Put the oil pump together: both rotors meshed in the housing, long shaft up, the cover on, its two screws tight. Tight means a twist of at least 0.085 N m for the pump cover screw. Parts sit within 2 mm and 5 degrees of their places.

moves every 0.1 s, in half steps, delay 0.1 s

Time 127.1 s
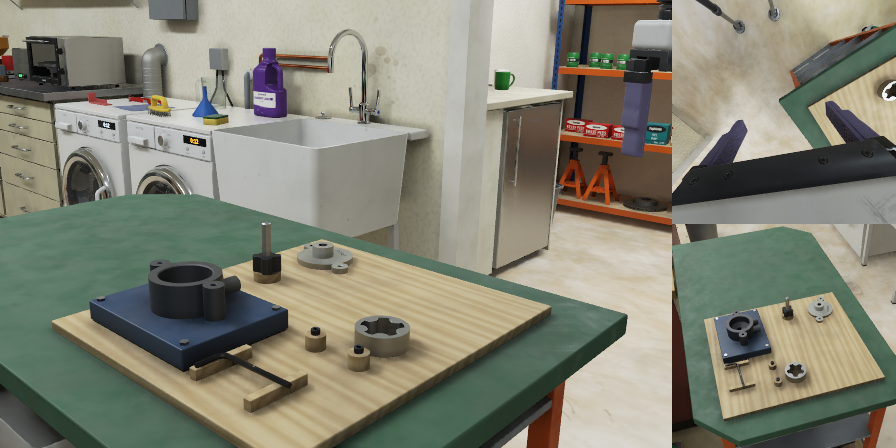C515 R587531430500600500410500457110e666503461

hold
B503502505
B512509518
B523518536
B533527551
B540533562
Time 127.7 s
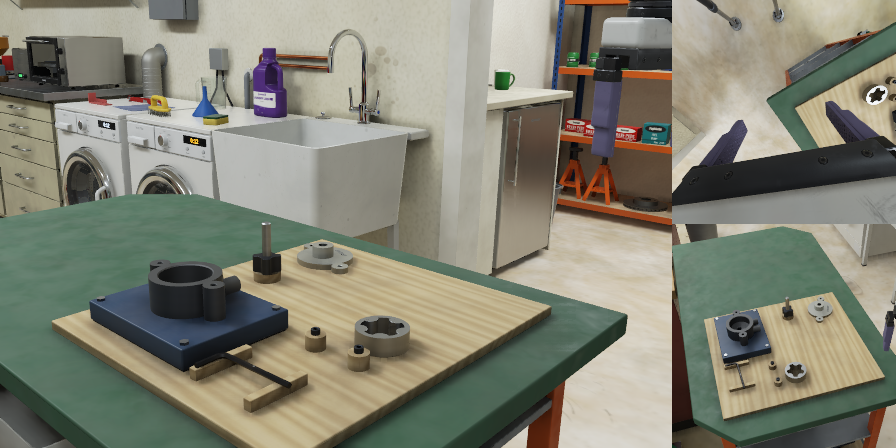C515 R574531427500600501413500451110e654503462

B543535566
B541534564
B535530556
B527523543
B517513527
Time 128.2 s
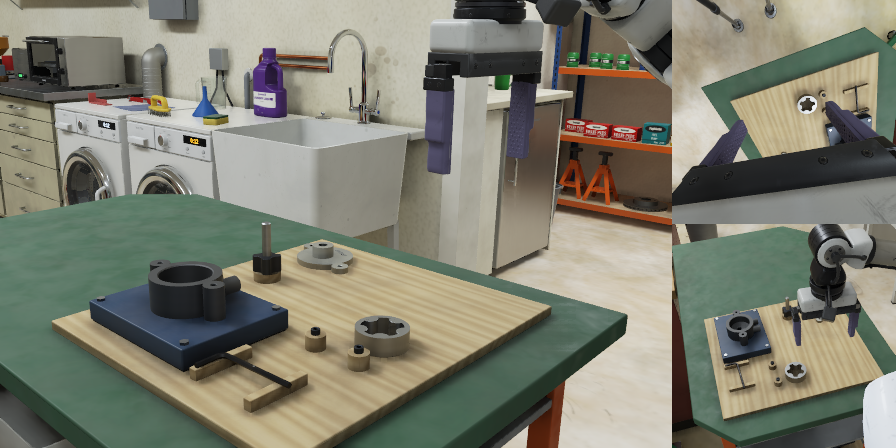C515 R529532410500600501426501433110e600503463

hold
hold
hold
hold
hold
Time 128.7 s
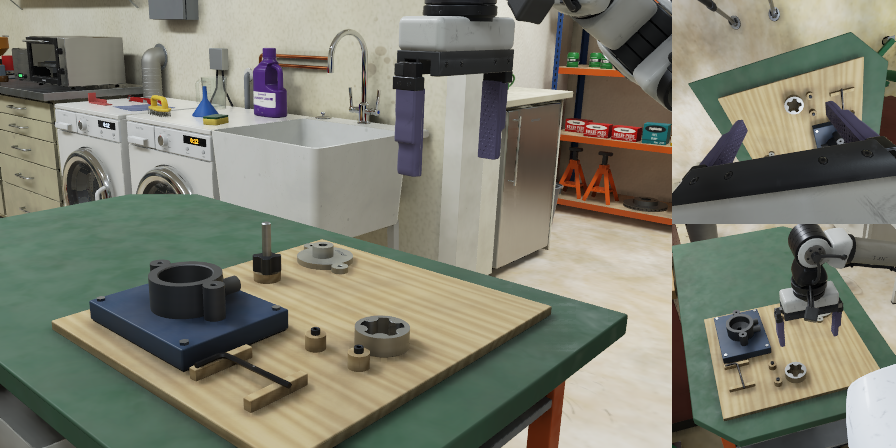C515 R525531407500600501428500431110e589503461

hold
hold
R493508505500502500466
R485518511498504500500
R478540516498510500500
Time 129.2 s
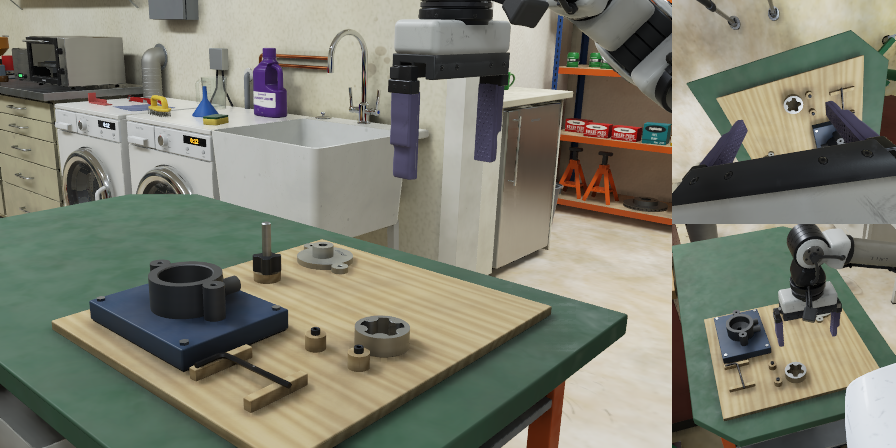C515 R523532408500600501427500432110e589503461

R473562521500514500500
R471582522500516500500
R468590524500516500500
R471592522500516500500
R473588521502516502500
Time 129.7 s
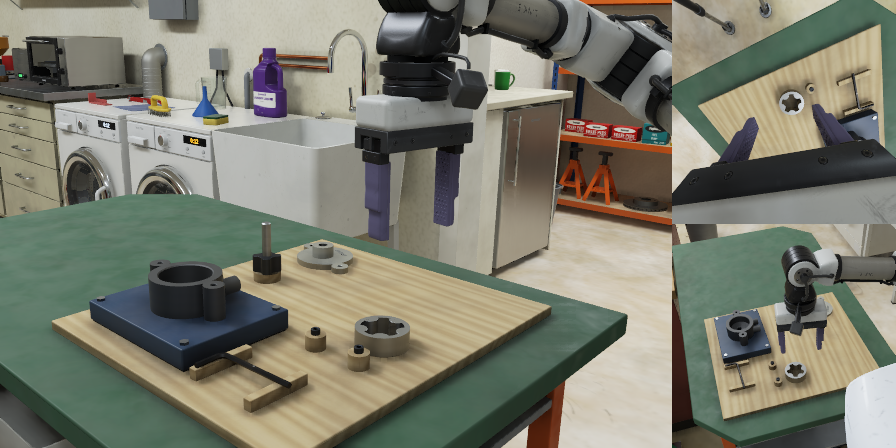C515 R516551413501600500419500441076e588510464

R478578518502516502500
R480562514500514500500
R486542509500510500500
R490526506500506500500
R495512503500504502500
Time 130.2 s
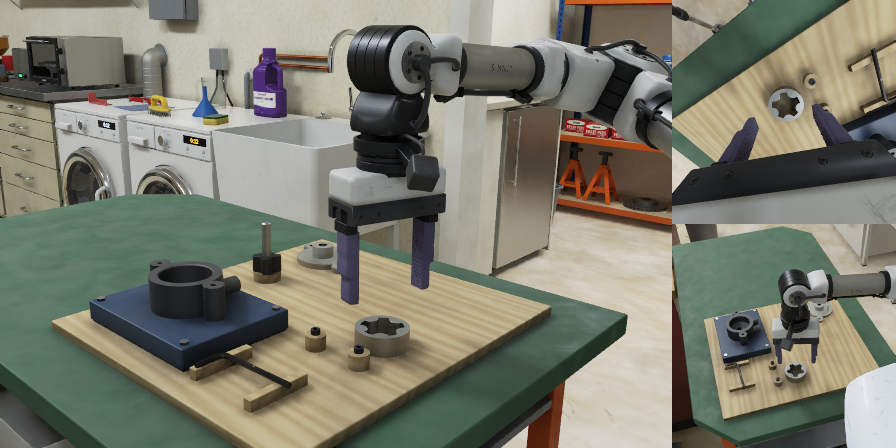C515 R511567417501600500413501451076e585517466

hold
hold
hold
hold
R500516498
R499532496
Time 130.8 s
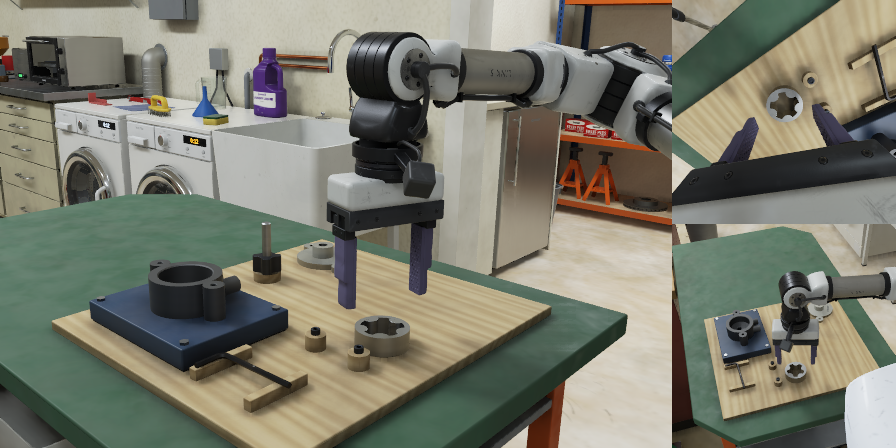C515 R511568417500600500412500452076e585518467

R499536496
R499530496
R500524498
R500518500
hold
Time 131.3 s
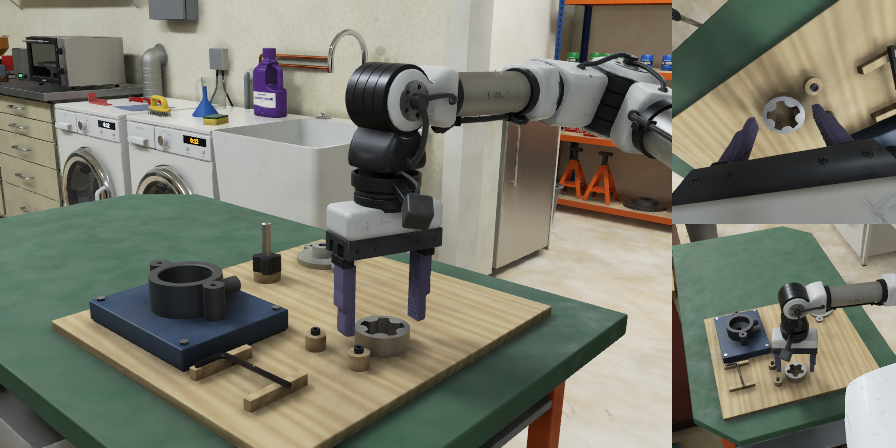C515 R511576416500600500412500452076e585521467

R500502500
hold
R500500500500500500460
R500500500500500500460
R500500500500500500460
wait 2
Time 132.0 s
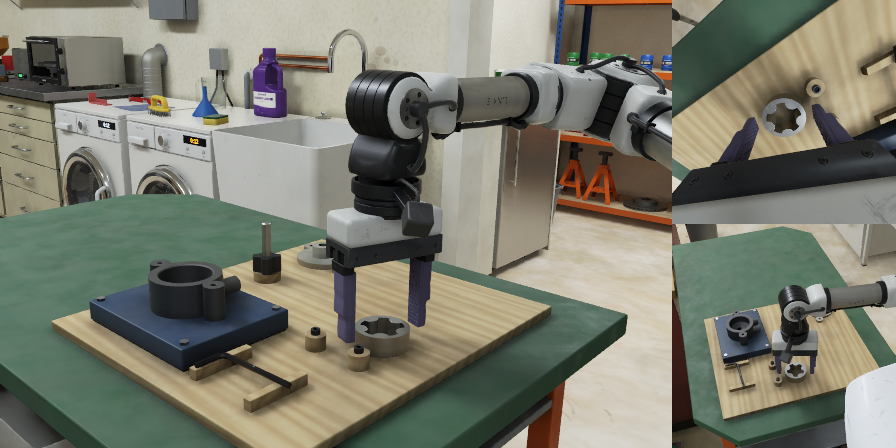C515 R511577416500600500412500452076e585522468

R500500500500500500460
R500500500500500500490
R500500500500500500490
R500500500500500500490
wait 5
R500484500
R494466501
R472442506
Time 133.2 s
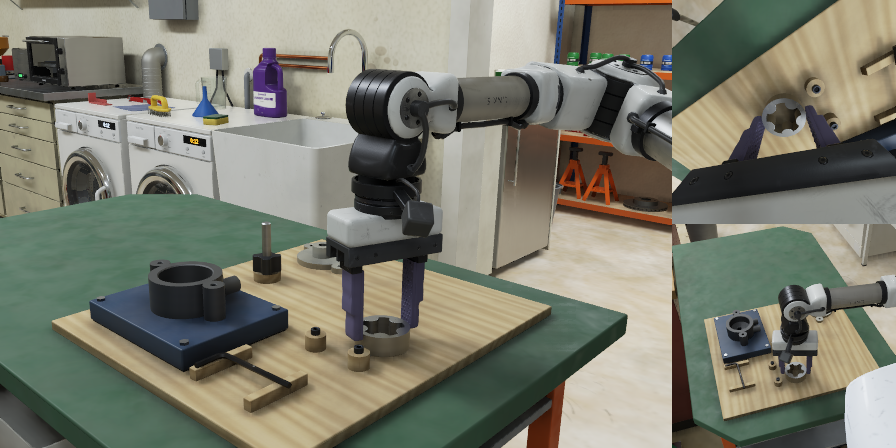C515 R511576416500600500412500452058e585521468

R446430511
R416434516
R399448521
R390462523
R388472524
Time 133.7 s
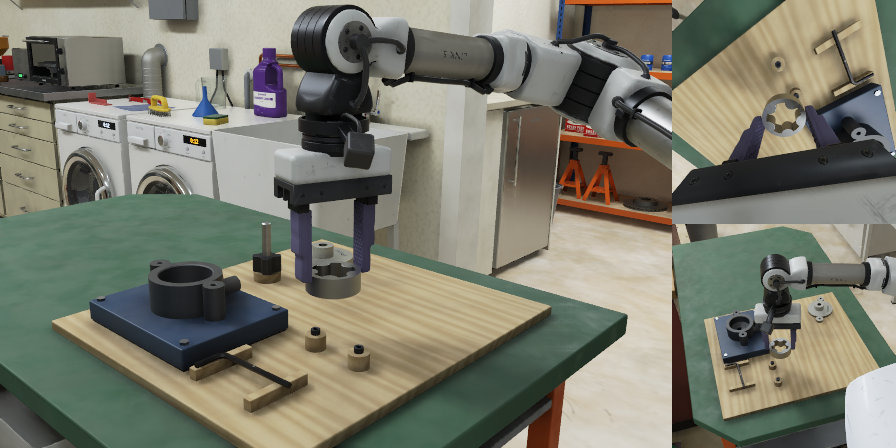C515 R495561420501600499412500452058e573515462

R386480524
R386488524
R397498522
R412508519
R437512515
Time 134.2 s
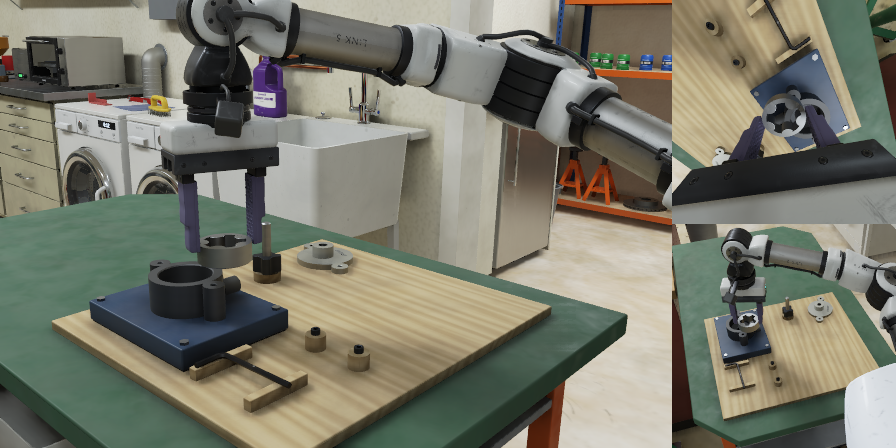C515 R466557425501600499412500452058e551516450

R463512508
R485508505
hold
hold
hold
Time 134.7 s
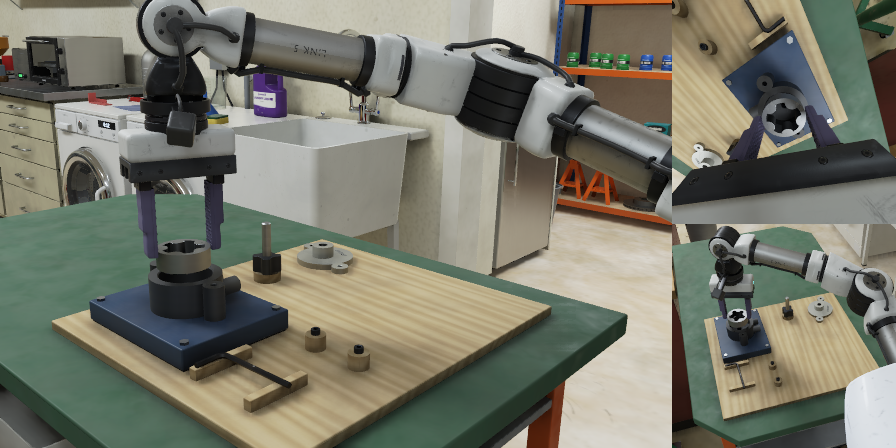C515 R457559428500600500412500452058e544518444

R500500502
R499504504
R501506506
R501508504
R502508502
R500508500
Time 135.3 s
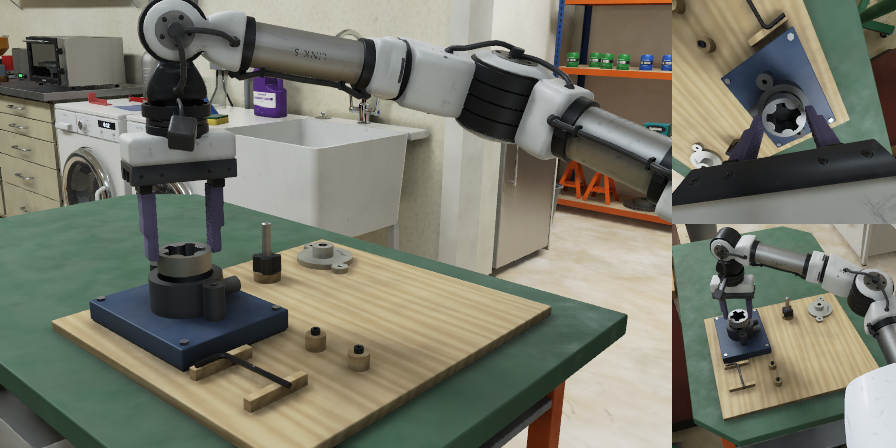C515 R457561429500600500412500452058e544518445

R500508500
R500508500
R500510500
R500512500
R500500500
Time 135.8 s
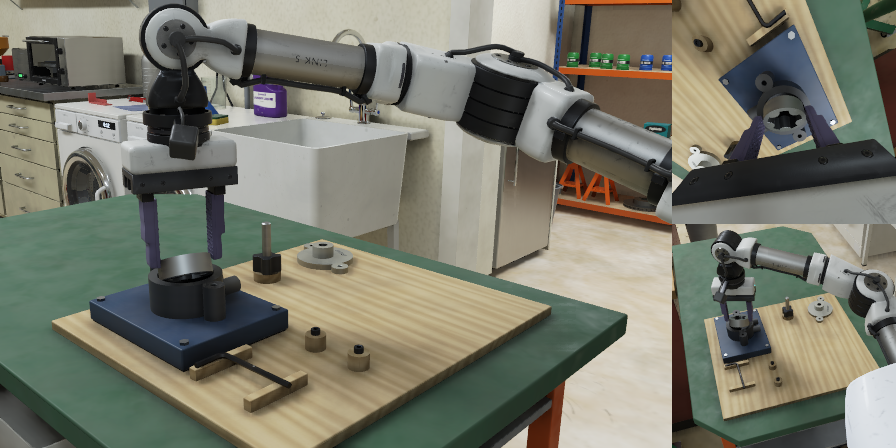C515 R457562429500600500412500452057e544519445

hold
hold
hold
hold
hold
R500498500
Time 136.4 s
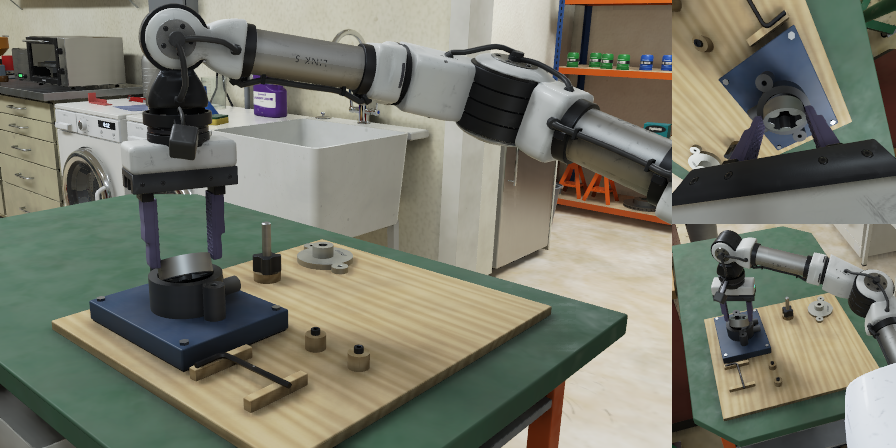C515 R457562429500600500412500452057e544519445

R500494500
R500490500
R500490500
R500494500
R500504500500500500460
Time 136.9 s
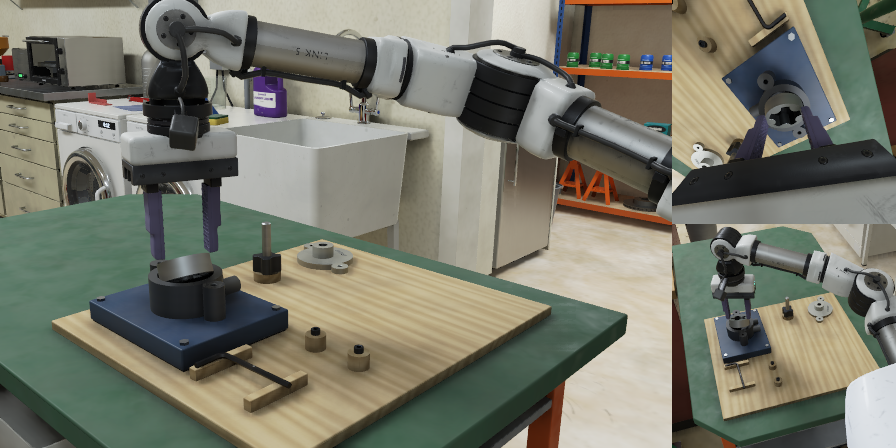C515 R458560429500600500412500452048e544518445

R500504500500500500460
R500502500500500500460
R496504499500498502460
R496504499500498502474
R498502500
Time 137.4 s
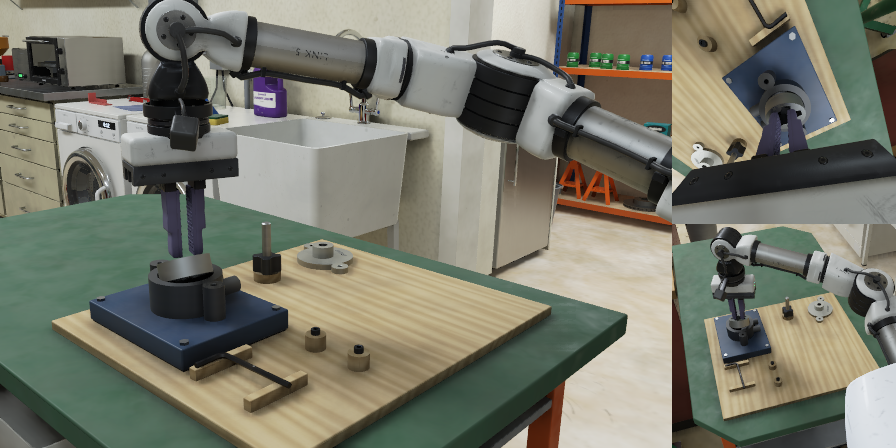C515 R458560429500600500412500452007e544518445

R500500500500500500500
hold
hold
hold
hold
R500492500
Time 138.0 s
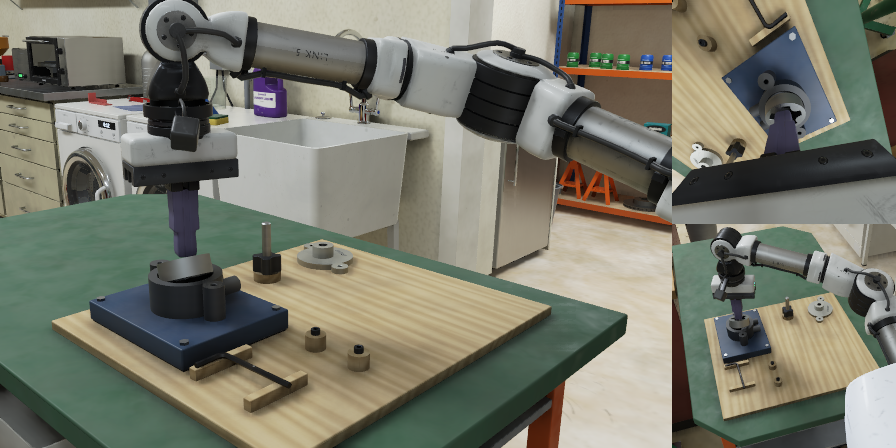C515 R458560429500600500413500452000e544518445

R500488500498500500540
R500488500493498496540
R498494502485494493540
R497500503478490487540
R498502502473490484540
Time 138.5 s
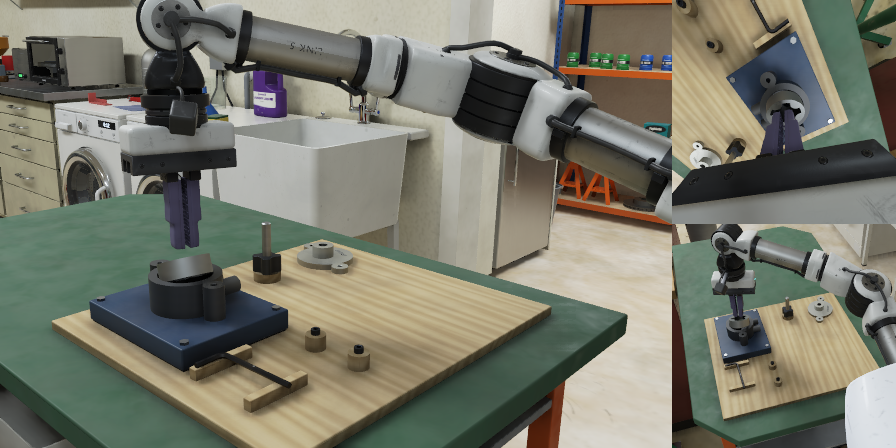C515 R457558429504600493414500449012e543518444

R497502503473490482540
R497502503473488482540
R498504502477488485528
R498504500482492488500e462496449
R500500500490496492500
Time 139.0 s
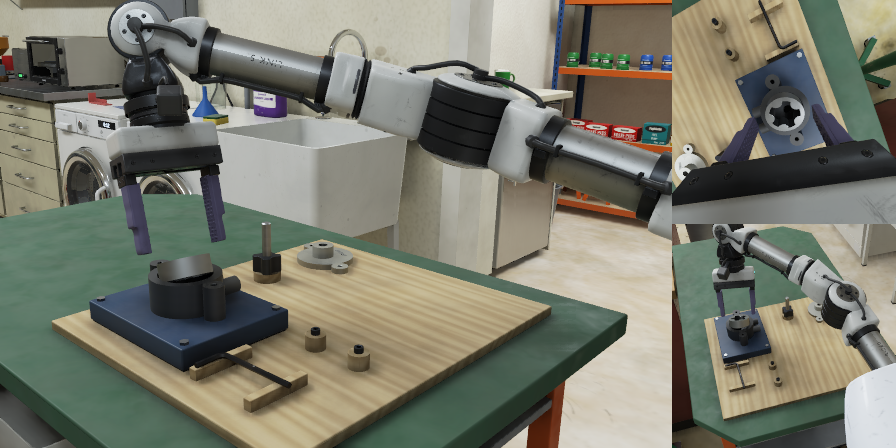C515 R457559430521594471419500441076e533524434

hold
hold
hold
hold
R500512498
R501524496
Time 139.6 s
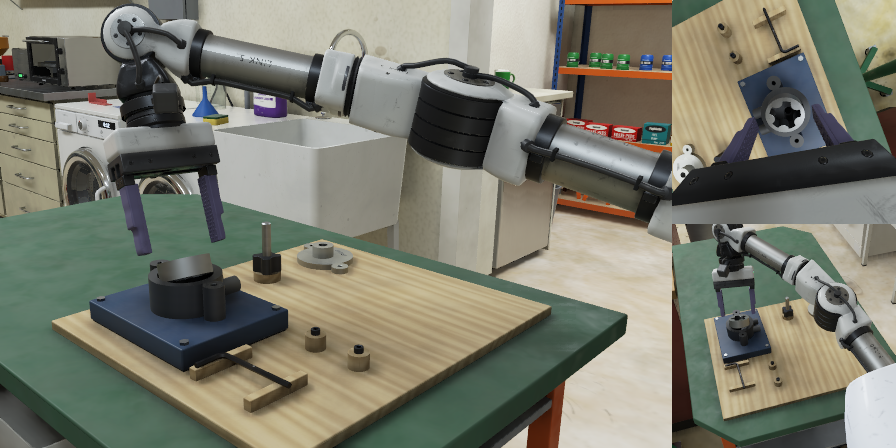C515 R457559430523592469420500440076e529523429

R500526498
R500516498
R500508500
hold
hold
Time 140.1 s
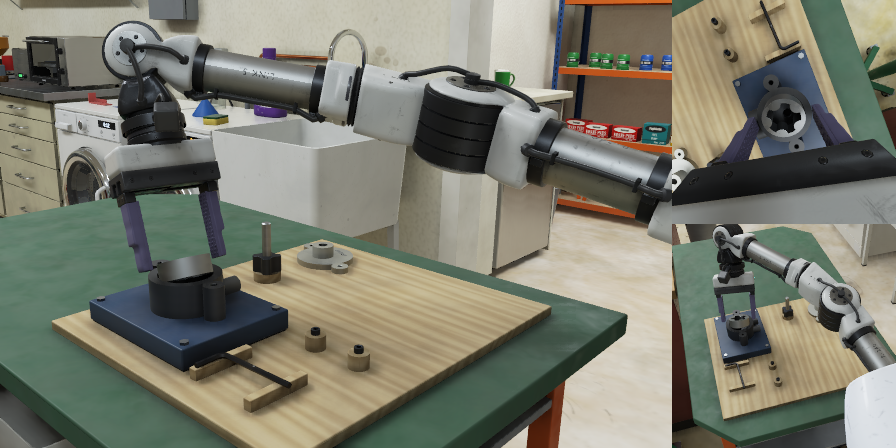C515 R457563429523592469420500440076e531525432

R500500500500500500460
R500500500500500500460
R500500500500500500460
R500500500500500500460
R500500500500500500490
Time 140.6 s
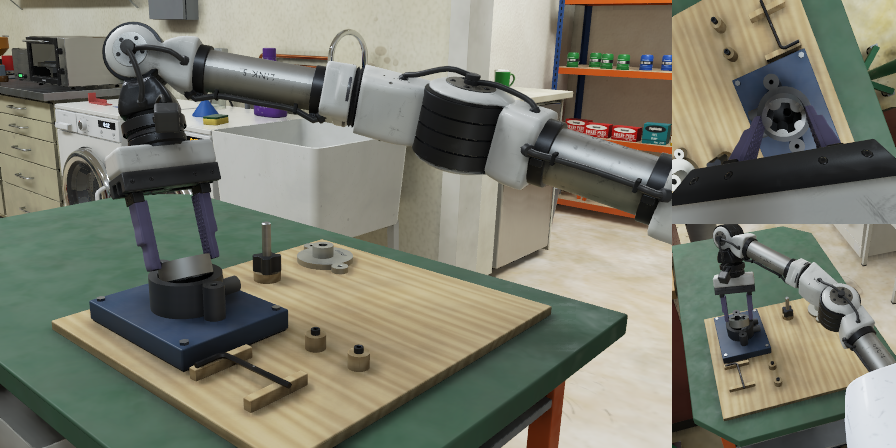C515 R457564429523592469420500440058e531525432

R500500500500500500490
R500500500500500500490
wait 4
R500494500
R500490500502500502500
R500486498507500506500
R500484498512500509500
R500486498519500515500
R500490500523500517500
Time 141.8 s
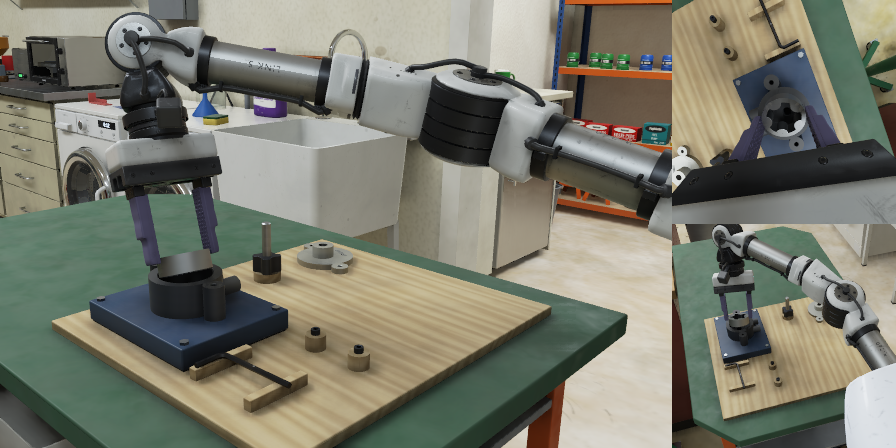C515 R457561429520594474420500440058e533522434

R502494500524500520500e544462534
R502498498524500520500
R502500498523500517500
R500500498519500515500
R500500500512500509500
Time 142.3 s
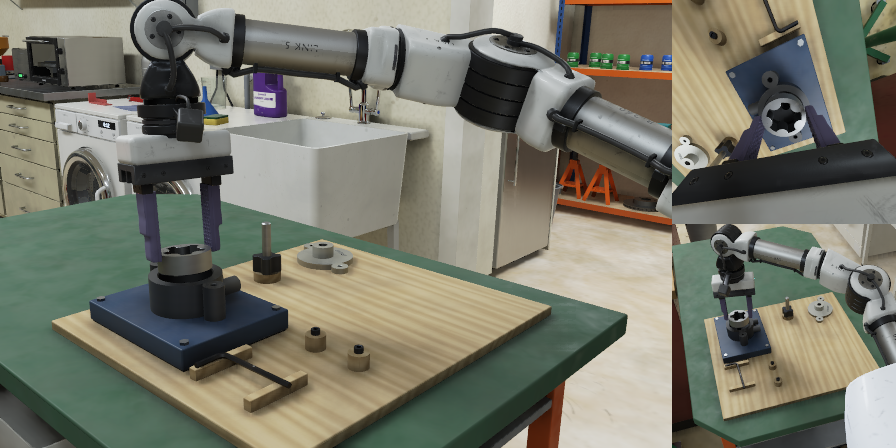C515 R457561429504600495420500440058e544514442

hold
hold
hold
R500500500
R500502500
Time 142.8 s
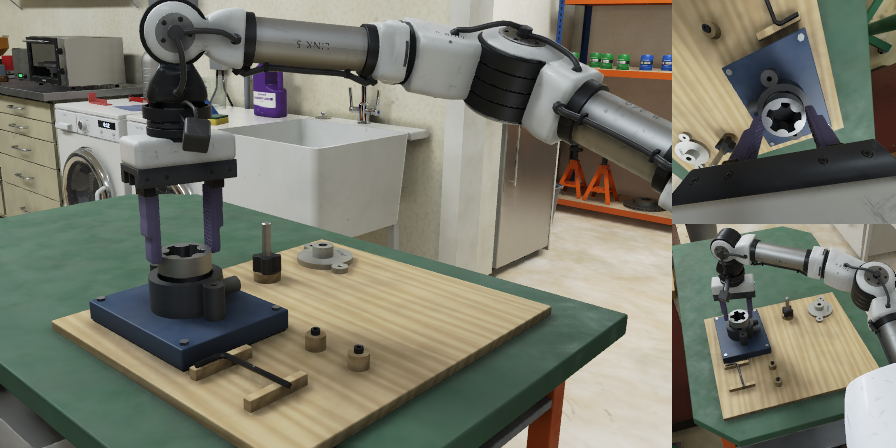C515 R457561429500600500420500440058e546512443

R500506500
R500508500
R500508500
R500506500
R500508500
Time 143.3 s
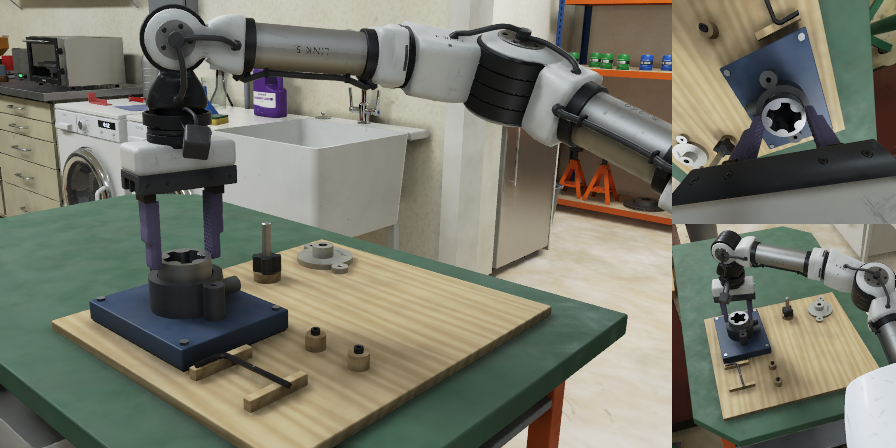C515 R457563429500600500420500440058e546513444

R500510502
R500508502
R500508500
R500508500
hold
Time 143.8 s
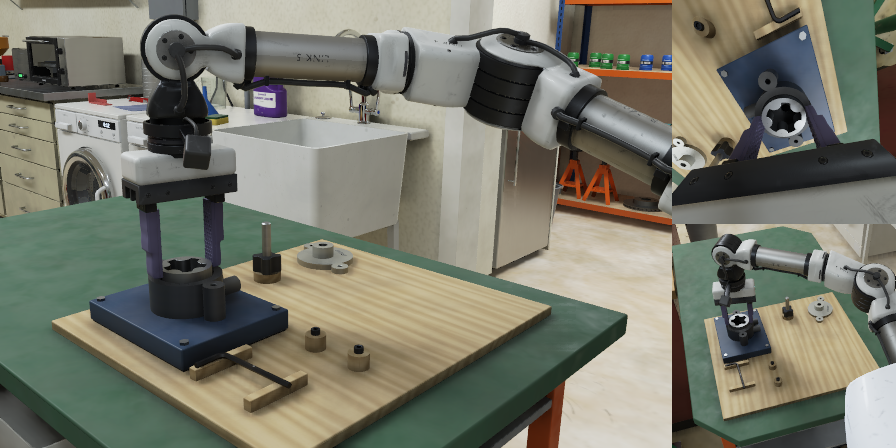C515 R457565429500600500420500440058e546514444

hold
hold
R500498500500502500510
hold
R500500500500500500500
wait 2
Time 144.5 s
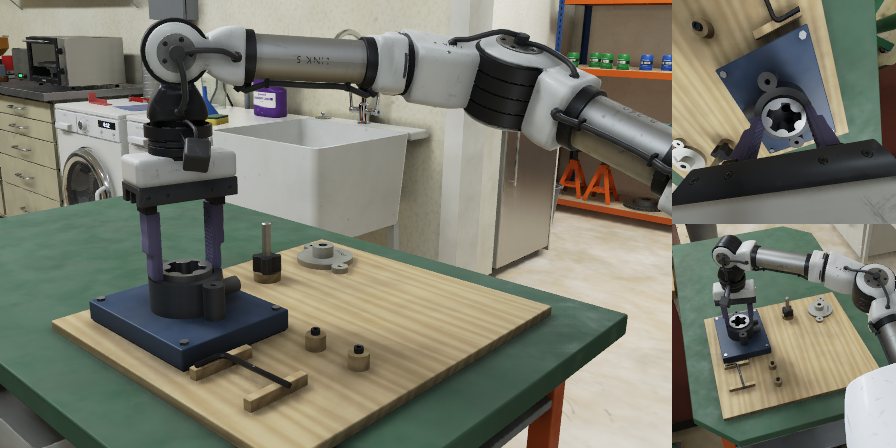C515 R457566429500600500420500440061e546514445

R500500500
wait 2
R500484500500500500464
R502470502
R509464516
R518470537
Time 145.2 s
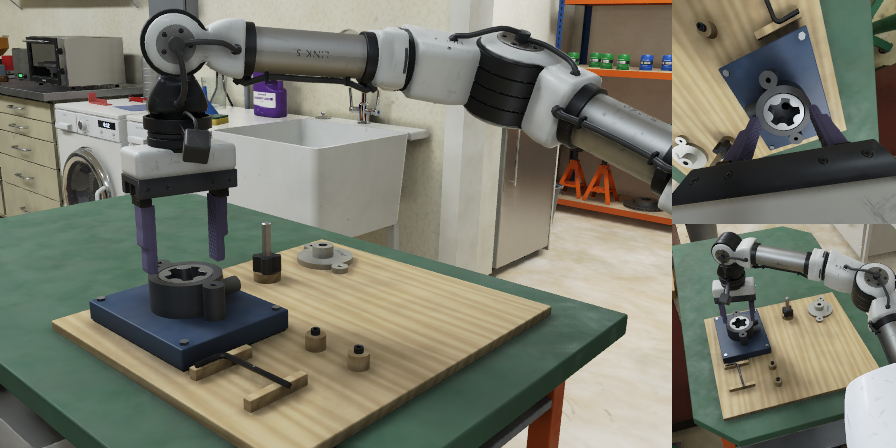C515 R457563429500600500420500440067e546513444

R532476567
R544484590
R551490603
R553494604
R549498595
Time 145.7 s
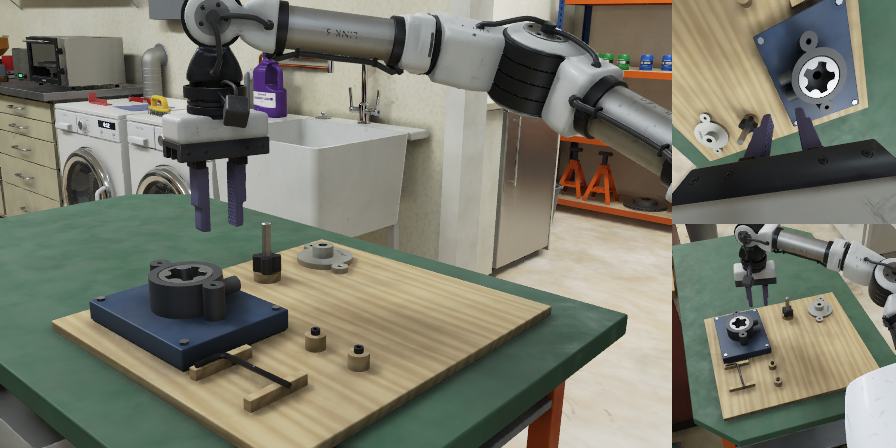C515 R466557447500600500420500440032e555511451

R541502581
R528506557
R517508534
R507506516
R503502505
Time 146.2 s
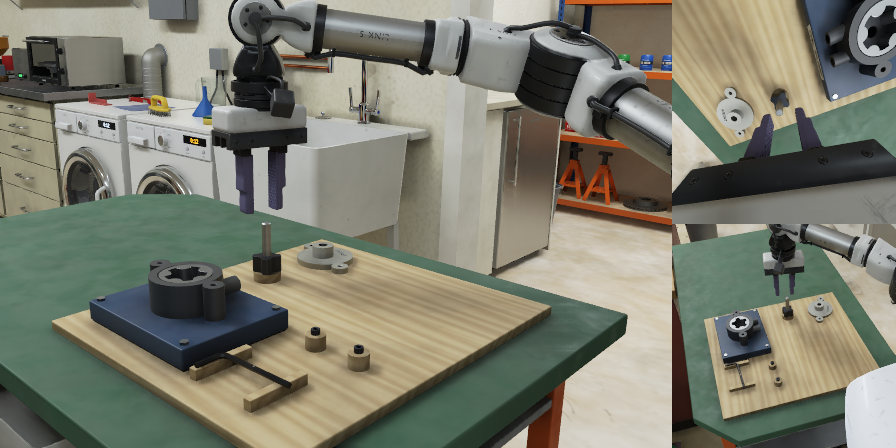C515 R475558465500600500420500440032e564513457

hold
hold
R502522498
R504542499
R504546501
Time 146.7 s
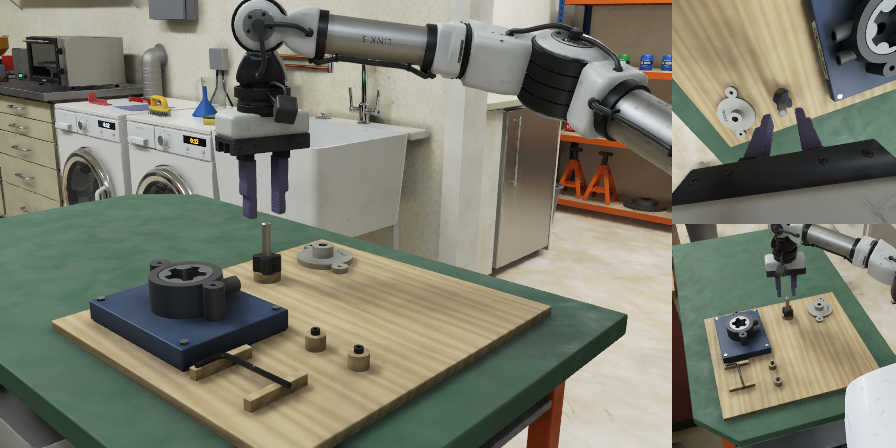C515 R476561465500600500420500440032e564513457

R502532500
R500516500
hold
hold
R500500500500500500468
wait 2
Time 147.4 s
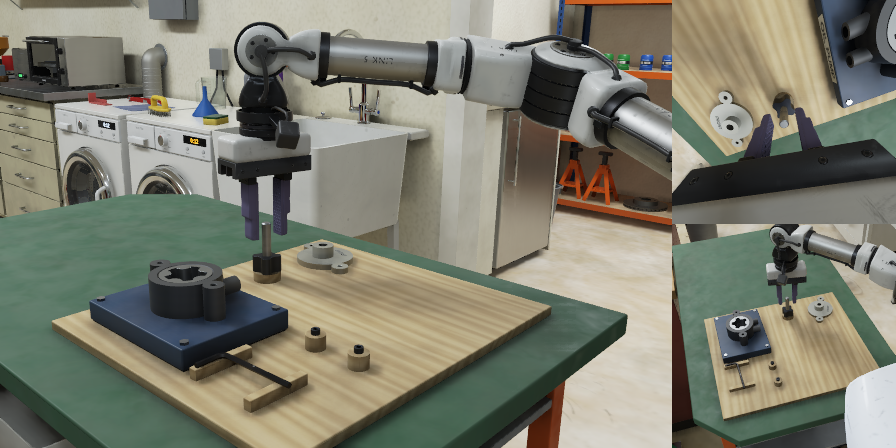C515 R476566466500600500420500440032e566516459

hold
hold
hold
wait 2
R500488500
R498472498500498500500
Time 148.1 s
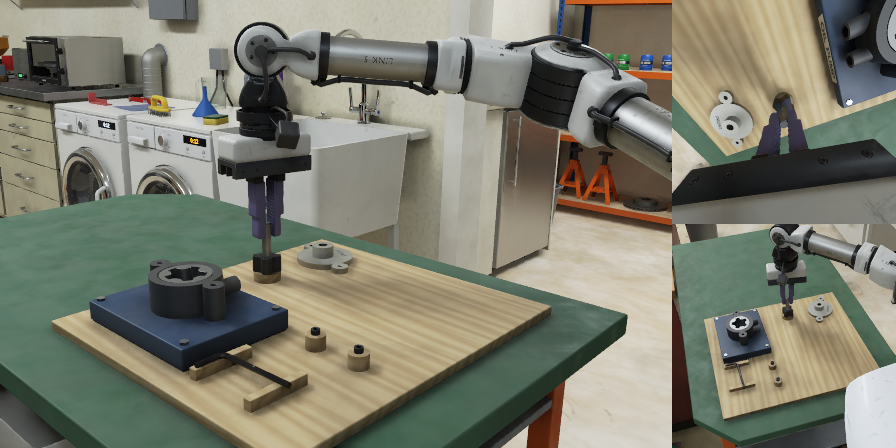C515 R476566466500600500420500440012e566516459

R494448490500492500500
R489432477500486500500
R477432454500480500500
R466444431500472500500
R457460417502468500500e457478462
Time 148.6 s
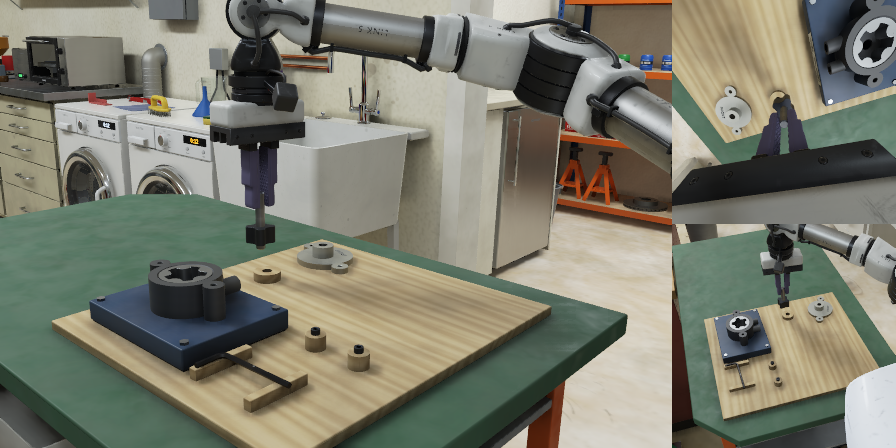C515 R474554461500600500425500433012e562511455

R454472412502468500500e453484461
R452484410500468500500e451494461
R452496410498466502500e451502462
R460506421500468502500
R469512436500472500500
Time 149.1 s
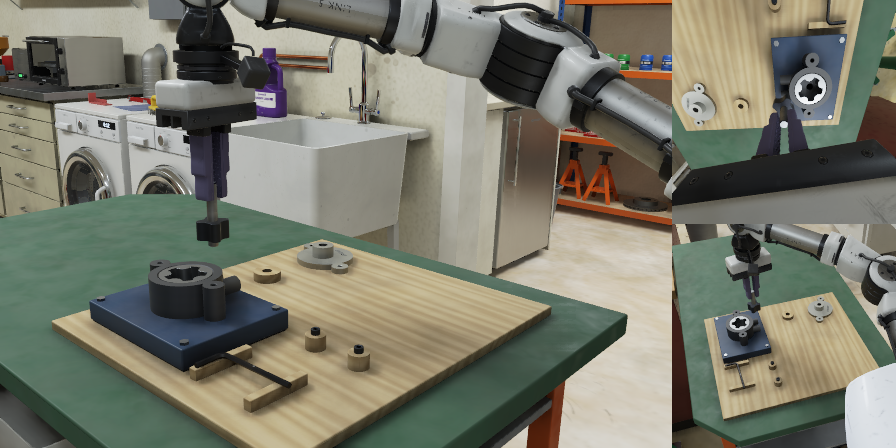C515 R462548438500600500448500415012e550508445

R479512458500478500500
R487512477500486500500
R494506490
R499502496500498500500
hold
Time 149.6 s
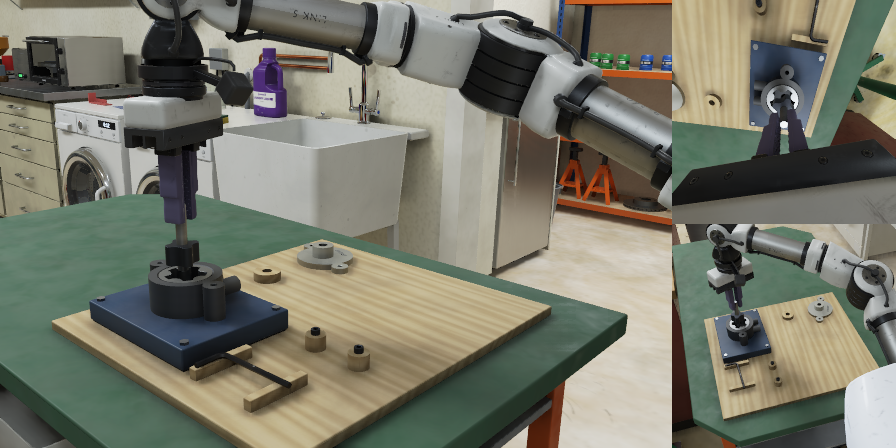C515 R457551428500600500463500407012e544510441

hold
R502500500
R502504500500502500500
R500508500
R500510500
R500510500
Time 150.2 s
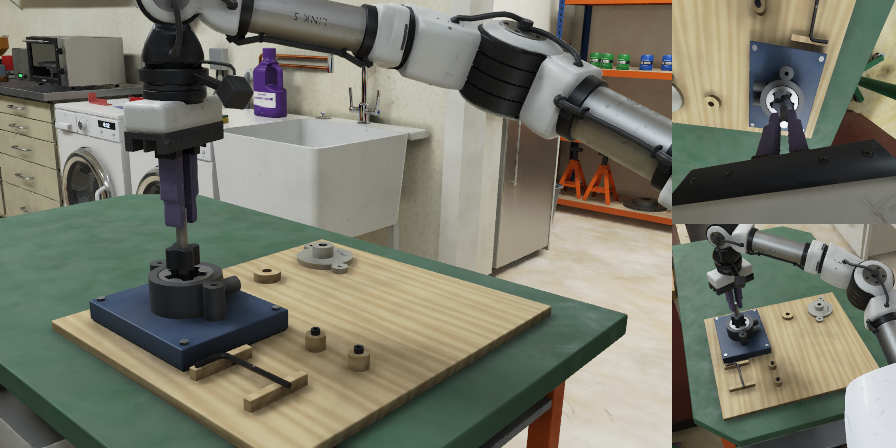C515 R457552428500600500463500407012e544511441

R500510500
R500510500
R500510500
R500510500
R500510500
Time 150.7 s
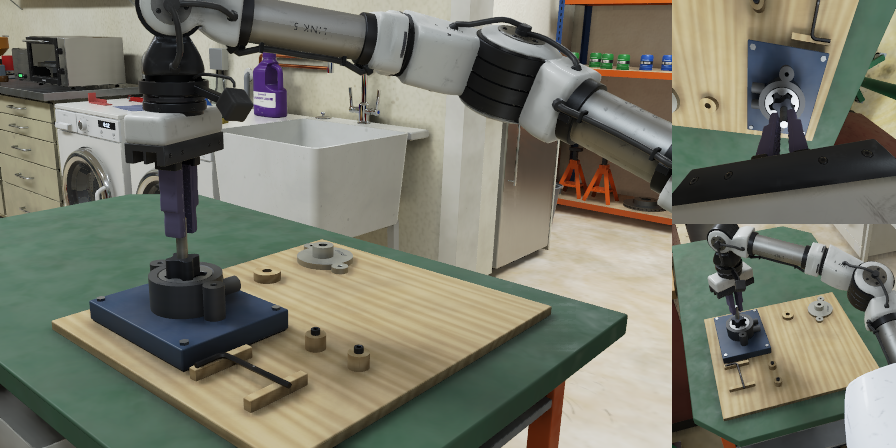C515 R457555428500600500463500407012e544512442

R500510500
R500508500
R500508500
R500510500
R500510500
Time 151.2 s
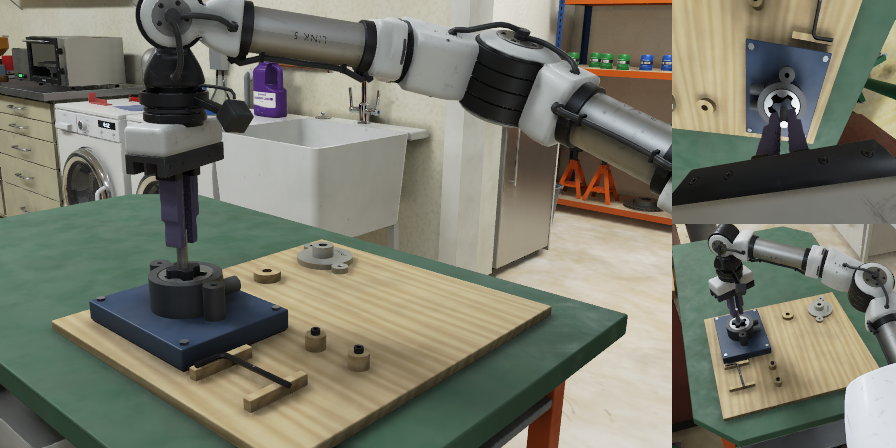C515 R457557428500600500463500407012e544513443

R500510500
R500506500
hold
hold
R502502500
R502502500500500500517
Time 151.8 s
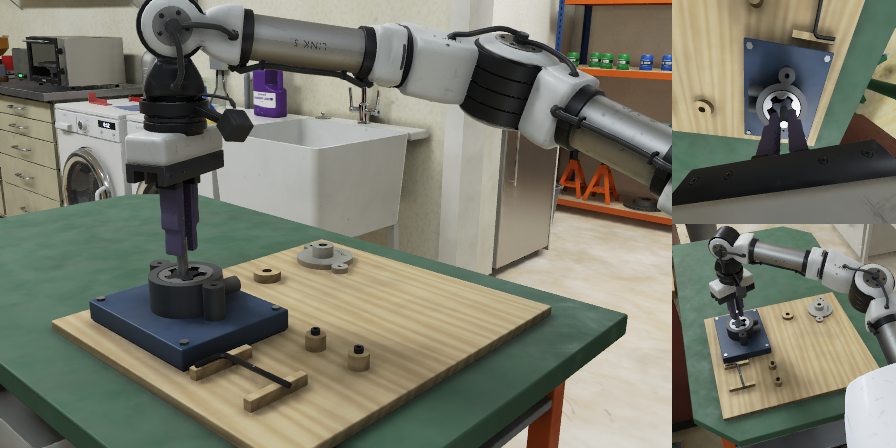C515 R457559428500600500463500407012e544514443

hold
hold
hold
hold
hold
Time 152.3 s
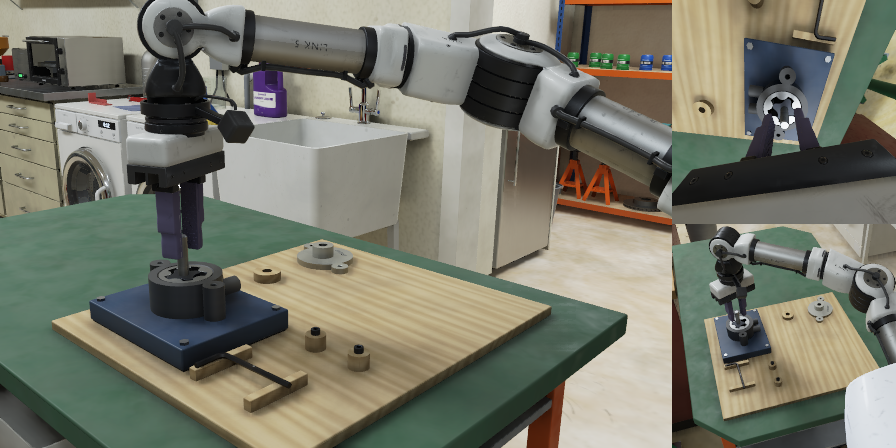C515 R457560428500600500463500407029e545514444

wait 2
R500488500
R500472500500500500522
R502448502500502500500
R505434507500504500500
R517438524500506500500
R531454546500508500500
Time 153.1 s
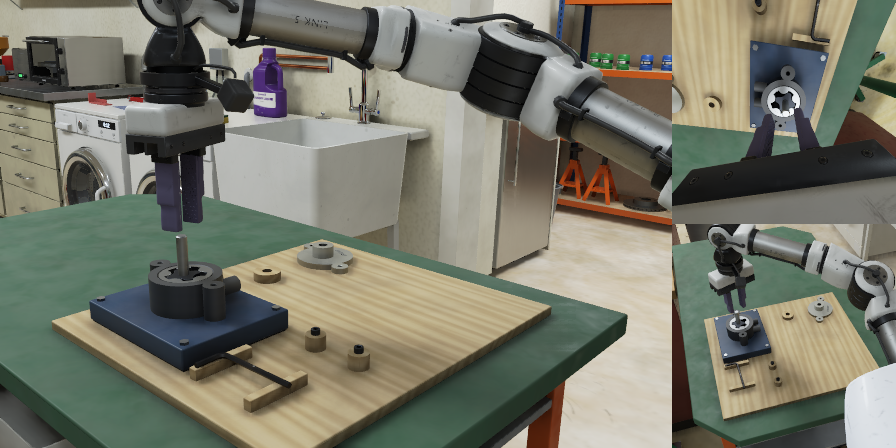C515 R458550429500600500461500408029e545510441

R544482571500512500500
R553508584500514500500
R556528588500514500500
R555536586500514500500
R553544584500514500500
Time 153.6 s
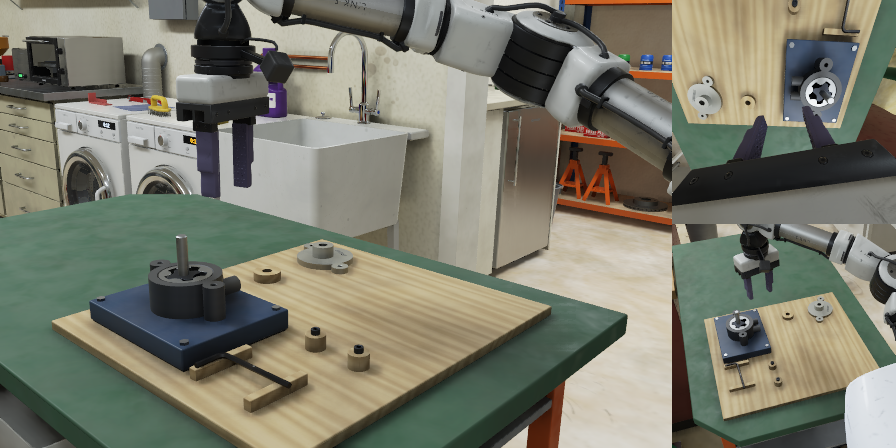C515 R469547446500600500452500412051e556508450

R554548582500514500500e557514539
R552550581500514500500
R552550579500514500500
R550554579500514498500
R549552576500514500500
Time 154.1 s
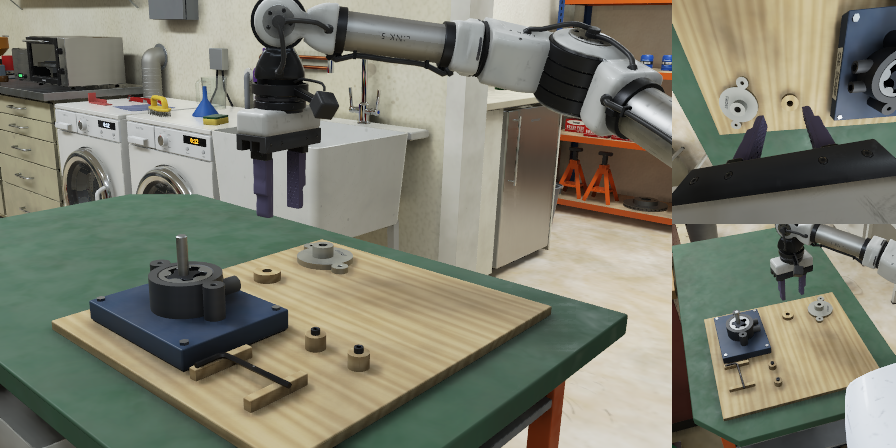C515 R482559467500600500441500419051e571513461

R544546569500512500500
R538538558500510500500
R526526541500508500500
R515516524
R506506510
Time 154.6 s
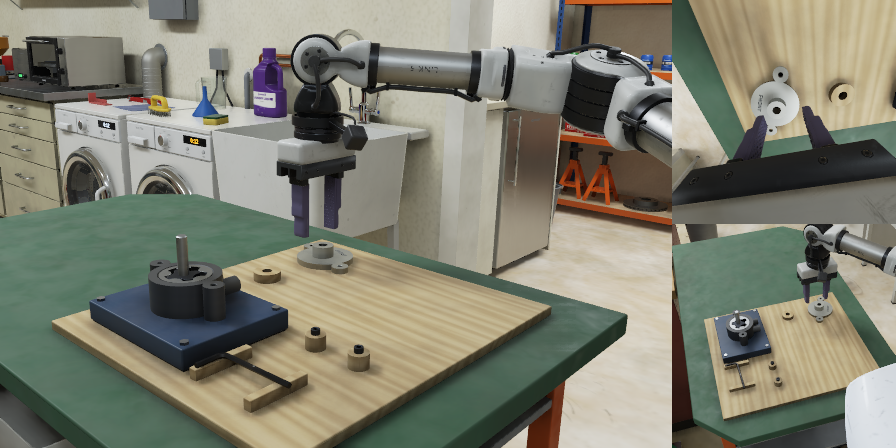C515 R493570483500600500433500425051e581519466

hold
hold
R504518499
R507534497
R506538499
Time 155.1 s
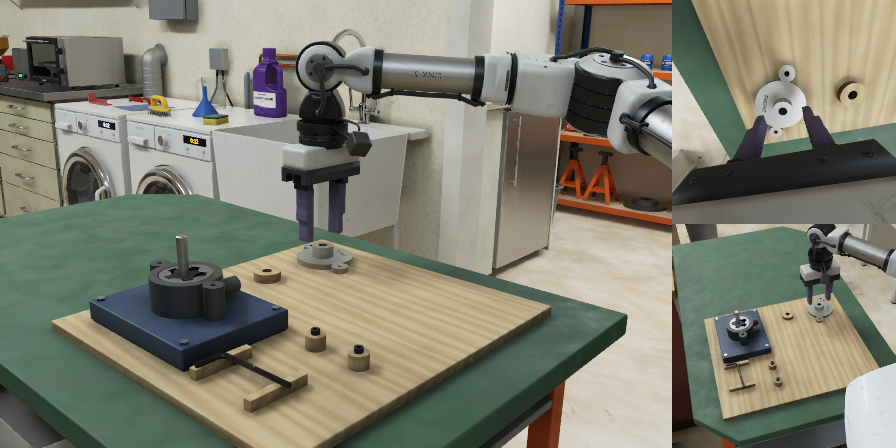C515 R494574485500600500433500426051e582520466

R502526500
R500514500
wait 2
R500500500500500500460
R500500500500500500460
R500500500500500500460
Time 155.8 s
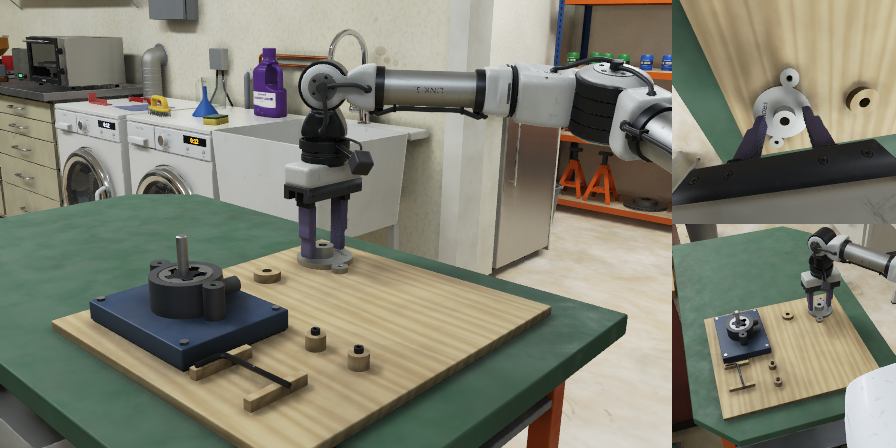C515 R495578484500600500433500426051e583523467

hold
R500500500500500500460
hold
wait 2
R500486500
R497472495
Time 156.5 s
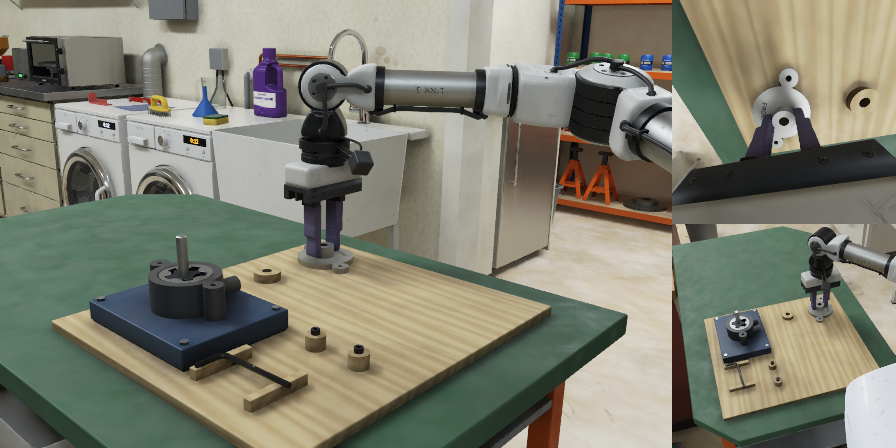C515 R495578484500600500433500426030e583523467

R486452479500498500500
R474440461500494500500
R460436442500490500500
R452442428500486498500
R448446421500484500500
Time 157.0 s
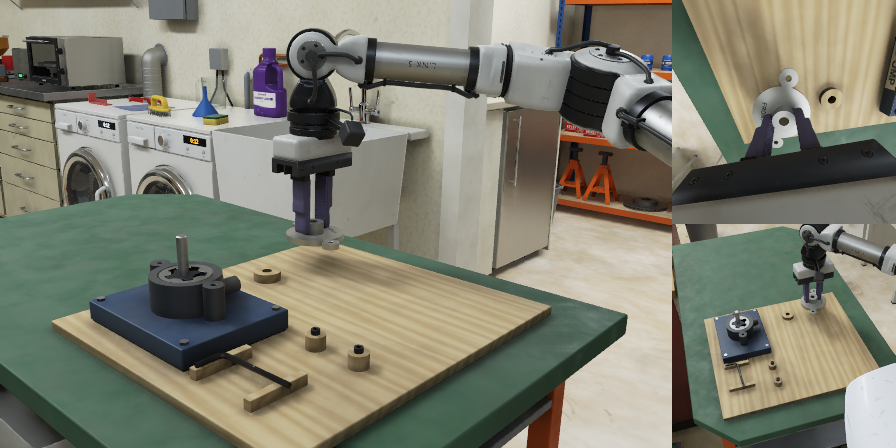C515 R490567477500600500436500423030e578517465

R446450418500484500500
R444454418500484500500
R443460416500482500500e441476462
R441464413500482500500
R443466414500484500500
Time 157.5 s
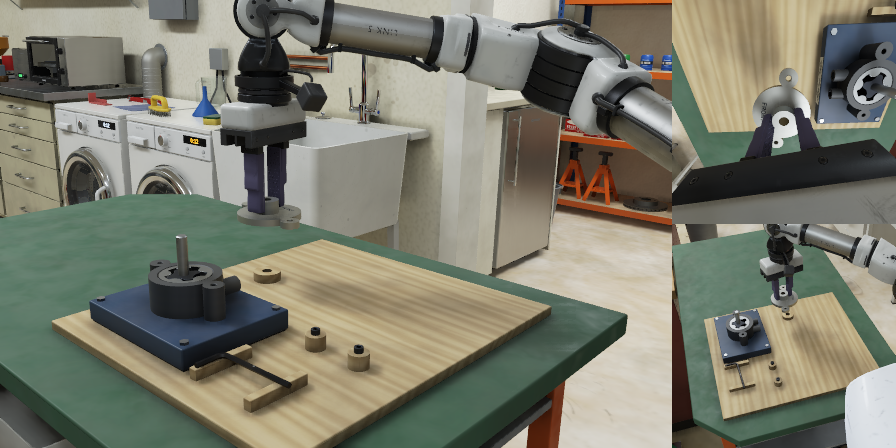C515 R476554456500600500448500415030e564511456

R441472413500484500500
R443480416500484502500
R449492423500484502500
R459502438500488500500
R471508457500492500500
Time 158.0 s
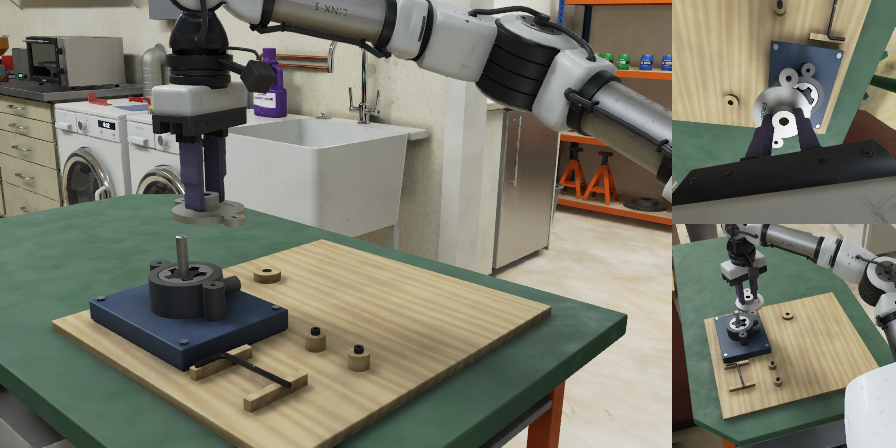C515 R461548435500600500461500408030e548509445

R483510474500494500500
R492508490
hold
R500500500
hold
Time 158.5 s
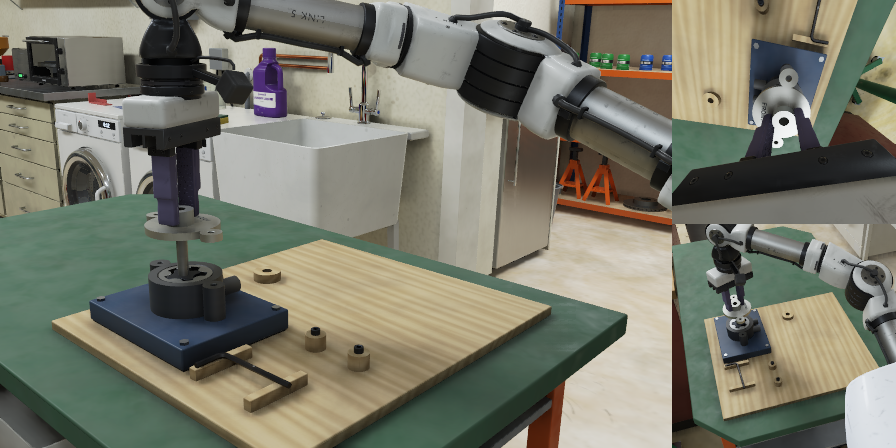C515 R457551428500600500465500406030e544511441

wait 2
R500500500
R500502502
R502506502
R502510500
R500510500
R500510500
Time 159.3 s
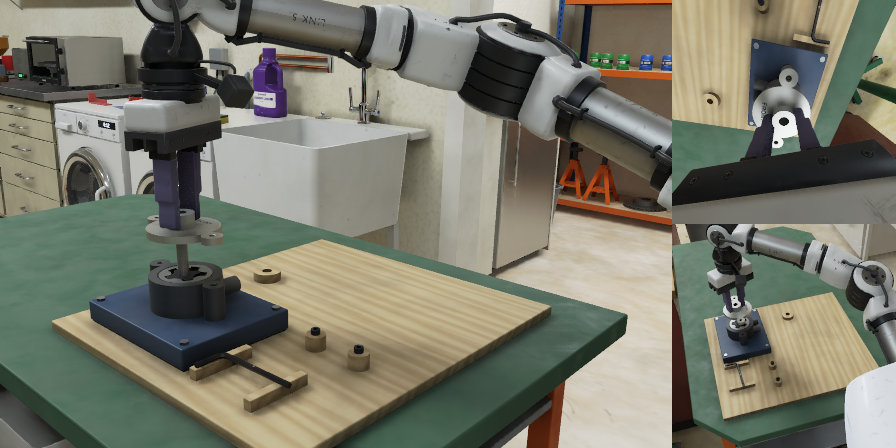C515 R457552428500600500465500406030e544511441

R500510500
R500512500
R500510500
R500510500
R500510500
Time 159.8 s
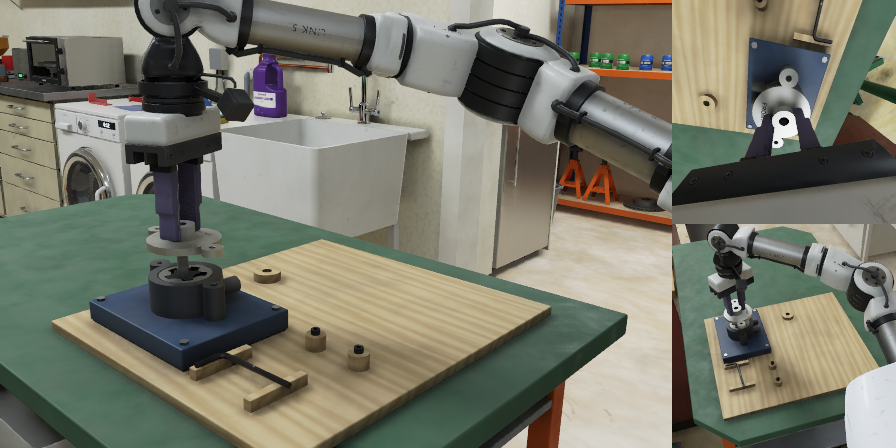C515 R457555428500600500465500406030e544512442

R500510500
R500510500
R500512500
R500512500
R500510500
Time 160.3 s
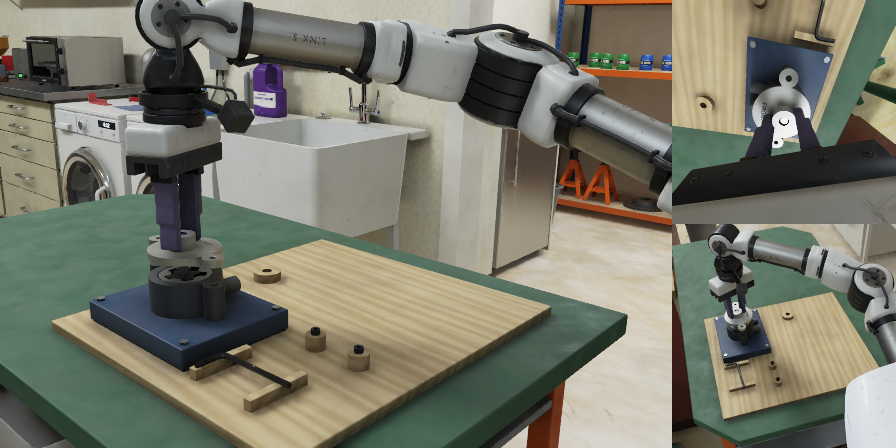C515 R457558428500600500466500406030e544514443

R500510500
R500510500
R500510500
R500510500
R500512500
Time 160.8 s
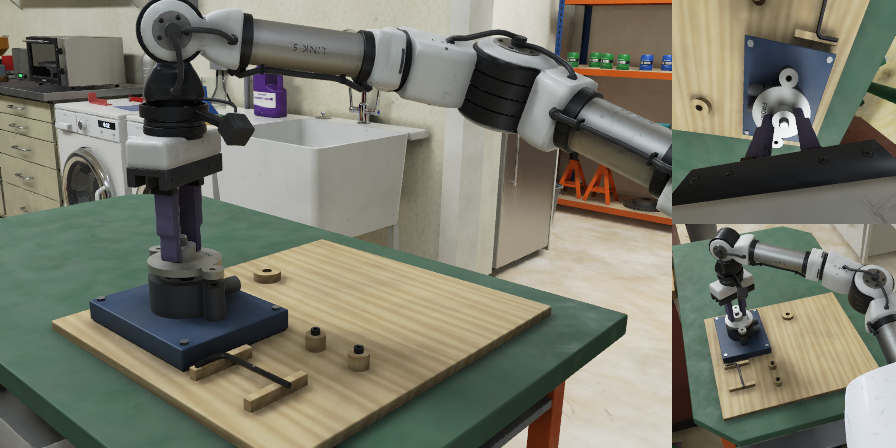C515 R457561428500600500465500406030e544515444

R500512500
R500508500
hold
hold
R500504500500500500511
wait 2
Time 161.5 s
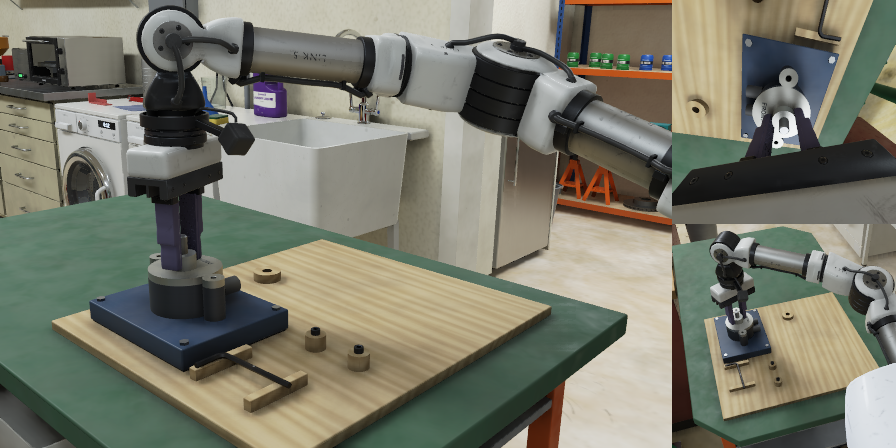C515 R457563428500600500465500406030e544516444

hold
hold
hold
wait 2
R500484500
R502470500
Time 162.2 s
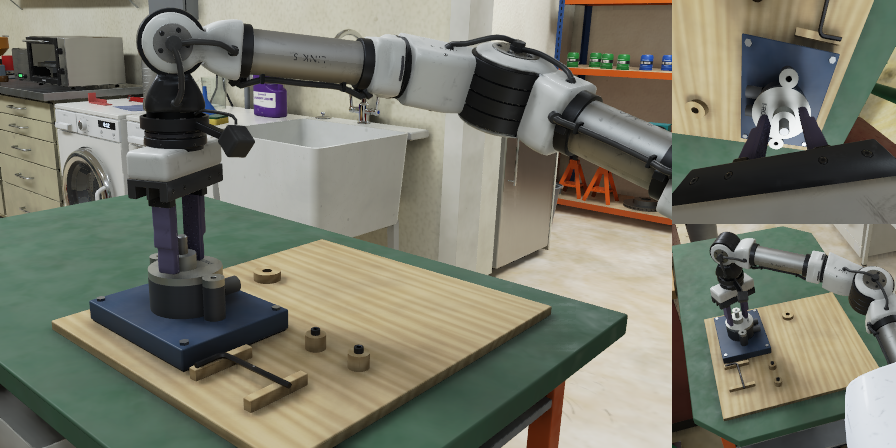C515 R457563428500600500465500406041e544516444

R504456499500498500500
R513454495500494500500
R536472485500490500500
R562500477500488500477
R582526471500486500500e567492548
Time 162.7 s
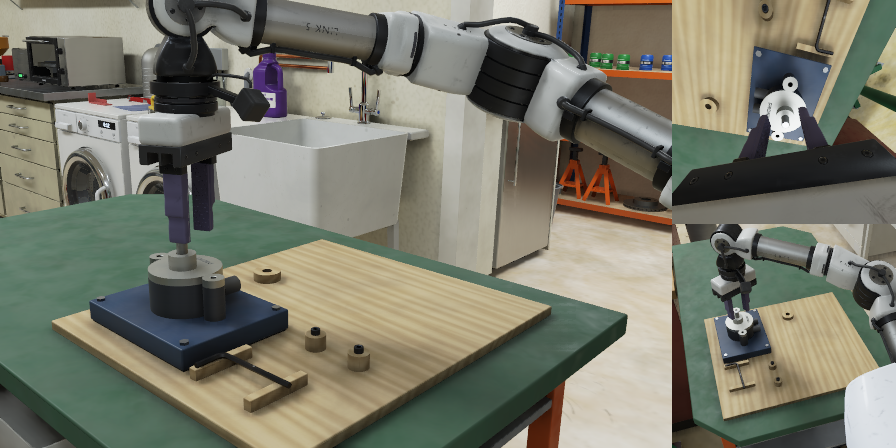C515 R462555426500600500470500405041e547512445

R591542467500484500500
R596552466500484498500
R591554467498484498500
R580552471498484500500
R567546476498486500500
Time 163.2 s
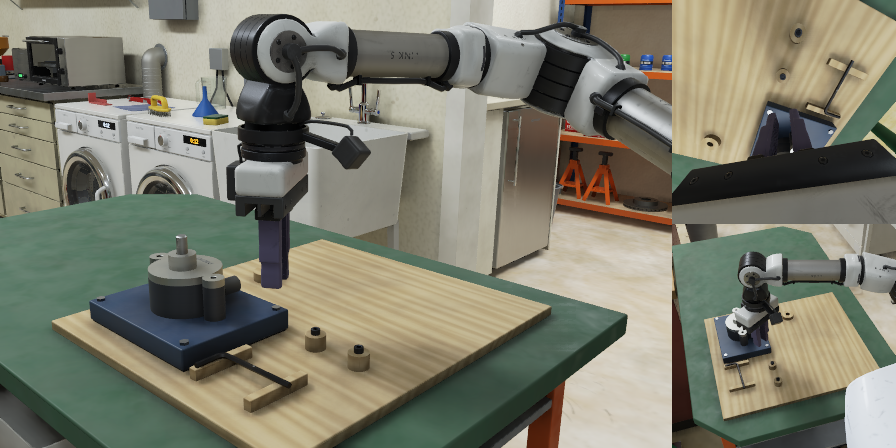C515 R485566418500600500484500401018e564512457

R547532482498488498500
R529520488500492498500
R513510495
hold
R500500500498500500500
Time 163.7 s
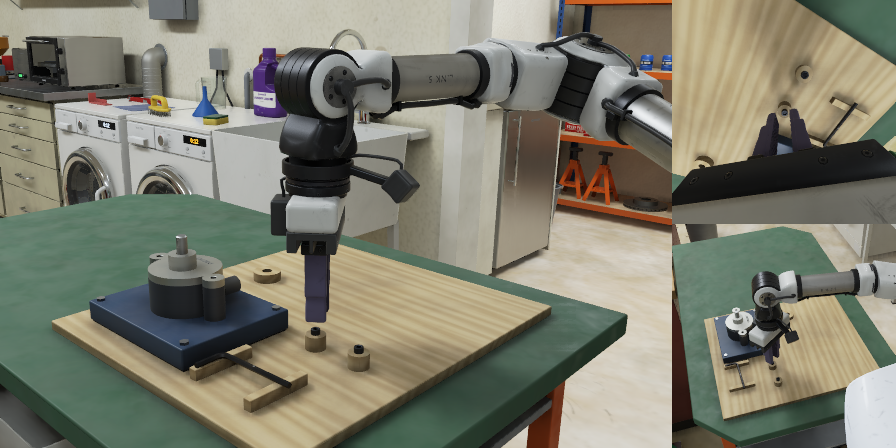C515 R494572415500600501491501400018e571515461

hold
R500502500
R498512500
R496524499
R496524499
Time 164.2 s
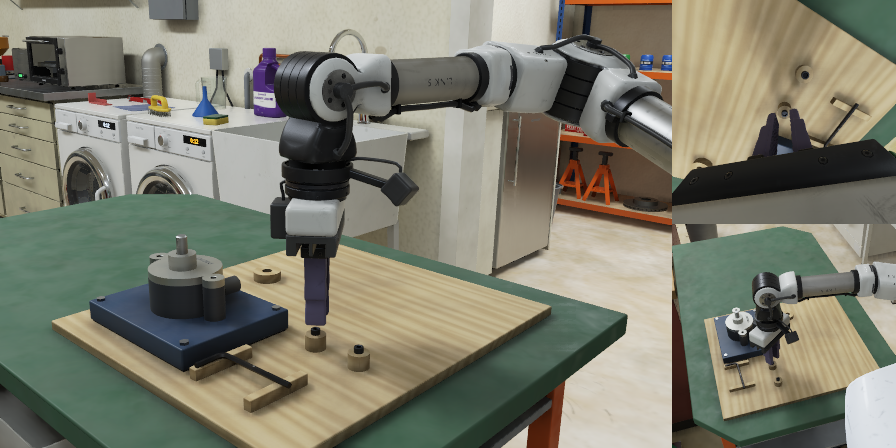C515 R494574415500600500491500400018e571516461

R500518500
R500510500
hold
R500500500
R500498500500500500483
hold
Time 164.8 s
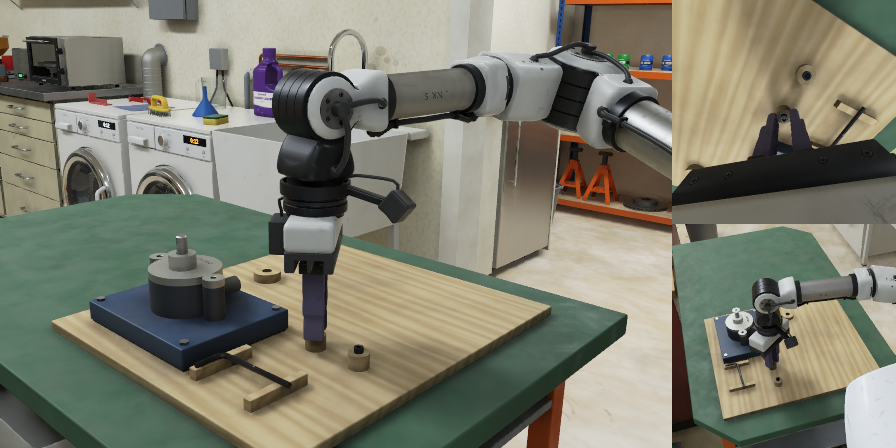C515 R493577415500600500491500400018e570518462

R500500500
hold
hold
hold
hold
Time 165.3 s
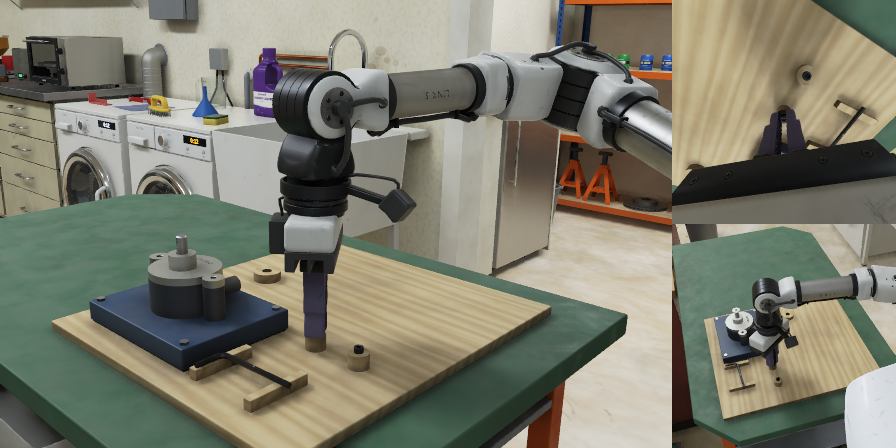C515 R493577415500600500491500400009e570517462

hold
R500488500
R500474500
R496452501500498500500
R487438503500494500500
R464430506500492500500
R440436511500490500500
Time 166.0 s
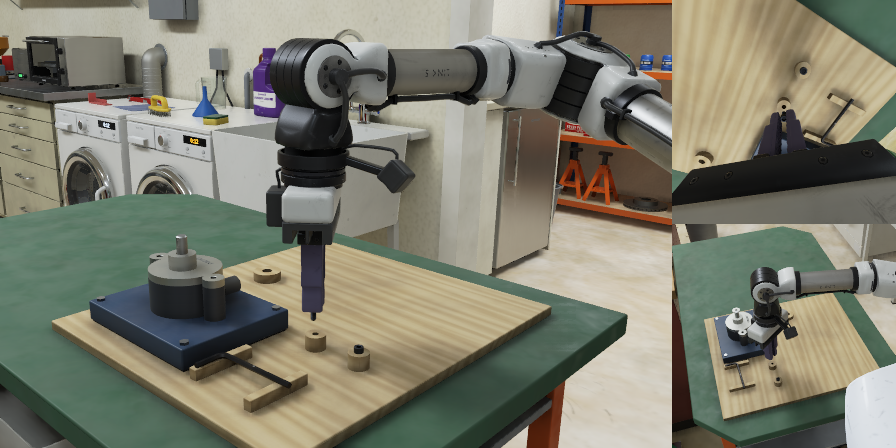C515 R492568415500600500493500400009e570514460

R421454515500488500500e442484465
R412474517502488500500
R418488517502488502500
R433500514502488502500
R455508510
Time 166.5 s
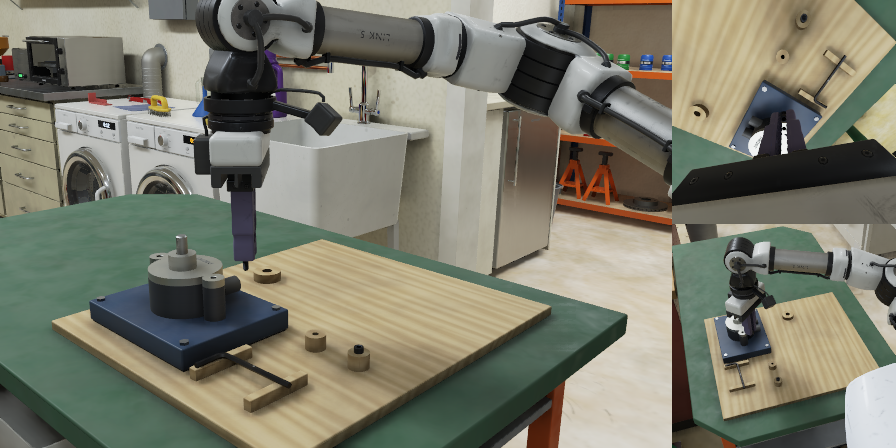C515 R473557419501600500503500400009e556512452

R472510506502496500500
R487506501500496500500
R496502501
hold
hold
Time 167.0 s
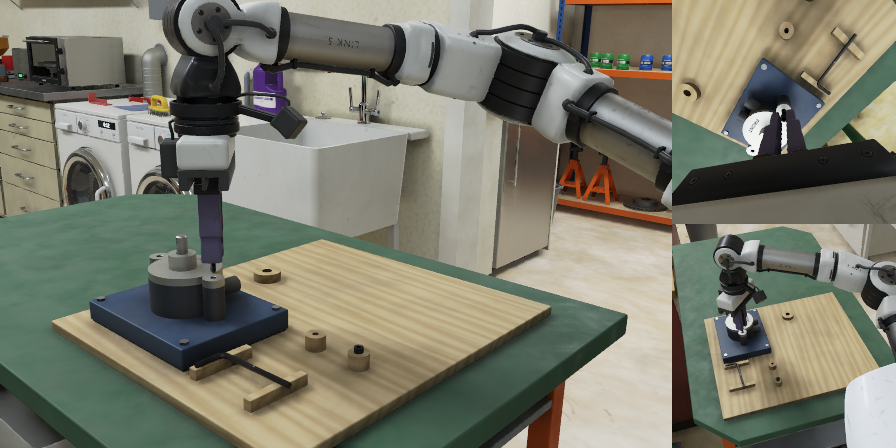C515 R466559420500600500508500400009e550514448

R500502500500496500500
R500506500500488500500
R500508502500486500500
R500510502500490500500
R500510500
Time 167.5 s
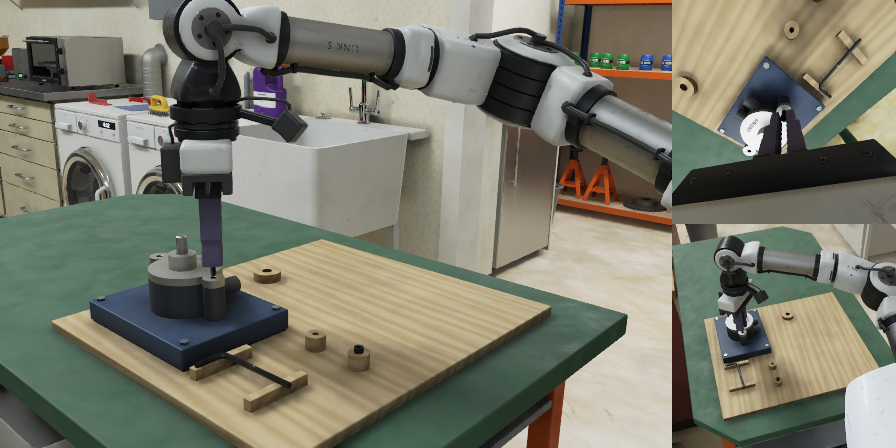C515 R466560420500600500515500401009e550514449

R500510500
R500508500
R500510500
R500508500
hold
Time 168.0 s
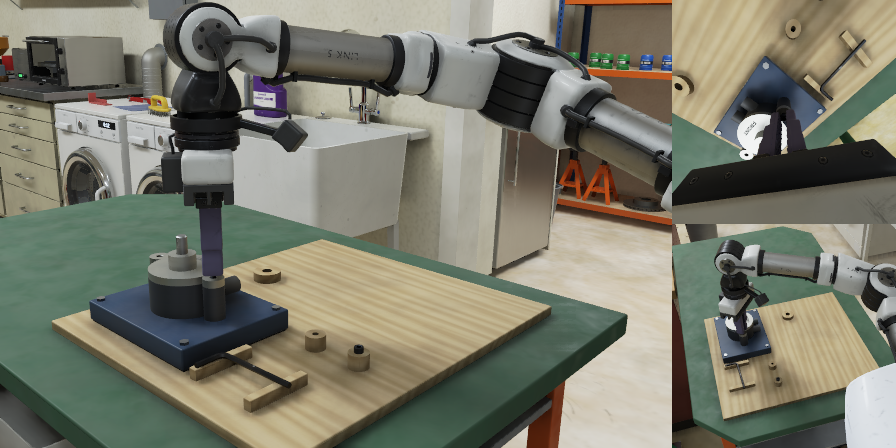C515 R466562420500600500516500401009e550516449

R500500502
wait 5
R500500502500548500500
R500500502500596500500
R500500502500620500500
R500500502500624500500
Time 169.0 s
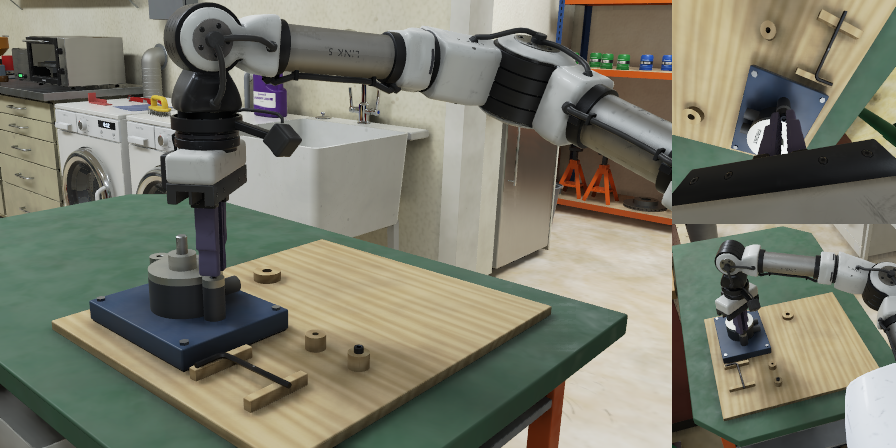C515 R466562420500600500474500404009e551514449

R500500502500626500500
R500500502500626498500e500496498
R500500502500626498500
R500500502500624500500e499510504
R500500502500624500500
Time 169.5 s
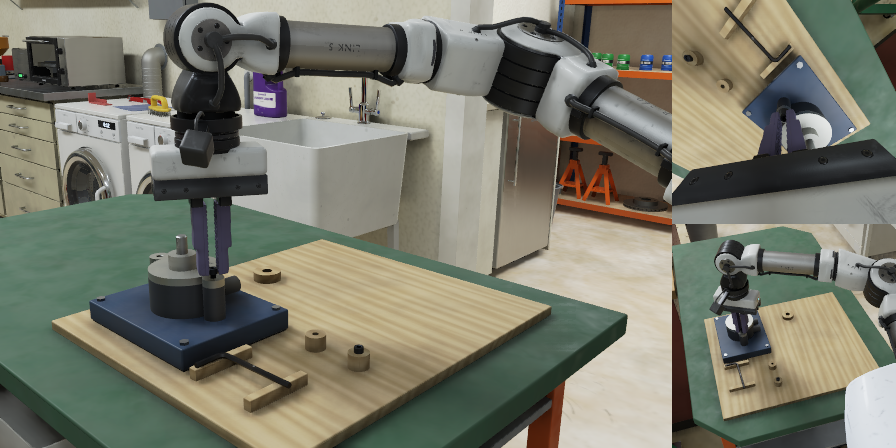C515 R466562420500600500402500482009e551511448

R500500502500624500500
R500500500500626500500e500500500
R500500500500626500500
R500500500500626498500e500496498
R500500502500624498500e498504502
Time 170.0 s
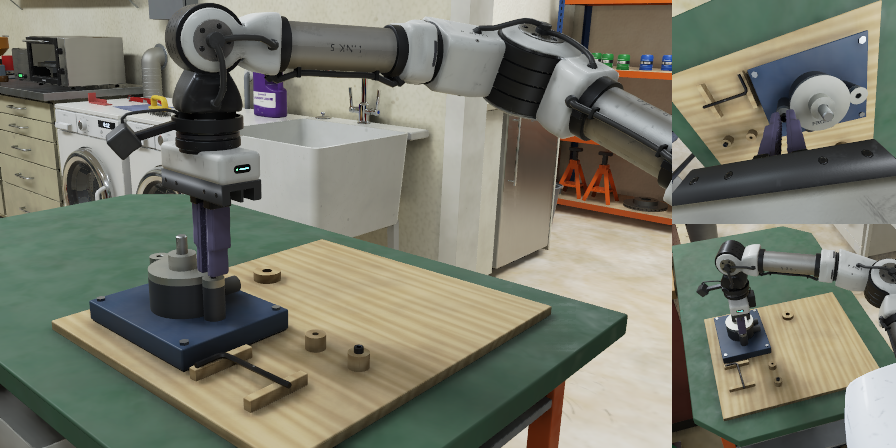C515 R466562420500600500440500580009e552511448

R500500502500624500500
R500500500500626500500e502500500
R500500500500626500500e500502500
R500500500498624500500
R500500500498624500500e500504502
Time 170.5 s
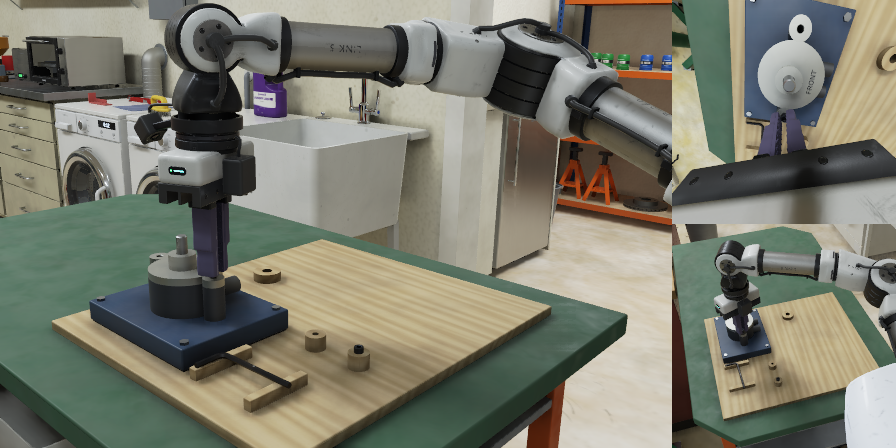C515 R466562420500600500546500589009e551512448

R500500500500626498500
R500500500500626498500e498496498
R500500500500624498500e500506502
R500500500498624500500
R500500500498624500500
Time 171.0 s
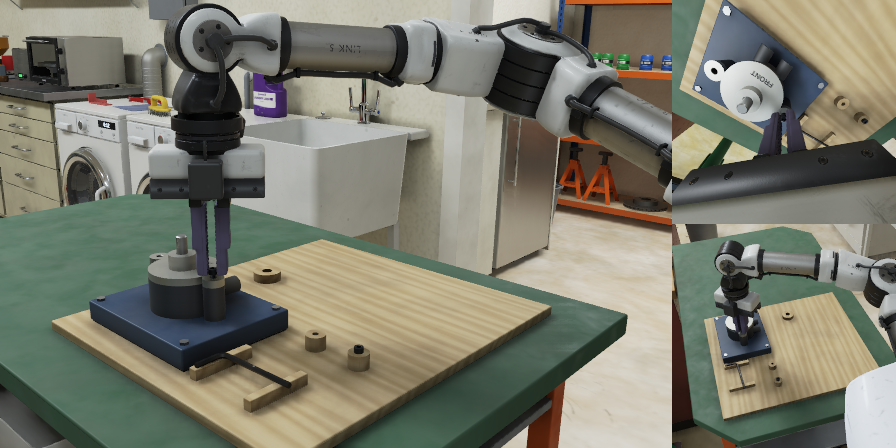C515 R466562420500600500600500498009e551511448

R500500500500622498500
R500500500500614498510e502484492
R500500500500574500506
R500500500500524500500
R500500500500464500500
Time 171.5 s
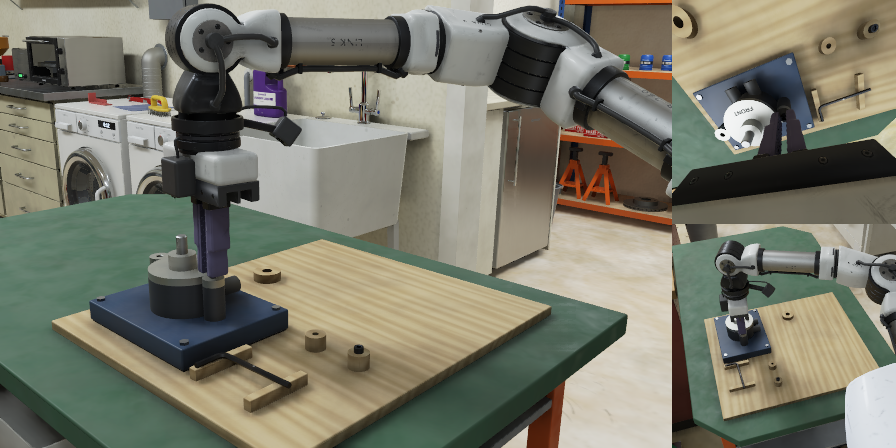C515 R466563420500600500562500422011e552508447

R500500500500416500500
R500500500500388500500
R502500500500380500500
R500498500500376502500
R500498500502376502500
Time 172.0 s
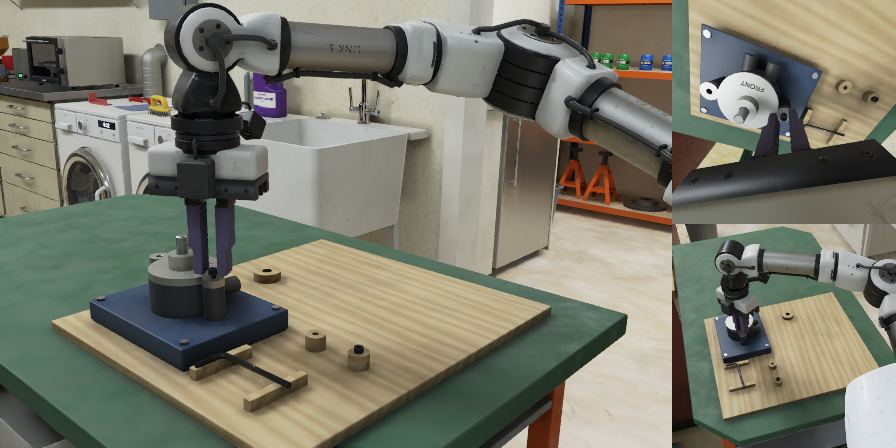C515 R467562420500600500600500492015e551512448

R500498500502376500500
R500500500502374500500
R500500500500374500500
R500500500500376500500
R500498500500376500500
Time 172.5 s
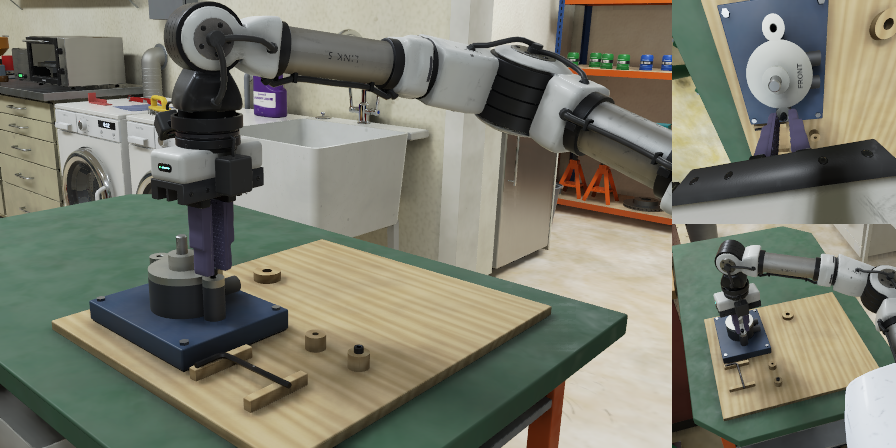C515 R467562420500600500551500586015e550517450

R500500500500374502500
R500500500500374502500
R500500500500376502500
R500500500502376500500
R500502500502376500500
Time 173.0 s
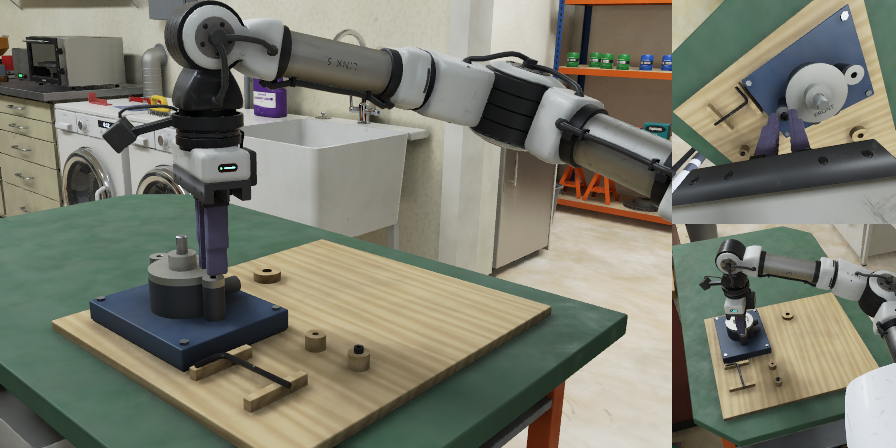C515 R467562420500600500445500583015e549521451

R500500500500374500500e502492498
R500500500500374500500
R500498500500376502500
R500500500500376500500
R500500500500376500500e504496501
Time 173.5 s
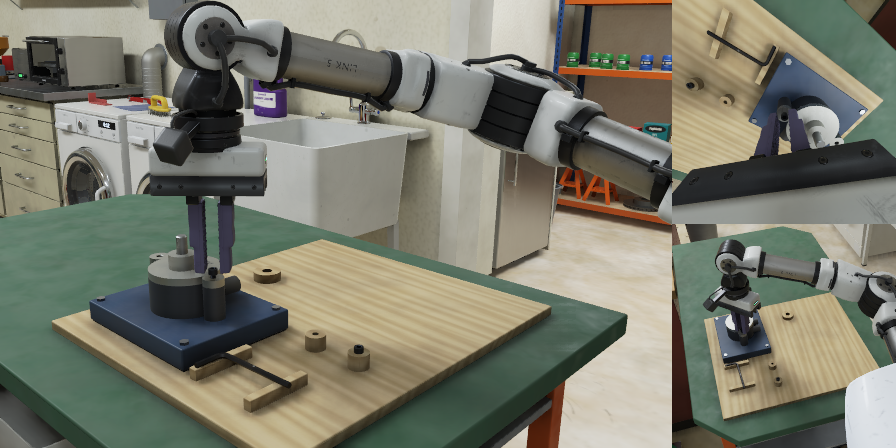C515 R467562420500600500401500487015e549522451

R500500500500376500500e502488498
R500500500500382502500
R500500500500394502485
R500500500500432500500
R500500500502472500500
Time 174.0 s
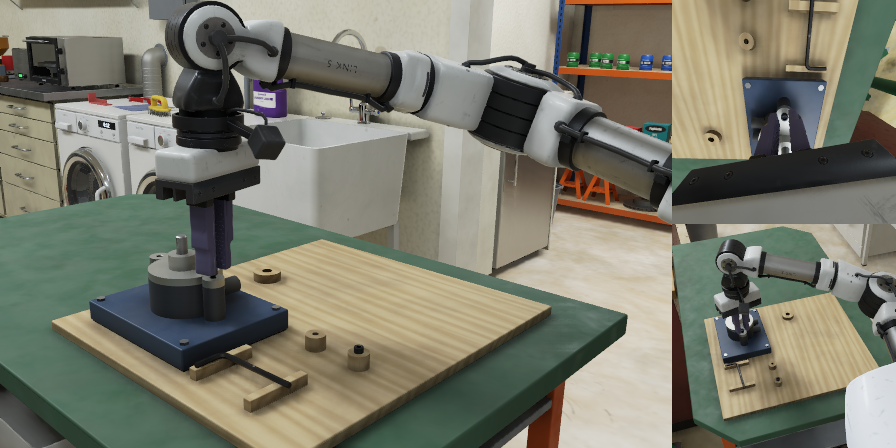C515 R467562420500600500459499409015e549523451

R500500500500494500500
hold
hold
hold
hold
R500502502500544500500
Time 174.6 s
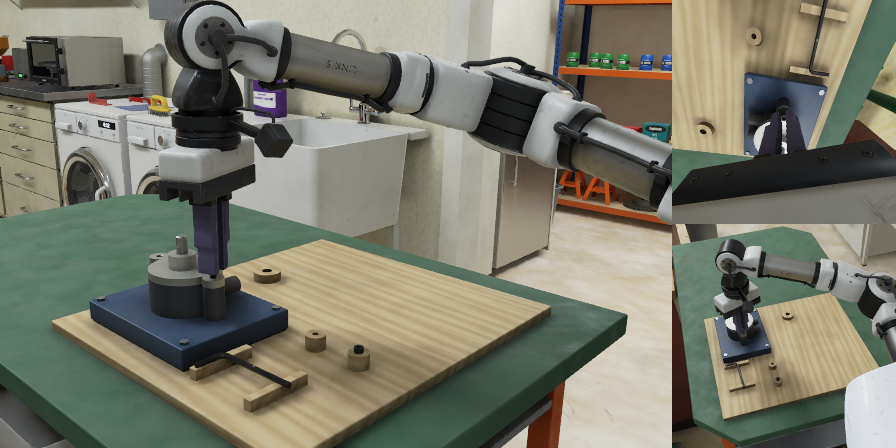C515 R467562420500600499464499407008e549523451

R500502502500588498500
R500502502500614498500
R500502502500622498500
R500502502500626498500
R500502502500626498500
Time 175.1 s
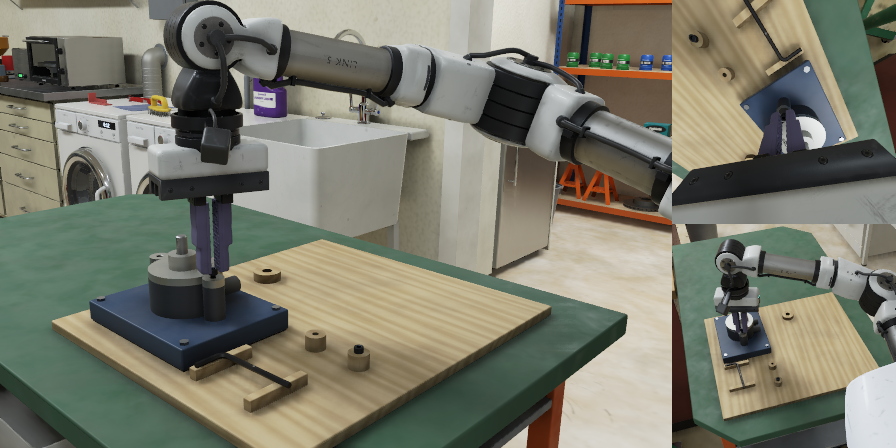C515 R466562420500600500407500464008e549520450

R500500502500626500500
R502500502502626500500
R502500502500626498500
R502500502500626498500
R502500500500626498500
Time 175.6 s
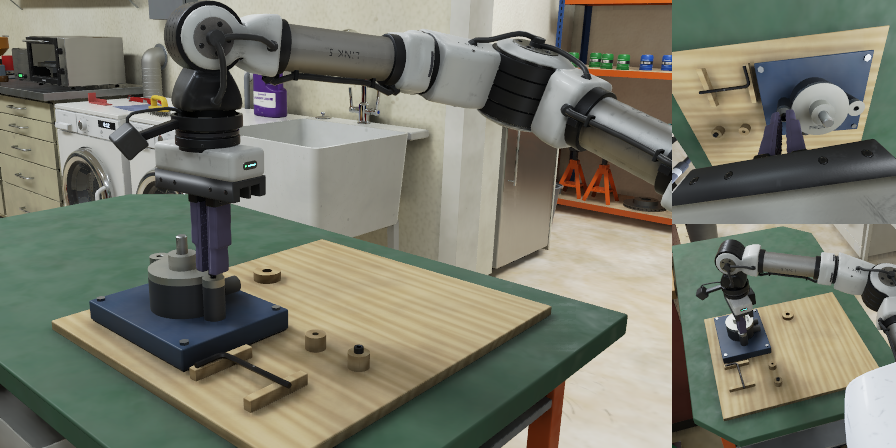C515 R466562420500600500427500568008e551515449

R502500500500624498500
R502500500500624498500e503484495
R502500500500626498500e500498498
R502500500500626498500
R502500500498626498500e500500500
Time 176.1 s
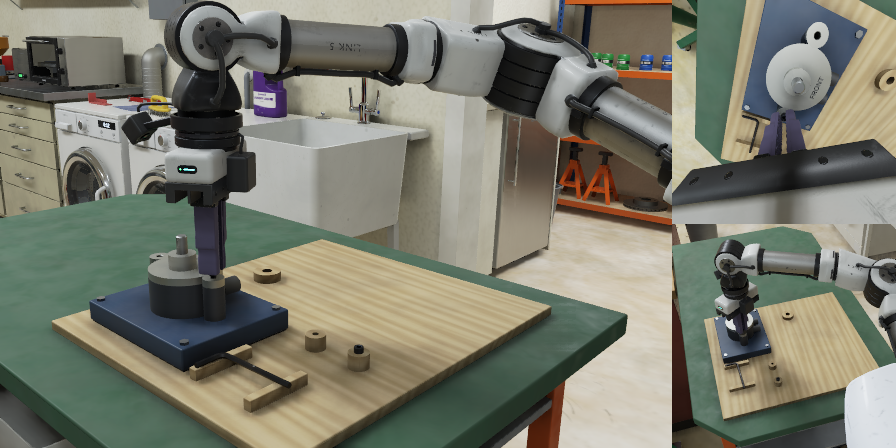C515 R466562420500600500529500596008e551511448

R502500500498624500500e500502502
R502500500500624500500
R502500500500624498500e498502500
R500500500498626498500
R500500500498626498500e498498498
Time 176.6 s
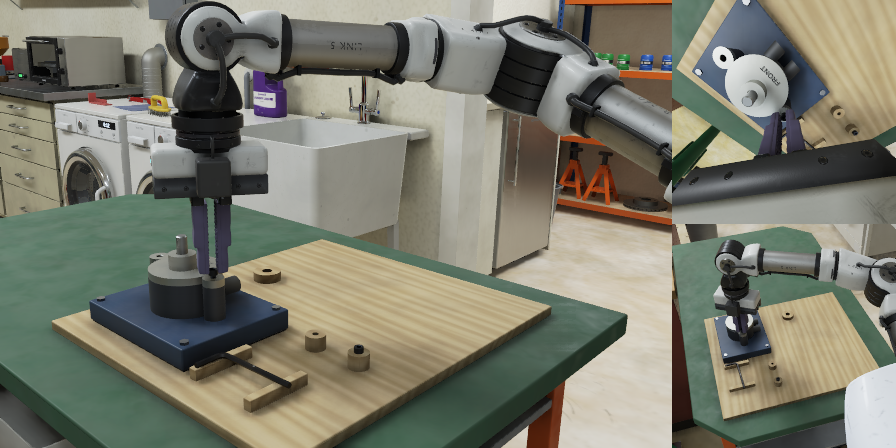C515 R466562420500600500599500516008e552511448

R500500500500624500500e498506502
R500500500500618500500
R500500500498606500510
R500500500500568500507
R500500500500522500500
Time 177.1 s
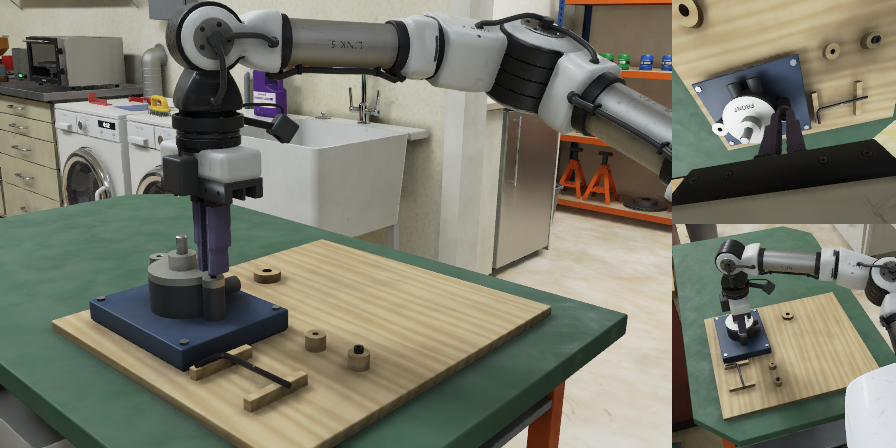C515 R467562420500600500566500424008e552510448

R500500500500462500500
R500500500500416500500
R500500500500390500500
R500502500500380500500
R500502500502376500500
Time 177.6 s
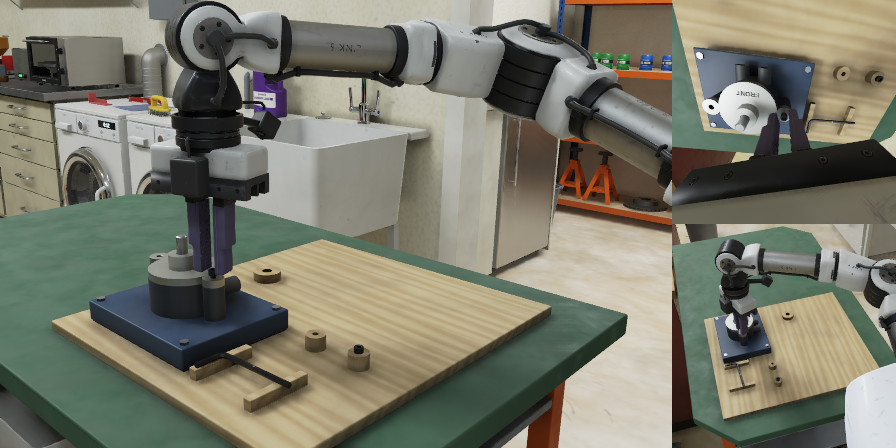C515 R467562420500600500595500470015e551512448

R500500500502374502500e494530509
R500500500500374502500
R500502500500376500500
R500500500502376500500
R500500500502374500500
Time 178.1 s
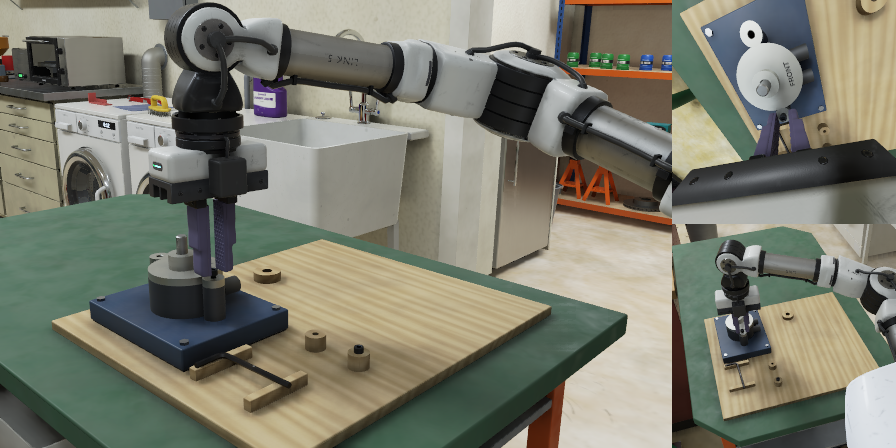C515 R467562420500600500569500573015e550519450

R500500500500374500500
R500500500500376502500
R500500500500376502500
R500500500500376500500
R500500498500374500500e500494498
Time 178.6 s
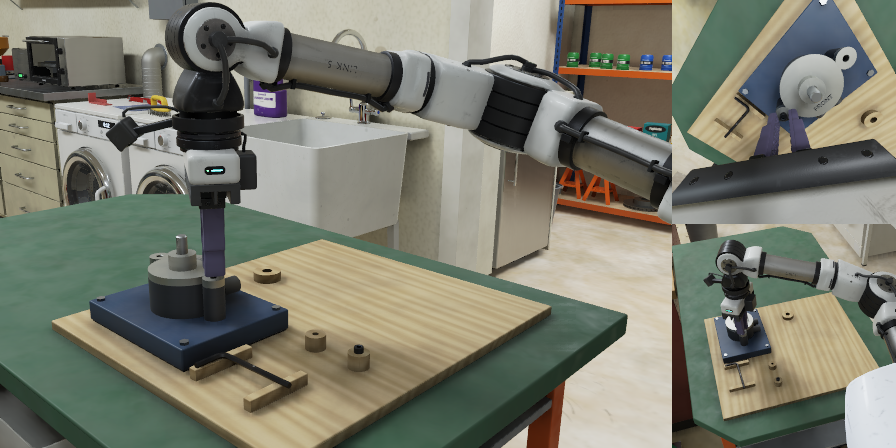C515 R467562420500600500465500594015e549522451

R500502500500374500500
R500500500500376502500
R500500500500376502500
R500500500502376502500e502496500
R500500500502374500500e503482497
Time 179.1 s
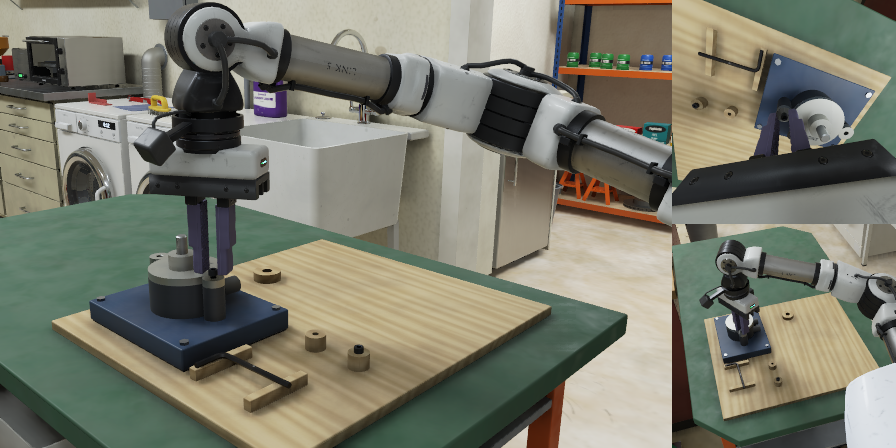C515 R467562420500600500400500510015e549524451

R500500500500374500500
R500500500500376500500
R500502500500382500500
R500500500500394500485e500500500
R500500500500432500500
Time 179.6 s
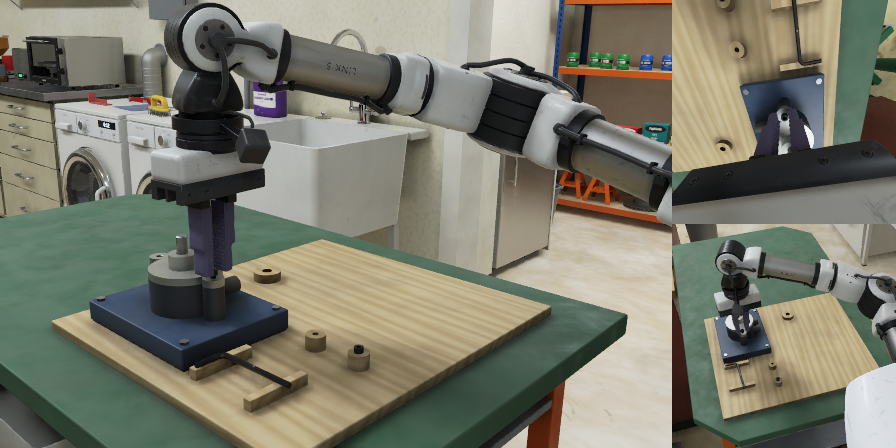C515 R467562420500600500445500416015e549523451

R500500500500472500500
hold
hold
R500500502
hold
hold
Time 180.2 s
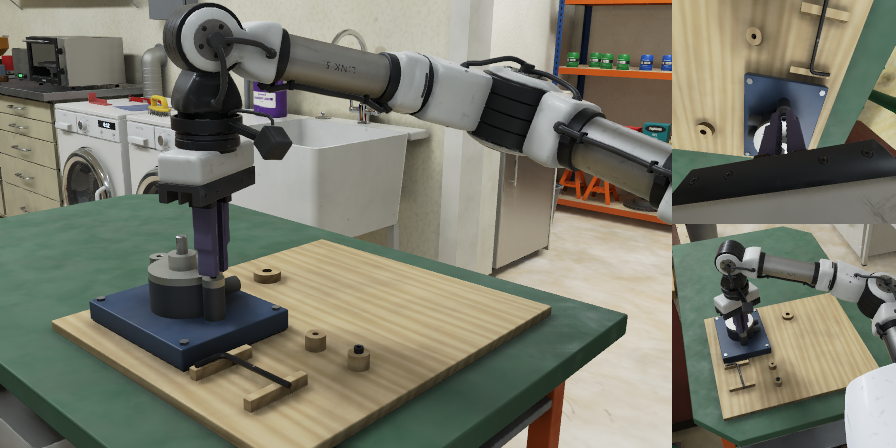C515 R467562420500600500464500407008e549523451

hold
R500500502500544500500
R500500502500588500500
R500500502500614500500
R500500502500622500500
R500500502500626500500
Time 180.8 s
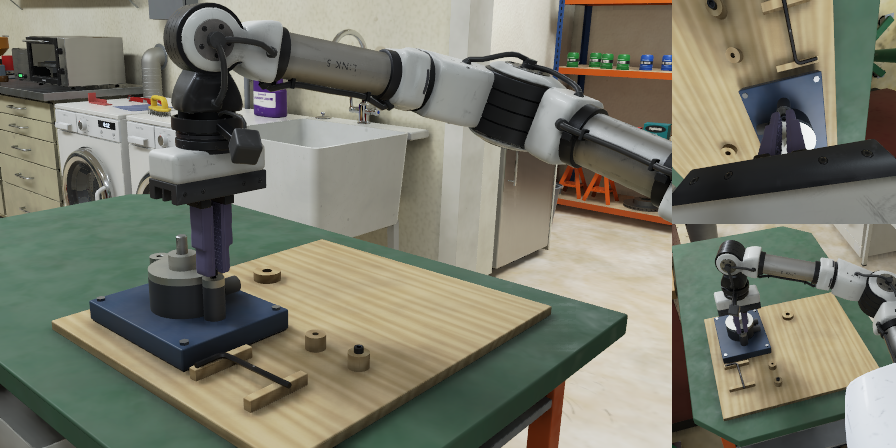C515 R466562420500600500424500435008e549521450

R500500502500626498500
R500500502500626498500
R502500502500626498500
R502500502500626500500
R502500502500626498500
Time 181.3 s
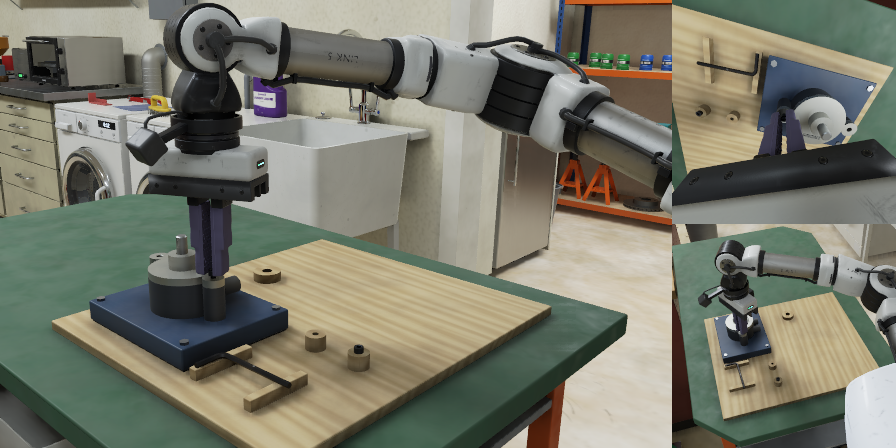C515 R466562420500600500408500540008e550516450

R502500502500626498500
R502500500500626498500
R502500500500626498500e503490497
R502500500500626498500
R502500500500626498500e500496498
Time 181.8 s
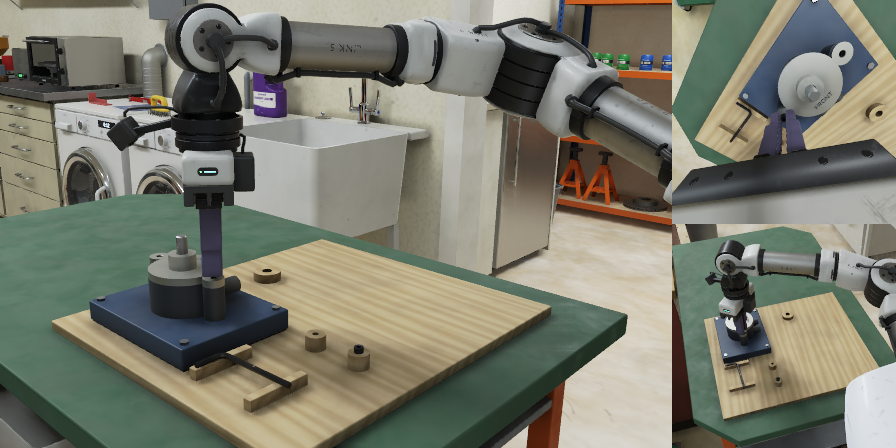C515 R466562420500600500495500600008e552511448

R502500500500626498500e500506502
R502500500498624498500
R502500500498624498500e500502500
R502500500500624498500e500504502
R500500500500626500500
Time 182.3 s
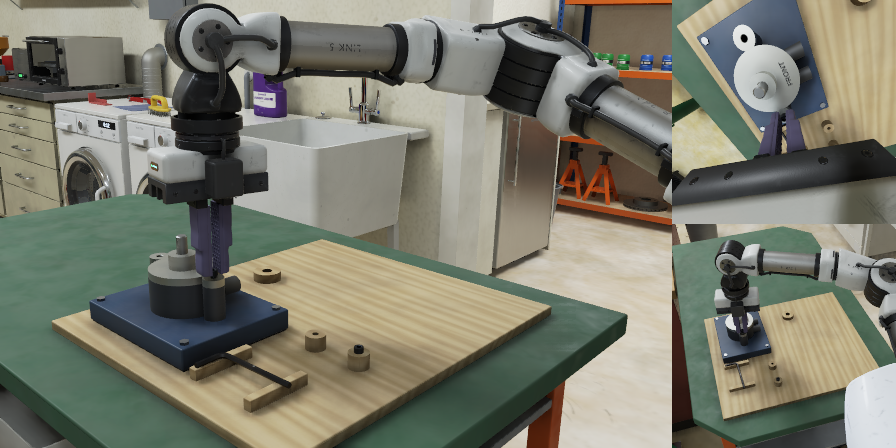C515 R466562420500600500588500548008e552511448

R500500500500626500500e500500500
R500500500498624498500e500504500
R500500500498618500500
R500500500500606500510
R500500500500568500507
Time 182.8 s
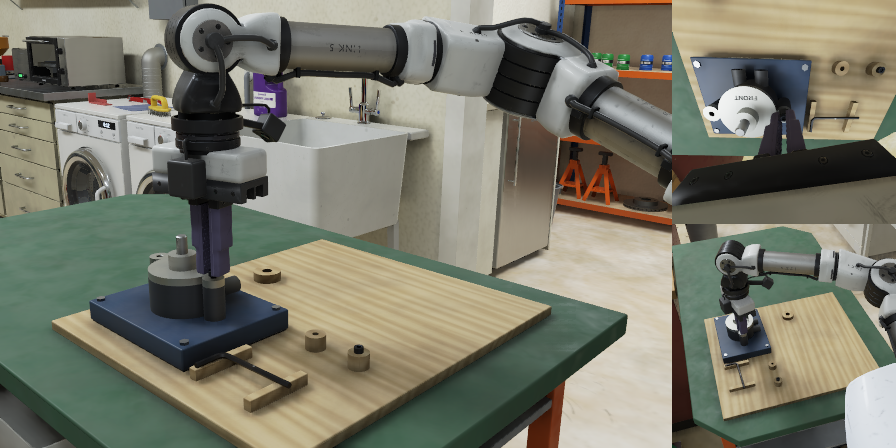C515 R467563420500600500582500443008e552511448

R500498500500522500500
R500498500500462500500
R500500500500416500500
R500502500500388500500
R500500500502380500500
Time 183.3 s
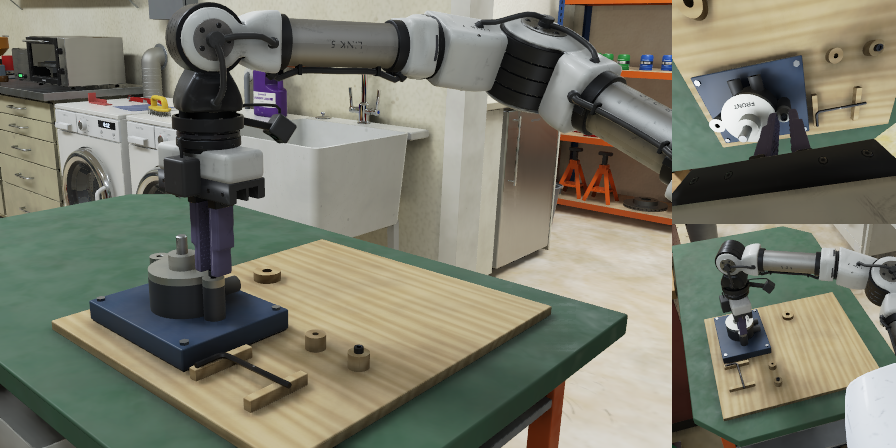C515 R467562420500600500582500442015e552510448

R500500500502376500500
R500500500500376500500
R500500500500376500500
R500500500500374502500
R500500498500374502500e494526507
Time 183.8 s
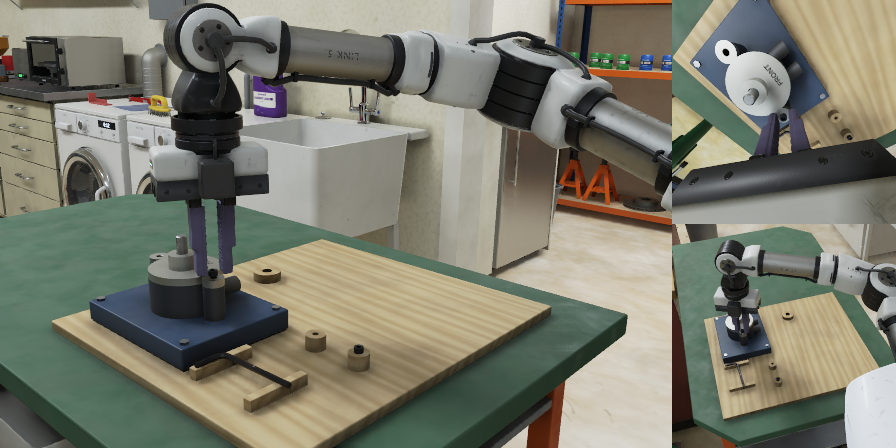C515 R467562420500600500589500546015e550516449

R500500500500376500500
R500500500500376500500
R500500500502374502500
R500500500500374502500
R500500500500376500500
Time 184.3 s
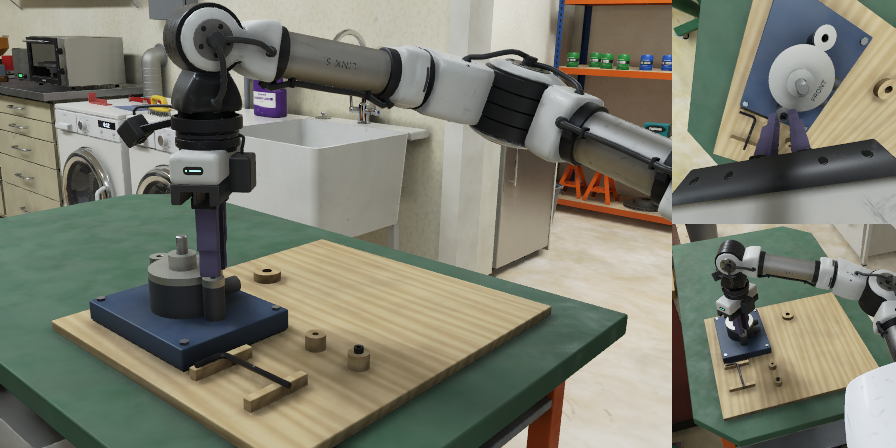C515 R467562420500600500497500600015e549521451

R500500500500376500500e498504500
R500500500500374502500e500490498
R500500500500374502500
R500500500500376502500
R500500500500376500500
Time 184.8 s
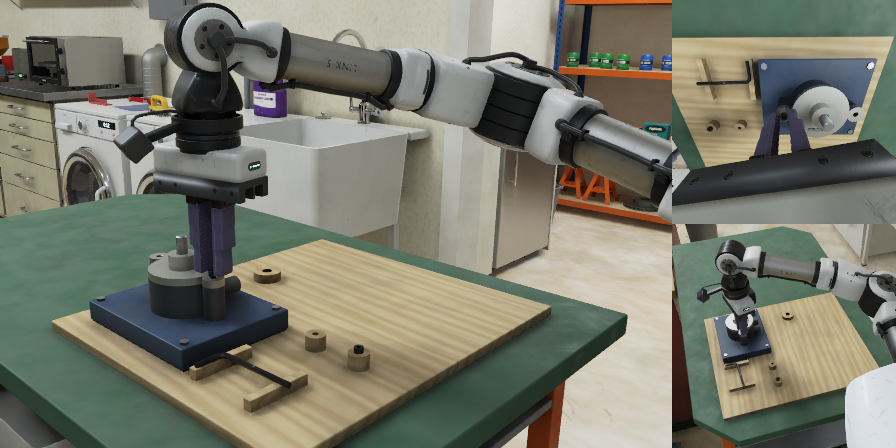C515 R467562420500600500409500541015e549522451

R500500500502376500500e500492498
R500500500502374502500
R500500500500376502500
R500500500500382500500
R500502500500394500485
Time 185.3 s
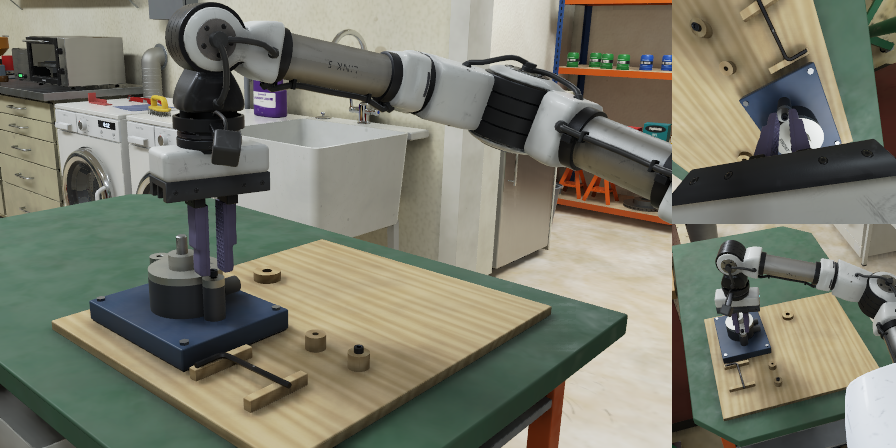C515 R467562420500600500423500437015e549523451

R500500500500432500500
R500500500500472500500
hold
hold
hold
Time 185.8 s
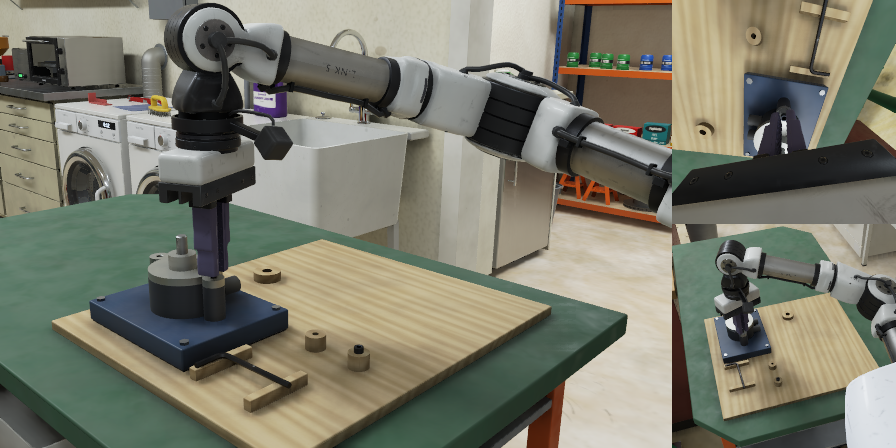C515 R466562420500600500464500407008e548525451

hold
hold
R500500500500542500500
R500500500500586498500
R500500502500614498500
R500500502500620500500
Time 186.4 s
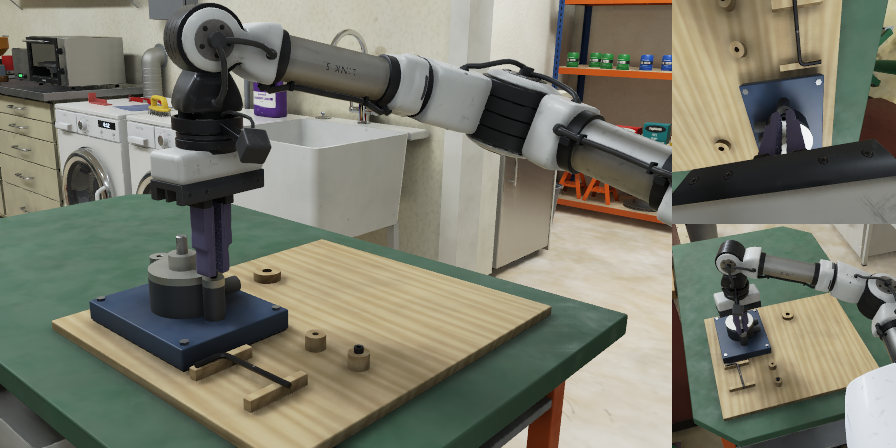C515 R466562420500600500431500428008e548524451

R500500502500624500500
R500500502500624500500
R500500500500626498500
R502500500500626498500
R502500500500624498500
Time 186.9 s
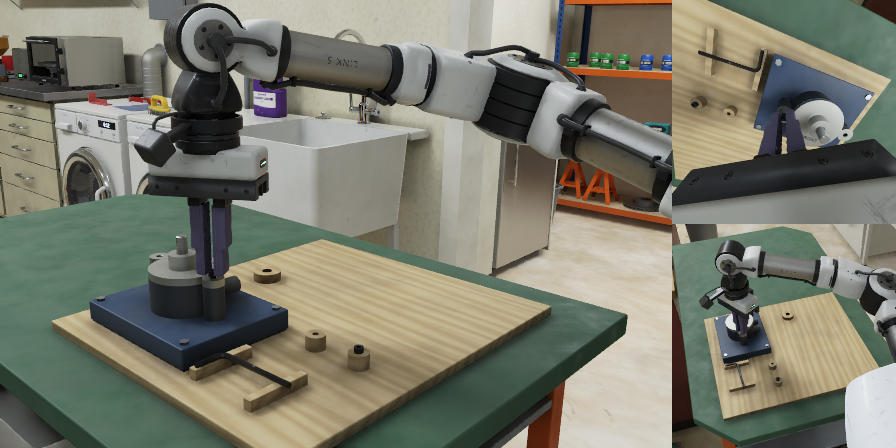C515 R466562420500600500405500530008e550519450

R502500502500624500500
R502500500500626500500
R502500500500626498500
R502500500498624498500
R502500500498624498500
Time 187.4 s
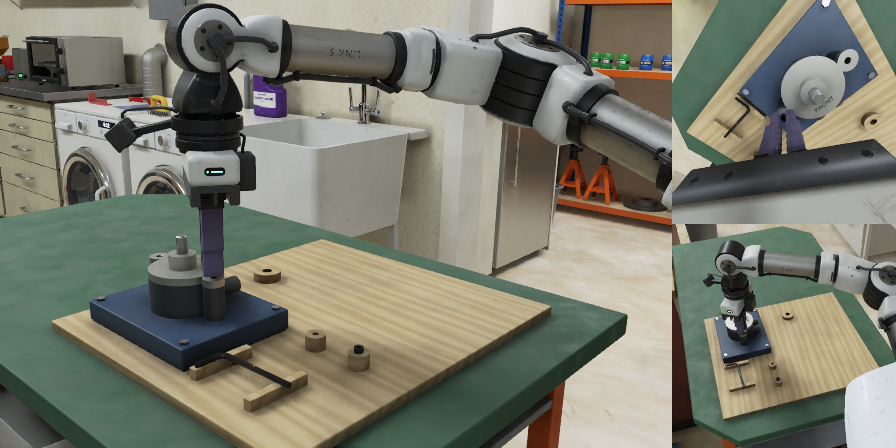C515 R466562420500600500485500599008e551514449

R502500500500624498500e501490496
R502500500500626498500
R502500500500626498500e500500500
R502500500500624498500e498508502
R500500500498624498500
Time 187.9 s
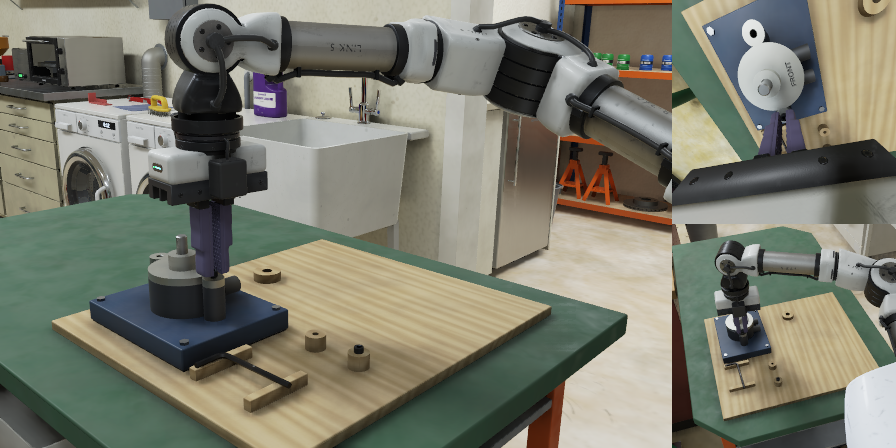C515 R466563420500600500582500557008e552511448

R500500500498624500500e500500500
R500500500500626500500e500504502
R500500500500624500500
R500500500500618498500
R500500500498606500510
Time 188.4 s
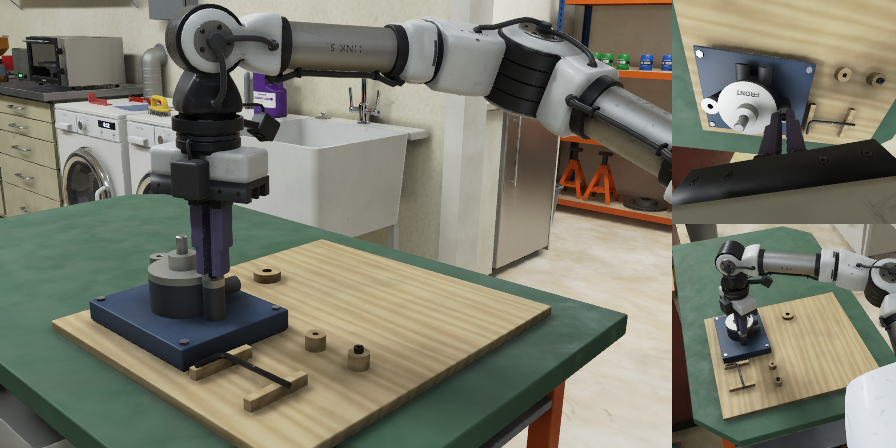C515 R466563420500600500588500452008e552511448

R500500500500568500507
R500500500500520500500
R500498500500462500500
R500498500500416500500
R500500500500390500500
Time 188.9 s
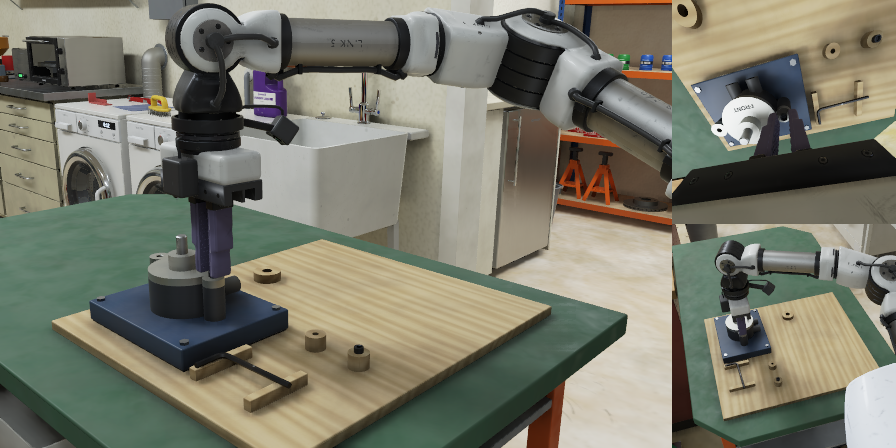C515 R467562420500600500576500435015e552508447

R500502500500380500500
R500500500500376502500
R500500500502374502500
R500500500502374500500
R500500500502376500500
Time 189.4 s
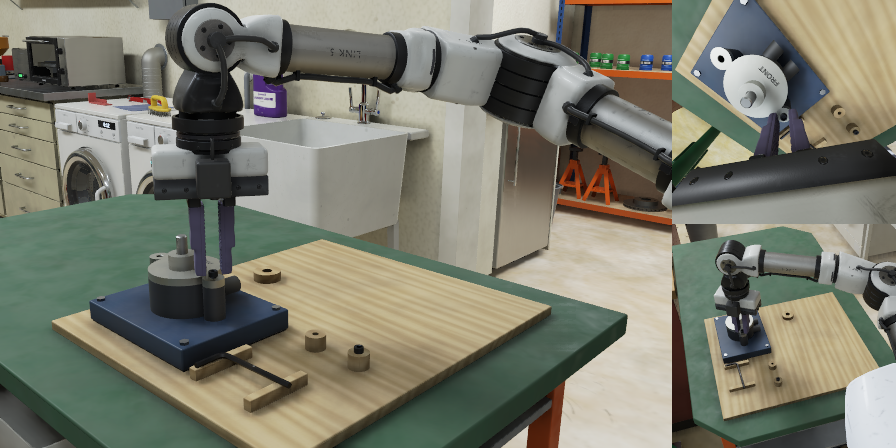C515 R466562420500600500593500537015e551514449

R500502500500376500500
R500502500500376500500
R500500500500374500500
R500500500500374502500
R500500500500376502500
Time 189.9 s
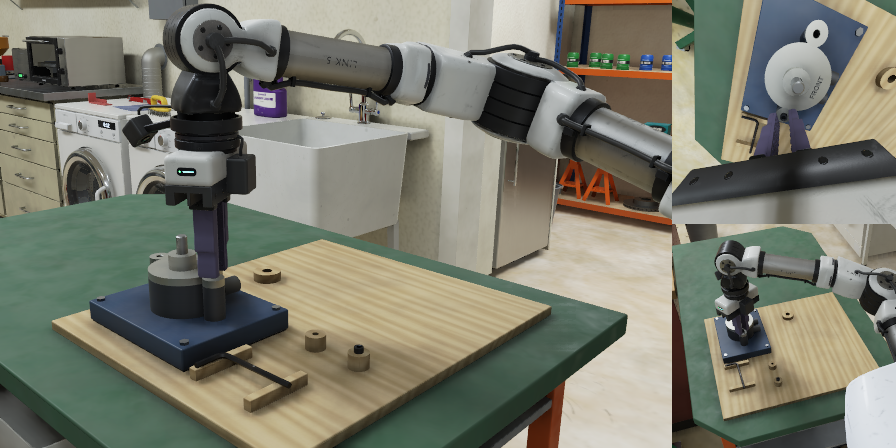C515 R466562420500600500508500600015e549519450

R500500500500376502500
R500500500500374500500
R500500500502374500500e498504500
R500500500502376502500e502496500
R500500500500376502500
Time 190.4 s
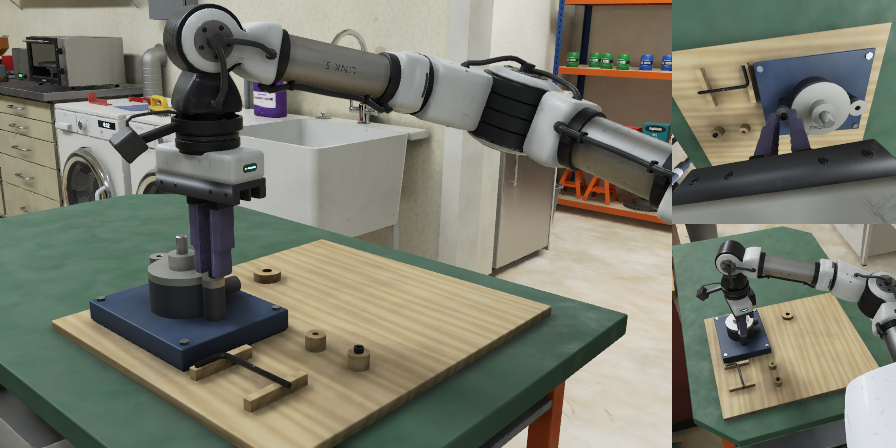C515 R466562420500600500414500551015e549523451

R500500500500376500500
R500500500500374500500
R500500500500374500500e502488498
R500500500500376500500
R500500500502382502500
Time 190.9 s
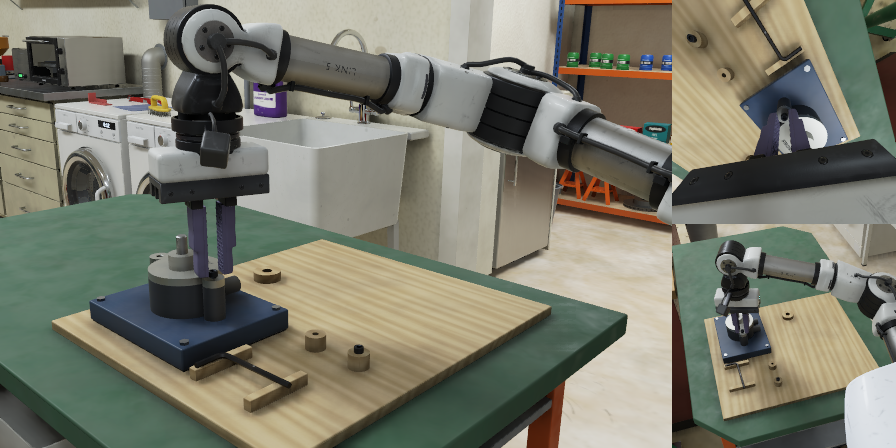C515 R466562420500600500417500445015e549523451

R500502498500394502485
R500500500500432500500
hold
R500500500500494500500
hold
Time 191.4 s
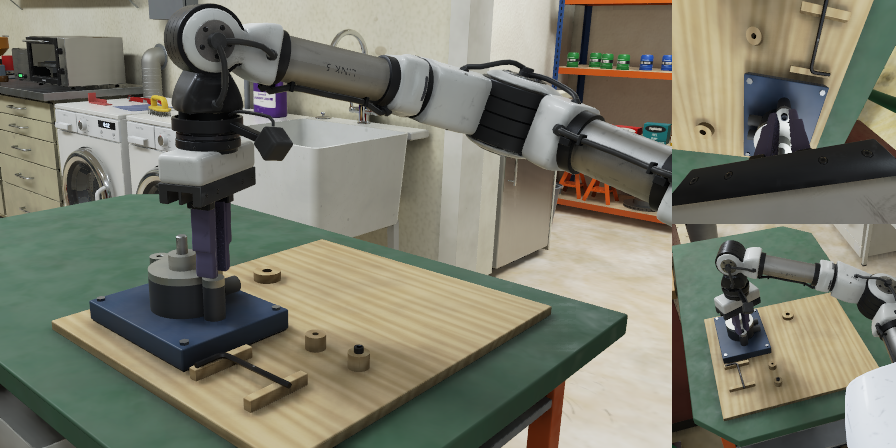C515 R467562420500600500464500407013e548524451

hold
hold
hold
R500500500500544500500
R500500500500588498500
R500500502500614498500
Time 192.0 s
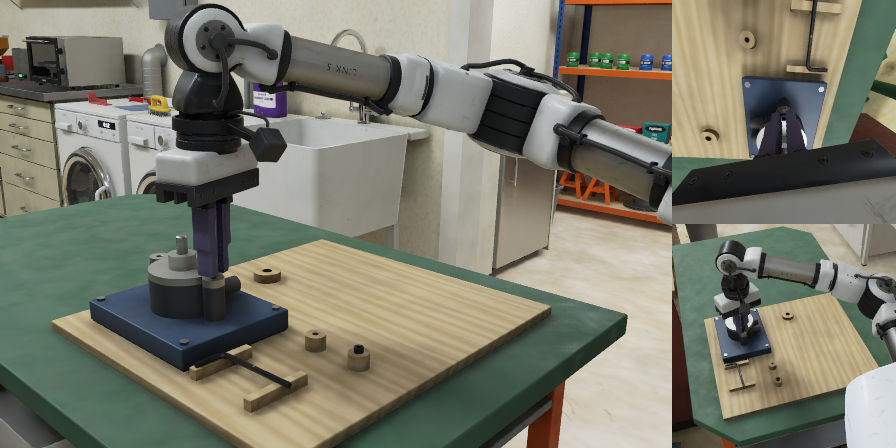C515 R466562420500600500447500415008e549524451

R500500502500620498500
R500500502500624500500
R500500502500626500500
R500500502500626500500
R502500502500626498500
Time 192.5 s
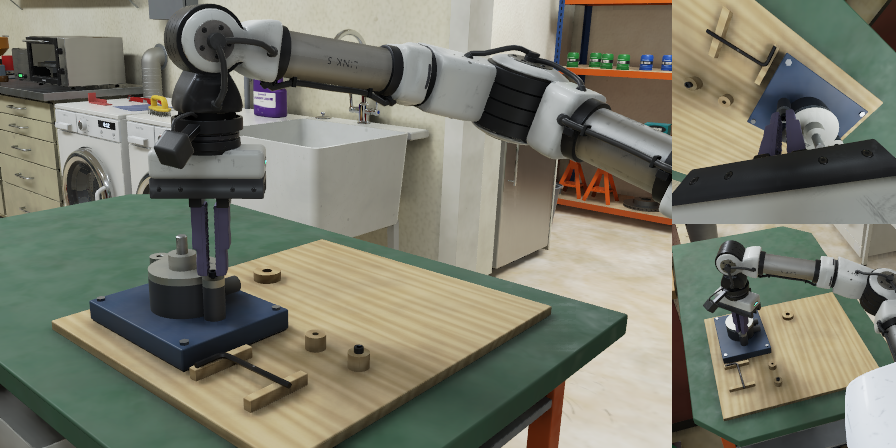C515 R466563420500600500400500508008e550520450

R502500502500624498500
R502500500500624498500
R502500500500626498500
R502500500500626498500
R502500500500624498500
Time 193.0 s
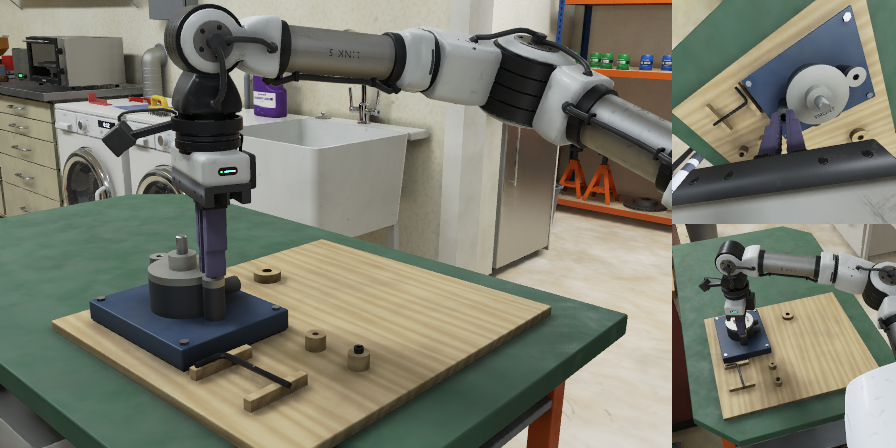C515 R466563420500600500463500593008e551514449

R502500500500624500500e503490497
R502500500500624498500
R502500500498626498500e500496498
R502500500498626498500e499508504
R500500500500624500500
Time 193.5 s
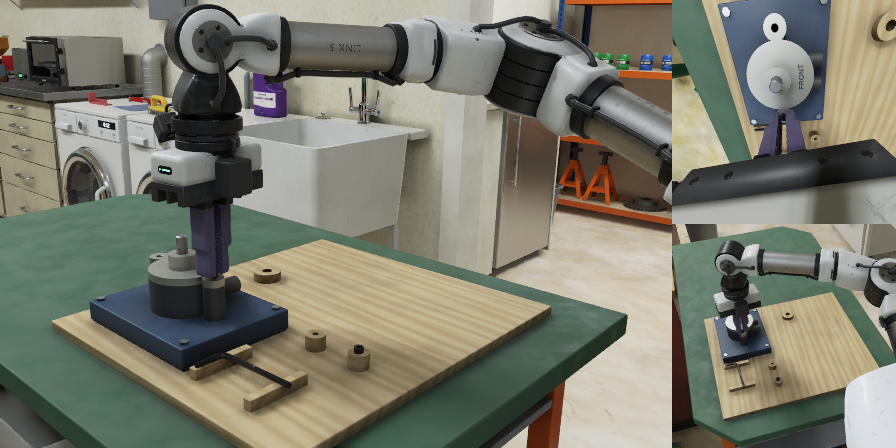C515 R466563420500600500568500574008e552511448

R500500500500624498500e498498498
R500500500500624498500e500504500
R500500500498626500500
R500500500498624500500
R500500500500618500500
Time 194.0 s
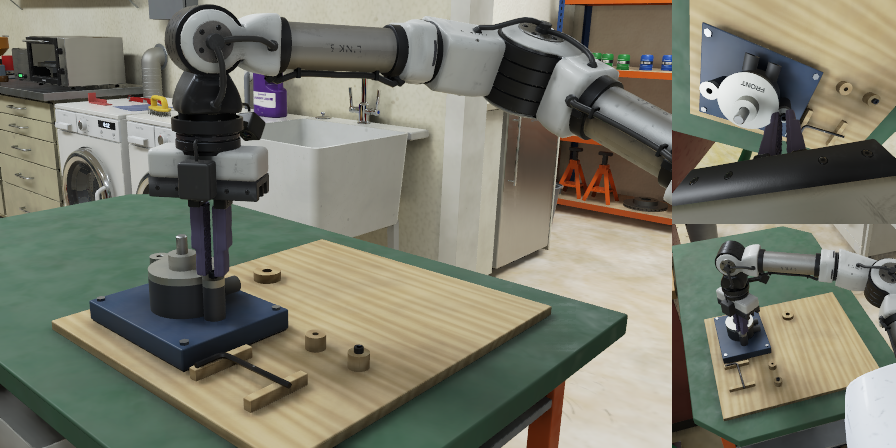C515 R466563420500600500596500472008e552511448

R500500500500606498510
R500500500500568498507
R500500500500522500500
R500500500500464500500
R500500500500416500500
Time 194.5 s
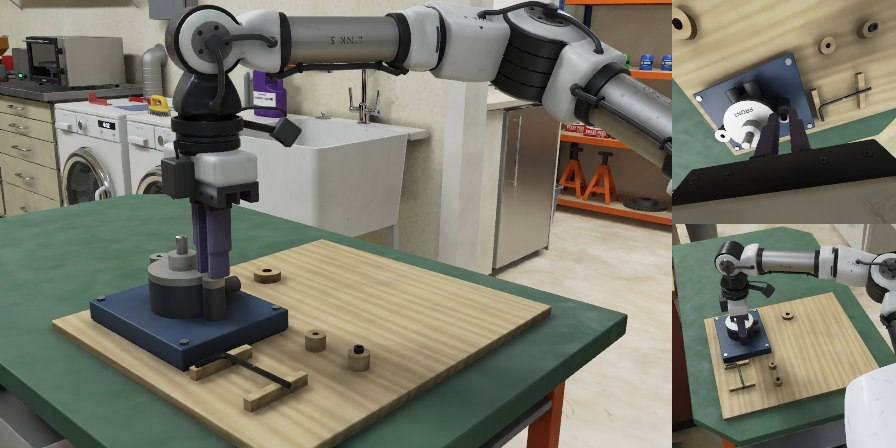C515 R467563420500600500565500424015e552506446

R500500500500388500500
R500500500500380502500
R500500500500376502500
R500500500502374502500
R500500500502374500500
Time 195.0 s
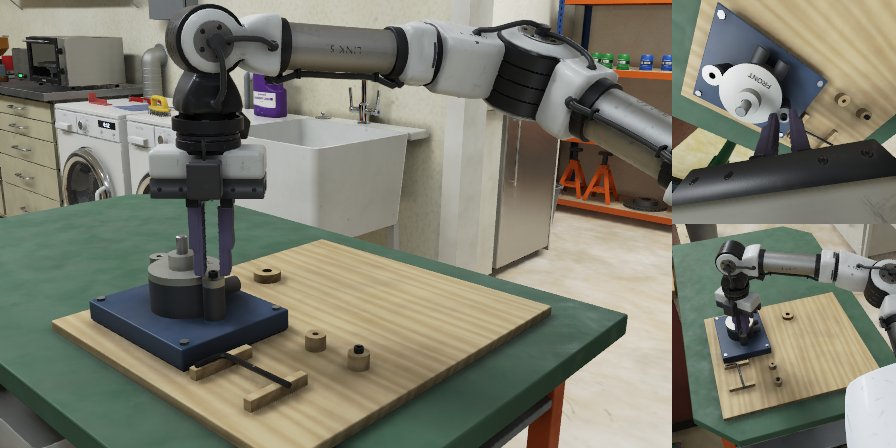C515 R466563420500600499599500515015e552512448

R500500500502376500500
R500500500500376500500
R500500500500376500500
R500500500500376502500
R500500500500374502500
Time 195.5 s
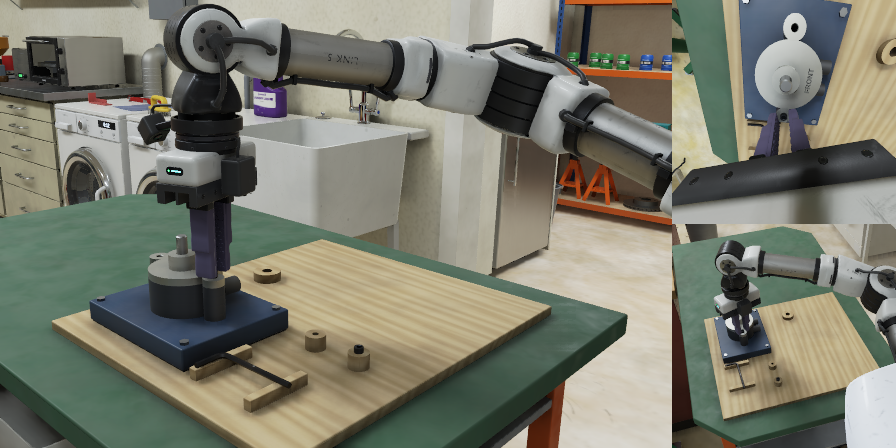C515 R466563420500600500531500595015e550517450

R500500500500374500500
R500502500502376500500
R500502500500376502500
R500500500500376502500
R500500500500374500500e500502500
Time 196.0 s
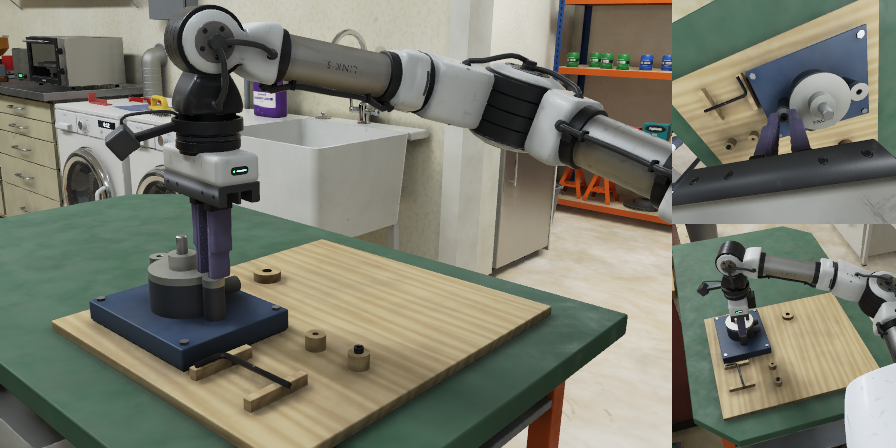C515 R467563420500600500428500569015e549522451

R500500500502374500500
R500500500502376500500e500500500
R500500500500376500500
R500500500500374500500
R500500500500376502500e504492501
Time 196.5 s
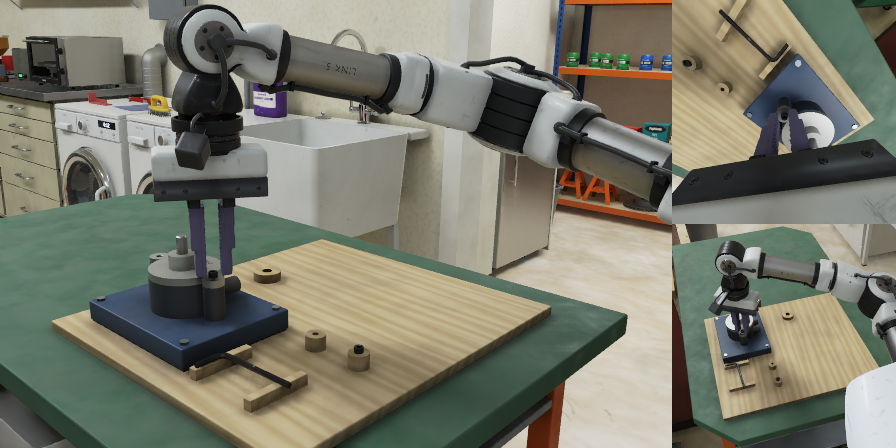C515 R467563420500600500406500466015e549523451

R500500500500382502500
R500498500500394500485
R500500500500432500500
R500502500500472500500
hold
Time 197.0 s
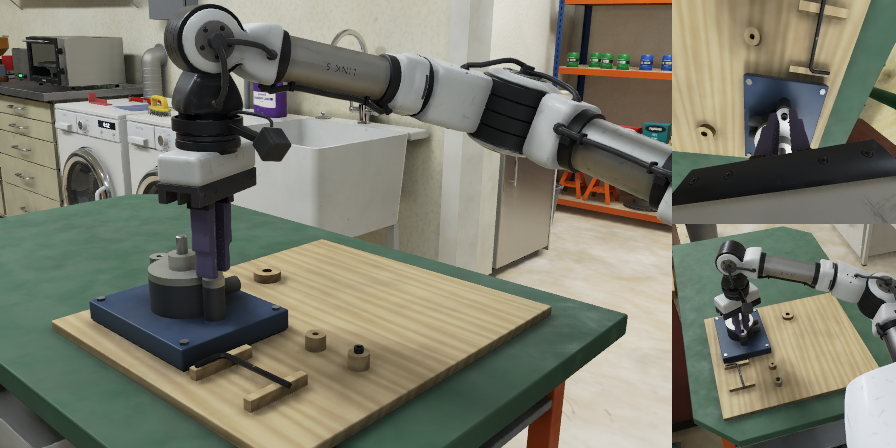C515 R466563420500600500463500407015e549523451

R500500500
hold
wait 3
R500500500500542500500
R500500500500586500500
R500500500500614498500
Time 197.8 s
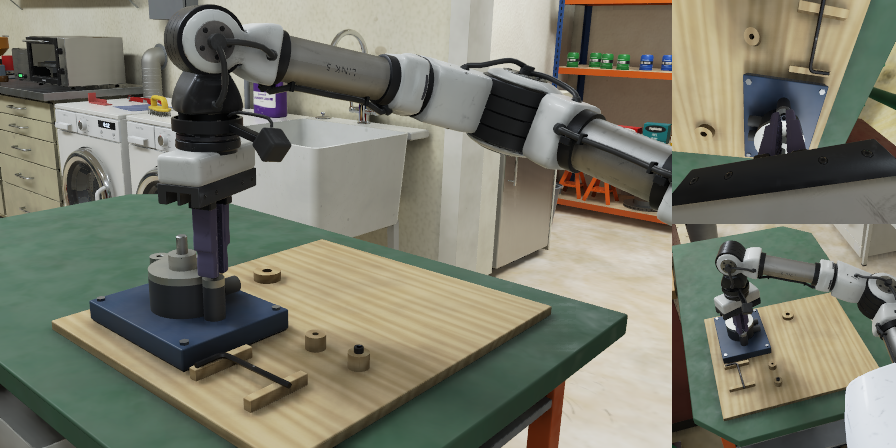C515 R466563420500600500455500411008e549523451

R502500500500620498500
R500500500500624498500
R500500500500624500500
R500500500500626500500
R500500500500626500500
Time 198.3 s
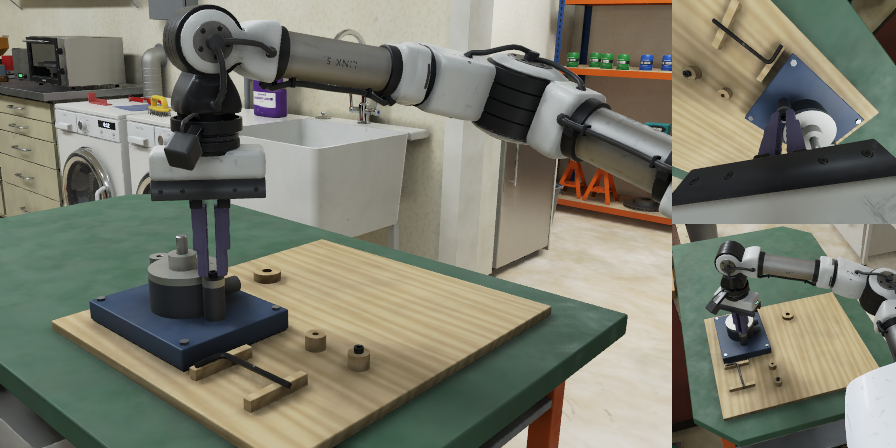C515 R466563420500600500400500496008e550519450

R500500500500624500500
R500500500500624500500
R500500500498626500500e508470492
R500500500498626500500
R500500500500624498500e501492496
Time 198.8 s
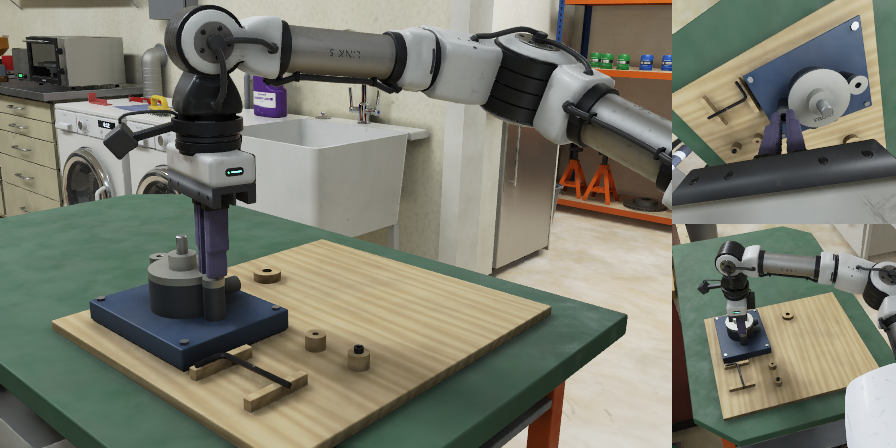C515 R466563420500600500453500588008e551513449

R500500500500624498500
R500500500498624500500e500498500
R500500500500626500500e499508504
R500500500500626500500
R500500500498624498500e500496498
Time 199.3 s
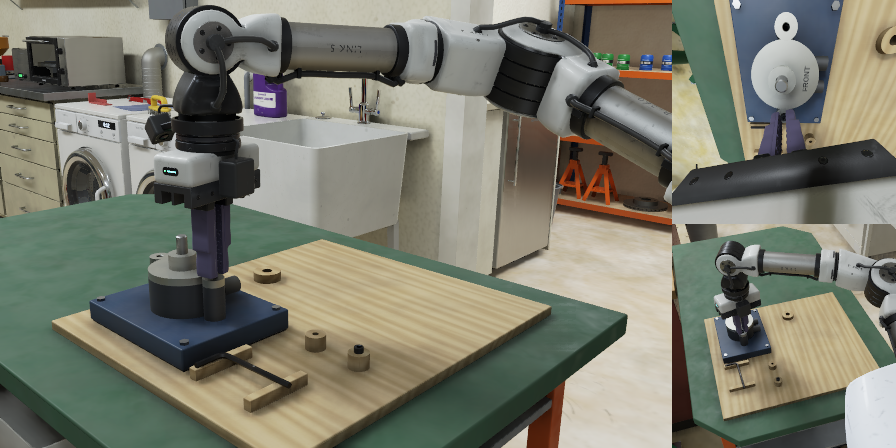C515 R466563420500600500559500581008e552512448

R500500500498624500500e500506502
R500500500500624500500
R500500500500626498500e500498498
R500500500498624498500e498502500
R500500500498618500500
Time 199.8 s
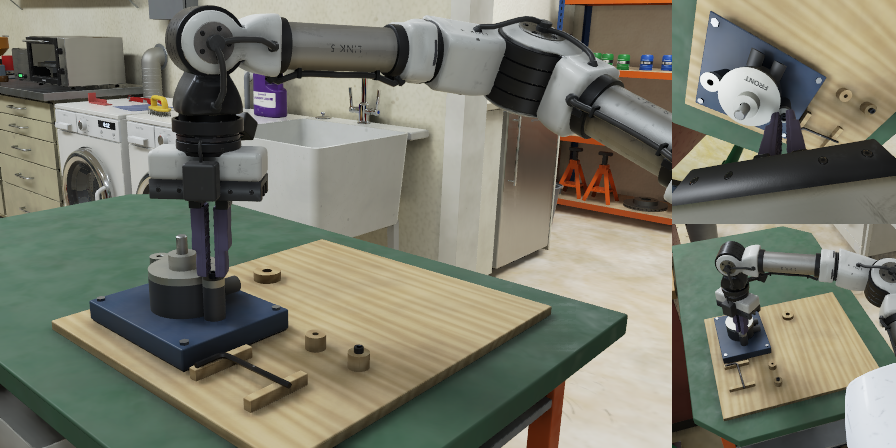C515 R466563420500600500598500483008e552511448

R500500500500606500510
R500500500500568500507
hold
R500500500500486500500
hold
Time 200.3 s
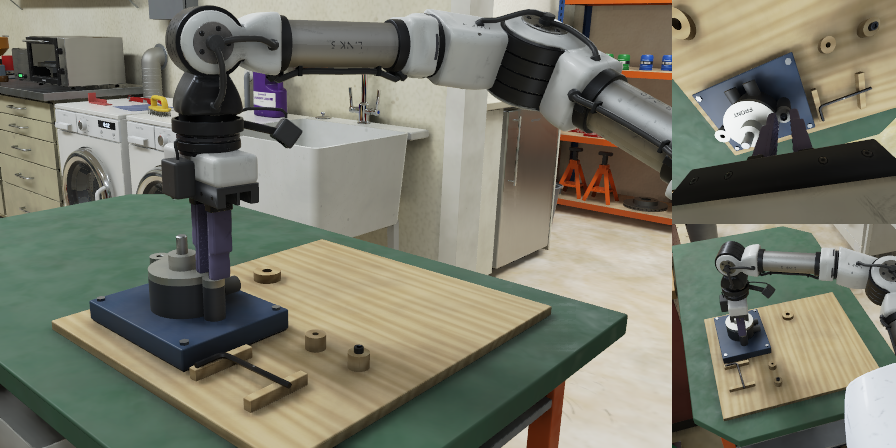C515 R466563420500600500562500422015e552509447

hold
hold
hold
R500500500500514500500
R500500500500526500500
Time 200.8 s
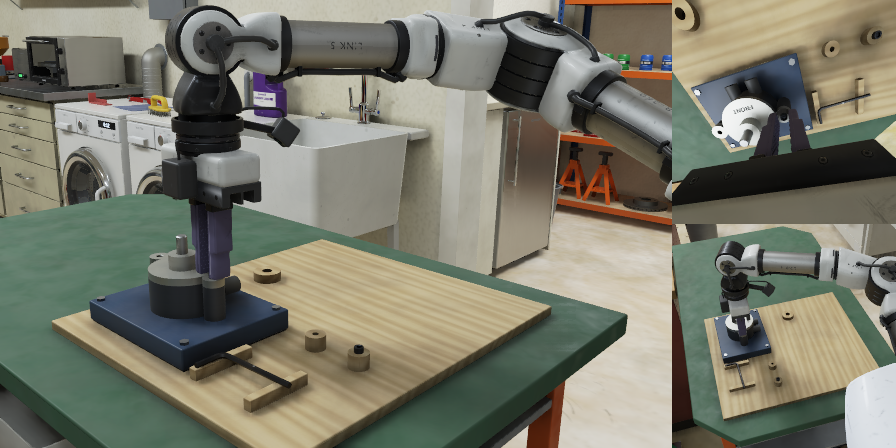C515 R466563420500600500568500426015e552509448

R500500500500522500500
R500500500500504500500
R500500500500462500500
R500500500500418500500
R500500500500390500500
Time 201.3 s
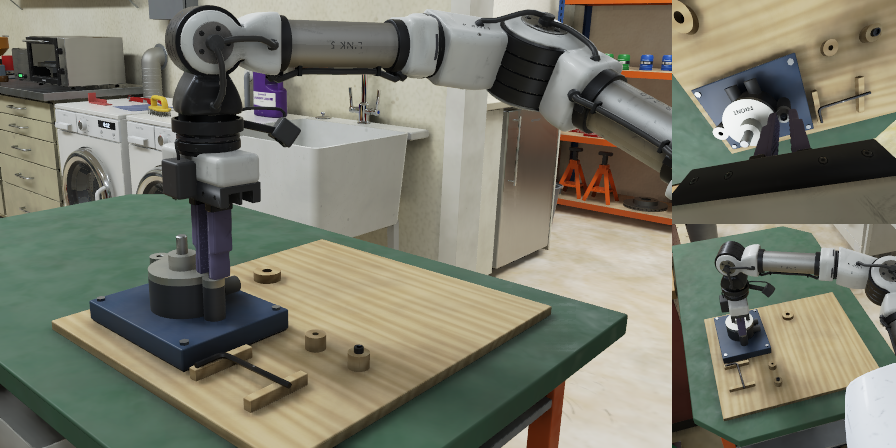C515 R466563420500600500572500431015e552509447

R500500500500380500500
R500500500500376500500
R500500500502376502500
R500502500502376502500
R500500500502376500500
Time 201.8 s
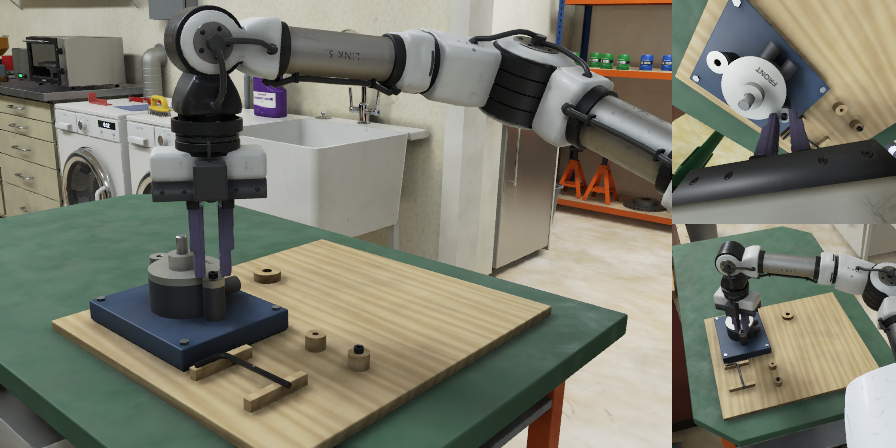C515 R466563420500600500595500531015e551515449

R500500500500382500500
R500500500500396500485
R502500502500434500500
R500500500500472500500
hold
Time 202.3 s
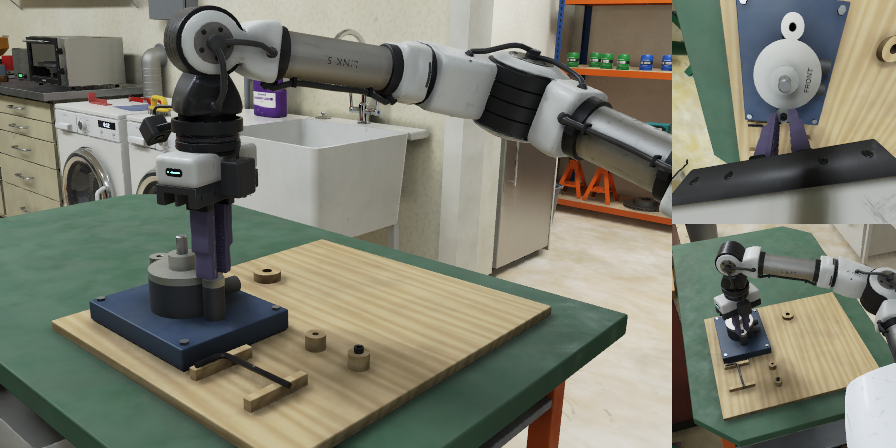C515 R467563420500600500541500591015e550519450

hold
R500500500500500500500
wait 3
R500500500500522500500
R500500500500544500500
R500500500500556500500
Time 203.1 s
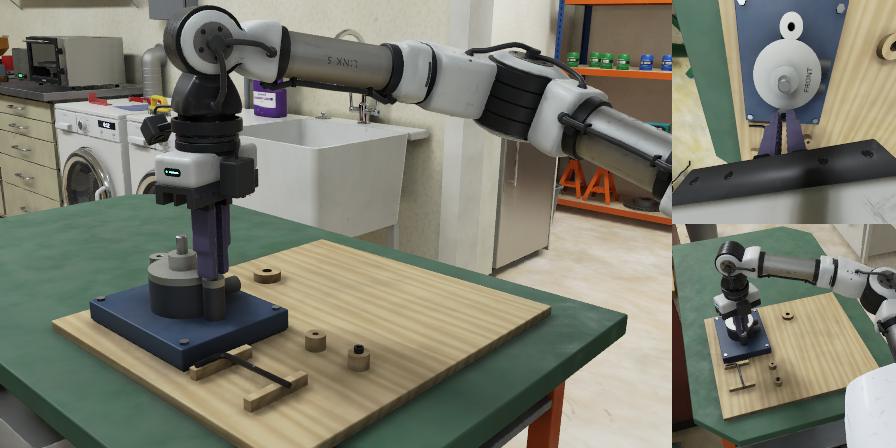C515 R466563420500600500549500587009e550519450

R500500500500554500500
R500500500500542500500
R500500500500528500500
R500500500500520500500e500506502
R500500500500518500500
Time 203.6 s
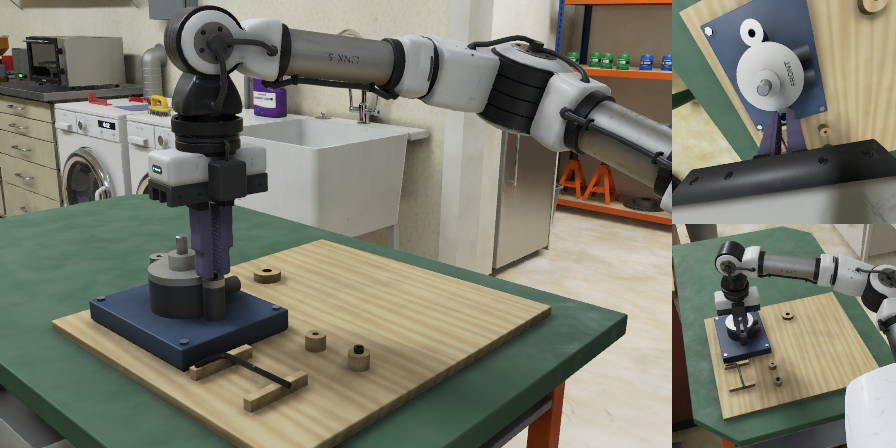C515 R466563420500600500577500564009e550517450

R500500500500518500500
R500500500500522500500
R500500500500534500500
R500500500498546500500
R500500500498554500500
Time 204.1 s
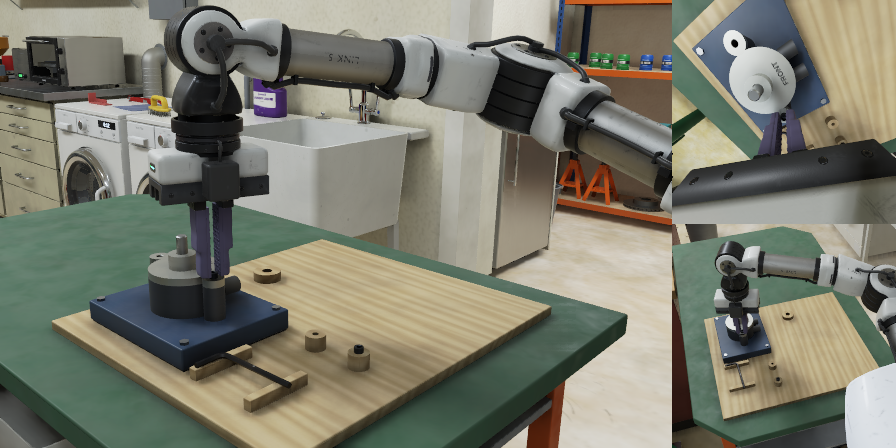C515 R466563420500600500590500544009e550517450

R500500500500556500500
R500500500500556500500
R500500500500554500500
R500500500500488500500
hold
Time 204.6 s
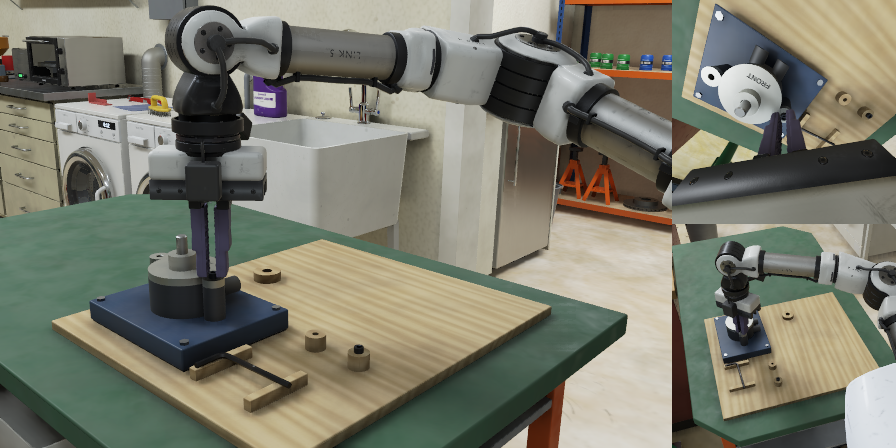C515 R466563420500600500600500499009e551514449

hold
hold
hold
R500500500500500500511
hold
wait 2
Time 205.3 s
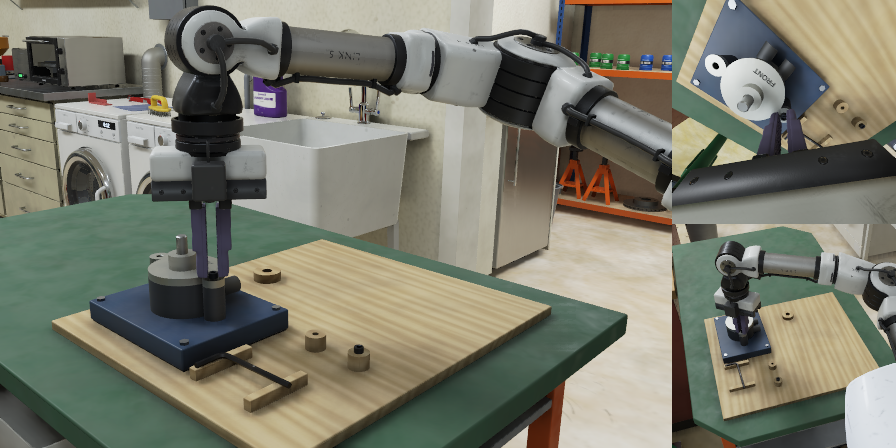C515 R466563420500600500599500516017e551515449

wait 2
R500490500
R502482500500496500500
R509476496502480500497
R518480492502460500500
R538490484500434500500
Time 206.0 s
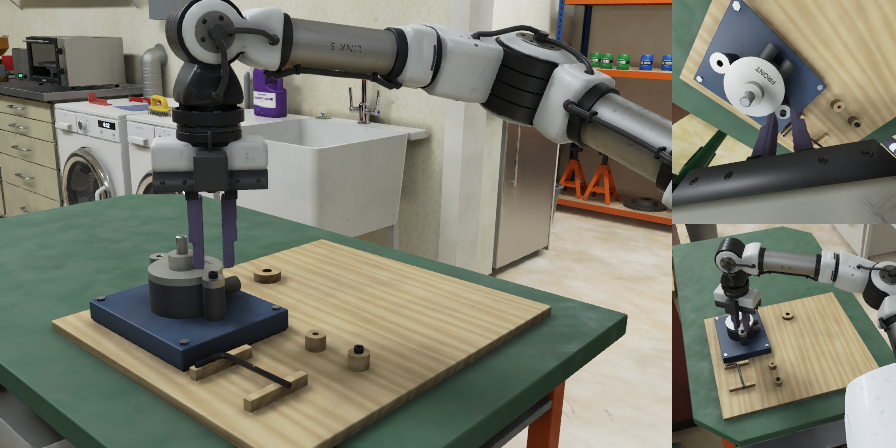C515 R467560420500600500598500521019e551513449

R559502476500412500500
R574512471500396500500
R581516469500390500500
R583522467500388498500e539536535
R581526467500388498500
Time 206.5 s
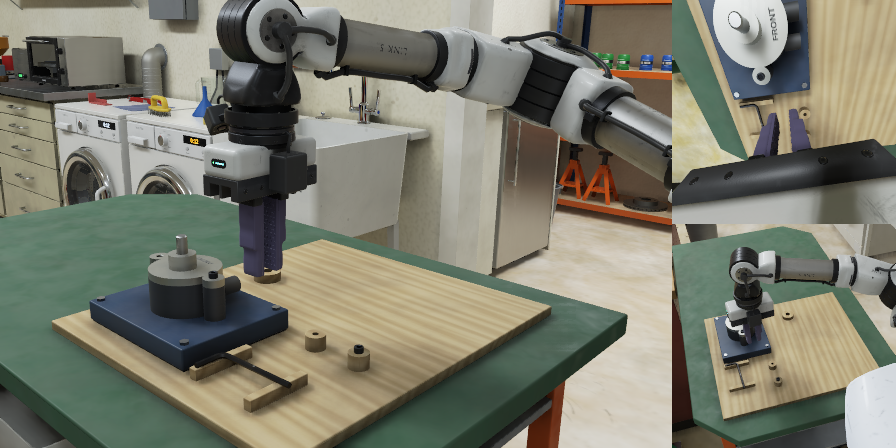C515 R482560414499600500554500584016e560516456

R576532470498390500500
R570534472498390500500e536520522
R556534478500396498500e529512517
R543532483500408498500e518518512
R527526490498432500500
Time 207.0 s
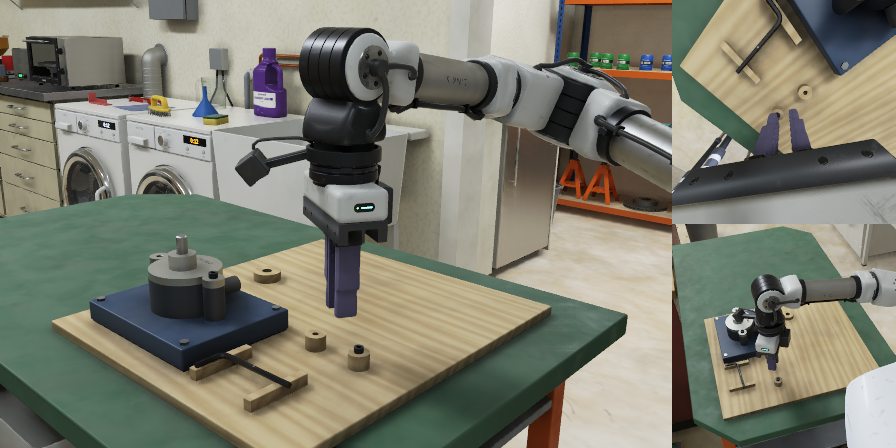C515 R501568406499600500460500592016e569523463

R516518493498458500500
R507508497500480500500
hold
hold
R497514497
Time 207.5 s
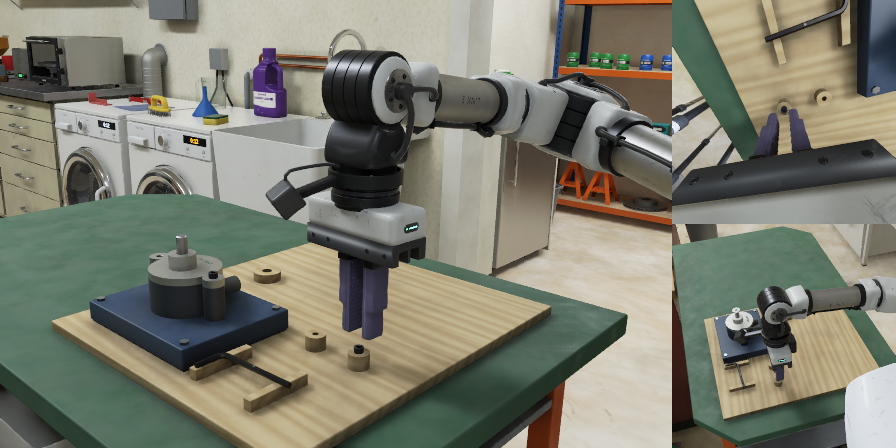C515 R505572405500600500431500572016e571527465

R493524496
R495526497
R498518500
hold
hold
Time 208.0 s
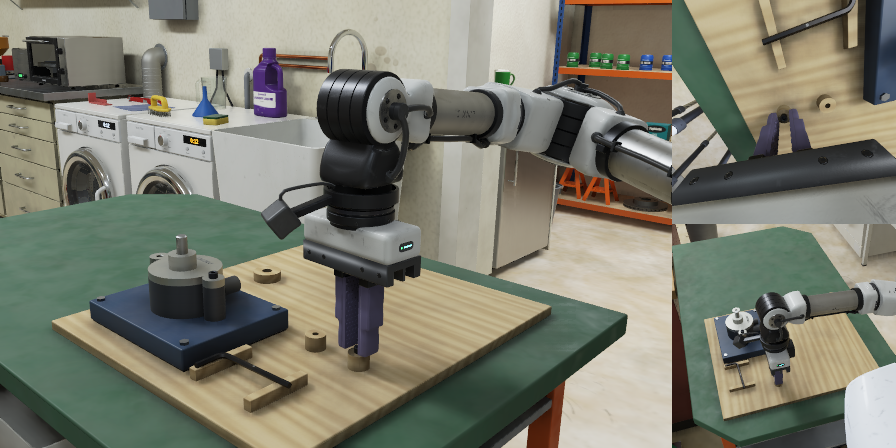C515 R504577404500600500431500572016e570529465

R500500500
R500500500500500500484
hold
hold
hold
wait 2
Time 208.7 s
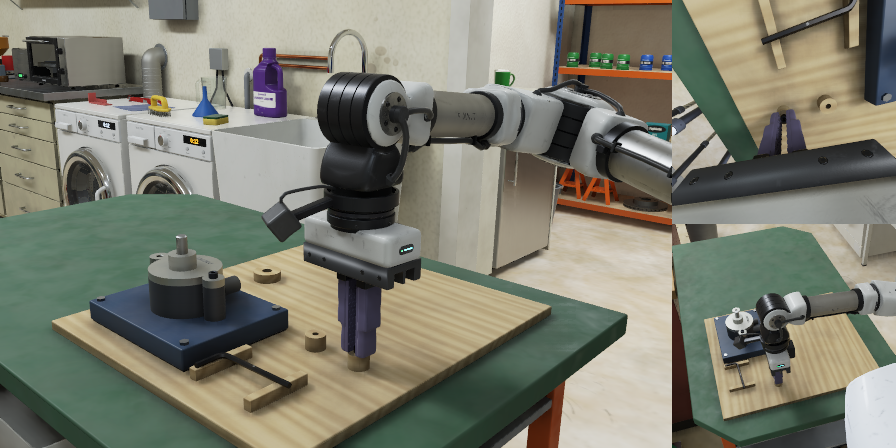C515 R504577404500600500431500572009e570530465

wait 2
R500484500
R498466502500496500500
R490438506500486500500
R479420512500472500500e497442485
R456412525500452500500e486442479
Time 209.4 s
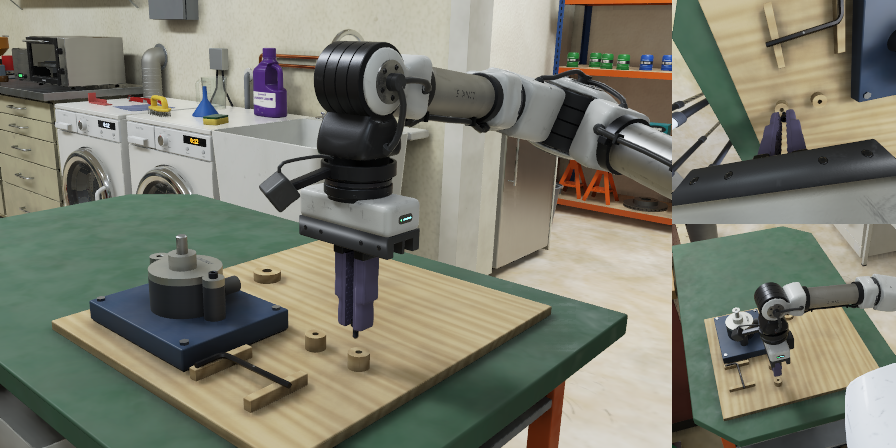C515 R503568405500600500426500568009e569526464

R436416537500432500500e471460475
R422428546500416500500e463466471
R413440552502408502500e454474467
R408452555502404502500e444492465
R403464558502402502500e435496459
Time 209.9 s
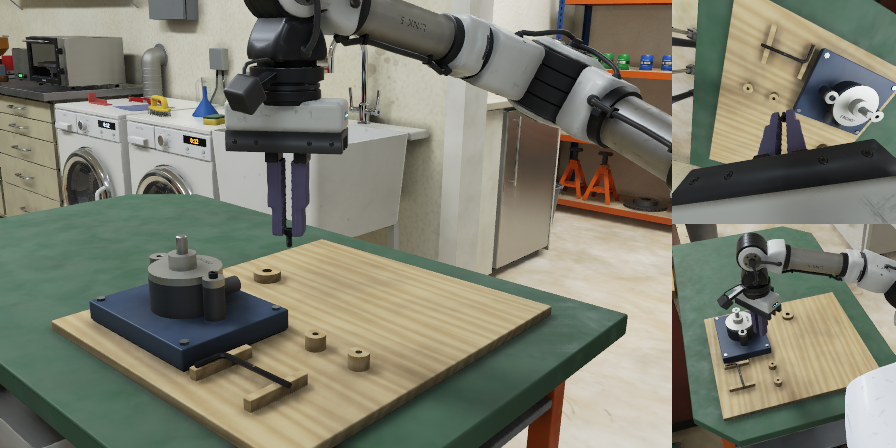C515 R484549416500600499400500506009e562515457

R399480559502402502500e441488454
R398492561502402502500e436490447
R401512560502402502500
R405534557502404502500
R424556547502412502500
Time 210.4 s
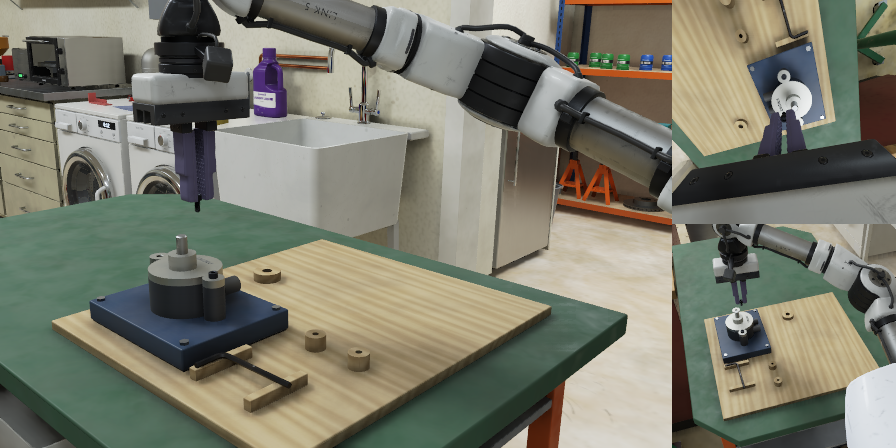C515 R459546431501600499431500428009e545515444

R445564535503424503500
R467556521503446503500
R483540511502466502500
R493520505500484502500
R498508502
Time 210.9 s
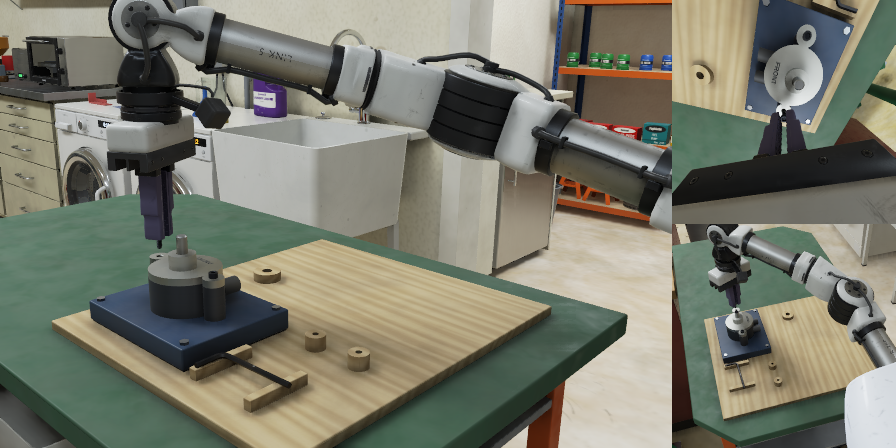C515 R449559437500600500476500403009e536522437

hold
hold
R500500500502498500500
R500504500502490500500
R500508500500484500500
R500510502
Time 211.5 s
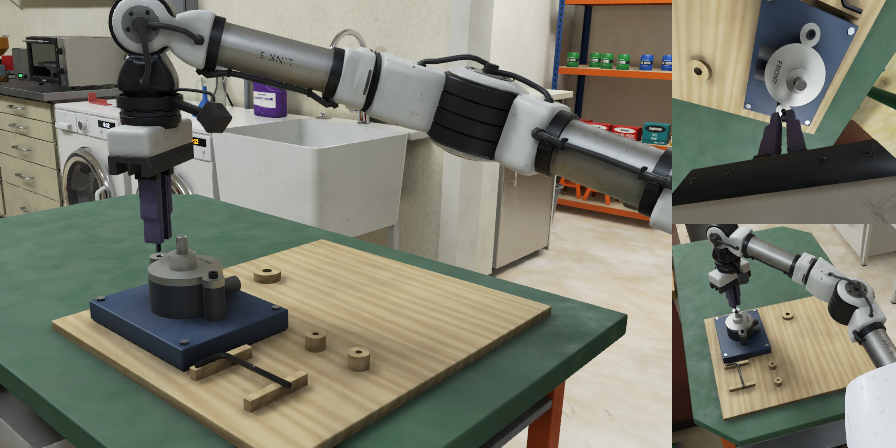C515 R448559437500600500479500402009e536522438

R500510502500496500500
R500510500
R500510500
R500510500
R502508500
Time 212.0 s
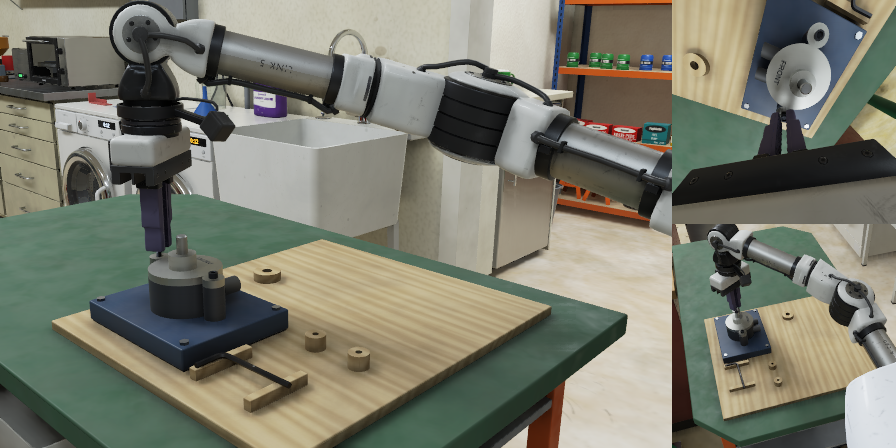C515 R448562437500600500484500401009e536524438

R500506500
hold
R500500500
hold
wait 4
R502500502500546500500
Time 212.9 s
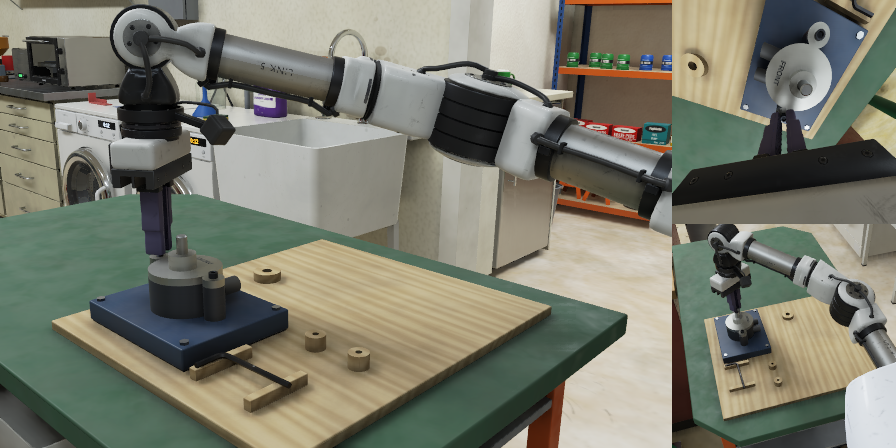C515 R448562437500600500484500401009e536524439

R502500502498594498500
R500500502498620498500
R500500500500624498500
R500500500500624500500
R500500500500624500500
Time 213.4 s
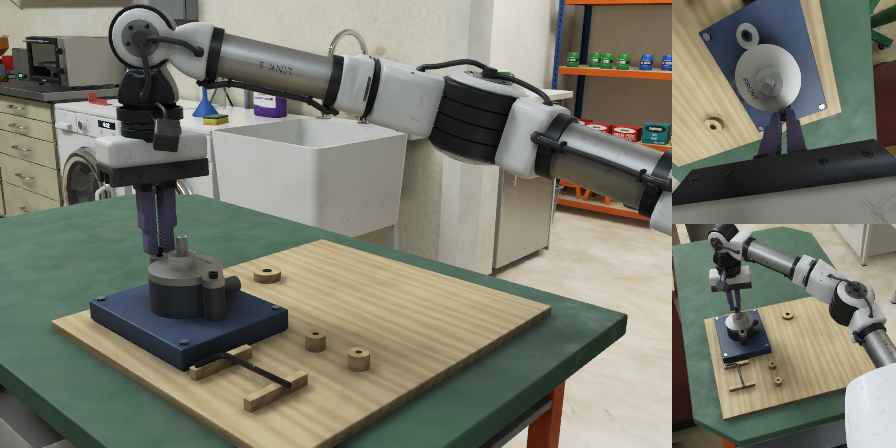C515 R448562437501600500414500448009e536523438

R500500500500626500500
R500500500500626500500
R500500500498624500500
R500500500498624498500
R500500500498624498500
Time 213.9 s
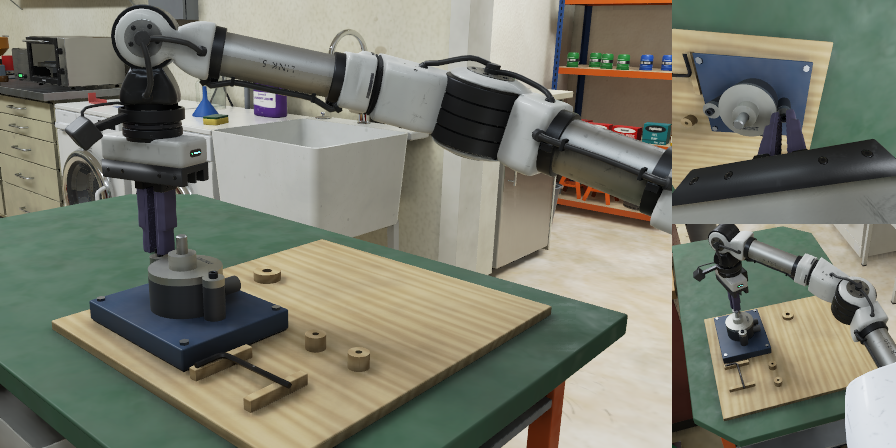C515 R448562437500600499416500554009e537522439

R500500500500626498500
R500500500500626500500
R500500500500624500500
R500500500500624500500
R500500500500624498500
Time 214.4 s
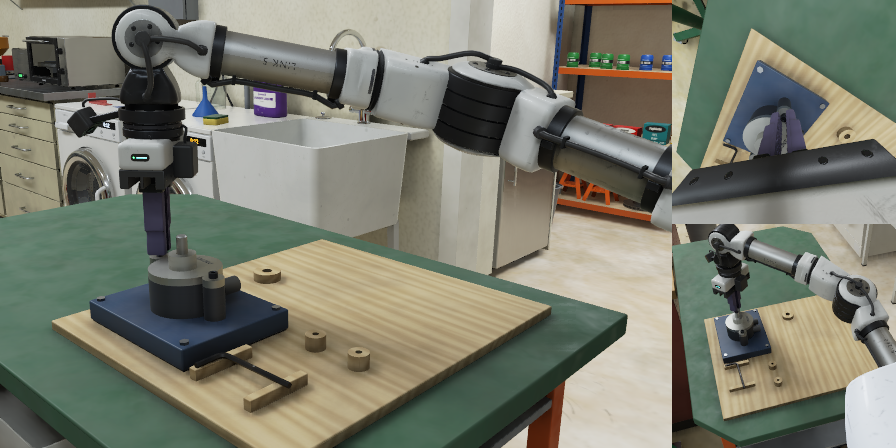C515 R448563437499600500512500599009e537521439

R500500500498626498500
R500500500498626500500
R500500500500624500500
R500500502500624498500
R500500500498624498500
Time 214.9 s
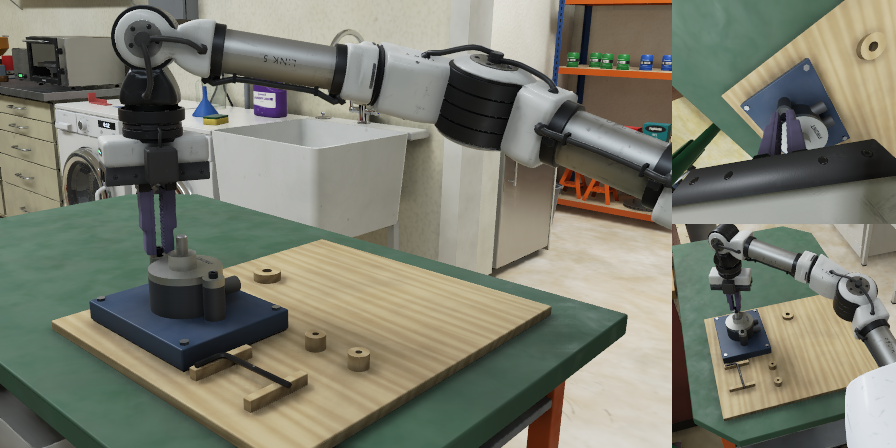C515 R448563437500600500594500533009e537519438

R500500500498626500500e498500500
R500500500500626500500
R500500500500624498500
R500500500500622498500
R500500500498614500510
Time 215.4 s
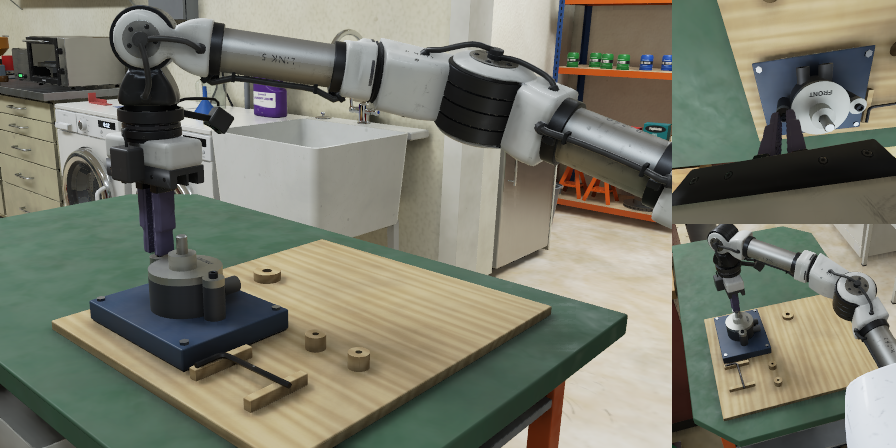C515 R448563437500600501571500430009e537518438

R500500500498574500506
R500500500500524500500
R500500500500464500500
R500500500500418500500
R500500502500390500500
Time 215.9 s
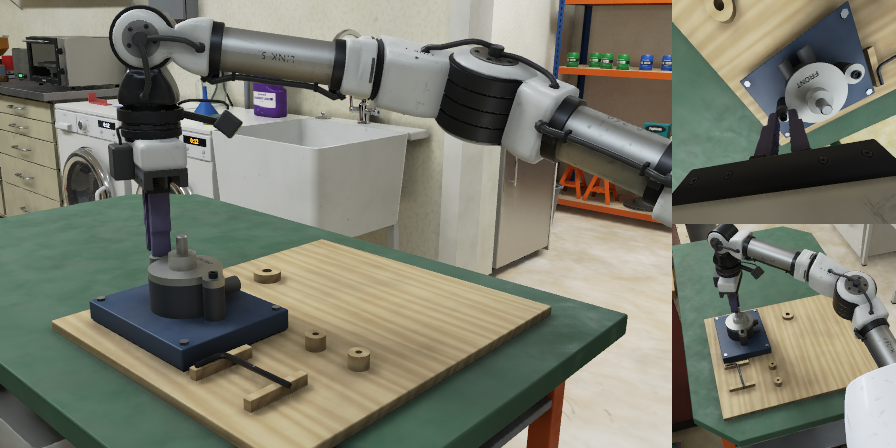C515 R448563437500600500552500414015e537517437

R500500500502378502500
R500498500502376502500
R500498500502376500500
R500498500502374500500
R500500500500374500500
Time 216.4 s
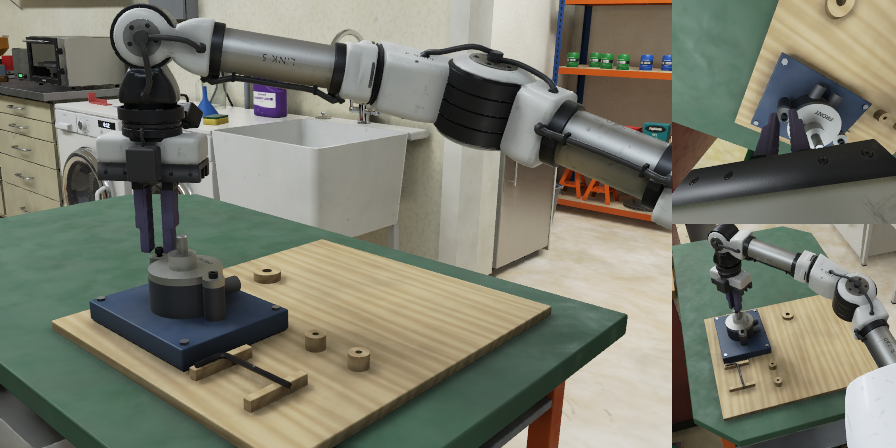C515 R448562437500600501600500505015e537519438

R500498500500376500500
R500498500500376500500
R500500500500374502500
R500500500500374502500
R500500500502376502500
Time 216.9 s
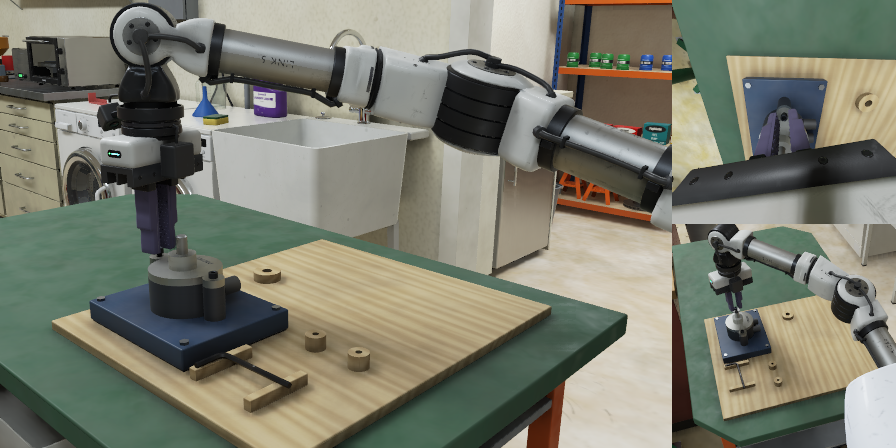C515 R448562437500600500539500592015e537521438

R500500500502376502500
R500500500500376500500
R500500500500374500500
R500500500502374500500
R500500500502376502500
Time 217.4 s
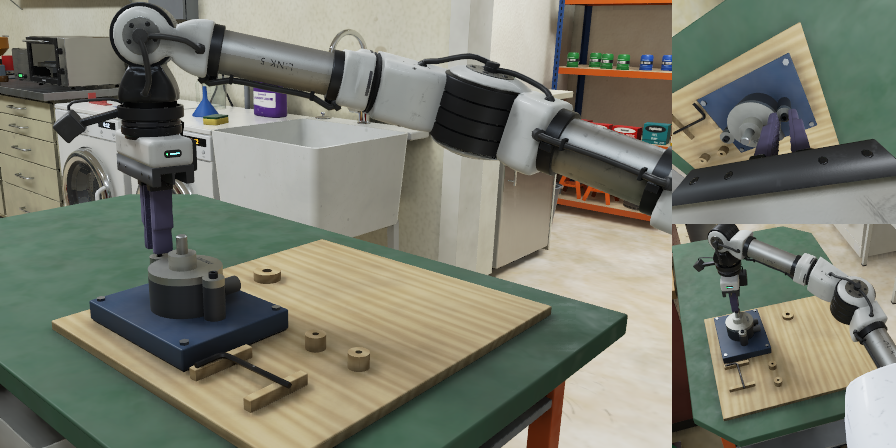C515 R448562437500600500434500575015e536522438

R500500500500376502500
R500500500500374500500
R500500500500374500500
R500500500502376500500
R500500500502382500500
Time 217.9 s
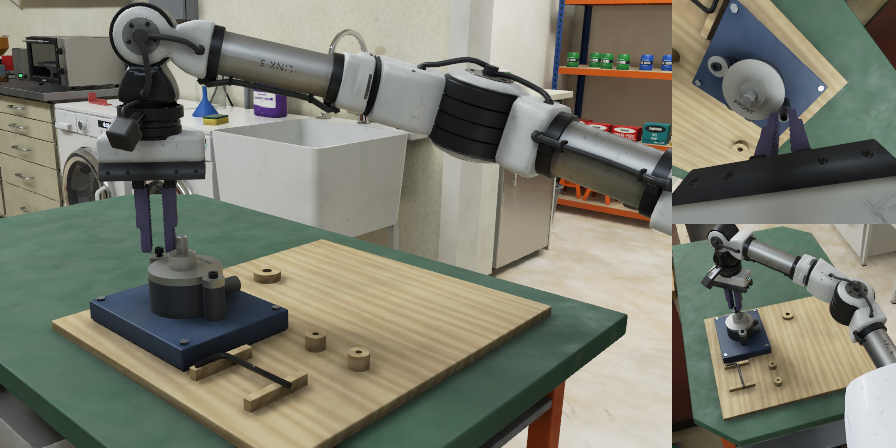C515 R448562437500600500404500474015e536523438

R500500500500394500486
R500500500500432500500
R500500500500472500500
hold
hold
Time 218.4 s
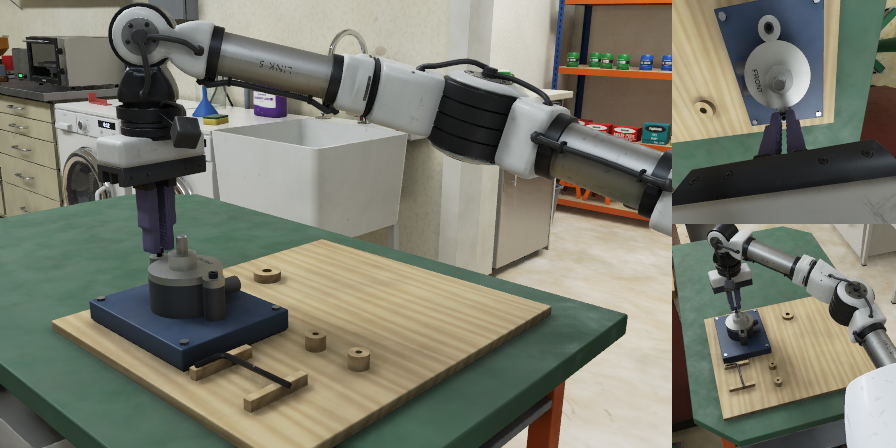C515 R448562437501600500437500422008e536523438

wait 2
R500500500500546500500
R500500500500590500500
R500500500498616500500
R500500500498622500500
R500500500500624500500
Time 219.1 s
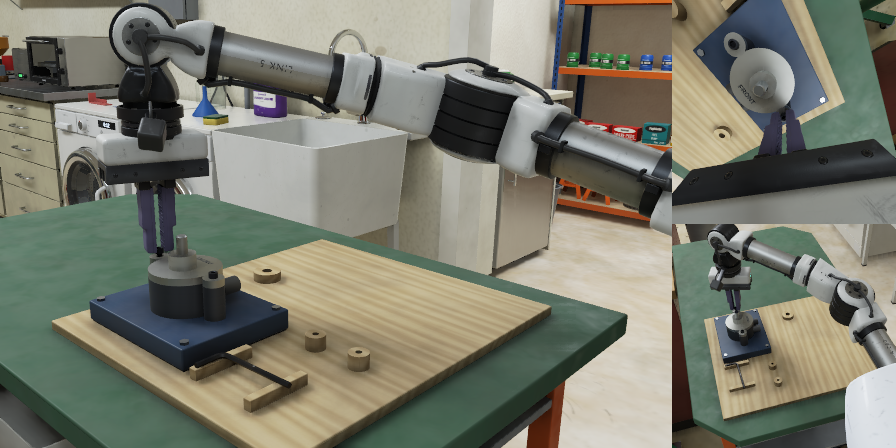C515 R448562437500600500407500464008e536523438

R500500500500624500500
R500500500498624500500
R500500500498626500500
R500500500500626498500
R498500500500624498500
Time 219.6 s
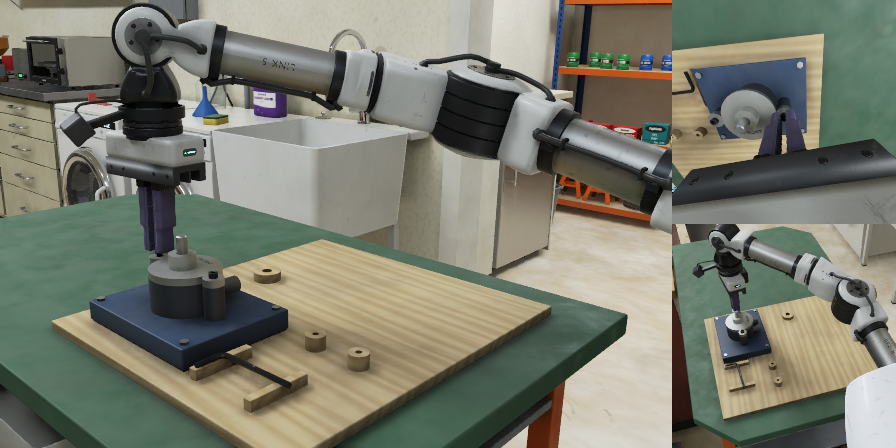C515 R448562437500600499426500568008e537522439

R498500500500624498500
R498500500500626500500
R498500500500626500500
R500500502500624500500
R498500502500624500500
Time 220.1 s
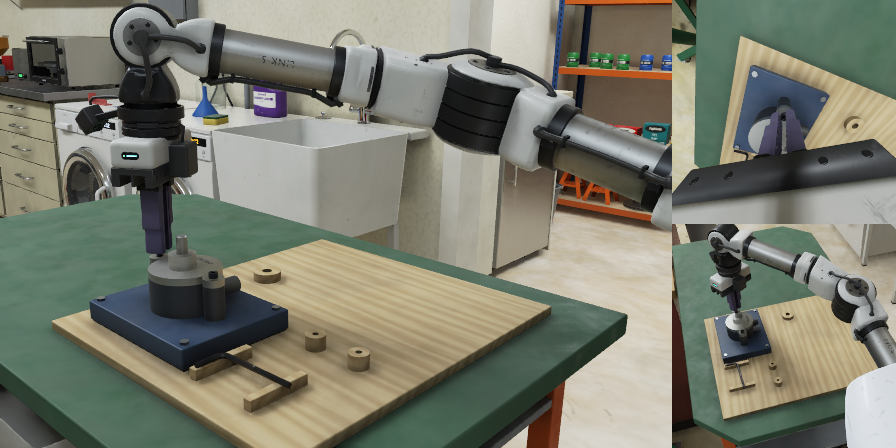C515 R448562437500600500529500596008e537520438

R498500502500624500500e500502500
R498500502500626500500
R500500502500626500500
R500500502500626500500
R500500502500624500500
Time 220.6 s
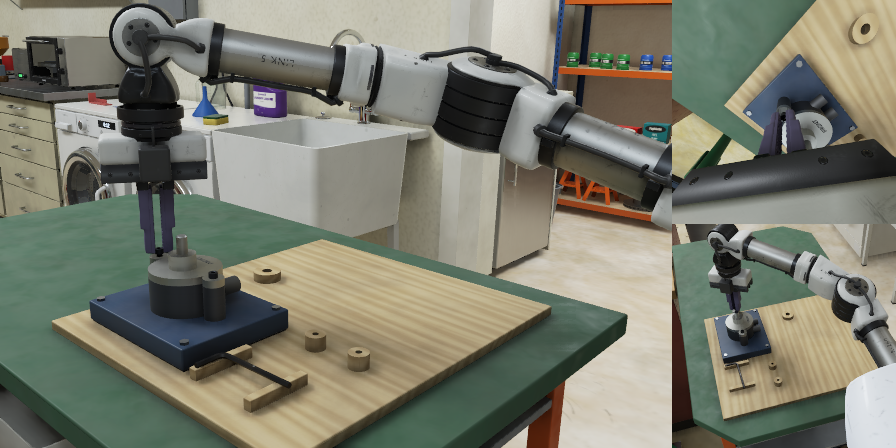C515 R448562437500600500599500516008e537520438

R500500502500624500500
R500500500498624500500
R500500500498622500500
R500500500498610498510
R500500500500570498507
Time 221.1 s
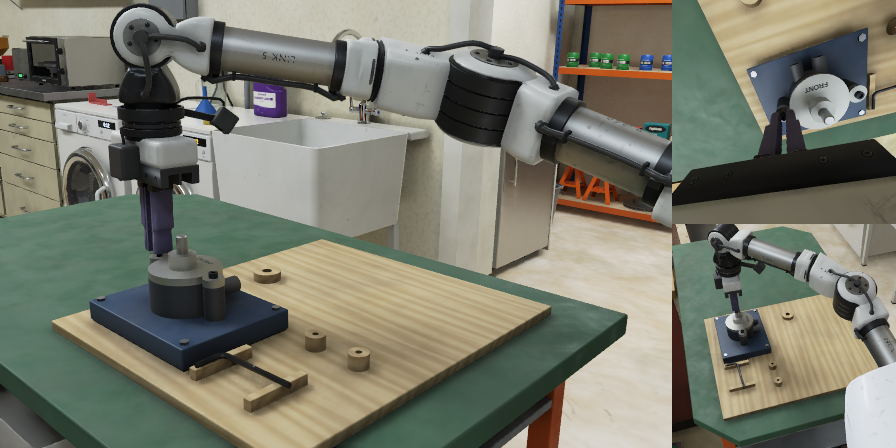C515 R448562437500600500559500419008e537518438

R500500500500522500500
R500500500500462500500
R500500500500416500500
R500500500502390500500
R500500500502380502500
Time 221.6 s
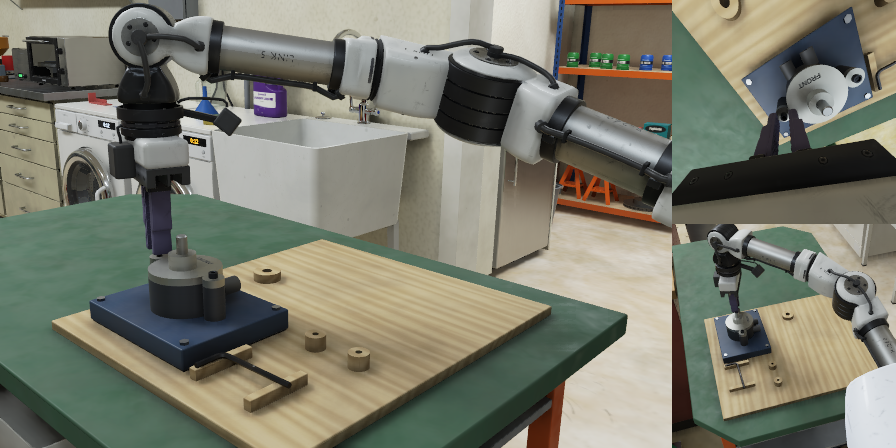C515 R448562437500600500557500418015e537518437

R500500500500376502500
R500500500500374500500
R500500500502374500500
R500500500502376500500
R500500502500376500500
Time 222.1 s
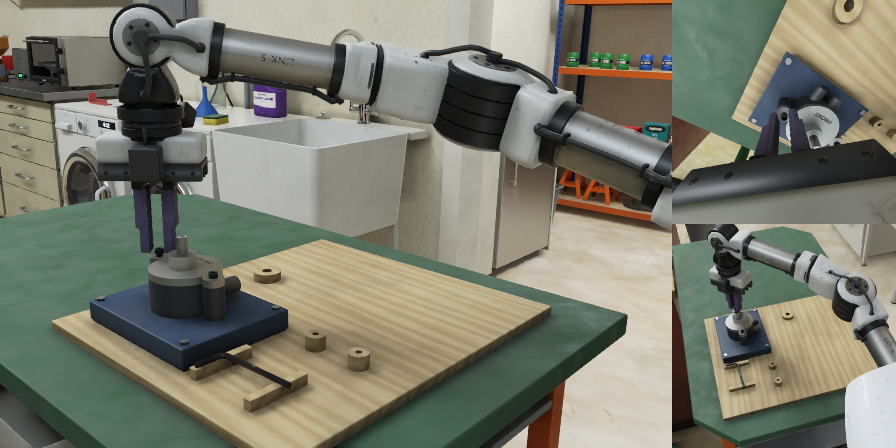C515 R448562437500600500599500514015e537519438

R500500500500376500500
R500500500500374502500
R500500500502374502500
R500500500502376502500
R500500498500376500500
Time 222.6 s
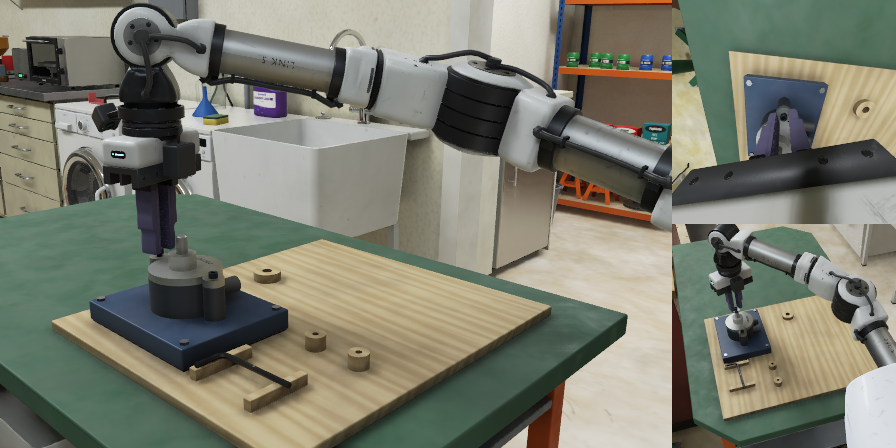C515 R448562437500600500531500595015e537521438

R500500500500376500500
R500502500500374500500
R500502500502374502500
R500500500500374502500
R500498500500376500500
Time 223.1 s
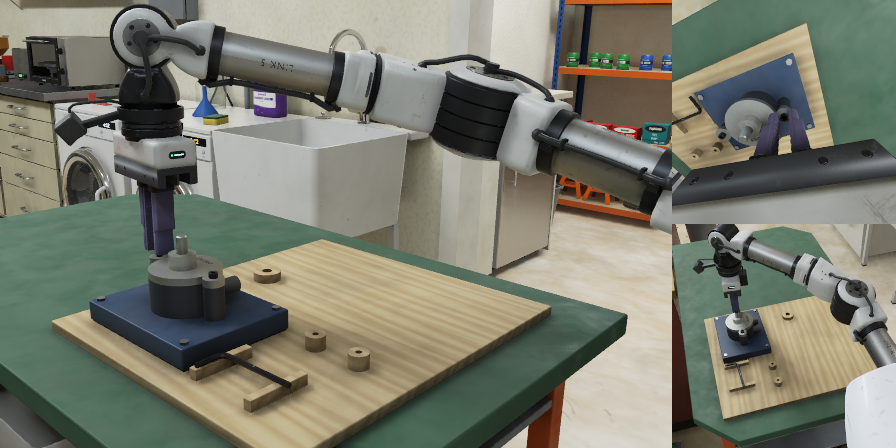C515 R448562437500600500428500570015e536522438

R500500500500376500500
R500500500502376502500
R500500502502376502500
R500500500502382500500
R500500498500394500485
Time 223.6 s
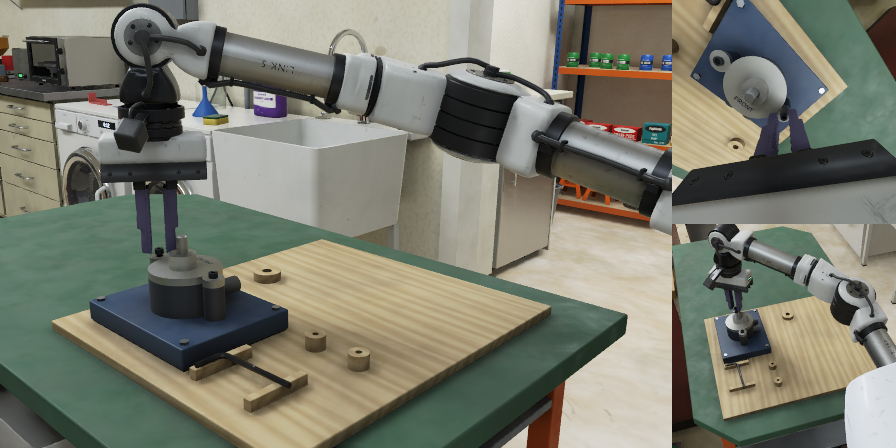C515 R448562437500600500406500467015e536523439

R500500500500432500500
R500500502500472500500
R500500500500494500500
hold
hold
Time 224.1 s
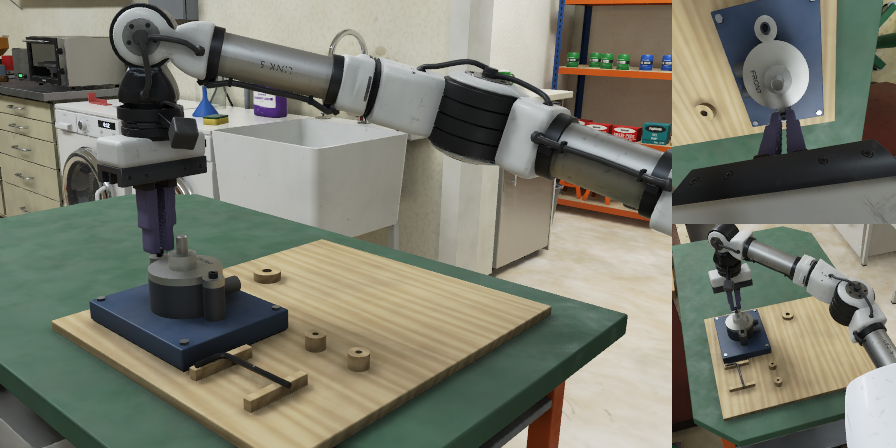C515 R448562437500600500435500424008e536523438

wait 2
R500500500500544498500
R500500500500588498500
R500500500500612500500
R500500500498620500500
R500500500498624500500
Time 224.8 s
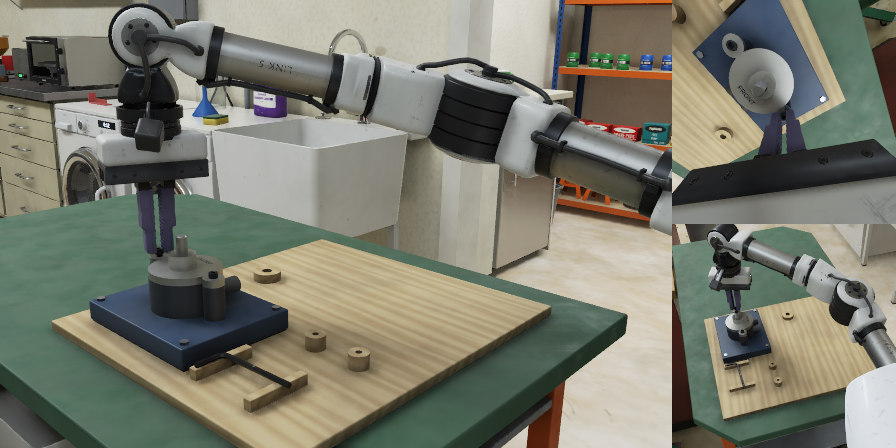C515 R448562437500600500406500465008e536523438

R500500500500624500500
R500500500500624500500
R500500500500626500500
R498500500500626500500
R498500500498624498500
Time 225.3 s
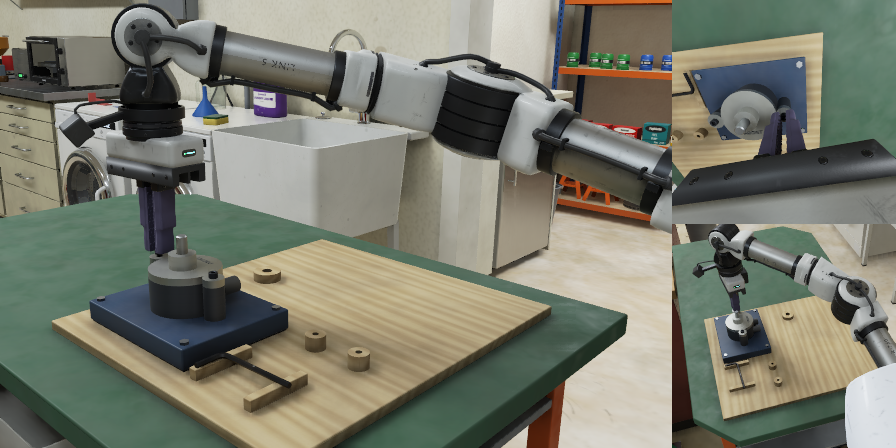C515 R448562437500600500427500569008e537522439

R498500500498624500500
R498500500500626500500
R498500500500626500500
R498500502500624500500
R498500502500624500500e500502500
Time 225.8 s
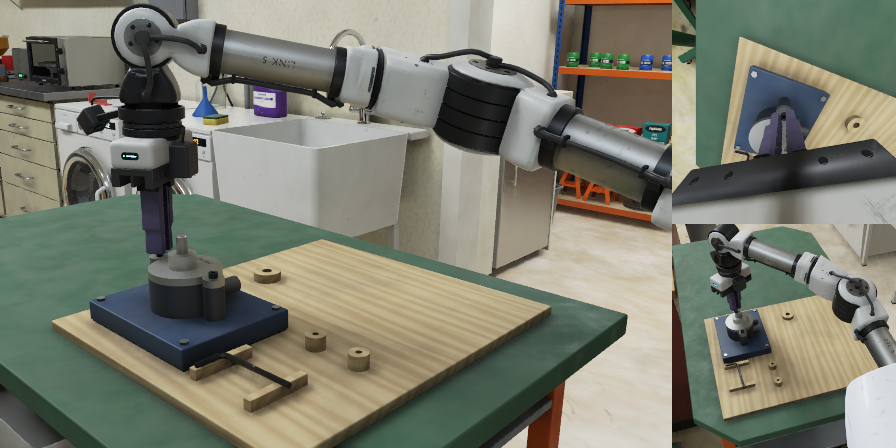C515 R448562437500600500530500595008e537520438

R498500502500626500500
R498500502500626500500
R500500502500624500500
R500500502498624500500
R500500502498626498500
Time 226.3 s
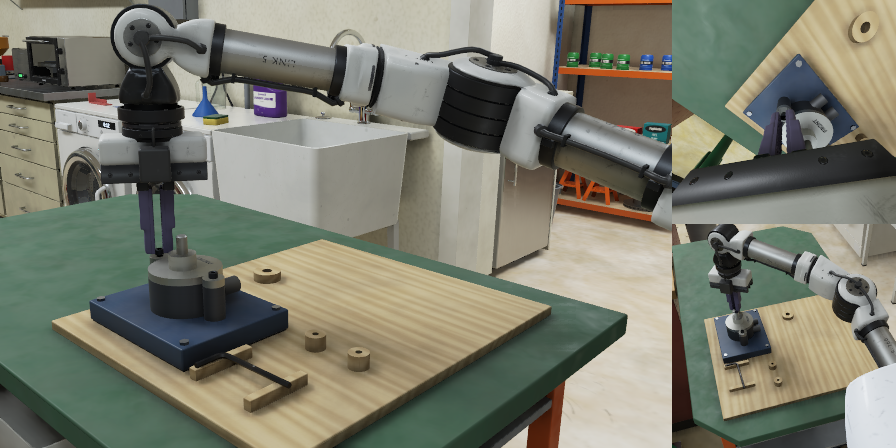C515 R448562437500600500599500515008e537520438

R500500502500626498500
R500500502500624498500
R500500502500618500500
R500500502500606500510
R500500500500568500507
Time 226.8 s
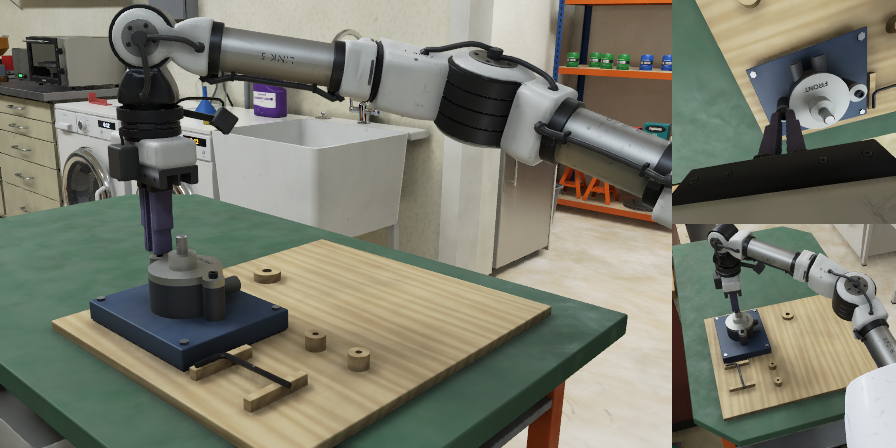C515 R448562437500600500558500419008e537518437

R500500500500522500500
R500500500500462500500
R500500500500416500500
R500500502500388500500
R500500502502380500500
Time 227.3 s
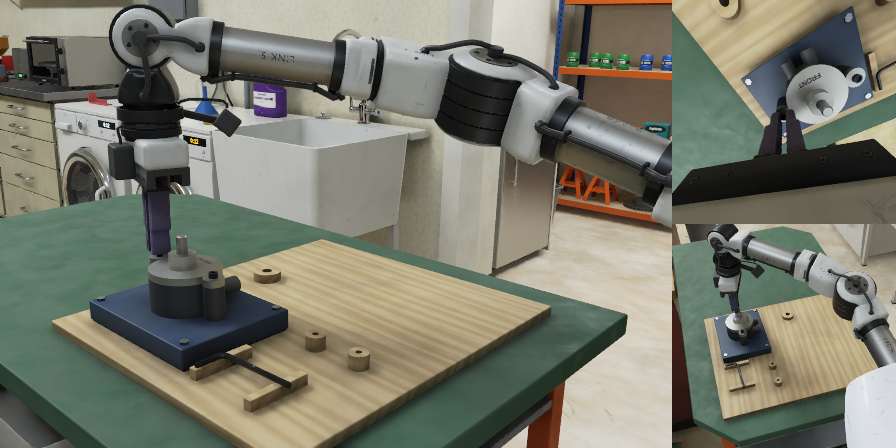C515 R448562437500600500557500418008e537518437

R500500500502376502500
R500500498500374502500
R500500500500374500500
R500500500502376500500
R500500500502376500500
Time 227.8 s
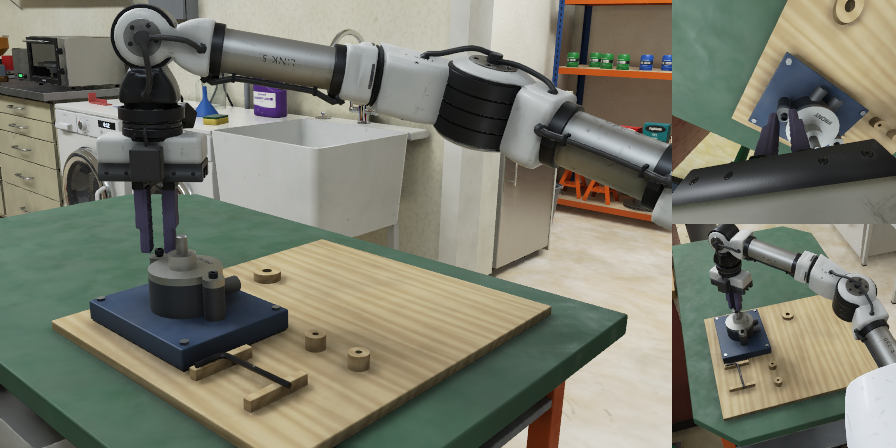C515 R448562437500600500599500514015e537520438

R500500500500376500500
R500500500500374502500
R500500500500374502500
R500500500502376502500
R500500498502376500500
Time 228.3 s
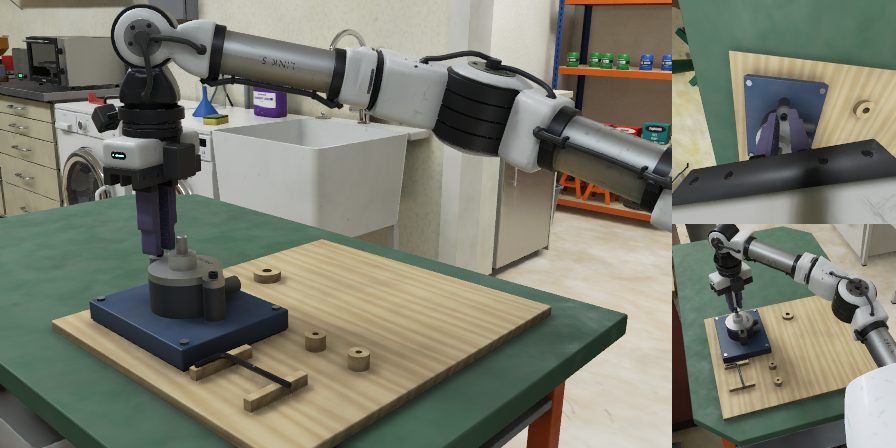C515 R448562438500600500531500595015e537521438

R500502500502376500500
R500502500500374500500
R500500500500374500500
R500500500500376502500
R500500500500376502500
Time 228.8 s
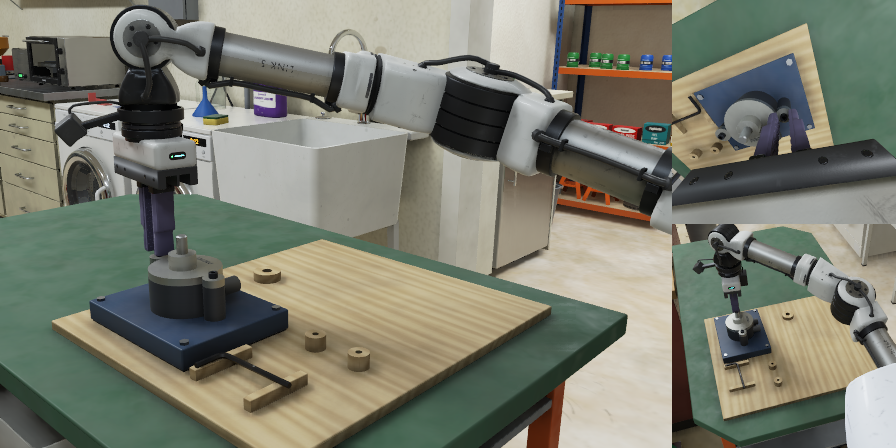C515 R448562437500600500428500569015e536522438

R500500500500376500500
R500500500502374500500
R500500500502376502500
R500500502500382500500
R500500500500394500485
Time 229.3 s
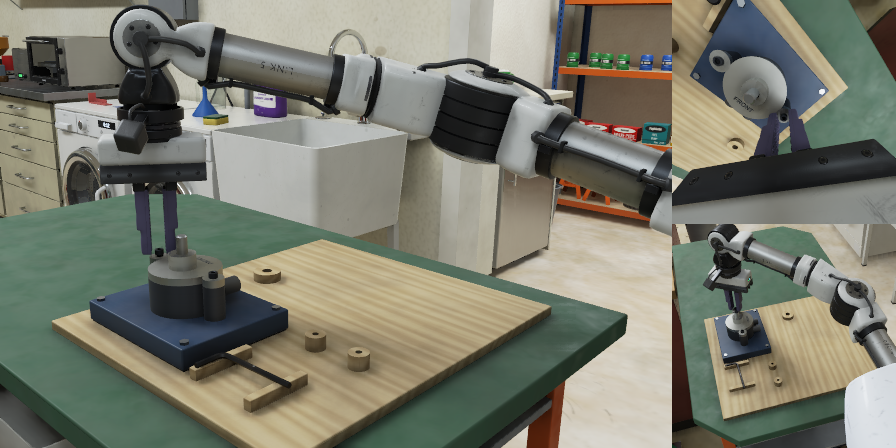C515 R448562437500600500406500466015e536523439

R500500498500432500500
R502500500500472500500
R500500500500494500500
hold
hold
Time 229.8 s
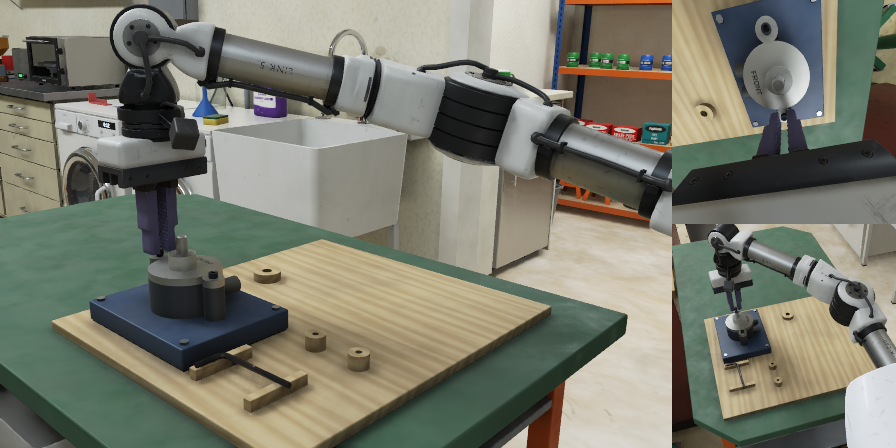C515 R448562437500600500435500424009e536524438

hold
hold
R500500500500544500500
R500500500500588500500
R500500500500614500500
R500500500498620500500
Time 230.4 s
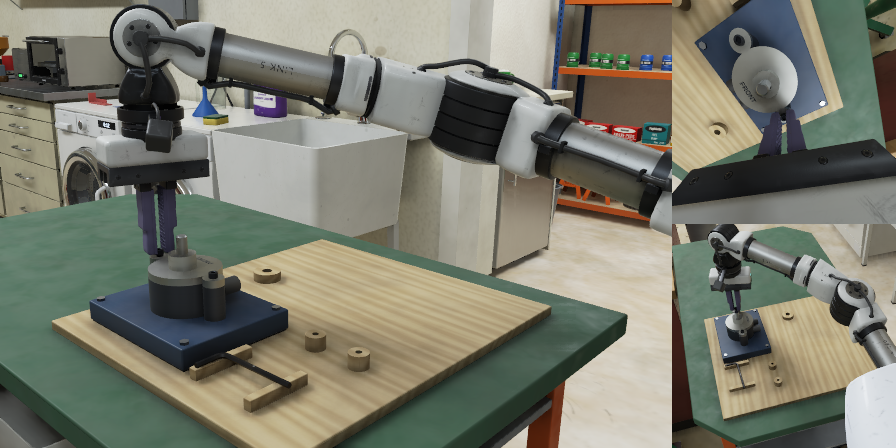C515 R448562437500600500410500455009e536523438

R500500500498624500500
R500500500498624498500
R500500500500624498500
R500500500500624498500
R500500500500626500500
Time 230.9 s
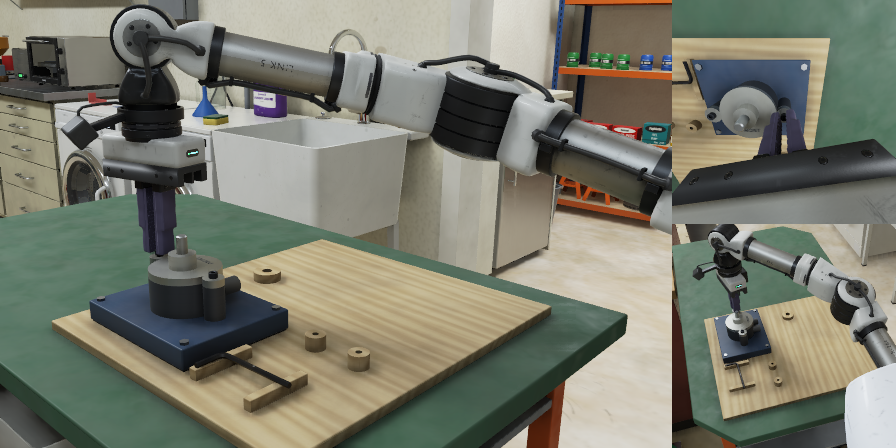C515 R448562437500600500420500560009e536522438

R500500500500626500500
R500500500500624500500
R500500500498624500500
R500500500498626500500
R500500500498626498500e498502498
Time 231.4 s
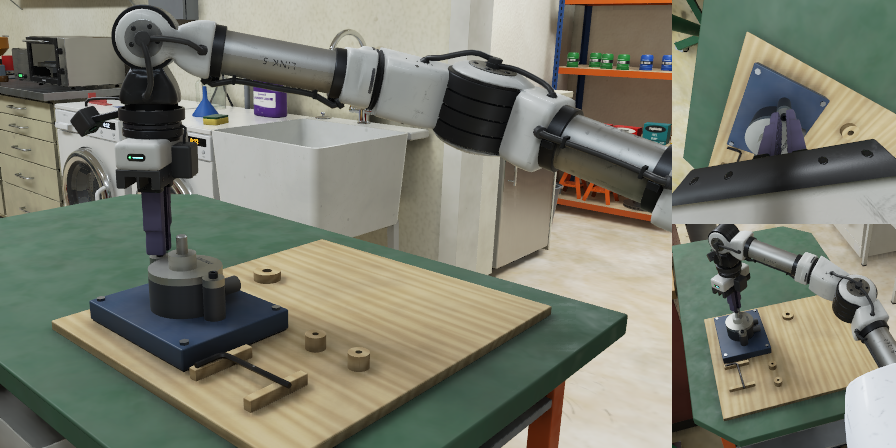C515 R448562437499600500519500598009e537521439

R500500500498624498500
R500500500500624498500
R500500500500624500500
R500500500500626500500
R500500500498626500500
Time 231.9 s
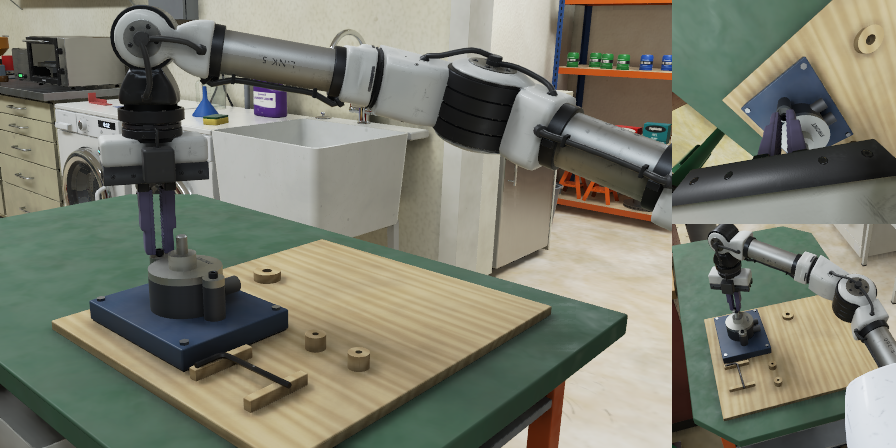C515 R448563437500600500596500526009e537520438

R500500500498624498500
R500500500498624498500
R500500500500624498500
R500500500500618500500
R500500500500606500510
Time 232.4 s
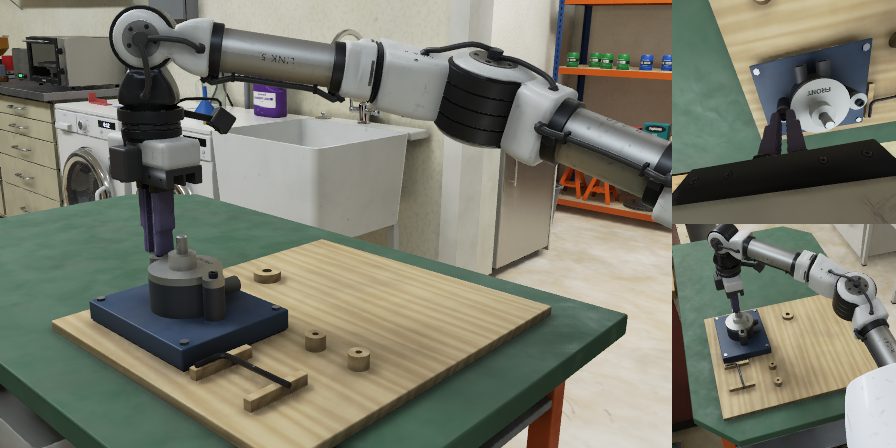C515 R448563437500600500566500425009e537518438

R500500500500568500506
R500500500500522500500
R500500500500462500500
R500500502500416500500
R500500500500390500500
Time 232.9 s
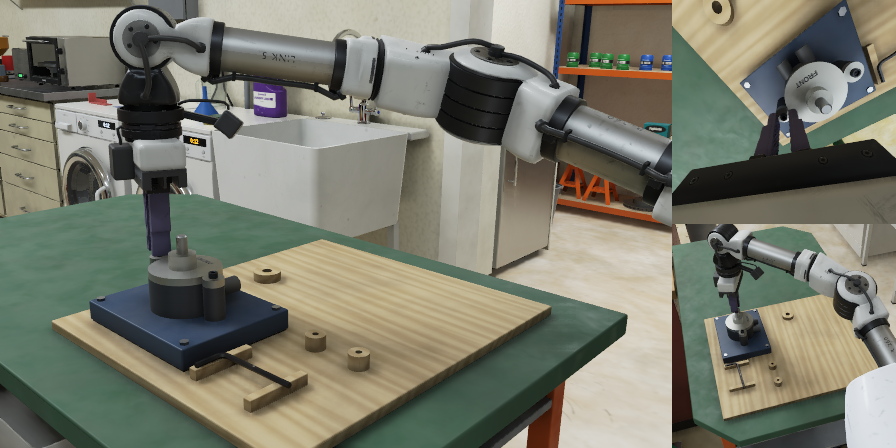C515 R448563437500600501549500413015e537517437

R500500500500380500500
R500500500500376500500
R500500500502374502500
R500500500502374502500
R500500500502376500500
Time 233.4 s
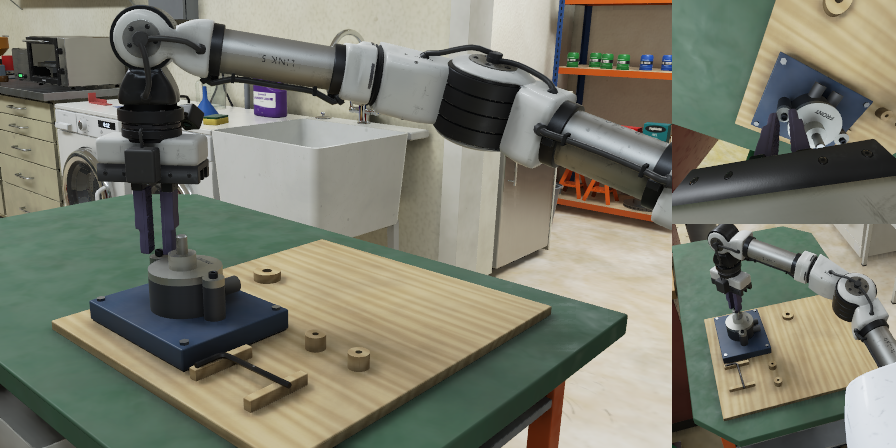C515 R448563437500600500600500503015e537519438

R500500500500376500500
R500502500500376500500
R500500502500376502500
R498500500502374502500
R500500500502374502500
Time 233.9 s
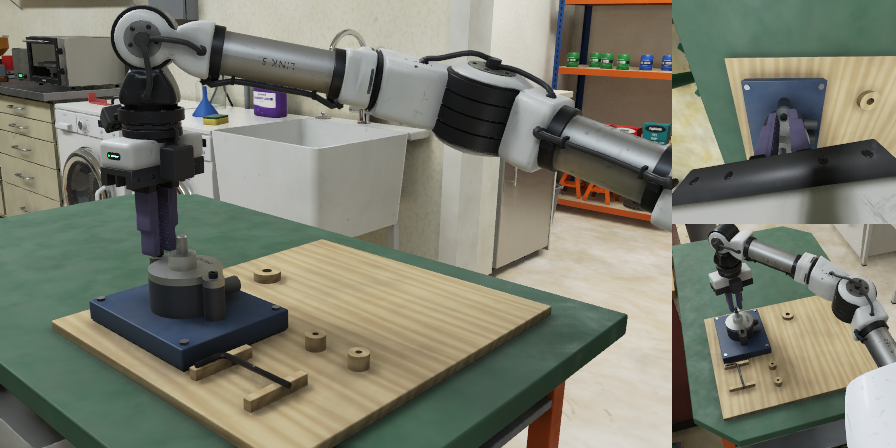C515 R448563437500600500542500591015e537521438

R500500498500374500500
R500500500500376500500
R500500500502376500500
R500500500502376502500
R500500500500374500500
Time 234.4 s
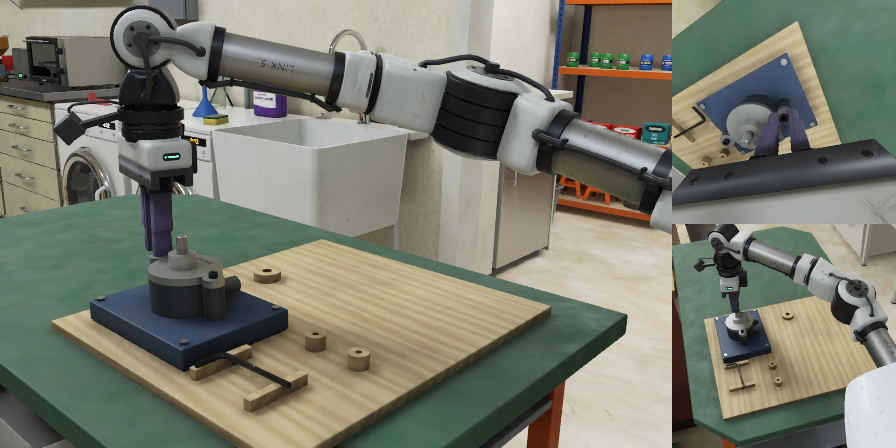C515 R448563437500600500437500577015e536522438

R500500500500374500500
R500500500500376500500
R500500500500376502500
R500500500500376502500
R500500500502382500500
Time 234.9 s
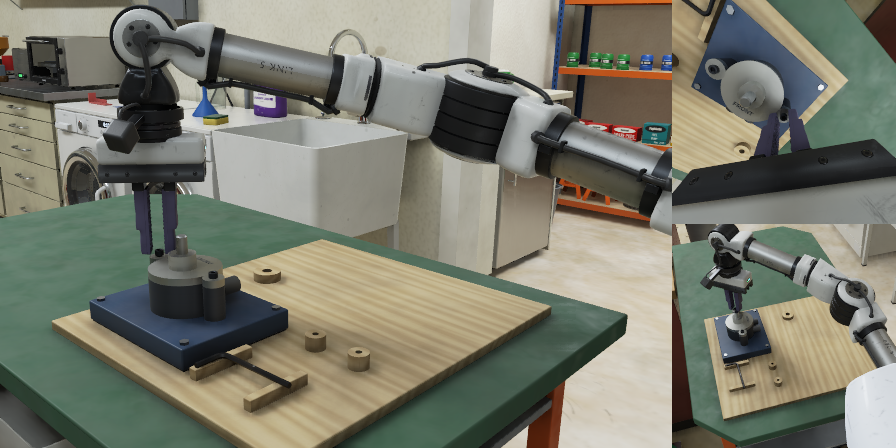C515 R448563437500600499403500477015e536523438

R500500500502394500485
R500500500500432500500
R502500500500472500500
R500500500500494500500
hold
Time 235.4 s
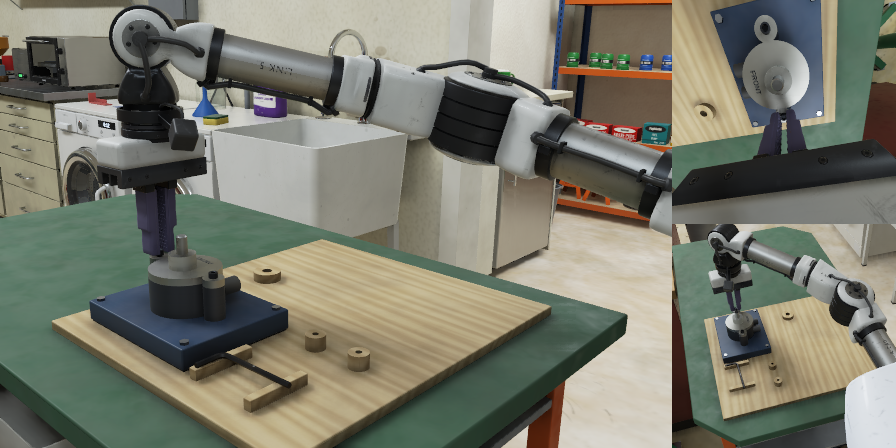C515 R448562437500600500435500424009e536524438

hold
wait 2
R500500500500544500500
R500500500500588500500
R500500500500614500500
R500500500498620500500
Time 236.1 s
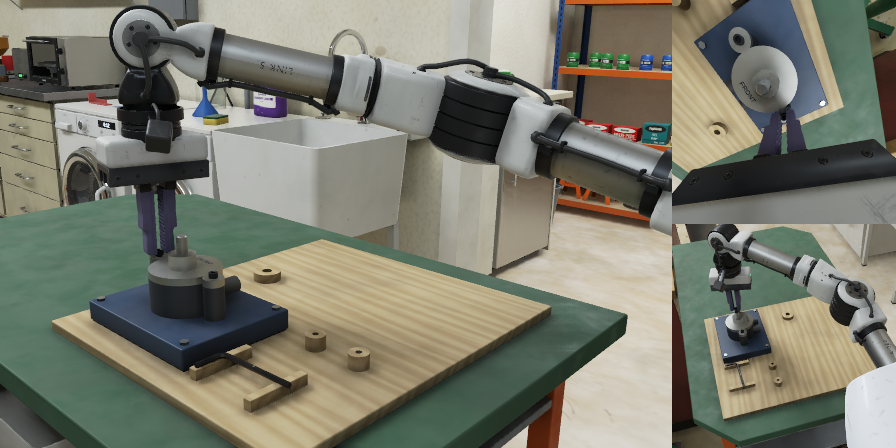C515 R448563437500600500410500455009e536523438

R500500500498624500500
R500500500498624500500
R500500500500624498500
R500500500500624498500
R500500500500626500500
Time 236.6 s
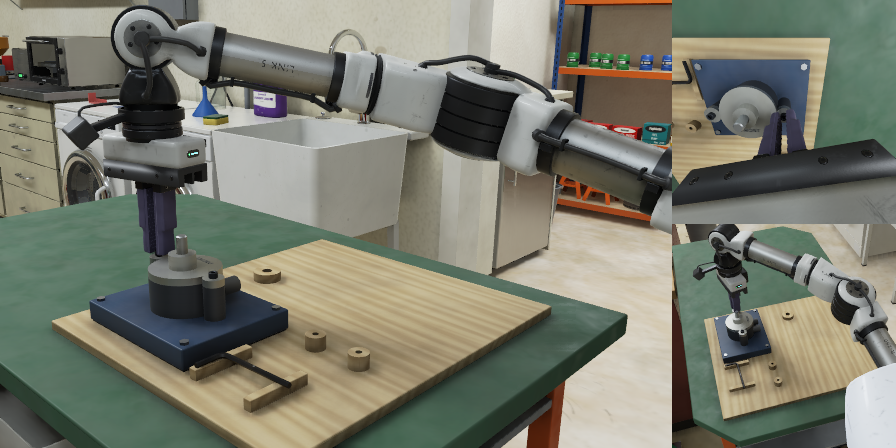C515 R448563437500600500420500560009e536522439

R498500500500626500500
R498500500498626500500
R498500500498624500500e498502500
R498500500500624500500
R498500500500624500500
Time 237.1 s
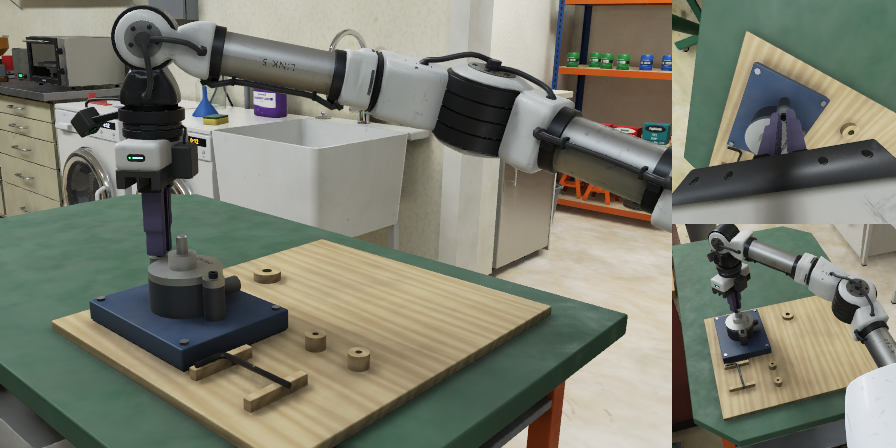C515 R448563437500600500519500598009e537521439

R498500502500626500500
R500500502498626500500
R500500502498626500500
R500500502500624500500
R500500502500624498500
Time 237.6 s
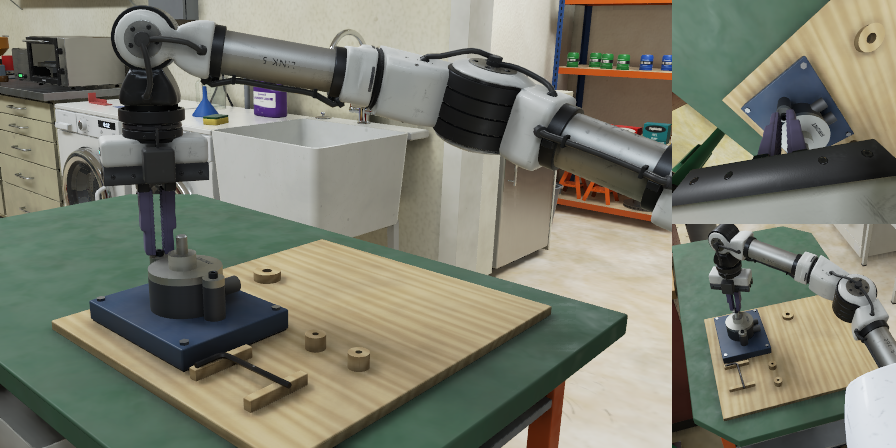C515 R448563437500600500597500526009e537520438

R500500502500624498500
R500500500500626498500
R500500500500624500500
R500500500500618500500
R500500500498606500510
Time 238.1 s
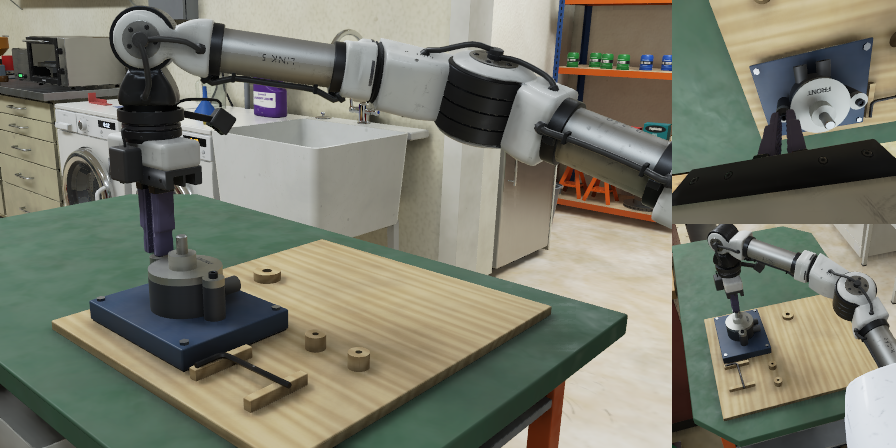C515 R448563437500600500566500425009e537518438

R500500500498568500506
R500500500500522500500
R500500500500464500500
R500500500500416500500
R500500500502388500500
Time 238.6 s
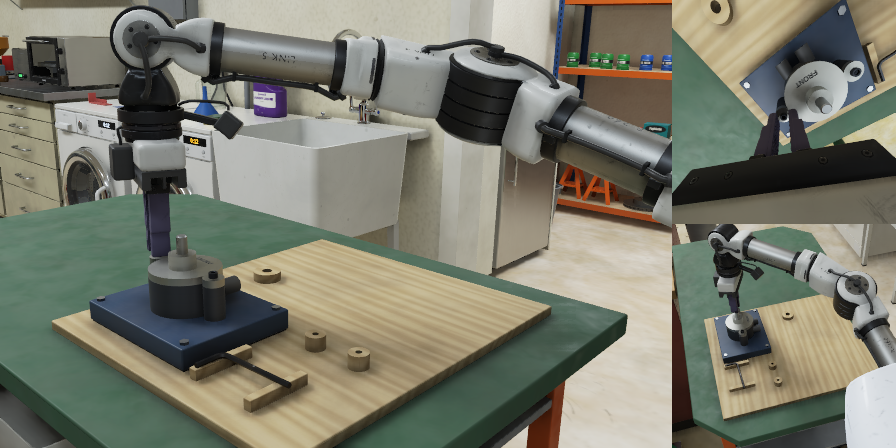C515 R448563437500600500549500413015e537517437

R500500500502380500500
R500500500502376500500
R500500500500374500500
R500502500500374500500
R500502500500376502500
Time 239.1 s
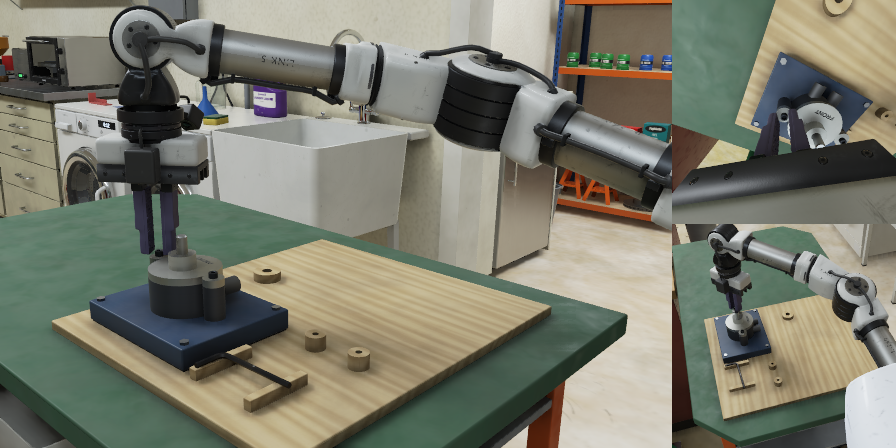C515 R448563437500600500600500503015e537519438

R500500500502376502500
R500500502502376502500
R500500500502374500500
R500500500500374500500
R500500500500376500500
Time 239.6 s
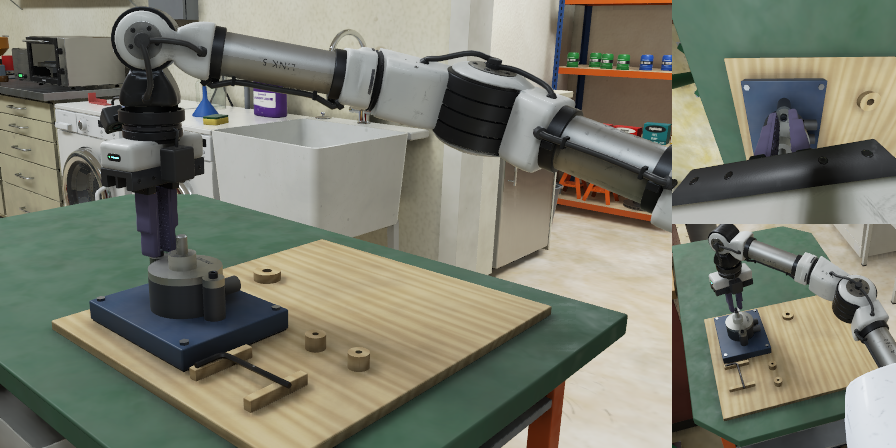C515 R448563437500600500541500591015e537521439

R500500500500376500500
R500500500502376502500
R500500500500374502500
R500500500500374500500
R500500498500376500500
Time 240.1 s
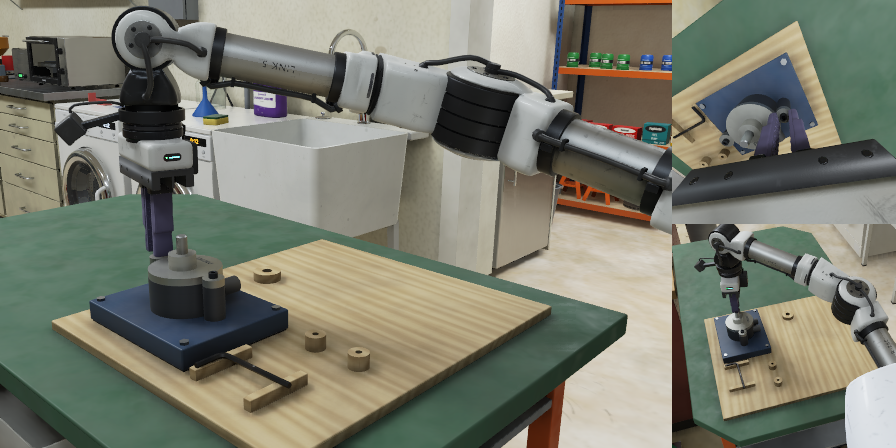C515 R448563437500600499436500577015e537522439

R500500498502376502500
R500500502502376502500
R500500502500374500500
R500500500500376500500
R500500500500382500500
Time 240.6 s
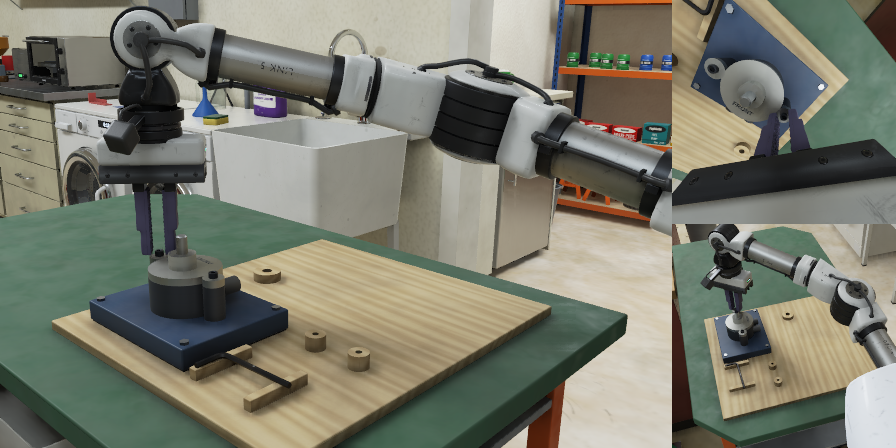C515 R448563437500600500403500477015e536523438

R500500500502394500485
R500500498500432500500
R500500500500472500500
R500500500
hold
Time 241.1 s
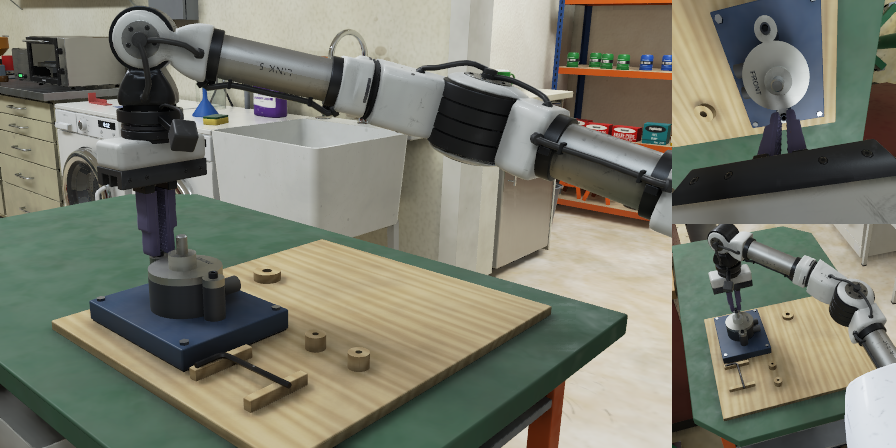C515 R448563437501600500435500424009e536524438

hold
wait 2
R500500500500542500500
R500500500500586500500
R500500500500612500500
R500500500498620500500
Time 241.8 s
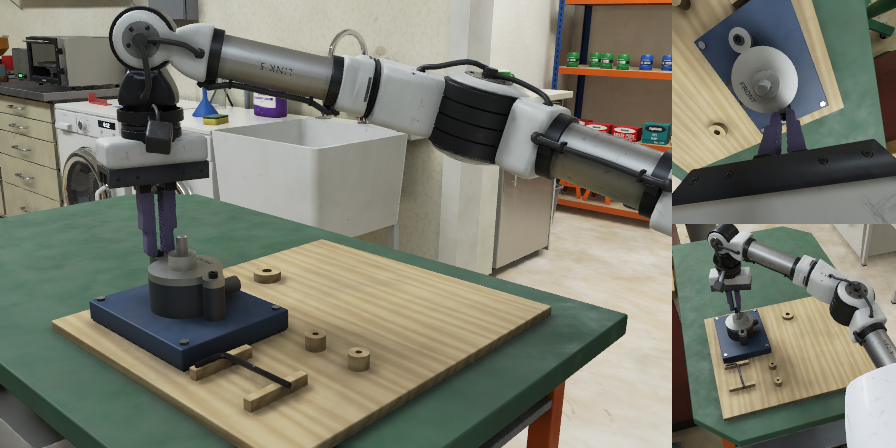C515 R448563437500600500411500455009e536523438

R500500500498624500500
R500500500500626500500
R500500500500626498500
R500500500500624500500
R500500500500624500500
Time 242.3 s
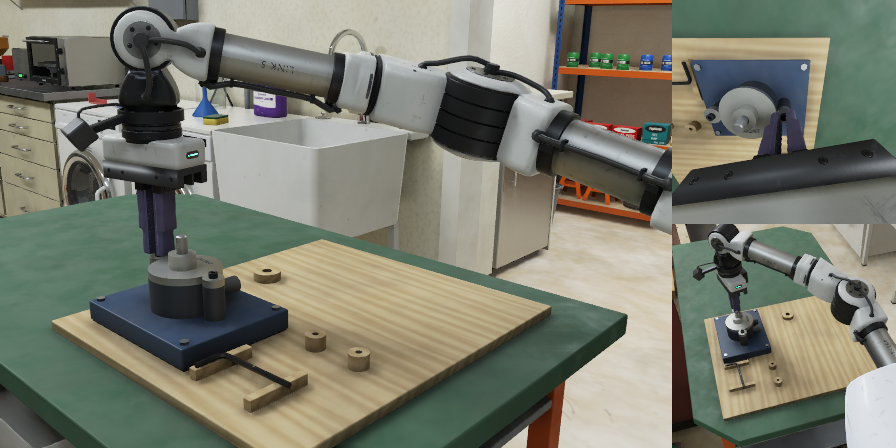C515 R448563437500600500420500560009e536522438

R500500500498624500500
R500500500498626498500e498500498
R500500500498626498500
R500500500500624500500
R500500500500624500500
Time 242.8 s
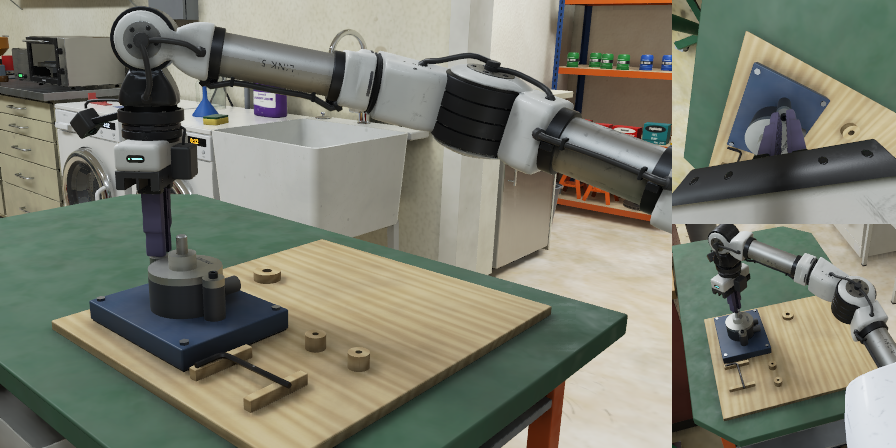C515 R448563437500600500519500598009e537522438

R500500500500626500500
R500500500498626498500
R500500500498624498500
R500500500500624498500
R500500500500624500500
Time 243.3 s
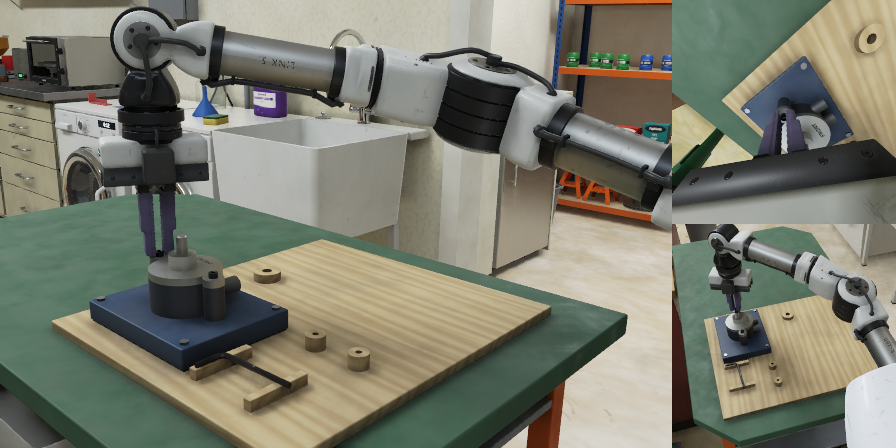C515 R448563437500600500596500526009e537520438

R500500500500626500500
R500500500498626500500
R500500500498624498500e498502498
R500500500498618498500
R500500500500604500510
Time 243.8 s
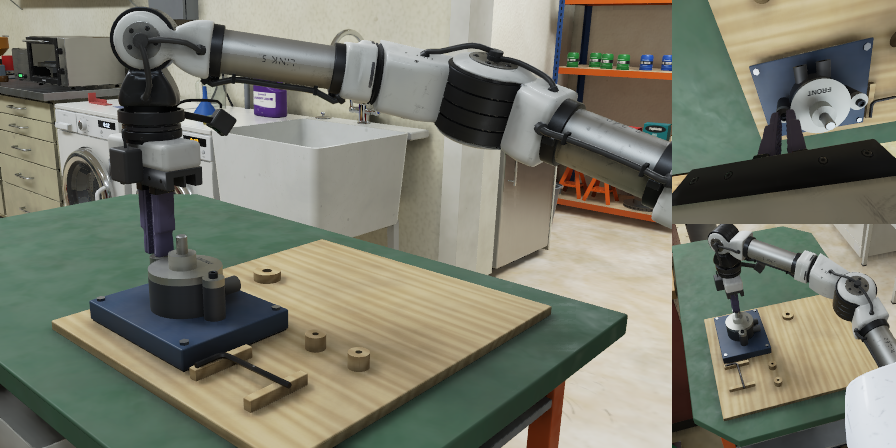C515 R448563437500600500566500425009e537519438

R500500500500566500506
R500500500500522500500
R500500500500464500500
R500500500500418500500
R500500500500390500500
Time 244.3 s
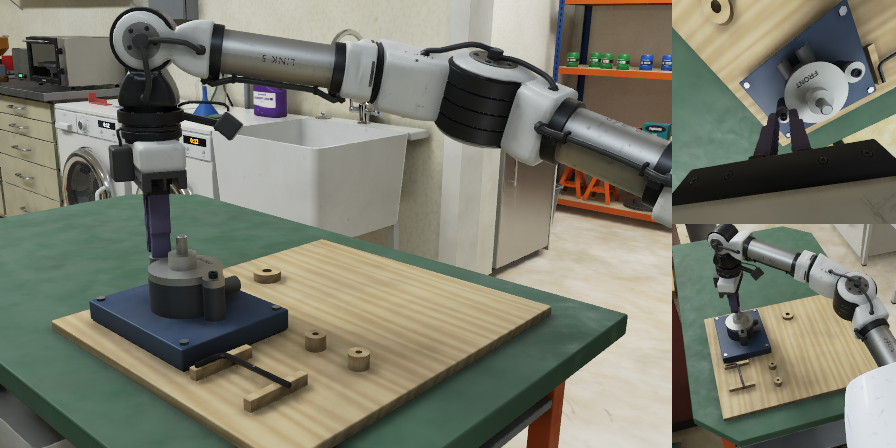C515 R448563437500600500549500413015e537518438

R500500500500380500500
R500500500502376500500
R500500500502376502500
R500500500500376502500
R500500502500376500500
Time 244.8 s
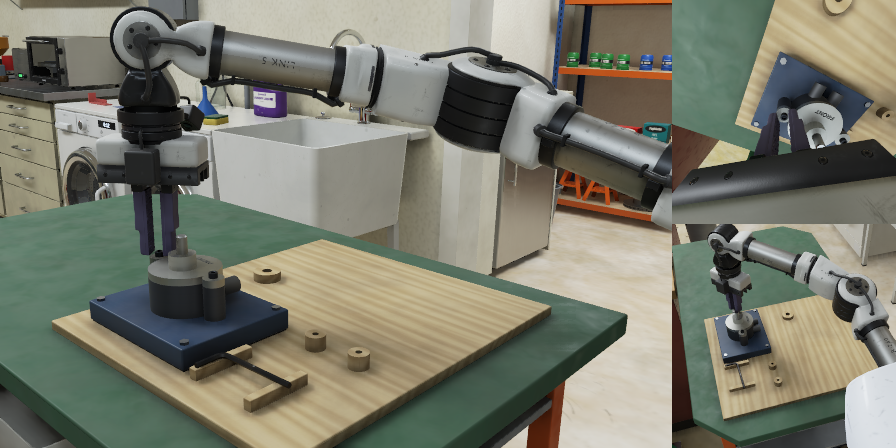C515 R448563437500600500600500502015e537520438

R500500500502382500500
R500500500502396502485
R500500500500434500500
R500500500500472500500
hold
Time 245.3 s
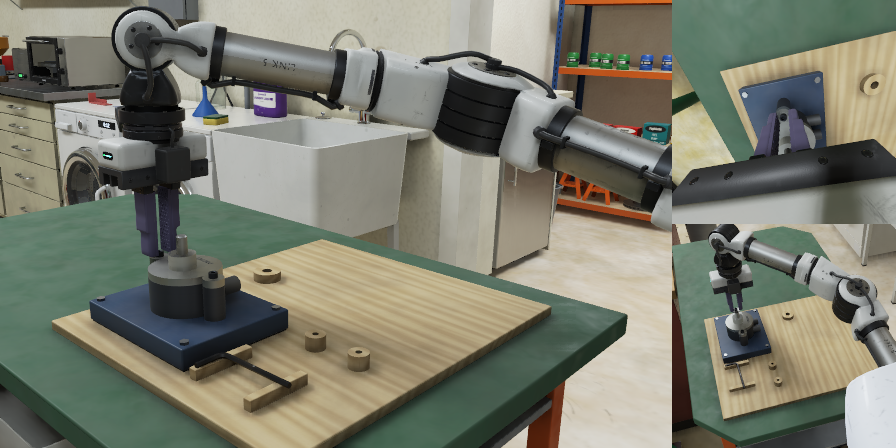C515 R448563437500600500566500575010e537521439

hold
hold
hold
R500502500500522500500
R500502500500544500500
R500500500498556500500
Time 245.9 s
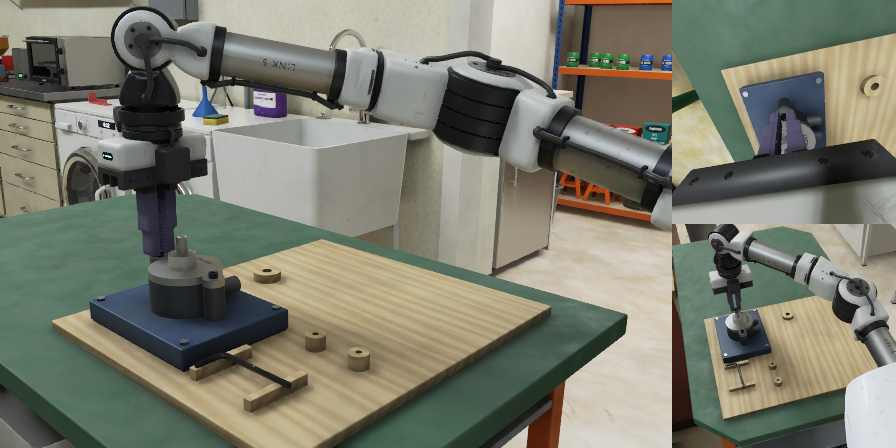C515 R448563437499600500569500573009e537521439

R500500500498556500500
R500500500500556498500
R500500500500556498500
R500500500500556500500
R500500502500554500500
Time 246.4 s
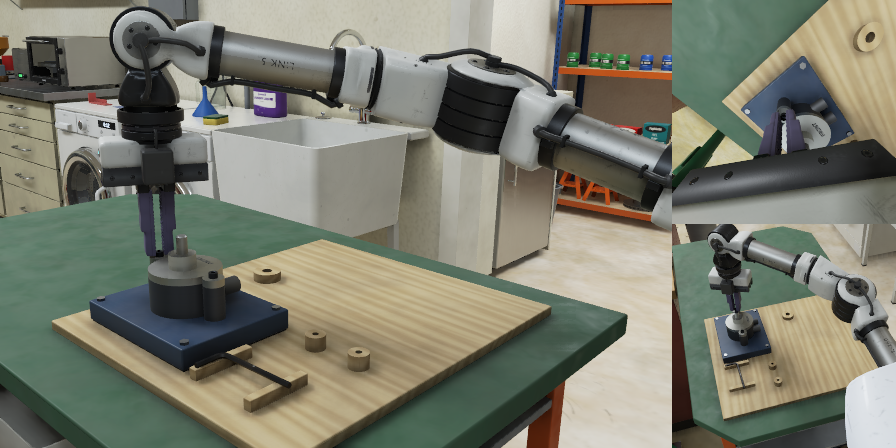C515 R448563437500600500595500530008e537520438

R500500500500554500500
R500500500500554500500
R500500500500496500500
hold
hold
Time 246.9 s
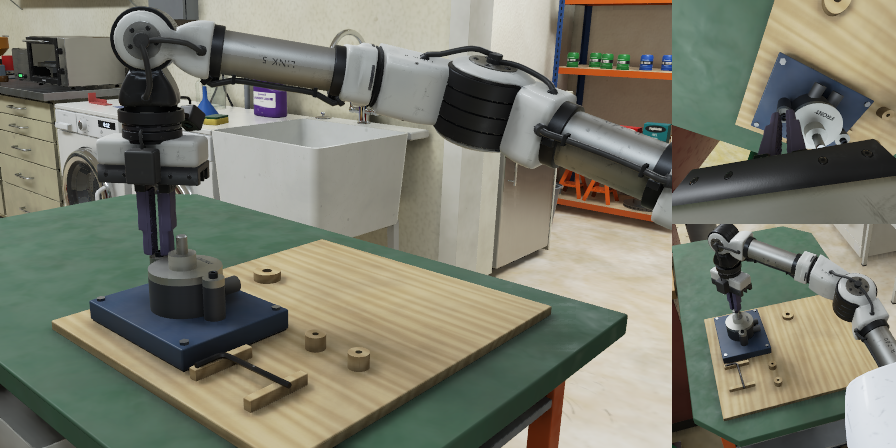C515 R448563437500600500600500496008e537520438

hold
hold
R500500500500500500511
hold
hold
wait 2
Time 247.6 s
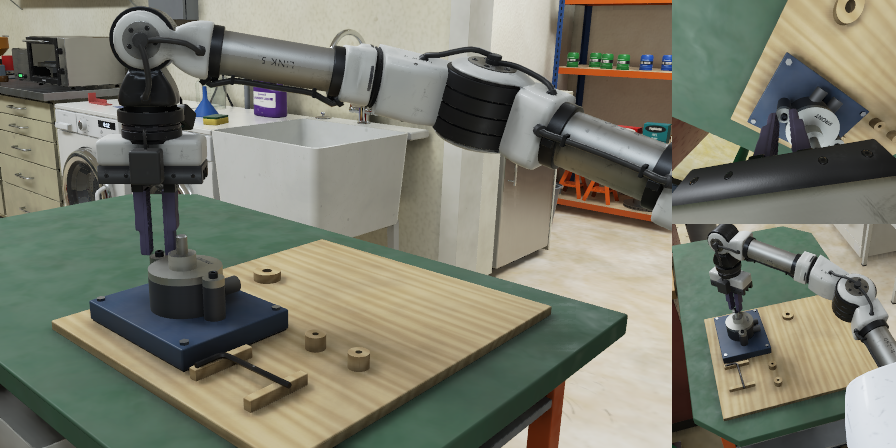C515 R448563437500600500600500503019e537520438

hold
R500488500
R500474500500500500540
R500452498500498500540
R500436500500498500540
R500422500500500500540
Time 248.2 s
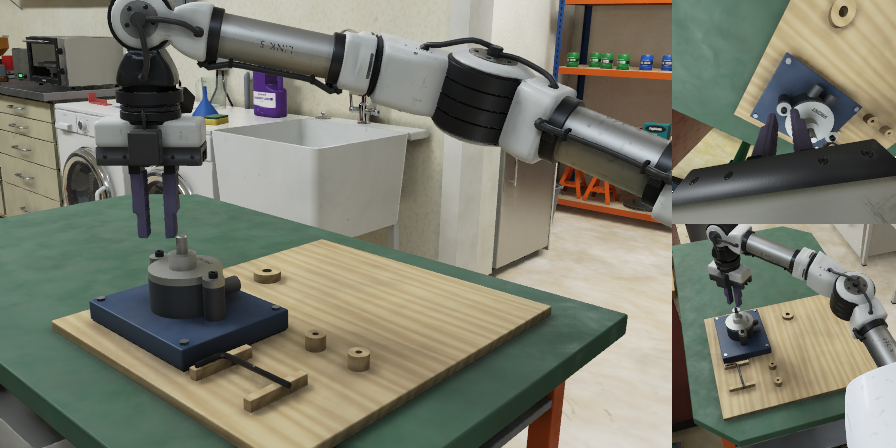C515 R448556437500600500600500504019e536518436

R500420498500500500540
R500434498500500500540
R500454500500500500540
R500478502
R500492500
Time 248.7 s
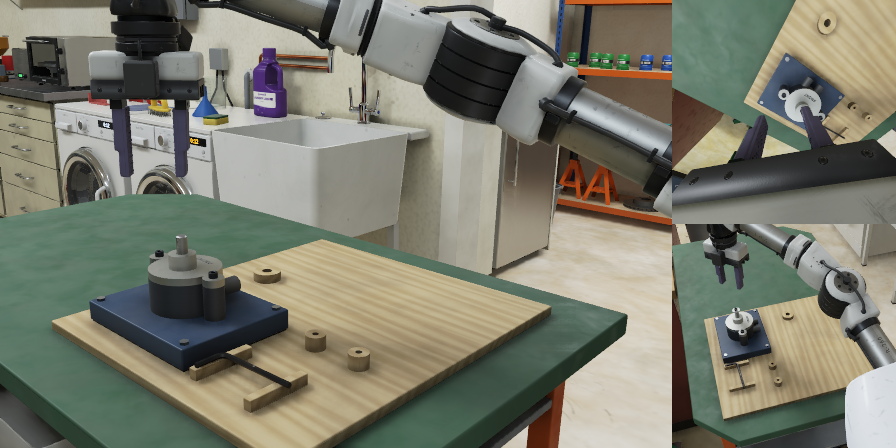C515 R448540437500600500600500504056e533510428

hold
hold
hold
hold
hold
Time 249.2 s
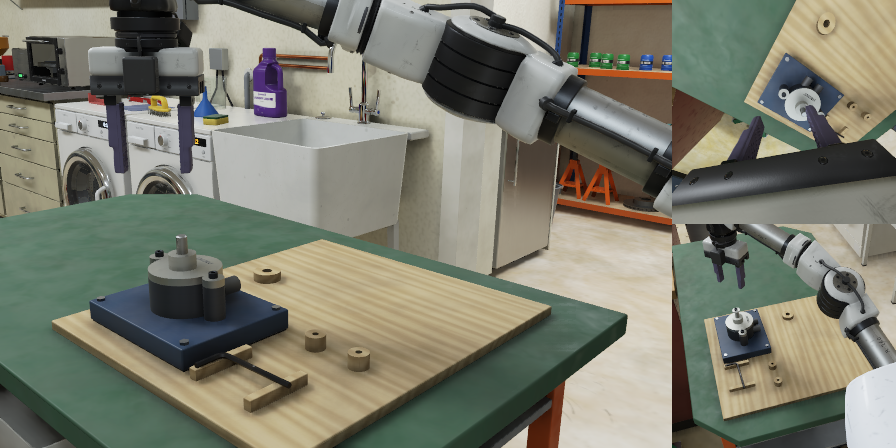C515 R448539437500600500600500504060e533510427

hold
hold
hold
hold
hold
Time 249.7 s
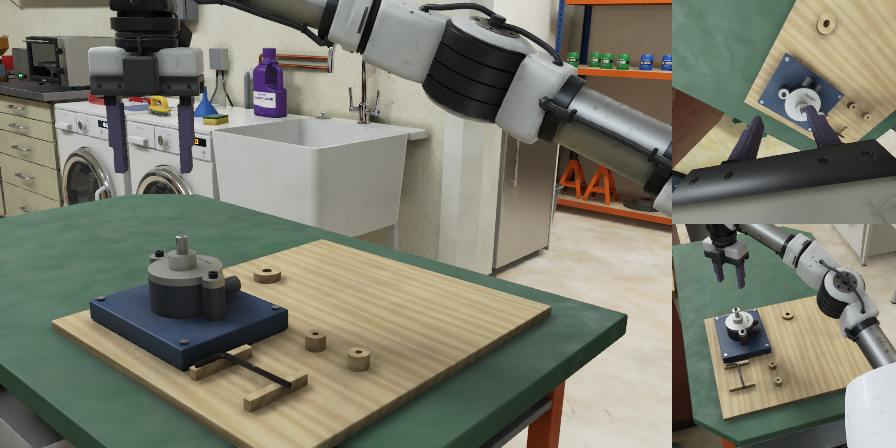C515 R448539437500600500600500504060e533510427

done
